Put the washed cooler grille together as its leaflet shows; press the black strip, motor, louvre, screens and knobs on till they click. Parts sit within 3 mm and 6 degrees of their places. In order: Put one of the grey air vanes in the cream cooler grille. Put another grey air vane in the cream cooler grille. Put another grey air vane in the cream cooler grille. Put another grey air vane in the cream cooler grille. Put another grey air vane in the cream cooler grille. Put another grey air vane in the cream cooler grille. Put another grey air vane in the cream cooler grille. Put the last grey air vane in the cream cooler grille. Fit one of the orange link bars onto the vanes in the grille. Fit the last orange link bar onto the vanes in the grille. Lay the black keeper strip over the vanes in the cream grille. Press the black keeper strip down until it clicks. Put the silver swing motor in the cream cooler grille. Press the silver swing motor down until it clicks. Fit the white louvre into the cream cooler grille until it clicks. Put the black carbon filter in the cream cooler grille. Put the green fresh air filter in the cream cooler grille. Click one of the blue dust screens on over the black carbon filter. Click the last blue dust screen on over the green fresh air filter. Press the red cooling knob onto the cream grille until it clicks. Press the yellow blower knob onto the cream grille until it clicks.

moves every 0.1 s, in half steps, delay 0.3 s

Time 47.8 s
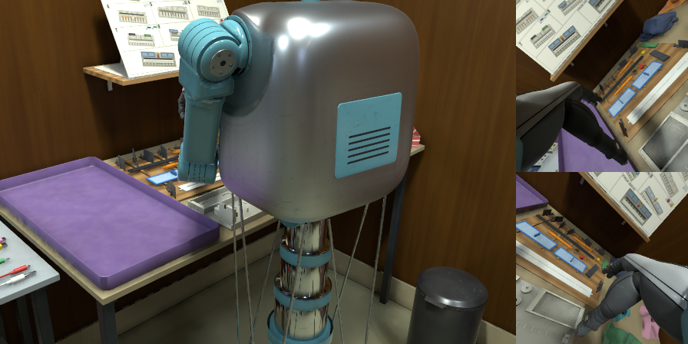C523 R517609633500600500442500581096t515488623i521606624m504606625e590602604 L456607587500600500559500419096t515512623i521394624m504394625e465612519

hold
R498504504500494502500t500506501i500494501m500494500 L489498493502502500500e483500492
R493510507497484508500t500511501i500489501m500488500 L472496483502506502500e458500480
R489518513495472512500t500511501i500488501m500488500 L447494468504512502500e426498460
R486526517494462516500t500512500i500488500m500488500 L428490456508516503500e398492435
R484530520494456517500t500512500i500489500m500488500 L415488449508518503500e402488420
R482530522492452519500t500512500i500489500m500488500 L411486445508520503500e428488414
R481530524490452519500t500513500i500489500m500488500 L411486445510520505500
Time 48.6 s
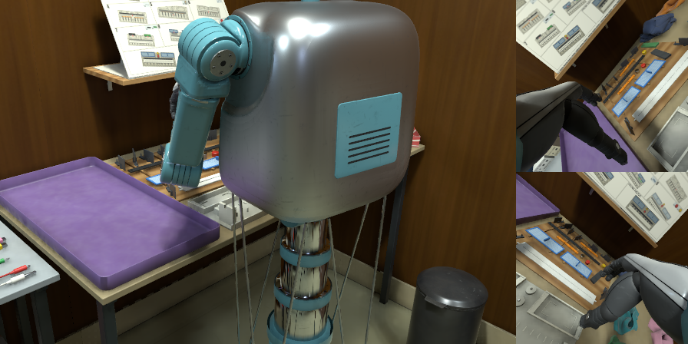C523 R514612636493600496427498568078t515500624i521592626m504593625e596601602 L446606581498600503552504415096t515512623i521394624m504394625e450611510

R483528524490458519500t500512500i500488500m500488500 L411488447510520505500
R486522519492466515500t500510500i500488500m500488500 L409488446508518503500
R489518513495472512500t500509500i500487500m500488500 L409488444508518503500
R493510507495482508500t500509500i500492500m500489500 L413490447508520503500
R498504504t500510500i500494500m500495500 L417490449508518503500e486480444
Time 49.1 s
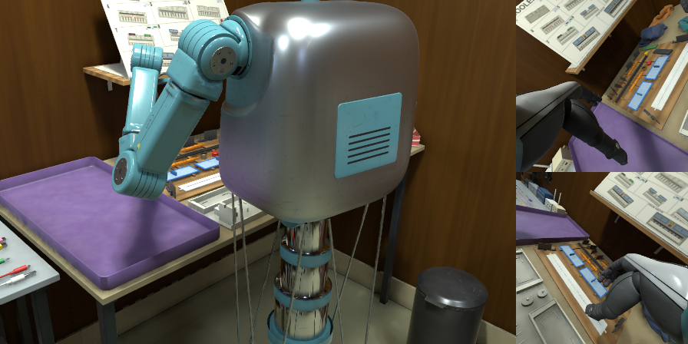C523 R510619641482597483408489537045t515517624i521576626m504577625e598599604 L424602568496599511536512408096t515512623i521394624m504394625e438608491

Rt500500499m500499500 L428490456508514503500e492484461
Rt501509498i500490498m500496499 L443492466506512503500e493488473
Rt500502500i500498500m500498500 L466496478504508502500
Rt500507499i500496499m500497499 L487498491
Rt501514496i499493497m500495498
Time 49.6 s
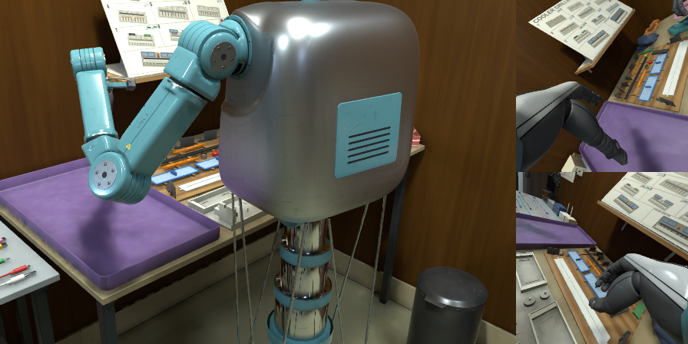C523 R508621642479595478405485527023t515527624i521564625m504566625e596598606 L401599554496598520519520404096t515512623i521394624m504394625e432602473

Rt500499500i500501500m500499500
Ri500505501m500501501
Rt499492503
R500502500 L500502502
R500510500m500501500e502506504 L500512502e491500489
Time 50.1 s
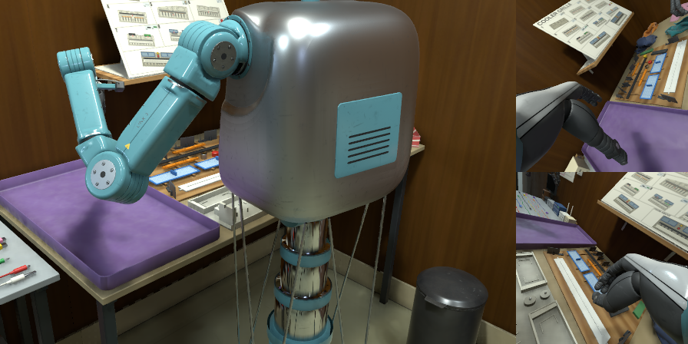C523 R508621642479595479405486527012t516534623i521560624m504562625e596598606 L399599552496598521518521404096t515512623i521394624m504394625e432602472

R500524500e507516509 L500526500e484506476
R498538500e509528511 L500538500498500498500e483516474
R500550500e509534509 L500548500e487522474
R500556502e509536507 L500556500e492526475
R500548500e507536507 L500548500e494528481
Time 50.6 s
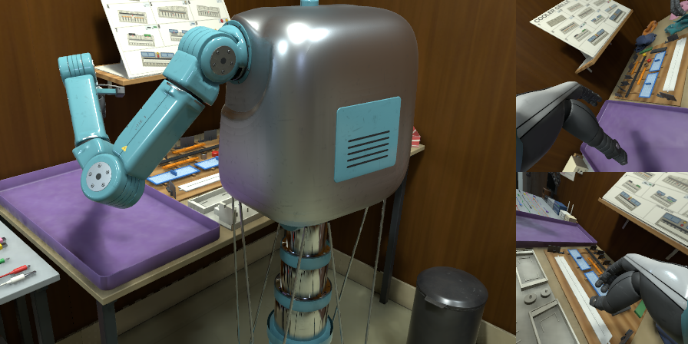C523 R508626642480595478405486527019t515530625i521564625m504564625e597602607 L399604553496598520518520404096t515512623i521394624m504394625e429603468

R500540500500500500500e505536509 L500540500e491528487
R500542500e505536509 L500540500e491528487
R500542500e507536509 L500542500e493530489
R500538500e507534509 L498540500e491528489
R500538500e507534509 L500538500e491528489
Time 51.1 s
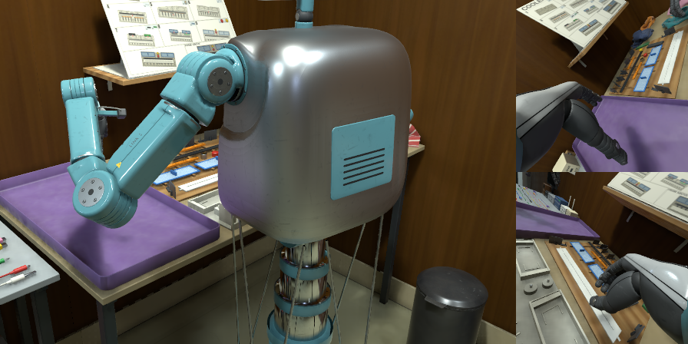C523 R508640642480596478405486527019t515530625i521564625m504564625e599612609 L399617553496598520518520404096t515512623i521394624m504394625e427611463

R500540500e509532511 L500540500e491526487
R500534500e509530513 L500534500e489524487
R500520500e509522513 L500520500e487514489
Re507506509 L502506500502500500500e491500489
hold
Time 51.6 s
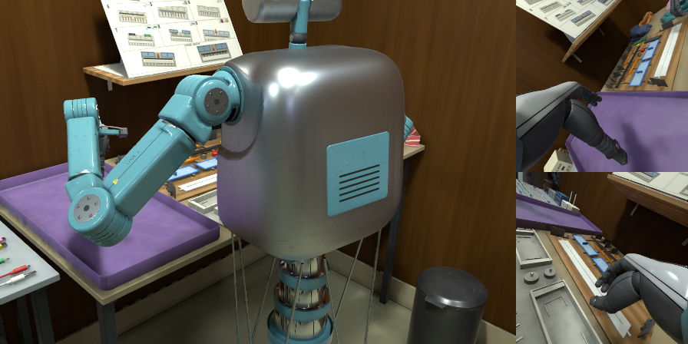C523 R508650642480596478405486527019t515530625i521564625m504564625e602621612 L399628553496598520518520404096t515512623i521394624m504394625e425618460

L500500498
R500502500
hold
B500500501
B500500508
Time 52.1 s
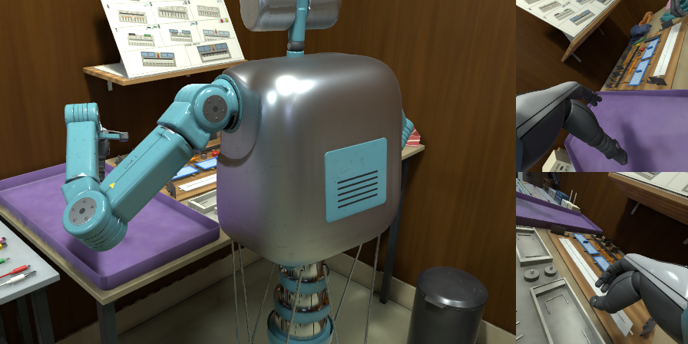C523 R508651642480595479405486527019t515530625i521564625m504564625e602621613 L399628553496598521518521404096t515512623i521394624m504394625e424618458

B499500520
B498500532
B497500543
B497500552
B497500560
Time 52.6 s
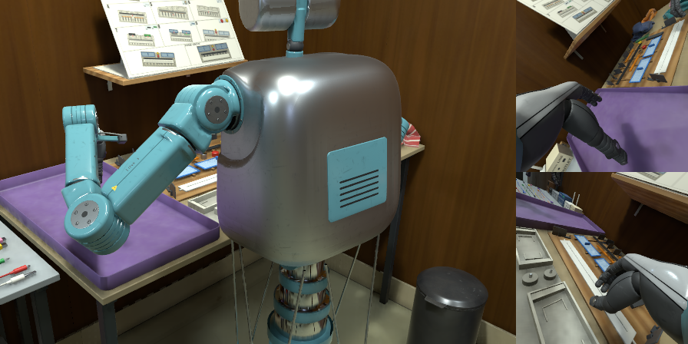C523 R503651641480595478404486523019t515530625i521564625m504564625e600621615 L398628547495598520522521405096t515512623i521394624m504394625e425618455

B497500567
B496500572
B496500574
B496500574
B496500573
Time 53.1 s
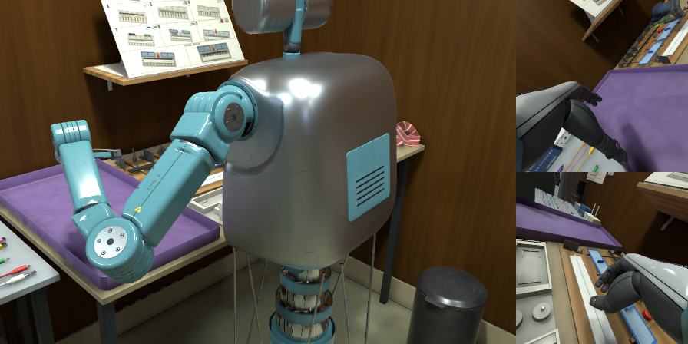C523 R473651628487595473401486498019t515530625i521564625m504564625e572621628 L396628511490598519546521414096t515512623i521394624m504394625e447618428

B496499569
B496499564
B497500556
B498500547
B498500538
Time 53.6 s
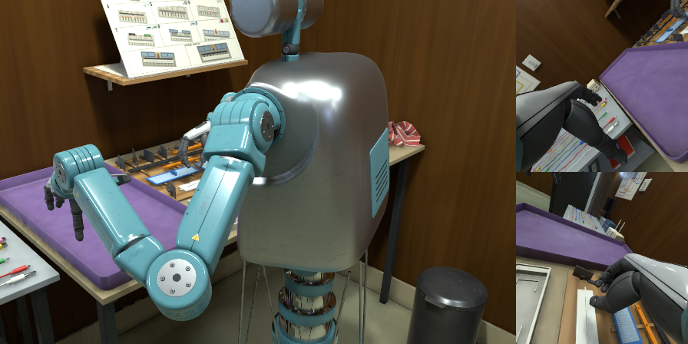C523 R447651607495596471405486471019t515530625i521564625m504564625e541621634 L404628472486598516568521430096t515512623i521394624m504394625e476618407

B498500527
B499500514
hold
hold
hold
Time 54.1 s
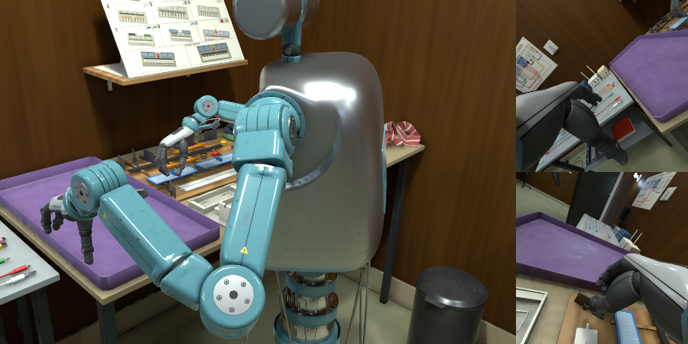C523 R436651594499596470410486459019t515530625i521564625m504564625e527621633 L412628456484598514576521439096t515512623i521394624m504394625e491618400

hold
hold
hold
R500514498
R501530494
R500538496
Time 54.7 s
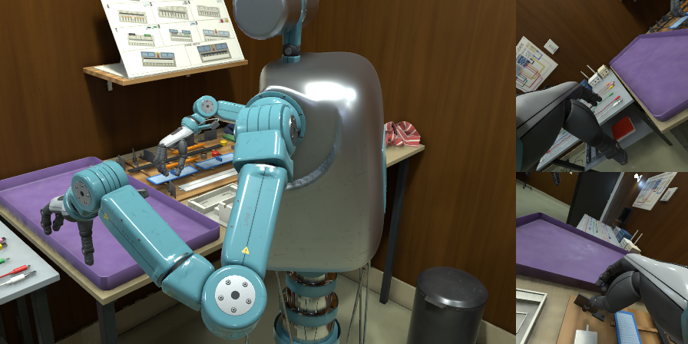C523 R436651595498595470410486459019t515530625i521564625m504564625e527621633 L411628456484598513576521439096t515512623i521394624m504394625e491618400

R500538498
R500530500
R500520500
R500510500
R500504500
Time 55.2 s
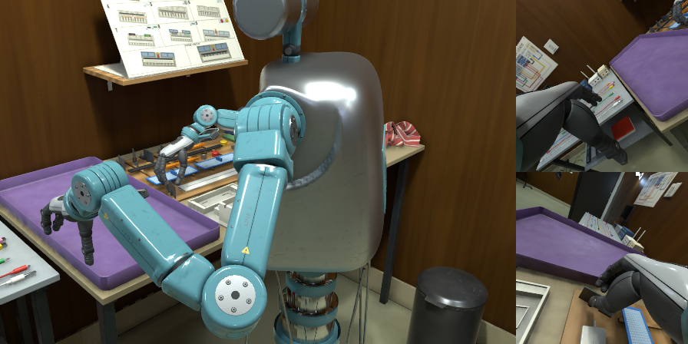C523 R436659594498595470410486459019t515530625i521564625m504564625e528624631 L411628456484598513576521439096t515512623i521394624m504394625e491618400

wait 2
Rt500506500i500496500m500495500
hold
Rt500506500i500495500m500495500
Rt500506500i500495500m500495500
Rt500505500i500495500m500495500
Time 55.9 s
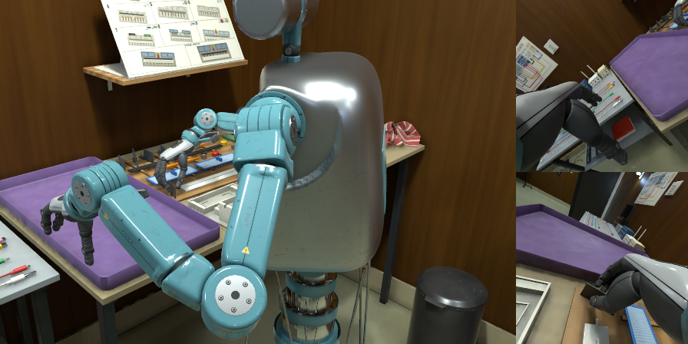C523 R436661594498595470410486459015t515532625i521562625m504562625e528625631 L411628456484598513576521439096t515512623i521394624m504394625e491618400

Rt500505500i500495500m500495500
Rt500505500i500495500m500495500
Rt500502500m500495500
Rt501515494i499491496m500496497
Rt503529486i499483492m501492495
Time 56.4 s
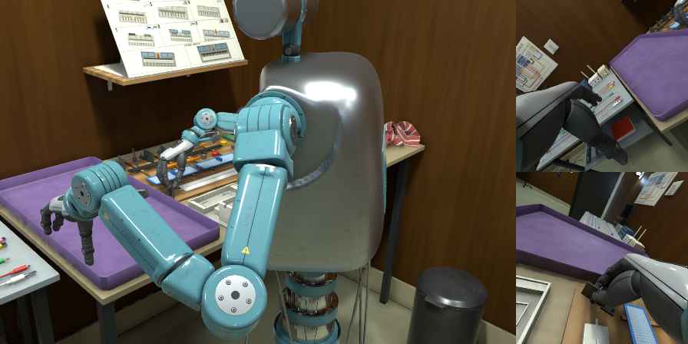C523 R436661594498595470410486459001t515539625i521556626m504555626e528625631 L411628456484598513576521439096t515512623i521394624m504394625e491618400

Rt505539477i498477487m501489492
Rt505537479
Rm500486492
Ri497477488
hold
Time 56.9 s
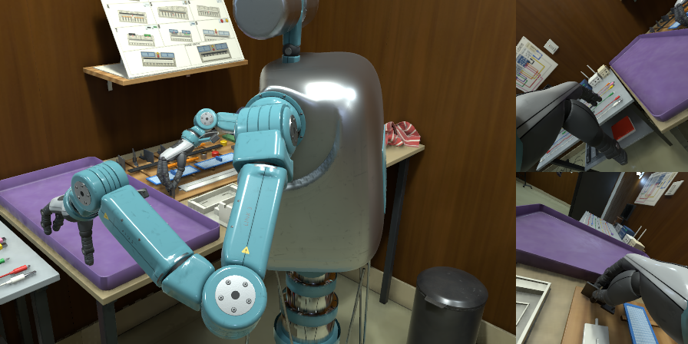C523 R436661594498595470410486459000t516542624i523554625m505554625e528625631 L411628456484598513576521439096t515512623i521394624m504394625e491618400

hold
R508480499
R521462496500498500500
R551466491500494500500
R582480486500492500500
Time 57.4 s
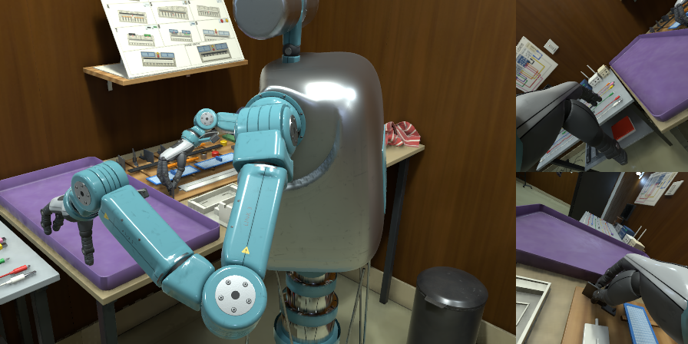C523 R437660594499595470410486459000t515542624i521554625m501553625e529624631 L411629456484598513576521439096t515512623i521394624m504394625e491618400

R600484484500490500500
R606486483500488500500e591450519
R606488483500488500500e591446511
R606490487498488498500e593446499
R607492493498488498500e597458480
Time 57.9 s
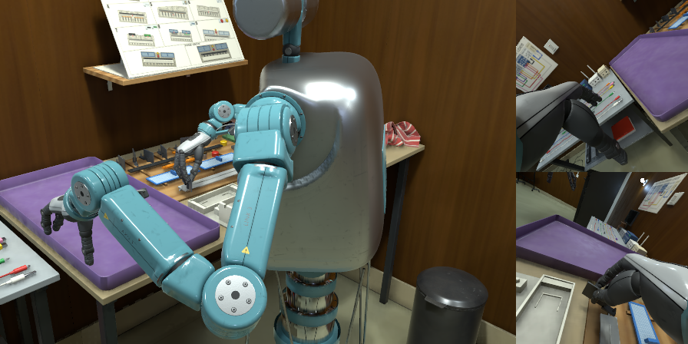C523 R456653591500596471413485453000t515542624i521554625m501553625e547614637 L411628456484598513576521439096t515512623i521394624m504394625e491618400

R609498499500488500500
R608504505500486500500
R607506513500484498500
R606512523500484498500e585500412
R604518529500484498500e573522395
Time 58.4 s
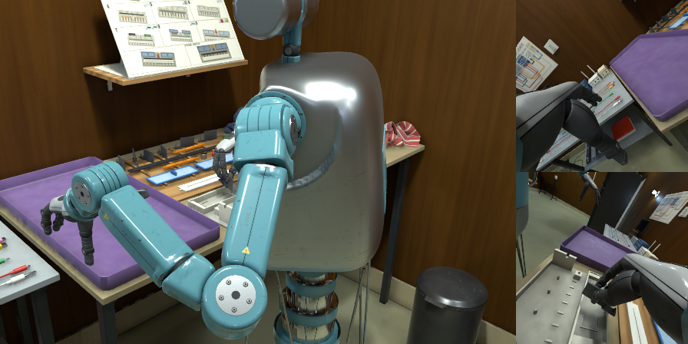C523 R485651589502596471418485444000t515542624i521554625m501553625e575604629 L411629456484598514576521439096t515512623i521394624m504394625e491618400

R594520528500486498500t505536480i498476487m504487493e550526403
R580518528500488498500e528524422
R558516524500490498500e512524445
R539512516500492498500e504522462
R519508508e500514482
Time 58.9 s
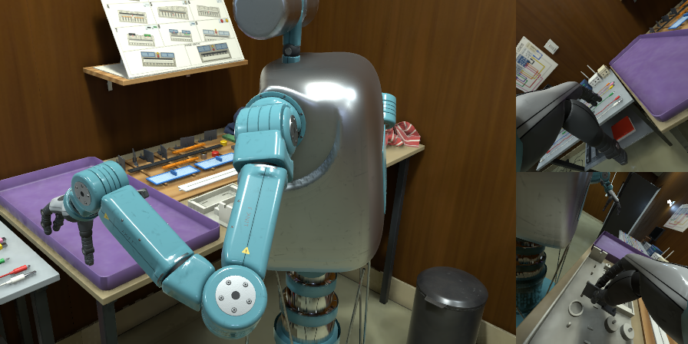C523 R510654595506596472426485434000t515542624i521554625m502553625e591606609 L411628456484598513576521439096t515512623i521394624m504394625e491618400

hold
hold
R500500500
hold
R500502498502498496500
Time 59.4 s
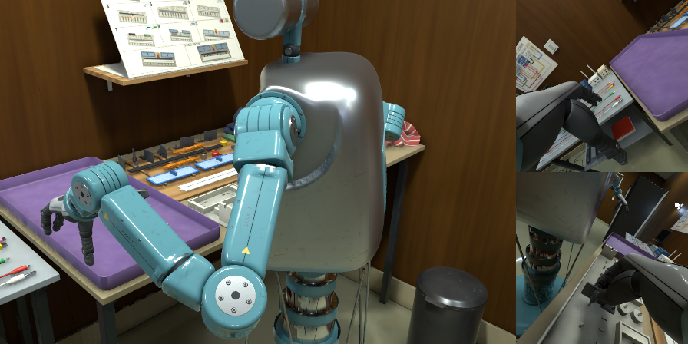C523 R519656598508596472430486430000t515542624i522554625m506554625e592610600 L411629456484598513576521439096t515512623i521394624m504394625e491618400

R500504498505498492500
R498506498505498494500
R500508500
R500508500
R500510500
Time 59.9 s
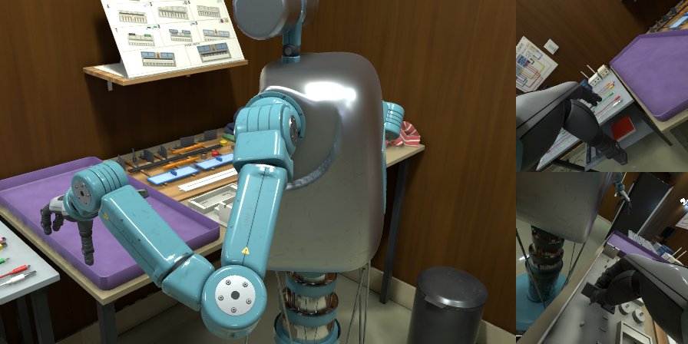C523 R519657598512596475430490429000t515542624i522554625m506554625e592609602 L411628456484598513576521439096t515512623i521394624m504394625e491618400

R500510500
R500508500
R500508500
R500510500
R500510500
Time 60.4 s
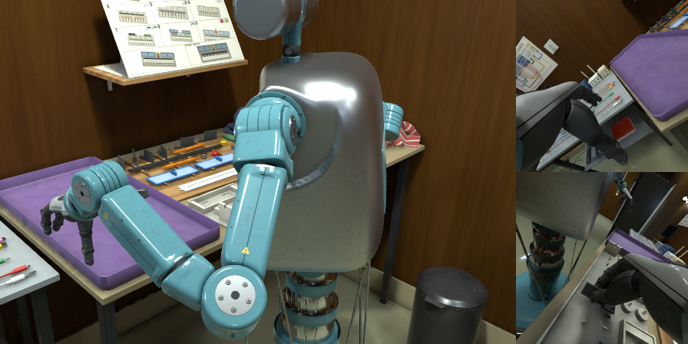C523 R519660598512596475430490429000t515542624i522554625m506554625e592610602 L411628456484598513576521439096t515512623i521394624m504394625e491618400

R500508500
R500506500
R500500500
hold
hold
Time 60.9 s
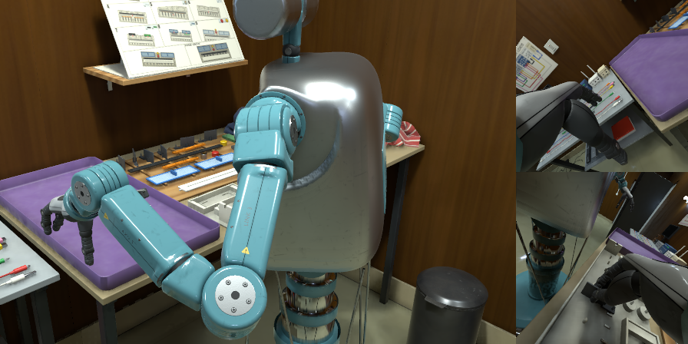C523 R519661598512596475430490429000t516542624i522553625m506554625e591611601 L411628456484598513576521439096t515512623i521394624m504394625e491618400

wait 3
Rt503525489i498484493m499491496
Rt501506498i499496499m500498499
Rt500499500i500501500m500501500
Rt500499500i499501500m501501500
Rt500499499i500502499m501502499
Rt500498500i500502500m501502500
Rt500493500i500507500m500507500
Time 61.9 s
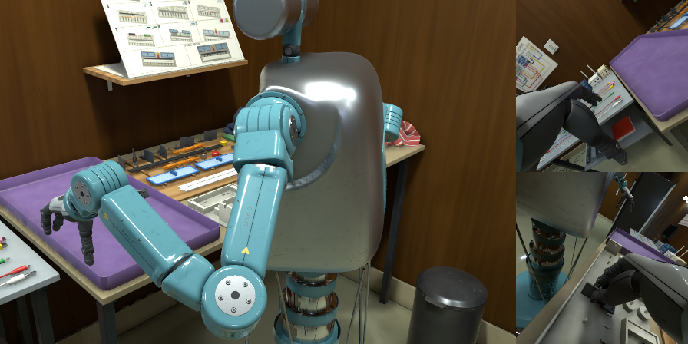C523 R519661598512596475430490429000t516540625i522555626m505555626e591611601 L411628456484598513576521439096t515512623i521394624m504394625e491618400

Rt499492500i499506500m499506500
Rt500495500i499504500m498503500
Ri499500500
R500494500
R500474502
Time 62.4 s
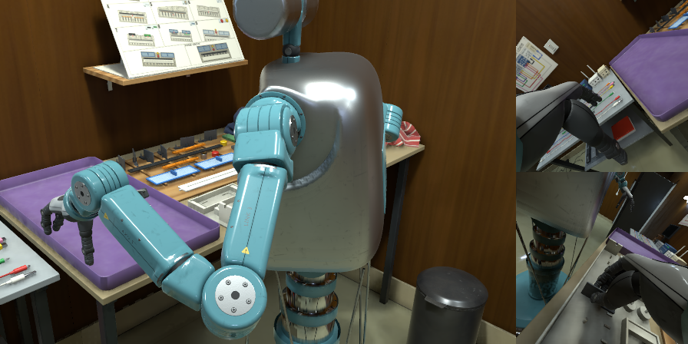C523 R519661598512596475430490429013t515533624i522561625m505562625e591611601 L411628456484598513576521439096t515512623i521394624m504394625e491618400

R501460512502502502500
R498462542506502505500
R495472572507504509500
R493484590511506511500
R492496598513506513500
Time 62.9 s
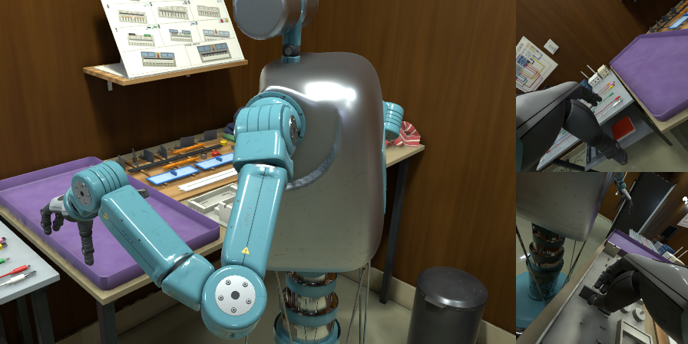C523 R519657599512596475430490429013t515533624i521561625m504561625e592609602 L411628456484598513576521439096t515512623i521394624m504394625e491618400

R494500600513506513500
R494500602513506513500
R492500602513506513500
R492502602515506514500
R494502602515506512500
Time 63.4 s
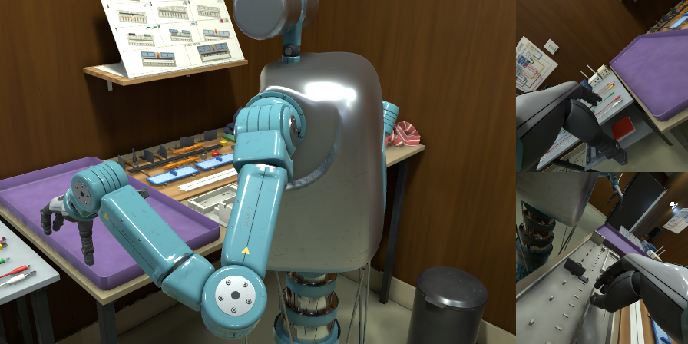C523 R517653626499599485427489432013t515533624i521561625m504561625e587610611 L411628456484598513576521439096t515512623i521394624m504394625e491618400

R494502600515506512500
R492502600515506512500
R492502600515506512500
R492502600515506512500
R492502594513504511500e463486542
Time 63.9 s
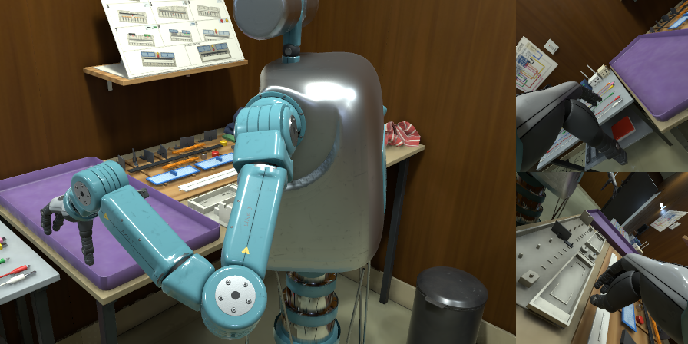C523 R514653654486599497425487435013t515533624i521561625m504561625e579610621 L411628456484598513576521439096t515512623i521394624m504394625e491618400

R494502580511504509500
R495502566511504507500
R497502548510504505500
R499500532506502503500
hold
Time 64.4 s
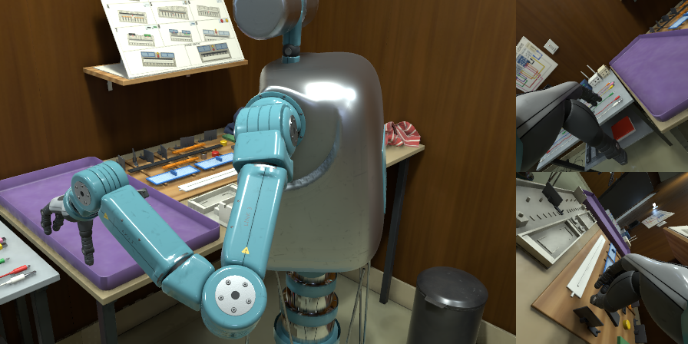C523 R511653679475597508424486437013t515533624i521561625m504561625e569608631 L411628456484598513576521439096t515512623i521394624m504394625e491618400

R500500504
hold
hold
R500512500t500497500i500503500m500503500
R500524500500500502500
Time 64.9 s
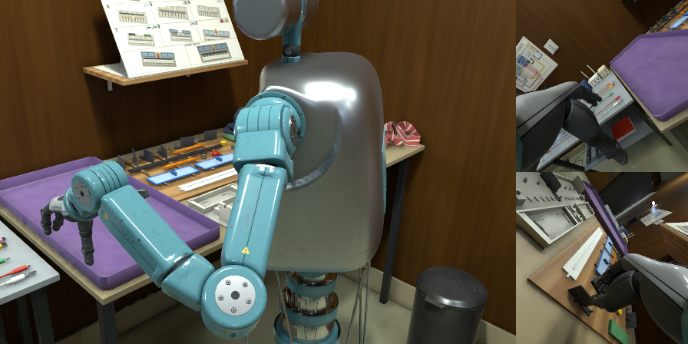C523 R511653685473596512423486437013t515533624i521561625m504561625e567607633 L411628456484598513576521439096t515512623i521394624m504394625e491618400

R500530500
R500530500
R500524500
R498516500
hold
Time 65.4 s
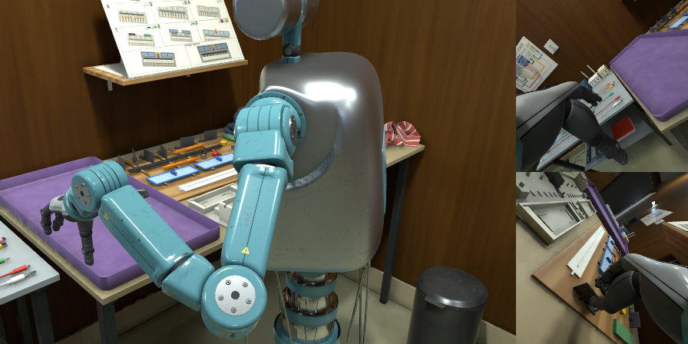C523 R511659685473595512423486437019t515530625i521563625m504564625e565609633 L411628456484598513576521439096t515512623i521394624m504394625e491618400

R500502500
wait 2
Rt500506500i500495500m500495500
hold
Rt500506500i500495500m500495500
Rt500505500i500495500m500495500
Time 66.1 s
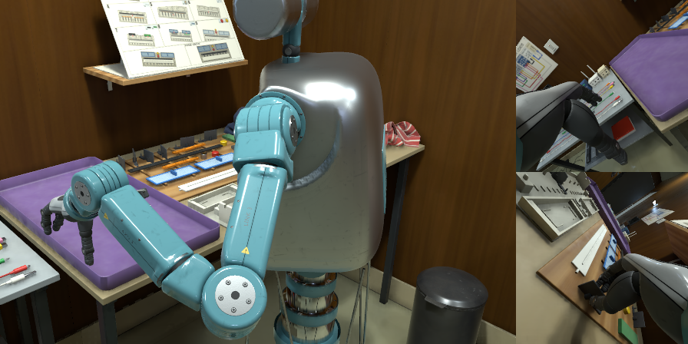C523 R511661685473595512423486437019t515530625i521563625m504564625e565610633 L411628456484598513576521439096t515512623i521394624m504394625e491618400

Rt500505500i500495500m500495500
Rt500505500i500495500m500495500
Rt500505500i500494500m500495500
Rt500506498i499496499m500498499
Rt502520491i499487494m500494496
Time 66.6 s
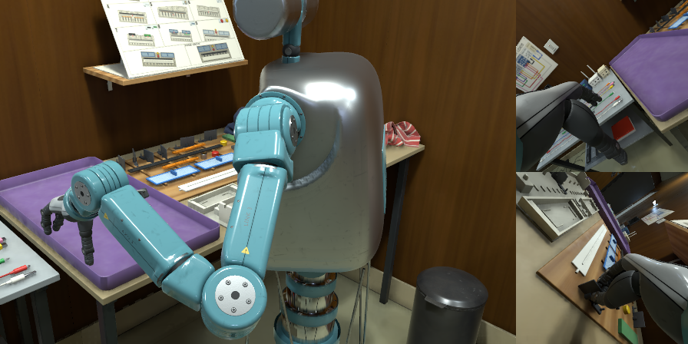C523 R511661685473595512423486437001t515539625i521555626m504555626e565610633 L411628456484598513576521439096t515512623i521394624m504394625e491618400

Rt504533482i498479488m501490493
Rt505536479i498477487m501488493
Rt505535480
Rt505534481
Ri498476487m500487494
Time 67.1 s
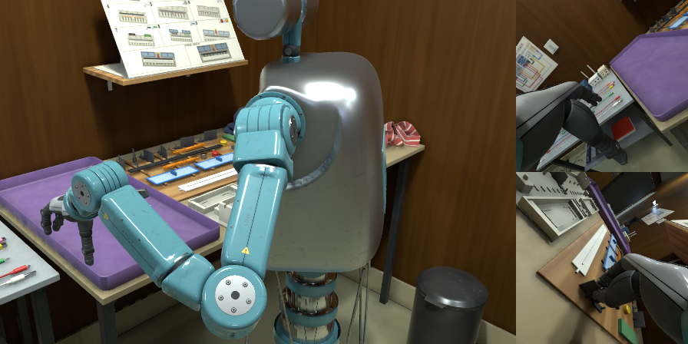C523 R511661685473595512423486437000t515542624i521553625m505554625e565610633 L411628456484598513576521439096t515512623i521394624m504394625e491618400

hold
R502490498
R505472492
R513464475500498500500
R523466448500496500500
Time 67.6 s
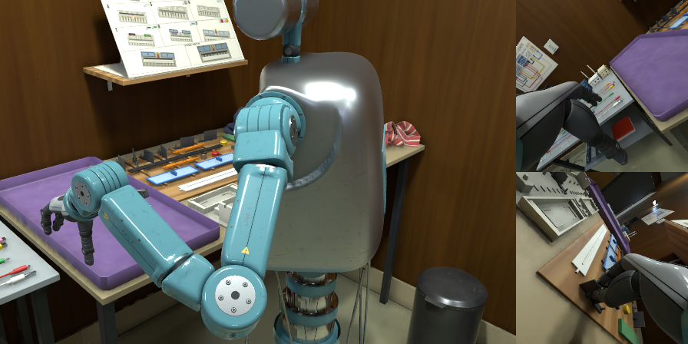C523 R511660685473595512423486437000t515542624i521553625m503553625e565610633 L411628456484598513576521439096t515512623i521394624m504394625e491618400

R534472427498494500500e562504446
R539474418498494500500
R541476414500494502500
R541480410500492502500
R541486410498492500500
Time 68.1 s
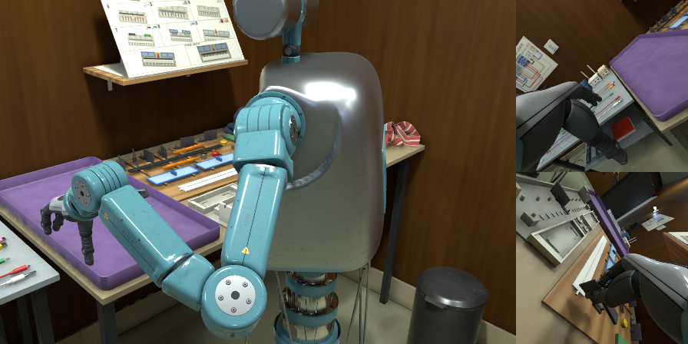C523 R518652670473596511426486435000t515542624i521553625m503553625e578610622 L411628456484598513576521439096t515512623i521394624m504394625e491618400

R541492410498492500500
R541500410498492500500
R541506410498492502500
R541510410498492502500
R541514412498492500500
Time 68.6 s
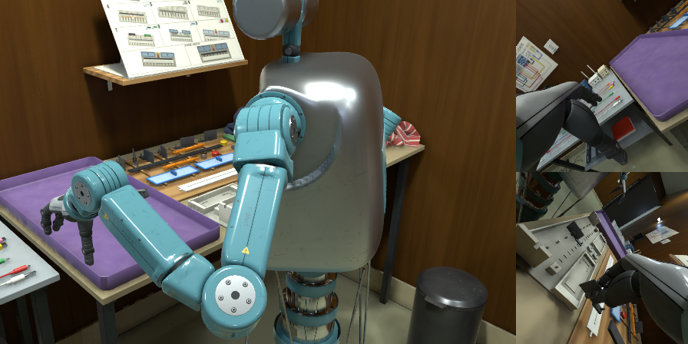C523 R529648646472596510430487430000t515542624i521553625m503553625e591612600 L411628456484598513576521439096t515512623i521394624m504394625e491618400

R536516421498494500500
R531520435498494500500
R521526454
R510530477
R503524494
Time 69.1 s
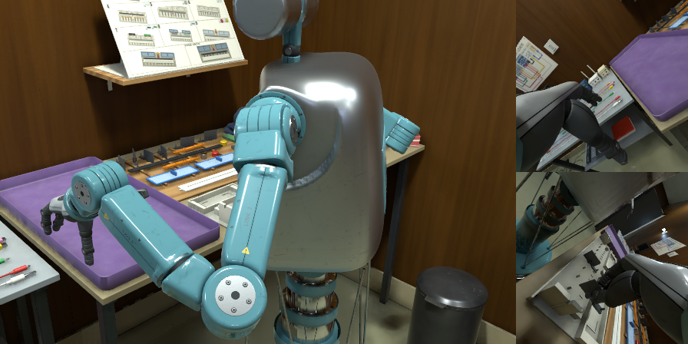C523 R540652624471595508434486426000t515542624i521553625m503553625e596611578 L411628456484598513576521439096t515512623i521394624m504394625e491618400

R500512500t504534481m502488493
hold
hold
hold
R500500500502496498500
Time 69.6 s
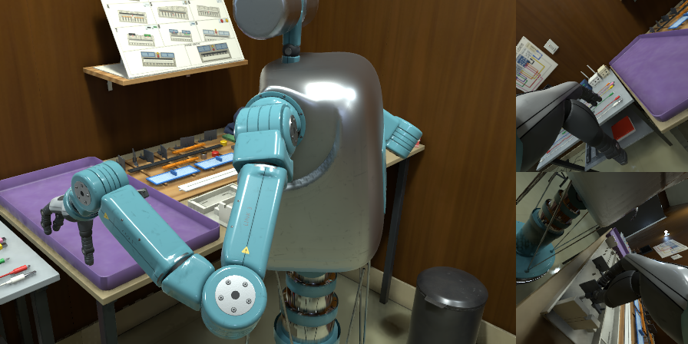C523 R541657621471595507435486426000t515542624i521553625m502553625e596612574 L411628456484598513576521439096t515512623i521394624m504394625e491618400

R498502500505494494500
R498506500504496496500
R500508500
R500510500
R500510500
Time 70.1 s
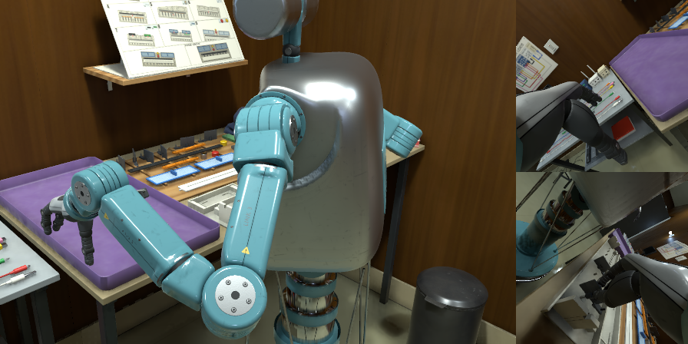C523 R541657621473596508437489423000t515542624i521553625m502553625e596612575 L411628456484598513576521439096t515512623i521394624m504394625e491618400

R500510500
R500510500
R500510500
R500508500
R500508500
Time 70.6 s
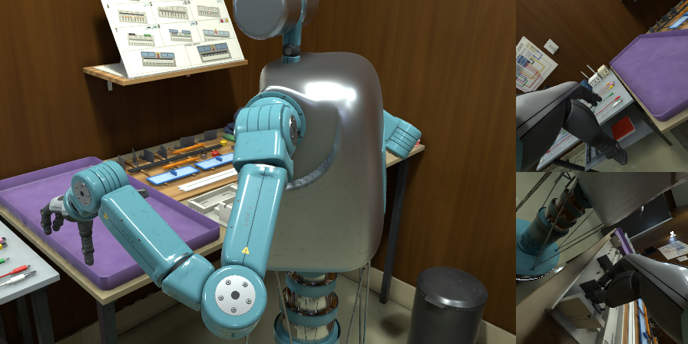C523 R541660621473596508437489423000t515542624i521553625m502553625e595613574 L411628456484598513576521439096t515512623i521394624m504394625e491618400

R500510500
hold
R500500500
hold
Rt503534482m503487493
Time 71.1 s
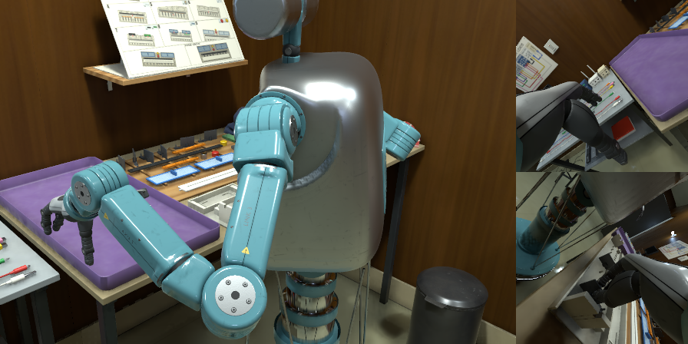C523 R541662621473596508437489423000t515542624i521553625m502553625e595614574 L411629456484598513576521439096t515512623i521394624m504394625e491618400

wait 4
Re512482505
Re527456515
Re534438524
Re531434527
Re525436533
Re519444528
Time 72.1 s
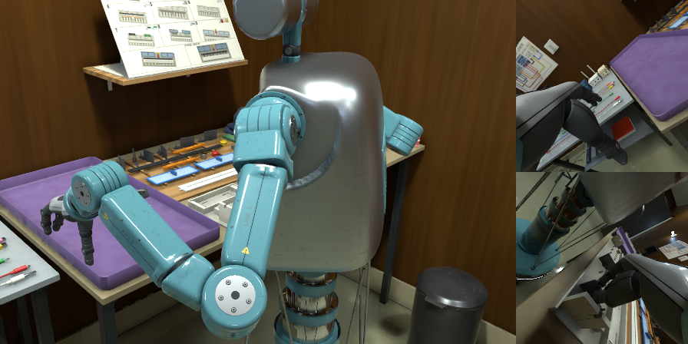C523 R541662621473596508437489423000t514541624i521553625m501552625e599606577 L411629456484598513576521439096t515512623i521394624m504394625e491618400

hold
hold
Rt502530485i498479489
Rt501513495i499491496m502495497
Rt500499500i500501500m500501500
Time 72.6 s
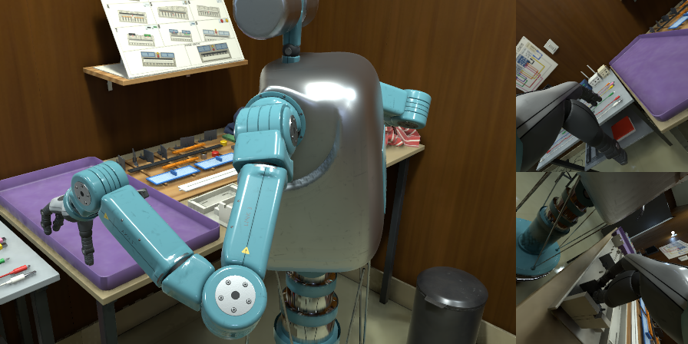C523 R541662621473596508437489423000t514541624i521553625m501552625e603595583 L411629456484598513576521439096t515512623i521394624m504394625e491618400

Rt500499500
Rt500499500i500502500m499502500
Rt500498500i500502500m499502500
Rt500496500i500504500m499505500
Rt500494500i500506500m501506500
Ri500504500
Rt501497500m503503500
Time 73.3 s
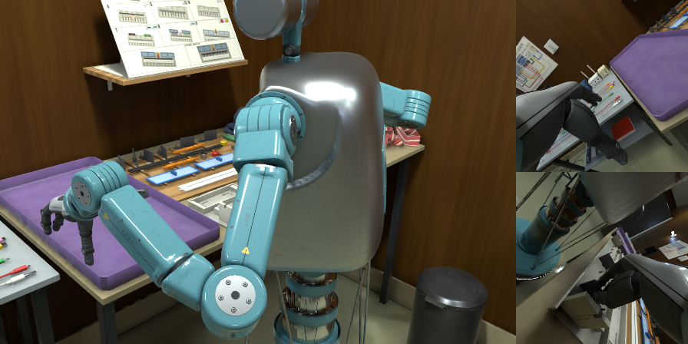C523 R541662621473596509437489423002t514538624i521556625m501555625e603595583 L411628456484598513576521439096t515512623i521394624m504394625e491618400

R500498500
R500482500
R496464502m501500500e501500492
R471460509502502500500e490530495
R441466522502504502500e475566511
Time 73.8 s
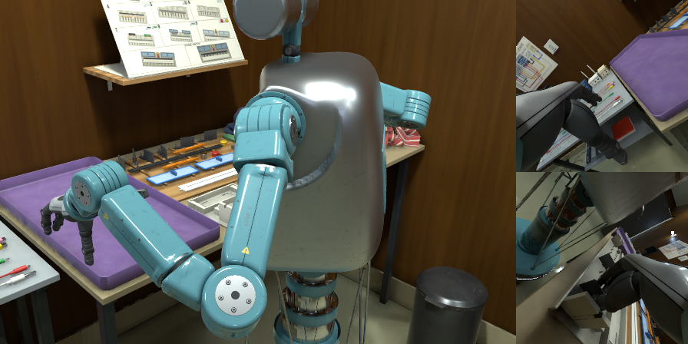C523 R541662621473596508437489423013t515533624i521560625m503561625e603595583 L411628456484598513576521439096t515512623i521394624m504394625e491618400

R420480532502506504500e457590530
R408494537504506504500e444598538
R404500538506506505500e443580550
R404500538504506504500e449550563
R404500538504506504500
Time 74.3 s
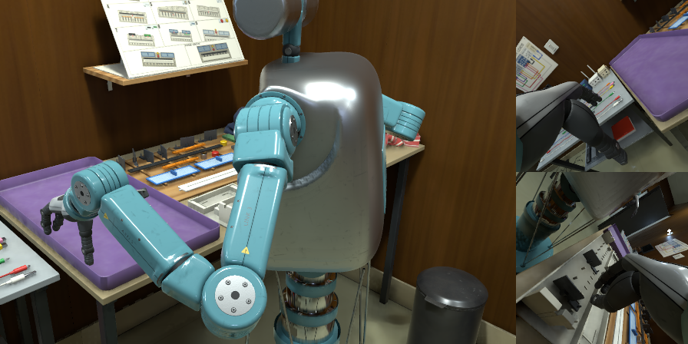C523 R527653626471595511434489425013t515533624i521560625m504561625e595612587 L411628456484598513576521439096t515512623i521394624m504394625e491618400

R404498538505506507500
R404500538505506507500
R404500538505506507500
R404500538504508504500
R404500538504508504500
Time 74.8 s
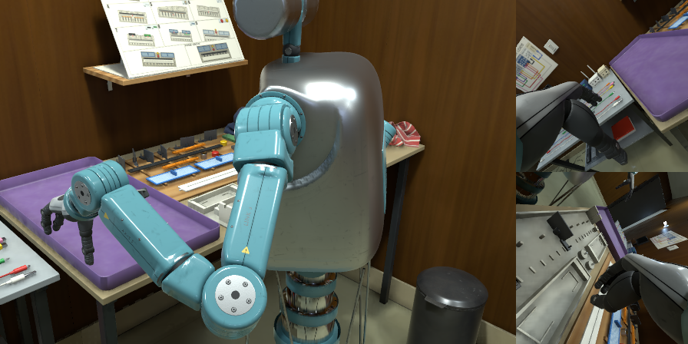C523 R501653636468593516431489429013t515533624i521560625m504561625e581622605 L411628456484598513576521439096t515512623i521394624m504394625e491618400

R404500538505506507500
R406500537505506507500
R406500537506506505500
R404502538506506505500
R404502538505506507500
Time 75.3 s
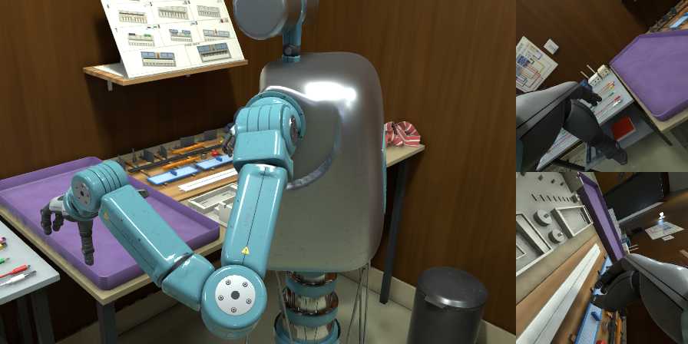C523 R474653647465591522427488432013t515533624i521560625m504561625e563624621 L411628456484598513576521439096t515512623i521394624m504394625e491618400

R404502536505506507500
R404502536506506505500
R404502538504506504500e408500517
R404500536504506504500
R406502533506506505500
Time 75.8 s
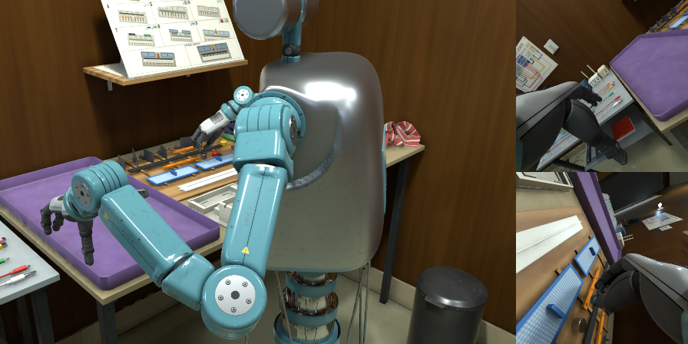C523 R450653656463589527424488436013t515533624i521560625m504561625e546623630 L411628456484598513576521439096t515512623i521394624m504394625e491618400

R419502530506506505500
R431502525504504504500
R446502519504502504500
R463502512502502502500
R479502506
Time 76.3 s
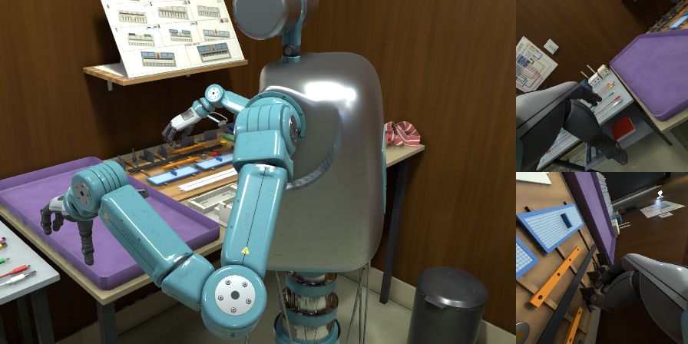C523 R424653667462587533421488440013t515533624i521560625m504561625e518621633 L411628456484598513576521439096t515512623i521394624m504394625e491618400

hold
hold
hold
R500512500t500497500i500503500m500503500
R500524500
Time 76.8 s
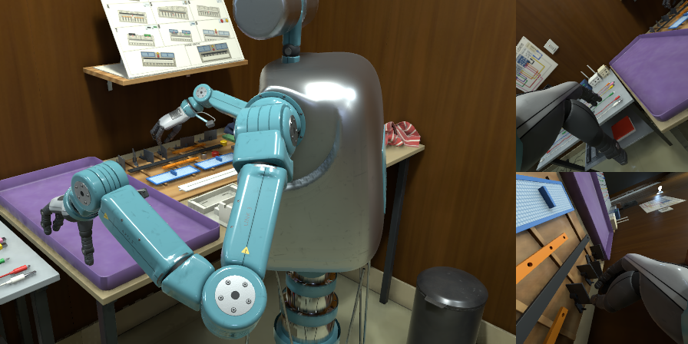C523 R417653670461586534420487441013t515533624i521560625m504561625e512619632 L411628456484598513576521439096t515512623i521394624m504394625e491618400

R500532500
R500532500
R500524500
R500516500
R500508500
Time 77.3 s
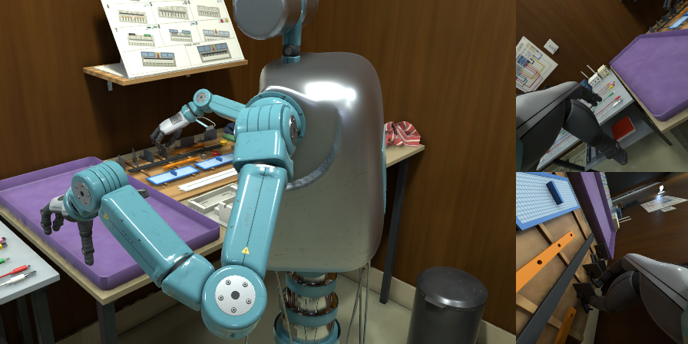C523 R417659670461586534420487441018t515530624i521563625m504564625e511621631 L411628456484598513576521439096t515512623i521394624m504394625e491618400

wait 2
Rt500503500i500498500m500498500
Rt500505500i500496500m500496500
Rt500505500i500495500
Rt500505500i500495500m500496500
Rt500504500i500495500m500496500
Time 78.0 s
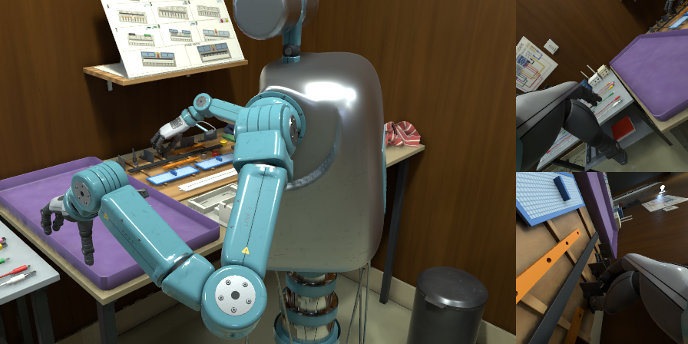C523 R417661670461586534420487441017t515531624i521563625m504563625e511621630 L411628456484598513576521439096t515512623i521394624m504394625e491618400

Rt500504500i500495500m500496500
Rt500504500i500495500m500496500
Rt500504500i500495500m500496500
Rt500504500i500496500m500495500
Rt500499500i500499500m500498500
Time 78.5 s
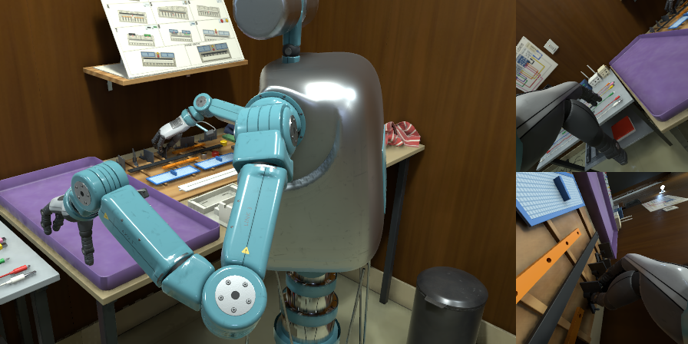C523 R417661670461586534420487441003t515538624i521555626m504557625e511621630 L411628456484598513576521439096t515512623i521394624m504394625e491618400

Rt501514495i499490496m501497498
Rt503528487i498482491m501493496
Rt505538478i498475486m501489493
Rt505536480i497477487
Rt505536480m500488494
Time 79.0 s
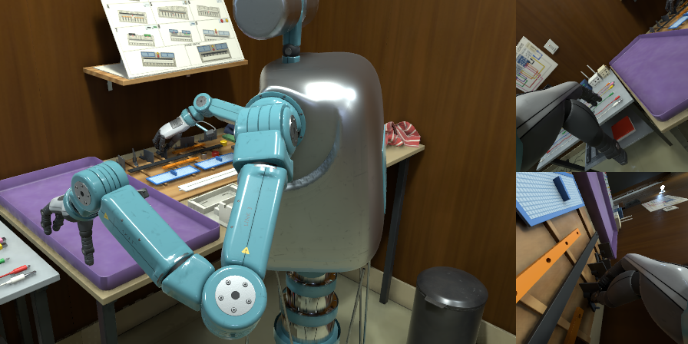C523 R417661670461586534420487441000t515539625i521552626m504554625e511621630 L411628456484598513576521439096t515512623i521394624m504394625e491618400

Ri497476487m500488494
hold
R502496500
R506480499
R515466493
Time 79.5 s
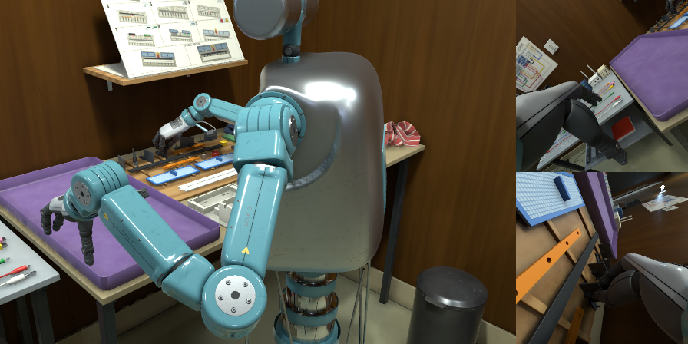C523 R417661670461586534420487441000t514541624i521551625m504554625e511621630 L411628456484598513576521439096t515512623i521394624m504394625e491618400

R542468480500498502500
R570478467500496502500
R585484458500494500500
R589486455500494500500e597512492
R591486455498494500500e596510484
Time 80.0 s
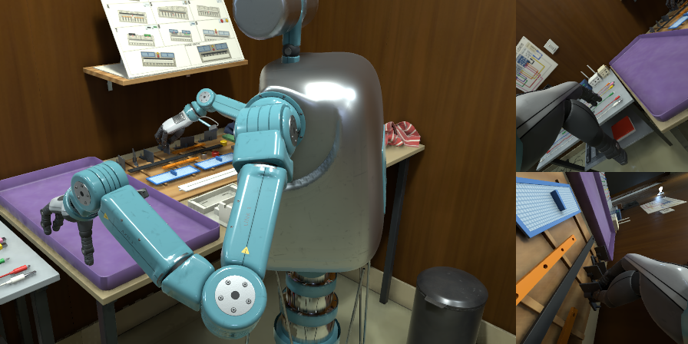C523 R421656668461585534421487441000t514541624i521552625m504554625e518622632 L411629456484598513576521439096t515512623i521394624m504394625e491618400

R593488455498494500500
R593488455500494500500
R591490455500494498500
R591490455498494498500
R593492455498494500500
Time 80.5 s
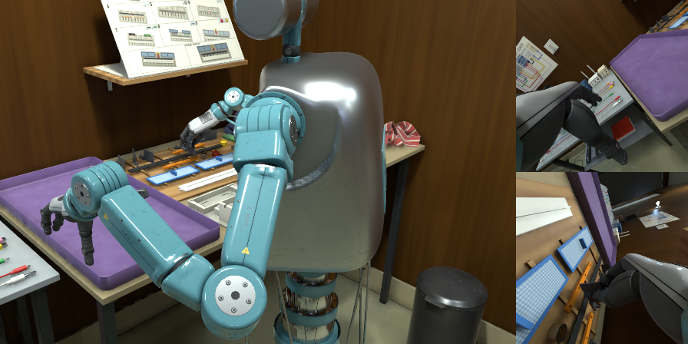C523 R448651655458585532424487436000t514541624i521552625m504554625e550625627 L411628456484598513576521439096t515512623i521394624m504394625e491618400

R593496455500494500500t507535480
R593498455500494500500
R593498455498494500500e568496427
R593500455498494498500
R593504455500494498500
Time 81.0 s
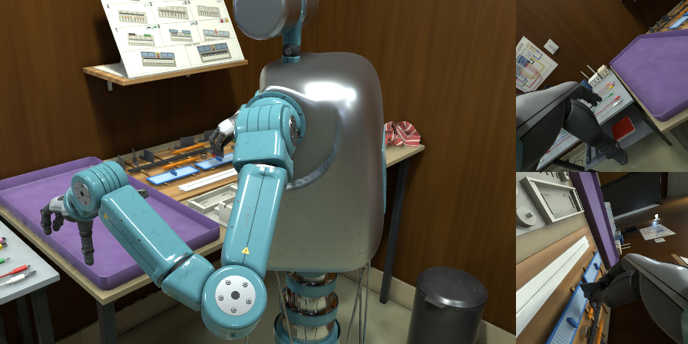C523 R473649642457585530428487432000t514541624i521552625m504554625e572624613 L411628456484598513576521439096t515512623i521394624m504394625e491618400

R593506455500494500500
R595508455500494500500
R593508455500494500500
R593510455498494500500
R593510455498494500500
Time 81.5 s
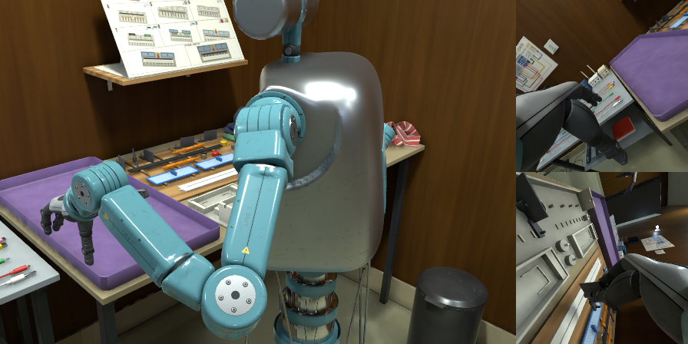C523 R498649630455585527431487428000t515541624i521552625m504554625e589619590 L411628456484598513576521439096t515512623i521394624m504394625e491618400

R591510455500494500500
R589512457500494500500
R578514464498494498500e520450446
R561518470498496498500e523440472
R536526482e519452494
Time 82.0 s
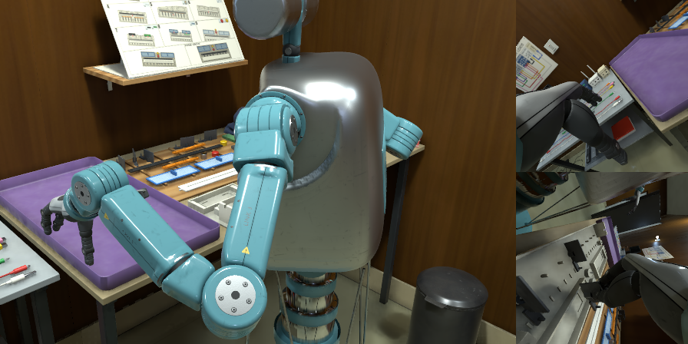C523 R523651618454585525435487425000t515541624i521552625m504554625e597609566 L411628456484598513576521439096t515512623i521394624m504394625e491618400

R515530493e514472503
R504520498e505490509
Re501496506
R500500500
hold
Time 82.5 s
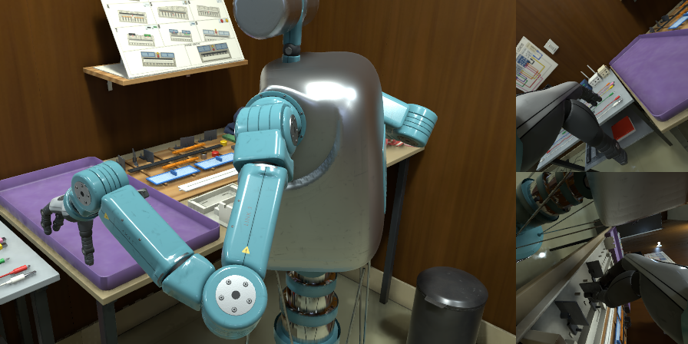C523 R534657613454585523437487423000t515541624i521552625m504554625e601599563 L411629456484598513576521439096t515512623i521394624m504394625e491618400

hold
R498500500500504500500e502494498
R500500500498510500500e505486494
R500500498498512500500
R500502498498510500500t507535481i498475486m501487493e503488494
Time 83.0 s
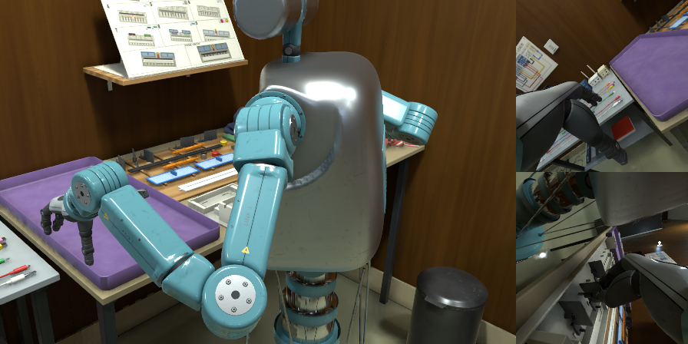C523 R534658613454586524436487424000t515541624i521552625m504554625e601598563 L411629456484598513576521439096t515512623i521394624m504394625e491618400

R500506500498506500500
R500508500
R500510500
R500510500
R498510500
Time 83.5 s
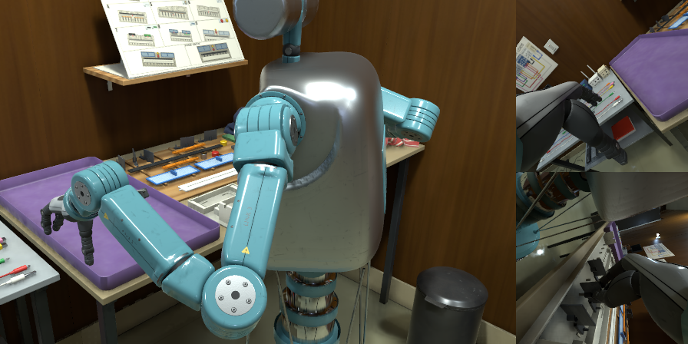C523 R534658613456586526431486429000t515541624i521552625m501553624e602596562 L411628456484598513576521439096t515512623i521394624m504394625e491618400

R498510500
R500512500
R500510500
R498498502
hold
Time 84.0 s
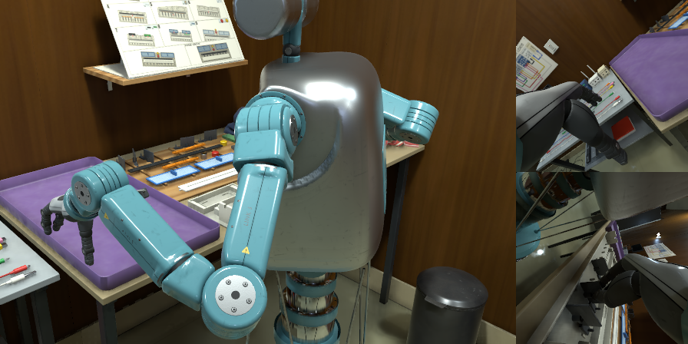C523 R534661612456586525431486429000t515541624i521552625m501553624e601598562 L411628456484598513576521439096t515512623i521394624m504394625e491618400

R498498502
hold
hold
hold
R500500500500498500500
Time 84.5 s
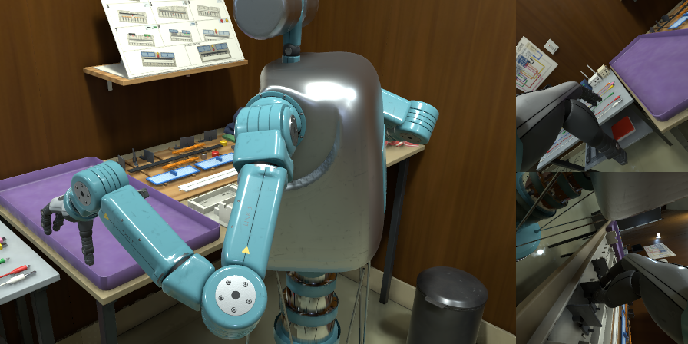C523 R534661612456586526431486429000t515541624i521552625m501552624e601598562 L411628456484598513576521439096t515512623i521394624m504394625e491618400

R500500500502494498500e496510504
R500500502502490498500e495514506
R500500500500490498500e497512506
R500500500500492498500
R500504500
R500506502
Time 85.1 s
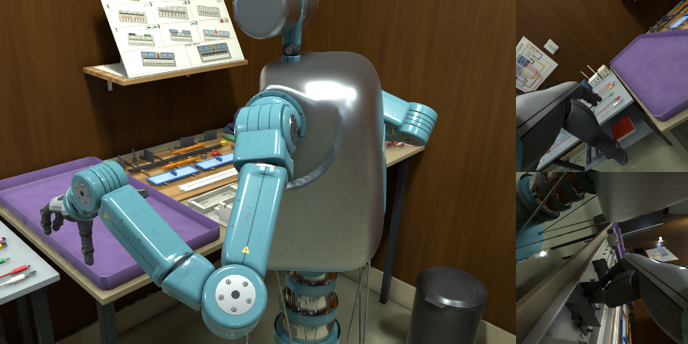C523 R534661612456586524435487425000t515541624i521552625m501552624e601600563 L411628456484598513576521439096t515512623i521394624m504394625e491618400

R500506500
R500506500
Rt506535481i498474486
R500500500
hold
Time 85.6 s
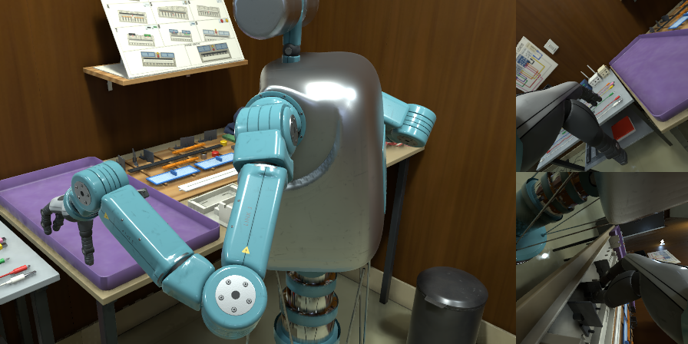C523 R534662612456587523436488424000t515541624i520552625m501553624e600600564 L411628456484598513576521439096t515512623i521394624m504394625e491618400

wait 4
Rt505532483i498476487
Rt502515494i499489495m502495497
Rt500499500i500501500m500501500
hold
Rt500499500i500502500m499502500
Rt500499500i500502500m499502500
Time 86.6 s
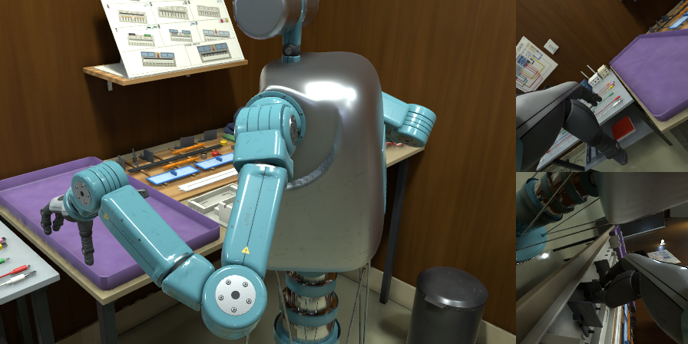C523 R534662612456587523436488424000t515540624i521553626m502553624e601600564 L411628456484598513576521439096t515512623i521394624m504394625e491618400

Rt500497500i500503500m499504500
Rt501493500i500508499m501506500
Rt501495500i500506500m502505501
Ri500504500
Rm502501500
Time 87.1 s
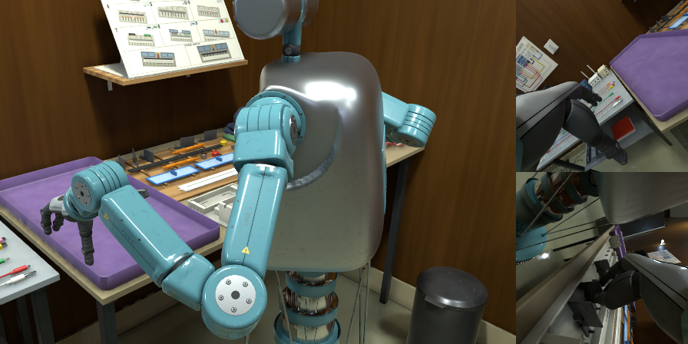C523 R534662612456587523436488424004t514537624i521556626m500557624e601600564 L411628456484598513576521439096t515512623i521394624m504394625e491618400

R498484500m502500500e500498496
R496462502e501496492
R471458505e490522499
R436466512502502502500e477554512
R412480519504502502500e477562532
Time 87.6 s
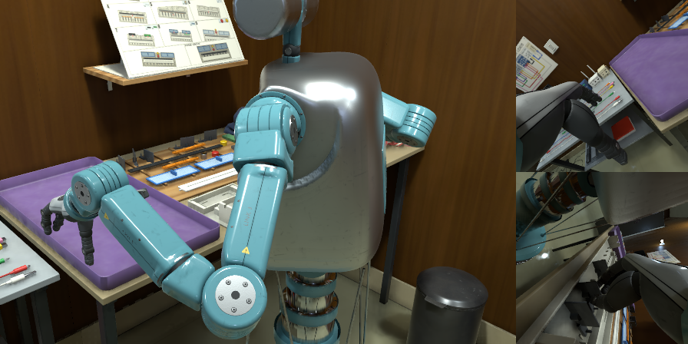C523 R534658613456587523436488424013t515533624i521561626m504561625e601600563 L411629456484598513576521439096t515512623i521394624m504394625e491618400

R399492522504504502500e476556556
R395498521504504504500e481542572
R395500521504504504500e476540578
R395500519504504504500
R393500521504504504500
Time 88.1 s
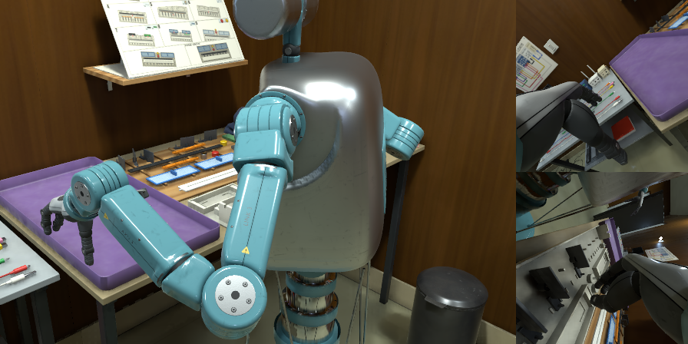C523 R511653617455585526435489425013t515533624i521561626m504561625e595614575 L411629456484598513576521439096t515512623i521394624m504394625e491618400

R393500521504504504500
R395500521504504504500e429552565
R395502519504504504500
R393502519504504504500
R393500521504504504500
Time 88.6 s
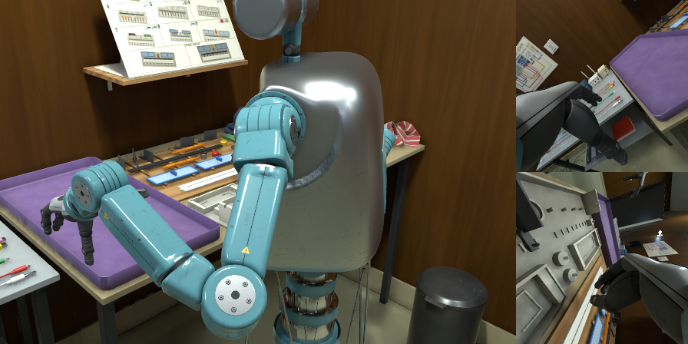C523 R482653623453583531432489427013t515533624i521561626m504561625e580627595 L411628456484598513576521439096t515512623i521394624m504394625e491618400

R395500521504504504500e407530545
R395502519504504504500e404528534
R395502519504504502500e402520530
R395502521504502502500e401514526
R395502521504502504500e402508518
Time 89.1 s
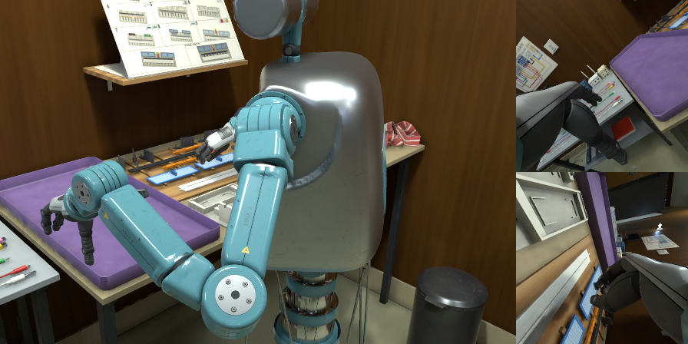C523 R453653629451580535430488429013t515533624i521561626m504561625e555636609 L411629456484598513576521439096t515512623i521394624m504394625e491618400

R393504519504504504500e402504512
R393502519504504504500e401498508
R393502519504504504500e401492504
R395502519504502502500e401486500
R396504517504502502500
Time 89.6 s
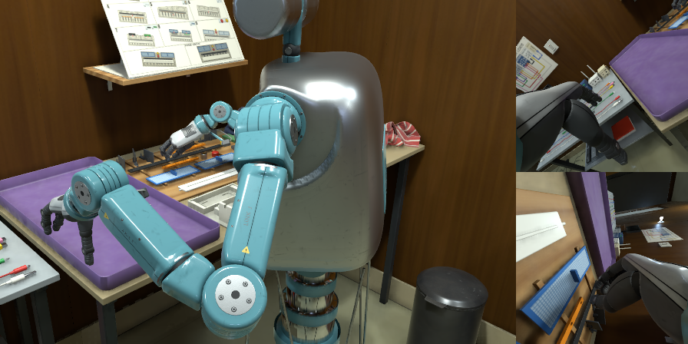C523 R424653635450577540428489432013t515533624i521561626m504561625e528638614 L411629456484598513576521439096t515512623i521394624m504394625e491618400

R396504517504504504500
R406502514504504504500
R420502512504502502500
R439504508
R457504506502500502500
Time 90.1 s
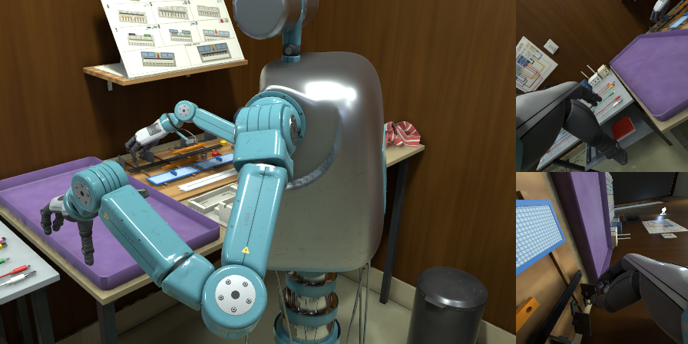C523 R396653640450574544426489434013t515533624i521561626m504561625e502631614 L411629456484598513576521439096t515512623i521394624m504394625e491618400

R478504504
R492502499
hold
hold
hold
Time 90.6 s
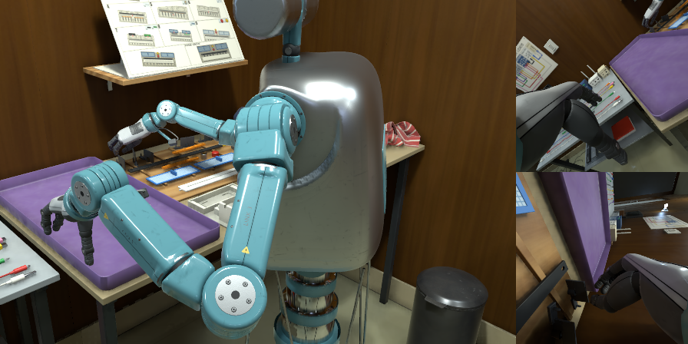C523 R386653642449573545426489434013t515533624i521561626m504561625e493626613 L411628456484598513576521439096t515512623i521394624m504394625e491618400

hold
R502522502500500498500t500497500i500503500m500503500
R502540504
R502542502
R500530500500502500500
R500516500
hold
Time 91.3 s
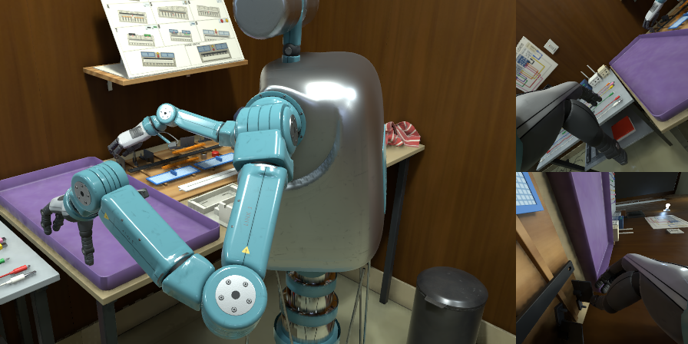C523 R386659642449574545426489434018t515530624i521563626m504563625e493627612 L411629456484598513576521439096t515512623i521394624m504394625e491618400

hold
hold
Rt500505500i500494500m500495500
hold
Rt500505500i500494500m500495500
Rt500504500i500494500m500495500
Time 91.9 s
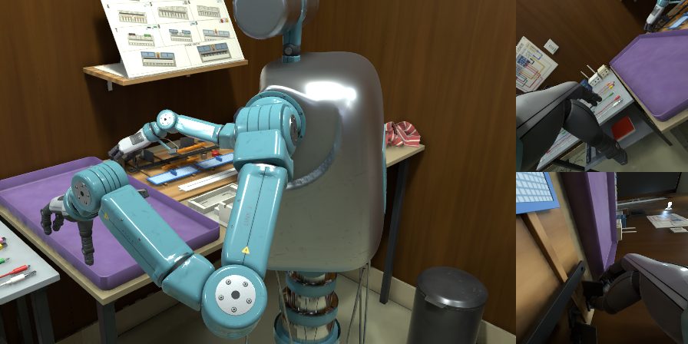C523 R386662642450574546425489435018t515530624i521563626m504563625e493627612 L411628456484598513576521439096t515512623i521394624m504394625e491618400

Rt500504500i500494500m500495500
Rt500504500i500494500m500495500
Rt500504500i500495499m500495500
Rt500504500m500496500
Rt501513495i499490496m500496498
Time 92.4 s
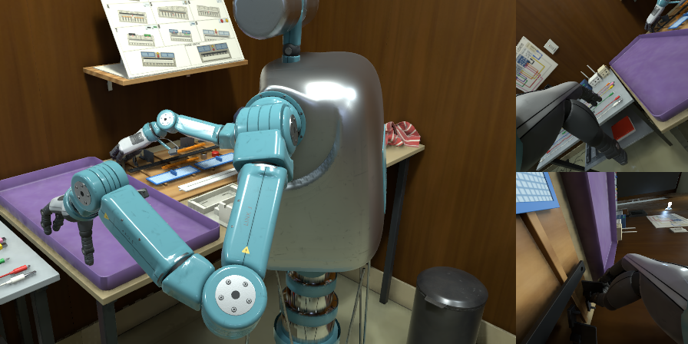C523 R386662642450574546425489435002t515537624i521554626m504555625e493627612 L411628456484598513576521439096t515512623i521394624m504394625e491618400

Rt503527487i498482491m501493495
Rt505536479i498475486m501489492
Rt505535480m501489493
Rt505534481m501488493
Ri497475487m501488494
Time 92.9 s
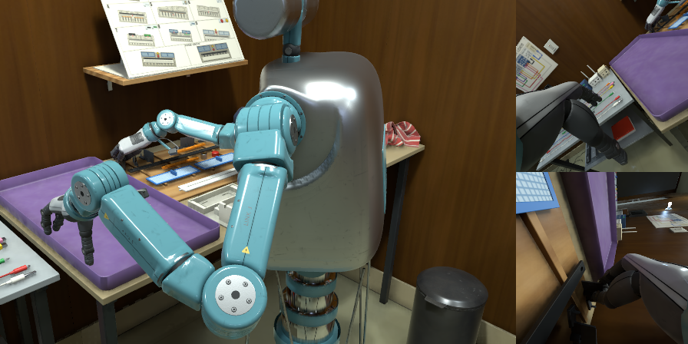C523 R386662642450574546425489435000t515540624i522551625m504553625e493627612 L411628456484598513576521439096t515512623i521394624m504394625e491618400

hold
hold
hold
Re505494515
Re509490525
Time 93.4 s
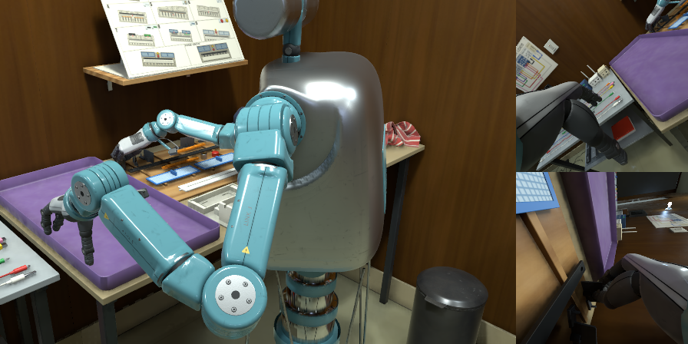C523 R386662642450574546425489435000t516540623i522551625m507553625e493627612 L411628456484598513576521439096t515512623i521394624m504394625e491618400

Re509488527
hold
hold
hold
R500478500t506534481m498487492
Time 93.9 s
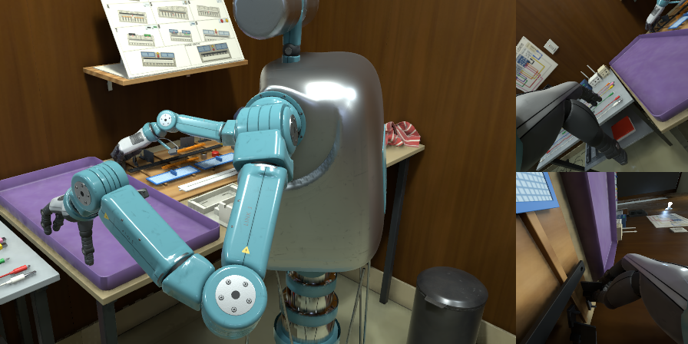C523 R386662642450574546425489435000t516540623i522551625m507553625e495625616 L411628456484598513576521439096t515512623i521394624m504394625e491618400

R504454498
R526440497500498500500
R553440493500496500500
R579462490500496500500
R600488486500496500500
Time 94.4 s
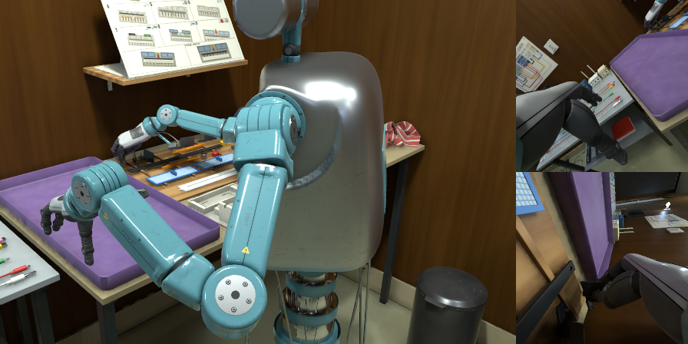C523 R389653642450574545425489434000t516540624i522551625m509552624e498625619 L411629456484598513576521439096t515512623i521394624m504394625e491618400

R608502485500494500500
R608504485500494500500
R608504485498494500500t506535481m496486492
R608506483498494500500
R609506481e611490497
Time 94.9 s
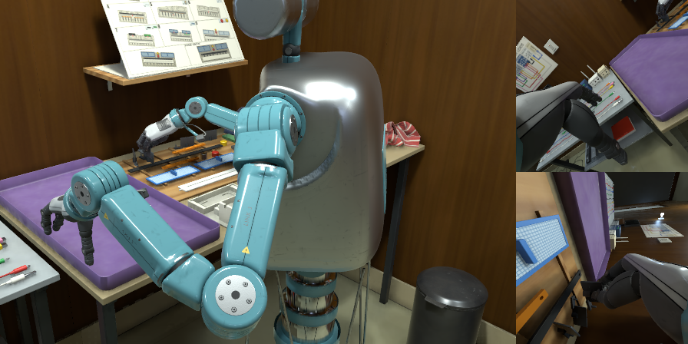C523 R414649638447573544428489431000t516540624i522551625m509552624e524629625 L411628456484598513576521439096t515512623i521394624m504394625e491618400

R609504479500496498500e610488487
R607504477500494498500e609482479
R605504477
R605504475500496500500
R606504471500496500500
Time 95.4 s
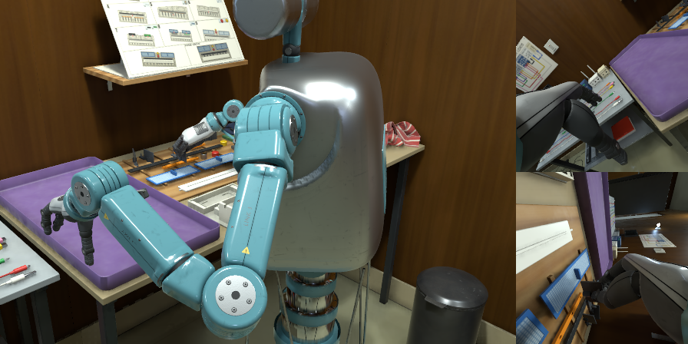C523 R443650633446574540432489428000t516540624i522551626m508552624e554626624 L411628456484598514576521439096t515512623i521394624m504394625e491618400

R606506469500496500500e603464440
R606506469500496500500
R604504466
R604504466500498500500t507535481i497476487e580454406
R604504466500496500500e563474378
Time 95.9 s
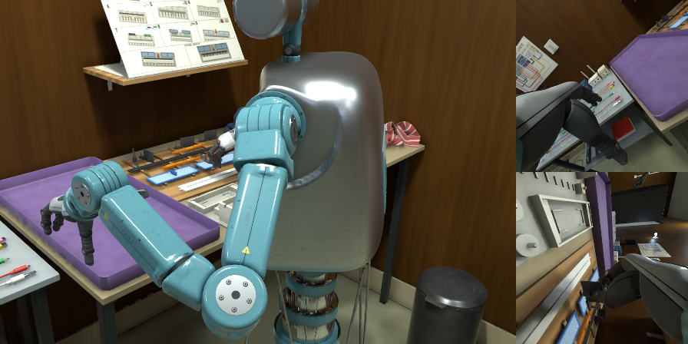C523 R472651624444573538435489425000t516540624i522551626m508552624e582616611 L411629456484598513576521439096t515512623i521394624m504394625e491618400

R604504464e543488352
R602504462500496498500e529482356
R602504462500496498500
R602504464500496500500
R600506466500496500500
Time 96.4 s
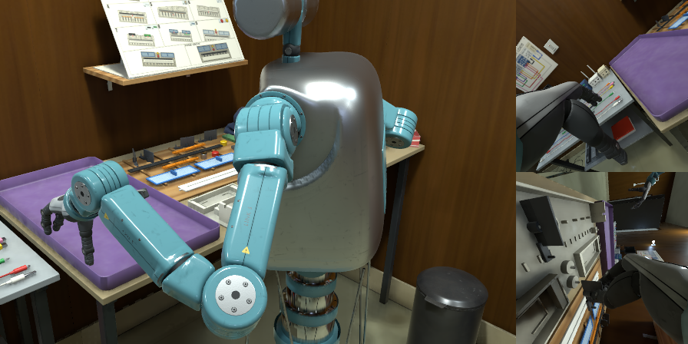C523 R497651616443573537436489424000t517540624i521551626m508552624e597609585 L411628456484598513576521439096t515512623i521394624m504394625e491618400

R590508469
R575512476500498500500e489480433
R546524485e488500463
R519532494e497504492
R506522499
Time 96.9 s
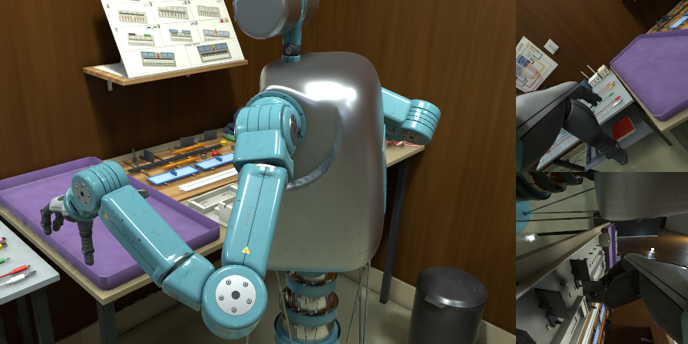C523 R525653606442573535439489421000t517540624i521551626m508552624e600595554 L411629456484598513576521439096t515512623i521394624m504394625e491618400

R502508500
hold
hold
hold
R498500500496500496500
R496502498495502493500
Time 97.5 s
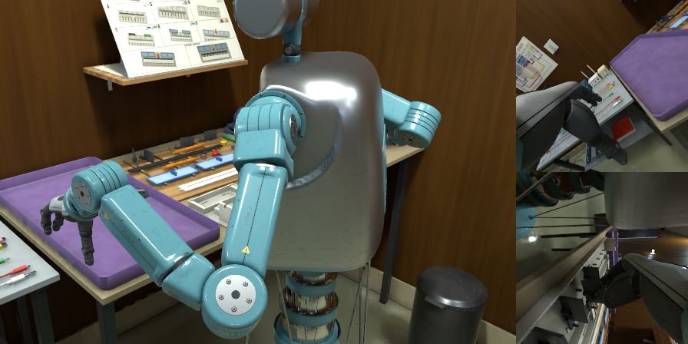C523 R527657605442573535439489421000t517540624i521551626m508552624e599596553 L411629456484598513576521439096t515512623i521394624m504394625e491618400

R496506498
R498508500
R500508500
R502510500
R500510500e503498508
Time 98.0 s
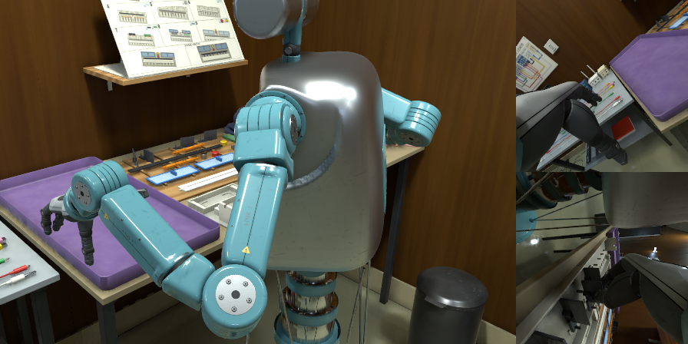C523 R527658605444576534438489422000t517540624i521551626m508552624e600596554 L411629456484598513576521439096t515512623i521394624m504394625e491618400

R500510500t508535480i497476487
R500508500
R500508500
R500510500e503498508
R500508500
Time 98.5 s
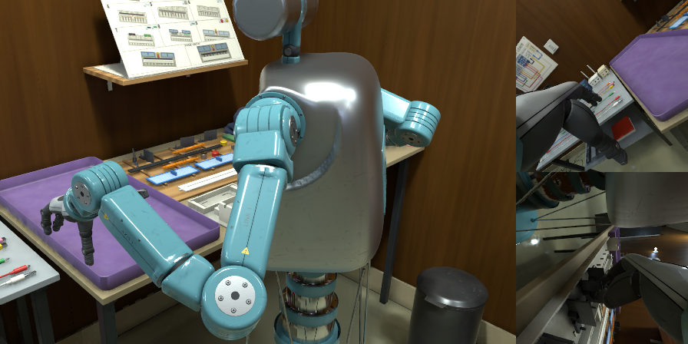C523 R527661605444576534438489422000t517540624i522551626m508552624e600596555 L411629456484598513576521439096t515512623i521394624m504394625e491618400

R502506500i496477488
R500500500 L500500500
hold
hold
hold
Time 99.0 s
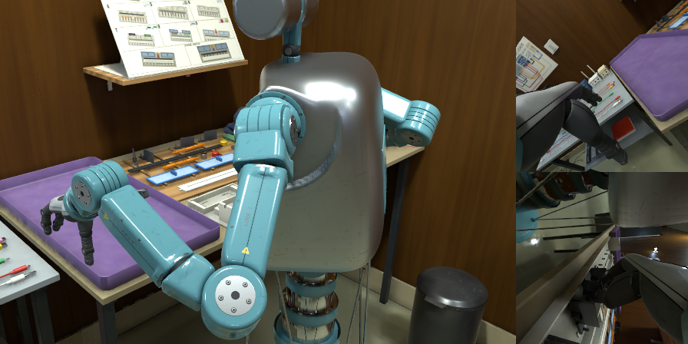C523 R527662605444576534438489422000t517540624i522551626m508552624e600596556 L411629456484598513576521439096t515512623i521394624m504394625e491618400

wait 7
Rt504519492i498488495m498492496 Lt500495501i500505501m500506500
Rt499500500i500499500m500499500 Lt500489501i500511501m500511500
Rt500499500i500501500m500501500 Lt500489501i500512501m500512500
Rt500499500i500501500m501502500 Lt500487500i500512500m500512500
Rt501499499i500504500m501502499 Lt500488500i500511500m500512500
Rt501499500i500504500m501503500 Lt500488500i500511500m500512500
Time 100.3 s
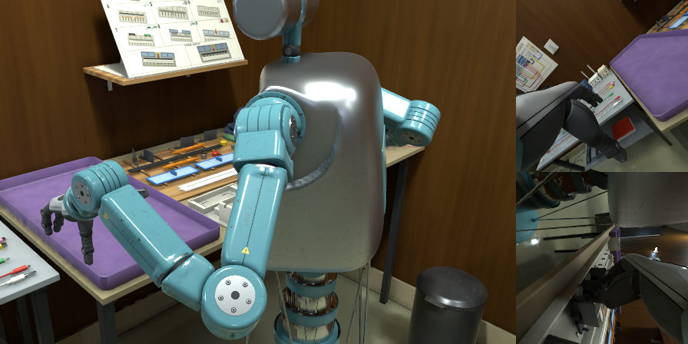C523 R527662605444576534438489422000t517539624i522552626m507552625e600596556 L411628456484598513576521439093t515507624i521400625m504399625e491618400

R500500502t500495500i500513500m499506500 Lt500487500i500511500m500512500
Rt499494500i500515499 Lt500488500i500512500m500512500
Rt498496500i500514499m497504501 Lt500490500i500512500m500512500
Rt498500500i500502499 Lt500491500i500512500m500512500
Rm498501501 Lt500491500i500511500m500511500
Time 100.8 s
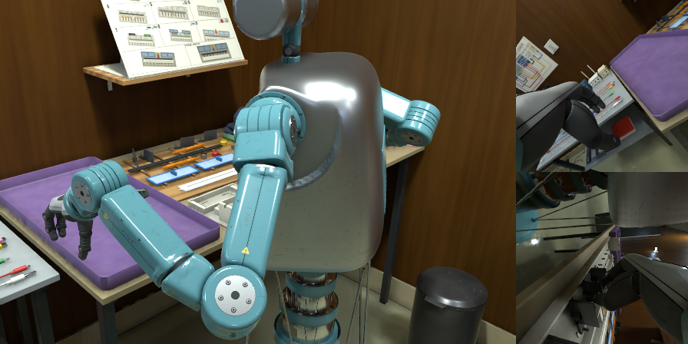C523 R527662605444576534438489422008t517534624i522557627m508557625e600596556 L411628456484598513576521439053t515487624i521419626m504419625e491618400

Ri499495500m498501500 Lt500490500i500506500m500505500
Lt500497500i500504500m500504500
Lt500496500
Ri500499500 Lt500498499i500503499
Lt500493498i500505498m500503499
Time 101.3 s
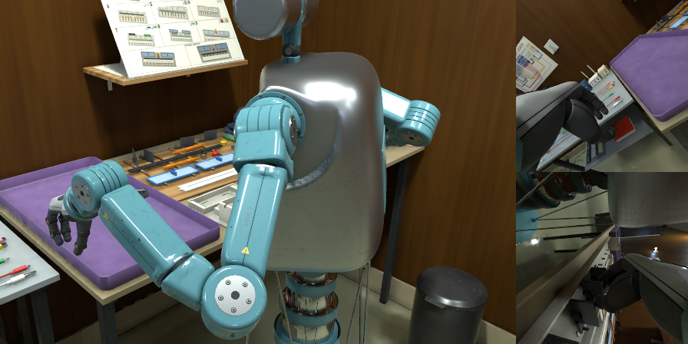C523 R527662605444576534438489422013t515533624i521562626m504561625e600596556 L411628456484598513576521439024t515473625i521435626m504434625e491618400

R500488500e497502494 L493502493498502502500t500499500i500500499m500501500
R498468500e496498483 L482508478493506505500i500498501
R477456508496504498500e502500502 L466514460489512511500i500497501m500499500e502496496
R448460521491510493500e511502545 L451518445484516516500e495484493
R420472532485514490500e513516586 L444524436480520518500e489482491
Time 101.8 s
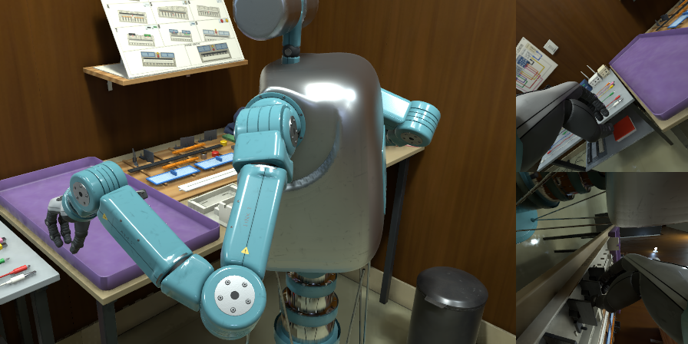C523 R526659605444576534438489422013t515533624i521561626m504561625e600596555 L409629454482598512575521437018t515470624i521437625m504437625e491618399

R406484537483516490500 L439526431478522520500
R398490538483516490500 L437526427480520522500
R396490538483518490500e458580612 L439524427480520522500
R396486536481520490500e439588604 L439524427479522524500
R398480534479520490500e426572613 L437526427481522524500
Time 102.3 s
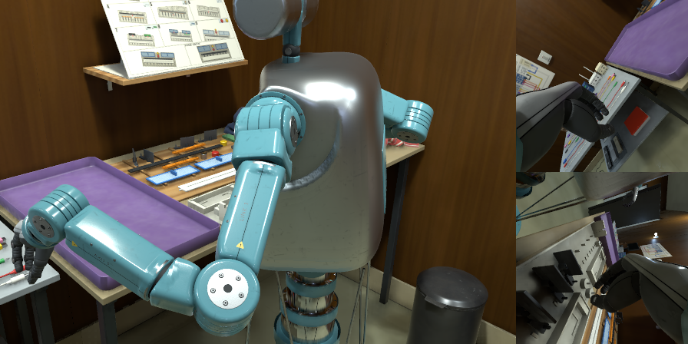C523 R509652612454584530429486431013t515533624i521561626m504561625e602600571 L396635438469595501560520422020t515471624i521436625m504436625e488615398

R398472530477522490500e421544625 L437528425481522524500
R399464524475524489500e413528622 L439526425481522526500
R402456518473524489500e404520611 L441526428483520524500
R404450512473526491500e398512596 L445526432486518523500
R411444507473526493500e399500582 L454522443488516521500
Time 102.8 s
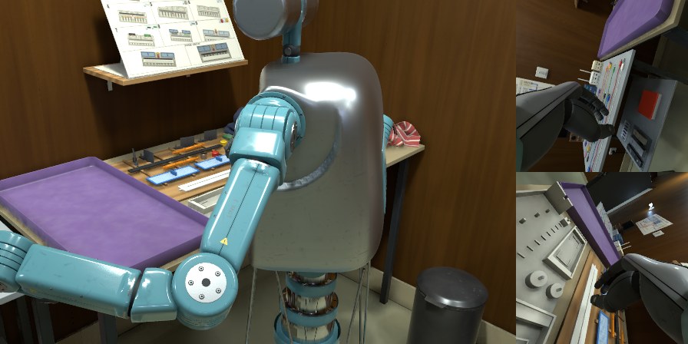C523 R478646621469593519415482450013t515533624i521561626m504561625e580619610 L376642415446584493536516408020t515471624i521436625m504436625e478613400

R419442502473524493500 L464518456490512515500
R434448499474520495500 L479510472493508509500
R448458499480516498500 L491504487
R468472499488512499500 L498502498498500502500
R486486499 L500500500
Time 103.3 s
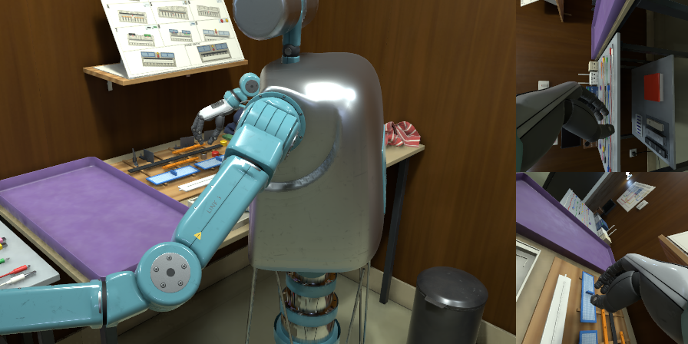C523 R456632622479598501405480475013t515533624i521561626m504561625e554618632 L365646402433574495521512403020t515471624i521436625m504436625e464611406

hold
hold
hold
B500499498
B500496492
B500491483
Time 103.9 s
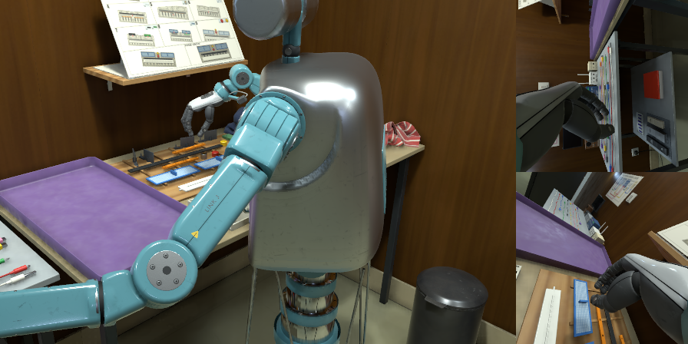C523 R452628621480598496404480481013t515533624i521561626m504561625e549616635 L364647401432573494521511403020t515471624i521436625m504436625e464611406

R500502502498500500500 B500486473
B499481464
B499478457
B499474450
B498470443
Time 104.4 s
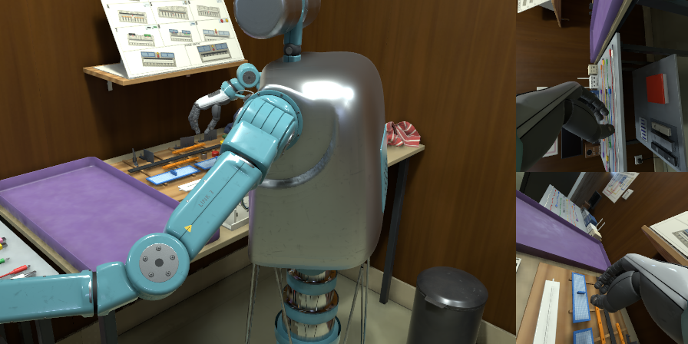C523 R460629631480598497403480487013t515533624i521561626m504561625e560616639 L359647417432573498514511402020t515471624i521436625m504436625e458611418

B497467437
B497465432
B498463428
B497462424
B497461422
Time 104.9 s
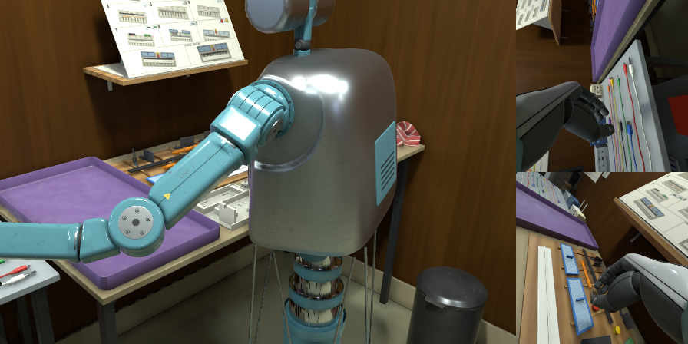C523 R489629656479598501402479506013t515533624i521561626m504561625e586616645 L349647466433573511495511401020t515471624i521436625m504436625e447611445

B497460422
B497459422
B497460423
B497462425
R500498498 B497463428
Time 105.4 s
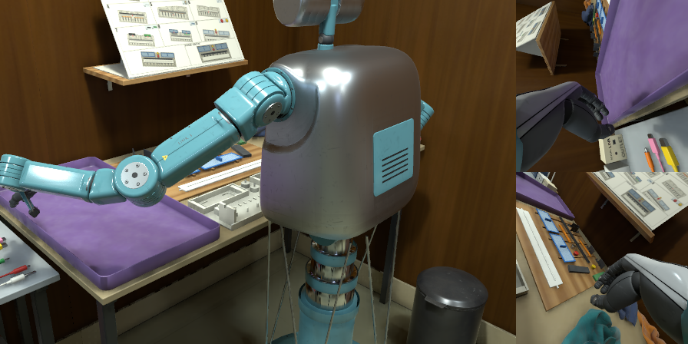C523 R547629686481598508409479537013t515533624i521561626m504561625e640617643 L353647550440573532464511408020t515471624i521436625m504436625e439611504

B497465432
B498468437
B498471443
B499474450
B499478458
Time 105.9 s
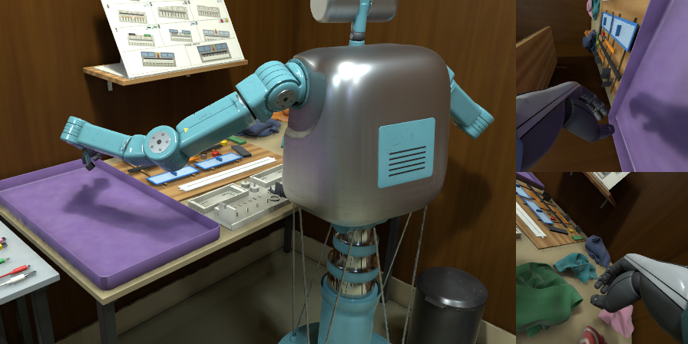C523 R598629695483598512422479559013t515533624i521561626m504561625e673616631 L376647613450573547441511420020t515471624i521436625m504436625e446611542

B499483466
B499487474
B500491483
B500496492
hold
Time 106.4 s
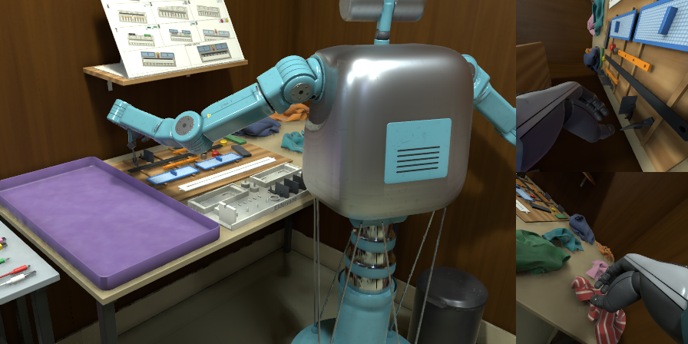C523 R637629692486598515435479573013t515533624i521561626m504561625e699616615 L403647656460573555427511433020t515471624i521436625m504436625e458611573

hold
hold
hold
hold
hold
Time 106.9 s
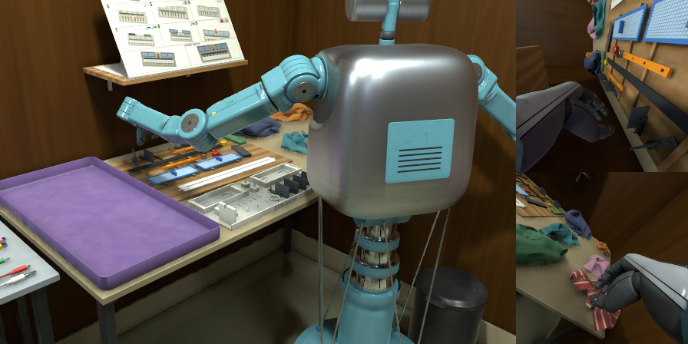C523 R640628691487598516437479574013t515533624i521561626m504561625e700616614 L406647660461573556425511434020t515471624i521436625m504436625e459611575

L499520494500500498500
L497540490502498496500
L499554492
L498556498
L500546500
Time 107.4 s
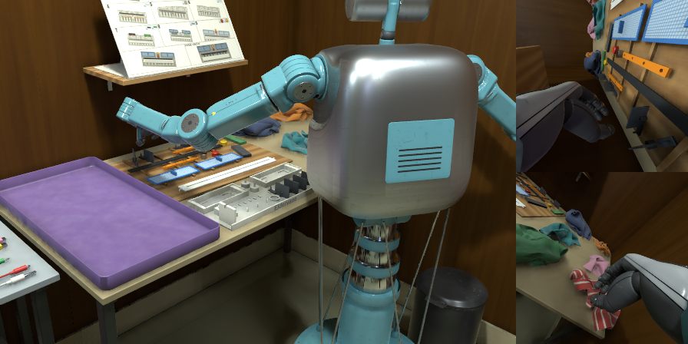C523 R641628692486598516437479574013t515533624i521561626m504561625e700616614 L406648660462573556425512434020t515471624i521436625m504436625e460611575

L500530500
L500514500
hold
L500502500
hold
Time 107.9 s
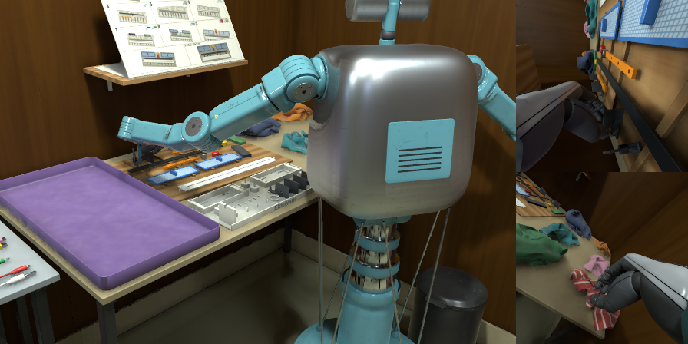C523 R641628692487598516437479574013t515533624i521561626m504561625e700616614 L406661659462573557426513434020t515471624i521436625m504436625e462614580

Lt500497500i500502500m500502500
Lt500494500i500504500m500504500
Li500504500m500504500
Lt500495500i500505500m500505500
Lt500495500i500505500m500505500
Lt500496500i500505500m500505500
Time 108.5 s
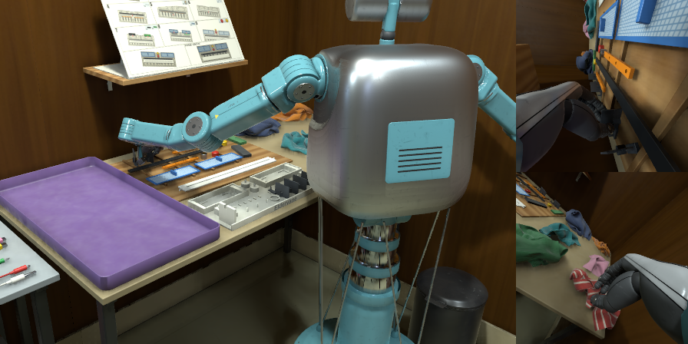C523 R641628692487598516437479574013t515533624i521561626m504561625e700616614 L406661659462573557426513434012t515466624i521439625m504439625e462614580

Lt500495500i500505500m500505500
Lt500495500i500505500m500505500
Lt499500500i500505500m500505500
Lt501486494i499508496m500504497
Lt503472486i499517491m500507495
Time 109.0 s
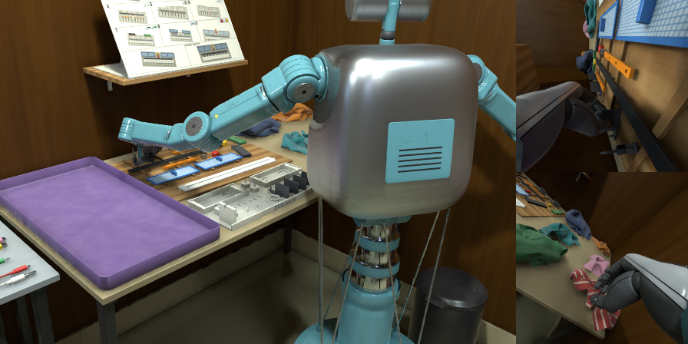C523 R641628692486598516437479574013t515533624i521561626m504561625e700616614 L406661659462573557426513434001t515461625i521445626m504446626e462614580

Lt506462478i498522487m501510493
Lt505465480i497521488
Lt505464480i493519490m501513493
Lt506466481i496521489
hold
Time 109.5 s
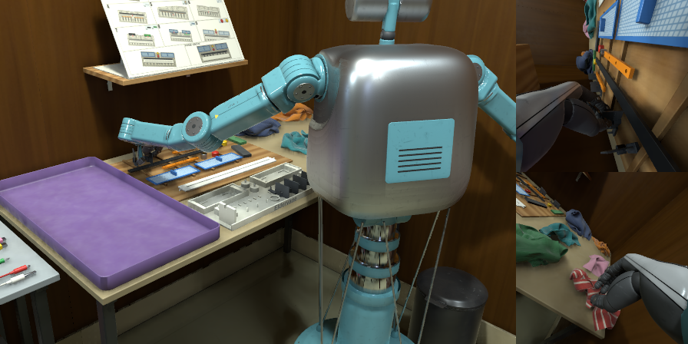C523 R641628692486598516437479574013t515533624i521561626m504561625e700616614 L406661659462573557426513434000t515459624i523448625m505445625e462614580

hold
L505480494
L512462485
L534466463
L556478443
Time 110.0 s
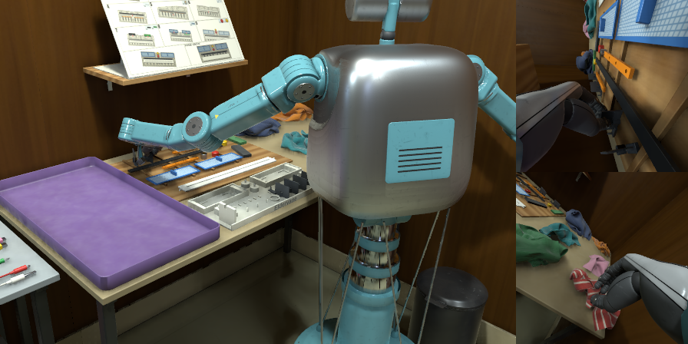C523 R641629692487598515437479575013t515533624i521561626m504561625e700616614 L407660658462573557426513434000t514458624i522448625m506446625e462614578

L569482431500502500500
L574482425
L576486423
L574486423
L574488425t508466481m499514493
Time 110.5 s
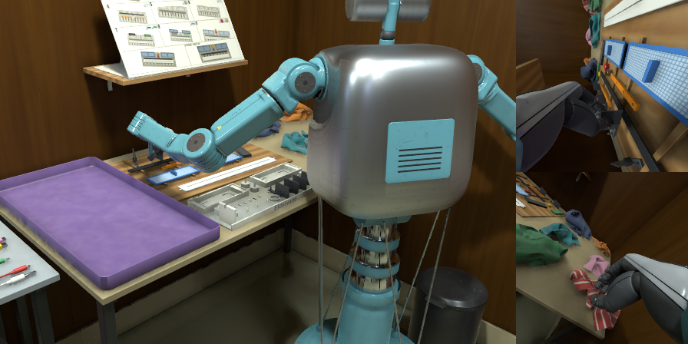C523 R641628692486598516437479574013t515533624i521561626m504561625e700616614 L421653643462573556426512434000t514458624i522448625m506446625e467620551

L574488425498502500500
L574492423e564498420
L574494423
L572496423i498523487m503511494
L572498423
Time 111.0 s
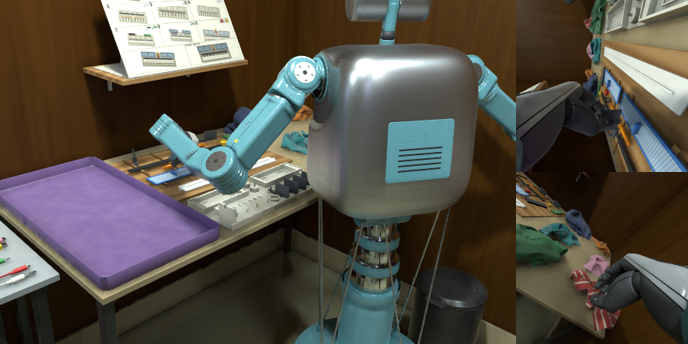C523 R641629692486598515437479574013t515533624i521561626m504561625e700616614 L442649623462573556426512434000t515459624i521447625m502447624e483621527

L574502423
L574504423
L574506423
L574508423
L574508423
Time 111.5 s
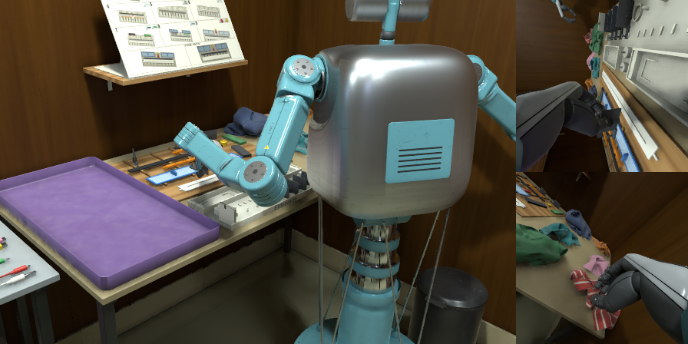C523 R641628692486598516437479574013t515533624i521561626m504561625e700616614 L462649602462573556426512434000t515459624i520447625m502448624e508619510

L574510425
L574510425498502500500e601438478
L572512427e585414473
L563514436e562418480
L549518449500500500500e555446496
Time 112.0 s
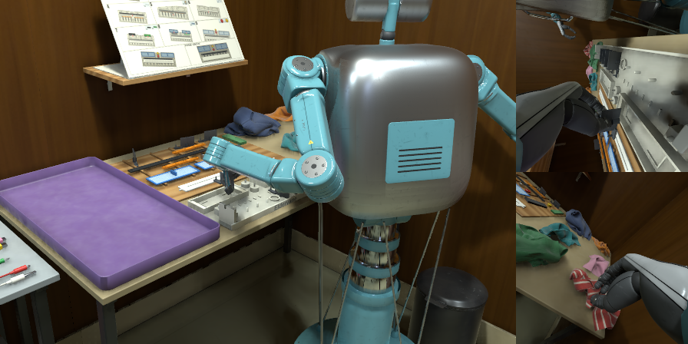C523 R641628692487598516437479574013t515533624i521561626m504561625e700616614 L483651581462574556425511435000t515459624i520447625m502448624e539608503

L529524469e534478503
L514530485e508502505
L503522494e498504500
L500508500
hold
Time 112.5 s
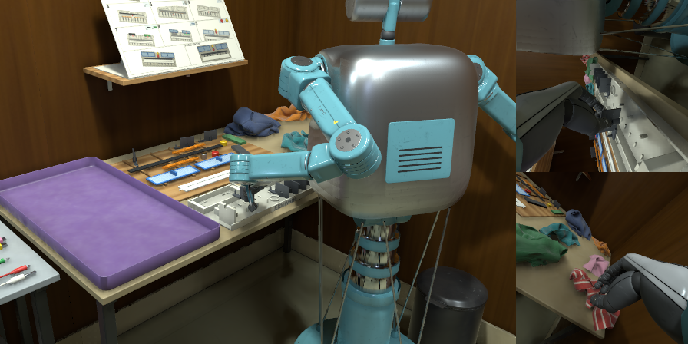C523 R641628691486598516437479574013t515533624i521561626m504561625e700616614 L494656570462573556425511434000t515459624i520447625m502448624e551596501

hold
L500500500498500500500
L502500500492504503500
L502502500487506505500e496500500
L502504500490504503500
L502508500
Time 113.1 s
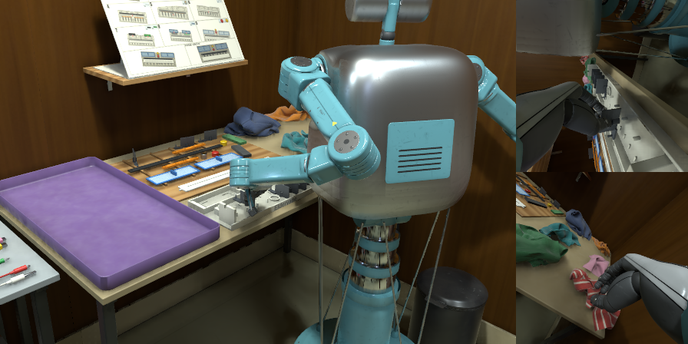C523 R641628692487598516437479574013t515533624i521561626m504561625e700617614 L494657570462574555425510435000t515459624i520447625m502448624e550596501

L500510500
L500510500
L500508500e494498497
L500508500t506466481m503512493e492498497
L500510500e494496495
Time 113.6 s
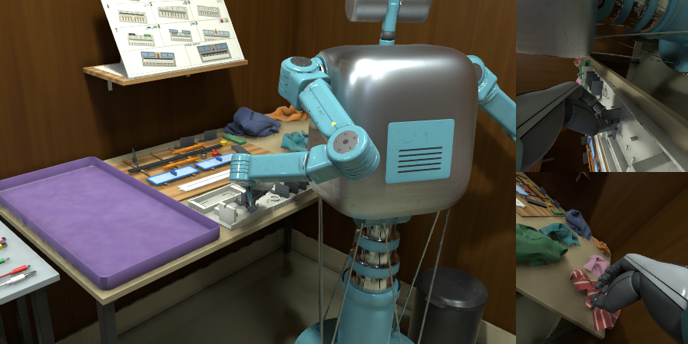C523 R641628692486598516437479574013t515533624i521561626m504561625e700617614 L495659570462577552423505436000t515459624i520447625m502448624e550597501

L500510500
L500508500
L500508500m500511494
L500506500
R500500500 L500500500
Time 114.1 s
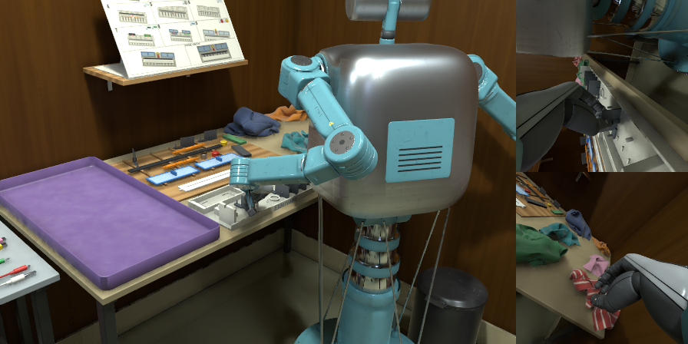C523 R641628691487598516436479574013t515533624i521561626m504561625e700616613 L495662570462577552423505436000t515459624i520447625m505447624e549597501

hold
hold
hold
hold
hold
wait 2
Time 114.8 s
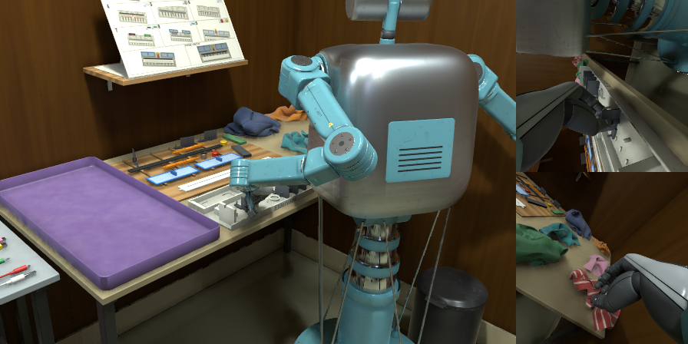C523 R641629692486598516437479574013t515533624i521561626m504561625e700616613 L495662570462577552423505436000t515459624i520447625m504447624e549597501

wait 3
Lt504480492i499514494m500506497
Lt500498500i500501500m500501500
Lt500501500i500499500m500499500
Lt500501500i501499500m500498500
Lt500501499i500498499m500498499
Lt500502500i500498500m500497500
Lt501505500i500495500m500495500
Lt501505500
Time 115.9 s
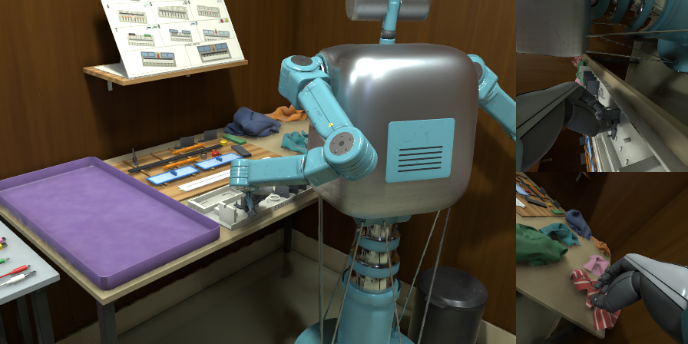C523 R641629692487598516437479574013t515533624i521561626m504561625e700616613 L495662570462577552423505436002t514461624i520445625m504445625e549597501

hold
Lt500502500m500498500
L500490500i501499500
L498470502e506494501
L487458513500490496500
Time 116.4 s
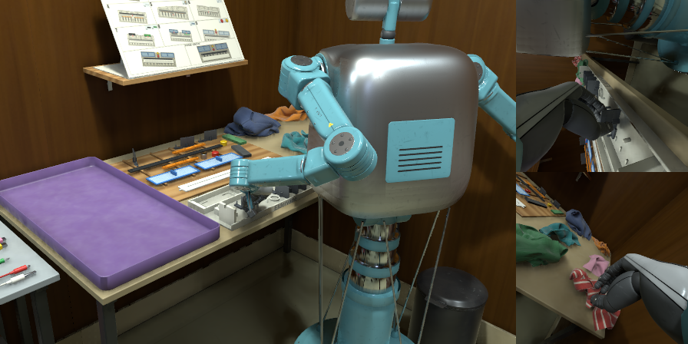C523 R641629692487598516437479574013t515533624i521561626m504561625e700616613 L495662570462577552423505436012t515466624i520440625m504440625e549597501

L464462533499472488500e479498492
L445472551498458480500e445502484
L435486562498450476500e437524491
L431496565499446474500e431544503
L429498567497444474500e424556512
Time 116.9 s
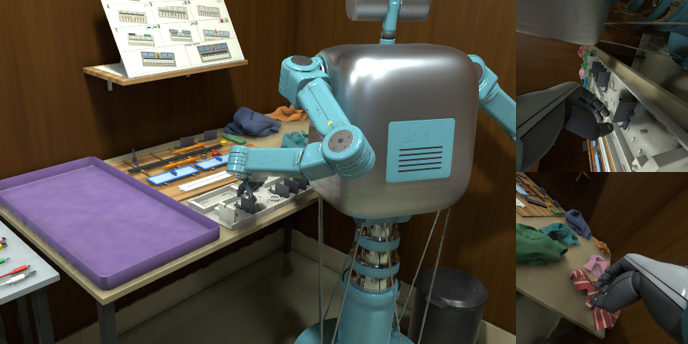C523 R641629692486598515437479575013t515533624i521561626m504561625e700616613 L489654574460580545433508426013t515467624i521439625m504439625e547596500

L427496569497444474500e421566524
L427496569499444474500e421576540
L425498569501444474500
L423498568503444474500
L421498568504442476500
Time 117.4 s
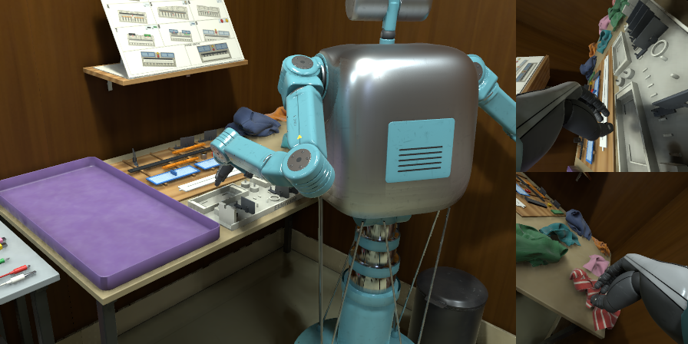C523 R641628692487598516437479574013t515533624i521561626m504561625e700616613 L468653593466591522485518403013t515467624i521439625m504439625e523612503

L423498566506442477500
L423498566508444477500
L423498566510444479500
L423500566514442481500
L423500564516442484500e478540620
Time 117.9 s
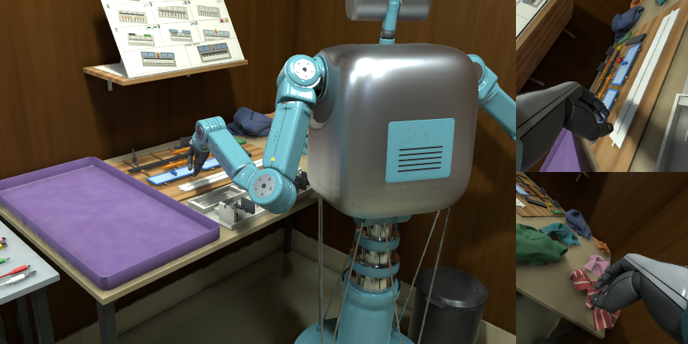C523 R641629692487598516437479575013t515533624i521561626m504561625e700616613 L448653610480597512540519411013t515467624i521439625m504439625e506634528

L423500564518444486500e486530621
L425502565519444488500
L427502563521444490500
L429502563523444492500
L431502563525444494500
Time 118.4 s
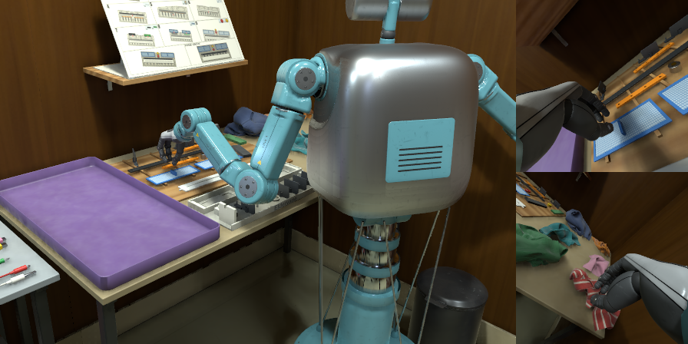C523 R641628692487598516437479574013t515533624i521561626m504561625e700616613 L427653628488597519583521448013t515467624i521439625m504439625e499643559

L431502563527444495500
L433502562527444495500e490474599
L433502562524446496500e475464584
L438502558522450496500e474458578
L449502549518458498500
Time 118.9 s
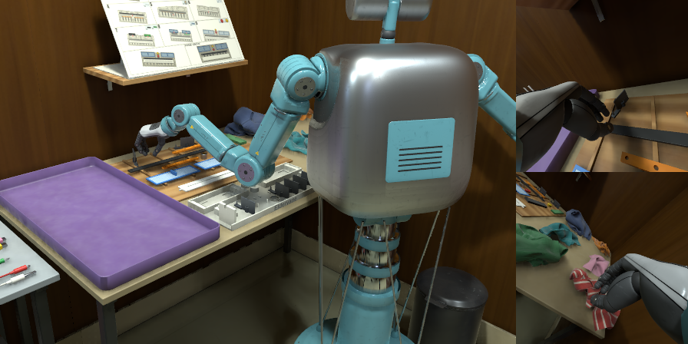C523 R641629692487598515437479575013t515533624i521561626m504561625e700616613 L408653645481592534598520501013t515467624i521439625m504439625e497639588

L460500538514466497500
L471500529510476499500
L482502518506484499500
L493502509
hold
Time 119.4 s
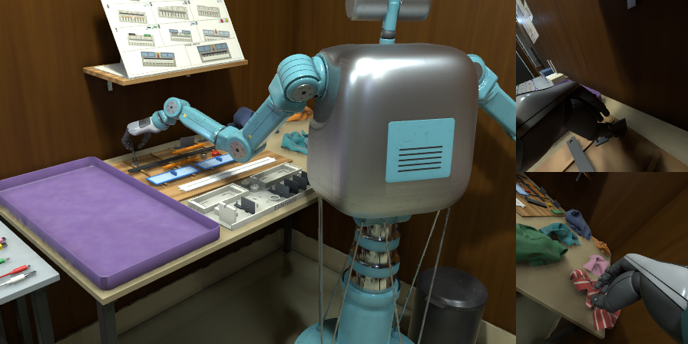C523 R641629692487598516437479574013t515533624i521561626m504561625e700616613 L394653657470587540591514539013t515467624i521439625m504439625e490629605

hold
L500518500502500502500t500503500i500497500m500497500
L500536500
L502538500502500500500
L500528500
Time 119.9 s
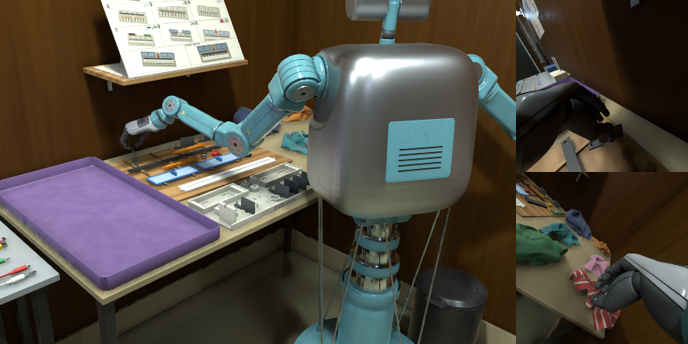C523 R641629692487598516437479574013t515533624i521561626m504561625e700616613 L393653658469586540590513542013t515467624i521439625m504439625e490627607

L500516500
hold
hold
hold
Lt500495500i500504500m500504500
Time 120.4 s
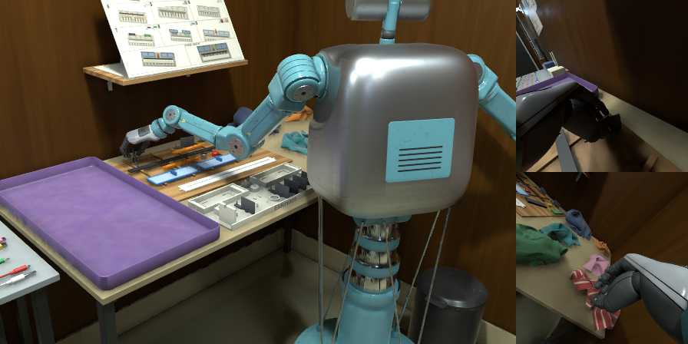C523 R641629692487598516437479574013t515533624i521561626m504561625e700616613 L393661658468585541590513542019t515470624i521436625m504436625e490628605

hold
Li500505500
Lt500496500i500505500m500504500
Lt500496500i500505500m500504500
Li500505500
Lt500496500i500505500m500504500
Lt500496500i500505500m500504500
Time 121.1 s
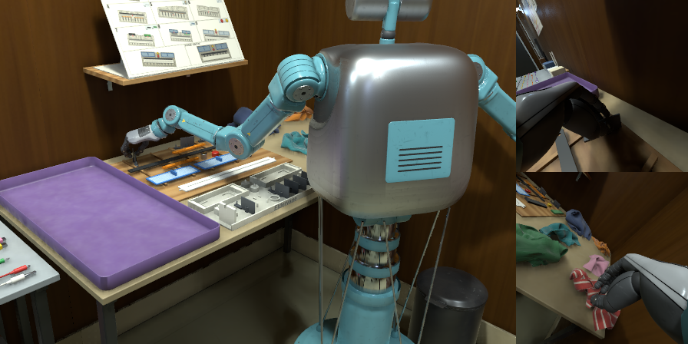C523 R641629692487598516437479574013t515533624i521561626m504561625e700616613 L393661658468585541590513542009t515465624i521441625m504440625e490628605

Lt500498500i500503500m500504501
Lt500501500i499500499m500504500
Lt502486495i498510496m501503498
Lt503472487i498519491m501507495
Lt505462479i498525487m501509494
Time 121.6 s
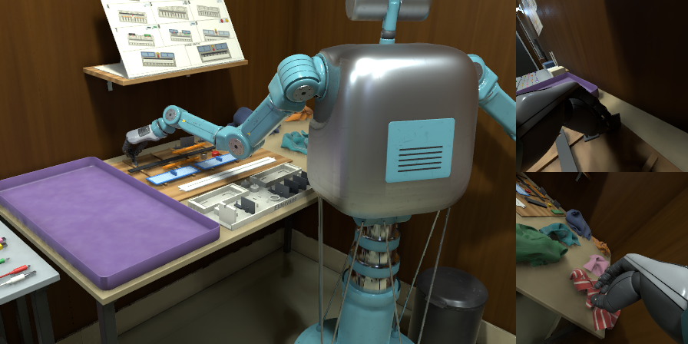C523 R641629692486598516437479574013t515533624i521561626m504561625e700616613 L393660658468585541590513542000t515462625i522446626m504446625e490628605

Lt505464480m501510494
Li499525487
Lm500511494
hold
hold
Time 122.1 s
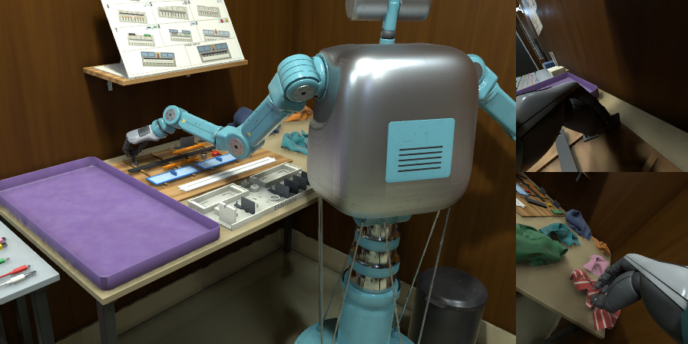C523 R641629692487598516437479574013t515533624i521561626m504561625e700616613 L393661658468585541590513542000t515459624i521448625m505447624e490628605

Le507498509
Le516494524
Le521488532
Le522484536
L500500500e520482536
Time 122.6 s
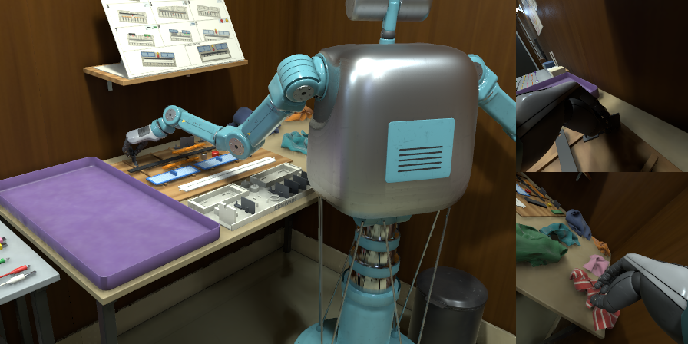C523 R641629692487598516437479574013t515533624i521561626m504561625e700616613 L393661658468585541590513542000t515459624i521448625m503447624e492628608

Le519480534
hold
hold
hold
L506482497500504500500
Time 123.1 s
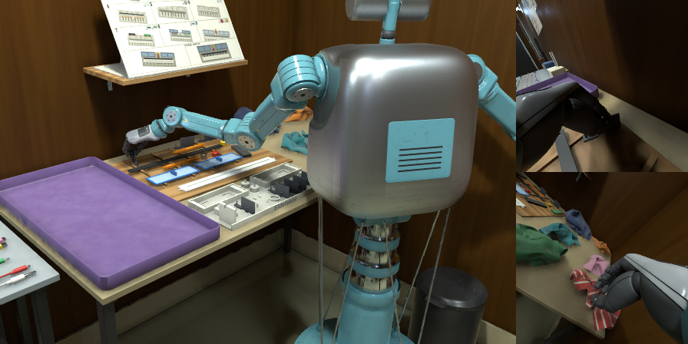C523 R641629692487598516437479575013t515533624i521561626m504561625e700616613 L393660658469585542590513542000t515459624i521448625m503447624e496623616

L515464489500510500500
L539468472500526500500
L563480454500544500500
L578486446500556500500
L582484444500562500500
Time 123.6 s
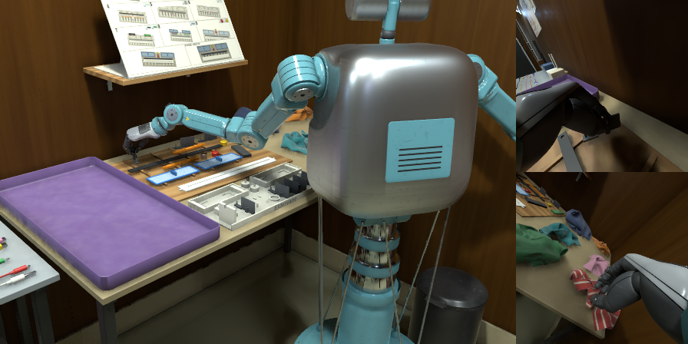C523 R641629692487598515437479575013t515533624i521561626m504561625e700616613 L396656656471585543592513537000t515459624i521448625m503447624e501627615

L584484444500562500500e509556392
L584484444500562500500t504466481e490548362
L584486444500564500500e474534339
L586488444500564498500e467514332
L588492445500562496500e473498350
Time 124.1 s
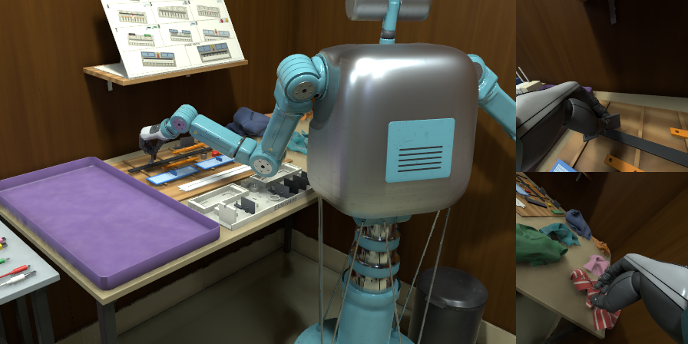C523 R641629692486598515437479574013t515533624i521561626m504561625e700616613 L418651642495586552598514486000t515459624i521448625m503447624e507643588

L586492444500562496500
L584494444500562498500
L586496444500564498500
L586498446500564498500
L584500446500562498500
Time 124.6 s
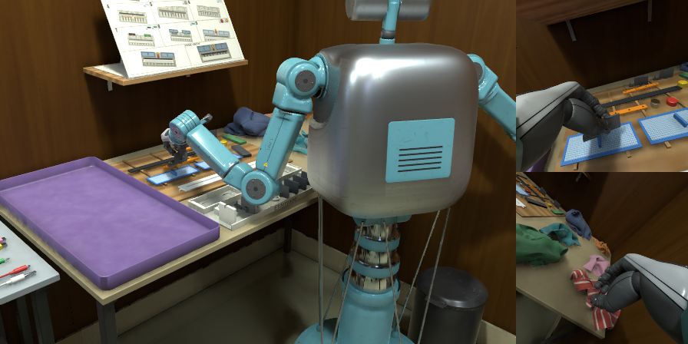C523 R641629691486598515437479574013t515533624i521561626m504561625e700616613 L440649628521586547578514439000t515459624i521448625m503447624e503644557

L586502446498562498500e502486458
L586504446498562498500e502488464
L586506446498562498500e497478451
L588508447498562498500e490466439
L588508447498562498500e485456432
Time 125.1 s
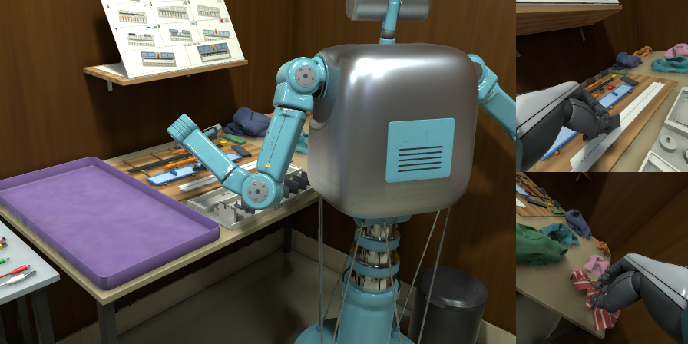C523 R641628692486598516437479574013t515533624i521561626m504561625e700616613 L465648613542586527532514406000t514459624i521448625m503447624e504640541

L588510447498560496500e480452436
L588510449498560498500e480452444
L587510451498560498500e475450451
L577512456498552498500e479462468
L562518462498542498500
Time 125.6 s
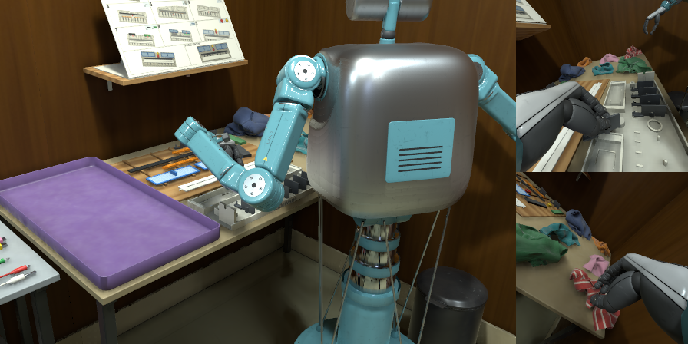C523 R641629692486598515437479574013t515533624i521561626m504561625e700616613 L491650597550586496471513405000t514459624i521448625m503447624e501628523

L538526478498526498500
L515530491
L502520496500502500500
hold
hold
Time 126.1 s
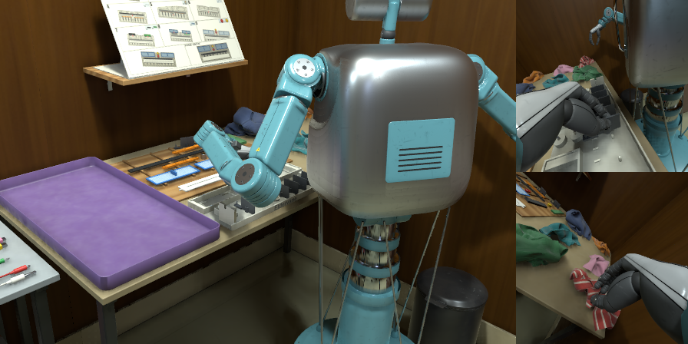C523 R641629692486598515437479575013t515533624i521561626m504561625e700616613 L507655587546586477438513423000t514459624i521448625m503447624e499624518

L500500502
L500500502498500500500
L500502500496500498500
L500504498494500497500
L502506498494500497500
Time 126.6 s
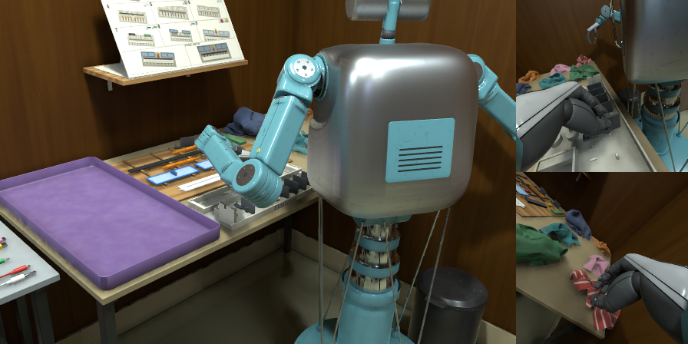C523 R641629692487598516437479574013t515533624i521561626m504561625e700616613 L508657587546586477438513423000t514459624i521448625m503447624e500624518

L502508500
L500510500
L498510500
L500510500
L500510500
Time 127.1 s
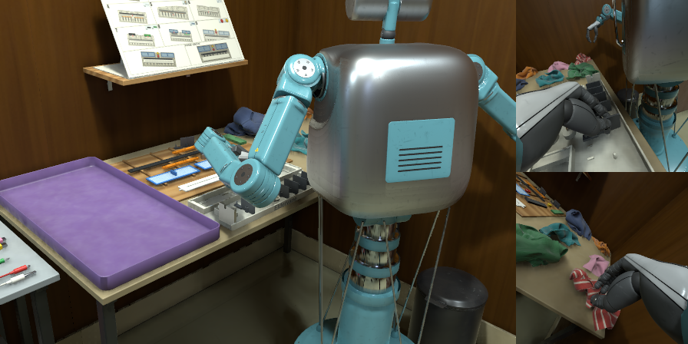C523 R641629692487598516437479574013t515533624i521561626m504561625e700616613 L508658587547584474438511423000t514459624i521448625m503447624e498624519

L500510500t503466482
L500510500
hold
L500500500
hold
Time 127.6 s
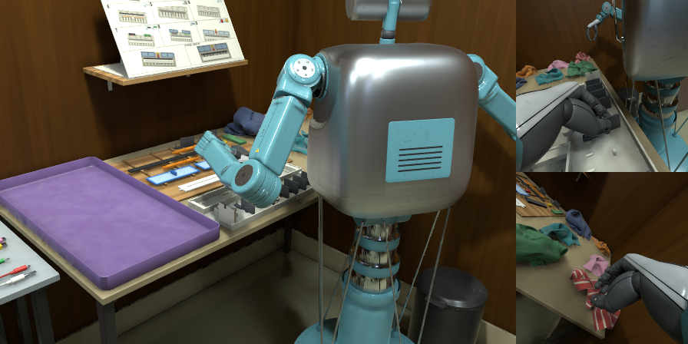C523 R641629692486598516437479574013t515533624i521561626m504561625e700616613 L508661587547584474438511422000t514459624i521448625m503447624e499625519

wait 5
Le479480490
Le456456481
Le446446482
Le447444487
Le447442491
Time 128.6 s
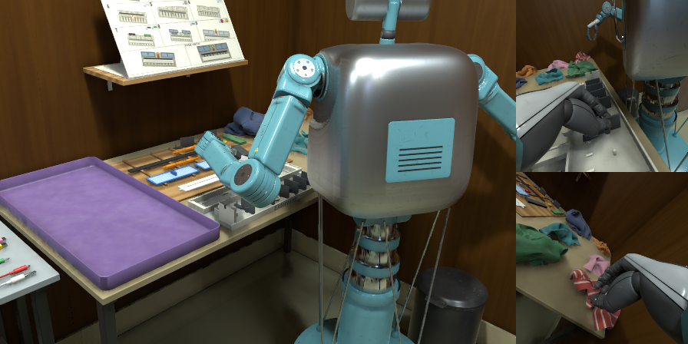C523 R641629692486598515437479575013t515533624i521561626m504561625e700616613 L508661587547584474438511423000t514459624i521448625m503447624e494620517

Le458452496
hold
hold
hold
Lt501482492i499513494m501506497
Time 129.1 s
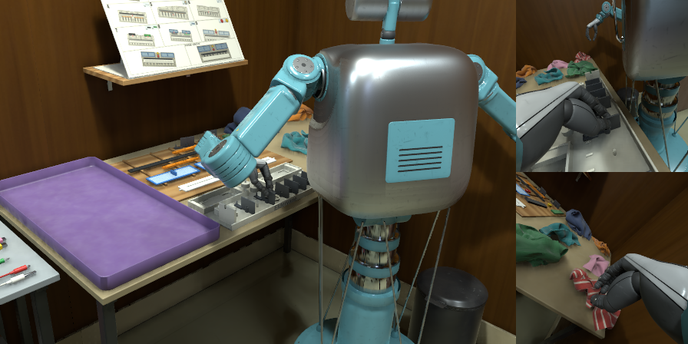C523 R641628692487598516437479574013t515533624i521561626m504561625e700616613 L508661587547584474438511423000t514459624i521448625m503447624e483608516

Lt500499500i500501500m500501500
Lt500501500i500499500m500499500
Lt500501500i501498500m500498500
Lt500501499i500498499m500498499
Lt500502500i500497500m500497500
Lt500506500i500492500m500494500
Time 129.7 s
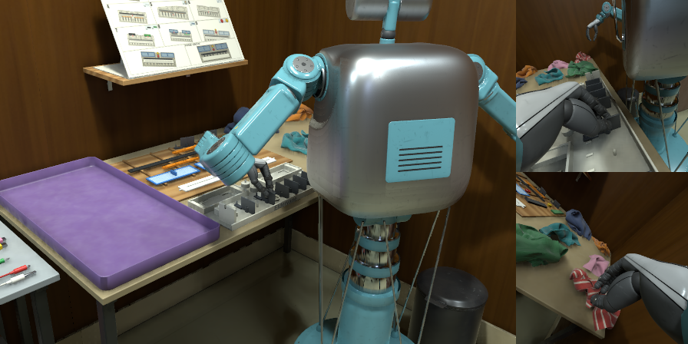C523 R641629692486598515437479574013t515533624i521561626m504561625e700616613 L508661587547584474438511422001t514462624i520446626m503446625e483608515

Lt501506500i500494500m501495501
Lt501504501
Lt501501500
L500488500i501500500
L500468502
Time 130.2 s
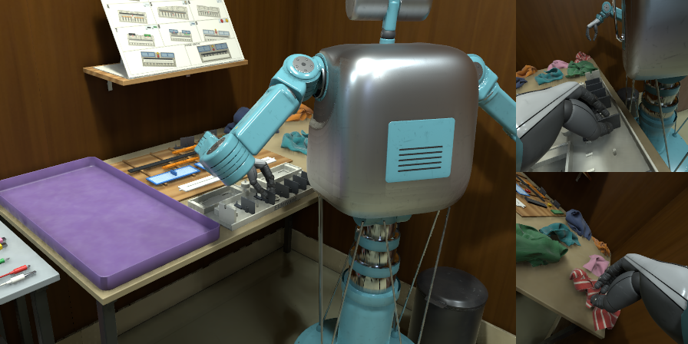C523 R641629692486598516437479574013t515533624i521561626m504561625e700616613 L508661587547584474438511422013t515468624i520439625m504440625e483608515

L492460519502494502500
L481464546503486506500
L471474571503480508500
L465488587505474509500
L462498593505472511500e465512543
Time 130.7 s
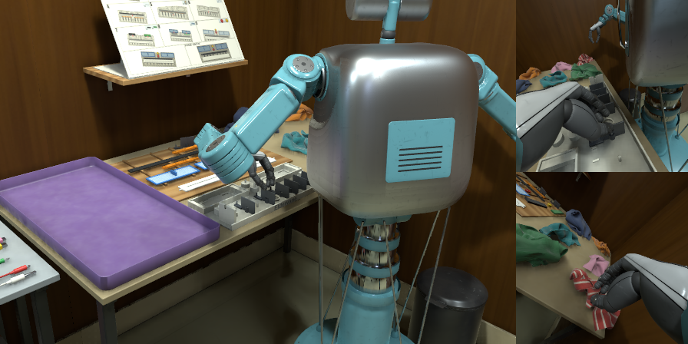C523 R641628692486598516437479574013t515533624i521561626m504561625e700616613 L507655590547585476440511421013t515467624i521439625m504440625e482607515

L462500593505472511500e463508546
L462500593507472511500
L462500595507470511500
L462502595505470511500
L462502595505472513500
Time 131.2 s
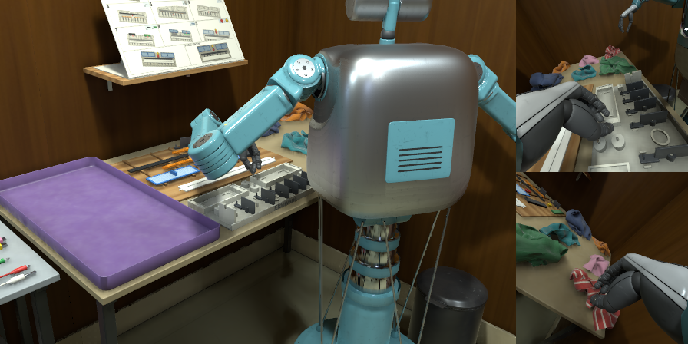C523 R641629692487598515437479575013t515533624i521561626m504561625e700616613 L497652614543590490460509409013t515467624i521439625m504440625e473609526

L462500595505472513500
L462500595505470513500
L462502595505470513500
L462502595505472513500
L462502595503472512500e510538577
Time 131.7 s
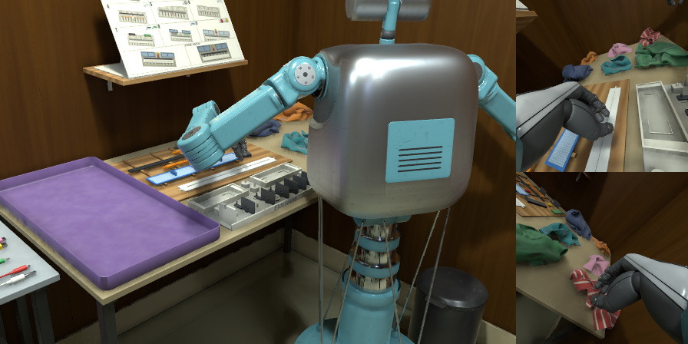C523 R641629692487598516437480575013t515533624i521561626m504561625e700616613 L486653640534594503484510402013t515467624i521439625m504440625e465611542

L464502595501470512500
L466502597501470512500
L464502597501472514500
L464502597501472514500
L464502597499472514500
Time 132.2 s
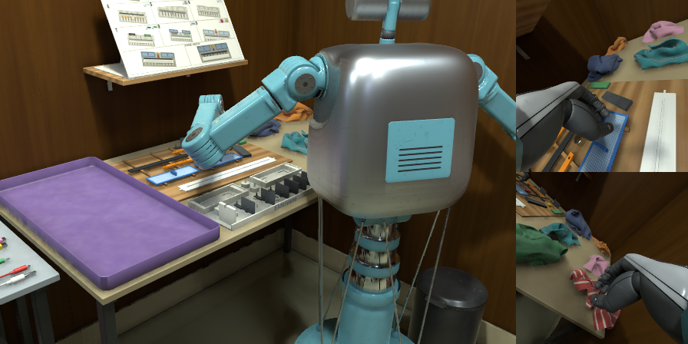C523 R641629692487598516437480575013t515533624i521561626m504561625e700616613 L474653669520597513512511401013t515467624i521439625m504440625e465620567

L466502597499472514500
L466502597499472514500
L466502597499472512500
L466502595499472512500
L471502587499474512500
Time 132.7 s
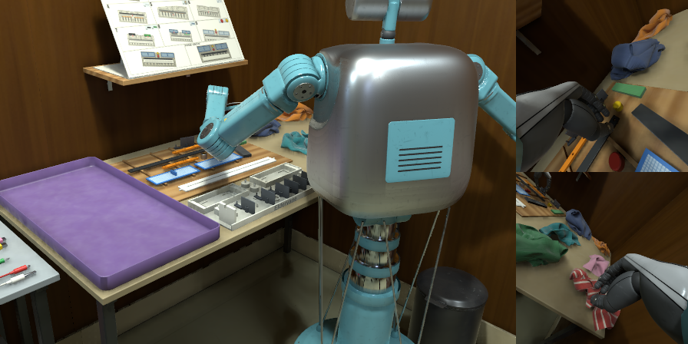C523 R641629692487598516437480575013t515533624i521561626m504561625e700616613 L463653695505599515536512407013t515467624i521439625m504440625e473622594

L474502574499478512500
L480502558499484510500
L488502541499488508500
L494502523499492506500
L499502510
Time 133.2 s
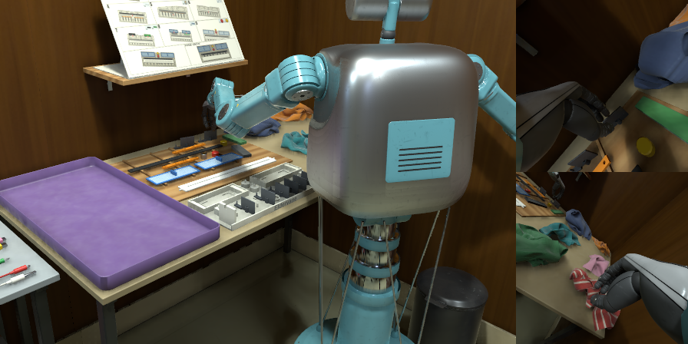C523 R641629692487598516437480575013t515533624i521561626m504561625e700616613 L454653716494599513554514417013t515467624i521439625m504440625e484612618

hold
hold
hold
L500520500t500503500i500497500m500497500
L500536502
L502538502498502498500
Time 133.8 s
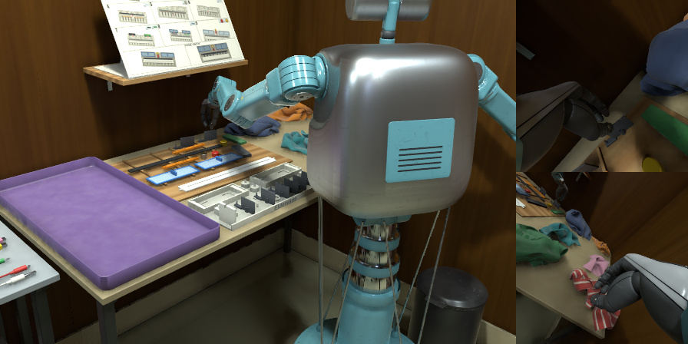C523 R641629692487598516437479574013t515533624i521561626m504561625e700616613 L453653719491599513556515419013t515467624i521439625m504440625e487609622

L502526502
L500514500500500500500
hold
hold
L500500500
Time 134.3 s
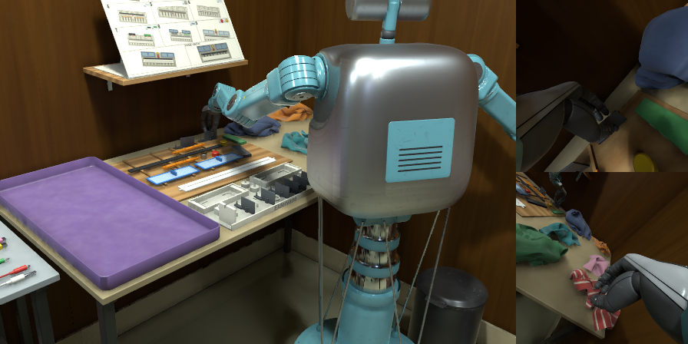C523 R641629692487598515437479575013t515533624i521561626m504561625e700616613 L454661720492599512556514418019t515470624i522436625m504437625e489609623

Lt500498500i500503500m500503500
Lt500496500i500505500m500505500
hold
Lt500496500i500505500m500505500
Lt500497500i500505500m500505500
Lt500497500i500505500m500505500
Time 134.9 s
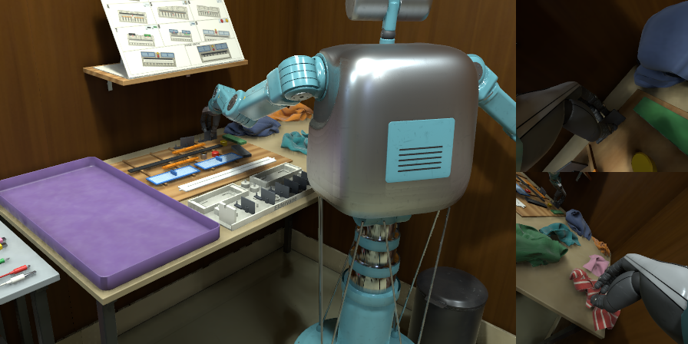C523 R641629692487598516437479574013t515533624i521561626m504561625e700616613 L454661719492599512556515418012t515467624i522440625m504441625e489609623

Lt500497500i500506500m500505500
Lt500497500i500505500m500505500
Lt500496501
Lt500495498i499505498m500502499
Lt502480492i498514494m501506496
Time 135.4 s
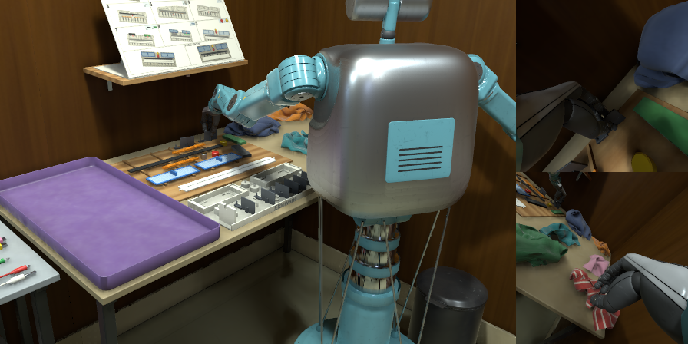C523 R641629692487598516437479574013t515533624i521561626m504561625e700616613 L454661719492599512556515418002t515463624i522446626m504447626e489609623

Lt504468483i497522488m501511493
Lt505465481i498523487m501512493
Lt505465481i497524487m501513493
hold
hold
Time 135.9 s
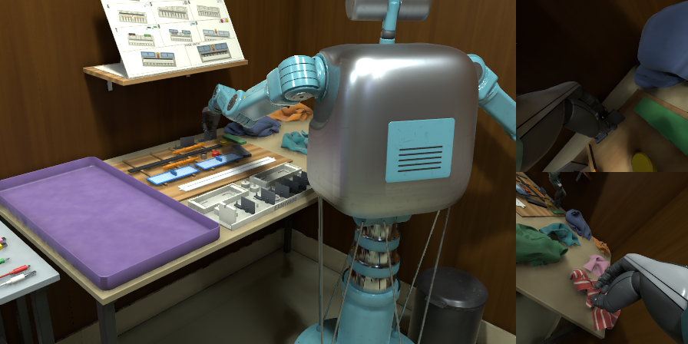C523 R641629692487598515437479574013t515533624i521561626m504561625e700616613 L454661719492599512556515418000t515461624i521449625m503449625e489609623

L501480492500502500500
L504462480500504500500
L509466453500512500500
L514478425500518500500
L518484405500524500500
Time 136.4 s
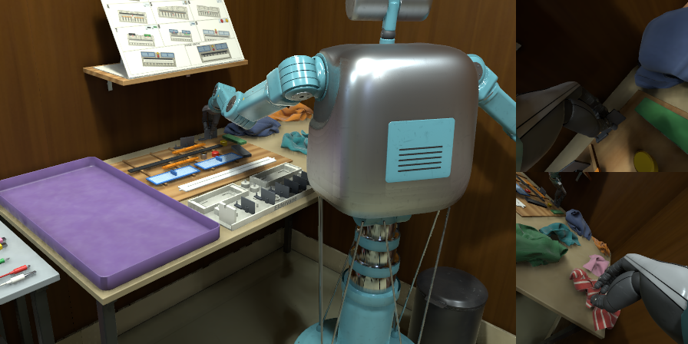C523 R641629692486598515437479574013t515533624i521561626m504561625e700616613 L454657718492599512555515418000t516460624i522449625m506448625e486612620

L521484398498526498500e443528390
L521484394498526498500
L521484394498528498500
L521484394498528498500
L521484392498528498500
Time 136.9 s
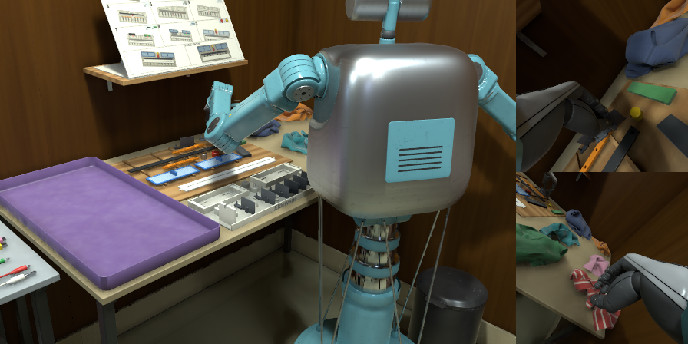C523 R641629692486598515437479574013t515533624i521561626m504561625e700616613 L459651693494599514536515408000t516460624i522449625m506448625e472621592

L521486392498526498500
L521486394498526500500
L521488396500526500500
L523488398500528498500e487446394
L523490398498528498500e510468401
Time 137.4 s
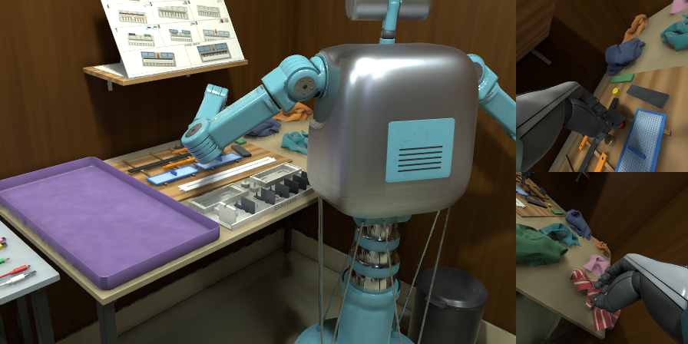C523 R641629692486598516437479574013t515533624i521561626m504561625e700616613 L465647664497599515513515402000t516460624i522449625m506448625e461614562

L521492398498526498500e526482404
L519494397498526498500e540492404
L519496395498526500500e552496407
L519496393500526500500
L519496391500526500500
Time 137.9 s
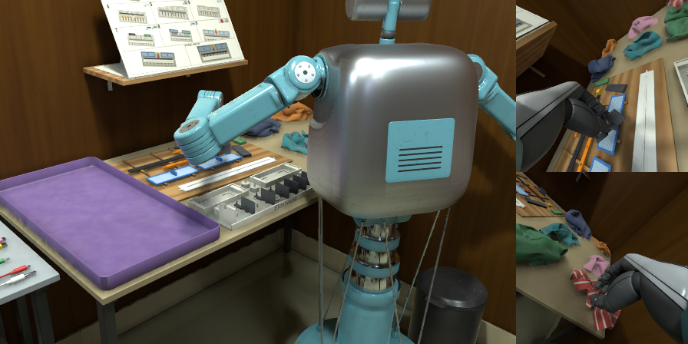C523 R641629692486598515437479574013t515533624i521561626m504561625e700616613 L471645639502599515490515402000t516460624i522449625m506448625e463606539

L517500391498526500500t505466481m499514492
L517502391498526500500e583504434
L519502391498526500500e594520447
L519502391498528500500e592524461
L519504391498528498500e592524469
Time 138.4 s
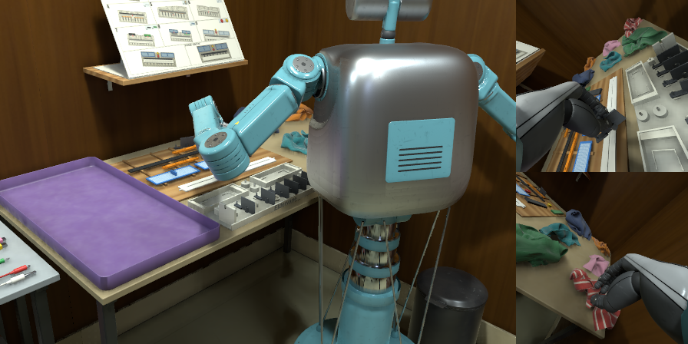C523 R641629692486598515437479574013t515533624i521561626m504561625e700616613 L477644607505599514464515408000t516460623i522449625m505449625e486606512

L519506391498526498500e585518479
L521506394498526500500e578514486
L521508394498526500500e568496483
L517524409498522498500e552488483
L511546435498516498500
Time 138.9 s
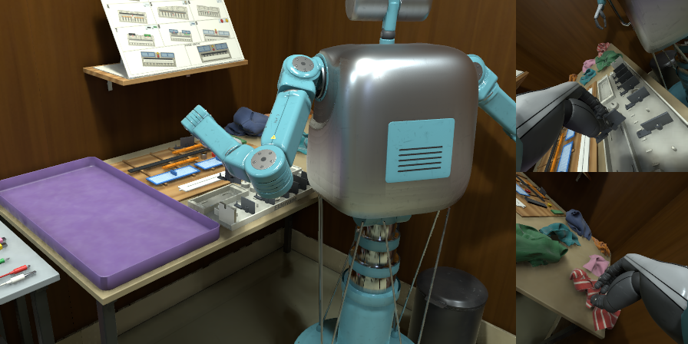C523 R641628692486598516437479574013t515533624i521561626m504561625e700616613 L483645578508599512442514420000t516460623i522449625m505449625e510611504

L506554462498510498500
L502546484e508500499
L500530496e500494496
hold
hold
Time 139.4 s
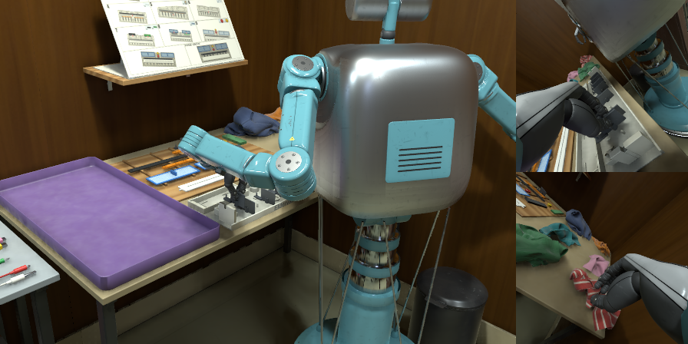C523 R641628692486598516437479574013t515533624i521561626m504561625e700616613 L487655563511599511432515428000t516460623i522449625m505449625e519610503

hold
L500500502
L498502502500498500500
L498506502
L500508502
L500508502
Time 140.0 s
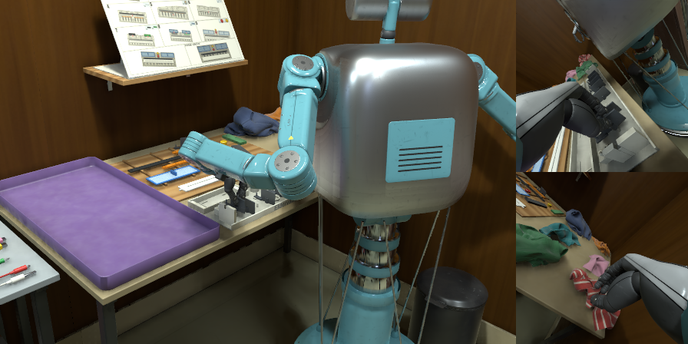C523 R641629692487598516437479574013t515533624i521561626m504561625e700616613 L487656563510599510432515428000t516460623i522449625m505449625e519610502

L500508500
L500510500
L500510500
L500510500
L500508500
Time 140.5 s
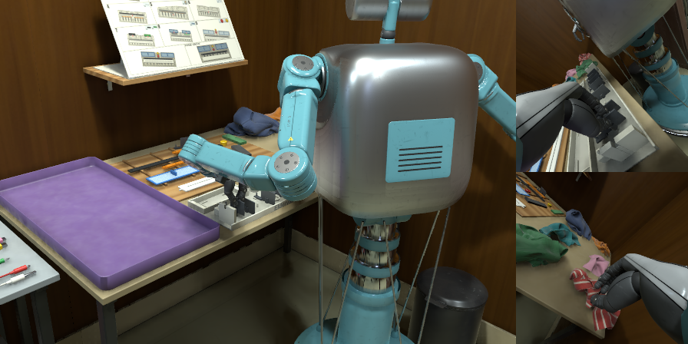C523 R641629692486598515437479574013t515533624i521561626m504561625e700616613 L486659564510599511433515427000t516460623i522449625m505449625e519610503

L500508500
L500510500
hold
L500502500
hold
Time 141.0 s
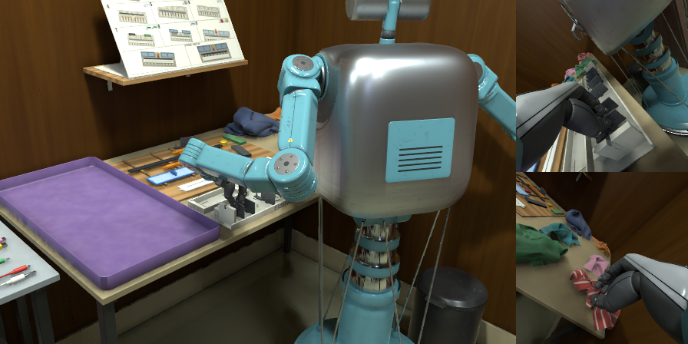C523 R641629692486598516437479574013t515533624i521561626m504561625e700616613 L486661564510599510433515427000t516460623i522449625m505449625e519611503

hold
Lt506466482i497523488
Le488470483
Le471442471
Le463432472
L500502500502500500500e460430478
Le470442483
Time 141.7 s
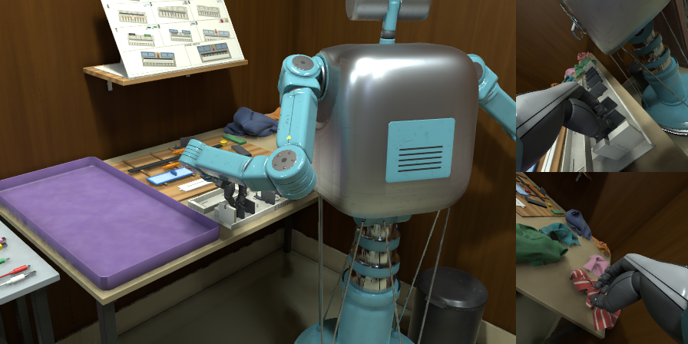C523 R641629692486598515437479574013t515533624i521561626m504561625e700616613 L486662564510599510433514427000t516460623i521449625m505449625e516605500

hold
Li497524487
hold
hold
hold
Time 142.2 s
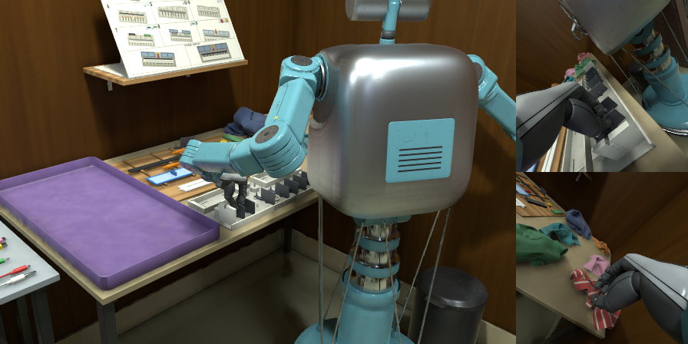C523 R641629692486598515437479574013t515533624i521561626m504561625e700616613 L486662564510599511433515427000t516460624i522449626m505449625e509594497

Lt503480492i498513494m500508496
Lt500498500i500501500m500501500
Lt500501500i500499500m500499500
Lt500501500i499498500m500498500
Lt500501499i499498499m500498499
Lt500502499i500498499m500497499
Lt500506500i500492500m500492500
Lt499507500i499492500
Lt499504501i499494501m499495501
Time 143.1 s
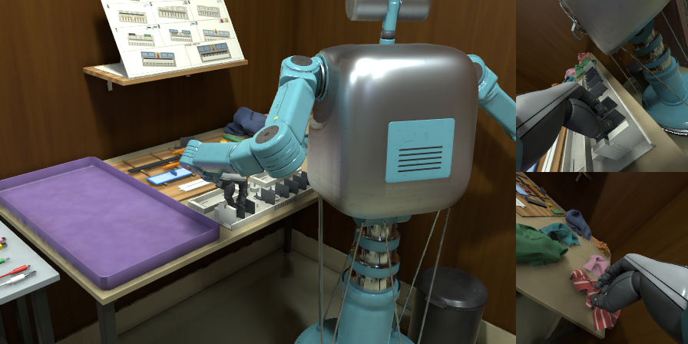C523 R641629692487598515437479574013t515533624i521561626m504561625e700616613 L486662564510599511433515427002t516463624i522446625m505446625e510595497

Lt499500500i499498500
L500490500m499500500
L500470502e504492496
L494458517500496498500e506516505
L481462546498486498500t500500501e500558522
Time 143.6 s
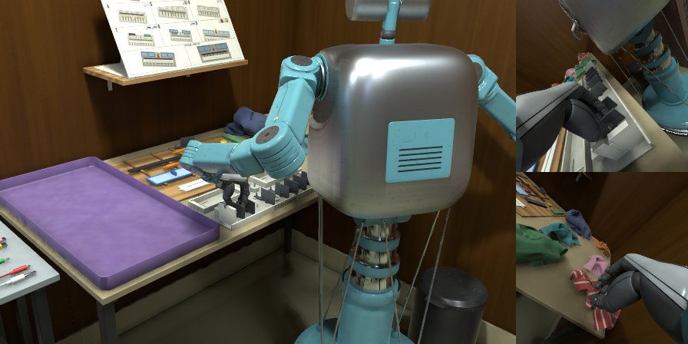C523 R641629692487598516437479574013t515533624i521561626m504561625e700616613 L486662564510599511433515427015t515468624i521439626m504439626e510594497

L470474573498480496500e486586539
L465488589498476496500e472594553
L462498595498474496500e456574558
L462500597499474494500
L462500597498472496500
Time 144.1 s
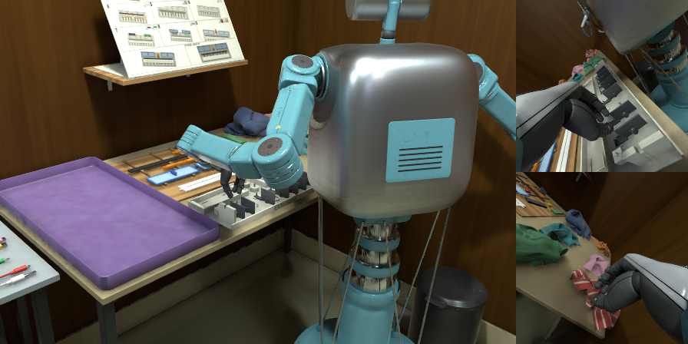C523 R641629692487598516437479574013t515533624i521561626m504561625e700616613 L483653573511599511440516422014t515468625i521439625m504439625e509604501

L462500597498472496500
L464498597498474496500
L462500597498474496500
L462500597500472496500
L462500597500472496500
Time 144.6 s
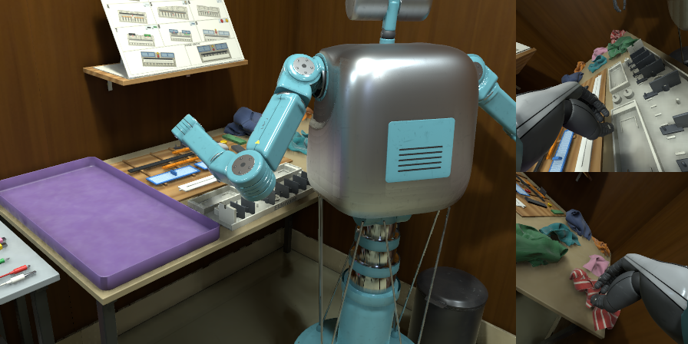C523 R641629692487598515437479574013t515533624i521561626m504561625e700616613 L471653601513598512464516408014t515468625i521439625m504439625e491618518

L462500597500472496500
L462502597500472496500
L462502595500474496500
L462500595500474496500
L464500597502472496500
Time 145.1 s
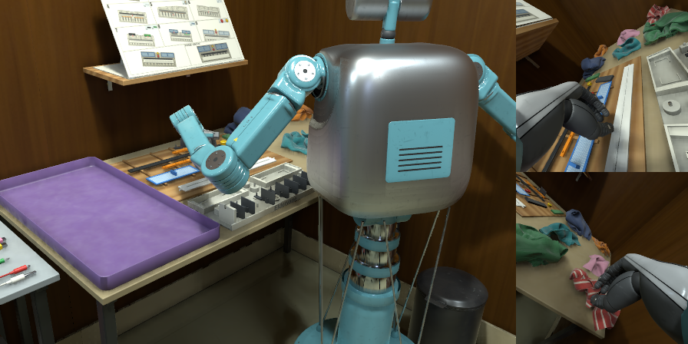C523 R641629692487598515437480575013t515533624i521561626m504561625e700616613 L462653625514598514486516402014t515468625i521439625m504439625e479621532

L464502597502472496500e483514585
L462502597503474494500e491514590
L464502597503474494500e497510592
L464502595502472496500e503506593
L464504595502472496500e506504595
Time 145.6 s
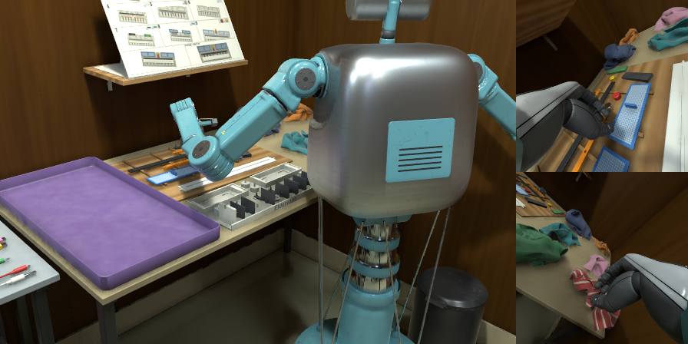C523 R641629692487598515437480575013t515533624i521561626m504561625e700616613 L450652654515597518514516402014t515468625i521439625m504439625e469623559

L464504595502474496500e510498600
L464504595500474496500
L469502587500476496500
L474502576502480498500
L480504560502484500500
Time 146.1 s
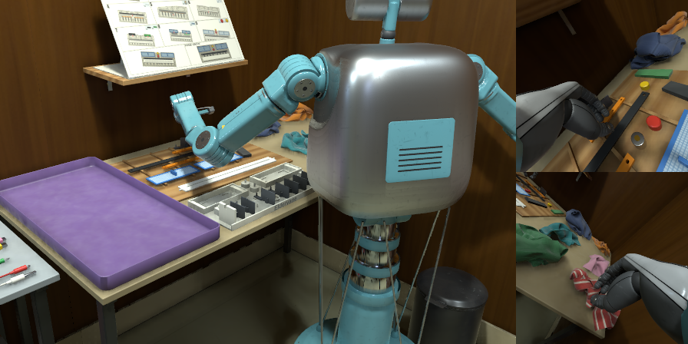C523 R641629692487598515437480575013t515533624i521561626m504561625e700616613 L440652680516596523539516409014t515468625i521439625m504439625e470622585

L486504543500488500500
L491504525500492500500
L497504512
hold
hold
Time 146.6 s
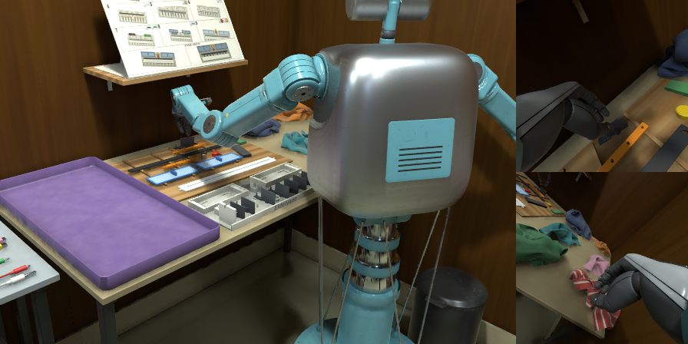C523 R641629692487598516437479574013t515533624i521561626m504561625e700616613 L433652697514596526553515416014t515468625i521439625m504439625e473617601

hold
L502520500t500503500i500497500m500497500
L504538500498500498500
L504540500i500498500
L502528500
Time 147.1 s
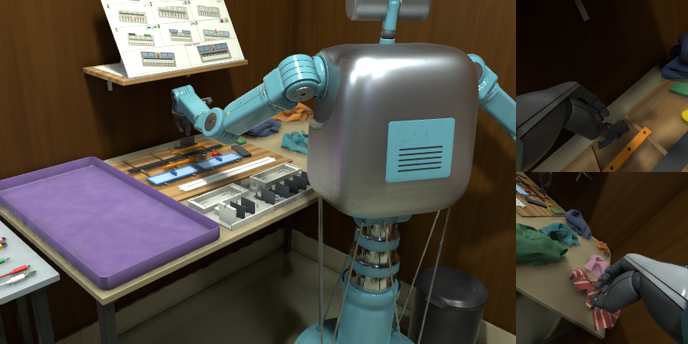C523 R641629692486598516437479574013t515533624i521561626m504561625e700616613 L433654698514595526554515417015t515468625i521438625m504439625e474617602

L500516500
hold
hold
hold
Lt500493500i500505500m500505500
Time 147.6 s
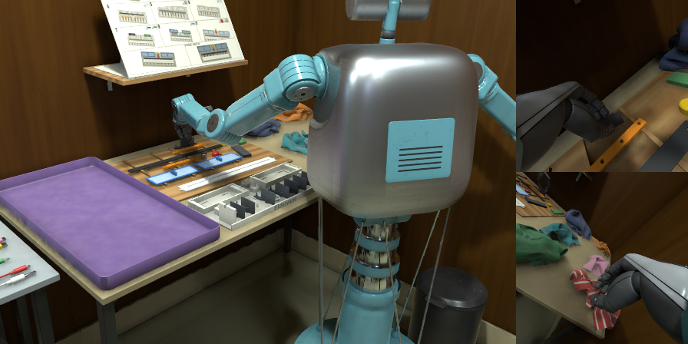C523 R641629692487598516437479574013t515533624i521561626m504561625e700616613 L434661698515596526554514417019t515471625i521436625m504436625e475618603

hold
Lt500493500i500505500m500505500
Lt500494500i500505500m500506500
Lt500494500i500505500m500505500
Lt500494500i500505500m500506500
Li500506500m500505500
Lt501491497i500505498m500503498
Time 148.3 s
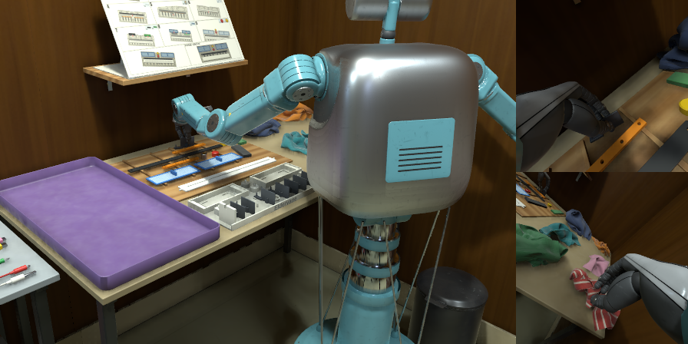C523 R641629692486598516437479574013t515533624i521561626m504561625e700616613 L434661698515596526554514417005t515462625i521443626m504443626e475618603

Lt503476489i499514493m501507495
Lt505464480i498521488m501510493
Lt505462478i498523487m501512493
Lt505464479i498524487m501513493
hold
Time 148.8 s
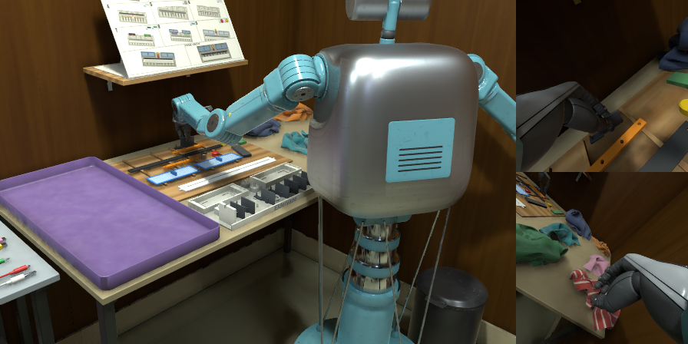C523 R641629692487598515437479574013t515533624i521561626m504561625e700616613 L434661698515596526554514417000t515458625i521446625m504446625e475618603

hold
L502478498
L505458492500504500500
L518456466500512500500
L535468435500520500500
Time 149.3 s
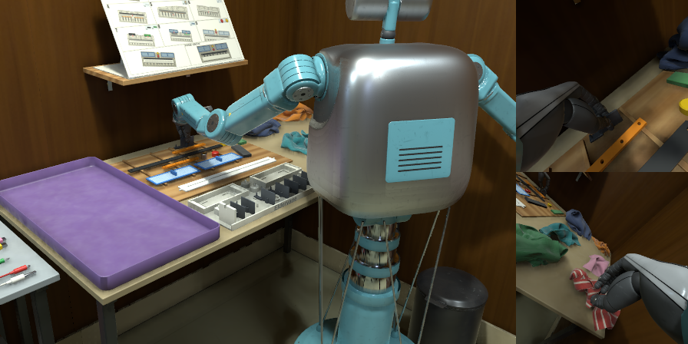C523 R641629692487598515437479574013t515533624i521561626m504561625e700616613 L434660698515596526554514417000t516457624i520446625m506446625e475618602

L545484416500526500500
L550496409500528498500
L552500405498530498500
L552500405498532500500
L552500405500532498500
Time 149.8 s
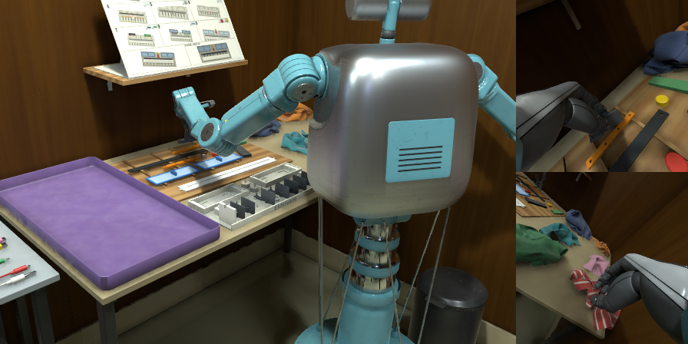C523 R641629692486598516437479574013t515533624i521561626m504561625e700616613 L442652683518596524540515410000t516457624i520446625m506446625e471623583

L552502405500530498500
L552502405498530498500
L552500405498530498500
L552500407498530498500e518496423
L552500407498530500500e525498428
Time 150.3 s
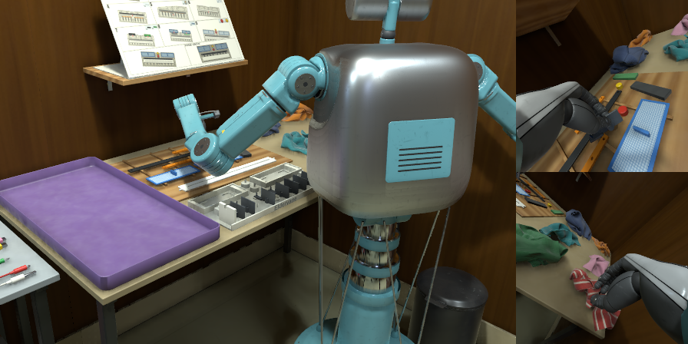C523 R641629692486598515437479574013t515533624i521561626m504561625e700616613 L456652658523596518514515402000t516457624i520446625m506446625e470624557

L552502405498532500500
L552502405500532498500t504465480i499524487m498514492
L552500405500530498500
L552500405498530498500
L552502407498530498500m503511494
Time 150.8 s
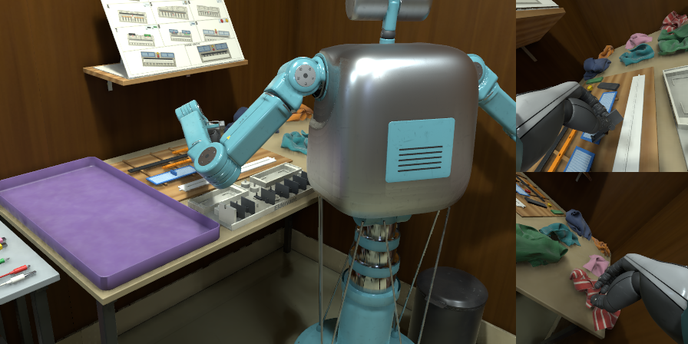C523 R641629692486598516437479574013t515533624i521561626m504561625e700616613 L471652632527596510486514402000t516457624i520446625m507446625e477622536

L552502407498530500500
L552500405498530500500
L552500405498530498500
L552500407500530498500
L550502409500530500500
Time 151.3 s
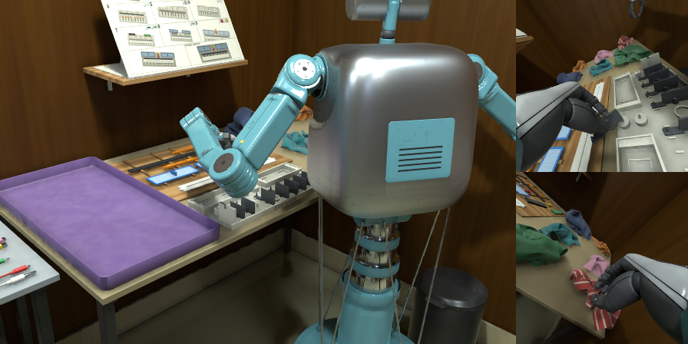C523 R641629692486598515437479574013t515533624i521561626m504561625e700616613 L485652606529596502460514409000t516457624i521446625m502447625e489618519

L545506418498526500500
L537510431498522498500
L522520458498514498500
L510528483
L503522494t502465480m502512494
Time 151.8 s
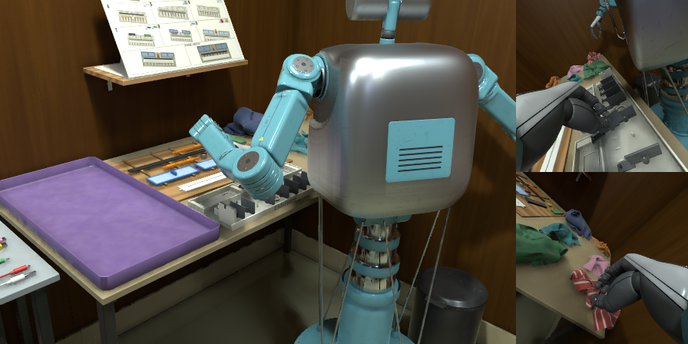C523 R641629692486598516437479574013t515533624i521561626m504561625e700616613 L499652583528596495438514423000t516457624i521446625m503447625e503611507

hold
hold
hold
L500500500500504504500
L500500500501508508500
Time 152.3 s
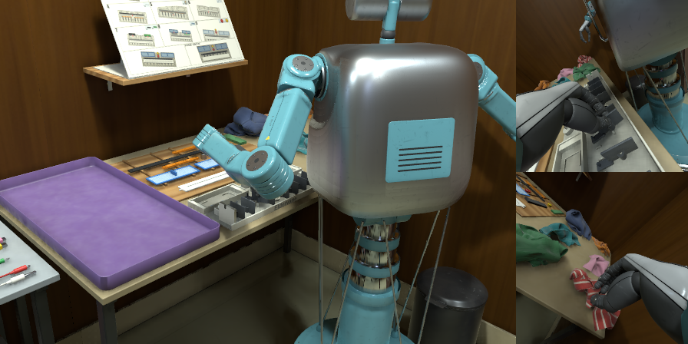C523 R641629692486598516437479574013t515533624i521561626m504561625e700616613 L501657579529596493435514425000t516457624i521446625m503446625e505611506

L498500500503512510500
L498502500503512510500
L500504500503510508500
L500508500
L500510500
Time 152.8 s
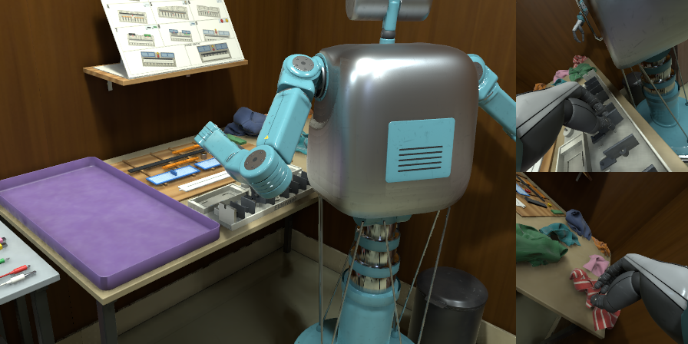C523 R641629692487598516437479574013t515533624i521561626m504561625e700616613 L500657579522597493430511430000t516457624i521446625m503446625e504611506

L500510500t501466481
L500510500
L500510500
L500510500
L500510500
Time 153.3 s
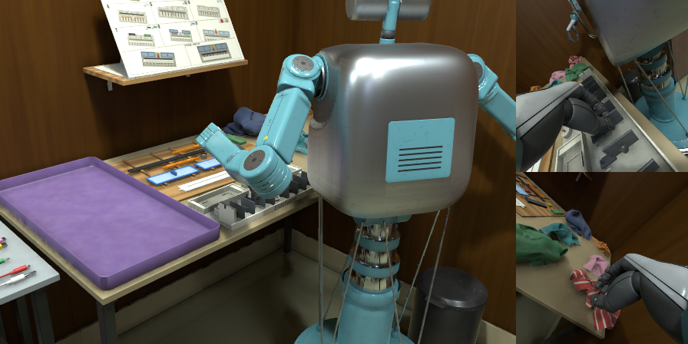C523 R641629692487598516437479574013t515533624i521561626m504561625e700616613 L500659579520598493427510432000t516457624i521446625m503446625e504611506

L500508500500500502500
hold
L500500500500500500500
hold
hold
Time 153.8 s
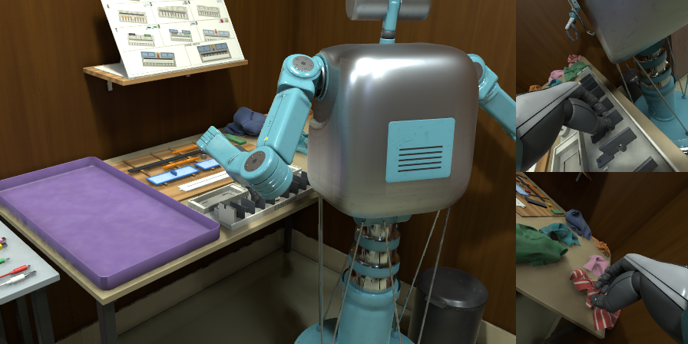C523 R641629692487598515437479574013t515533624i521561626m504561625e700616613 L500661578519598493427509432000t516457624i521446625m503446625e504612506

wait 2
Lt500466481m502513493
Lt499477489i499517492m502509495
Lt500494498i500504499m501502499
Lt500501500i500499500m501499500
Lt500501500i499498500m500498500
Lt500501500i500498500m500498500
Lt500502500i500498500m500498500
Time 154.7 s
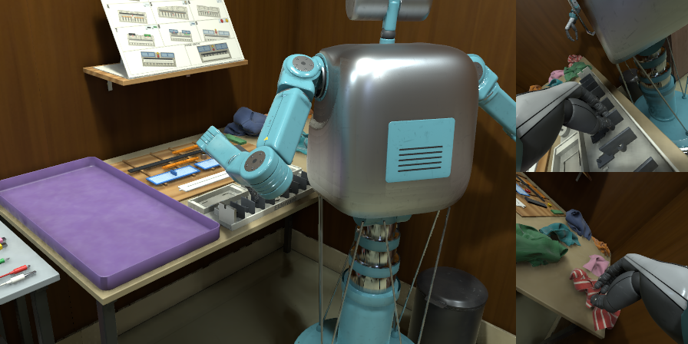C523 R641629692486598516437479574013t515533624i521561626m504561625e700616613 L500661579519598493427510432000t516459625i521445626m503445625e504612506

Lt500508500i500494500m500494500
Lm501495500
Li500496500m501497500
Lt500502500i500501500
L500496500i500501500m501500500
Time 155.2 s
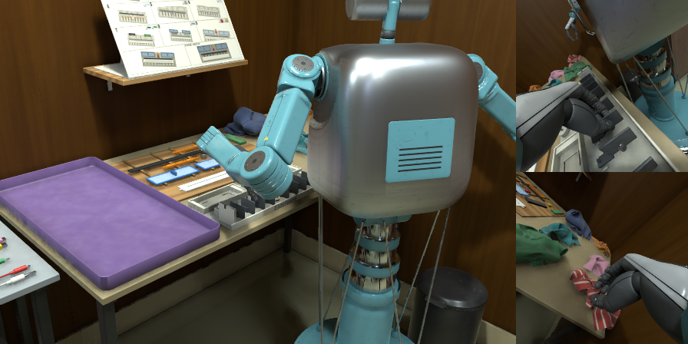C523 R641629692487598516437479574013t515533624i521561626m504561625e700616613 L500661578519598493427509432011t516465625i521439625m503440625e504612506

L500486500
L500474500
L500464500
L500460500
L502464500
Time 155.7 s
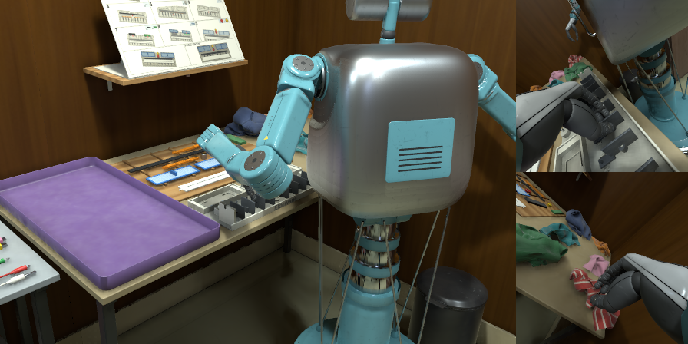C523 R641629692487598516437479574013t515533624i521561626m504561625e700616613 L500658579519598493427510432014t516467625i521439626m504439625e504611506

L502472500
L500486500
hold
hold
L500500500
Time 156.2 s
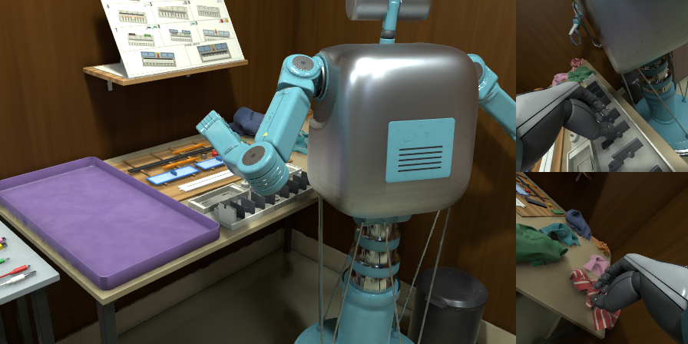C523 R641629692486598516437479574013t515533624i521561626m504561625e700616613 L500650579519598493427509432014t516467625i521439626m504439625e502609505

Lt499507501i500491502m500505496
Lt499521503i498476503m501516482
Lt499536501i496464500m502519463
Lt500537497i495465496m502511459
Lt501527495i496477495m501501469
Lm500498484
hold
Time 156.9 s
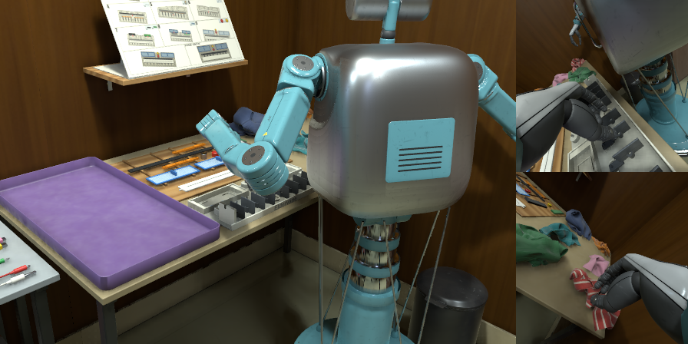C523 R641629692486598516437479574013t515533624i521561626m504561625e700616613 L500650579519598493427509432044t514492627i518411628m505457599e502608505

hold
Lt500501500
Lm500500499
hold
hold
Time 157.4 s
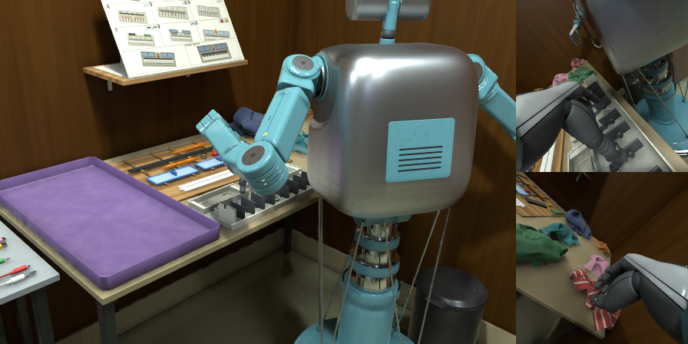C523 R641629692487598516437479574013t515533624i521561626m504561625e700616613 L500650579519598493427509432072t516512623i515394624m506456575e502608505

hold
Le490484495
Le473458489
Le465442484
Le463438488
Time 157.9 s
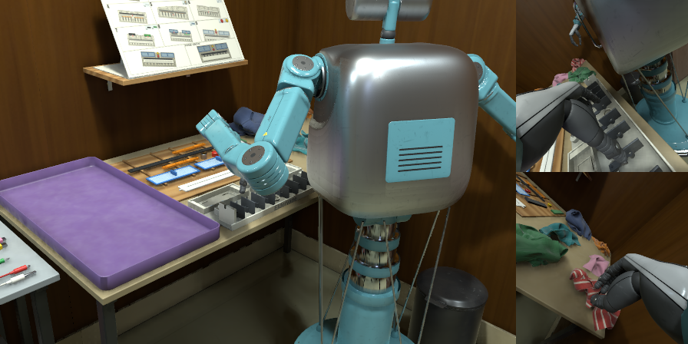C523 R641628692486598516437479574013t515533624i521561626m504561625e700616613 L500650579519598493427509432072t515512623i515394624m506456574e501607505

Le463436492
Le470450497
hold
hold
hold
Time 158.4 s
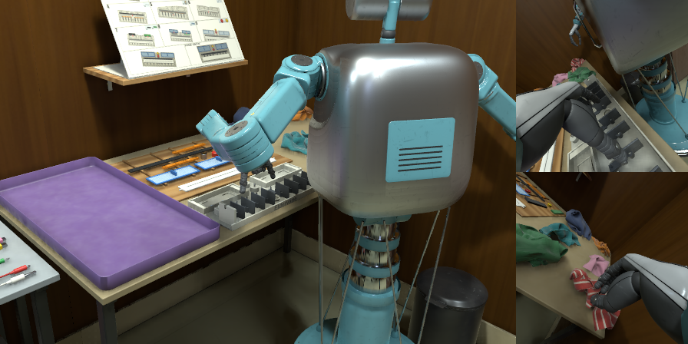C523 R641629692487598516437479574013t515533624i521561626m504561625e700616613 L500650578519598493427509432072t515512623i515394624m506456574e492592502

hold
hold
L484502516500490502500t500497501i500509502e504522504
L468504533500478502500t500492502i500514502e507546513
L453508551500466504500t500489501i500516497e510570523
L439510566501458506500t500488500i500512493e510586535
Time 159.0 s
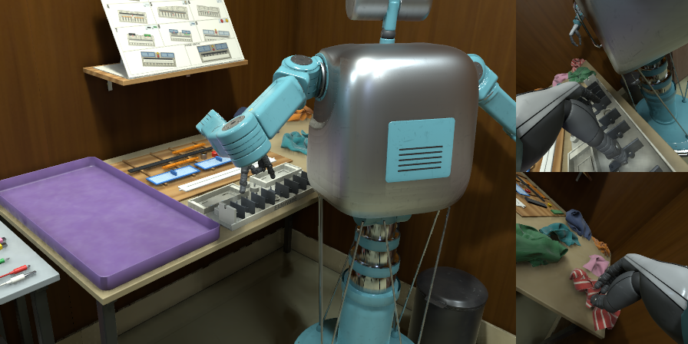C523 R641629692486598516437479574013t515533624i521561626m504561625e700616613 L500650579519598493428509432072t515512623i515394624m506456574e492593503

L432510575501454506500t500490498i500511486e496570540
L432510577501452506500t500491493i501511485
L430512577499450508500t500489487i501511489
L430512579499450508500t500489484i501510495
L430510579501450508500t500489487i501509499
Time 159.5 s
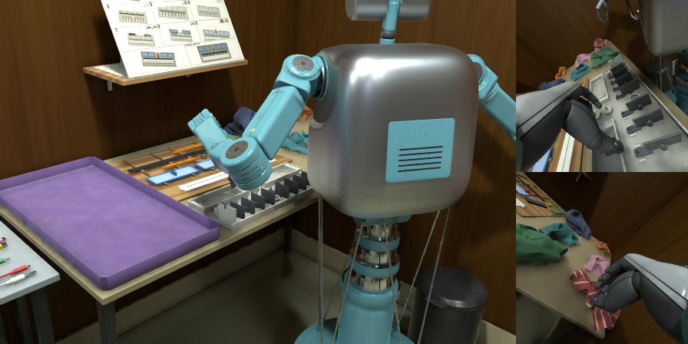C523 R641628692487598516437479574013t515533624i521561626m504561625e700616613 L487652593517599499452507413047t516498624i515416618m506456574e492608510

L430510579501450508500t501489493i501510500
L430512579499450508500t501490498i501505500
L430512579499450508500t501489500i500505500
L430510579499450508500t501492500i500503500
L430510579499450508500t500498500i500502500
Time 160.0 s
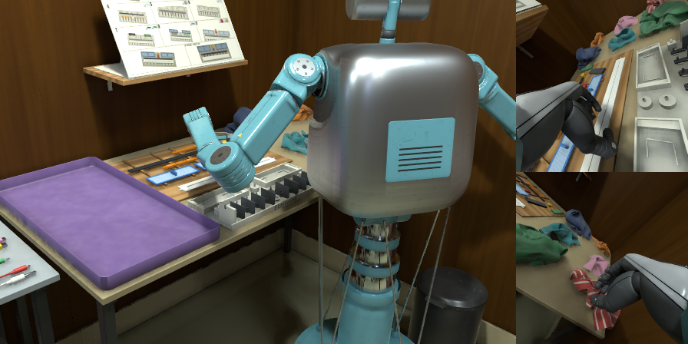C523 R641629691487598515437479575013t515533624i521561626m504561625e700616613 L465655617509599505501505400020t516480606i517433608m506456574e480617525

L429512581497450506500t500498497i502509496m500500498
L430512579497450506500t500501500i500501500m500500501e486532599
L436510572497454508500t500500499i500502499m500500501
L448508561497462506500t501493498i501504498m500500499
L461506546498472504500t500498501i499498501m500500501
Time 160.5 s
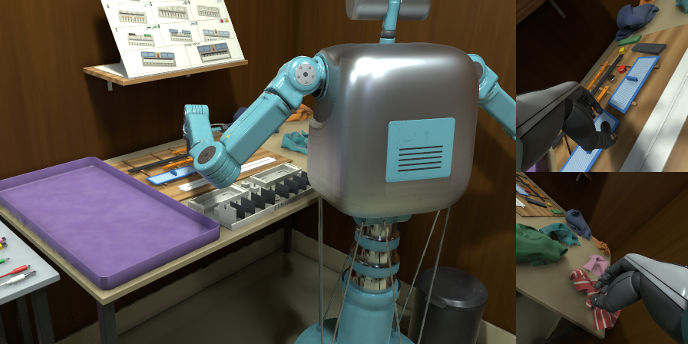C523 R641629692487598516437480575013t515533624i521561626m504561625e700616613 L445659639502600505546503411009t517471605i518439606m506456573e473624548

L473506531500480504500t500499501
L486504515500490504500i499495502m500500501
hold
hold
hold
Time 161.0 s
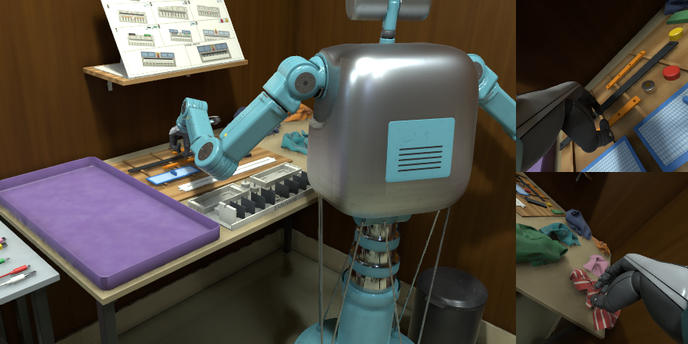C523 R641629692487598516437480574013t515533624i521561626m504561625e700616613 L434660652498600503569504427007t517469606i518438608m506457575e473627564

L500512500
L500524500
L500532500498500498500
L500532500
L500524500
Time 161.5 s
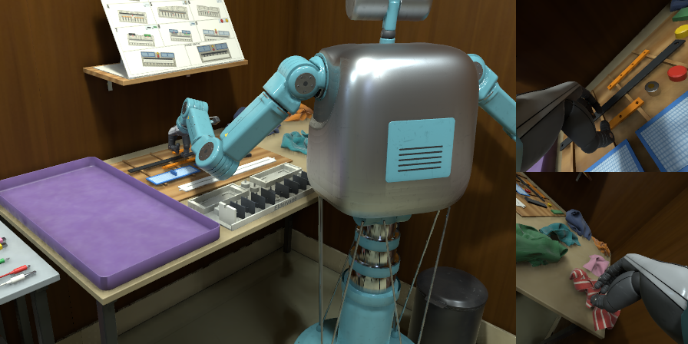C523 R641629692487598516437479574013t515533624i521561626m504561625e700616613 L434661652497600503569504428008t517469606i518436608m506457574e473627564

L500516500
L500508500
hold
hold
Lt500495500i500505500
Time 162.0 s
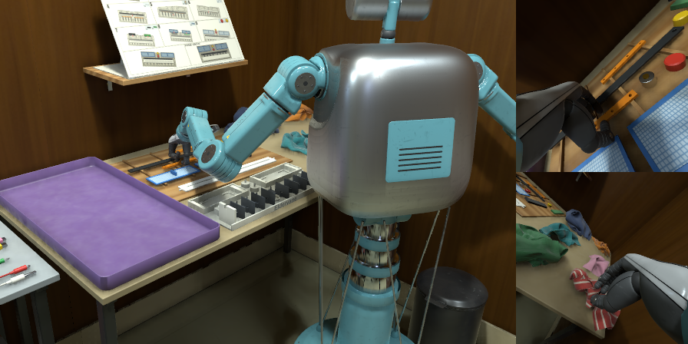C523 R641629692486598515437479574013t515533624i521561626m504561625e700616613 L434668652498600502569503428008t517469606i518436608m506457574e475629565

hold
hold
Lt500499500
Lt501500498i501503498m500500499
Lt501496496i501507496m500500497
Lt501492495i502509495
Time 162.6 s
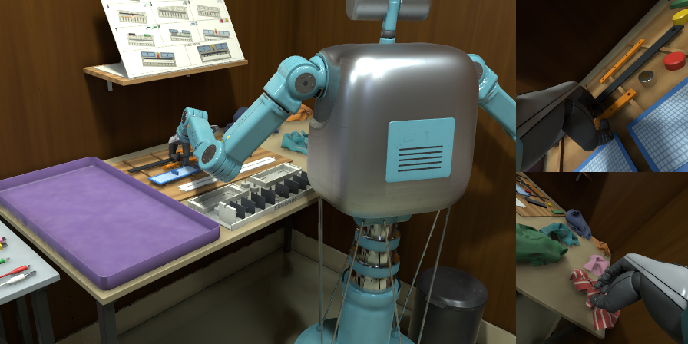C523 R641629692486598516437479574013t515533624i521561626m504561625e700616613 L434668652498600502569503428003t517466607i518440608m506457574e475629564

Lm500500497
Lt501491496i502509496m500500497
Lm500500497
Lt501491496m500500497
Lm500500497
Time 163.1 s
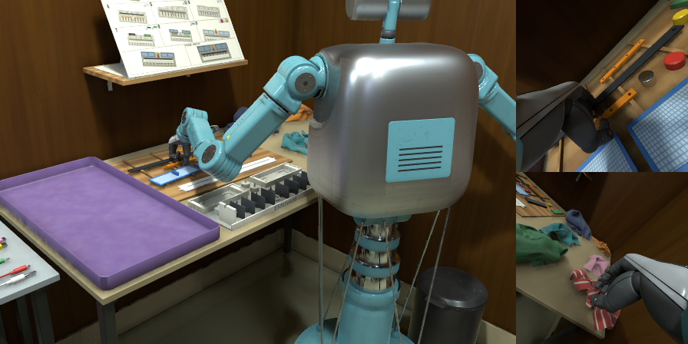C523 R641629692486598516437479574013t515533624i521561626m504561625e700616613 L434669652498600502569503428002t518466605i519441607m506457571e475629564

hold
L500492500i501509495m500500497
L500474500
L500456500
L500442500t501490495m500499498
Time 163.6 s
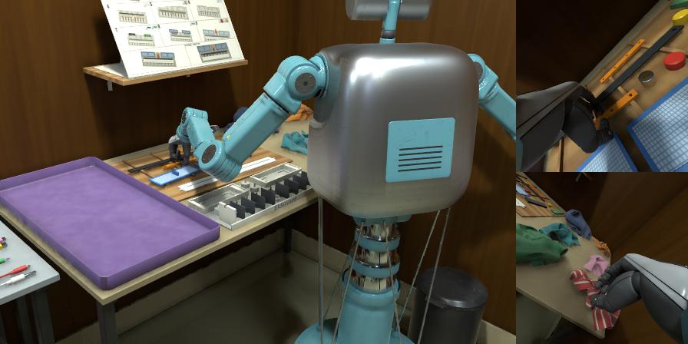C523 R641629692487598516437479574013t515533624i521561626m504561625e700616613 L434668652498600502569503428002t518466606i519441608m506457567e475629564

L500440500
L500448500
L500466500
hold
hold
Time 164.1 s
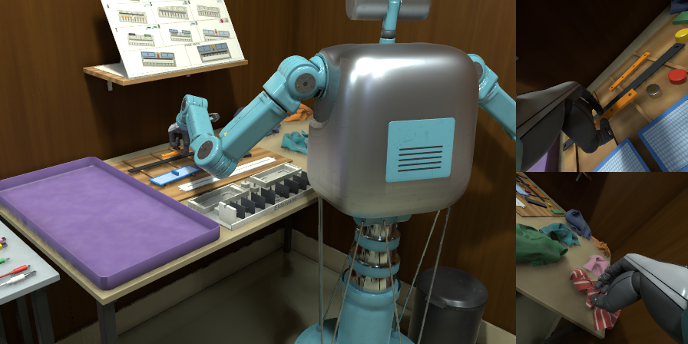C523 R641629692487598516437479574013t515533624i521561626m504561625e700616613 L434655652498600502569503428003t518466606i519441608m506456563e471625565

hold
B500500502
B500500508
B500500517
B500500527
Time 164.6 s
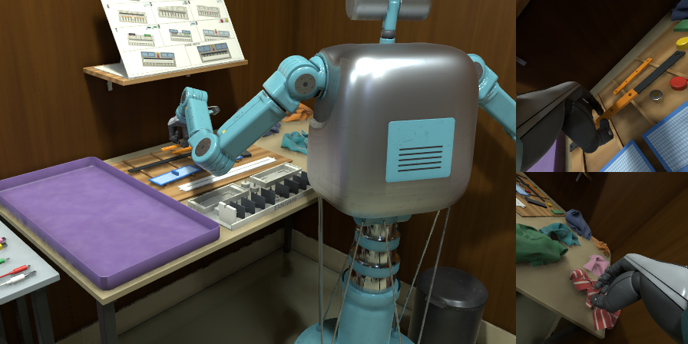C523 R641629692486598515436479574013t515533624i521561626m504561625e700616613 L434652651498600502569503428003t518466606i519441608m506456563e470625565

B500500536
B500499543
B500499550
B501500557
B501500563
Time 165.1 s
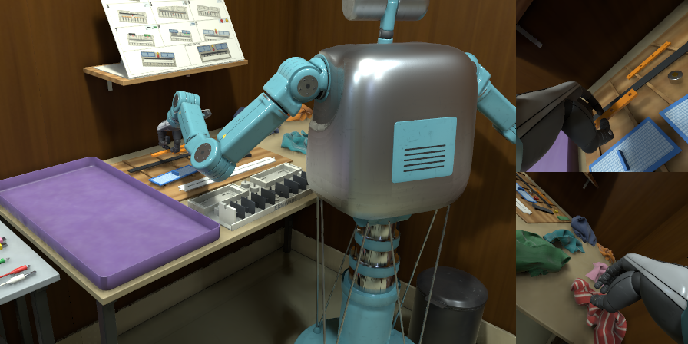C523 R626629697485598514428480567013t515533624i521561626m504561625e694616626 L425652633498600502577503436003t518466606i519441608m506456563e471625552

B500499568
B500499573
L500498500 B500500576
B500500578
B500499578
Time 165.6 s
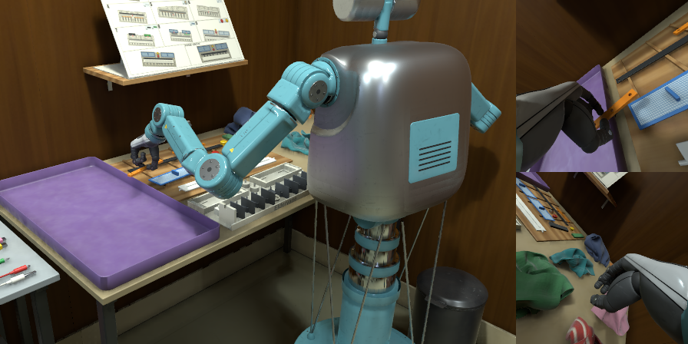C523 R592629703482598509414480546013t515533624i521561626m504561625e676616652 L414652591497600501590503457003t518466606i519441608m506456563e479625524

B501499578
B501499577
B500500575
B500500572
B500499568
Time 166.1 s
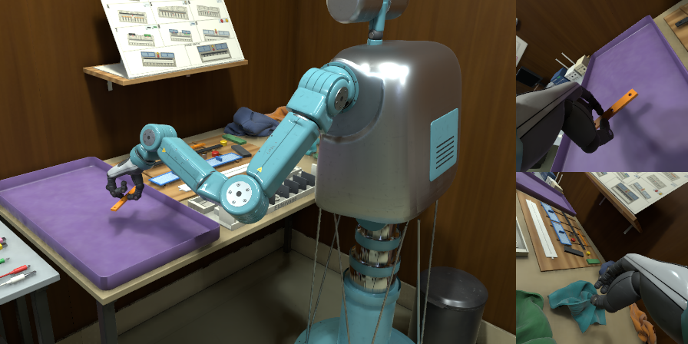C523 R551629698480598504404480518013t515533624i521561626m504561625e646616675 L414652538497600501599503487003t518466606i519441608m506456563e497625493

B500499563
B501500557
B501500550
B500500542
B500499534
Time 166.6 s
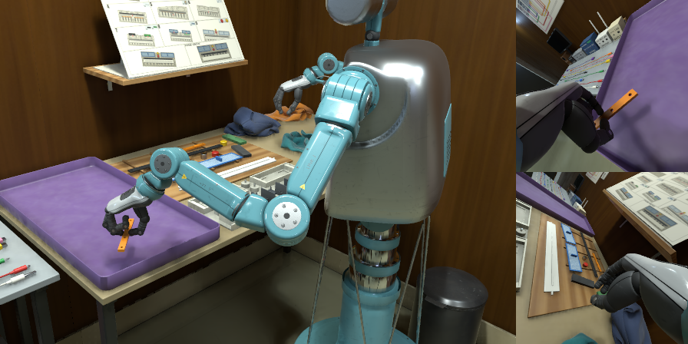C523 R521629686480598499402480495013t515533624i521561626m504561625e622616685 L426652498497600500599503510003t518466606i519441608m506456563e515625476

B500499526
B500500517
B500500508
hold
hold
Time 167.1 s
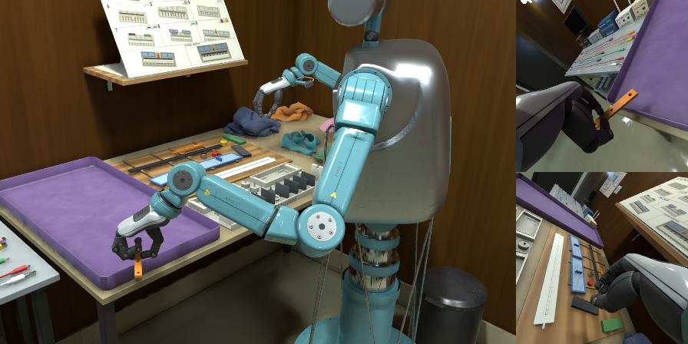C523 R505629676480598496404480481013t515533624i521561626m504561625e602616689 L438652476497600499597503524003t518466606i519441608m506456563e531625465

hold
hold
L508500517500504500500
L518500538500510502500
L528502559500516502500
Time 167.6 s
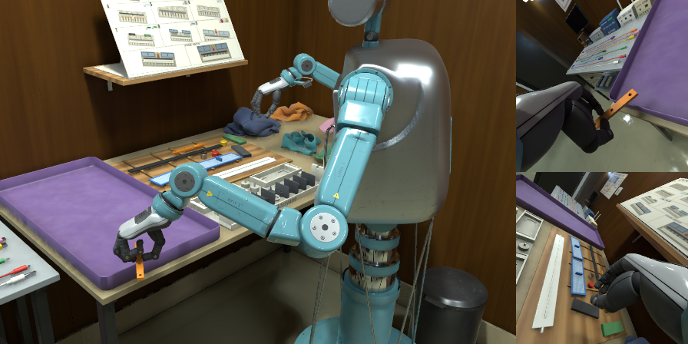C523 R504629676480598496404479481013t515533624i521561626m504561625e602616689 L438652475497600499597503525003t518466606i519441608m506456563e531625465

L537502574500520502500
L542502585500524502500
L545502591502524502500
L545504593502526502500
L543502591500526502500
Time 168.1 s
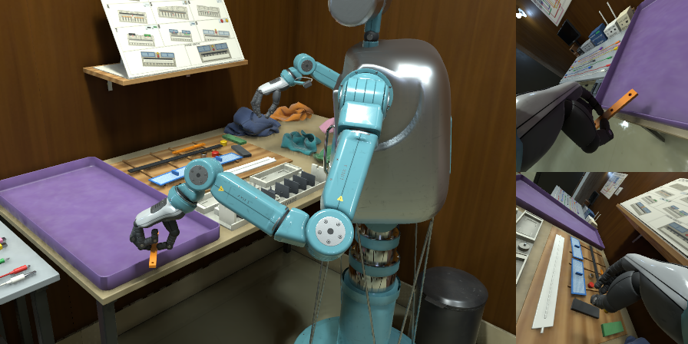C523 R504629676480598496404479481013t515533624i521561626m504561625e602616689 L446653492495600499599505509003t518466606i519441608m506456563e536628467

L545502591500526502500
L545502591502524502500
L545502593502524502500
L543502591502526502500
L545502591502526502500
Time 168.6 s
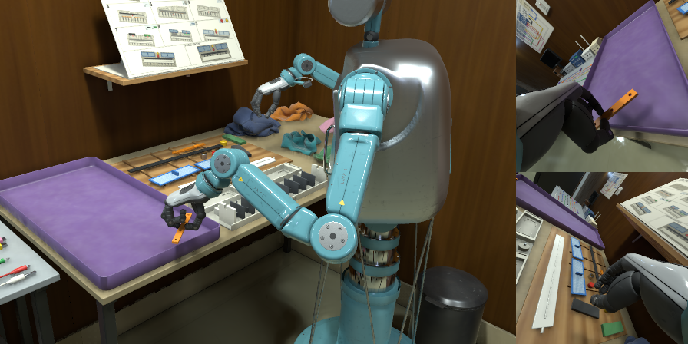C523 R504629676480598496404479481013t515533624i521561626m504561625e602616689 L458653517492600501599508486003t518466606i519441608m506456563e539633471

L545502591502524502500
L543502593502524502500
L543502593502526502500
L545502591502526502500
L545500591502526502500
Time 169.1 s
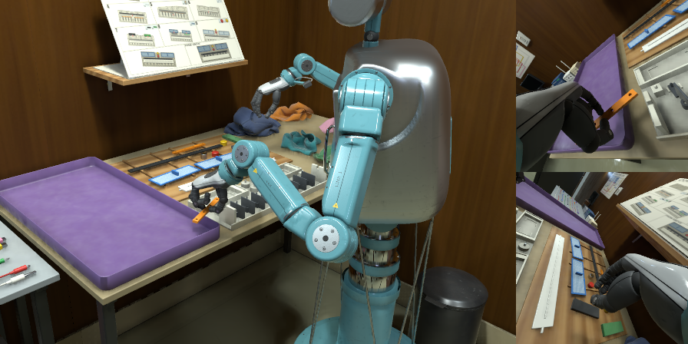C523 R504629676480598496404479481013t515533624i521561626m504561625e602616689 L470654542490599504593510464003t518466606i519441608m506456563e539638480

L545502591502526502500
L543502591504524502500
L543506589504524502500
L542512585502524502500
L532532562502518500500
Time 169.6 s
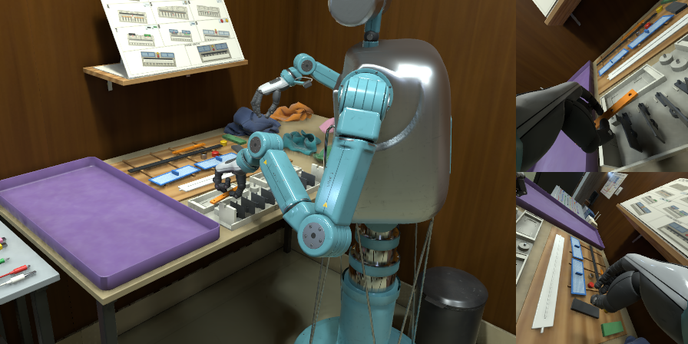C523 R504629676480598496404480481013t515533624i521561626m504561625e602616689 L481654568489599507581513443003t518466606i519441608m506456563e537642493

L518548538502510500500
L508550517
L502538504
L500520498
L500506498500502500500
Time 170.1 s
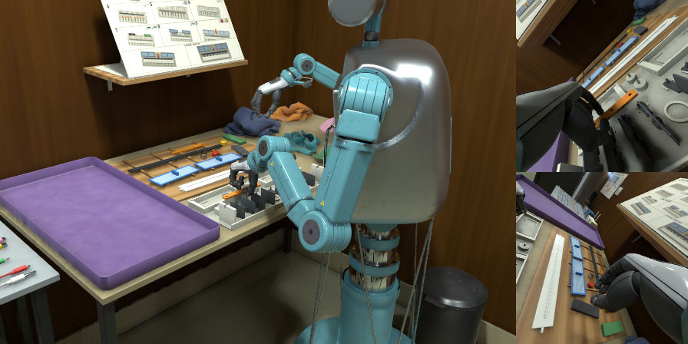C523 R504629676480598496404479481013t515533624i521561626m504561625e602616689 L488663582489599510572514433003t518466606i519441608m506456563e540645499

hold
hold
hold
L498500500500500496500
L496502500501502492500
L496506500
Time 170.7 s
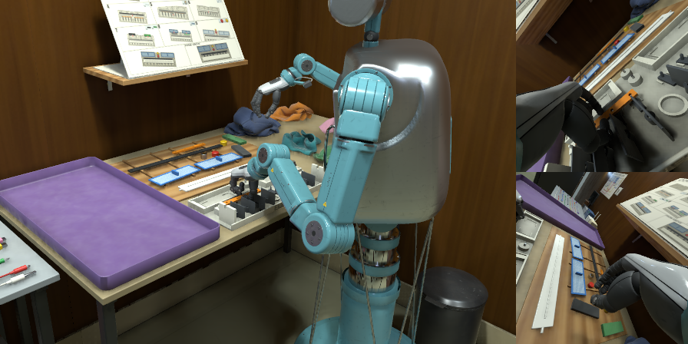C523 R504629676480598496404479481013t515533624i521561626m504561625e602616689 L488666582489599510572515432003t518466606i519441608m506456563e540644498

L498510498500500498500
L500512500
L500510500
hold
hold
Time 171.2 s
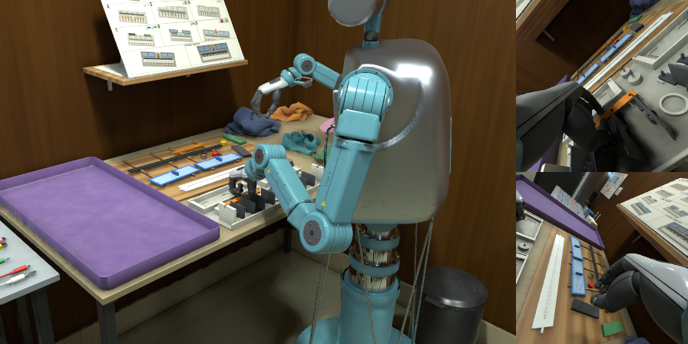C523 R504629676480598496404479481013t515533624i521561626m504561625e602616689 L488667582493599510572512431003t518466606i519441608m506456563e539644498

L500504500t500493497i501507497
Lt500498499i500503499
Lt500501500i500499500
Lt500502500i500498500
Lt500503501i500497500
L500502500t500503500i500497500
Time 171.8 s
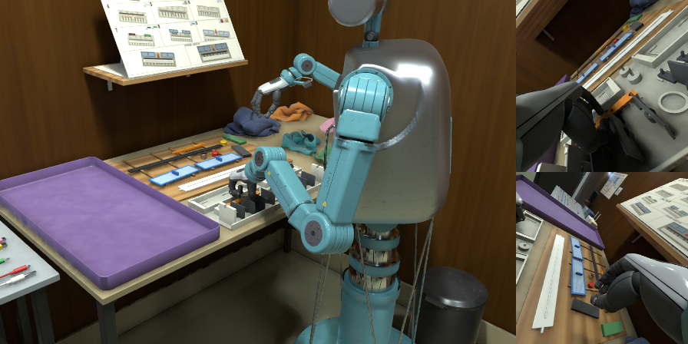C523 R504629676480598496404479481013t515533624i521561626m504561625e602616689 L488668582493599511572513432003t518466606i518441608m506456563e540644498

Lt500504500i499493500m500500502
Li499493501m500501506
Li499493501m500502507
Li499495501m500501507
Li499496501m500500506
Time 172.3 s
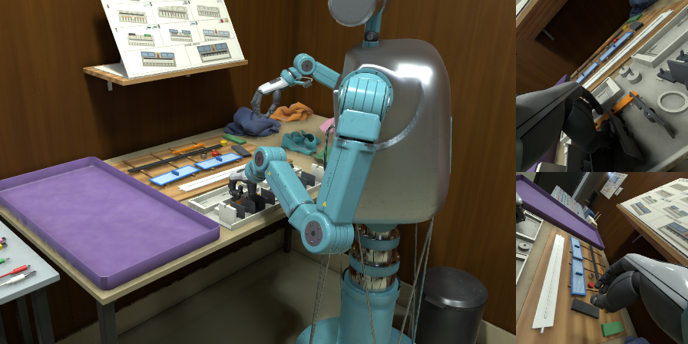C523 R504629676480598496404479481013t515533624i521561626m504561625e602616689 L488668582493599511572512432008t518470606i519439607m506456563e540644498

Lm500499504
Li499497502
hold
hold
Rt500499501i500502501m500499500 Li499498502
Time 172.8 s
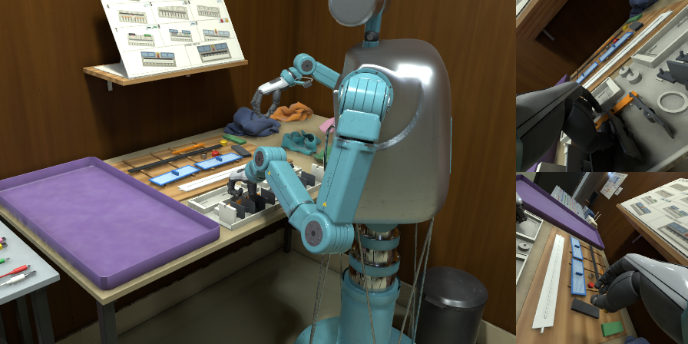C523 R504628676480598496404479481013t515533624i521561626m504561625e602616689 L488668582493599511572513431012t518472606i517434607m506457574e540644498

Rt500489502i500513502m501493494
Rt499474503i497529502m501482476
Rt500463499i496539498m502484461
Rt501465497i495533496m501492460
Rt501477496m501499475 Li499498502
Ri498507498m501499489
Rm500500494
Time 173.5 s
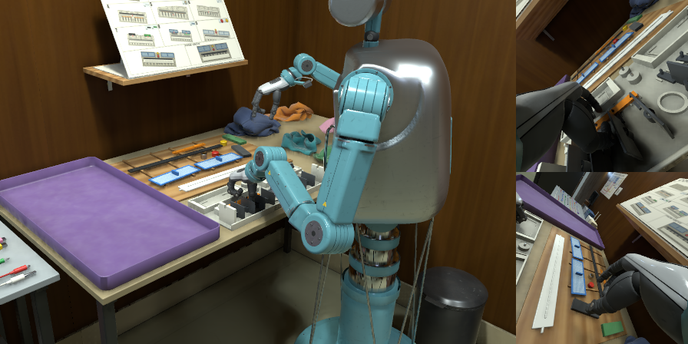C523 R504628676480598496404479481048t514505627i518594627m505543595e602616689 L488668582493599511572513432012t518472606i517434608m506457574e540644498

Li499499501
R490506503500504500500t500509501i500495501 L498492500
R471514505500512498500t500515501i500489501 L498472498
R447524511500522496500t500515499i500488501 L494452483
R426534515501530494500t500512494i500490500 L484444456500498500500i500501499
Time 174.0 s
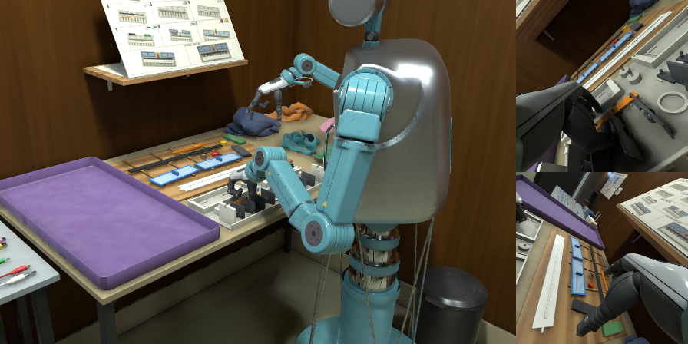C523 R504629676480598496404479481071t515488623i516606624m506544575e601616689 L488668582493599511572513431012t518472606i517434608m506457574e539644498

R414542517499536494500t500511487i500490491e413530487 L477446431500496502500
R406544518499538494500t501511484i500488485e402540472 L473452415502496502500
R404544518501540494500t500510487i500489483 L469458408502498502500
R404544518501540494500t501512493i501490489 L467460406502498504500
R404546518499540494500t500510498i501490496 L467460406502496504500
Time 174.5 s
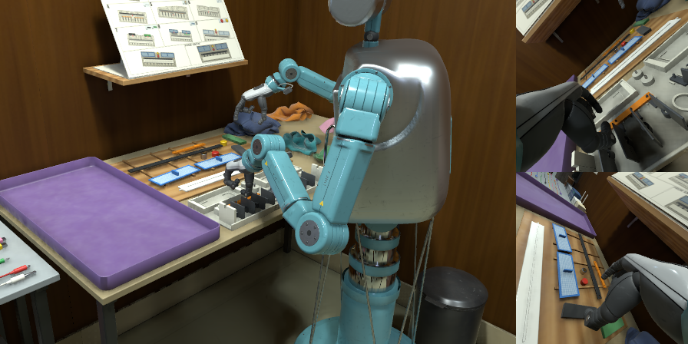C523 R487637679485599499401485506039t516510616i516586622m506544574e581621688 L484655571492599511573513433012t518472606i517434608m506456574e535641489

R404546518499540494500t501512499i501490499 L469460406
R404546516501540494500t501508500i501489500 L469462406500496502500
R404546516498540496500i501495500 L469462406500496504500
R410544517498536496500i501495500 L469462408502496504500
R422540516498532496500t500497499i501494498m500500499 L469460408502496502500
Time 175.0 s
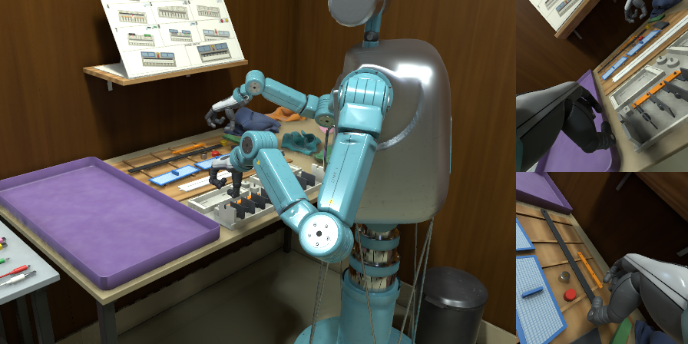C523 R463648684491600502408491538018t517524607i517571608m506544574e559625678 L477645548489599512574517435012t518472606i517434608m506456574e535631471

R438530512500526498500t500496500i500498500m501500500 L469462410502496502500
R455522507500520498500t500501500 L470466417
R472514503500512500500t500506498i500495498m500500499 L477470429500498502500
R488508501t500501500i500501500m500500501 L482476444500498502500
Rt500501500 L488484463500498502500
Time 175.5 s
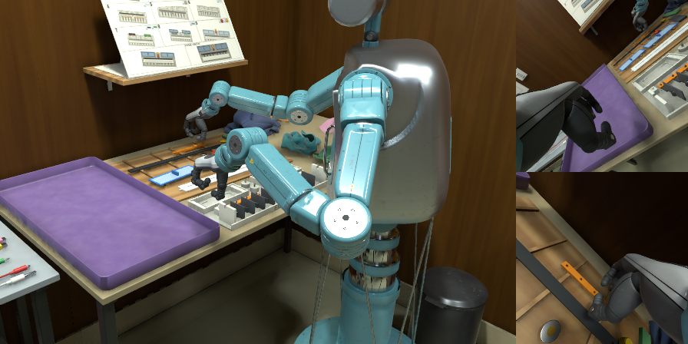C523 R441659688497600502424496565010t517528606i518562607m506544574e534618664 L468634523485598513576520438012t518472606i517434608m506456574e541615453

Rm500500501
hold
L500500500
hold
R500506500
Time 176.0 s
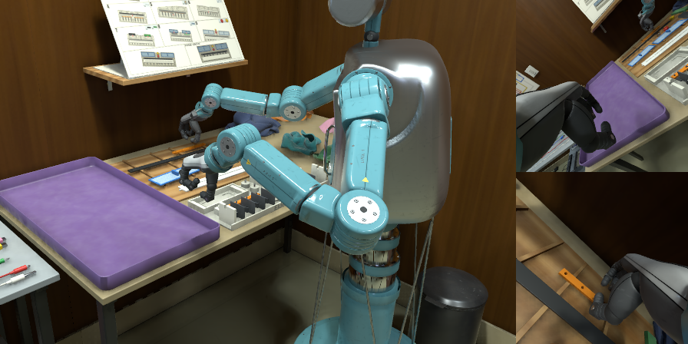C523 R438661689497600502428496569008t517530606i518563608m507544574e529614661 L464628510484598513576521439012t518472606i517434608m506456574e545610449

R500518500
R500526500500500498500
R502530500
R500526500
R500522500498500500500
R500512500
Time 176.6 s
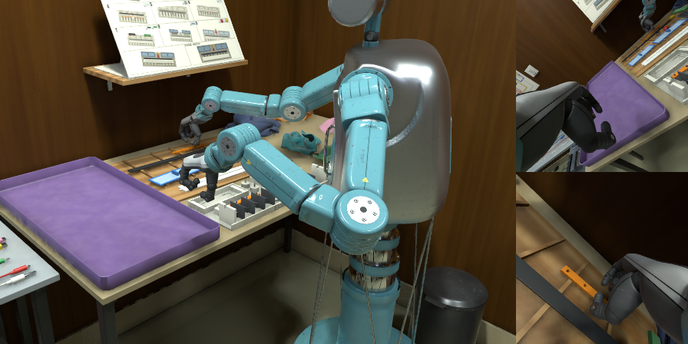C523 R438664689498600502428497569008t517531606i518564608m506544574e529614660 L464628510484598513576521439012t518472606i517434608m506456574e545610449

R500504500
hold
hold
Rt500505500i500495500
hold
hold
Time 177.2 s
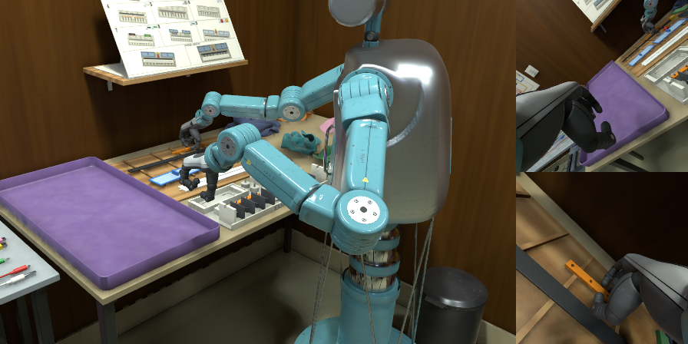C523 R438668689498600501428498569008t517531606i518564608m506544574e528614659 L464628510484598513576521439012t518472606i517434608m506456574e545610449

Ri501495500
Rt501499499i501498499
Rt501503497i501495497m500500497
Rt501507496i501492495
Rt501508496m500500497
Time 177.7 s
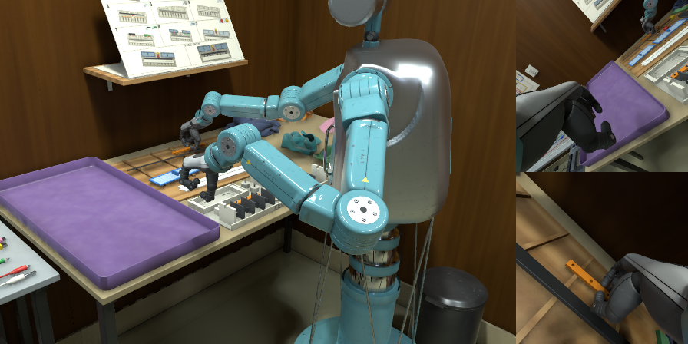C523 R438668689498600501428498569002t517534607i518559608m506544574e528614659 L464628510484598513576521439012t518472606i517434608m506456574e545610449

Rt501510496i502491496m500500497
Rm500500497
Ri502490495m500500497
Rm500500497
hold
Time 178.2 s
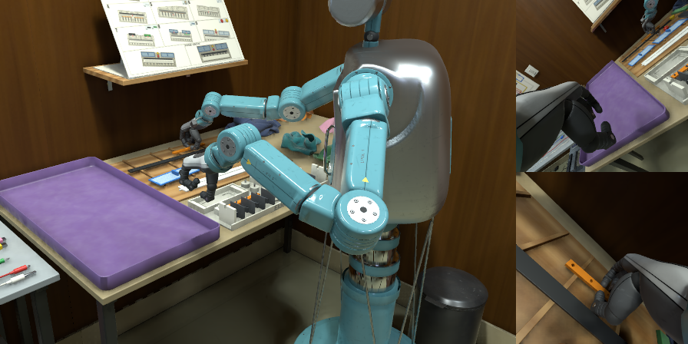C523 R438669689498600502428498569002t518534606i519559608m507544570e528614659 L464628510484598513576521439012t518472606i517434608m506456574e545610449

R502492498m500500497
R504474496
R511454489m500500497
R525442476
R534438465
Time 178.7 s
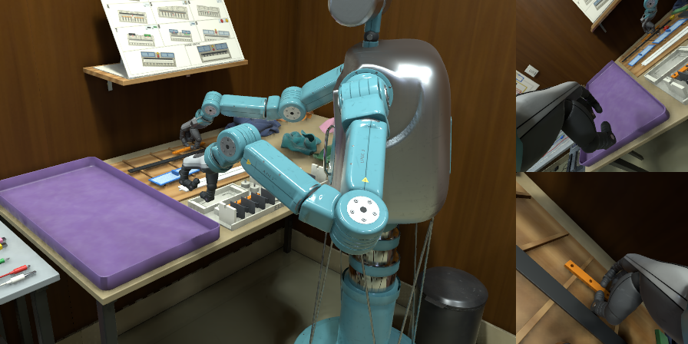C523 R438666688498600502428498569002t518534606i519558608m507544566e529615660 L464629510484598513576521439012t518472606i517434608m506456574e545610449

R538440464m500501499
R534450467
R525462474
R516476484
R507488493
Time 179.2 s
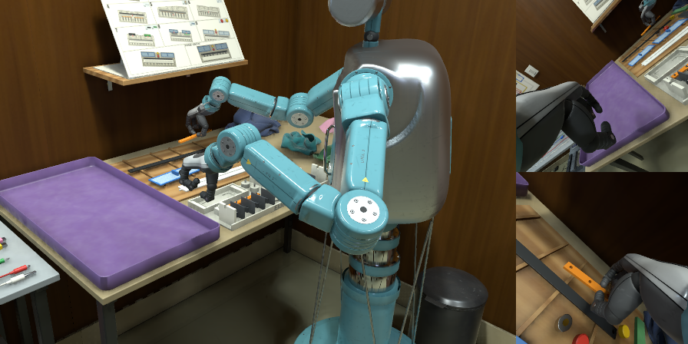C523 R446652681498600502428497569002t518534606i519558608m507544563e536620662 L464628510484598513576521439012t518472606i517434608m506456574e545610449

hold
hold
hold
B499501496
B498506486
B495512473
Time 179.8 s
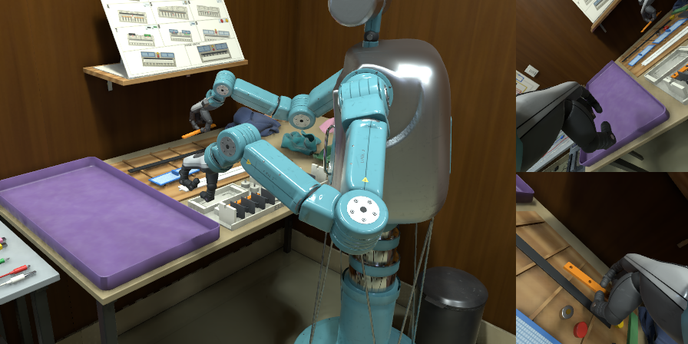C523 R449648678498600502428498569002t518534606i519558608m507545563e537622663 L464628510484598513576521439012t518472606i517434608m506456574e545610449

B493517459
B491522447
L500500500 B490526438
B489529433
B489530430
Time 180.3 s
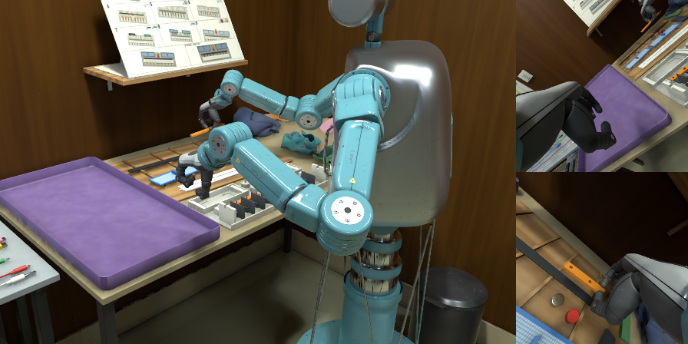C523 R461647685498600502435498576003t518534606i519558608m507545563e550622660 L460628517485598515570521431012t518472606i517434608m506456574e531610447

B489530430
B490528434
B491525441
B492521450
B494516461
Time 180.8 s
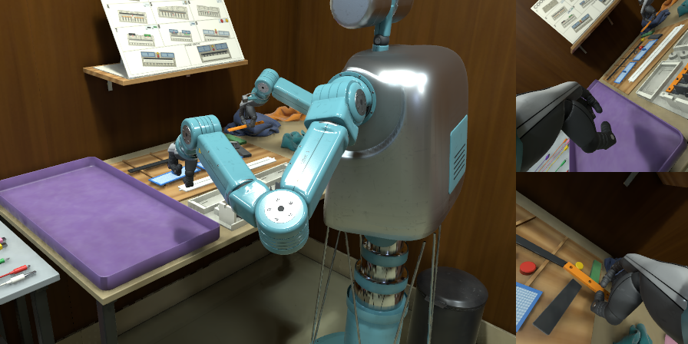C523 R494647696499600502455498589002t518534606i519558608m507545563e572622652 L452629533489598518552521417012t518472606i517434608m506456574e508610448

B496510474
B498504488
hold
hold
hold
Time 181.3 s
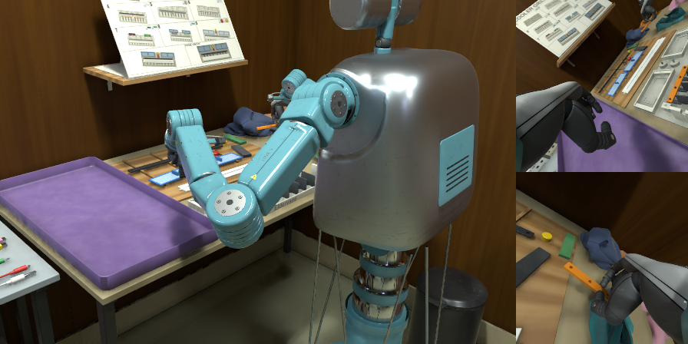C523 R520647699499600502472498596002t518534606i519558608m507545563e589622642 L449629546492598519536521409012t518472606i517434608m506456574e489610453

R500500500
hold
hold
R500500478500496500500
R501498454502492500500
R503498430504486500500
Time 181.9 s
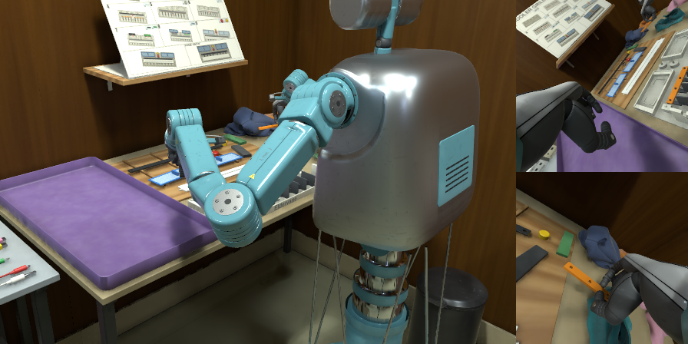C523 R520648700499600502472498596002t518534606i519558608m507545563e589622642 L449629546492598519536521409012t518472606i517434608m506456574e489610453

R503498412504484502500
R504500400504482502500
R503502394502480500500
R503506392502480500500
R503510392504480502500
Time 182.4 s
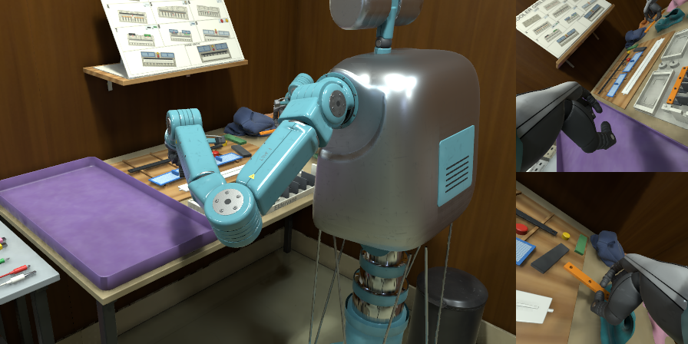C523 R520647680497600506460494591002t518534606i519558608m507545563e596630635 L449629546492598519536521409012t518472606i517434608m506456574e489610453

R503516392504480502500
R503522394502480502500e528524465
R503526396502480502500e530522467
R504530398502480502500
R504534398502480502500
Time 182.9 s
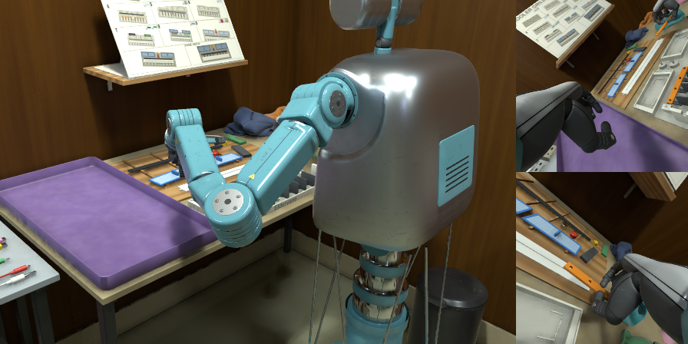C523 R521650651494599508444490582002t518534606i519558608m507545563e603639625 L449629546492598519536521409012t518472606i517434608m506456574e489610453

R502536400504482502500
R503536414502484502500
R503534432502486502500
R500534460
R500534482500496500500
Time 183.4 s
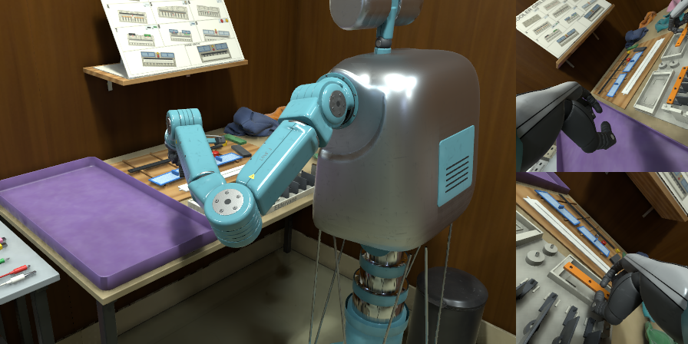C523 R522658626490599510432486572002t518534606i519558608m507545563e610643616 L449629546492598519536521409012t518472606i517434608m506456574e489610453

R500522496
hold
hold
R500500500
R500502500498500500500
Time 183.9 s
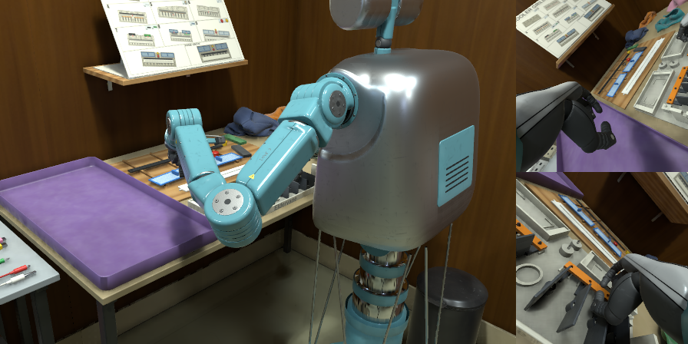C523 R523666619489599510428485567002t518534606i519558608m507545563e614645611 L449628546492598519536521409012t518472606i517434608m506456574e489610453

R500502500490500501500
R498502500484500502500
R498506500e503496508
R500510500
R500510500
R500510500
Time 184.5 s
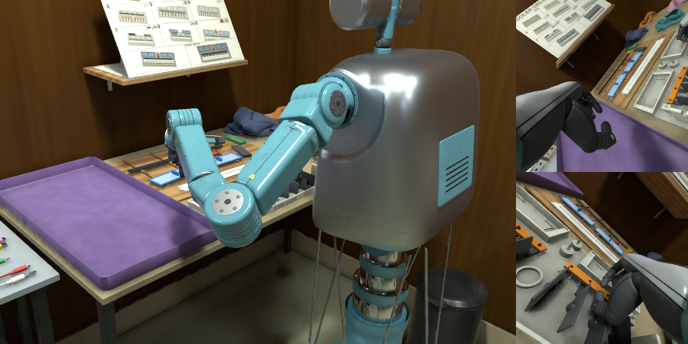C523 R522666618488599503428490568002t518534606i519558608m507545563e615644612 L449629546492598519536521409012t518472606i517434608m506456574e489610453

hold
hold
R500500500
hold
hold
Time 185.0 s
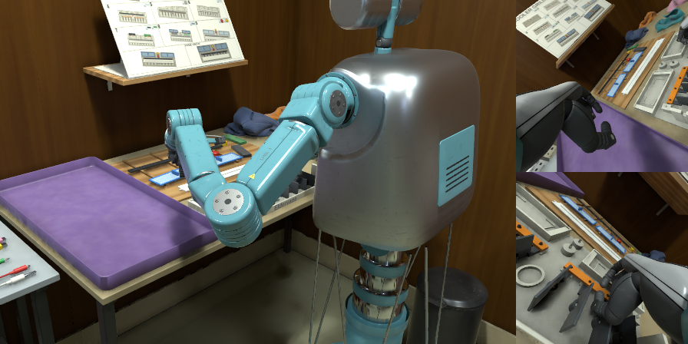C523 R522668618488599503428490568002t518534606i519558608m507545563e615644612 L449629546492598519536521409012t518472606i517434608m506456574e489610453

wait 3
Rt501505497i501495497
Rt500501500i500499500
Rt500499500i500501500
Rt500498500i500502500
Rt500497500i500503500
Rt500496500i500504500
Rt500496500i499506500m500499504
Ri499506500m500499507
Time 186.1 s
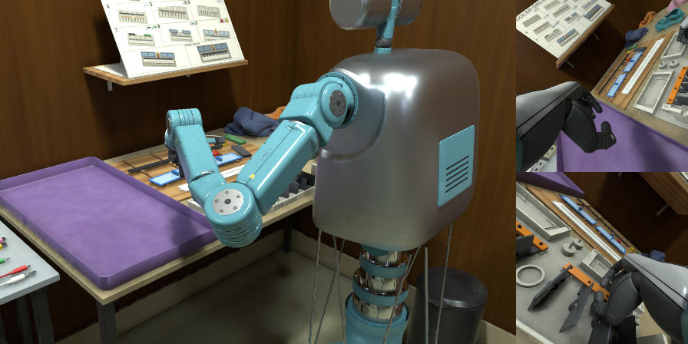C523 R522668618488599503428490568004t518533606i519559608m507545563e615644612 L449629546492598519536521409012t518472606i517434608m506456574e489610453

Ri498505500m500498508
Rm500500506
Ri499502500m500500505
Rt499500500
hold
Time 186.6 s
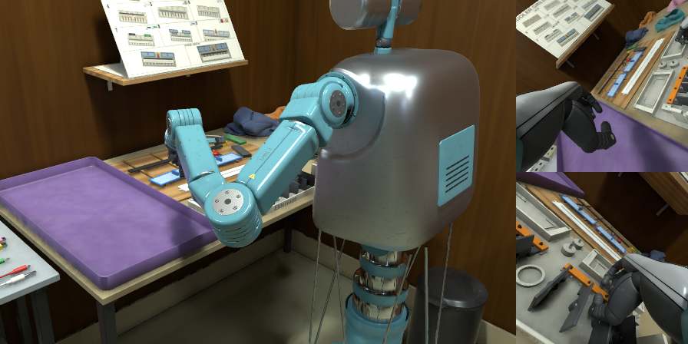C523 R522668618488599503428490568011t518528606i517566608m507543570e615644612 L449629546492598519536521409012t518472606i517434608m506456574e489610453

hold
Ri499500500 Lt500500502i500500502
Lt500506508i498492510
Lt500519517i497477517
Lt499531516i498468513
Ri499499501 Lt498533509i500473506
Lt499522501
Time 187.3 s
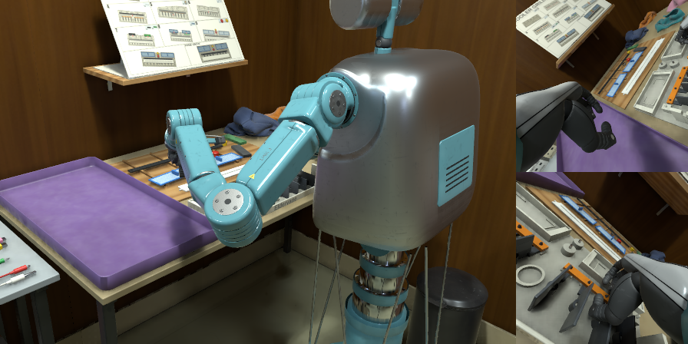C523 R522668618488599503428489568012t517528606i517567607m507543574e615644612 L449629546492598519536521409017t518475611i516429615m506456574e489610453

Lt498511499i501492499
Lt499505499
hold
hold
R500488500
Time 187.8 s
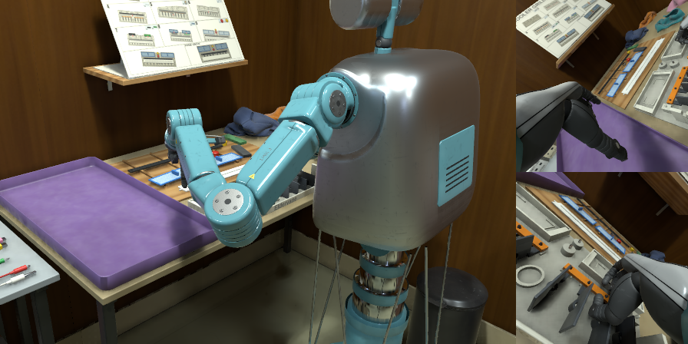C523 R522668618488599503428489568011t517528606i517566608m507543574e615644612 L449629546492598519536521409071t516512623i515396624m506456574e489610453

R500474500
R500460500i500500499
R500454500
R500458500
R500466500
R500480500
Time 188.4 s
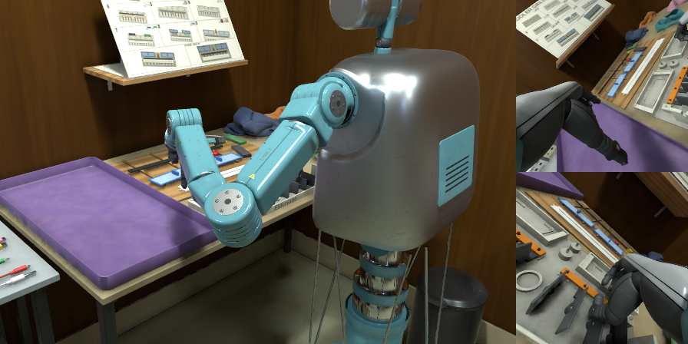C523 R522663618488599503428489568011t517528606i517566608m507543574e613644613 L449629546492598519536521409071t516512623i515396624m506456574e489610453

hold
hold
hold
hold
hold
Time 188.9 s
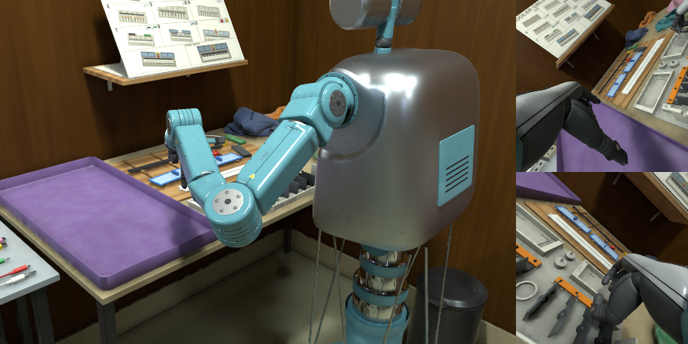C523 R522655618488599503428490568011t517528606i517566608m507543574e610644613 L449629546492598519536521409071t516512623i515396624m506456574e489610453

Rt501499502i500501503
Rt501492510i498510512
Rt500480517i497525517
Rt499468516i498534513
Rt498468508i500528505
hold
Rt498489498i501505499
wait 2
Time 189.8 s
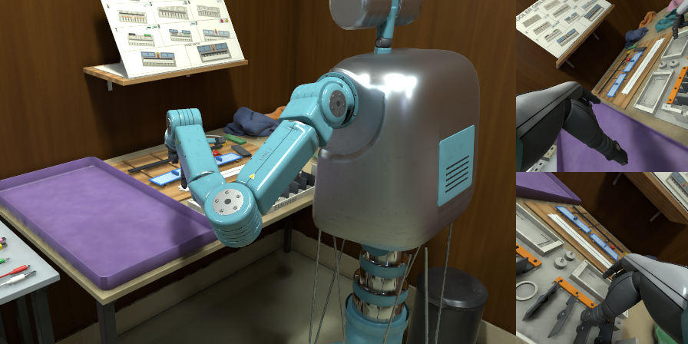C523 R522655618488599503428490568063t517495625i515603625m507543574e610644613 L449629546492598519536521409071t516512623i515396624m506456574e489610453

hold
hold
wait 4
R484500516t500506502i500493502 L494508521498496500500t500493502i500503501
R466500535498500498500t500512502i500487502 L487516545498494500500t500487501i500509501
R448500553498502498500t500515501i500484501 L479524568496490498500t500484501i500513501e450504553
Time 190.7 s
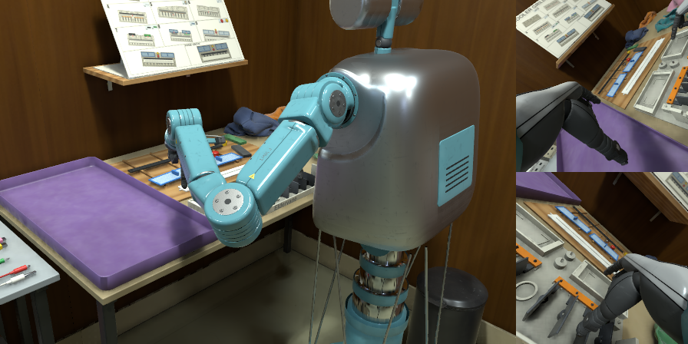C523 R522655618488599503428490568071t515488623i515605624m507543574e610644613 L449629546492598519536521409071t516512623i515396624m506456574e489610453

R437500566500502496500t500512500i500488500e444478538 L473532584494486495500t500488500e451528581
R428500573500502496500t500508499i500490499e440464558 L472534596494484497500t500489500
R426500575500502496500t500510500i500488500e440458558 L471536602496484498500t500487500i500505499
R426498577500502498500t500513500i500488500e442450556 L471536602496484498500t500487500i500510500
R426498577500502498500t500512500i500488500e439450544 L471534602496486498500t500489500i500511500
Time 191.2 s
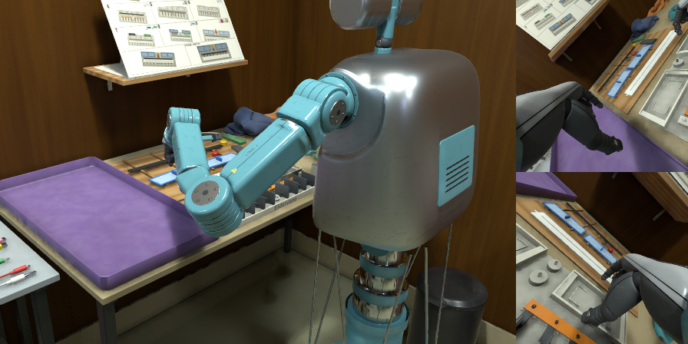C523 R508656633491600502428492569046t515504625i516587625m507543574e597639622 L443636564493599514546516412047t516495624i515410626m506456574e477614470

R428498579500502498500t500510500i500495500e437452528 L473534602494486497500t500491500i500511500
R428500577500502498500t500509500i500495500e432452517 L473536602494484497500t500493500i500511500
R430500571500502498500t500499500i500498500 L471536602496484498500t500500499i500503499
R435500566500502498500t500504499i500491499m500500499 L472538600496484498500t500493498i500509498m500500498
R448500553t500502500i500498500m499500500 L474534596496484498500t500498500i500503500m500500501
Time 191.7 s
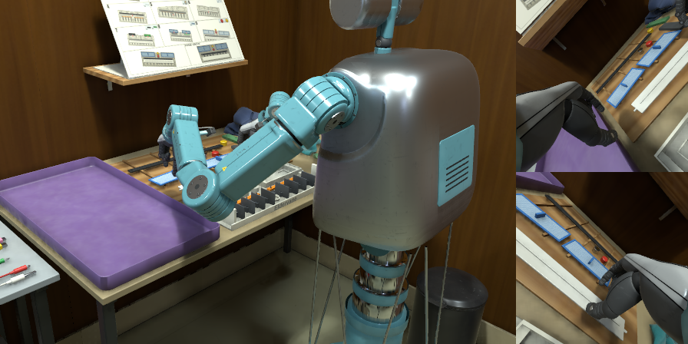C523 R488656653495600502430495571023t515520625i516573625m507543574e579625632 L435645592495600508558509419024t516479625i515424626m506456574e474622503

R464500539502500498500t500506499i500496499 L477532588496486498500t500496500i500506500m500501500
R482500520t501512498i501491498m500500498 L483526571496490498500t500502501i500499501m500500501
R493500505t500501500i500499500m500500501 L487518551498492500500t500498500i500503500
Ri499504501 L493510527t499501500i499499500
hold
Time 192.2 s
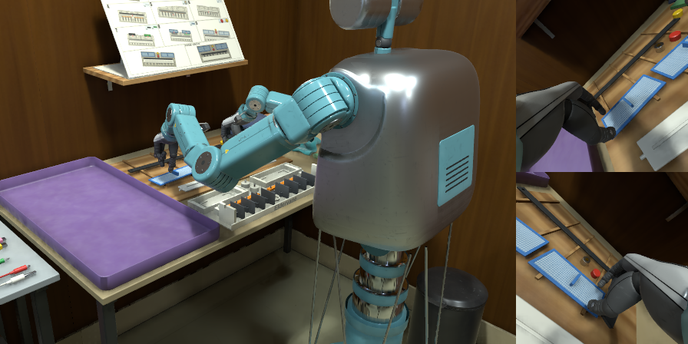C523 R476656666498600502430497572014t515526624i516566624m506543574e566614632 L428654615498600503568504427016t516475624i516431625m506457574e476617530

R500500500
hold
B501500500
B509500500
B524500500
B539500500
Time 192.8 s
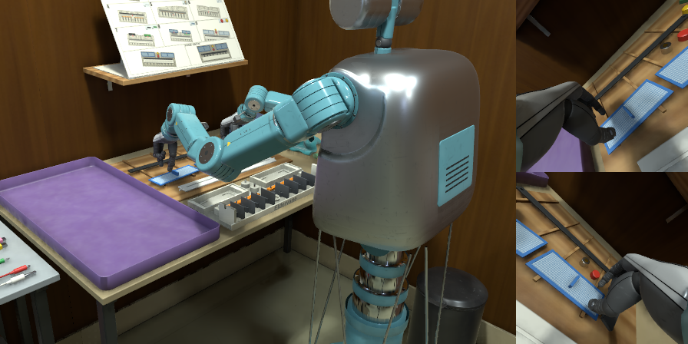C523 R476656666498600503430496572017t515524624i515570625m506543575e566614632 L427655618497600503570504428018t515476624i515430625m506457574e477616534

L495506506 B548499499
B551499499
B546500500
B534500500
B518500500
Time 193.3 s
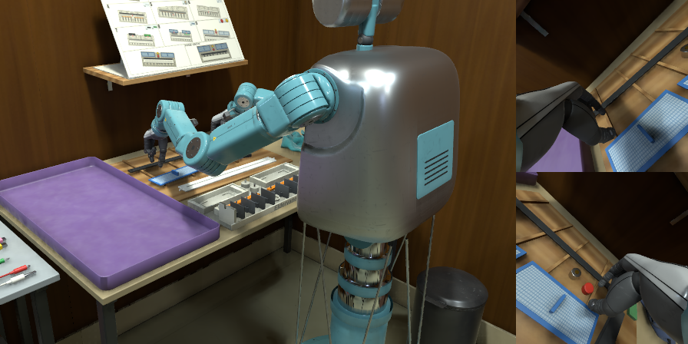C523 R463656679498600503430496572017t515524624i515570625m506543575e551614647 L414656632497600503569504428018t515476624i515430625m506457574e462616549

hold
hold
hold
hold
hold
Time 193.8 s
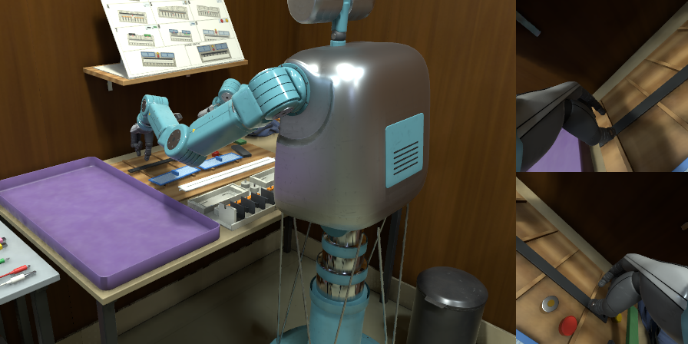C523 R454656688498600503430497572017t515524624i515570625m506543575e543614654 L405655641497600502569504428018t515476624i515430625m506457574e454616556

hold
R500514500 L500514502
R500528500 L498530504498502498500
R500538500 L498540502
R500538500498502500500 L498536500
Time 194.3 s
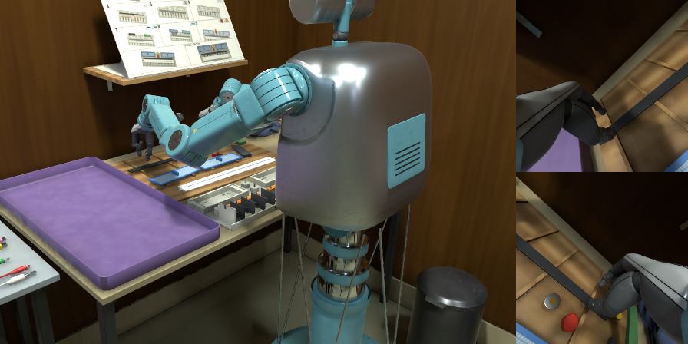C523 R454656687497600503430496572017t515524624i515570625m506543575e544614653 L405655640497600503569504428018t515476624i515430625m506457574e455616556

R500530500 L500530500
R500520500 L500518500
L502508500
hold
L500500500
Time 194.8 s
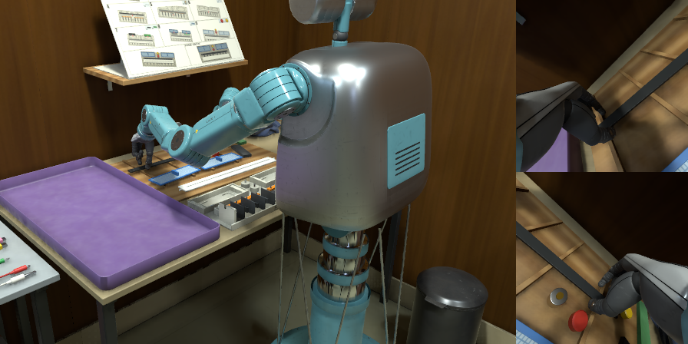C523 R454664687498600502431497572017t515524624i515570625m506543575e543615651 L405664641498600502569503428018t515476624i515430625m506457574e456616558

R500500500
Rt500503500i500497500 Lt500498500i500503500
Rt500505500i500495500 Lt500496500i500505500
Ri500495500
Rt500504500i500495500 Lt500497500i500505500
Rt500504500i500495500 Lt500497500i500505500
Ri500495500 Lt500497500i500505500
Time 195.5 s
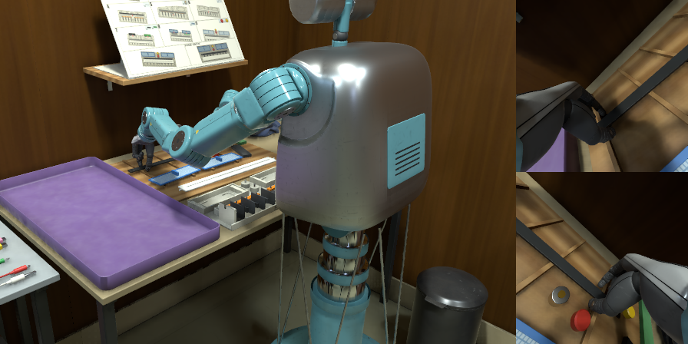C523 R454665687498600502431497572013t515527624i515567625m506543575e543615651 L405665641498600502569503427014t515474624i515433625m506457574e457617558

Rt500504500i501494500 Lt500497500i501505500
Rt500504499i501494498m500500499 Lt500501500i500501500
Rt501514495i502485494m500500497 Lt501492498i502510497m500500499
Rt502523491i504477490 Lt502482494i503518493m500500497
Rt502526490i504477490m500500497 Lt503474491i505524489
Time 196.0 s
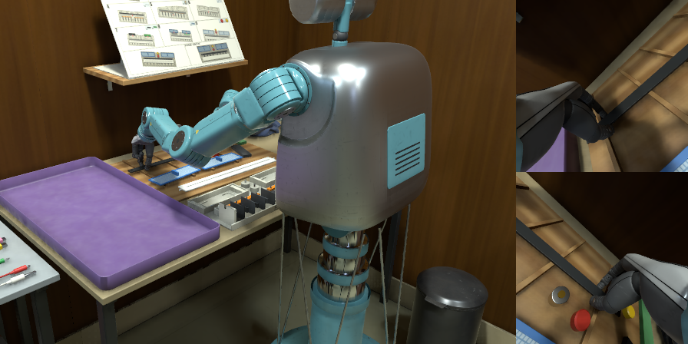C523 R454665687498600502431497572007t515530625i515562626m506543575e543615651 L405665641498600502569503428009t515471624i515438626m506457574e457617558

Ri504477490m500500497 Li504523490m500500497
Rt502525491m500500497 Lm500500497
Rm500500497 Lm500500497
Rm500500497 Lm500500497
R500496500 L500498500m500500497
R500482500t503525490m500500497 L500482500
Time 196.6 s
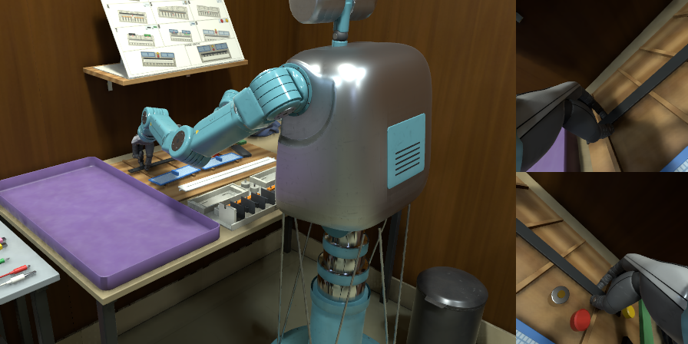C523 R454665687498600502431497572005t515532624i516560625m506543570e543615651 L405665641498600502569503428006t515470624i516441625m506456570e457617558

R500464500 L500464500m500500497
R500448500m500500497 L500448500
R500440500500500498500 L500440500i504523490m500500497
R500446500 L500444500
R500458500m500501498 L500458500
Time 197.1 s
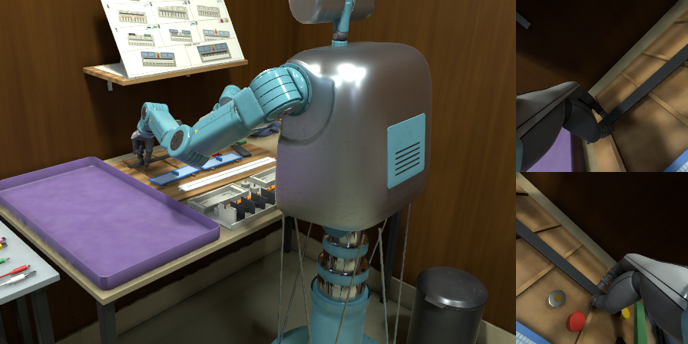C523 R454658687497600502431497572005t515532624i516560625m506544565e544614652 L405658640498600502569503428006t515470624i516441625m507456565e455616557

R500476500 L502476502m500499499
hold
L502500500500500500500
hold
hold
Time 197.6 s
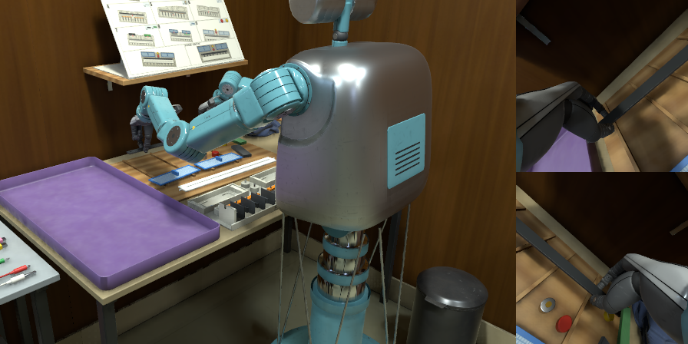C523 R454649687498600502431498572005t515532624i516560625m506545563e543612654 L405649641498600502569503428007t516469624i518441625m507455563e453613557

B498500500
B491503500
B478509500
B465515500
B455518500
Lt503475491 B452519500
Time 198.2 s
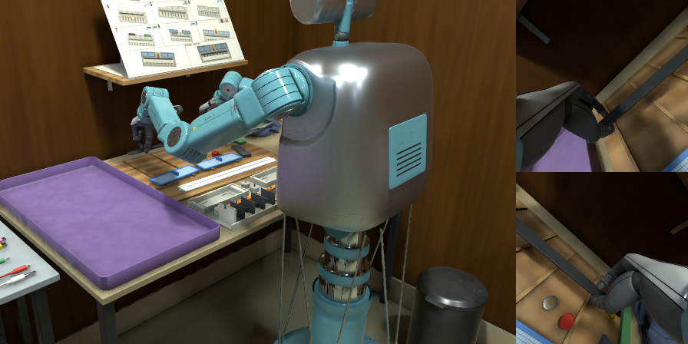C523 R455650685499600502431498572005t515532624i516560625m506545563e544612653 L406649638498600502569503428007t516469624i518441625m507455563e454613556

B455518499
B464515499
B477510500
hold
hold
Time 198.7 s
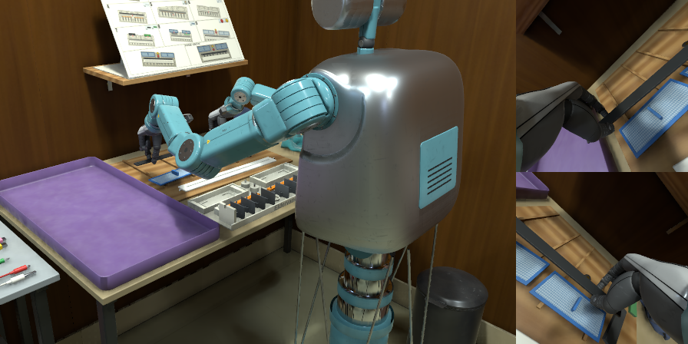C523 R467649659498600502431497572005t515532624i516560625m506545563e556612626 L418649612498600502569503428006t516469624i518440625m507455563e466613529

hold
hold
hold
hold
hold
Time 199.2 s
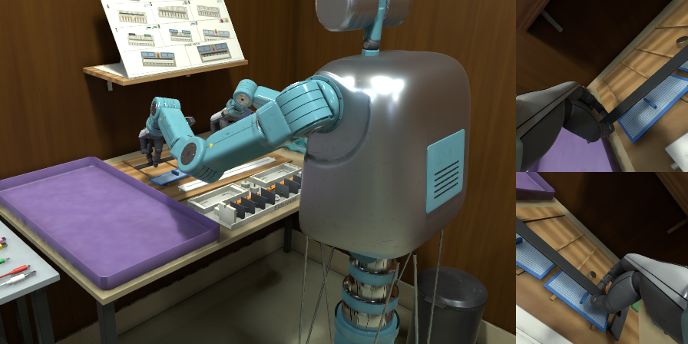C523 R468649658498600502431498572005t515532624i516560625m506545563e556612624 L419649611498600502569503428006t517469624i518440625m507455563e467613527

Lt504476491
hold
hold
R502500498 L504500500
R515502489t505525490 L517502492
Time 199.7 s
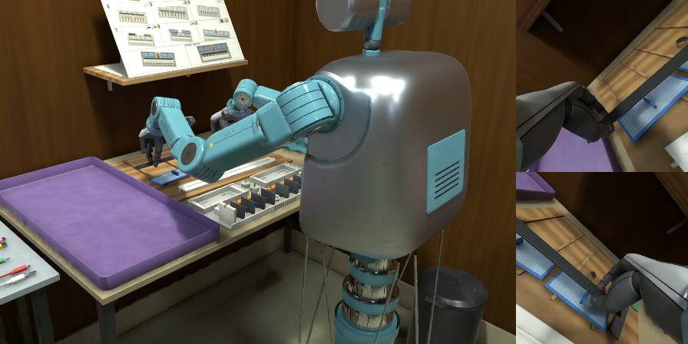C523 R468649657498600502431497572005t515532624i516560625m506545563e557612624 L419649610498600502569503428007t517469624i518440625m507455563e467613527

R532506479500498500500 L536506482
R551510471 L555510469500498500500
R564512464500498500500 L568512463
R568512461e568544507 L575512459
R571512459498498500500e569536509 L577512458500498498500
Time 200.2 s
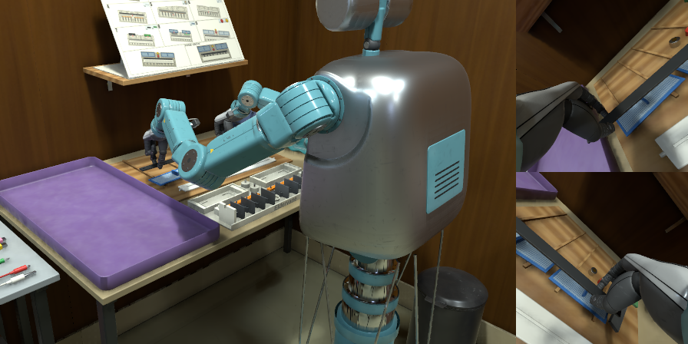C523 R474650654498600502430497572005t516532624i516560625m506545563e563618625 L426650607497600502570503428007t517469624i518440625m507455563e469619522

R573514457e570534505 L579514458
R573514457498498498500 L579514458
R573514457 L579512458498498498500
R573514457500498500500 L577512458
R573514457 L579514458500498500500
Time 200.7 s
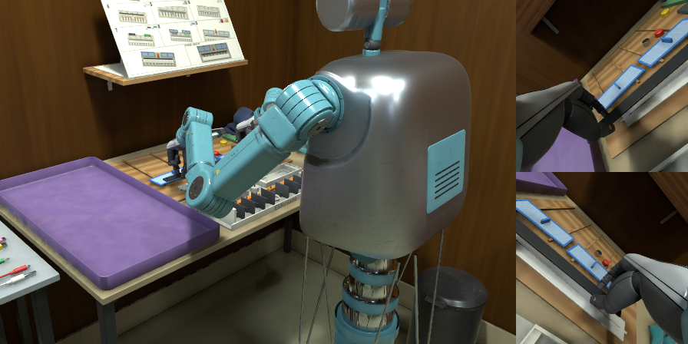C523 R494653643498600502429497571005t516532624i516560625m506545563e582629626 L446654595498600502570503429007t517469624i518440625m507455563e475630508

R573514459498498498500 L579514456500498500500
R573514459498498498500 L579512456
R571512459 L577512458498498498500e528518465
R566512461498498500500 L572512461
R558512466e559500494 L564512466t505475491
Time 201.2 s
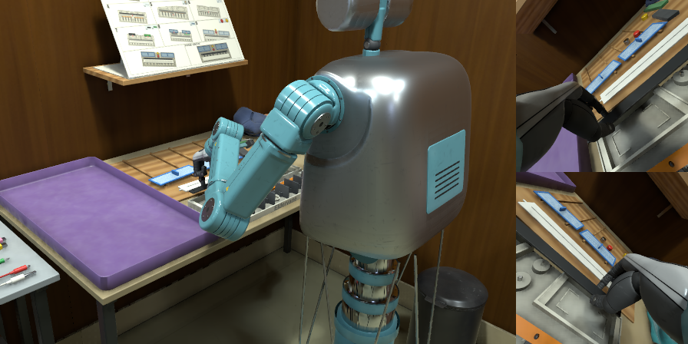C523 R513657633498600502428497569005t516532624i516560625m506545563e600635623 L466657584497600502572504431007t517469624i518440625m507455563e484637498

R545508472500498498500 L549508475500498500500
R530506481 L534504481
R515504489 L519504490
R505502494
hold
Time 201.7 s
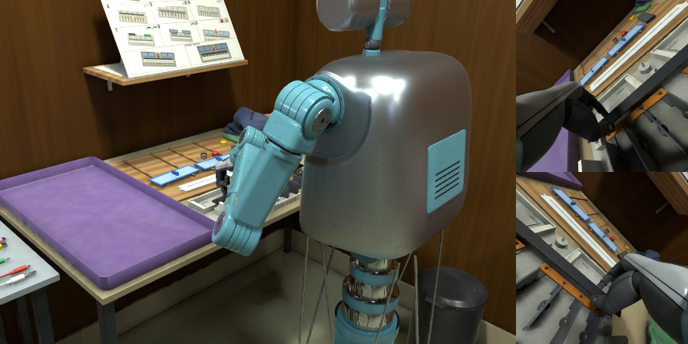C523 R527659626498600502427497568005t516532624i516560625m506545563e613635622 L480659576497600502573503432006t518469624i518440625m507455563e489640492

hold
R500502496 L502500500500502500500
R501504492498502502500 L500500498
R501506490 L498502498500502500500
R499508492 L498504500500502500500
R498508496 L500508500
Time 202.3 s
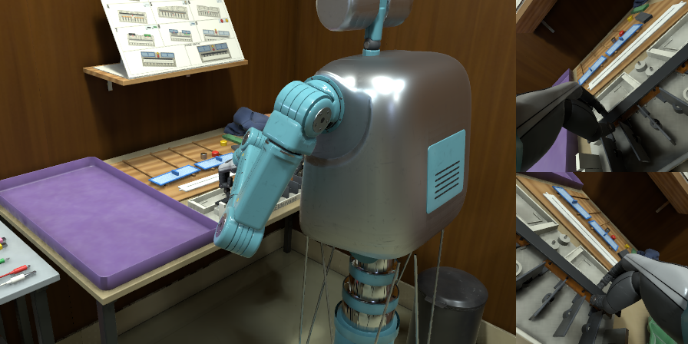C523 R528660624498600502428497569005t516532624i516560625m506545563e615636621 L481660575497600502573503431006t518469624i519440625m507455563e490640490

R498510498 L502508500
R500510498 L502508502
R500510498 L502508502
R500508498 L502508502
hold
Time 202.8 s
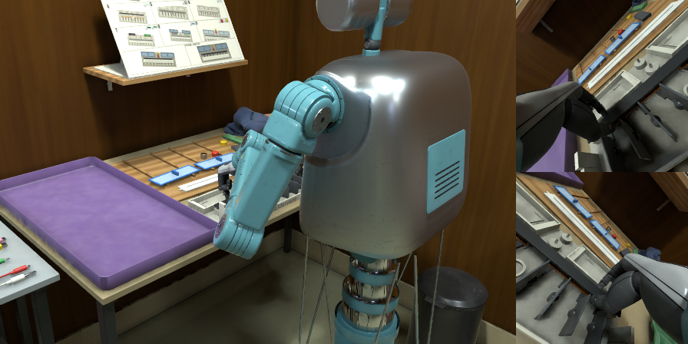C523 R528662624498600502428497569005t516532624i516560625m506545563e616636620 L481661574497600501572503431006t518469624i519440625m507455563e490640489

hold
Rt504524491i504478491 Lt504477491
Rt502512497i502489497 Lt502488496i500511496
R498502498t500499500i499500500 Lt500501500i500499500
Ri497501500
Rt500498500i499501500 Lt501502500i501499500
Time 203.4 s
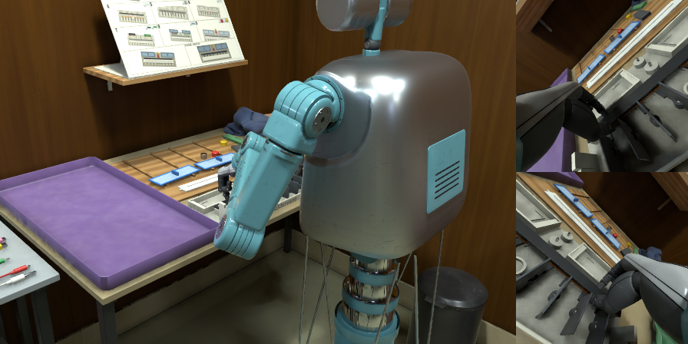C523 R528663624498600502428497569005t516532624i517561625m506545563e616636620 L481662575497600502572503431006t518469624i519440625m507455563e490640488

Ri500501500 Lt501502500i501499500
Rt501497500i500503500 Lt501503500i500497500
Rt500495500i499505499m500500502 Lt499504500i499494500m500501505
Rm500499507 Lt498503500i497495500m500502507
Rt499498500m500499506 Lt498501500m500502508
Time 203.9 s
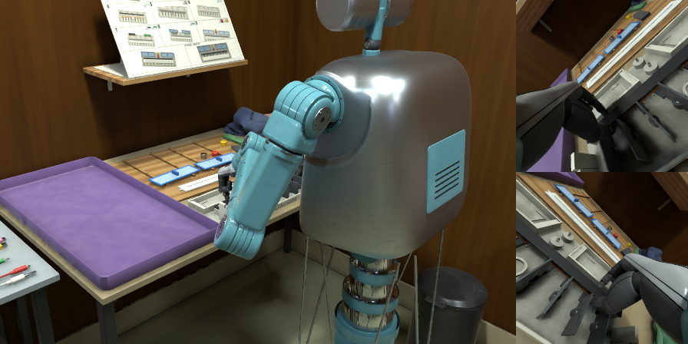C523 R528663623497600501428497569010t516529624i516564626m506545563e616636619 L481662575498600502572503431011t518472624i519437626m507455563e491640489

Ri500501500m500499505 Lm500500506
R502492500 L500492498t499500500i499499500m500499505
R502480500m500500502 L500480498m500500502
R504478496m500500502 L506478497m500500502
R513482489m500500502 L515484489
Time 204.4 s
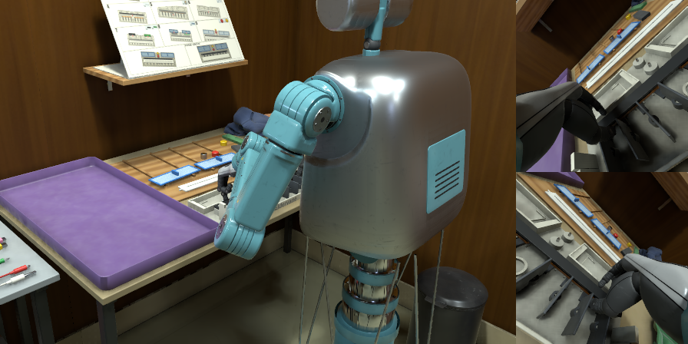C523 R528663623498600501428497569015t515525624i515569625m506543569e616636619 L481662575498600502572503431015t516475624i516432626m507457572e491640489

R518492486m500500502 L520496486
R518504486m500500502 L520506486
R511508491m500500502 L513508491
R504504496m500500502 L506504497
Rm500501502
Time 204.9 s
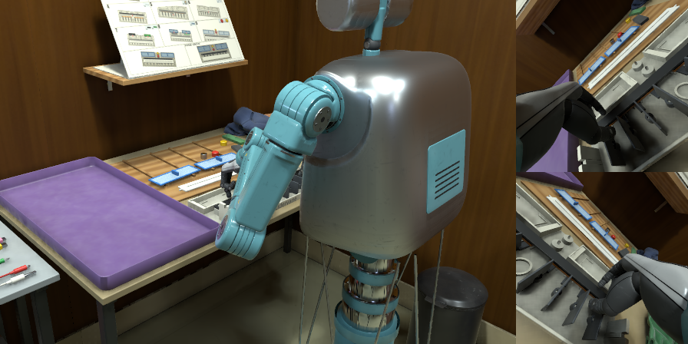C523 R531659621497600502428497569015t515526624i515569625m506543571e617636620 L484659572497600502572503431016t516475624i516431626m507457574e491641489

hold
hold
R500504500 L500502500
R500508500 L500508500
R500512500 L500514500
R500516500 L500516498
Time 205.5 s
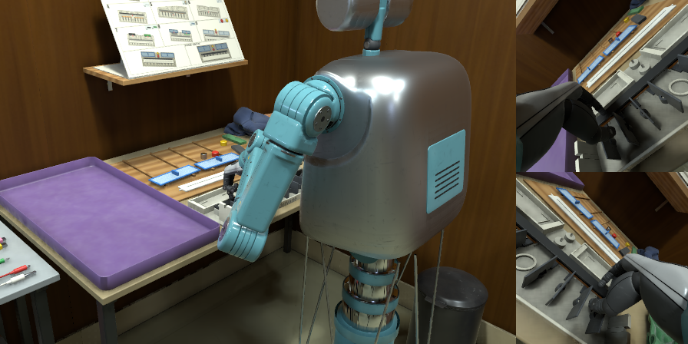C523 R532660620498600501428497569015t515526624i515569625m506544574e618636619 L486660571497600502572503431016t516475624i516431626m507457574e492641487

L500516498
R502514498i500501501 Li499500500
hold
Li499499500
hold
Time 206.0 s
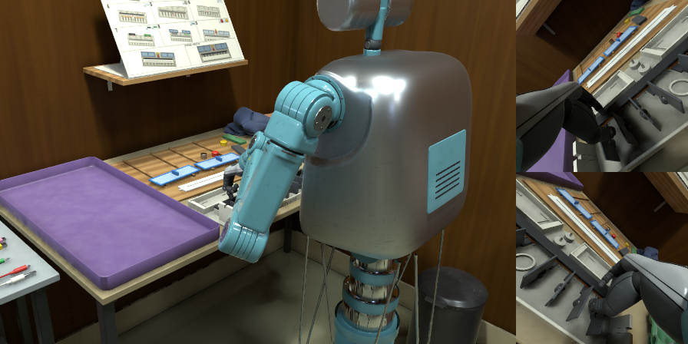C523 R532660621496600502428496569015t515526624i515567624m506544574e619636618 L486660572497600503572505431015t516475624i516432625m507457574e493641486

hold
Ri499502501 L498498502500500500500
L498488500496500498500
L500476498
Ri500503501 L500462500
L500454502498500500500
L500456502
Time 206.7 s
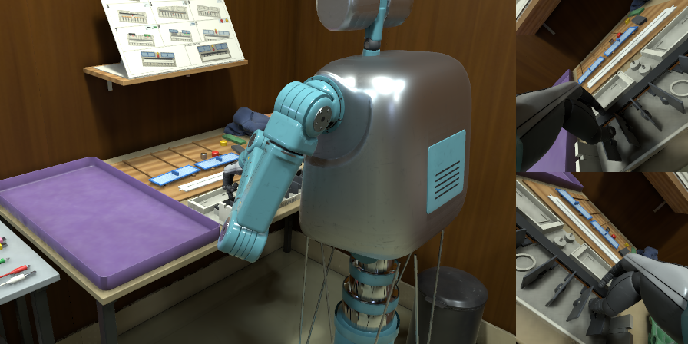C523 R532660620496600502428495569015t515526624i515567625m506544574e619636618 L486658571497600502572503431016t516475624i515432625m507457574e492641488

Ri500504501 L498466502
L498482502
hold
L500500500
hold
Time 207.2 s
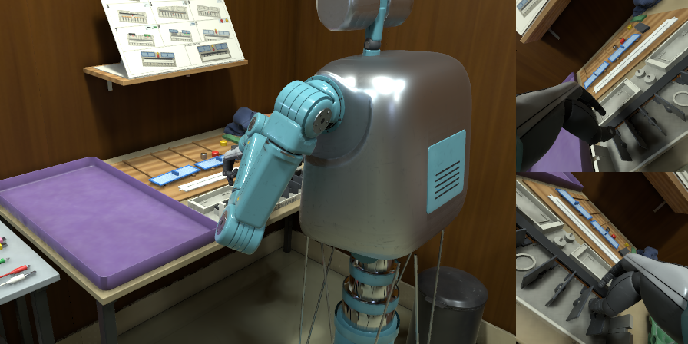C523 R532660620496600502428495569015t515526624i515567625m506544574e619636618 L485648572498600501572503431016t516475624i515431625m507457574e490641494

hold
Lt499504501i501495501m499500504
Ri500505501 Lt499515502i500485502m499495522
Lt499528501i502474501m497473543
Lt500532498i503469498m496448545
Lt501525497i506477497m496443529
Lm501465510
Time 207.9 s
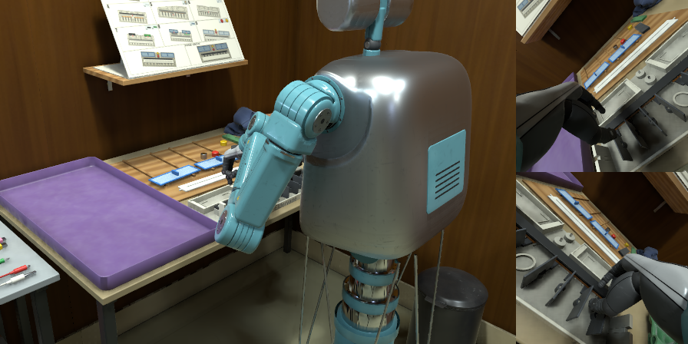C523 R532660620496600502428495569015t515526624i515568625m506544574e619636618 L486648571498600501572503431029t515483626i515422627m507456587e490641495

Lm502481501
hold
R500510498 L497500506t500498501i500506501m501503500
R502488500i500506501 L492502521500502500500t500492501i500512501m500511499
R503464506498498498500 L486506543500506500500t500486502i500515501
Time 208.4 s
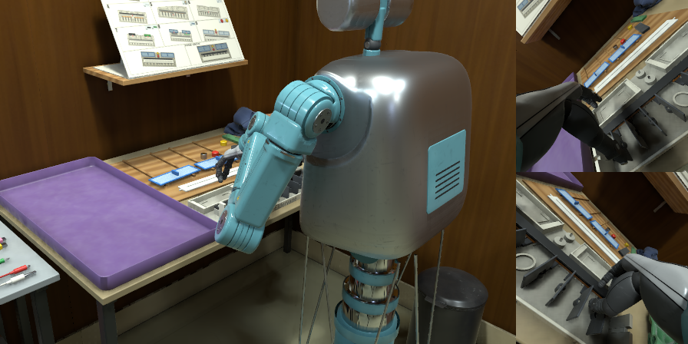C523 R532660620496600502428495569015t515526624i515568625m506544574e619636618 L486648571498600501572503431096t515512623i521395624m504396626e490641495

R517452530500492500500i499500500 L479506566500508500500t500487501i500512500m500511500
R535458550502484502500i500496499 L475508584500510500500t500490500i500511500m500512500
R547470569505478507500 L472510596502512500500i500511500m500512500
R554478578505476509500 L470512599502512500500t500497498i500512500m500512500e479474564
R556472578505476509500 L470510599502512500500t500493499i500512500m500512500e463462563
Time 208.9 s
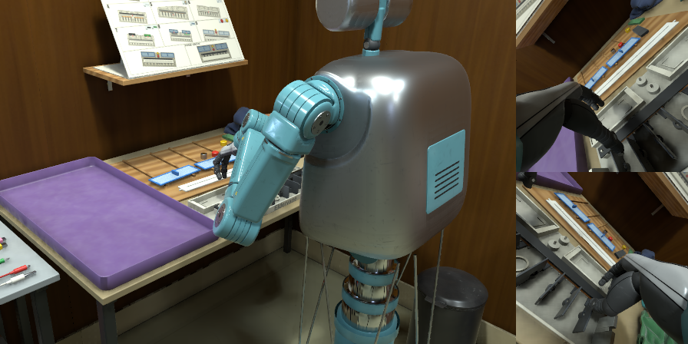C523 R534653624497600502425496566017t515526624i515572626m506544574e619634622 L482649582498600501569502428074t515499627i521411625m504409625e489640501

R553464576505476507500i500499500 L470510597502512500500t500488500i500505500m500511500e468460561
R544456565503480506500 L471510589502512500500t500488500i500506500m500505500
R538452556501484506500 L474508582502510500500t500488500m500503500
R531454547501486506500 L476508574504508500500t500499500
R522460538502486504500e528424501 L479508566504508500500t500492499i500508498m500505499
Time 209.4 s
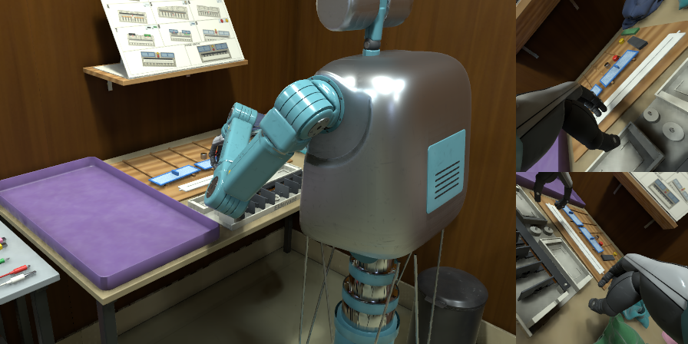C523 R549643647488599506412487546016t515525624i515569625m506544574e649602635 L473652611498600501560502420044t516486624i521426626m504428625e482630523

R517466530502488504500 L480508560502508500500t499498500i501500500m500501500
R521468532502492504500 L482508562502508500500t500496500i500499500
R523468532502492502500 L481508572502510500500t500496500i500500501m500501500
R519472526502492502500 L478508576502510500500t501488498i500507498m500503499e496438560
R511484515 L479506564502508500500t500499500i500499500m500499500e493434552
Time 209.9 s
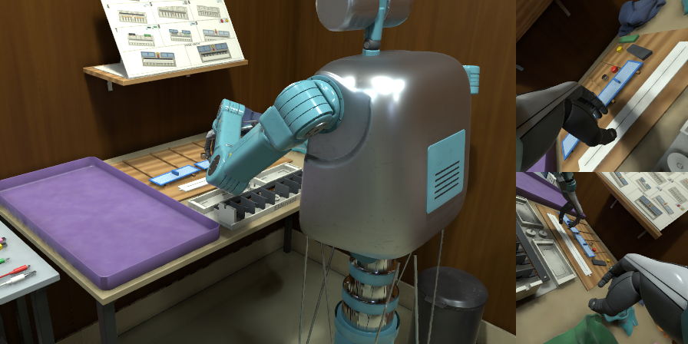C523 R556632657483598505408483536015t515526624i515569625m506544574e657587634 L467654629499600502553502415033t515479624i521431625m504430625e483622536

L481504546502504500500e498448540
L490502523502502500500e502472522
L497502508
R500500500
hold
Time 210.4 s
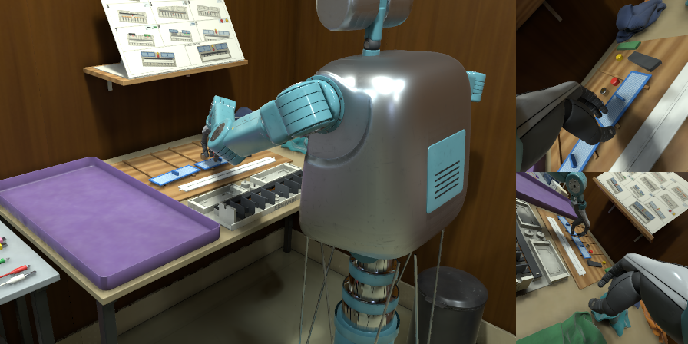C523 R558629661482598505407481532015t515526624i515569625m506544574e659589632 L462656644499600502548502412031t515476624i521430625m504430625e483608549

hold
hold
B505498500
B516492500
L498502502 B530485500
B540480500
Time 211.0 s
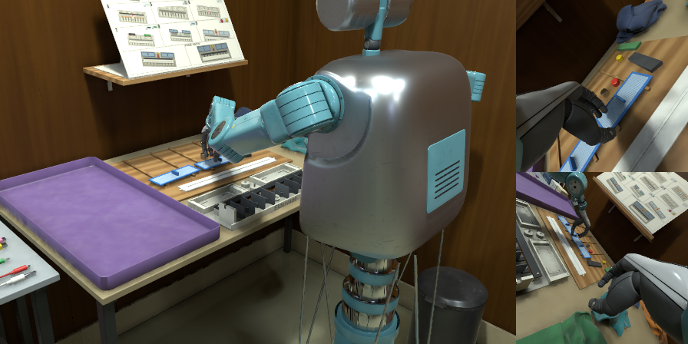C523 R558629661482598505407481532015t515526624i515569625m506544574e659589632 L462656644499600503548503412032t515477624i521430625m504429625e483608549

B544478501
B540480501
B530485500
B515492500
hold
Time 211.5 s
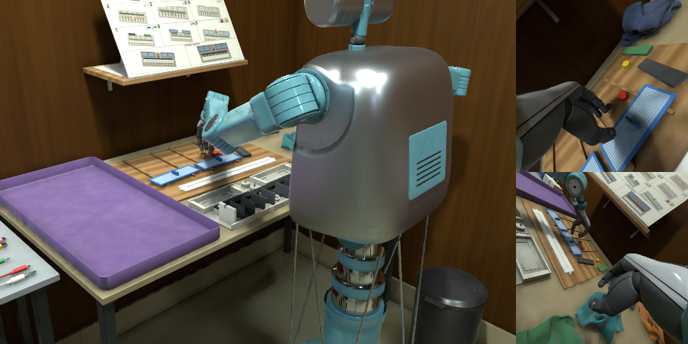C523 R552629678482598505407481532015t515526624i515569625m506544574e652589649 L456656662499600503548503412032t515477624i521430625m504429625e476608566

hold
hold
hold
hold
hold
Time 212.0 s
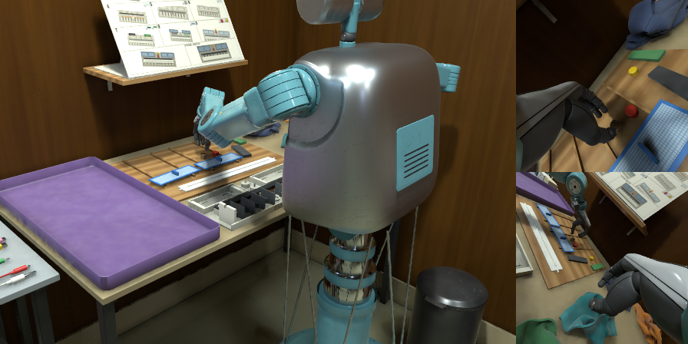C523 R549628687482598505407481532015t515526624i515569625m506544574e649589658 L453656670499600503548503413033t515477624i521430625m504429625e473608575

L500518502502500502500
L500536504504500502500e500502498
L502538502e498500500
L498528500e500498500
L500516500
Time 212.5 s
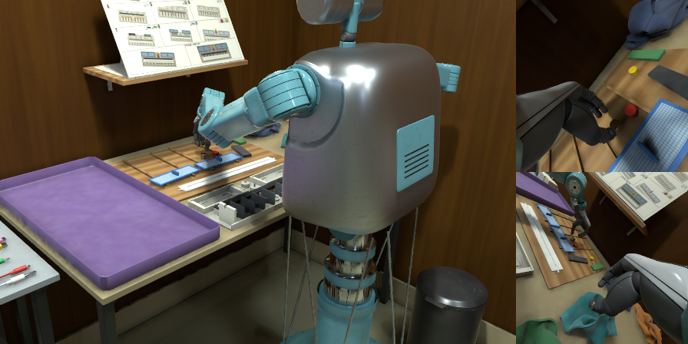C523 R549628687482598505407481532015t515526624i515569625m506544574e649589658 L453657670498600503548504413033t515477624i521430625m504429625e474608575

hold
hold
hold
Lt500496500i500505500m500504500
hold
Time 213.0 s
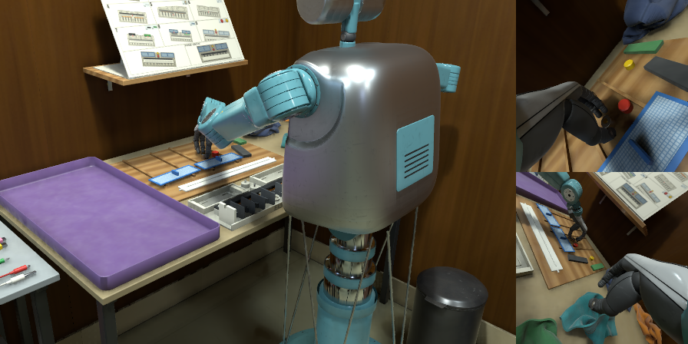C523 R549629687482598505407481532015t515526624i515569625m506544574e649589658 L453664671498600505548505413033t515477624i521430625m504429625e474608575

Li500505500m500505500
Lt500497500i500505500m500505500
Lt500497500i500505500m500504500
Lt500497500i500505500m500505500
Lt500499500i500501500m500505500
Lt500501500
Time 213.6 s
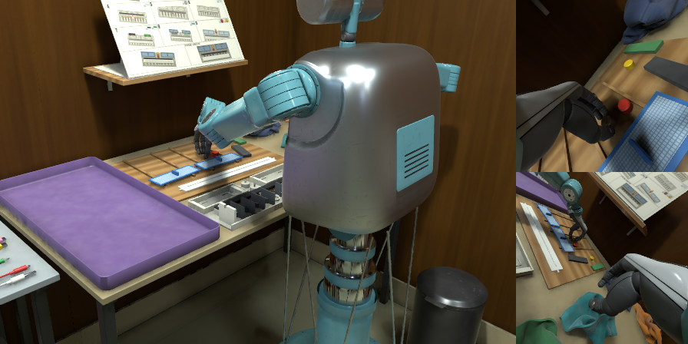C523 R549629687482598505407481532015t515526624i515569625m506544574e649589658 L453664670498600505548505413022t515472624i521436625m504435625e474608575

Lt500496499i500504499m500501500
Lt501486496i500510497m500502498
Lt501484496i499511497m500503498
Lt501483495i499511496m500504498
Lt502482495i499512496m500505498
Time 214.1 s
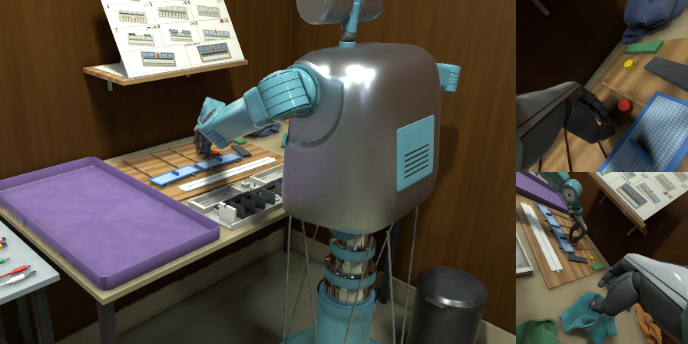C523 R549629687482598505407481532015t515526624i515569625m506544574e649589658 L453664671498600505548505413018t515472624i521439625m504439625e474608575

Li499513496m501506498
Lt502481494
Li499513495
Lt502480494i499514495
L500492500t503480493m500507497
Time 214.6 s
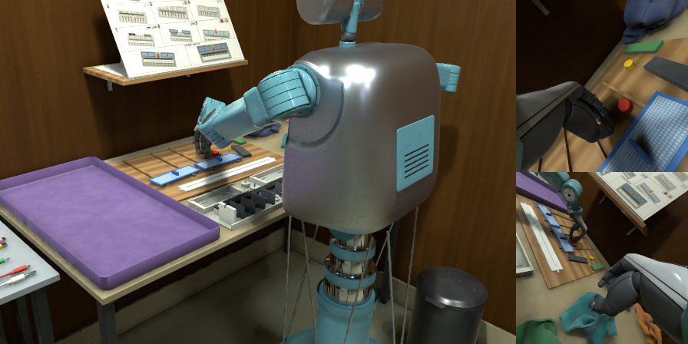C523 R549629687482598505407481532015t515526624i515569625m506544574e649589658 L453664670498600505548505413016t515470624i521439626m504439625e474608575

L500480500t503479493e484488496
L500466502i500515494e476480496
L498456500t503478492e474476495
L500454500e476476496
L500460500t503477492i498515494m500507497e484482496
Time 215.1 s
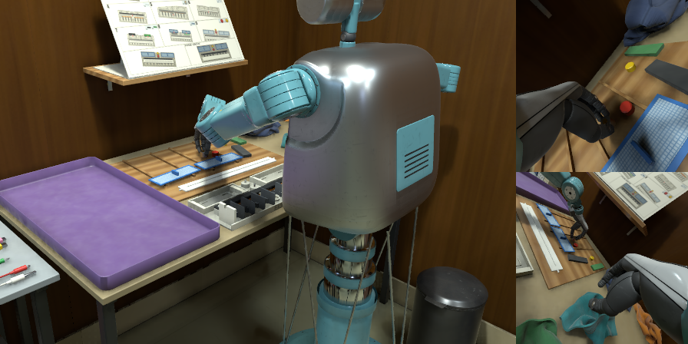C523 R549629687482598505407481532015t515526624i515569625m506544574e649589658 L453660671498600505548505413016t515470624i521440626m504439625e471606574

L502474500m500508497e492490499
Lt503476492i498516494
Lt503476491
Lt503475491
L500500500
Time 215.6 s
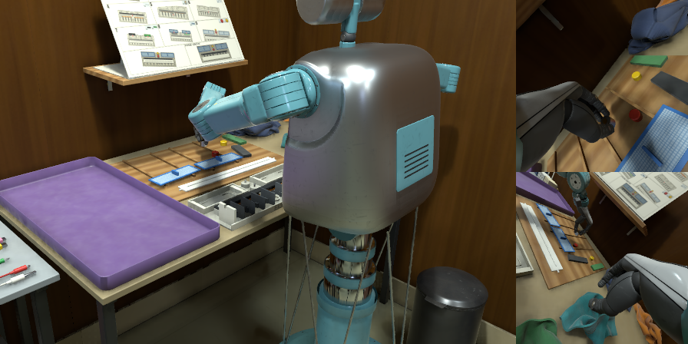C523 R549629687482598505407481532015t515526624i515569625m506544574e649589658 L453651671498600505548505413015t515470624i521440625m503440625e467602574

B496500500
B486500500
B472500500
B458500500
B449500500
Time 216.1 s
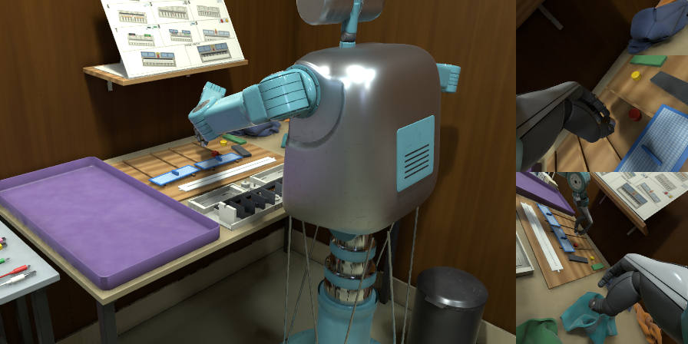C523 R550629686482598505407482532015t515526624i515569625m506544574e651589657 L454652669498600504548505413015t515469624i522440626m503439625e469602572

B444501500
B443501500
Lt504476491i498517493m501508496 B446500500
B453500500
B464500500
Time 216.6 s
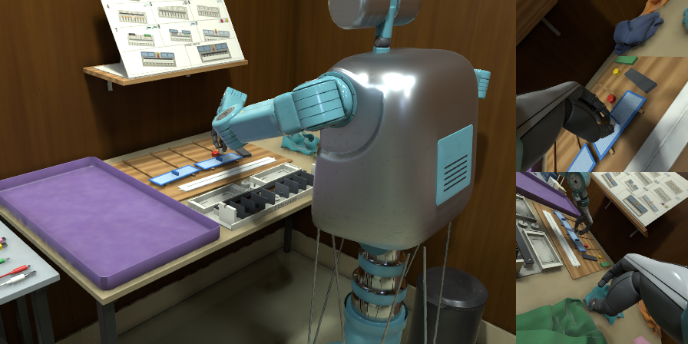C523 R570629666482598505407481532015t515526624i515569625m506544574e671589637 L475651649498600505548505413015t515469624i522440626m503439625e489602553

B477500500
B491500500
hold
hold
L510502485500496500500 B499500500
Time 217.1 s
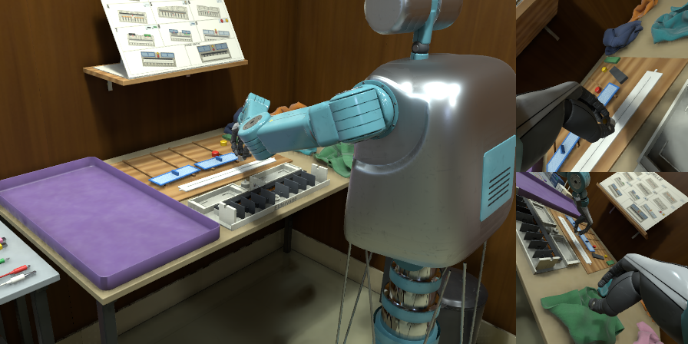C523 R584628653482598506407481532015t515526624i515569625m506544574e684589625 L488651637497600505548505413015t516470624i520440625m504440625e502602540

L522502464500494500500
L532504447500490500500
L537508437500486500500t502475491m501507497
L544510426500484500500
L549510419498484500500
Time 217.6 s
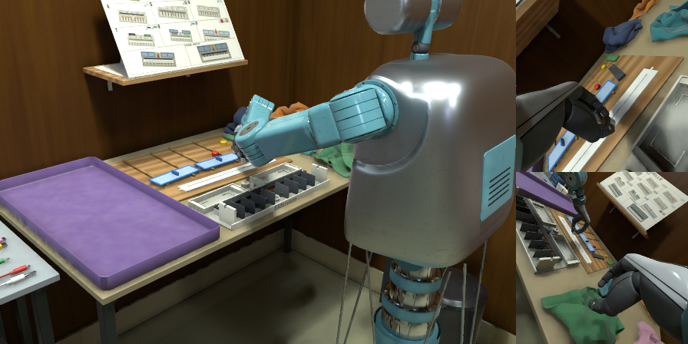C523 R583628653482598505407481532015t515526624i515569625m506544574e684589625 L490651632497600505551505414015t516470624i520440625m504440625e500605537

L551510417498484500500e489532449
L551512417498484500500e493530453
L549512419498482498500e500530458
L546512422498484498500
L539514434498486500500
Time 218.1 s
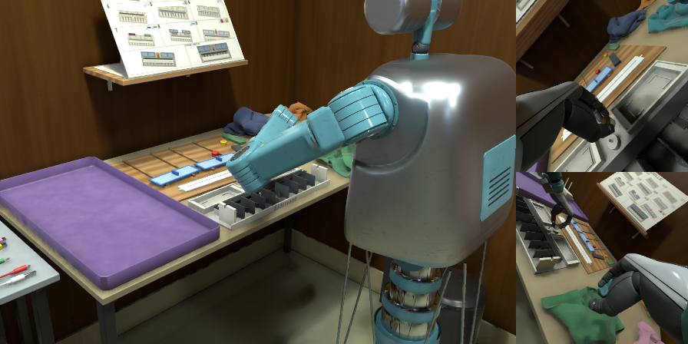C523 R583629654482598505407481532015t515526624i515569625m506544574e684589625 L504654609496600505564506424015t516470624i520440625m504440625e495617520

L532520447498490500500
L519526470498494500500
L509528489
L502518498
L500508498498500500500t501475491
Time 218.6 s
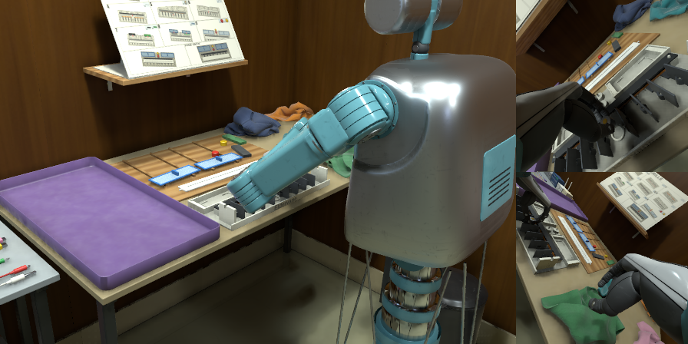C523 R583629653482598505407481532015t515526624i515569625m506544574e684589625 L513659594496600504573505431015t516470624i520440625m504440625e498624511

L500500500
hold
hold
L500500500
hold
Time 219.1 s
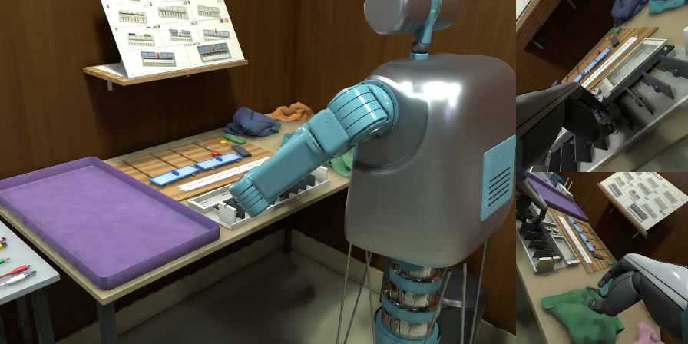C523 R583629653482598505407481532015t515526624i515569625m506544574e684589625 L514661593496600503573505432015t515470624i520440625m504439625e498625511

L500502498500500498500
L500504498
L500506498
L500508500
L500508500
L500506500
hold
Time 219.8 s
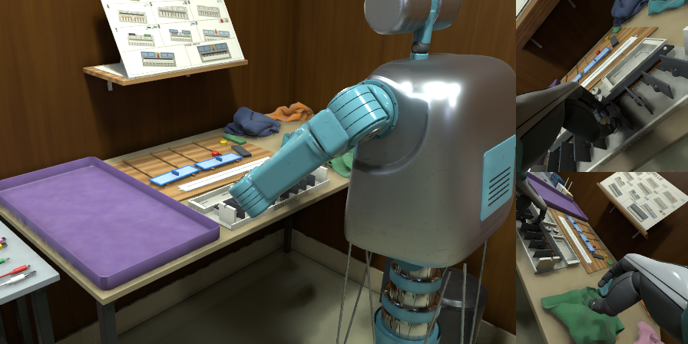C523 R583629653482598505407481532015t515526624i515569625m506544574e684589625 L514662593497600503573504432015t515470624i520440625m504439625e498625510

hold
hold
Lt501487496i500509497m500504499
Lt500499500i500501500m500501500
Lt500501500i500499500m500499500
Lt500501500i500498500m500498500
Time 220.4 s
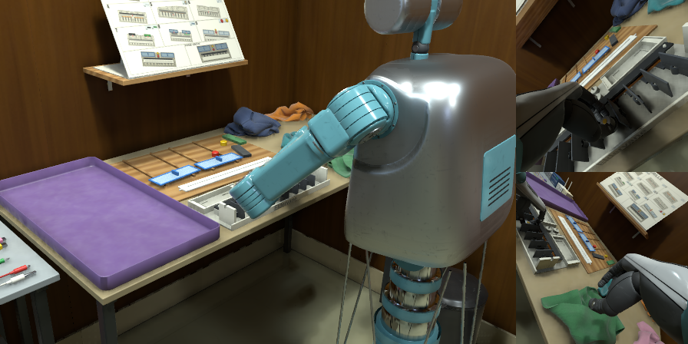C523 R583629653482598505407481532015t515526624i515569625m506544574e684589625 L514663593497600503573504432015t515470624i520440625m504439625e499626510

Lt500501500i500498500m500497500
Lt500502500i500497500m500496500
hold
Lt500501499m500496500
L500496500t500500499
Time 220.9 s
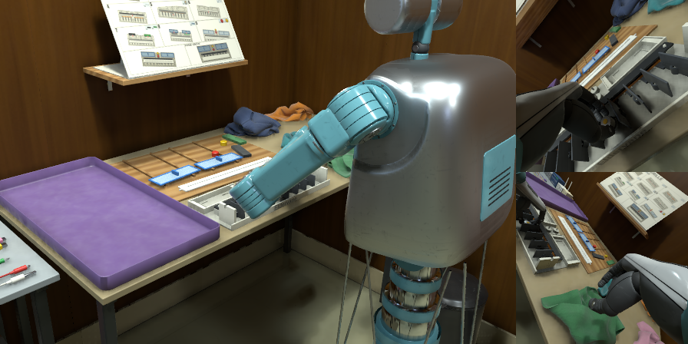C523 R583629653482598505407481532015t515526624i515569625m506544574e684589625 L514663593497600503573504432021t515473625i521437626m504438625e499626510

L500486500t500499500m500496501
L503480494i500499500e492490503
L508486483m500500501
L508496477t500499500
L508506481
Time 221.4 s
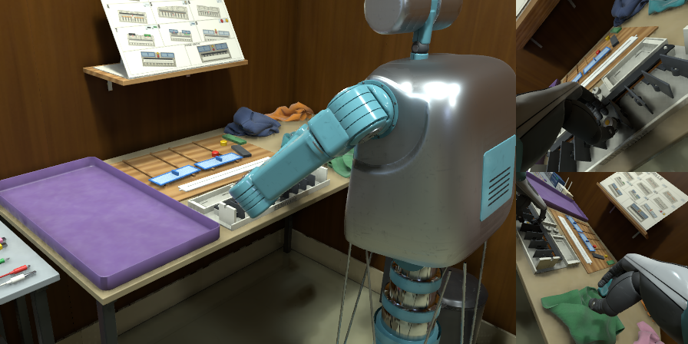C523 R583629654482598505407481532015t515526624i515569625m506544574e684589625 L514661593497600503573504432024t515474624i521435626m504434625e498625510

L505508488
hold
hold
hold
L500504500i501500499
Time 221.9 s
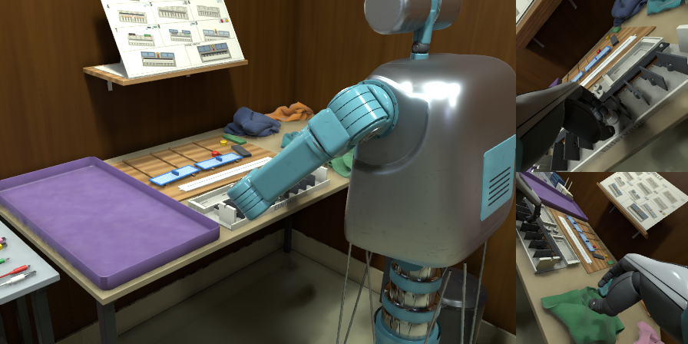C523 R583629653482598505407481532015t515526624i515569625m506544574e684589625 L516661588497600504573504432024t515473624i521434626m504434626e497625507

L500510500
L502514498
L502516498
L502518498i500500501
L502520498
L502520496
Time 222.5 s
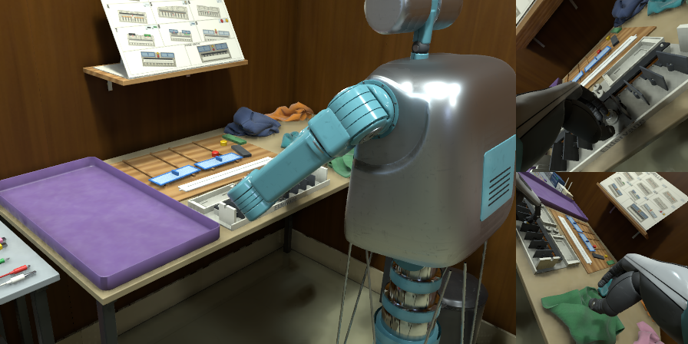C523 R583628653482598505407481532015t515526624i515569625m506544574e684589625 L515662589497600505573506432024t515473624i521434624m504434626e498626507

hold
hold
L502488500i501498502
L502476498
L500462500
L502454498i500501499
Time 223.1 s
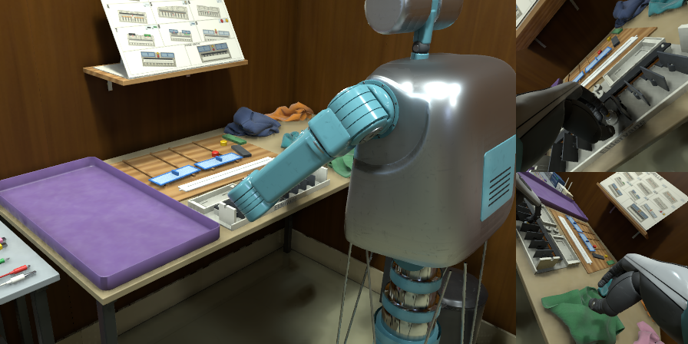C523 R583629653482598505407481532015t515526624i515569625m506544574e684589625 L515662589497600505573506432023t515473624i521435625m504434626e498626507

L500456500
L500464502
L500480502
hold
hold
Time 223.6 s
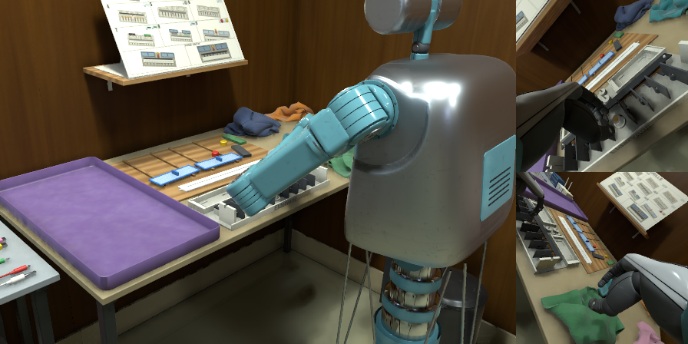C523 R583628653482598505407481532015t515526624i515569625m506544574e684589625 L516651588497600503573504432023t515473624i522434625m504434626e496623510

hold
Lt500501501i499498501m500500499
Lt500509502i499488502m500508494
Lt500523502i497474502m501519477
Lt500533499i495466498m502520462
Lt500531497i495472496m502514461
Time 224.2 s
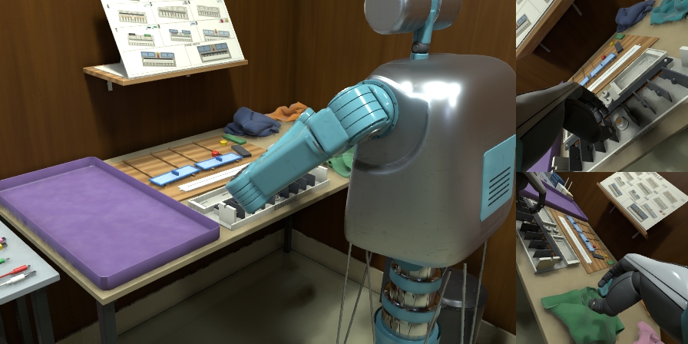C523 R583629653482598505407481532015t515526624i515569625m506544574e684589625 L516650589497600503573504432026t515475625i521431626m504436624e496623511

Lm501504472
hold
Lm500500493
Li500499500m500500497
hold
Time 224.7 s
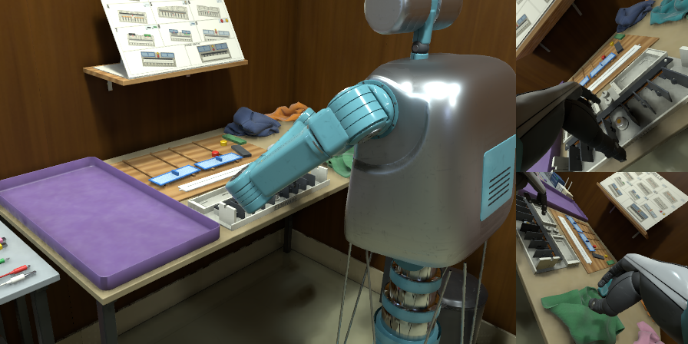C523 R583629653482598505407481532015t515526624i515569625m506544574e684589625 L516650589497600503573504432070t515511623i516395624m506456577e496623511

hold
Rt500498501i499502501
Rt500490502i499512502
Rt500477502i499523501
Rt500469499i500528499
Rt501471497i501526497
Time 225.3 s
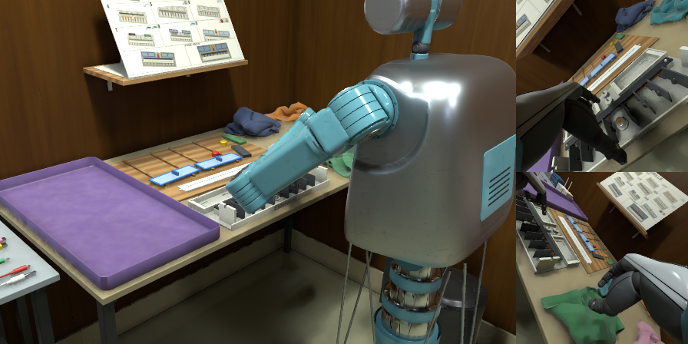C523 R583629653482598505407481532017t515524625i515570626m506544574e684589625 L516650589497600503573504432071t515512623i516394624m506456574e496623511

hold
hold
Rt500497499
hold
hold
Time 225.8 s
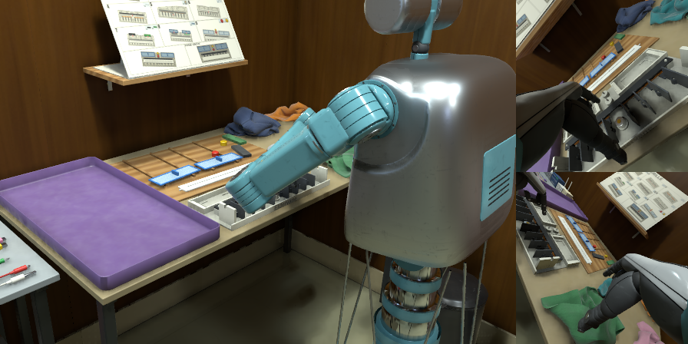C523 R583629653482598505407481532069t516489624i515603625m506544574e684589625 L516650589497600503573504432071t515512623i516394624m506456574e496623511

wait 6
Re498510498
Re497526494
Re493540491
Re491546489
Rt500505502i500498501e487546489 Lt501495501i500501500
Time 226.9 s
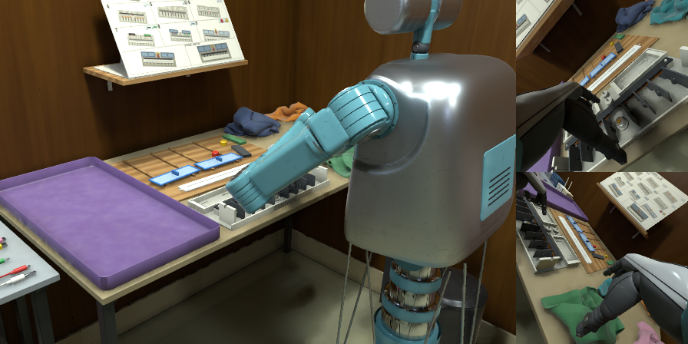C523 R583628653482598505407481532071t516487623i515604624m506544574e684590625 L516650589497600503573504432071t515512623i516394624m506456574e496623511

R486506501500502500500t500512502i500492501e481524504 L487502505t500490501i499506502
R465516504500506498500t500516501i500488501e475496528 L469508511t500486501i499511502
R445524506498510498500t500512500i500488497e461494542 L450510519t500488497i500515500
R435528509498512498500i500489492e442522540 L441514524500502500500t500489492i500512497
R427532511498514498500i500489485e421560528 L433516525t500488484i500509492
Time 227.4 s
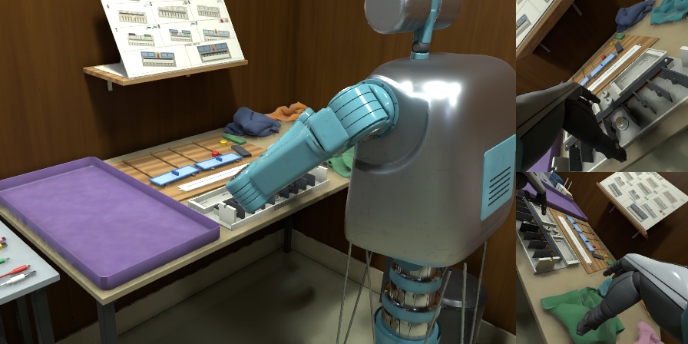C523 R582629653482598505407481533066t516491624i515601625m506544574e681600623 L515650589497600503573504432066t515507624i515396624m506456574e496623510

R413536509498514498500t499500497i500489485e398582516 L421516530t500490485i500510485
R402540510500516496500t500504494i501490489 L412518533502502500500t501490489i501511485
R400542512500516496500t500510487i501490496 L408520533502504502500t501488495i501510489e482478502
R400542510498516496500t500511483i501491499 L410520533t502490498i502510496e485478509
R400542510498518496500t500510487i501488500 L410518535t501489499i501510499e490480515
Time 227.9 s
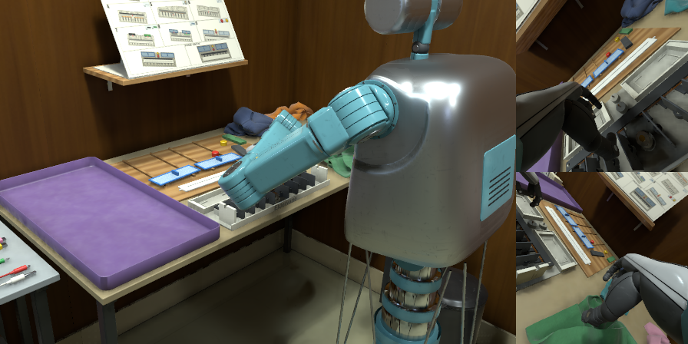C523 R561638656486599505412485544042t515504624i516578610m506544574e655614632 L495654596497600503572504431033t516486609i515419615m506456574e491618509

R400544510498518498500t501509493i501495500 L410518535502502500500t501493500i501512500
R402546512498518498500t501509498i500495500 L410520535i500505500
R402544512498518496500t502511499i501497500 L414520533502502502500t501497500i501505500
R402544512498516496500t501509500i500497500 L426516531t499503500i500501500
R406544511500516498500t501507500i500499500 L439512524500502502500t500501499i501506498m500500499
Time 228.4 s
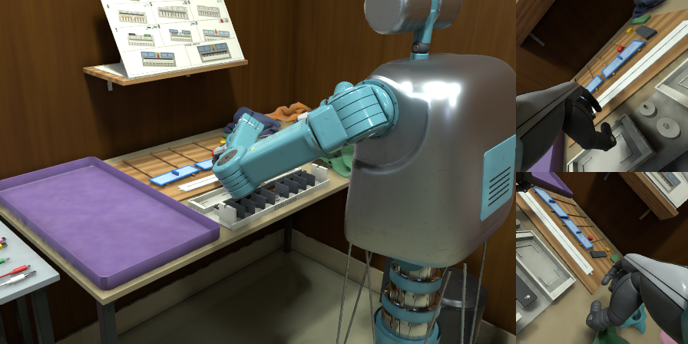C523 R534650659491599505419490558020t516520607i518565608m506544574e624624629 L470660605497600503571504429011t517471606i517435608m506457574e489612514

R415540509500516498500t500500499i501495498m500500499 L454510517t500501500i500502500m500500501
R429534509498514498500t500498500i500499500m499500500e419472482 L471506513t500497500m500500501
R449526507498510500500t500502500e443472488 L487504507502502500500t500498500i500501500m500500501
R469518505m500500501 Lt500493497i501506497m500500497
R486510501t500502499i500499499m501500500 Lt500498500i500499500m500499500
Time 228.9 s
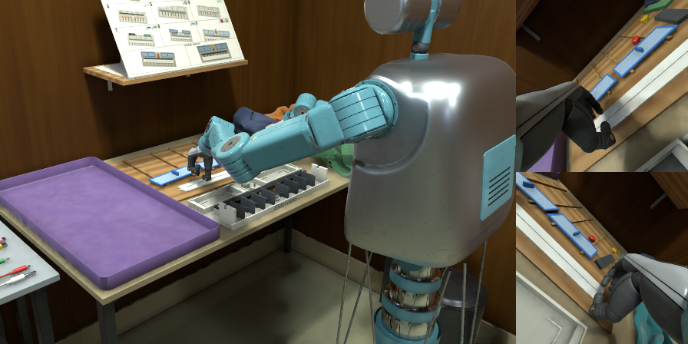C523 R509661661497600505428494569008t518529606i518561607m506544574e597619623 L453663612496600503569505428008t518471606i518439607m506457574e491608523

R496504502500502500500t500499500i500501500 Lt500500501
Rt500501500 L500500500t500501502i499497502m500500502
hold
R502506498500500502500m499500500 L500504500
R502520498 L498518502502498502500
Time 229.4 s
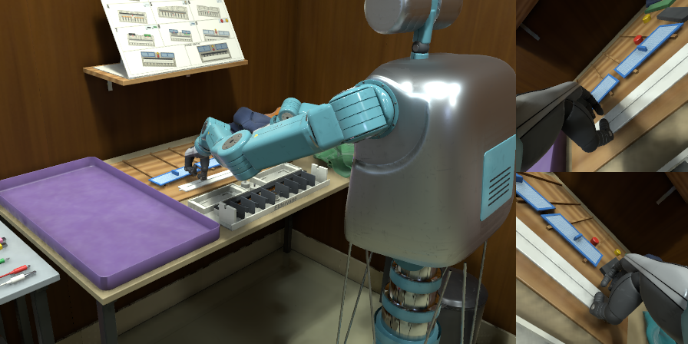C523 R503663662497600504431495572007t517531606i518561607m507544574e591617621 L452664612496600504569505428005t517467606i518439607m506456574e491608523

R502532500500500502500 L496530504504498502500
R500530500502500502500 L498530502
R500522498502500502500 L500522500
R500512498
L500508500t500501500
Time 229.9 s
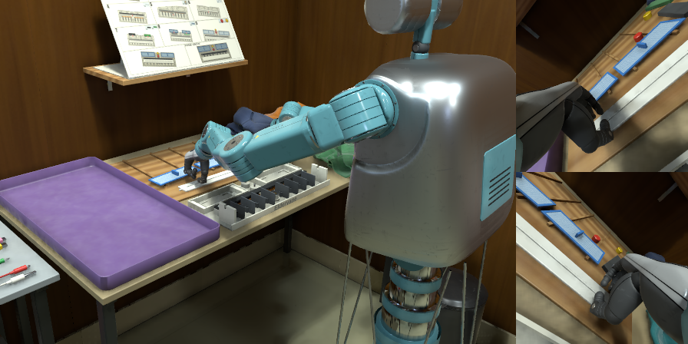C523 R503668662496600504431494572005t517532607i518562608m506544574e592618620 L452668613495600505570507428005t517467607i518439608m506457574e492610524

hold
hold
Rt501502501i500496500 Lt500497501i500504500
Rt501503501 Li501505500
Ri501495500 Lt501496501
Rt501503501i501495500 Li501505500
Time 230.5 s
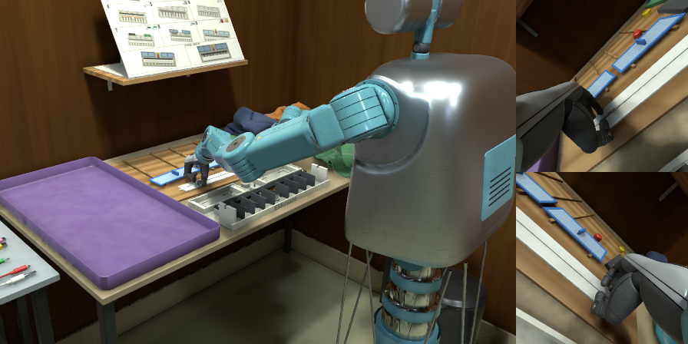C523 R503669662495600505431493572004t517533605i518562608m506544574e592619620 L452669613495600505569507428005t517467605i518439608m506457574e493610524

Ri500495500 Li500505500
Ri500495500 Lt500498501i500505500
Rt500502501i500495500 Li499500500
Rt500502501 Lt500498500i500499500
Rt500503501 Lt500496500
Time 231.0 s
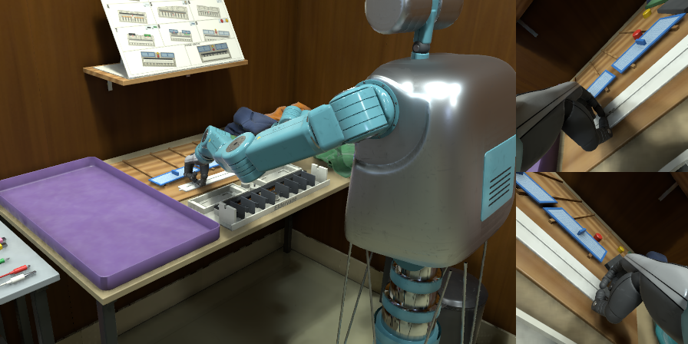C523 R503669662495600505431492572000t518537606i519555608m506543574e592619620 L452669613495600506569508428000t518463606i519446608m506457574e493610524

Rt500500499i500499499
Rt501502498i501496498m500500499 Lt500499501
Rt501505497i501494496m500500497 Lt500500499i500503499m500500499
R502508500t501506497i502493496 Lt501497498i501505498m500500497
Rm500500497 Lt501494496i501507496
Rm500500497 Lt501494497m500500497
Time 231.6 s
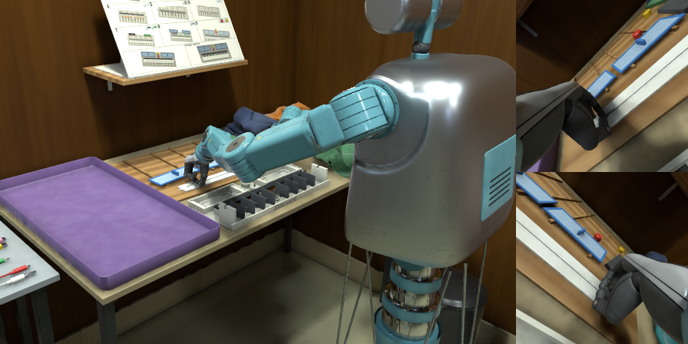C523 R503669662494600505431492572000t518537606i519553607m506543573e592619620 L452669613495600506569507428000t518460606i519445608m506457574e493610524

Rm500500497 Lm500500497
Ri499493496m500500497 Lm500500497
Lm500500497
Rm501500497
R502506500 L500504498m500500497
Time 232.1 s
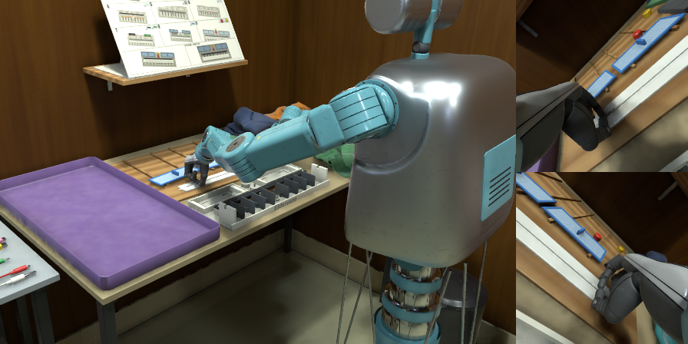C523 R503669662495600505431492572000t519538605i521553608m506544568e592619620 L452669613495600506569508428000t518461606i519446607m506456570e493610524

R502500500m500500497 L500500498
R502494500 L500492500
R502486500 L498486500m500500497
R500480500m500501499 L498480500
R500478502 L498478498
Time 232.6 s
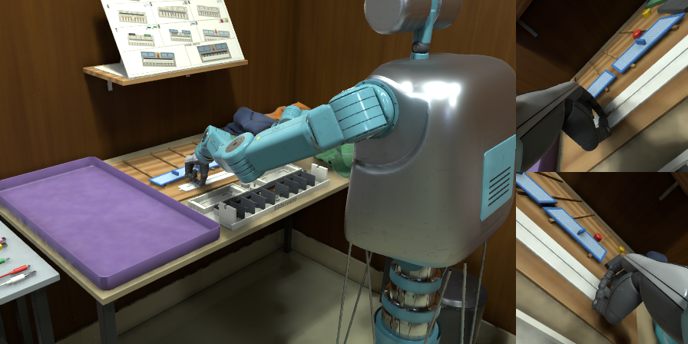C523 R503669662495600505431493572000t518537606i520552608m506544564e592619620 L452669613495600505569507428000t518461606i519446607m506456566e493610524

R502480502 L500478500m500499499
R502488500 L500488500
hold
hold
R504480496 L503480494
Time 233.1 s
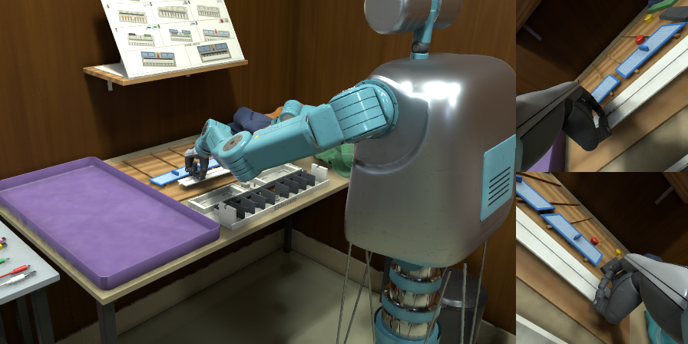C523 R503664662495600505431493572000t518537606i520552608m506544563e593618621 L452664613495600505569507428000t518461606i519446607m507456563e491609523

R509462489 L509462487e478490476
R525460468500498502500 L526460464500498500500
R541470450 L544468444
R551474439500498500500 L553474433
R551476435e550524501 L553478431498498500500
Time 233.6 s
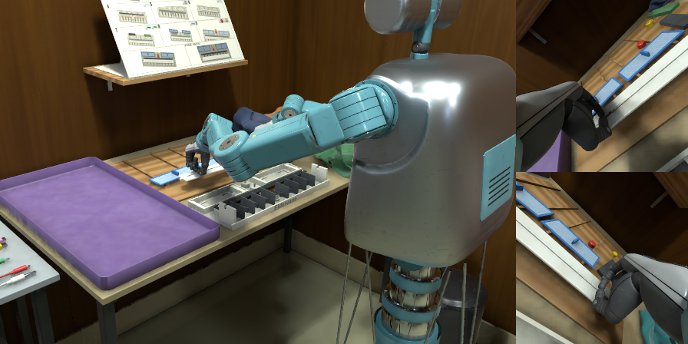C523 R506658659494600505431492572000t518537606i520552608m506544563e597620622 L455658609495600505570508429000t518461606i519446607m507455563e487608517

R551482433498498498500 L555484429
R553488433 L558488428498498498500
R553496431498498500500 L558496428e492508437
R553502433 L558502428500498498500e496506439
R553510433498496498500 L558508428498496498500e502508440
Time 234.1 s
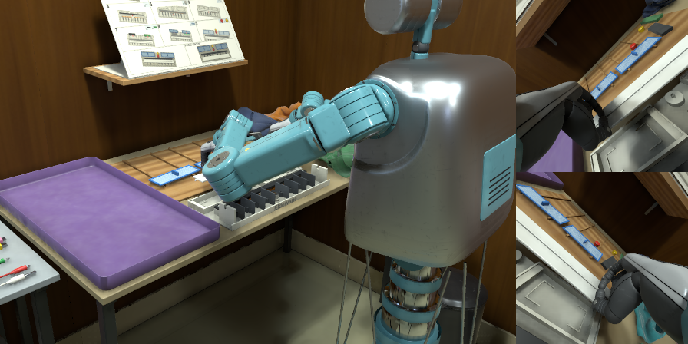C523 R520652641494600505430492571000t518537606i520552608m506544563e610627621 L469652591494600505571508430000t518461606i519446607m507455563e484612498

R551514433 L555514429e508508444
R547516438 L551516435e507508448
R540514448500498500500 L544516444e506508456
R530512463 L532512459500498500500e507506469
R521508474 L521508472
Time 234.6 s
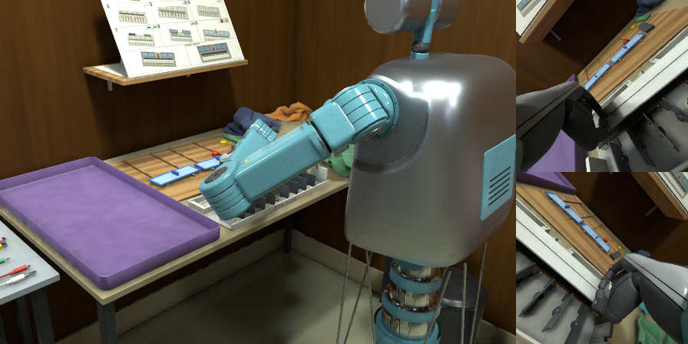C523 R534654624494600505428493569000t518537606i520552608m506544563e622634617 L484654572494600505572508431000t518461606i519446607m507455563e485614482

R511504487 L512504485
R502502496
L500502500
hold
R500500500498500498500 L500500500498500498500
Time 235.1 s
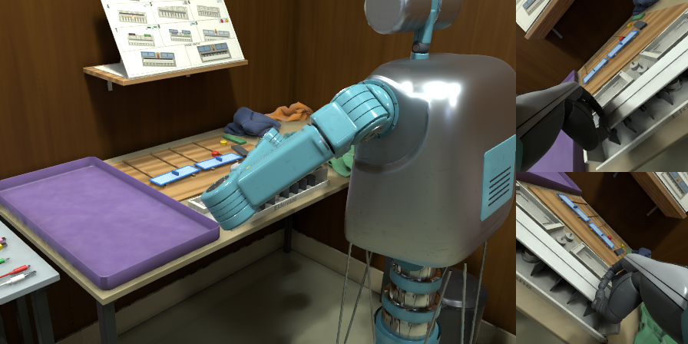C523 R539656618494600505428492569000t518537606i520552608m506544563e626636614 L490655566494600505573508432000t518461606i519446607m507455563e486615477

R498500502496500496500 L498502500497500494500
R496500502495498491500 L498502500495498491500
R498504500495498493500 L498504500494498495500
R500508500 L498508500
R500510500 L500510500
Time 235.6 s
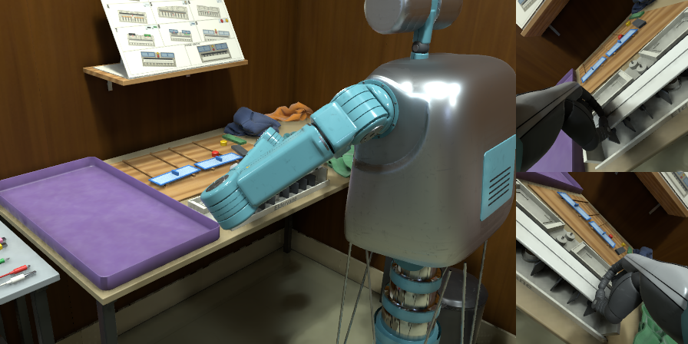C523 R538656618498600503427497568000t518537606i520552608m506544563e624635615 L490656566498600503573503432000t518461606i519446607m507455563e486615478

R500510500 L500510500
R500510500 L500510500
R500508500 L500510500
R500506500
R500500500 L500500500
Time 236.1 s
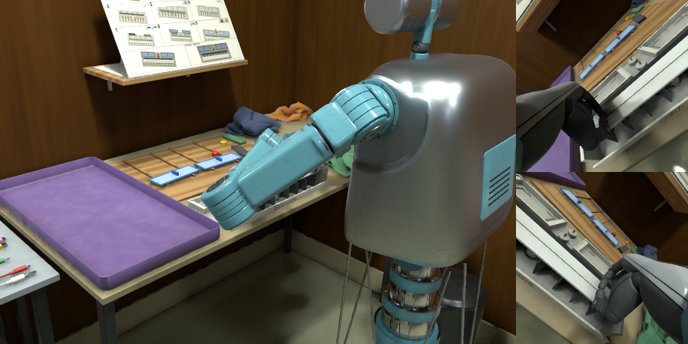C523 R538658618498600501427498568000t518537606i520552607m506544563e625636614 L489658566498600502574502432000t518461606i519446607m507455563e486615478

hold
hold
hold
hold
Rt501507496i500494497m500501499
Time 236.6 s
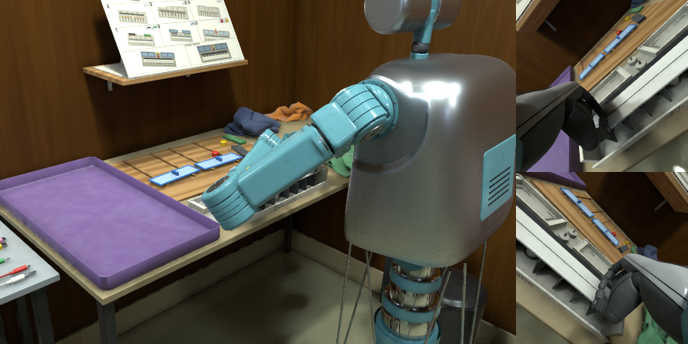C523 R538658618498600501427498568000t518537606i520552607m506544563e625636614 L489658566498600502574502432000t518461606i519446607m507455563e486615478

hold
R500506500 L500504500
R500510500 L500508500
R502512500 L500512498
R500514500
L500514498
R502514500
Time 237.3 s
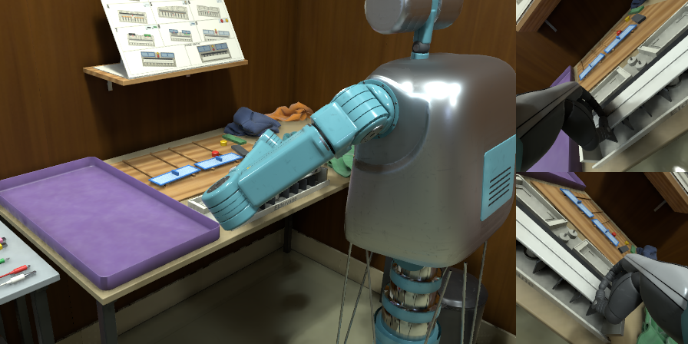C523 R538658618498600502427497568000t518537606i519552608m506545562e625636614 L489658566498600502574503432000t518461606i519446607m507455563e486616478

L500512500
R500514500
hold
hold
R500508500t501505498i500497499 L500506500t500496498i501504499
R500502500t500501500i500499500 L500502500t500499500i500501500
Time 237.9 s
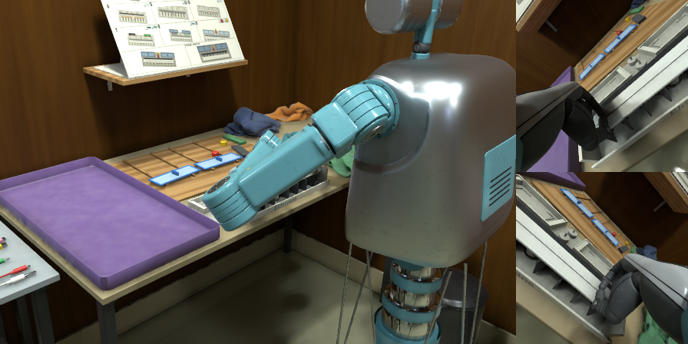C523 R538659618497600502427497568000t518537606i519552607m506545562e625636614 L489659566498600502574503432000t518461605i519446607m507455563e486616478

Rt500499500i500501500 Lt500501500i500499500
R500500500t500498500i500502500 L500500500t500502500i500498500
R500490500t500497500i500503500 L500490500t500503500i500497500
R500476500t500496500i499504500 L500476500t500504500i499496500
R500464500i499507500m500499504 L500464500i499496500m500501504
R500460500t500499500m500498507 L500458500i499496501m500500506
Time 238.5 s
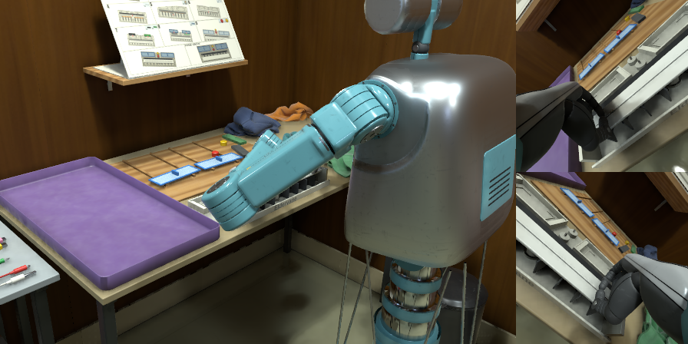C523 R538659618498600501427498568000t518536606i519552607m506545562e625636614 L489659566498600502574502432000t518462606i519446607m507455563e486616478

R498462500t500501501m500500507 L500462502t500501501m500500506
R500470500i500502501 L500470500t500501501m500500506
R500482500m500501504 L500482500m500501505
Rm500500502
Rm500500502 Lm500500502
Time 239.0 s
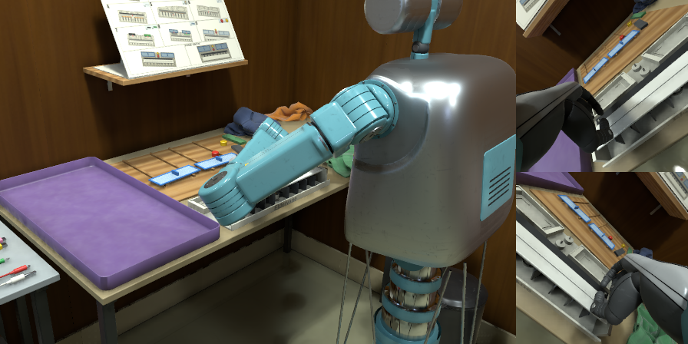C523 R538649618498600501427498568004t518533606i518560607m506544569e620634616 L489649566498600502574502432003t518466606i518440608m507456569e484613480

Rm500500502 Lm500500502
Rm500499503
Rt500494506i498509505m500500507
Rt500474515i498531509m498511525
Rt498451513i498552505m497546540
Rt497442498i503553497m498576531
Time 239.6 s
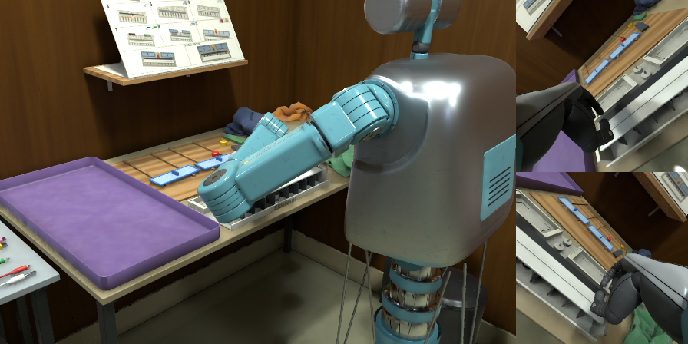C523 R538648618498600501427498568004t518534607i518561608m506544573e620634616 L489647566498600501574502432004t518467606i518439608m507457574e484613480

Rt495454488i505540490m499575511
Rt498474484i505521491m501548494
Rt500490491m501520493
hold
R500500504500502500500t501503503i500498502m500498502 L498498498500502500500
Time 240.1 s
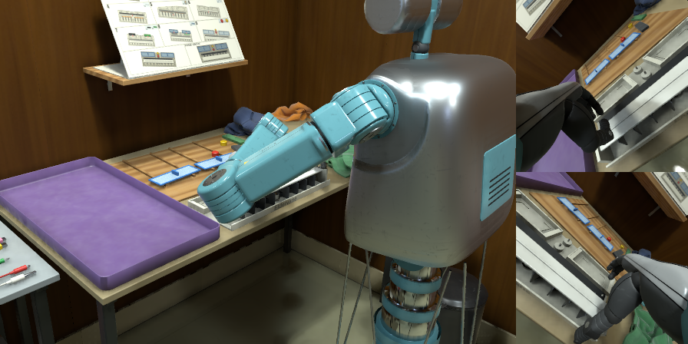C523 R538648618499600501427498568096t514470613i520624610m504619613e620634616 L489648566498600501574502432004t518467606i518439608m507457574e484613480

R502496522500508500500t501510508i500492507m500491507 L488490483502508500500
R503492545500514500500t500512510i500488510m500488510 L474480463504514502500
R505488569500522500500t500510507i500488509m500488509 L460470442508520505500
R507484587502530500500t500507504i500494504m500495504 L451462427509526507500
R510482598502532498500t500502502i500499501m500499500 L446458418509530507500
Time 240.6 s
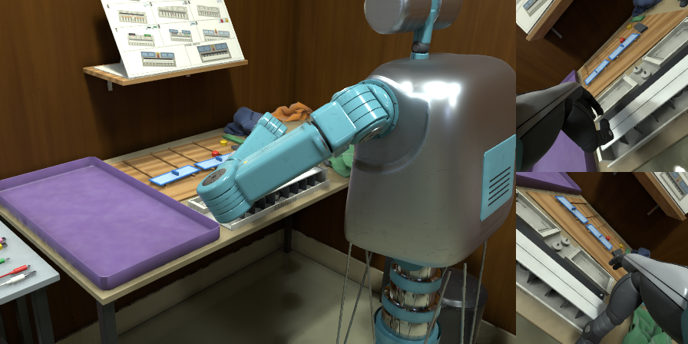C523 R538647621499600501430498571096t515470612i521625611m504625613e620633617 L488646563498600503571503429004t518467606i518439608m507457574e483609473

R512482602500534498500t500496497i500498501m500499500e491474529 L444456418510532505500
R509482604500534500500t500493495i500498501m500498501 L446456420510530505500
R508482603502534500500t500499499i500497502m500498502 L449460424510528503500
R508482597502532500500t500503502 L458466437510524503500
R507484589502528500500 L466474454508516503500
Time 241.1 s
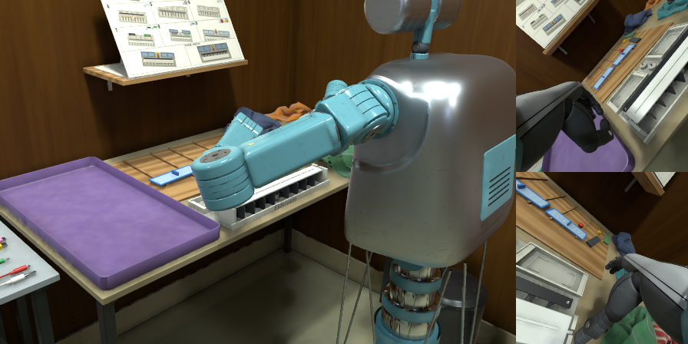C523 R540643643500600501449499586096t515478618i521617618m504617618e618629622 L475637545494599511552512416004t518467606i518439608m507457574e485586446

R505488571502522500500t500504502 L480486476504508502500
R505492551502516498500t500503501i500497501m500498501
R503494526502510498500t500499500i501500500m500499500
Rt501500500i500501500 L500500500
Rt501500500
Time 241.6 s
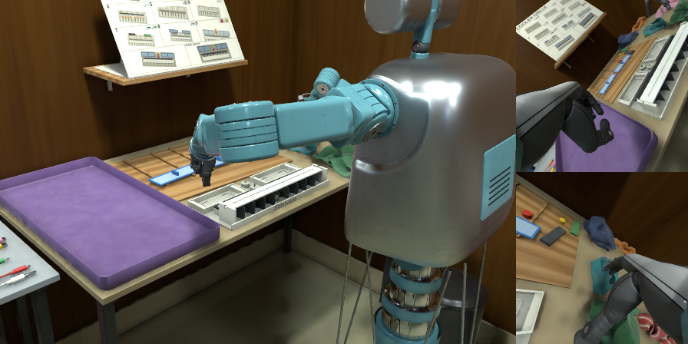C523 R542639669501600502476499597096t515478618i521614619m504615620e612621629 L465628531493598519535520409004t518467606i518439608m507457574e495563434

Rt500501500m500501500
B501500501
B507497507
B520491519
B533485532
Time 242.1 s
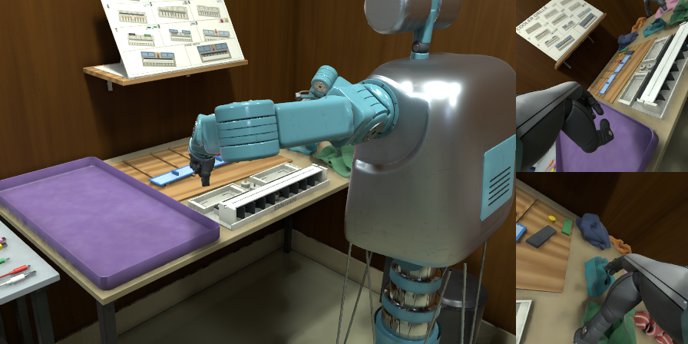C523 R542638671501600502479498598096t516479618i521615620m504615621e611621629 L465628531493598519535520409004t518467606i518439608m507457574e495563434

R497506506498500500500 B544481542
B550479547
R498500500 B551479549
B548480546
B541483540
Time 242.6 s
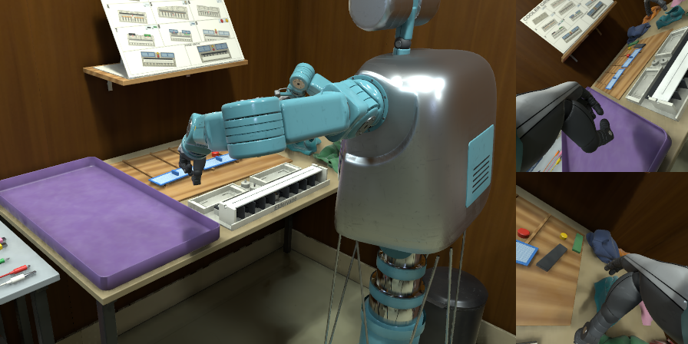C523 R515638681501600502467498594096t515479618i521615620m504615621e589621648 L456628532491598518547520414004t518467606i518439608m507457574e498563439

B530488529
B516493516
hold
hold
hold
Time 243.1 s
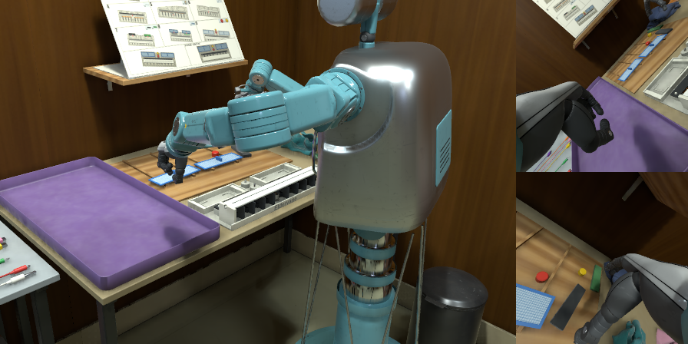C523 R484639688501600502455499589096t515479618i521615620m504615621e562621665 L446629533489598516558519421004t518467606i518439608m507457574e500563446

hold
hold
hold
hold
R500516500
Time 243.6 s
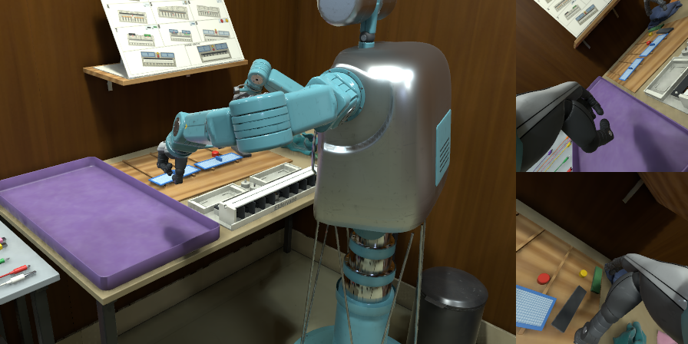C523 R485638687500600502455498589096t515479618i521615620m504615621e563621664 L447628532489598516558520421004t518467606i518439608m507457574e500563446

R498534500
R498552500
R498560500
R498560500
R498552500
R500542502
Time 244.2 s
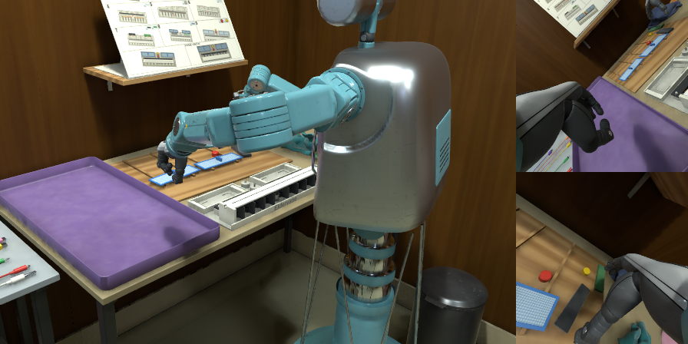C523 R485647687501600502455499589096t515479618i521615620m504615621e565624662 L447628532489598516558520421004t518467606i518439608m507457574e500563446

R500530500
R498514500
R498504500
R500500500
hold
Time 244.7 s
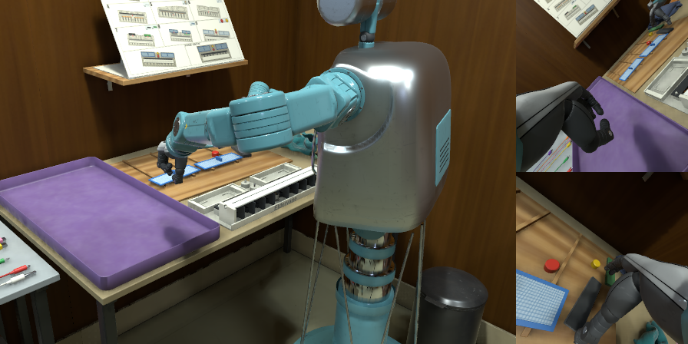C523 R484658687501600502455498589096t515479618i521615620m504615621e567627660 L447628532489598516558520421004t518467606i518439608m507457574e500563446

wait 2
R500512500
R500526500
R500532500
R500532500500500502500
R500526500
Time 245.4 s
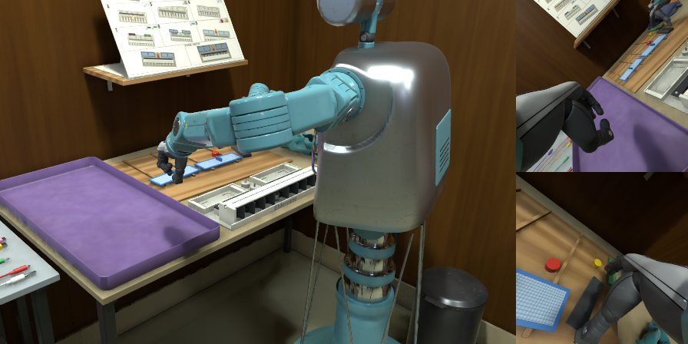C523 R484660688501600502455498589096t515479618i521615620m504615621e567628660 L447628532489598516558520421004t518467606i518439608m507457574e500563446

R500516500
R500508500
hold
hold
hold
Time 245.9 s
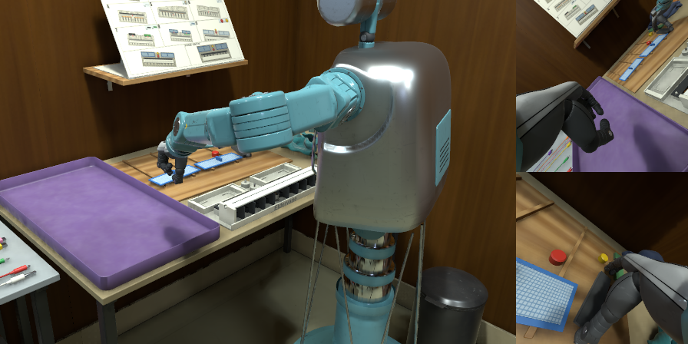C523 R484666688500600502455498589096t515479618i521615620m504615621e568629658 L447628532489598516558520421004t518467606i518439608m507457574e500563446

Rt500504502i500492504m500494503
hold
Ri500492504
Ri500494502m500495502
Rt500503502i501500500m500496502
Rt500498499i500501500m500496502
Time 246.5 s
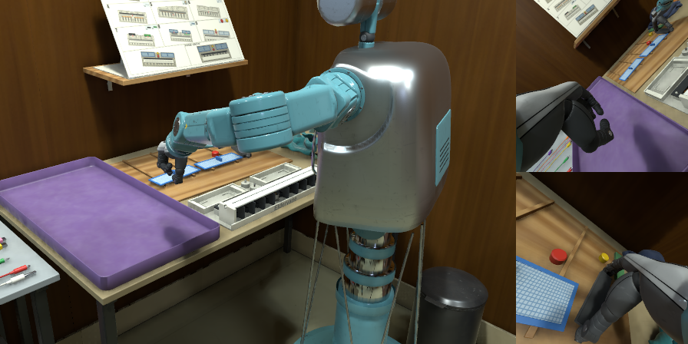C523 R484667688500600502455498589096t515482620i521608623m504610623e568629658 L447628532489598516558520421004t518467606i518439608m507457574e500563446

Rm500496501
Rm500495501
Rm500495500
Rm500494500
Rt500499500
Rt500503501i500496501m500499500
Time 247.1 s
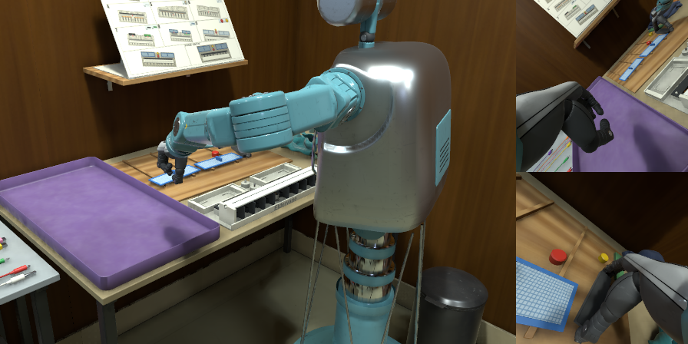C523 R484666688500600502455498589096t515481619i521608623m504605625e568629658 L447628532489598516558520421004t518467606i518439608m507457574e500563446

Rt500509503i500493502m500498501
Rt500515504i500490503m500496501
Ri500492503m500495501
R500502500i500490503m500492501
Rt499508502i500488504
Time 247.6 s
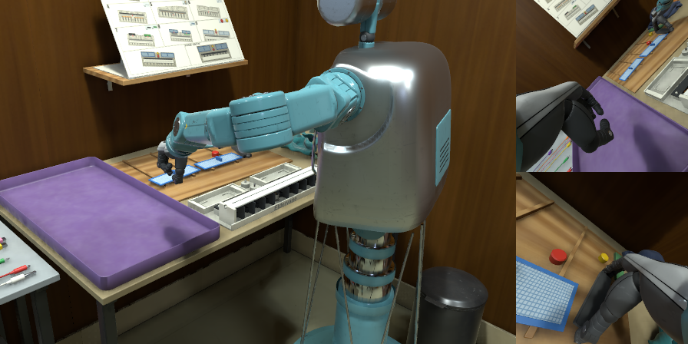C523 R484666688500600502455498589096t516481619i521605624m504603625e568629658 L447628532489598516558520421004t518467606i518439608m507457574e500563446

hold
Rt498508502
Re503492512
Re505482527
Re505476533
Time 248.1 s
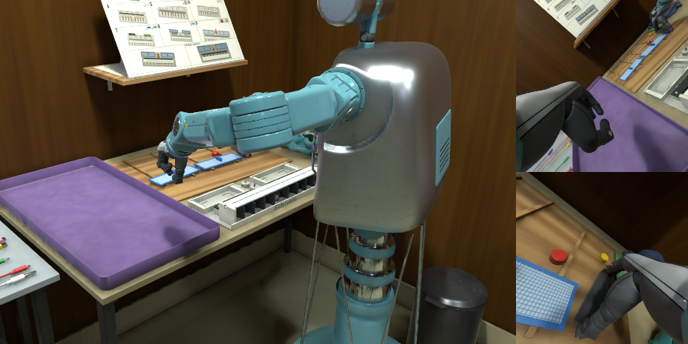C523 R484666688500600502455498589096t516484621i521606624m504604625e568629658 L447628532489598516558520421004t518467606i518439608m507457574e500563446

Re503476530
hold
hold
R499484494498496500500
R498464482498490500500
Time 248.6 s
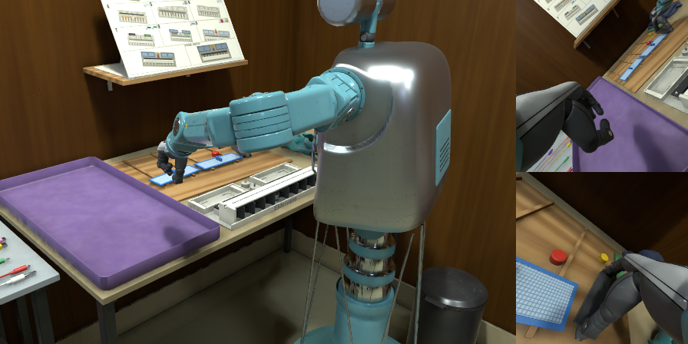C523 R484666687500600502455498589096t515484621i521605624m504604625e569625665 L447628532489598516558520421004t518467606i518439608m507457574e500563446

R493458453500474500500
R490464425500458500500
R489470406500448500500e509496507
R488470400500446500500e503494506
R486470400500444500500
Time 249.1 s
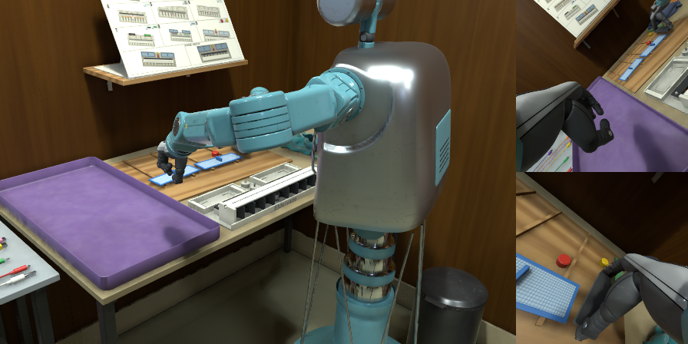C523 R483660682499600501446499584096t515483621i521604625m504604625e570624666 L447628532489598516558520421004t518467606i518439608m507457574e500563446

R486472398498444500500
R487478396498444500500
R487484396498442500500
R487490396498442500500
R487498394498442500500
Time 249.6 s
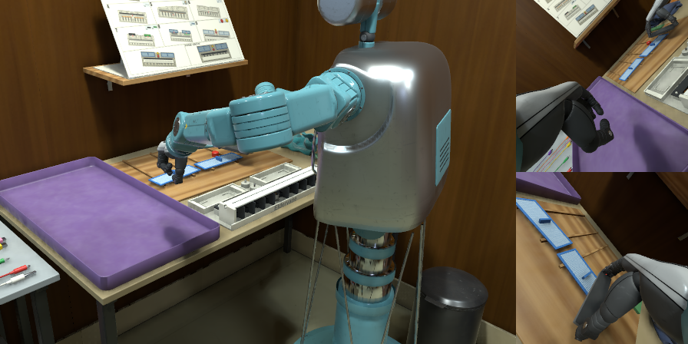C523 R480652656499600501412498548096t515483621i521604625m504604625e570623667 L447628532489598516558520421004t518467606i518439608m507457574e500563446

R487506394498442500500
R487512396500444500500
R486520398498444500500
R486524398498444500500e460496474
R486526400498446502500e459494472
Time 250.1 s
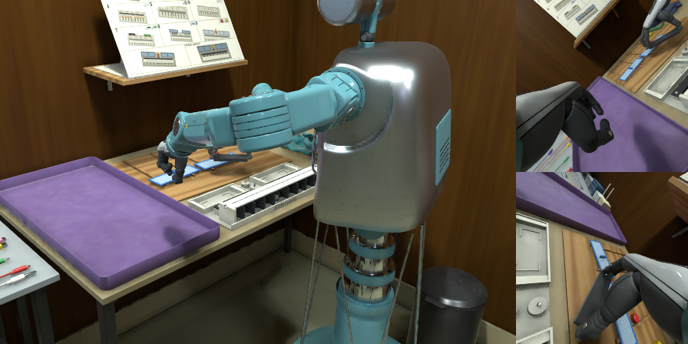C523 R477651624499600500401499489096t515483621i521604625m504604625e561623661 L447628532489598516558520421004t518467606i518439608m507457574e500563446

R488528404498448500500t499509502i499490503
R490524417500454500500
R491520431500462500500
R493516449498472500500
R496510465498480502500
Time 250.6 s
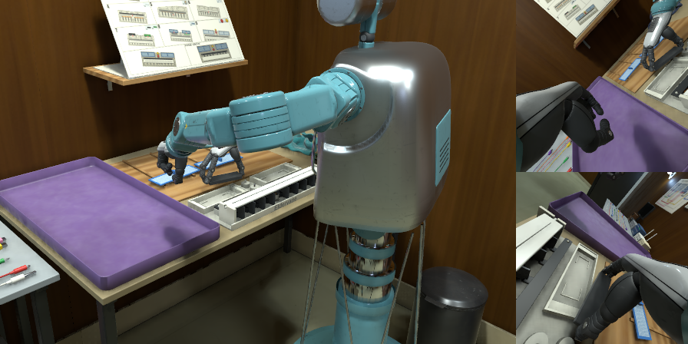C523 R474658597499600499419499442096t515483621i521604625m504603625e550621652 L447628532489598516558520421004t518467606i518439608m507457574e500563446

R500504482
R500500496500498500500
R500500500
hold
R500500500498500500500
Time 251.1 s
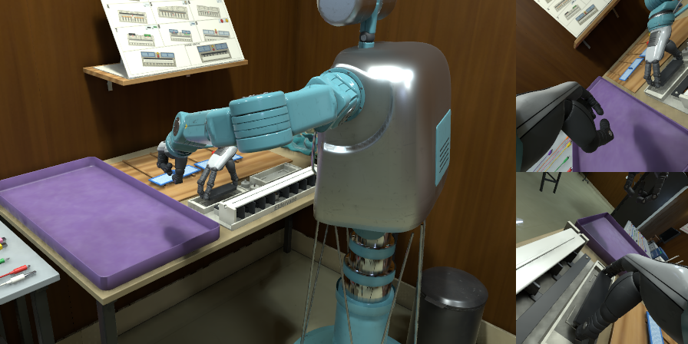C523 R472661587499600499431498427096t515483621i521604625m504603625e546621648 L447628532489598516558520421004t518467606i518439608m507457574e500563446

R498500500494500497500
R496500500490500495500
R496500500489500493500
R498500500489500493500
R498500500489500493500
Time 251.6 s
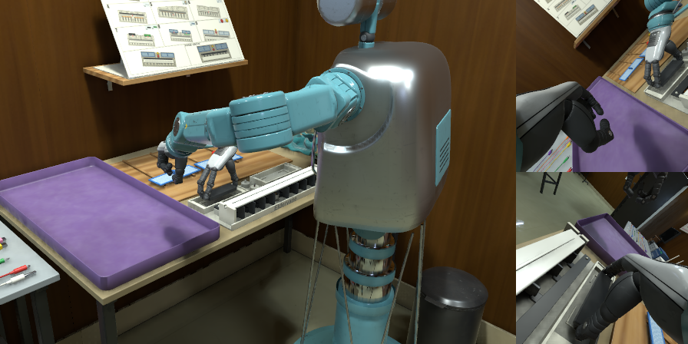C523 R472661587500600496431497427096t515483621i521604625m504603625e546621647 L447628532489598516558520421004t518467606i518439608m507457574e500563446

R498500498489500493500
R498504498
R500508500498500498500
R500510502
R500510500
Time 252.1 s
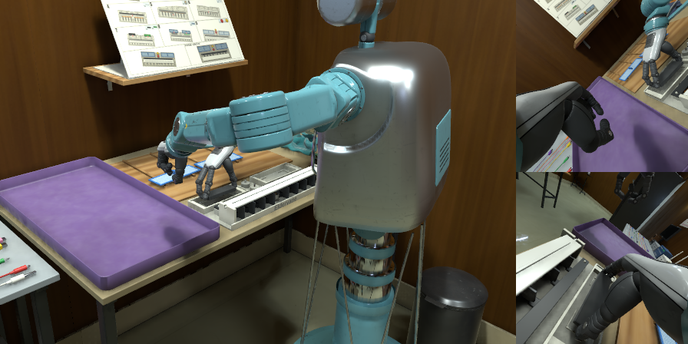C523 R472661586507599486431495428096t515483621i521604625m504603625e545621647 L447628532489598516558520421004t518467606i518439608m507457574e500563446

R500510500
R500510500
R500510500
R500508500
R500508500
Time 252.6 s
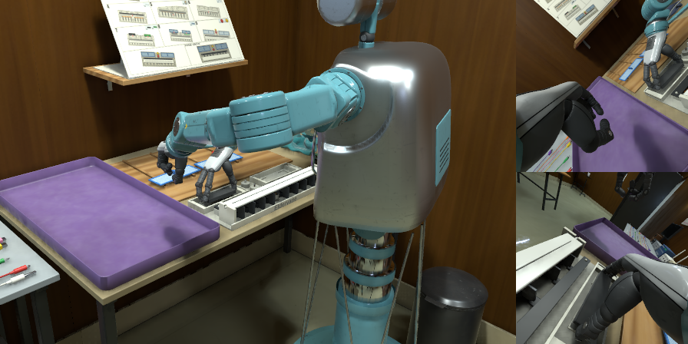C523 R472663586508599485431495428096t515483621i521604625m504603625e546622646 L447628532489598516558520421004t518467606i518439608m507457574e500563446

R500508500
R500506500
hold
hold
R502502502
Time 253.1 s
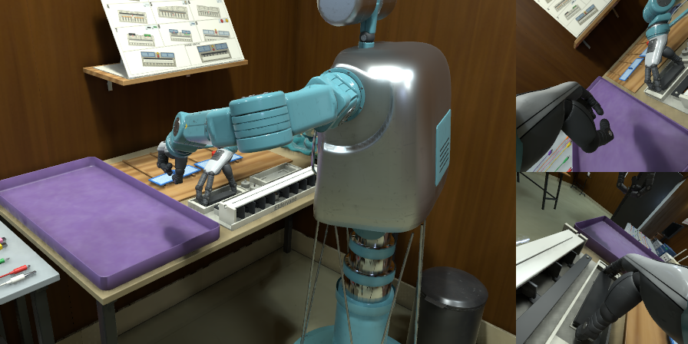C523 R472665586508599485431495428096t515483621i521604625m504603625e546622645 L447628532489598516558520421004t518467606i518439608m507457574e500563446

R506500505
R506502505502500498500
R502502502506500499500
R500504504508500499500t499508501i499488503m501492501
R497504506506500503500
R495504508506498505500
R495504506506496505500
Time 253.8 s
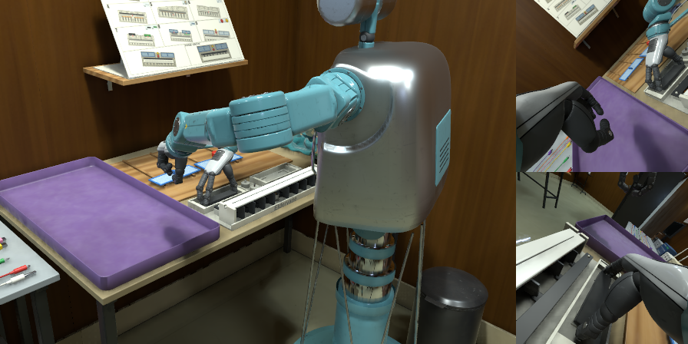C523 R472666586508599488431497427096t515484621i521605624m504604625e546622645 L447629532489598516558520421004t518467606i518439608m507457574e500563446

R498504504508500505500
R498504504507506507500
R500504502507506507500
R500502500507502507500
R500504498506498505500
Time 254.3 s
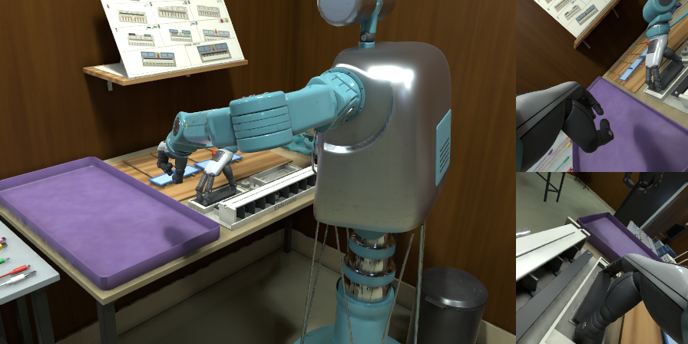C523 R471666587504600493432498427096t517484621i521605624m505604625e546622646 L447628532489598516558520421004t518467606i518439608m507457574e500563446

R500502498
R500502498
hold
hold
hold
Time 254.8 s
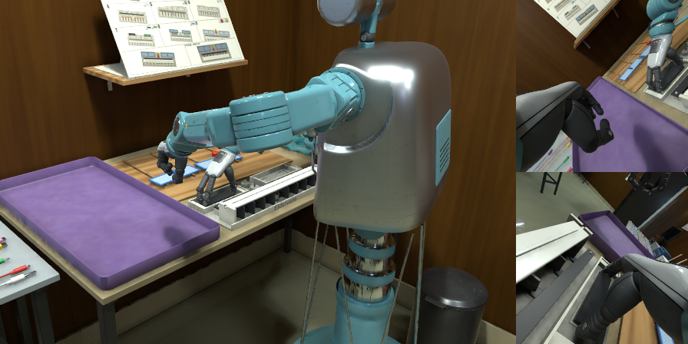C523 R472666587499600497432497427096t516484620i521605624m505604625e547623646 L447628532489598516558520421004t518467606i518439608m507457574e500563446

Rt499504501i500494502m500495501
R502500502t501500500i500499500m500499500
Rt500499499i500501499m500501500
Rt500499499m500502500
Ri500502499m500501500
hold
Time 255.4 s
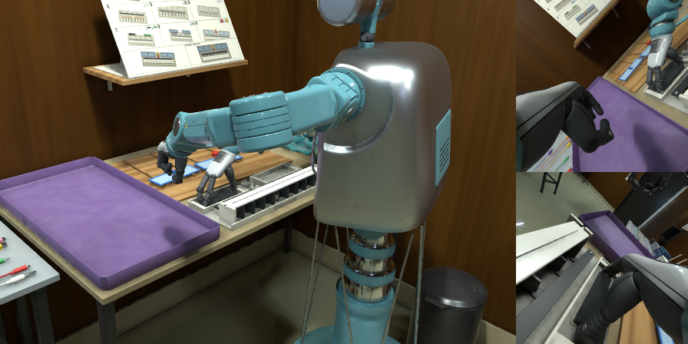C523 R472666587499600497432497427096t516482620i521605624m505605625e547623646 L447628532489598516558520421004t518467606i518439608m507457574e500563446

R500498502t500499500i500507497m500502500
R500480502t499496498i500507495m500505498
R501460508500504500500t498496498i500508494m500505497
R503458534500514500500t500498499m500506496
R503468567502524500500t500501500i500503498m500505497
R503482589500530500500t502501501
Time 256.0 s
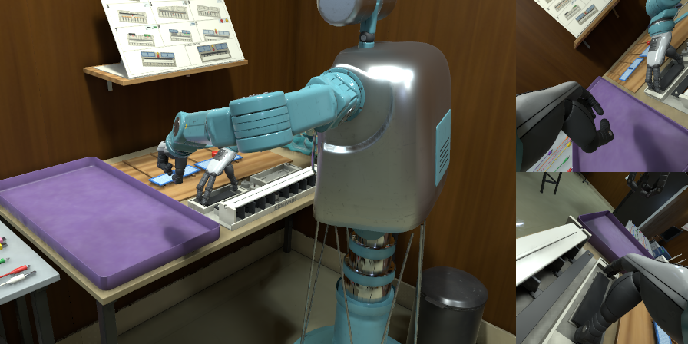C523 R472662587499600497431498428096t515479618i521611621m505610624e546622647 L447628532489598516558520421004t518467606i518439608m507457574e500563446

R504494599500534500500t500501501m499502499
R504498603500536500500
R504500603502536500500
R506500603502536500500
R506500603500536500500
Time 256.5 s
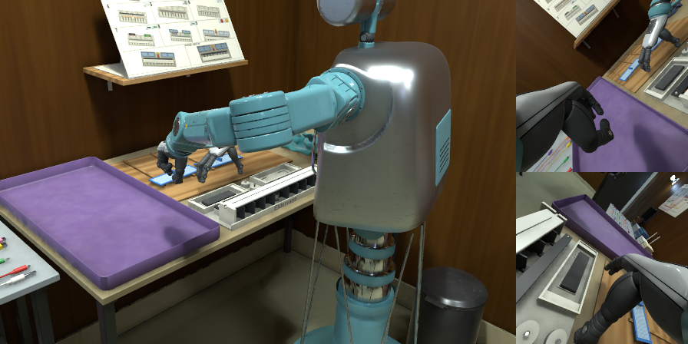C523 R473658611499600498413498450096t515479618i521614619m504615621e556621659 L447628532489598516558520421004t518467606i518439608m507457574e500563446

R504500603500536500500
R504500603502536500500
R506500603502536500500
R506500603502536500500
R504500601502536500500
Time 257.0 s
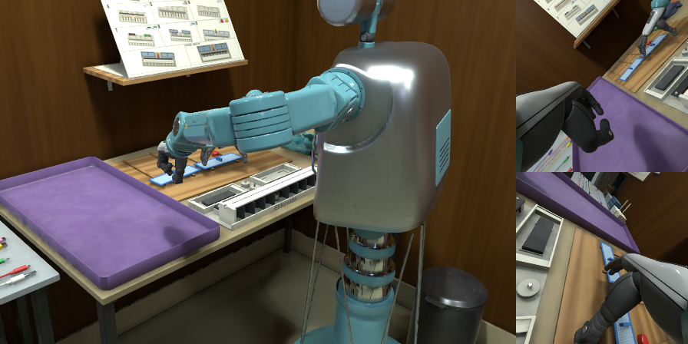C523 R474658639498600499402498482096t515479619i521614619m504615621e566620668 L447628532489598516558520421004t518467606i518439608m507457574e500563446

R504500601502538500500
R504500603500538500500
R504500603500536500500e508484517
R504500603502536500500
R504500603502536500500
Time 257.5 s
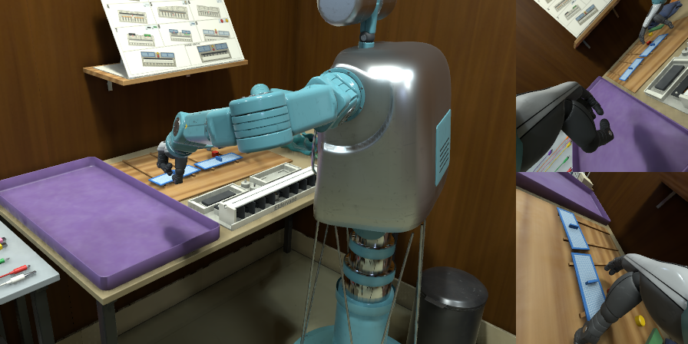C523 R475658667498600500402498517096t515479619i521614619m504615621e571618672 L447628532489598516558520421004t518467606i518439608m507457574e500563446

R506500603502536500500
R506498603502536500500
R504498601502536500500
R502500597502534500500
R502500583502530500500
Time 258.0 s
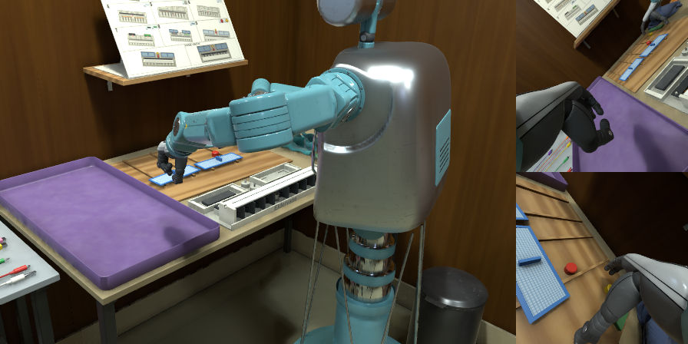C523 R476657695498600501413498549096t515479619i521614619m504615621e570614675 L447628532489598516558520421004t518467606i518439608m507457574e500563446

R503500569502526500500
R503500551502518500500
R501498534502512500500
R500500518
hold
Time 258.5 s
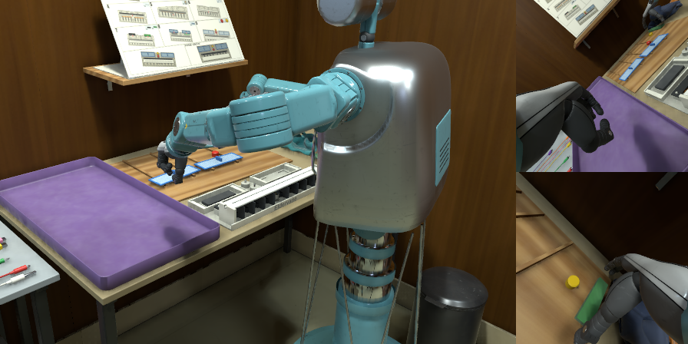C523 R476657715499600502428498569096t515479619i521614619m504615621e564611675 L447628532489598516558520421004t518467606i518439608m507457574e500563446

hold
R500500498500500500500
R500502500
R500514500
R498526500
R498534500498500500500
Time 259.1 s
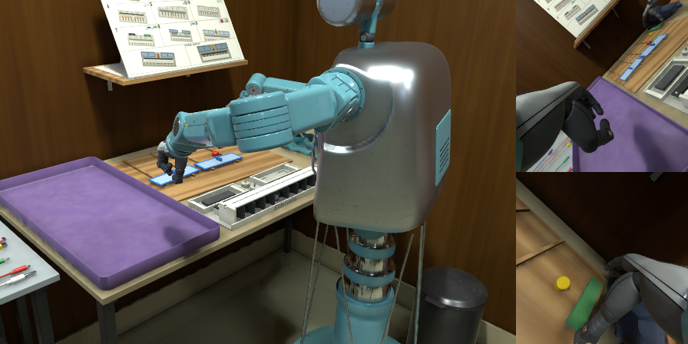C523 R476658719499600503431497572096t515479619i521614619m504615621e562609674 L447628532489598516558520421004t518467606i518439608m507457574e500563446

R498534500
R500528500
R500520500
hold
hold
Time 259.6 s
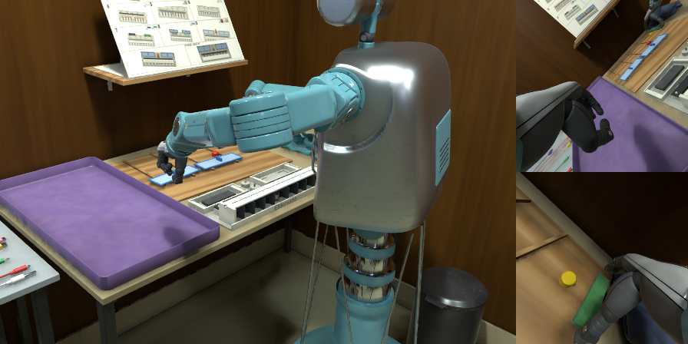C523 R476665719499600502431498572096t515479619i521614619m504615621e561610673 L447628532489598516558520421004t518467606i518439608m507457574e500563446

hold
R500500500t500506503i500497502m500495503
hold
Rt500506503i500497502m500495503
Rt500504502i500497502m500494502
Rt500503502i500497502m500494502
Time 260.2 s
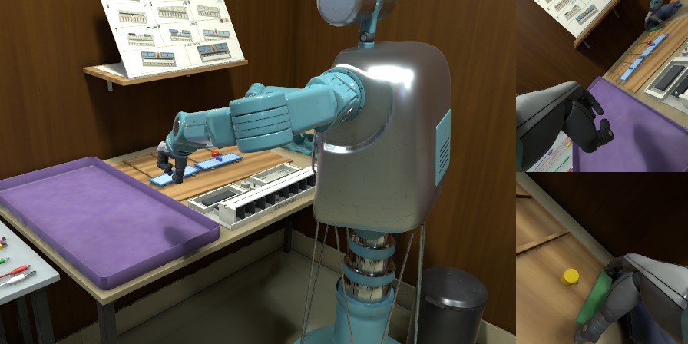C523 R476667719499600502431498572096t515481620i521613620m504613622e560611672 L447628532489598516558520421004t518467606i518439608m507457574e500563446

Ri500496502m500499500
Rt500499499i500495503
Rt500505501i500499500m500499500
Rt500510503i500496501m500496501
Rt500517505i500493502m500495501
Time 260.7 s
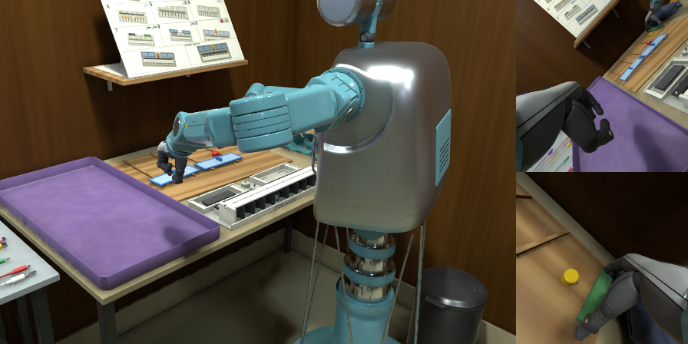C523 R476666719499600502431498572096t515484622i521609623m504609624e560611672 L447628532489598516558520421004t518467606i518439608m507457574e500563446

Rt500517505i500491503m500494501
hold
hold
hold
hold
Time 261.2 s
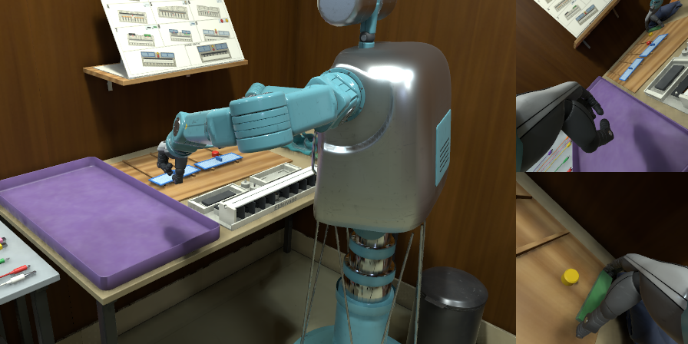C523 R476666719499600502431498572096t515486622i521608623m504608624e560611672 L447628532489598516558520421004t518467606i518439608m507457574e500563446

Re501494506
Re505486511
Re505484513
Re505484513
hold
hold
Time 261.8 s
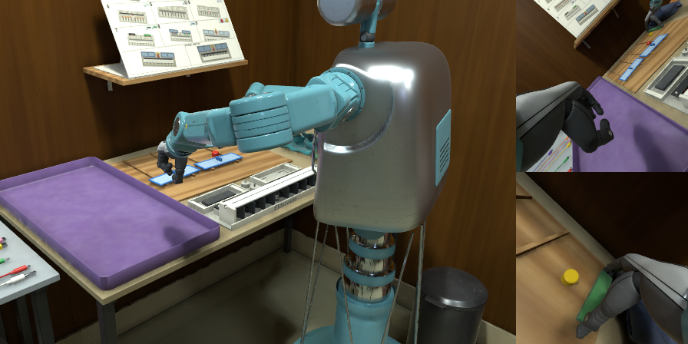C523 R476666719499600501430498572096t515486622i521609623m504608624e560608674 L447628532489598516558520421004t518467606i518439608m507457574e500563446

hold
R502484496500498500500
R505466486500492500500
R516460463500480502500
R529464437500466502500e573498532
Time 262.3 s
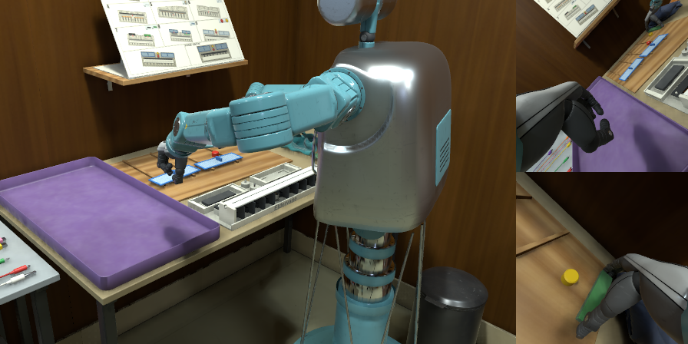C523 R476665718500600501430499571096t515487623i521609623m504608624e561607675 L447629532489598516558520421004t518467606i518439608m507457574e500563446

R538468421500456500500
R541470414498452500500
R541472412498452500500
R541472412498452500500
R541476410498450498500
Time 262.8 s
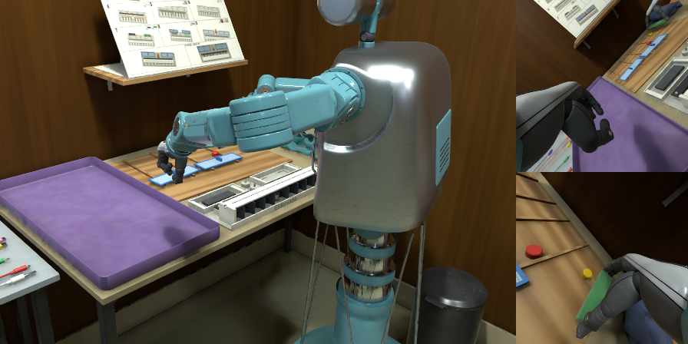C523 R484656702498600501411497546096t515487623i521609623m504608624e579606683 L447628532489598516558520421004t518467606i518439608m507457574e500563446

R542484408498450498500
R542492408498450500500
R542498408498450500500
R541506410498450500500
R539514410498450500500
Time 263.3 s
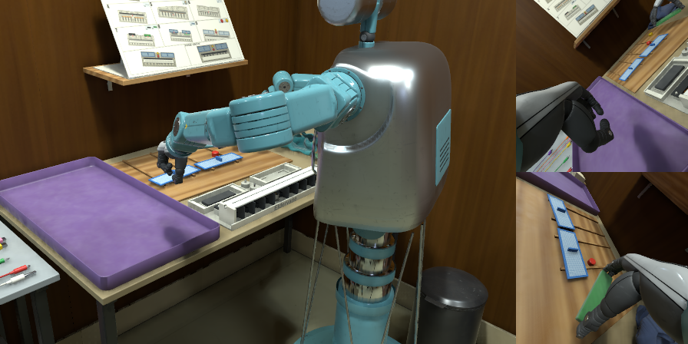C523 R495650677498600501400498502096t515487623i521609623m504608624e593602686 L447628532489598516558520421004t518467606i518439608m507457574e500563446

R539520410500450500500
R539526410500450500500
R539526414498452500500
R537528417498456498500e494508497
R531524429498462498500
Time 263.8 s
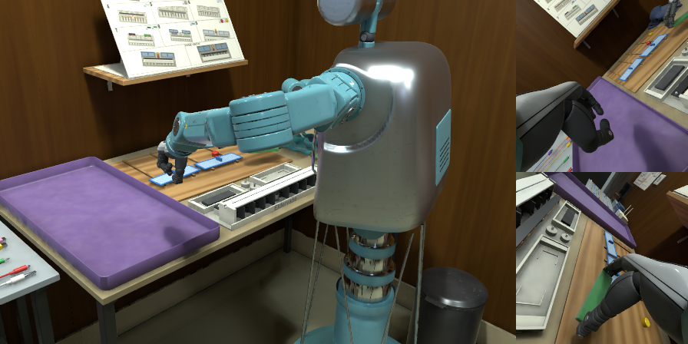C523 R507654653497600500410498457096t515487623i521609623m504608624e597603686 L447628532489598516558520421004t518467606i518439608m507457574e500563446

R526520442500468500500
R520516458500476500500
R513510471500484500500t501515504i499491503m500493502
R508504485
R502502496498498498500
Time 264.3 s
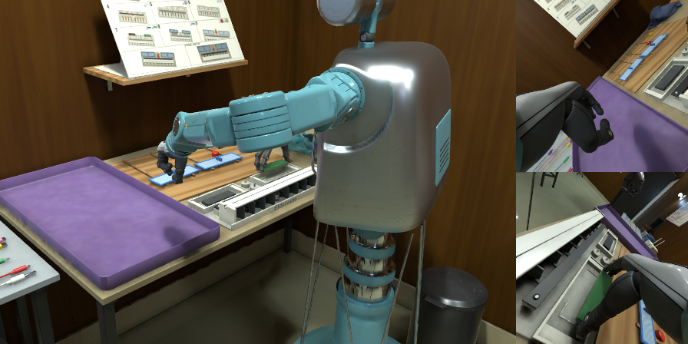C523 R515660635498600499429498430096t515487623i521609623m504608624e596606684 L447628532489598516558520421004t518467606i518439608m507457574e500563446

R500500500
R498500500500500500500
hold
hold
hold
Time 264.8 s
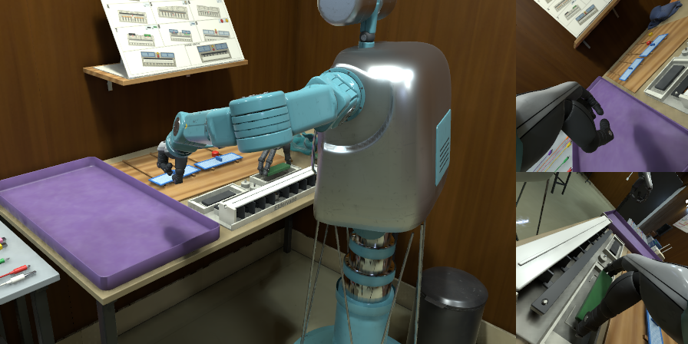C523 R516661633499600499431498427096t516487623i521609623m504608625e595606684 L447628532489598516558520421004t518467606i518439608m507457574e500563446

R502500500494500497500
R502498500491500493500
R500500502491498491500t499515504m501493501
R500500500489498493500
R500500500489500493500
R502500500491500493500
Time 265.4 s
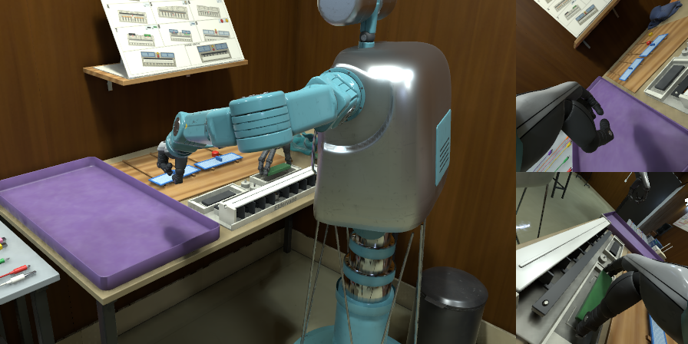C523 R516661633502600494432497427096t516487623i521609623m504608625e595606684 L447628532489598516558520421004t518467606i518439608m507457574e500563446

R500502500494498495500
R500508500
R500510500
R500510500
R500508500
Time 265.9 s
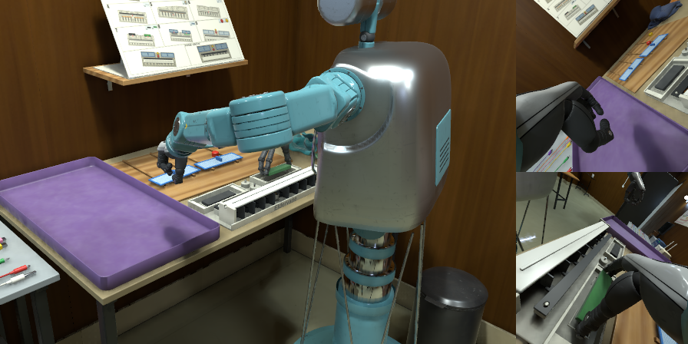C523 R517661633508599487432495427096t515487623i521609623m504608625e593607684 L447628532489598516558520421004t518467606i518439608m507457574e500563446

R500510500
R500510500
R500508500
R500508500
R500508500
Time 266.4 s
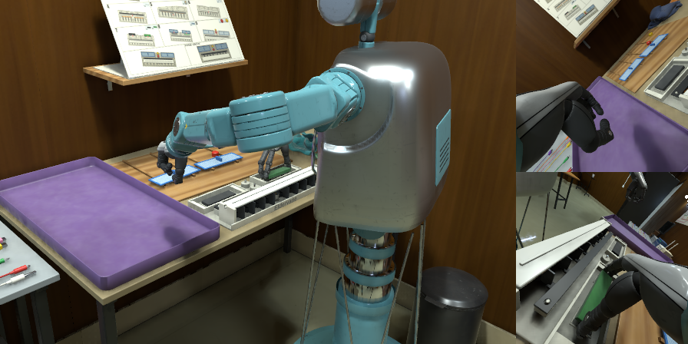C523 R517664633508599487432495426096t515487623i521609623m504608625e593608683 L447628532489598516558520421004t518467606i518439608m507457574e500563446

R500506500
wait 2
R502500502
R504500504
R504500504502500498500
R504502502504500496500
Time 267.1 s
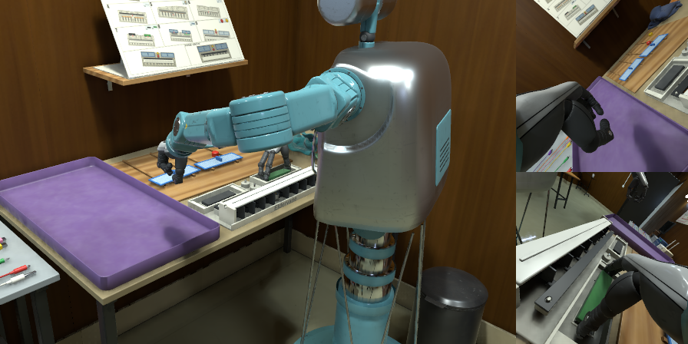C523 R517666633508599487432495426096t515487623i521609623m504608625e594609683 L447628532489598516558520421004t518467606i518439608m507457574e500563446

R500504502506500499500
R496504504508500503500
R495504506506498505500
R495504506506496505500
R498504504508500505500
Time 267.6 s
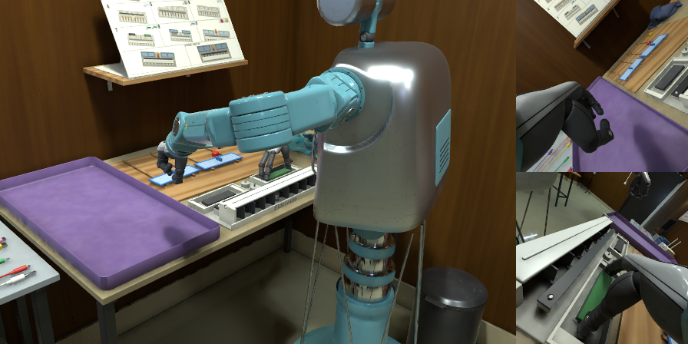C523 R517666634509599489432498426096t515487623i521609623m504608625e593608683 L447629532489598516558520421004t518467606i518439608m507457574e500563446

R498502502507506507500t496514504i500490503m499493501
R500502502507506509500
R500504500507500507500
R500504498506498505500
R500502498
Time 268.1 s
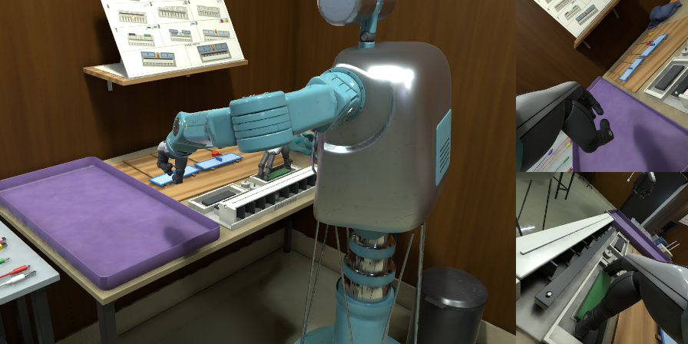C523 R516666634503600496432499427096t516486622i522608623m505608625e595608683 L447628532489598516558520421004t518467606i518439608m507457574e500563446

R500500498
hold
hold
hold
Rt500508502i500496501m500497500
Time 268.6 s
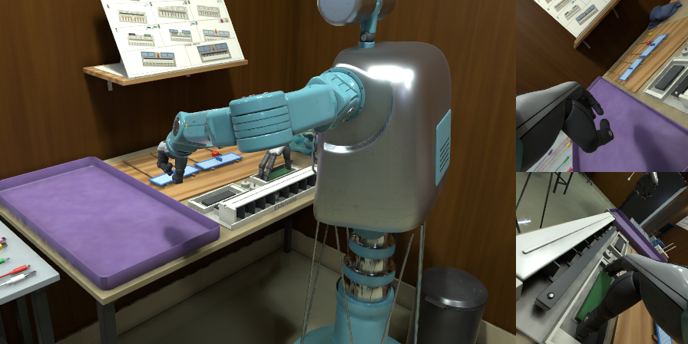C523 R517666633500600498432499427096t515486622i521608623m504608625e595608683 L447628532489598516558520421004t518467606i518439608m507457574e500563446

R498500500t501500500i500500501m500500501
Rt500499499i500501499m500501499
Rt500498499i500502499m500502499
Rt499498499i500502499m500502498
Ri500502499m500502499
Rt500498499
Rt500499499i500499500
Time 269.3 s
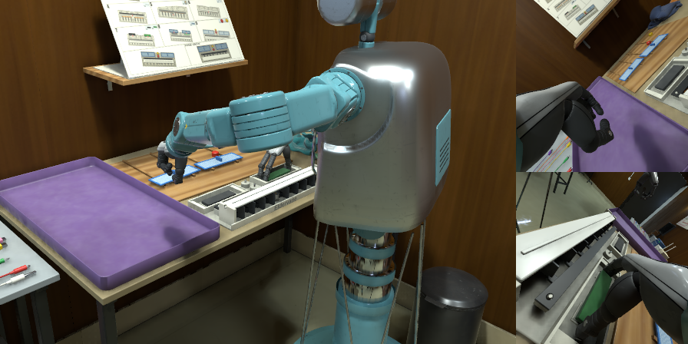C523 R516666633500600499432499426096t515484621i521610622m504610624e595608683 L447628532489598516558520421004t518467606i518439608m507457574e500563446

hold
Rt500501500
hold
R500490500 L499504512t499506502i499494500
R500468502 L497512532498498498500t499511501i499489500
R504450517498508502500 L490518555496496498500t499512500i499488500
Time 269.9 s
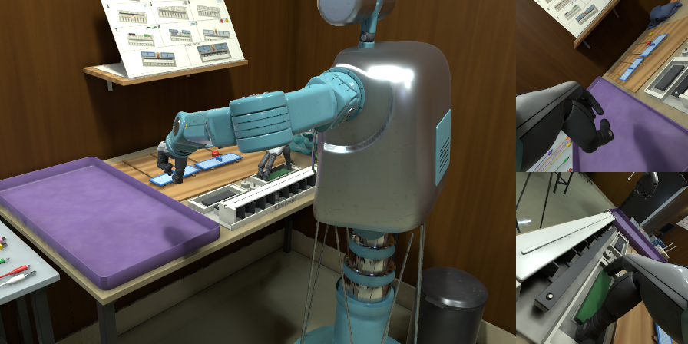C523 R516666633500600499432499426096t515483620i521610622m504611623e595608683 L447628532489598516558520421004t518467606i518439608m507457574e500563446

R512440539498520504500 L488524577496494498500t499509499
R518438562495532506500 L486530593496492498500
R522442579495542508500 L486532599494492497500
R523446587495546510500 L486534601494492497500
R525446587495546510500 L485534603494492497500
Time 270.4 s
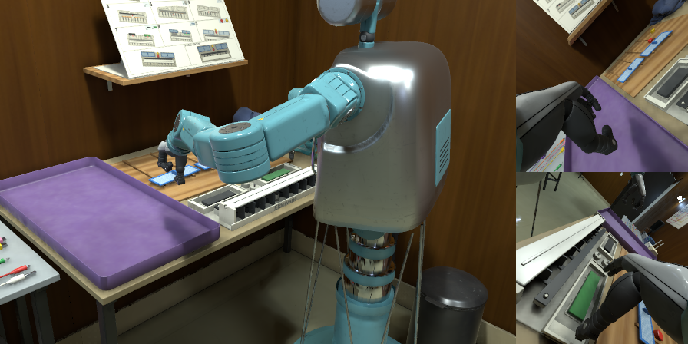C523 R518653641497600497423496437096t515484621i521610622m504611623e603600687 L444634549491599513561516423023t516480607i517427608m507457575e488585455

R525448587495546510500 L485534603496492498500
R525448587497546510500 L485534603496494498500e467550609
R524450583499546510500 L486536601494494495500
R522454577499542510500 L486534601494492495500
R519460566499536508500 L485534603496492498500
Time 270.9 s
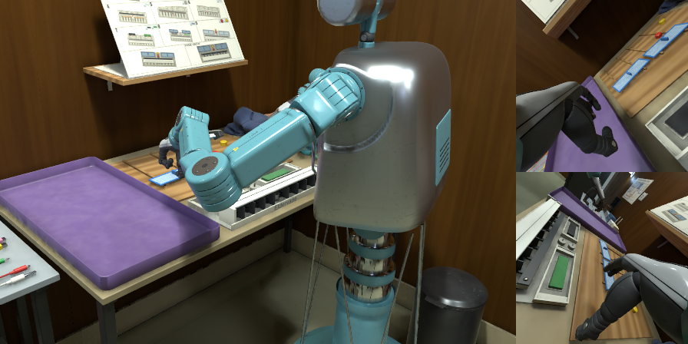C523 R524638665486599497404486476096t515484621i521610622m504611623e622577687 L440643576494600508567510427024t516480607i517427608m507457575e476607484

R515468552499528506500 L485536603496492498500
R509480533500518504500 L486536601496492498500
R504492517 L484536601496494498500
L484534595496494498500
L487530585496494498500
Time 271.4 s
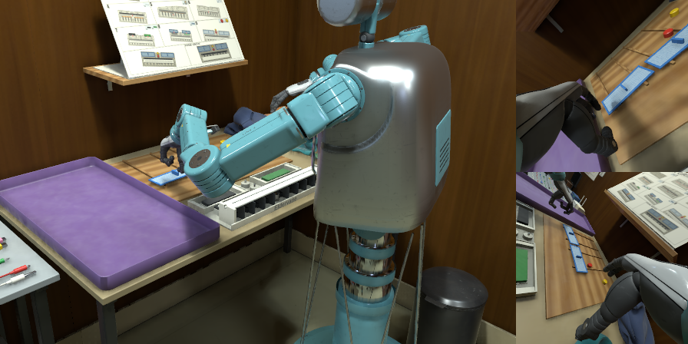C523 R529629681479598501402479505096t515484621i521610622m504611623e630563683 L436653604498600502573503431024t516480607i517427608m507457575e473613515

L489524567498494500500
L489518547500496500500
L491512527
hold
hold
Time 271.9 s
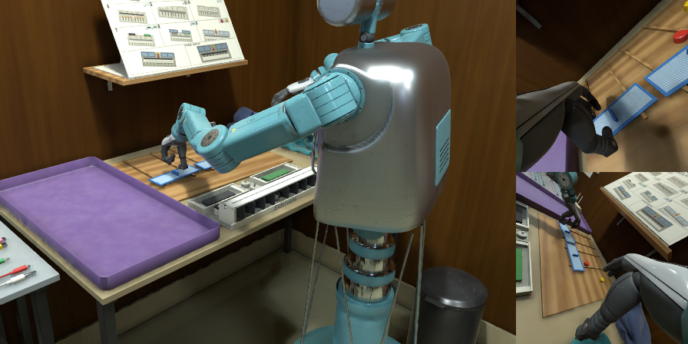C523 R529629681479598501402479506096t515484621i521610622m504611623e630563683 L434659624501600499576499435024t516480607i517427608m507457575e477610538

hold
L500500500
L500510500
L500526500
L500536500
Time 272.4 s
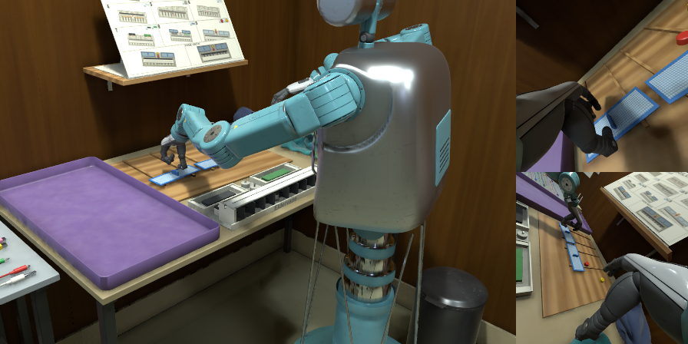C523 R529629681479598501402479506096t515484621i521610622m504611623e630563683 L433660626501600500576499435024t516480607i517427608m507457575e478609542

L500532500500498502500
L500520500
L500508500
hold
Li499499500
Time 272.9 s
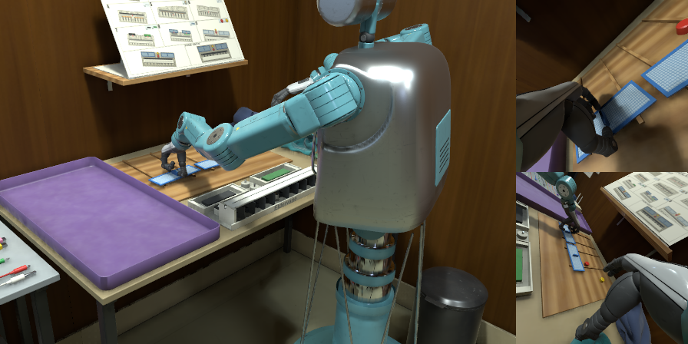C523 R529629681479598501402479506096t515484621i521610622m504611623e630563683 L433667626500600499577500436024t516480607i517427608m507457575e481611544

hold
Lt501495500i500505500
hold
Lt501495500
Li500505500
Lt500498500i501505500
Lt499503500
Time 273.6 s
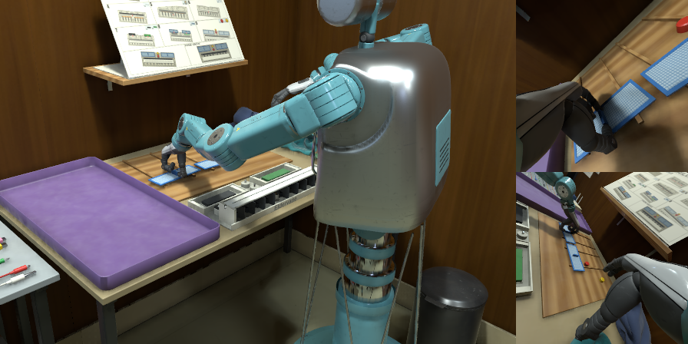C523 R529629681479598501402479506096t515484621i521610622m504611623e630563683 L433668626500600499577500436017t517476607i517431608m507457575e481611544

Lt499500499i500502499m500500499
Lt500495498i500504498m500500497
Lt501491497i501506497
Lm500500497
Lt501491497i501509497m500500497
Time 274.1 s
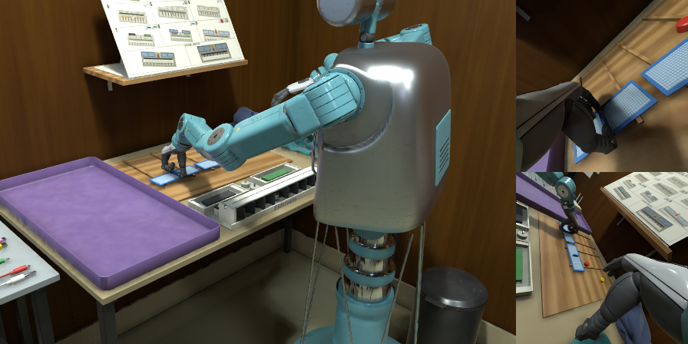C523 R529629681479598501402479506096t515484621i521610622m504611623e630563683 L433668626500600499577500436016t517476606i517434607m507457574e481611544

Lm500500497
Lm500500497
Lm500500497
hold
Li502510496m499503499
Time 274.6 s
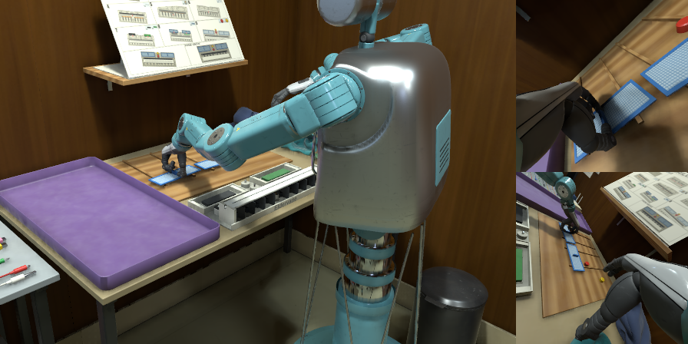C523 R529629681479598501402479506096t515484621i521610622m504611623e630563683 L433667626500600500577500436014t517474607i517434608m507457569e481611544

hold
hold
Lm500502501
hold
Lm500502502
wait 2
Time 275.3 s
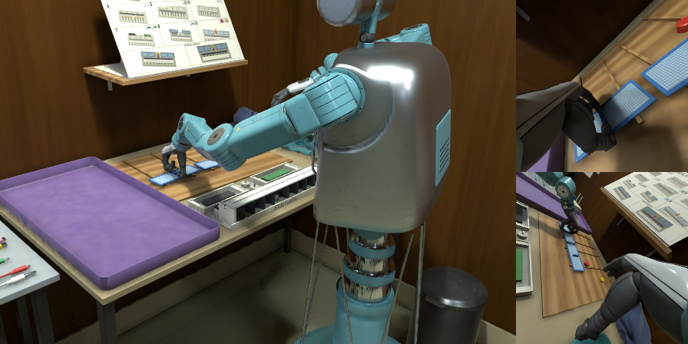C523 R529629681479598501402479506096t515484621i521610622m504611623e630563683 L433667626500600500577500436012t518474607i518434608m506461568e481611544

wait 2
L504482496
L511464489e483496472
L532462467502502500500e480508442
L552470445e484524420
L565478432500504498500
L572484429
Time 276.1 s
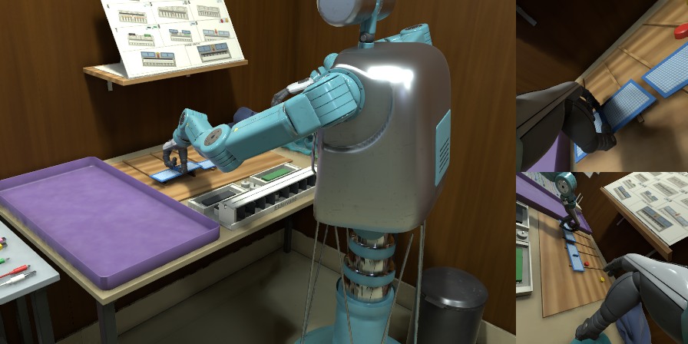C523 R529629681479598501402479506096t515484621i521610622m504611623e630563683 L435663624500600500577500436011t518474607i518434608m506462569e479611541

R500500500 L574494427498502500500
L572504425498502500500
L570514427498504498500
L567522431e514514427
L560524440500502498500
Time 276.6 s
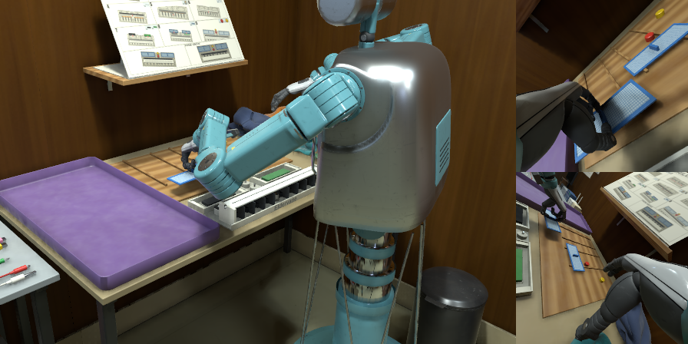C523 R529629681479598501402479506096t515484621i521610622m504611623e630563683 L453658606499600501575501434011t518474607i518434608m506462569e477618518

L549520451500502498500
L536516463
L525512474498502500500
L511506487
hold
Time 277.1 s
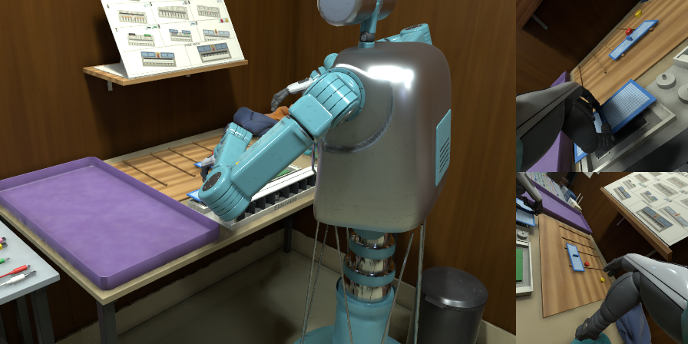C523 R529629681479598501402479506096t515484621i521610622m504611623e630563683 L470663589500600501573501432011t518474607i518434608m506462569e483623498

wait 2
L500502500
L498504498498498500500
L498506498
L500508500
L500512500
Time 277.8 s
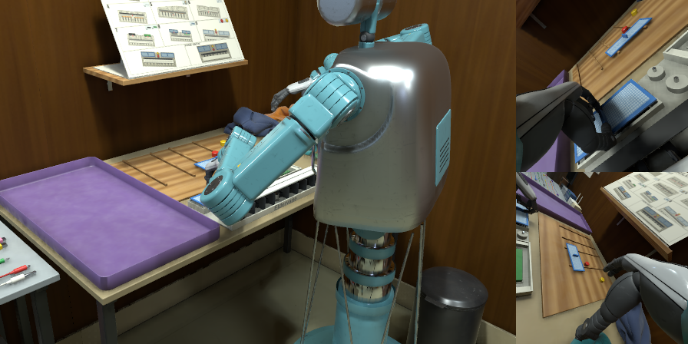C523 R529629681479598501402479506096t515484621i521610622m504611623e630563683 L471664587500600500573500432011t518474607i518434608m506462569e483623497

L500510500
L500506500
hold
L500500500
hold
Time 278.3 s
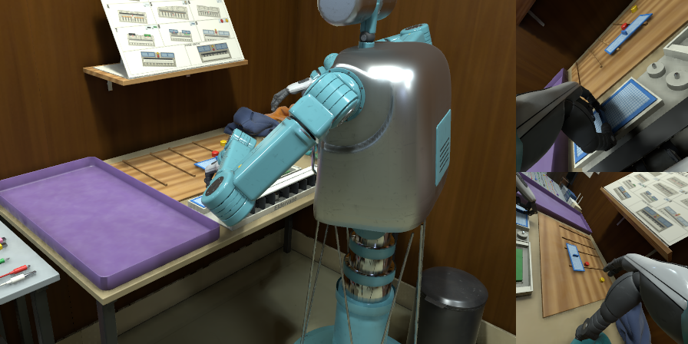C523 R529629681479598501402479506096t515484621i521610622m504611623e630563683 L471666587499600500573500432011t518474607i518434608m506462569e484624497

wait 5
L500506500
L500512500
L500516498
L500518498
L500520498m500502502
hold
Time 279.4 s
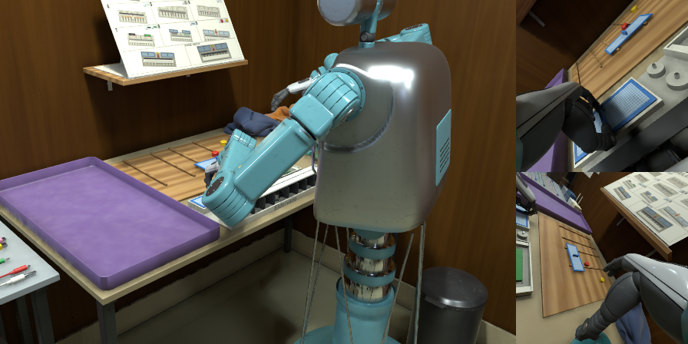C523 R529628681479598501402479506096t515484621i521610622m504611623e630563683 L471666587499600500573501432011t518474606i518434608m506462569e484624497

hold
L500518500m500501501
Lt500495498i501507498
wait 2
Ri499500500m500495500
Rt500501501i497498501m500471498
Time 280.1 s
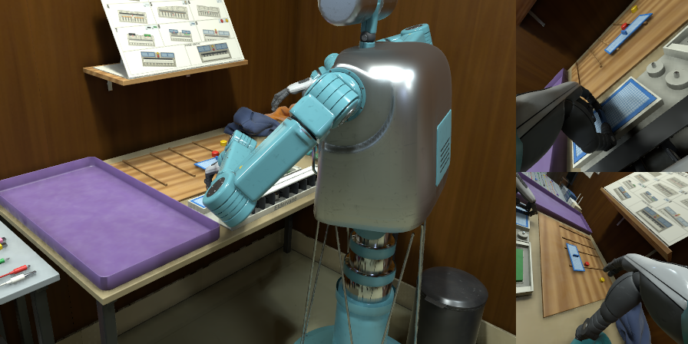C523 R529628681479598501402479506096t515484621i521610622m504611623e630563683 L471667587499600500573501432010t518474606i518434607m506464572e484624497

Rt500503502i495497502m501446481
Rt500504502i495496502m502441458
Rm502461459
Rm501485473
hold
Rm500499494
Rm500499495
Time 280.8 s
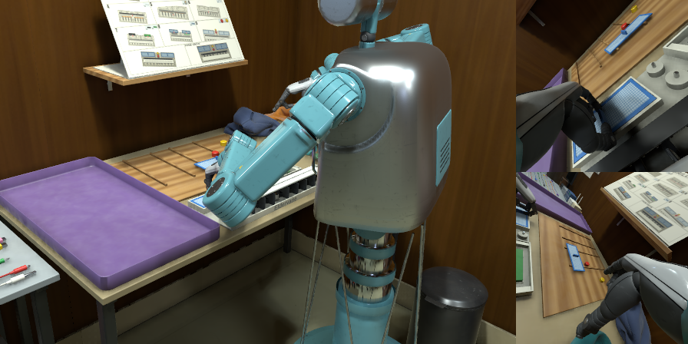C523 R529628681479598501402479506073t515487623i516606623m506545584e630563683 L471667587499600500573501432010t518474606i518434607m506464572e484624497

hold
hold
hold
hold
hold
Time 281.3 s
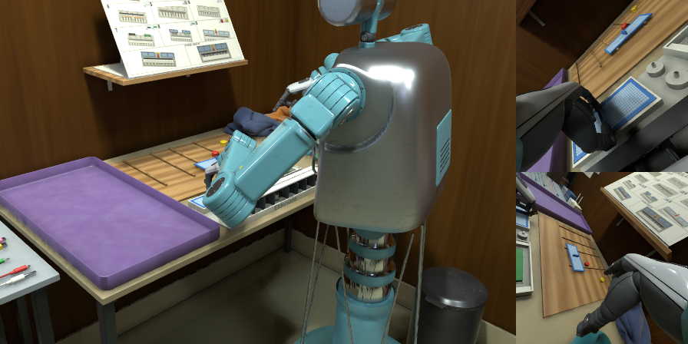C523 R529628681479598501402479506072t515488623i515606624m506543575e630563683 L471667587499600500573501432010t518474606i518434607m506464572e484624497

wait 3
Rt500511502i500489502 L500508500t500497499i501504499
Rt500516501i500484501 L500502500t499500500i500501500
Rt500516498i500484497 L500500500t500501500i500499500
R496500500t500512493i500488491 L500496500t500502500i500498500
R483510494500506498500t500511486i500488483 L500480500t500503500i500498500
R463520486498512496500t501510485i501489486 L496460496t500503500i500497500
R440530480499520494500t501511488i501491491 L489446475502502502500i499497500
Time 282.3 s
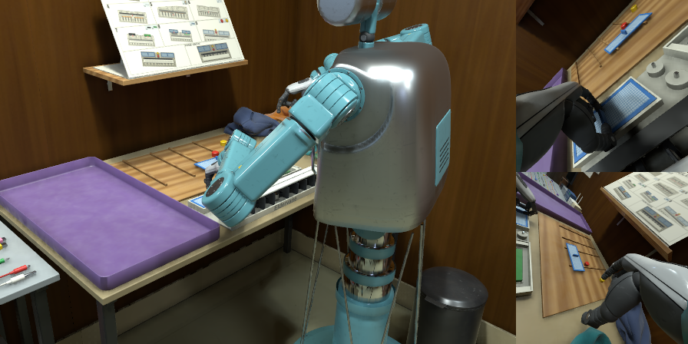C523 R528629681479598501402479506044t515505622i516587622m506543575e630563683 L471667587500600499573500432012t517475606i518432607m506464572e484624497

R422536476499526494500t500503497i500499499m500500499 L479440452504506504500t499501500i499497500m500496501
R413540471499530494500t500501498i500498499 L471446431506508505500t499501500m500495501
R411544471499532492500t500502499 L466452420506508505500m500494502
R409544471499532492500t500505498i500496498 L464454416506508505500m500496502e505426396
R409544469499530494500t500502499i500499500 L464454416508508505500e513412397
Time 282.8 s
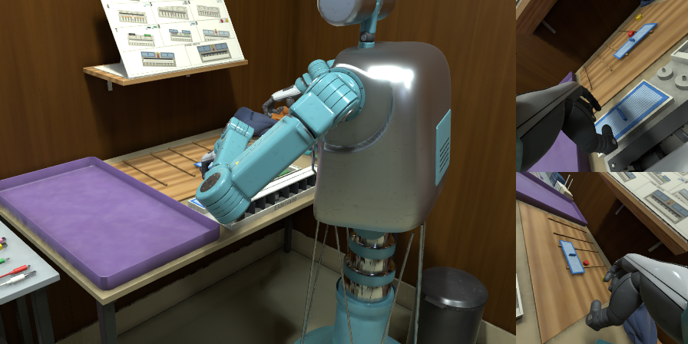C523 R512637676485599503404485525028t516516608i516576608m506543574e613588688 L467653577497600502571504430019t517478606i517428607m506461572e481617486

R409544467499530494500t500502500i500498500 L462456416508508505500m500498501
R411546467497530492500t501500500i500501501 L464456416508508505500
R409546469497530492500e383540448 L464454416508508505500
R411544471497530494500e389528444 L464456416506508505500
R420540474499528494500e403520442 L466460420506508505500
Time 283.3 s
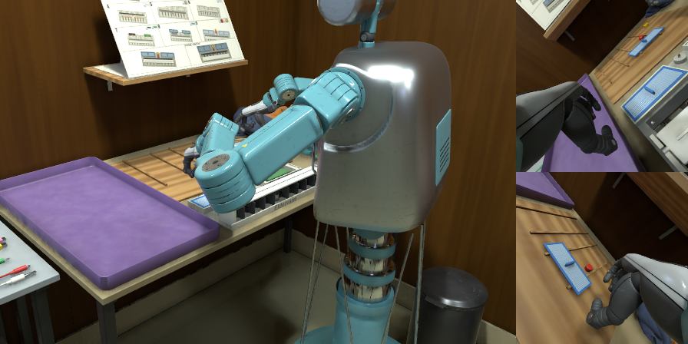C523 R488649667493600503415493552023t516520606i517573607m506543574e580611680 L457640555492599509565512425022t517479606i517428607m506457574e486593459

R434534477498524496500 L469464430506508505500
R449524483498516498500t499500500 L474470443506506503500
R467520489498510498500 L480478458504504502500
R482510496 L490488477
R494504499500502500500 L497496494
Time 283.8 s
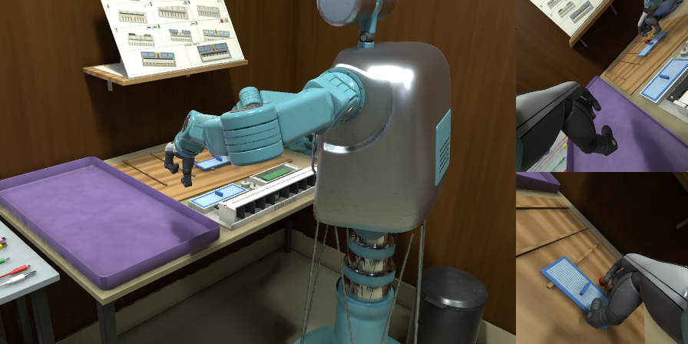C523 R468658660499600501429499570023t517520606i517574608m506543574e557616665 L449630535489598515559519421022t517479606i517428607m506456574e498565446

hold
hold
R502512500
R502524502
R502532502
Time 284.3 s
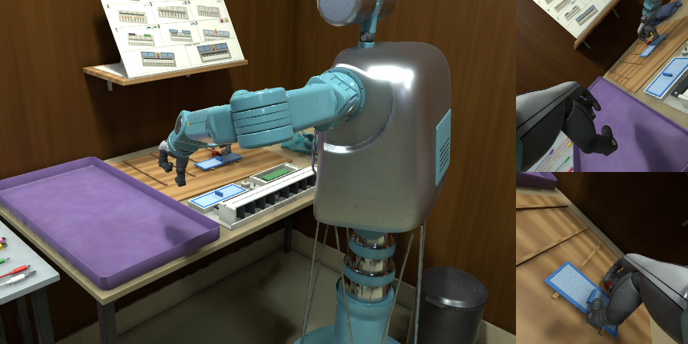C523 R466659660500600500431500572023t516520606i517574608m506543574e554616663 L447628532488598516558520421022t517479606i517428607m506456574e500562446

R500532500
R502526500
R502516500
R500508500
hold
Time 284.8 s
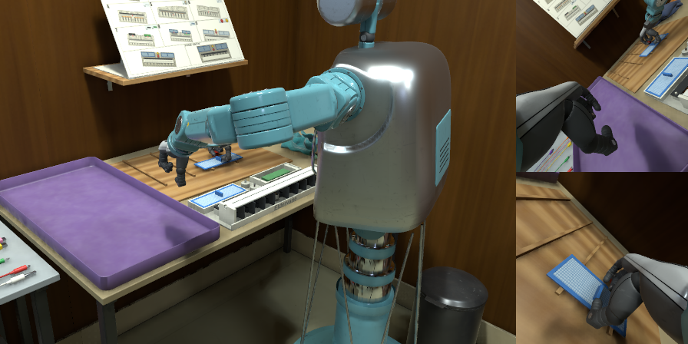C523 R467667660500600500430500572023t516520606i517574608m506543574e555618662 L447628532488598516558520421022t517479606i517428607m506456574e500562446

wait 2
Rt501504500i501495500
hold
Ri500495500
Rt500503500i500495500
Rt500498500i500495500
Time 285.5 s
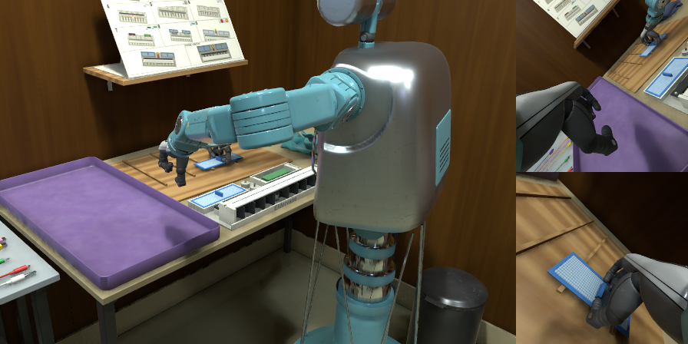C523 R467668660500600500430500572021t517521606i517572607m506543574e555619661 L447628532488598516558520421022t517479606i517428607m506456574e500562446

hold
Rt500500499i500499500
Rt500505499i500497499m500500498
Rt500509498i501494497m500500497
Ri501493497
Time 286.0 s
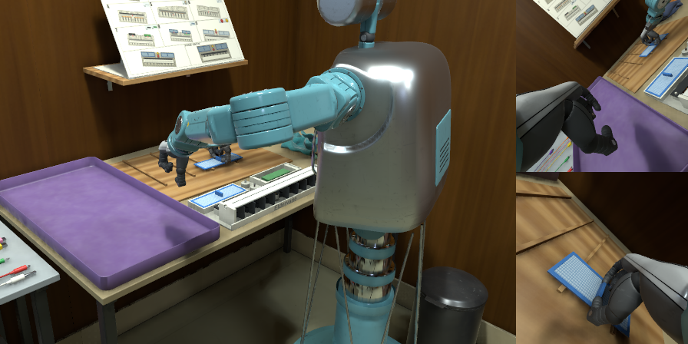C523 R467668660500600500430500572017t517522606i517565608m506543574e555619661 L447628532488598516558520421022t517479606i517428607m506456574e500562446

Rt501508498i502491497m500500497
Rt501508498m500500497
Rm500500497
Rm501500497
hold
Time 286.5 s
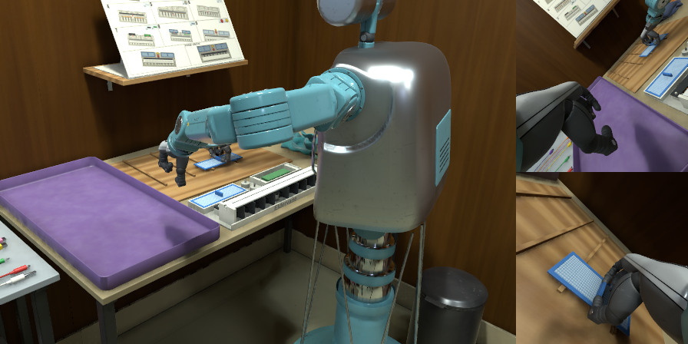C523 R467668660500600500430500572014t517525606i518566608m506543570e555619661 L447628532488598516558520421022t517479606i517428607m506456574e500562446

Ri501490496m499497499
Rm499497500
hold
Rm500498501
hold
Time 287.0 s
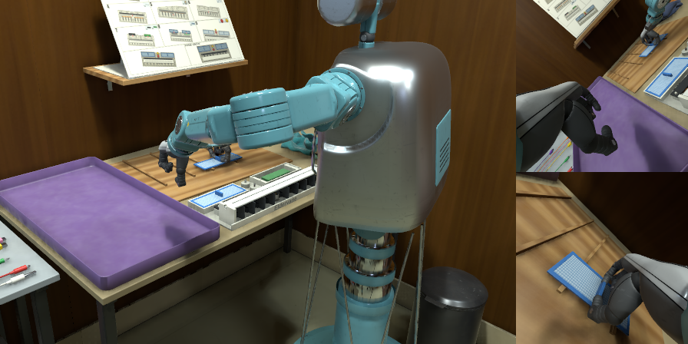C523 R467668660500600500430500572012t517526607i518566608m506541567e555619661 L447628532488598516558520421022t517479606i517428607m506456574e500562446

Rm500498502
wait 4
Re497490508
Re494476519
Re492466523
Re490464523
Re488464521
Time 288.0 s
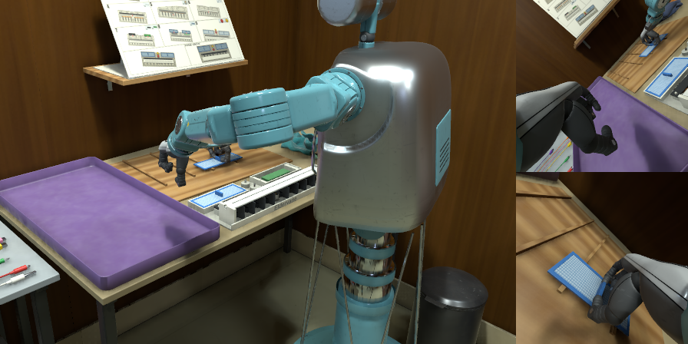C523 R467668660500600500430500572011t517526607i518566608m506538569e555616663 L447628532488598516558520421022t517479606i517428607m506456574e500562446

Re490470515
hold
hold
hold
R506482497 L500500500
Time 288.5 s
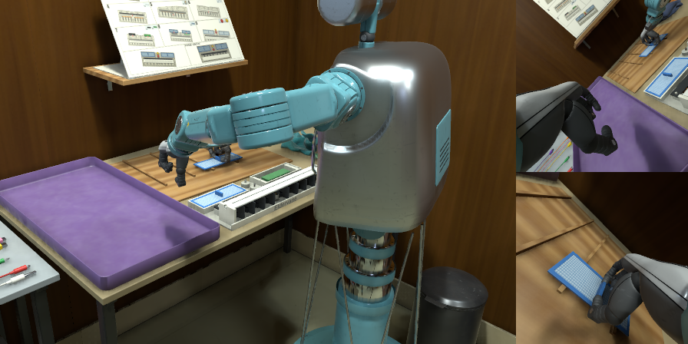C523 R467668660500600500430500572011t517526607i518566608m506538569e552608668 L447628532488598516558520421022t517479606i517428607m506456574e500562446

R517464492
R540460478
R566470465500498500500e539496530
R583478456e545500531
R591482453500498498500e546504525
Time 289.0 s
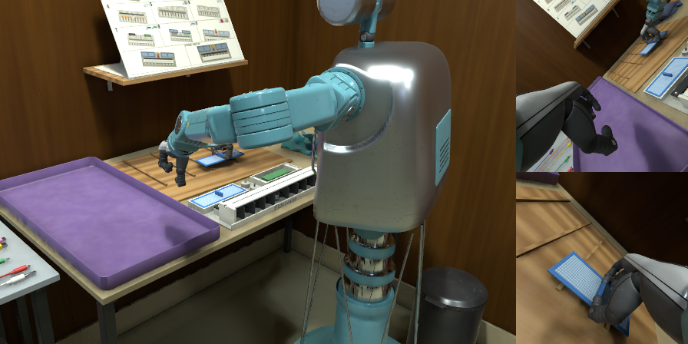C523 R471662658500600500430499572011t517526607i518566608m506538569e555607671 L447628532488598516558520421022t517479606i517428607m506456574e500562446

R593492451500498498500e547510517
R593502451500496498500e545514511
R591514451e542518506
R587522455e538522502
R575524459498498498500e532520499
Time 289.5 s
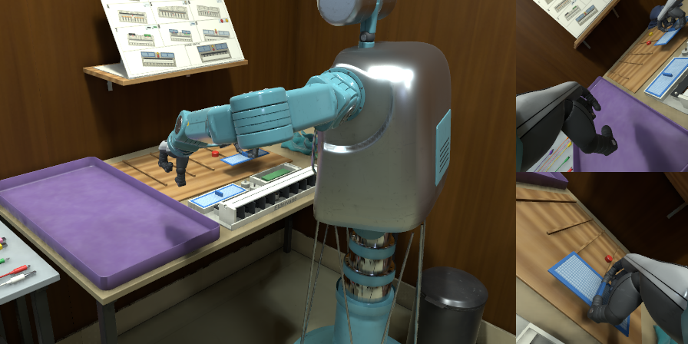C523 R495658645499600501429499570011t517526607i518566608m506538569e568609677 L447628532488598516558520421022t517479606i517428607m506456574e500562446

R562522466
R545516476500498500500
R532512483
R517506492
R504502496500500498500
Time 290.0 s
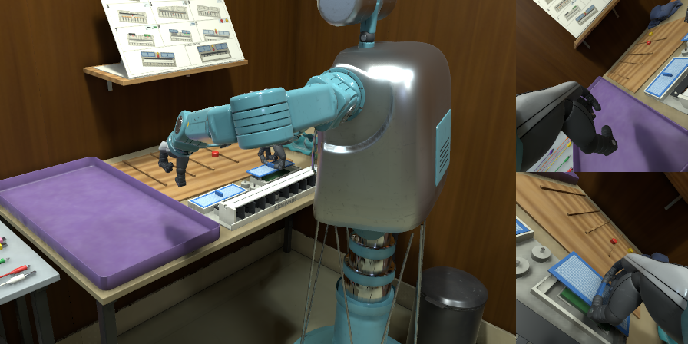C523 R514664636499600500427499569011t517526607i518566608m506538569e577614677 L447628532488598516558520421022t517479606i517428607m506456574e500562446

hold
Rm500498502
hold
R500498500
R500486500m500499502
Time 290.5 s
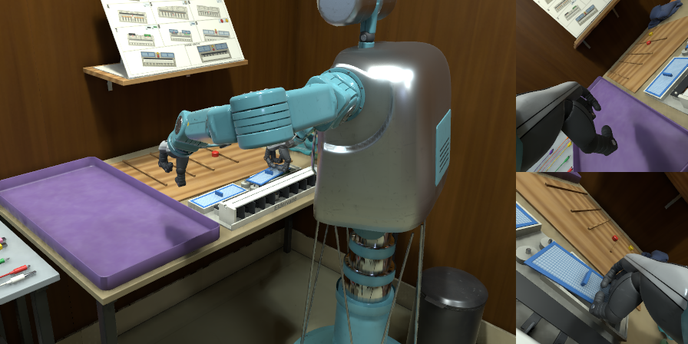C523 R516664634500600500427500569000t518533604i519556604m506537570e577615677 L447628532488598516558520421022t517479606i517428607m506456574e500562446

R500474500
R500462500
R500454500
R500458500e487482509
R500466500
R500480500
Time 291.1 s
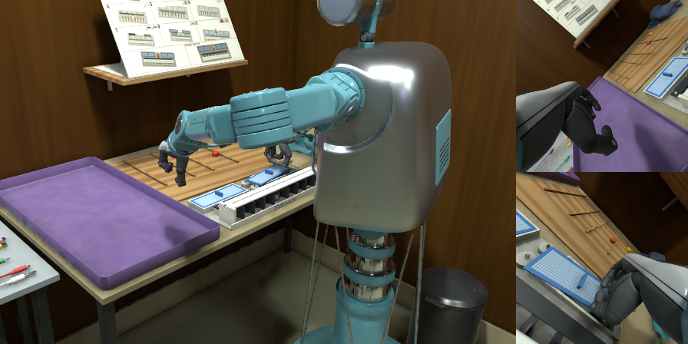C523 R516659634500600500427500569000t518533604i519556604m506535572e576614677 L447628532488598516558520421022t517479606i517428607m506456574e500562446

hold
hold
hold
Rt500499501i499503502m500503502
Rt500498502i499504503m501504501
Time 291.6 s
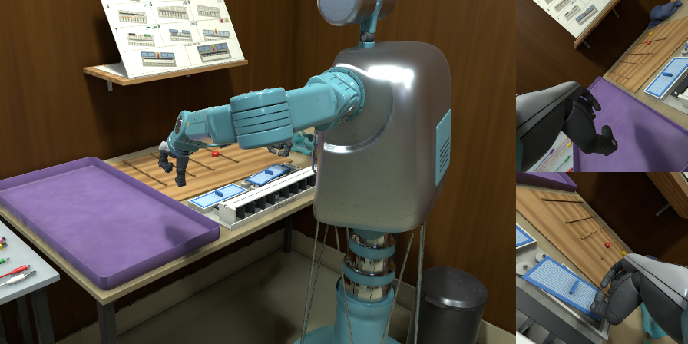C523 R516652634500600500427500569000t518533604i519556604m506535572e574611678 L447628532488598516558520421022t517479606i517428607m506456574e500562446

Rt500494502i499509503
Rt499489501i498513501m500505501
Rt498484503i498516501
Rt496485508i497519508m500504501
Rt498486515i498519517
Rt499481516i499518516
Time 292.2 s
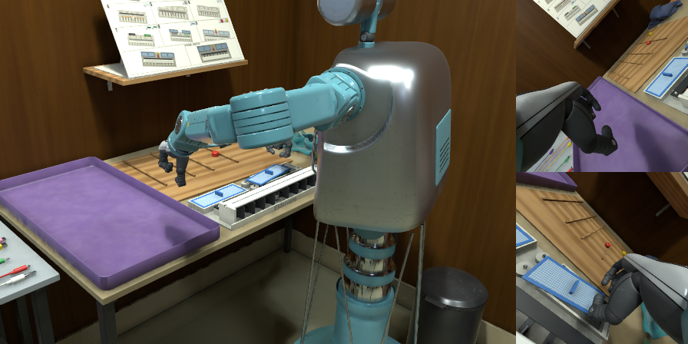C523 R516652634500600500427500569014t517525606i517567607m506541574e574611678 L447628532488598516558520421022t517479606i517428607m506456574e500562446

Rt498479510i500520508
Rt501480503i501512502
Ri501507500
Ri500505499
hold
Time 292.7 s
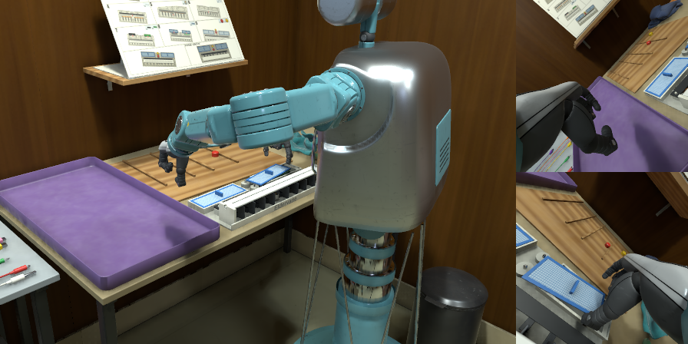C523 R516652634500600500427500569063t514494624i515601625m506544574e574611678 L447628532488598516558520421022t517479606i517428607m506456574e500562446

R496504498500498500500t500507501i500493501
R489510491500494502500t499513501i500489501
R482516484500488502500t499514500i500489501
R478520480498486502500t500512496i500489495
R476520479498486500500t500510489i500488487
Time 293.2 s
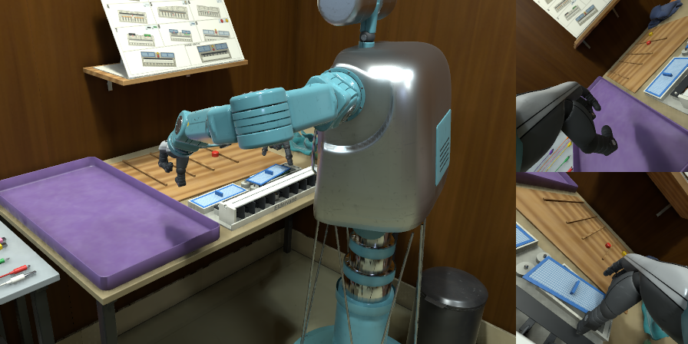C523 R515653634500600500426499567060t516495624i515597626m506544574e574611678 L447628532488598516558520421022t517479606i517428607m506456574e500562446

R482518484500488500500t501512484i501487483
R487512491500492502500t500509486i501490487
Rt500507493i500498497
R498502498500498500500t499503499i500498500m500500499
Rt500501499i500498499m499500500
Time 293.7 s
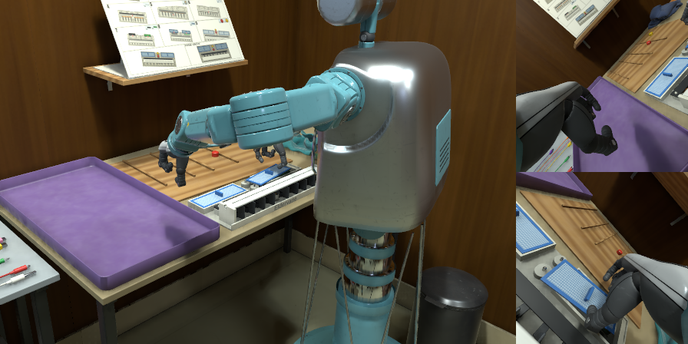C523 R510658629499600500419499558031t516514610i516578609m506544574e571613676 L447628532488598516558520421022t517479606i517428607m506456574e500562446

Rt501503498
Rt501502498
Ri500499499
R500504500t500502499i500497499m501500499
R500516500t500501500i500499500m501500500
R500526500t500501500i500498500
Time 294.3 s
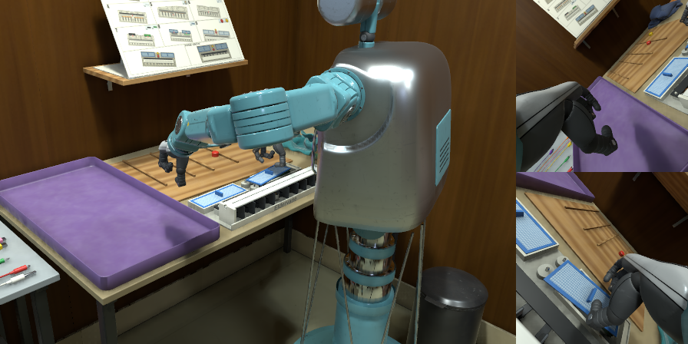C523 R510658629499600500418499558025t516519607i516575608m506544574e571613676 L447628532488598516558520421022t517479606i517428607m506456574e500562446

R500530500i500501500
R500528500
R500520500t500499500i500501500
R500512500
Re498496502
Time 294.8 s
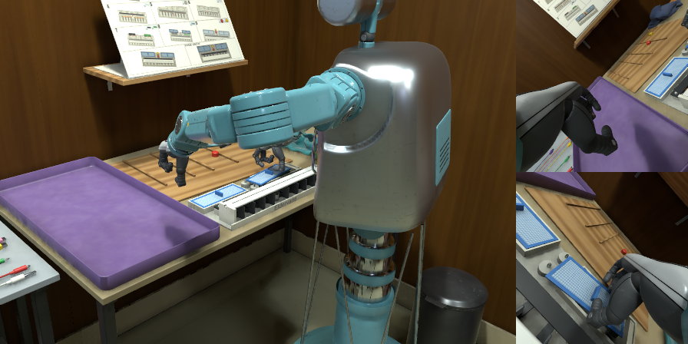C523 R509663629499600500418499558023t516520606i516573607m506544574e573615675 L447628532488598516558520421022t517479606i517428607m506456574e500562446

hold
hold
Rt500501500i500498500
Rt501504500i501495500
hold
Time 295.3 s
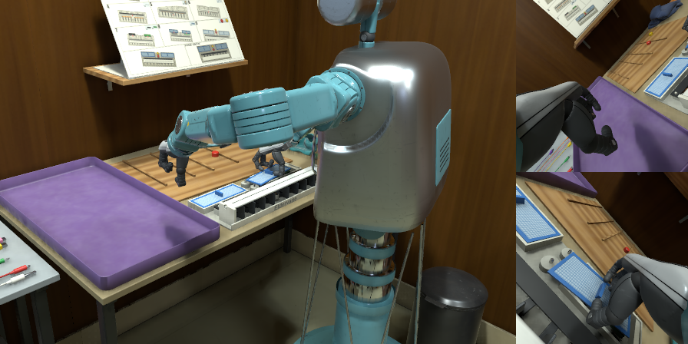C523 R510666629499600500418499558024t516520606i516574607m507544574e573615675 L447628532488598516558520421022t517479606i517428607m506456574e500562446

Rt500504500i500495500
Rt500503500i500495500
hold
Rt500502500i500498500
Rt500500499i500498499
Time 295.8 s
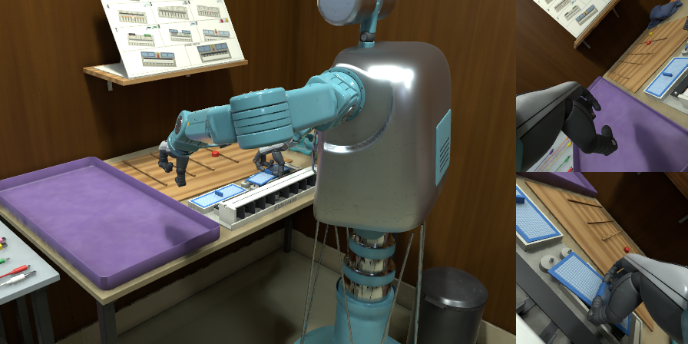C523 R510666629499600500418499558016t517524607i517568607m507544574e573615675 L447628532488598516558520421022t517479606i517428607m506456574e500562446

Rt500504498i501495498m500500497
Rt501507497i502492496
Ri501493497m500500497
Rt501508498i501491497m500500497
Rm500500497
Rm500500497
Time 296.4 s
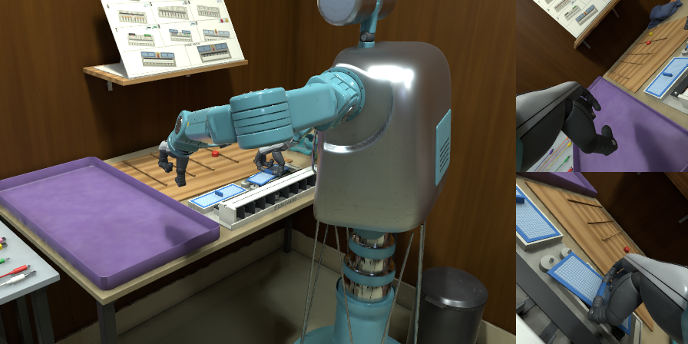C523 R510666629499600500418499558014t517525606i518566607m507544572e573615675 L447628532488598516558520421022t517479606i517428607m506456574e500562446

Rm500500497
Rm499496499
Rm499497499
Rm499497500
Rm500498501
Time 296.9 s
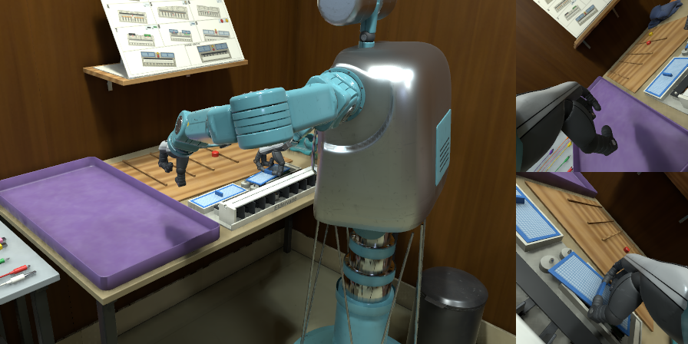C523 R510665629499600500418499558014t517526607i517566608m507544567e573615675 L447628532488598516558520421022t517479606i517428607m506456574e500562446

hold
Rm500498502
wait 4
R502484502500502500500
R506472505500504500500
R518484516500512500500
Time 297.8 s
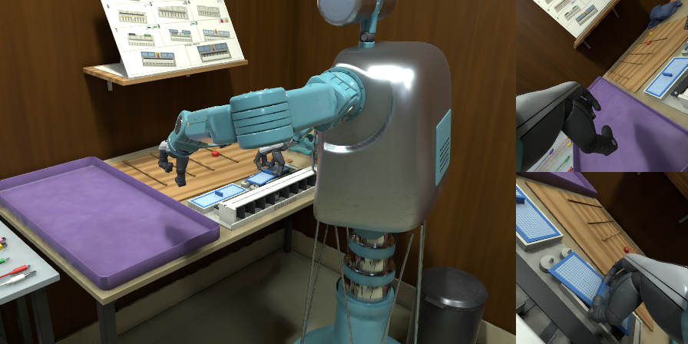C523 R510665629499600500418499558011t517526607i517566608m506538569e573615675 L447628532488598516558520421022t517479606i517428607m506456574e500562446

R529502527500518498500
R529510527500516498500
R520510518500512500500
R511506509500508500500
hold
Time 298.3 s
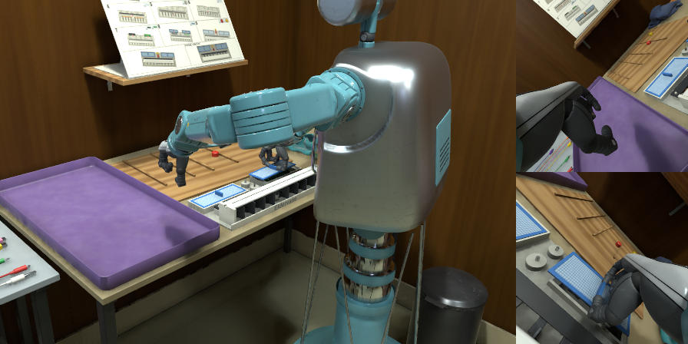C523 R515663633500600499425500566011t517526607i517566608m506538569e577614677 L447628532488598516558520421022t517479606i517428607m506456574e500562446

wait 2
R500502500
hold
R502504500500498500500
R502508498
R500510498
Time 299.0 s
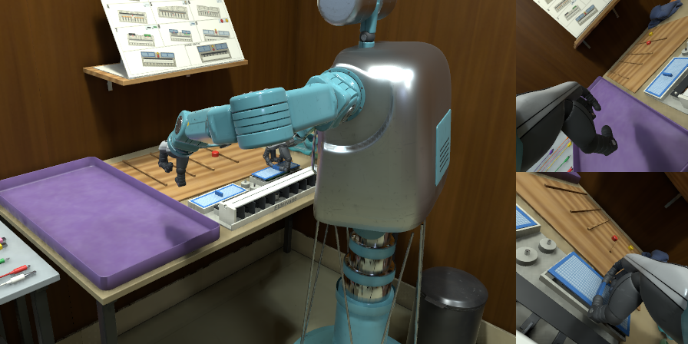C523 R516664635500600499427500569011t517526607i517566608m506538569e578615677 L447628532488598516558520421022t517479606i517428607m506456574e500562446

R500508500
R500508500
R500508500
R500500500
hold
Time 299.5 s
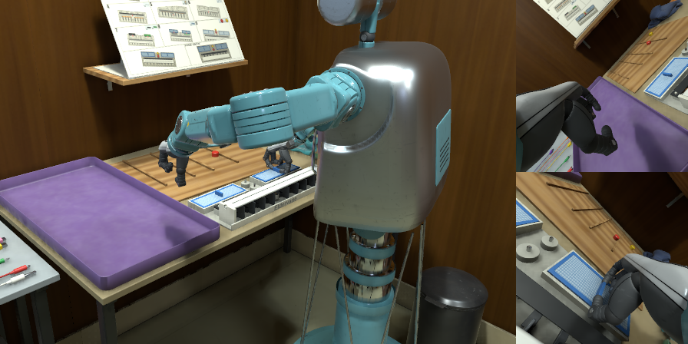C523 R516666635500600499427500568011t517526607i517566608m506538569e579615677 L447628532488598516558520421022t517479606i517428607m506456574e500562446

hold
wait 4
R500504500
R500510500
R500514500
R500516500
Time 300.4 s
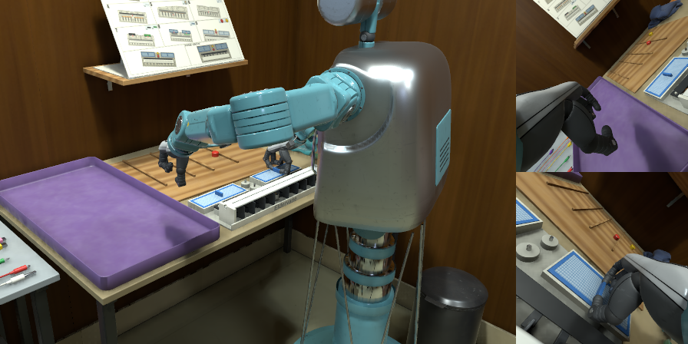C523 R516666635500600500427500568011t517526607i517566608m506538569e579615677 L447628532488598516558520421022t517479606i517428607m506456574e500562446

R500518500m500498502
R500518500
R500518500
Rm500499501
hold
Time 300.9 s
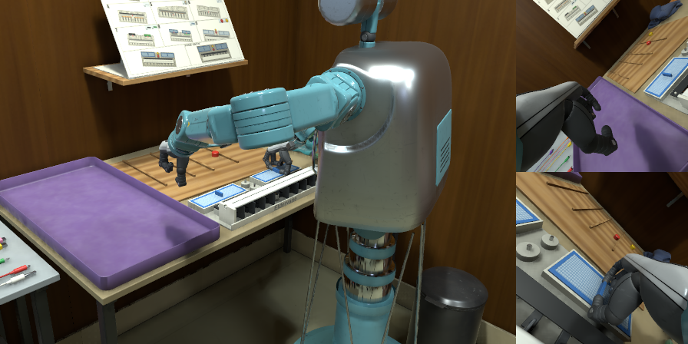C523 R516667634499600500427500568011t517526606i517566607m506537570e579616676 L448628532488598516558520421022t517479606i517428607m506456574e500562446

Rt500504499i501493498
R498502502500500500500i501494498
R498500500t500502500i500497500
R498500500t500500499i500500499
R500500500t500499499i500501500
Rt500498500i500502500
R500492500500500498500t500497500i500502500
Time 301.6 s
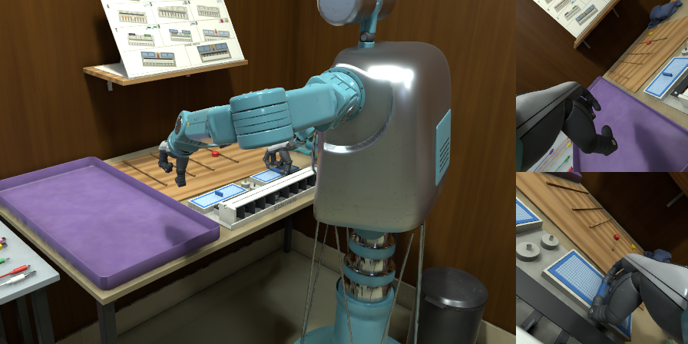C523 R516667634499600499427500568011t517526606i517567607m506536572e580616676 L447628532488598516558520421022t517479606i517428607m506456574e500562446

R500480500t499496501i499504500
R500468500t499497500
R498460500m500503501
R500460500i500501500m500505501
R500466500i500501500m501505501
R500480500m501505502
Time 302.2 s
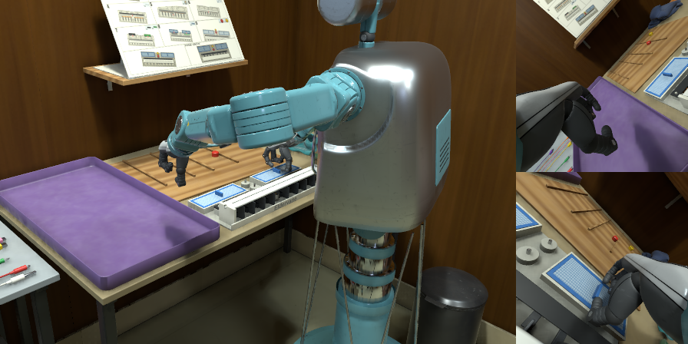C523 R516662635500600500427500568017t516521607i517571607m506536572e578614677 L447628532488598516558520421022t517479606i517428607m506456574e500562446

hold
R500498500m500502501
hold
hold
Rt501500502i500502504m500500502
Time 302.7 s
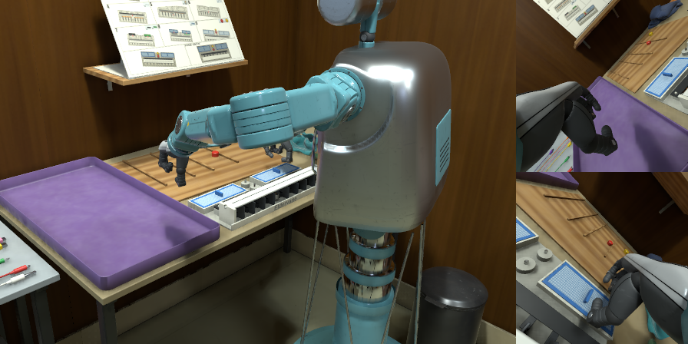C523 R516656635500600500427500568022t516521606i517572607m507543574e577613678 L447628532488598516558520421022t517479606i517428607m506456574e500562446

Rt501494510i500510512m499502515
Rt502482517i501523517m498520539
Rt498471515i503529512m498544547
Rt499474507i505519505m499554535
Rt498483500m500542514
Ri502503500m500526502
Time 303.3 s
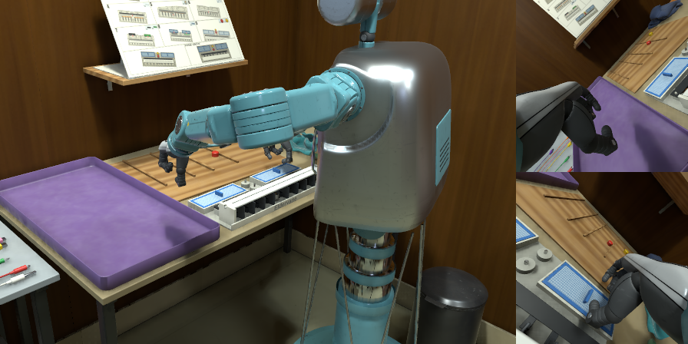C523 R516655635500600500427500568044t518510620i517589623m505550601e577613678 L447628532488598516558520421022t517479606i517428607m506456574e500562446

Ri501503499m500513499
Rm500507500
Ri500501500
hold
hold
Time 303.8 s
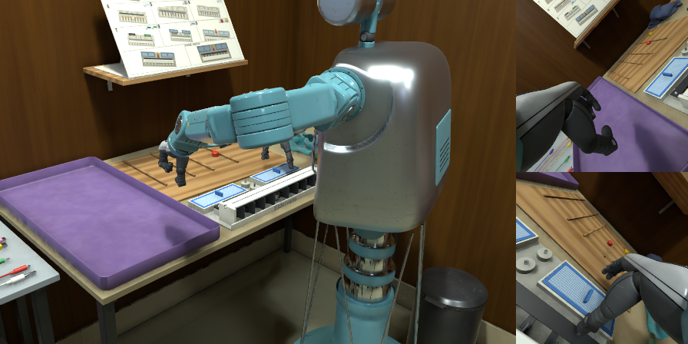C523 R516655635500600500427500568096t516488623i521605624m504605625e577613678 L447628532488598516558520421022t517479606i517428607m506456574e500562446

hold
R483500512500498500500t500509501i500496501m500495500
R465502527500496500500t500515501i500490501m500490500e495480512
R448502541500494500500t499516501i500488501m500488500e493474513
R434502552500494502500t499513500i500488500m500488500e493476513
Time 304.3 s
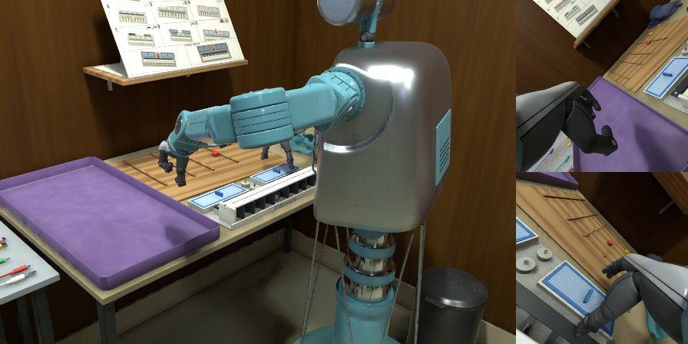C523 R516655635500600499427500568096t516488623i521606624m504606625e577613678 L447628532488598516558520421022t517479606i517428607m506456574e500562446

R426502557502492502500t499513500i500489500m500488500e489478511
R423502561502492500500t500514500i500488500m500488500
R421502560500492502500t500514500i500488500m500488500
R421502560500492502500t500505500i500488500m500488500
R421502560502490502500t500502500i500490500m500489500
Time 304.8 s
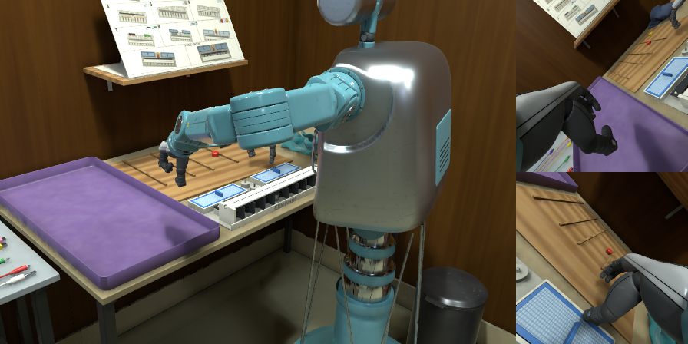C523 R499656647500600500423499563063t515510624i521588625m504589625e573607681 L447628532488598516558520421022t517479606i517428607m506456574e500562446

R421502560502490502500t500502500i500495500m500495500e464484494
R421504560502492502500i500496500m500496500e461482492
R424502559502492502500t500503500
R432502551502492502500i500497500
R441502544502494502500t501507499i500495499m500496499
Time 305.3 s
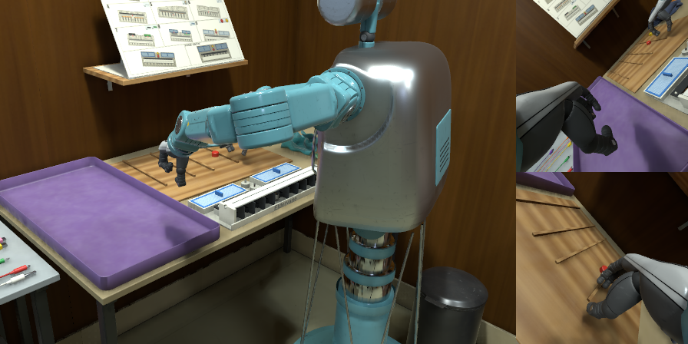C523 R478657664500600501418499557039t515519624i521573625m504574625e564603679 L447628532488598516558520421022t517479606i517428607m506456574e500562446

R456502534502496502500t500501500i500501500m500499500
R472502521i500502500
R485502511500498500500
Ri500501500m500501500
hold
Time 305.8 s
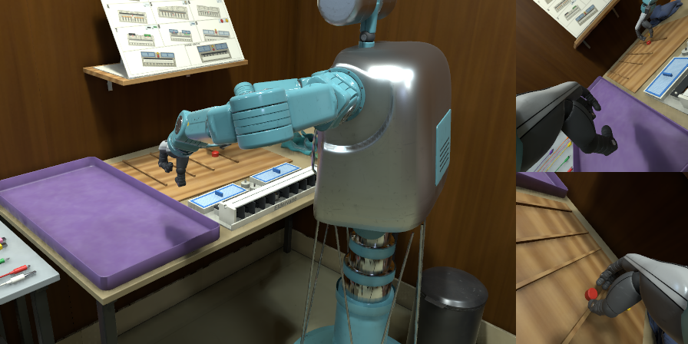C523 R463657675499600502415498553030t515524624i521569625m504570625e556601675 L447628532488598516558520421022t517479606i517428607m506456574e500562446

hold
R502512500
R502524500500500502500
R500530500
R500530498
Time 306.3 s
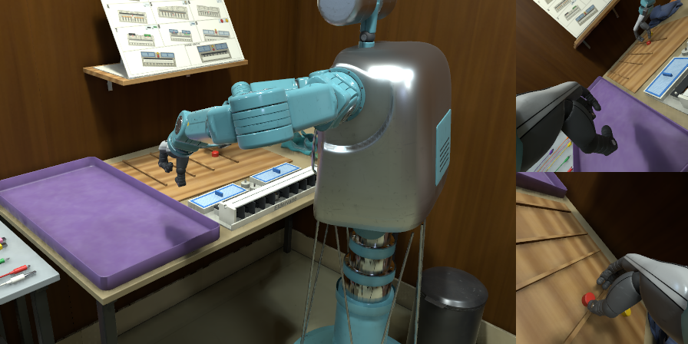C523 R461658677499600502414498552034t515522624i521572625m504572625e555601674 L447628532488598516558520421022t517479606i517428607m506456574e500562446

R500524498
R500516500
R500508500
hold
hold
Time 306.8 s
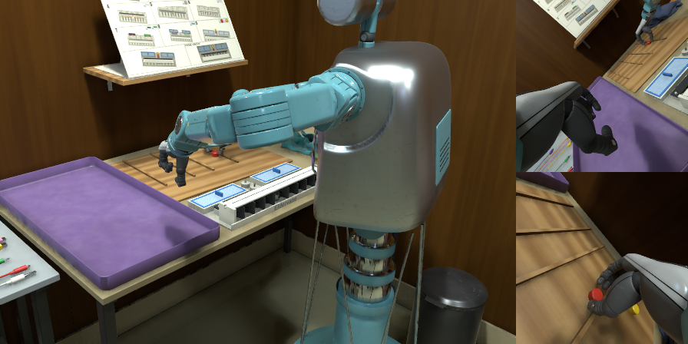C523 R461665677498600501414497552034t515522624i521572625m504572625e555604672 L447628532488598516558520421022t517479606i517428607m506456574e500562446

Rt500503500i500497500m500497500
Rt500505500i500495500m500495500
hold
Rt500504500i500495500m500495500
Rt500504500i500495500m500495500
Rt500504500i500495500m500495500
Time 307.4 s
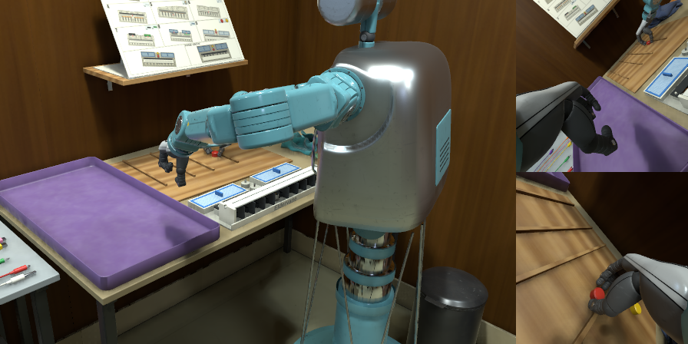C523 R461665676498600501414497552027t515526624i521568625m504568625e555604672 L447628532488598516558520421022t517479606i517428607m506456574e500562446

Rt500499500i500495500m500499500
Ri500495500
Rt501511497i500494498m500496498
Rt502524493i499489496m500492497
Rt502522493i499491496m500493497
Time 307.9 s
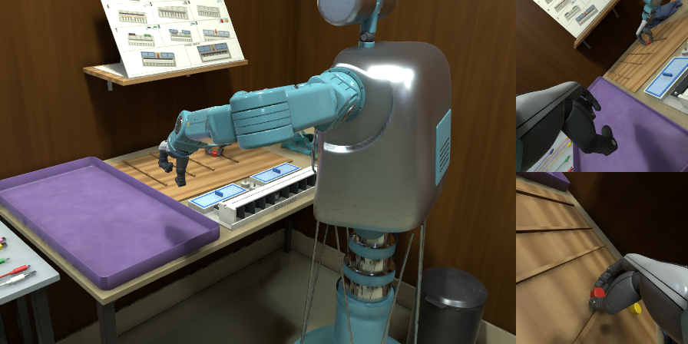C523 R461665677498600501414497552022t515526625i521562626m504564626e555604672 L447628532488598516558520421022t517479606i517428607m506456574e500562446

Ri499490496
Rt502520493i500488495m500492497
hold
Rt501519494
R500498498
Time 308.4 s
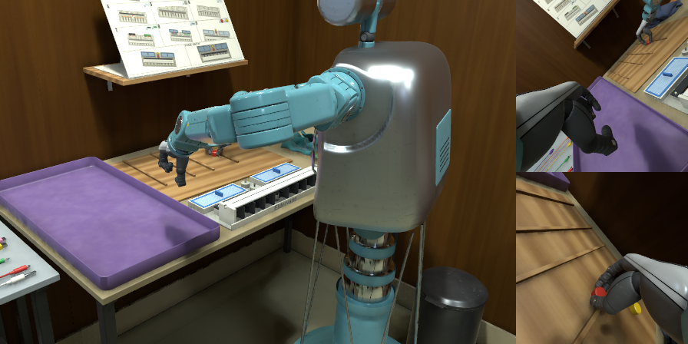C523 R461665677498600501414497552016t516531624i521562625m504564625e555604672 L447628532488598516558520421022t517479606i517428607m506456574e500562446

R505482492500498500500
R510464483500494500500
R523468456500484500500e524486523
R538482427500476500500e532494523
R545490412500470500500t502520493m501490496e534500520
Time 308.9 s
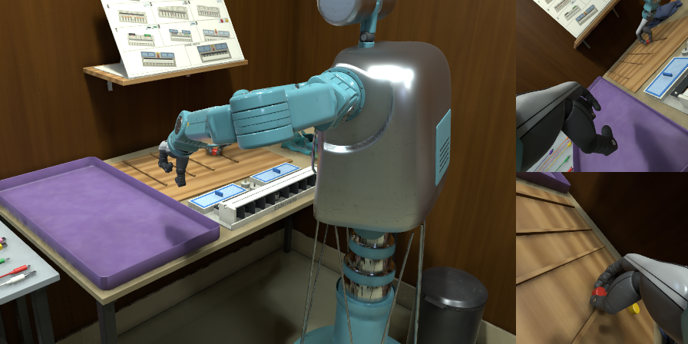C523 R462662675498600501413497550015t515531624i522560624m503564625e556603674 L447628532488598516558520421022t517479606i517428607m506456574e500562446

R550492407500468500500t502523492i498487496m501489496
R550492405498468498500t502526489i498485494m501488495
R550492405498468498500t502527489
R548492404498466500500t502528489i499483494m501487495
R550492403500466500500i499483493m502486494e508502503
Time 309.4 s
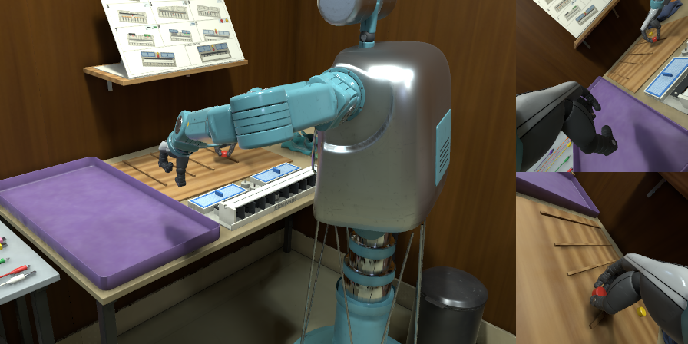C523 R474658652497600501403497525015t516532624i521560624m503564625e565603679 L447628532488598516558520421022t517479606i517428607m506456574e500562446

R550492405500468498500
R548492406498468498500
R548492404498468500500
R548492408500468500500t502521492i498490496m500488495
R543496418500472498500t502519494i498491497m500489496e483506488
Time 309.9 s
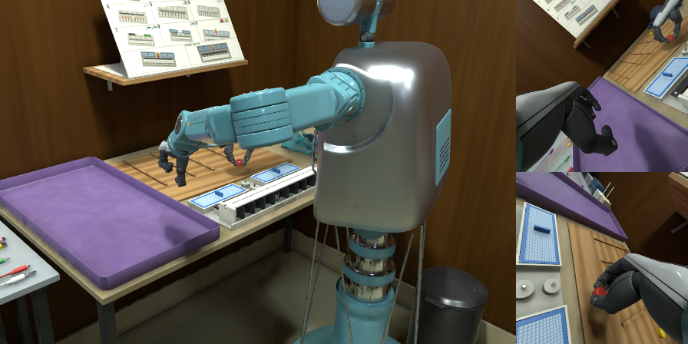C523 R488656626497600500400497495014t515532624i522558624m505564625e566605679 L447628532488598516558520421022t517479606i517428607m506456574e500562446

R535504433498476498500
R520518458498486500500
R508528483500494500500
R500520496
hold
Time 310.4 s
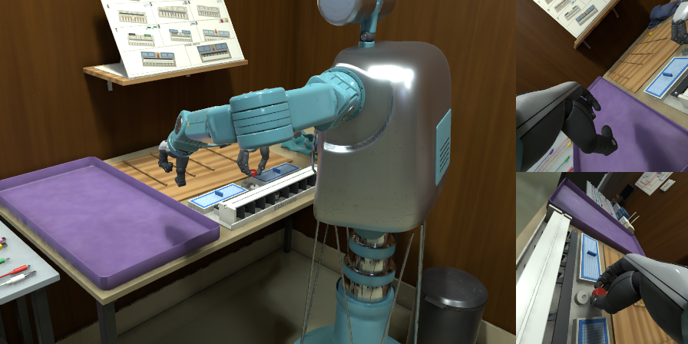C523 R498655607497600499404497473015t515531624i521559625m504564625e564607676 L447628532488598516558520421022t517479606i517428607m506456574e500562446

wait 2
R502500500
R502502496
R503504494
R500508496
R500510498
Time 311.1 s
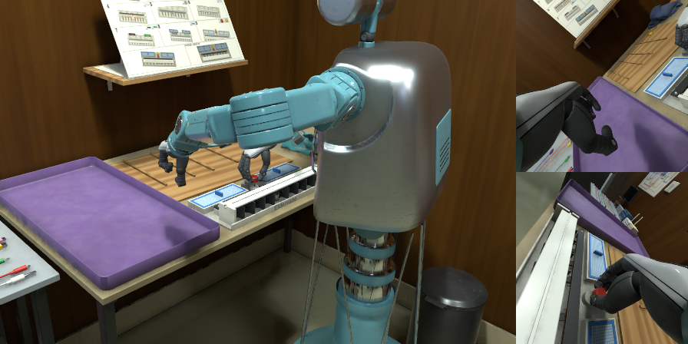C523 R498659606497600500404497471015t515531624i521559625m504564625e564610675 L447628532488598516558520421022t517479606i517428607m506456574e500562446

R500510500
R500508500
R500508500
R500510500
R500510500
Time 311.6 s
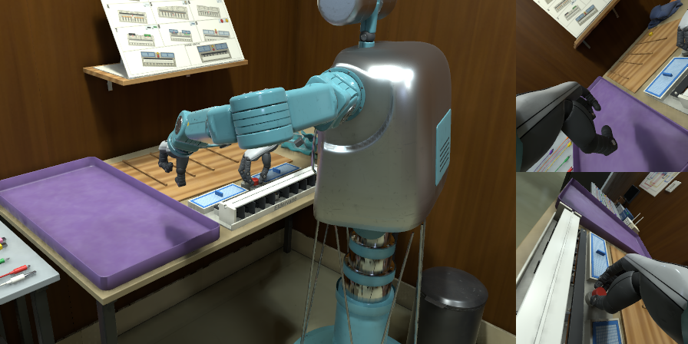C523 R499661605497600499404497471015t515531624i521559625m504564625e564611674 L447628532488598516558520421022t517479606i517428607m506456574e500562446

R500508500
Rt502522492i499489496m501488495
R500500500t502524491i499487495m501487495
Rt503527489i499485494m501486494
hold
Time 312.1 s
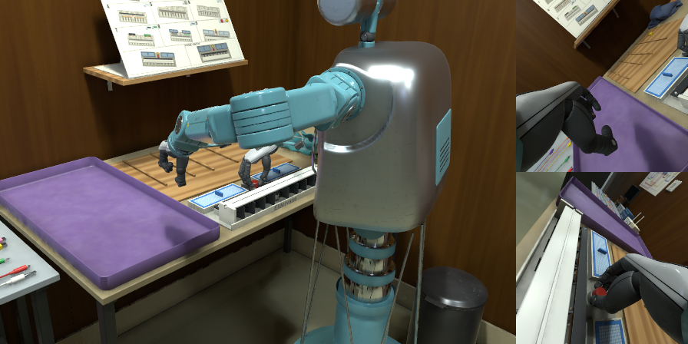C523 R499663605497600500404497471014t515532624i521559625m504563625e565612673 L447628532488598516558520421022t517479606i517428607m506456574e500562446

Ri498486494
hold
hold
Rt502526490
R500504502t501519493i499491496m501488495
R500510502
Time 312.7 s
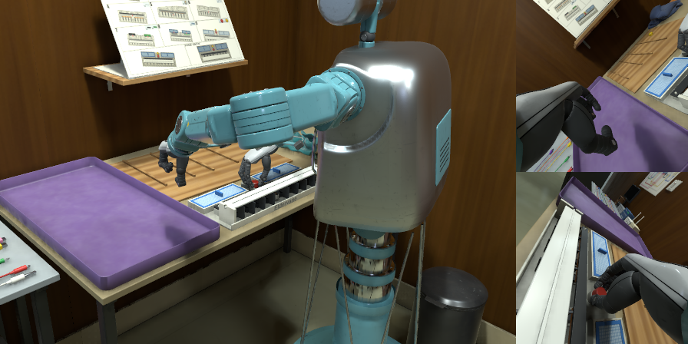C523 R499663605497600500404497471014t516532624i521559625m504563625e565612673 L447628532488598516558520421022t517479606i517428607m506456574e500562446

R500514502502500498500t501521492i499490496
R502518502t502524491i499488496m501487495
R502520502t502527489i499486495m501487494
R502520502t502528488i499485494m501486494
hold
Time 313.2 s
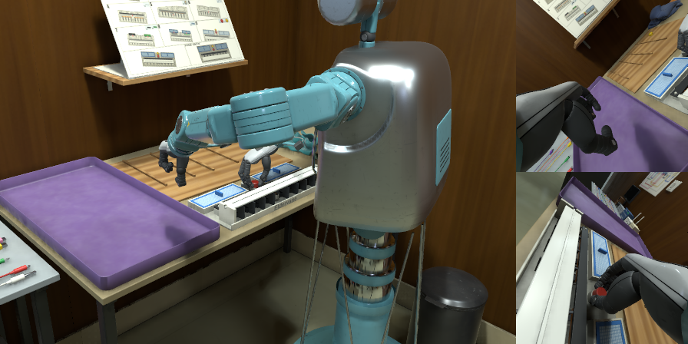C523 R499663605497600500404497471014t516531624i521559624m504563625e564612673 L448628532488598516558520421022t517479606i517428607m506456574e500562446

Ri499487495
R502518504500500498500
hold
R498500500500500500500t502527489i499486494m501490497
R500500502t500513496i500493498m500495499
R500502502500500498500t500499500i500499500m500499500
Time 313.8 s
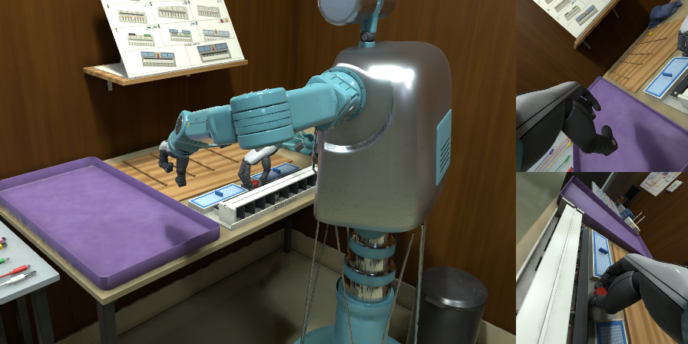C523 R498664605496600500404497471012t517532624i521557624m504562624e565612673 L448628532488598516558520421022t517479606i517428607m506456574e500562446

R502502504i500501500m500501500
Rt500499500i499501500m500501500
R501492506500502498500t500499499i500502499m500502499
R497472514t500497499i500503499m500503499
R488464541500510500500t499494500i500507500m501506499
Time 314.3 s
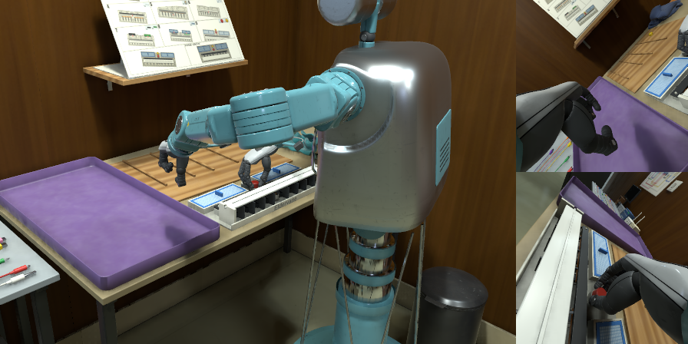C523 R498663605497600500404497471016t517530624i521559625m503563625e565612673 L447628532488598516558520421022t517479606i517428607m506456574e500562446

R479470572500518500500t498494501i499508501
R473480590500522500500t499497501i500507501m501503501
R470484597500522500500t499499501
R469484601500524500500e523466527
R467484603500524500500
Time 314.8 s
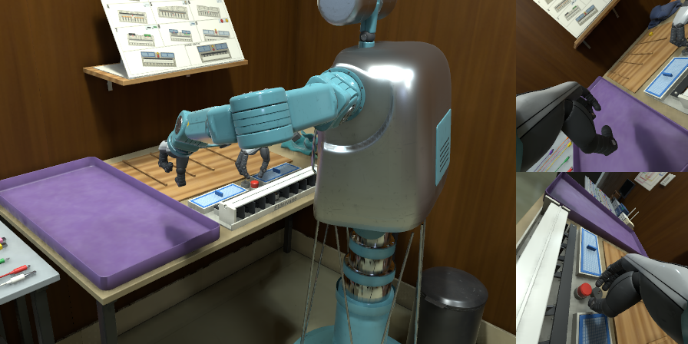C523 R496657614498600500402498478028t516525624i521566625m504570624e566608677 L447628532488598516558520421022t517479606i517428607m506456574e500562446

R467488603500524500500
R467492603502526500500
R469494603502526500500
R469496601500524500500
R469500603500524500500
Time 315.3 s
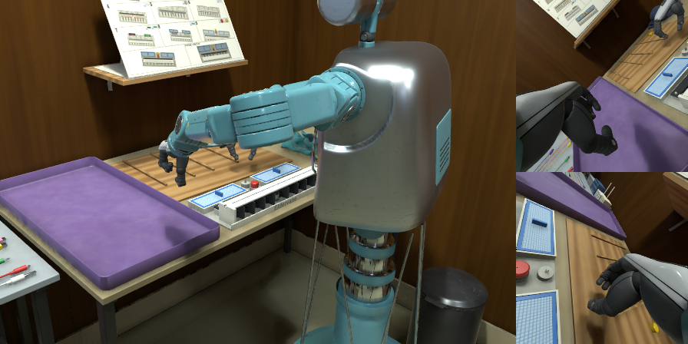C523 R487653641498600500400498500031t515524625i521570625m504570625e573600683 L447628532488598516558520421022t517479606i517428607m506456574e500562446

R469504603502526502500
R469508603502526500500e486490499
R467510603502524500500
R468512601500524500500
R470514599500524500500
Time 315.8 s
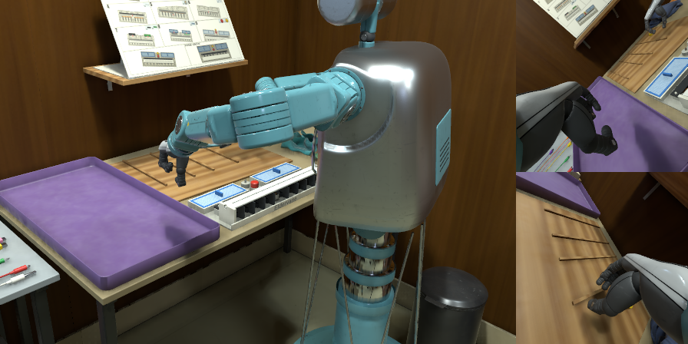C523 R478653672499600501403498526031t515524625i521570625m504570625e572597685 L447628532488598516558520421022t517479606i517428607m506456574e500562446

R473512590502522502500
R478512578502518502500
R482510560502514500500
R486506543502510500500
R492502523502506500500
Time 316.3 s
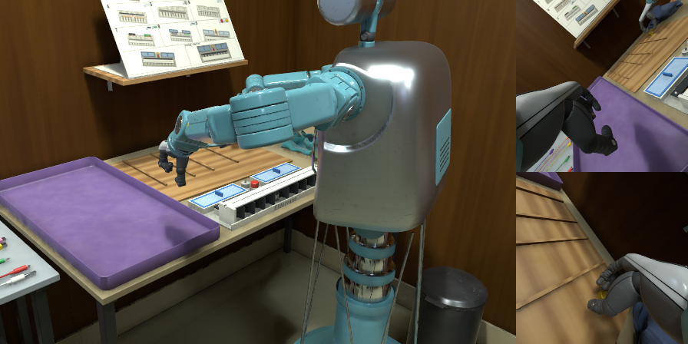C523 R470656698499600501411498546031t515524625i521570625m504570625e563597681 L447628532488598516558520421022t517479606i517428607m506456574e500562446

R497502508
hold
hold
hold
R500500500
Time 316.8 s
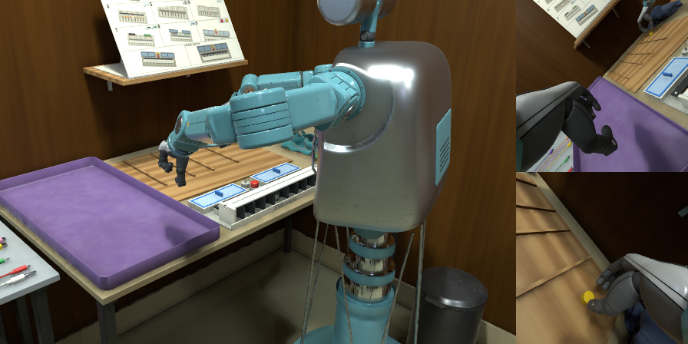C523 R467657707499600502415498552031t515524625i521570625m504570625e559596679 L447628532488598516558520421022t517479606i517428607m506456574e500562446

R500504500t500498499i500502500m500502500
R498522500500500502500
R496536498500500504500t500498500
R496536498
R500528498
R500514500
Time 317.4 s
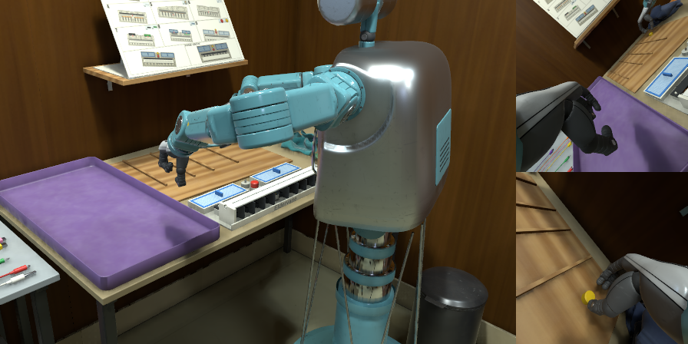C523 R467661706498600502415498552034t515522624i521571625m504572625e558598677 L447628532488598516558520421022t517479606i517428607m506456574e500562446

R500504500
hold
hold
Rt500504500i500498500m500497500
Rt500506500i500497500m500495500
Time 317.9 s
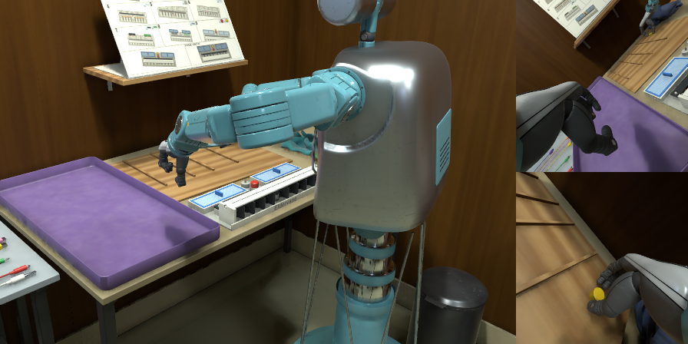C523 R467665706497600502415497552035t515521625i521572625m504572625e557600676 L447628532488598516558520421022t517479606i517428607m506456574e500562446

Ri500497500
Rt500505500i500497500m500495500
Rt500505500i500497500m500495500
Ri500497500m500495500
Rt500499500i500497501m499500500
Ri500497501m500501500
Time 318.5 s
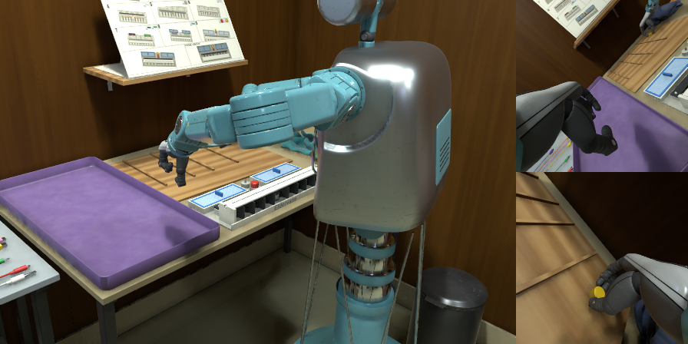C523 R467665706497600502415497552023t516528625i521568625m504566625e557600676 L447628532488598516558520421022t517479606i517428607m506456574e500562446

Ri500496500
Ri500494500
Ri500493500
Rt500507499i500497499m500498499
Rt501515496i499494497m500495498
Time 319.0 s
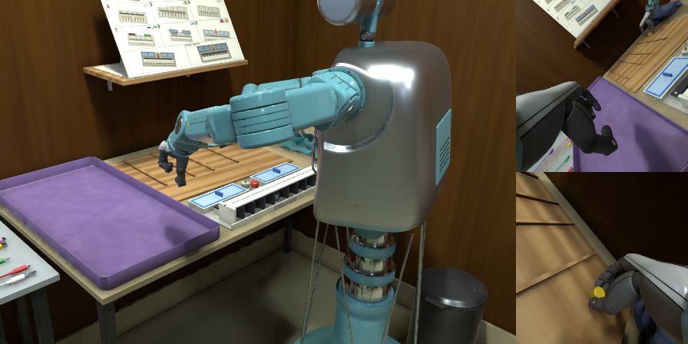C523 R467665706497600502415497552022t515527625i521563626m504566626e557600676 L447628532488598516558520421022t517479606i517428607m506456574e500562446

Rt501518495i499493496m500495498
Ri499490497m500495499
Rt502517495i499488496m500493498
Rt502520493i499486495m500492497
Ri499486495
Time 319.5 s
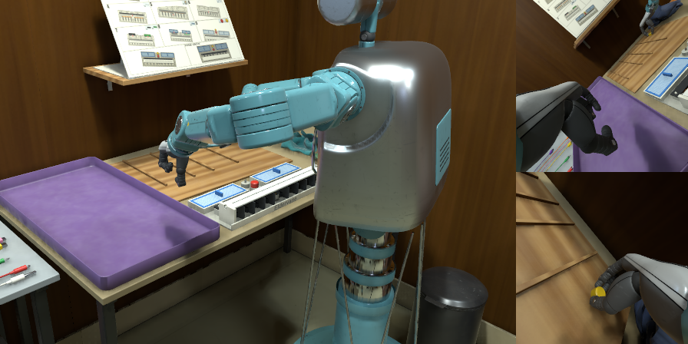C523 R467665706497600502415497552018t515530624i521562625m504565625e557600676 L447628532488598516558520421022t517479606i517428607m506456574e500562446

Rm501493497
R500496498
R501480494500498500500
R504468482500494500500
R511472453500484500500e532486525
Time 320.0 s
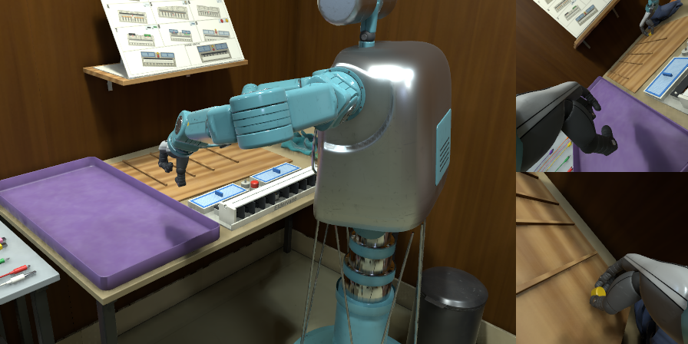C523 R467665706497600502415497552016t516531624i520561625m504564625e558600676 L447628532488598516558520421022t517479606i517428607m506456574e500562446

R520484426500474500500
R523490410498470500500t501521493i500485495m500492497
R526494402498468500500t501524491i500483494m500491497
R526494400498466498500t502527489i499482492m501490496
R524494400498466498500t502529488i498482492
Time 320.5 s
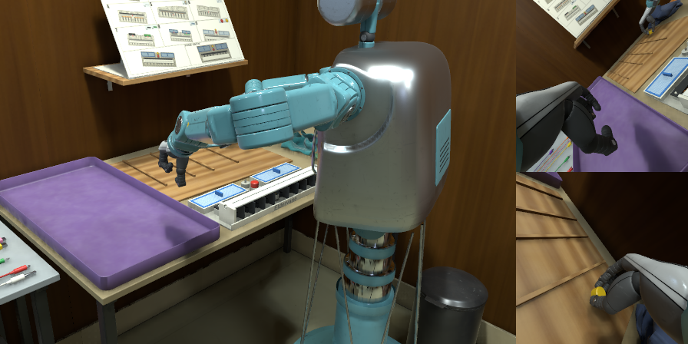C523 R470659691497600501407496537016t516531624i521561625m504564625e566598682 L447628532488598516558520421022t517479606i517428607m506456574e500562446

R524494402500466500500m501489495
R526494402500466500500
R526494402498466498500e504496502
R524494400498466498500e498496500
R522492400498466500500e494500497
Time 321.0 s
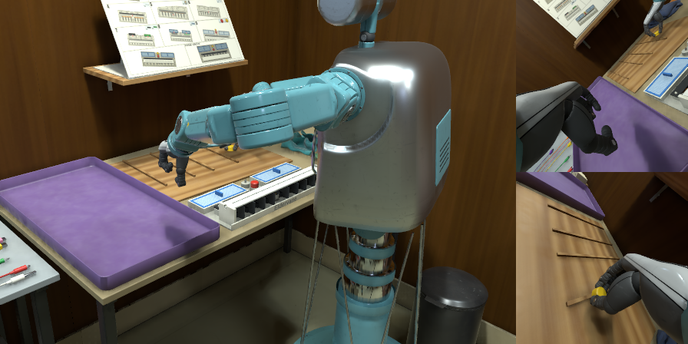C523 R478657665497600501400497506015t515531624i519560625m504563625e572599684 L447628532488598516558520421022t517479606i517428607m506456574e500562446

R524494402498466500500e490504495
R524494402500466500500e484504494
R524492402500466500500
R524492404500466498500
R523494410498468498500
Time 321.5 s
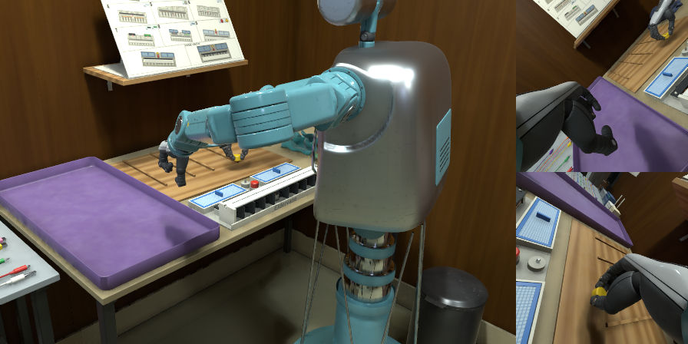C523 R484656640497600500403497477015t515531624i519560625m504563625e571599683 L447628532488598516558520421022t517479606i517428607m506456574e500562446

R520500420498474500500
R516508437500480500500
R510520463500488500500
R503526486498494500500
R500518498
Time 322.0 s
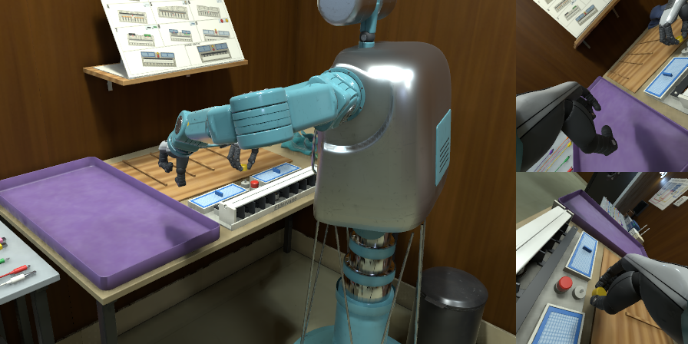C523 R490655615497600499414497450015t515531624i519560625m504563625e564602679 L447628532488598516558520421022t517479606i517428607m506456574e500562446

hold
hold
R500500500
R502502498502500502500
R507502495506500505500
R507504495508500503500
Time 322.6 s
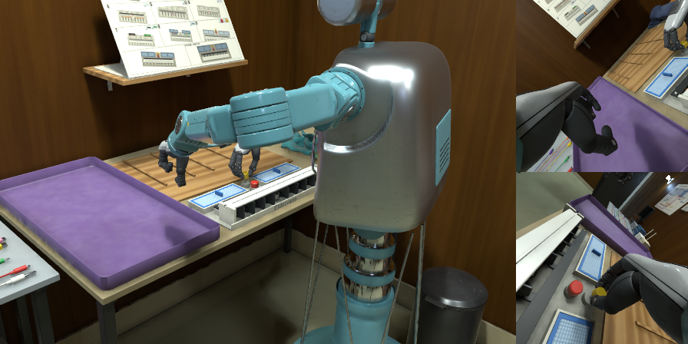C523 R491659613498600498415497447015t515531624i519560625m504563625e564604678 L447628532488598516558520421022t517479606i517428607m506456574e500562446

R502508496
R500510498
R500510500
R500510500
R500510500
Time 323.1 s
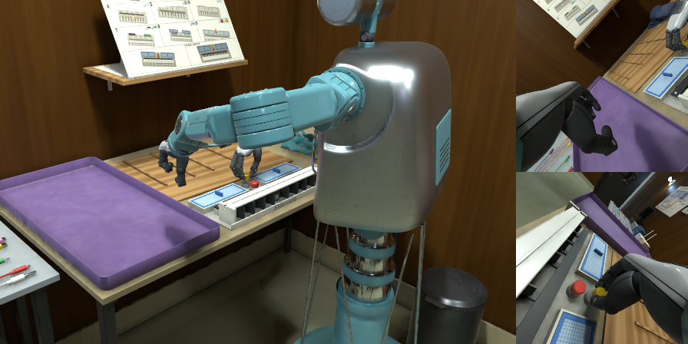C523 R492660612496600502415497447015t515531624i519560625m504563625e564605677 L447628532488598516558520421022t517479606i517428607m506456574e500562446

R500510500
R500510500t502528489i501482493
R500508500
hold
R500500500
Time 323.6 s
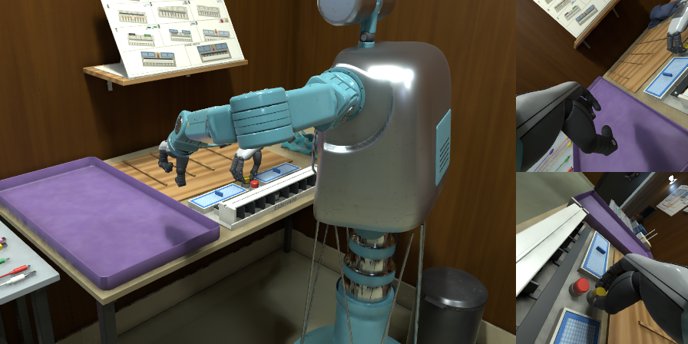C523 R492662612496600502415497447015t515531624i519560625m504563625e564606677 L447628532488598516558520421022t517479606i517428607m506456574e500562446

Ri499484494
hold
hold
hold
hold
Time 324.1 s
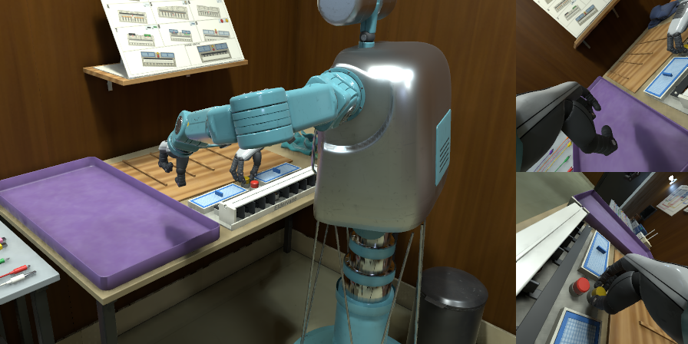C523 R492663612496600502415497447014t515531624i523558625m504564625e564607677 L447628532488598516558520421022t517479606i517428607m506456574e500562446

Ri497487494
R500504500t501520493i497491497m500491497
R500510500i498492497
R500516500t502521493i499490496
R500518500500500500500t502524491i499487495m501490496
R500520502t503527489i499486494
R500520502t503529488i499485494m501490496
Rt504529488i498484493m501491497
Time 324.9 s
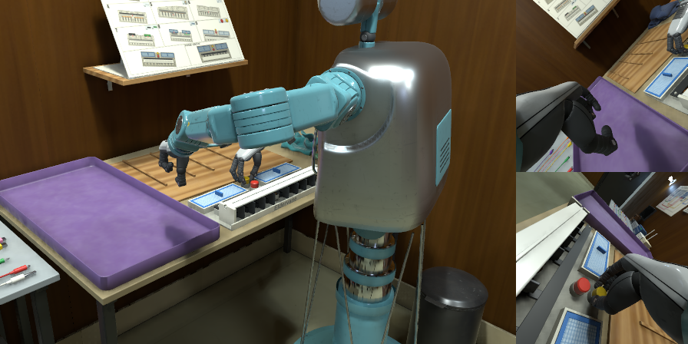C523 R492663612495600502415497447015t514531624i522559625m503563625e564607676 L448628532488598516558520421022t517479606i517428607m506456574e500562446

hold
hold
hold
R498502500500500500500t504528489i500485494
R500502502t502514496i500493497m500496499
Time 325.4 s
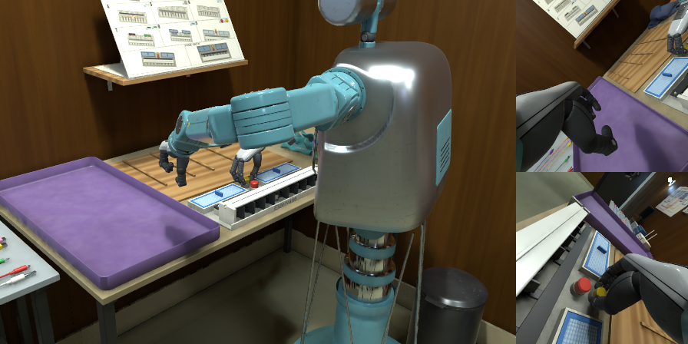C523 R492664612495600502415496447014t515531624i520558624m504563624e564607676 L448628532488598516558520421022t517479606i517428607m506456574e500562446

R500504502500500498500t500499500i499500500m500500499
Ri499501500m500501500
R500500502t500498500i499501500m500501500
R502482504500502500500t500498500i500502500m500502500
R503460510t500497500i500503500m500503500
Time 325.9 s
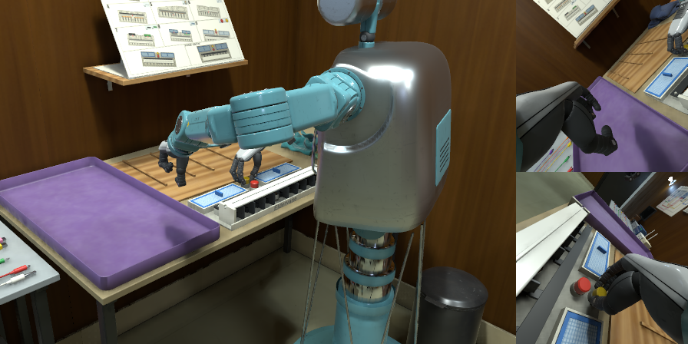C523 R492663612495600502415497447018t515529624i520560625m504564624e564607676 L447628532488598516558520421022t517479606i517428607m506456574e500562446

R515444532498508502500t500495500i500507500m500505500
R531444555498514504500i501507500
R543454575497520506500m500502500
R548462585495522506500
R549466587496522504500
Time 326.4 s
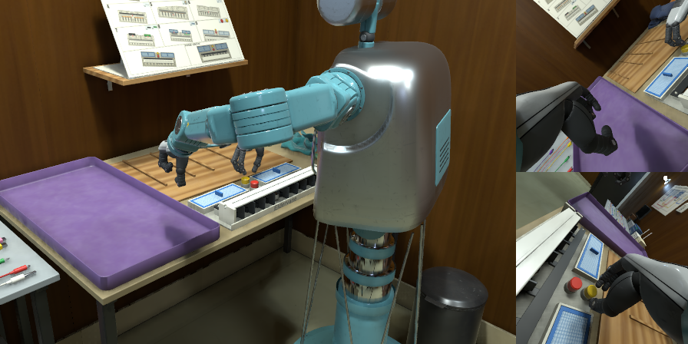C523 R495653619494600501412495452029t514525624i520567625m504570625e570602682 L447628532488598516558520421022t517479606i517428607m506456574e500562446

R549466587498522504500
R549466589497524506500
R551468590497524506500
R551468588497522506500
R549466587497522506500
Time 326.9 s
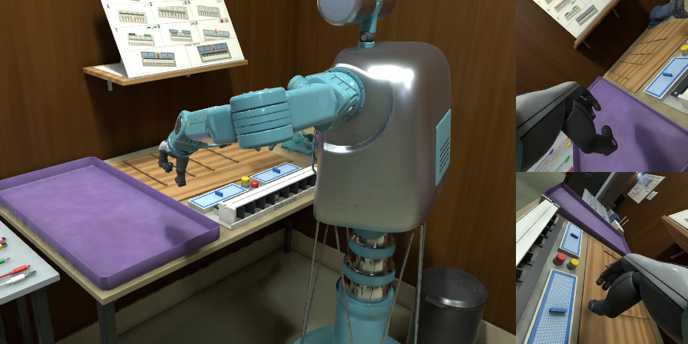C523 R508643643489599500404489473031t514523624i521570625m504570625e597591690 L447628532488598516558520421022t517479606i517428607m506456574e500562446

R549466587497522506500
R549468587498522504500
R546470583498522504500
R541472575499520506500
R534476560500516504500
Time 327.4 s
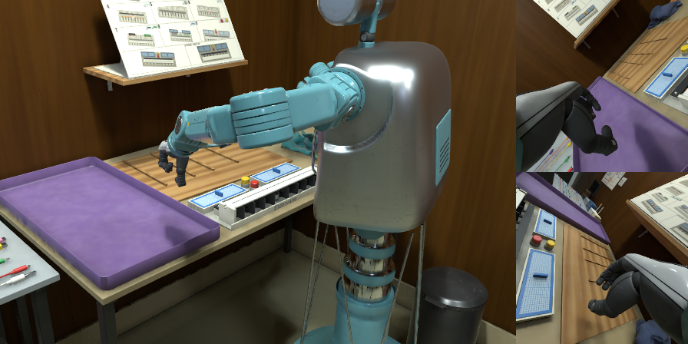C523 R521634667483599500402483493031t514523624i521570625m504570625e622575687 L447628532488598516558520421022t517479606i517428607m506456574e500562446

R526482545500512502500
R513492526500506502500
hold
R500500502
hold
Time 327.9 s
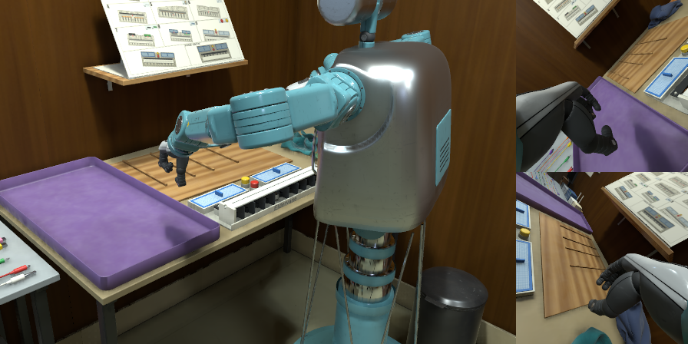C523 R529628681480598502402480506031t514523624i521570625m504570625e632567682 L447628532488598516558520421022t517479606i517428607m506456574e500562446

hold
hold
hold
hold
hold
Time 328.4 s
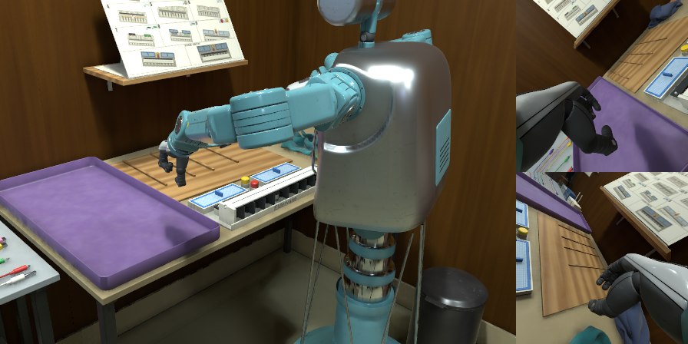C523 R529628681480598502402480506031t514523624i521570625m504570625e632567682 L447628532488598516558520421022t517479606i517428607m506456574e500562446

hold
hold
hold
hold
hold
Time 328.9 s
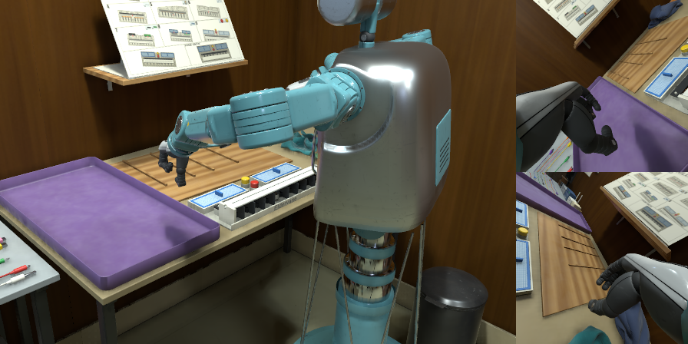C523 R529628681480598502402480506031t514523624i521570625m504570625e632567682 L447628532488598516558520421022t517479606i517428607m506456574e500562446

done
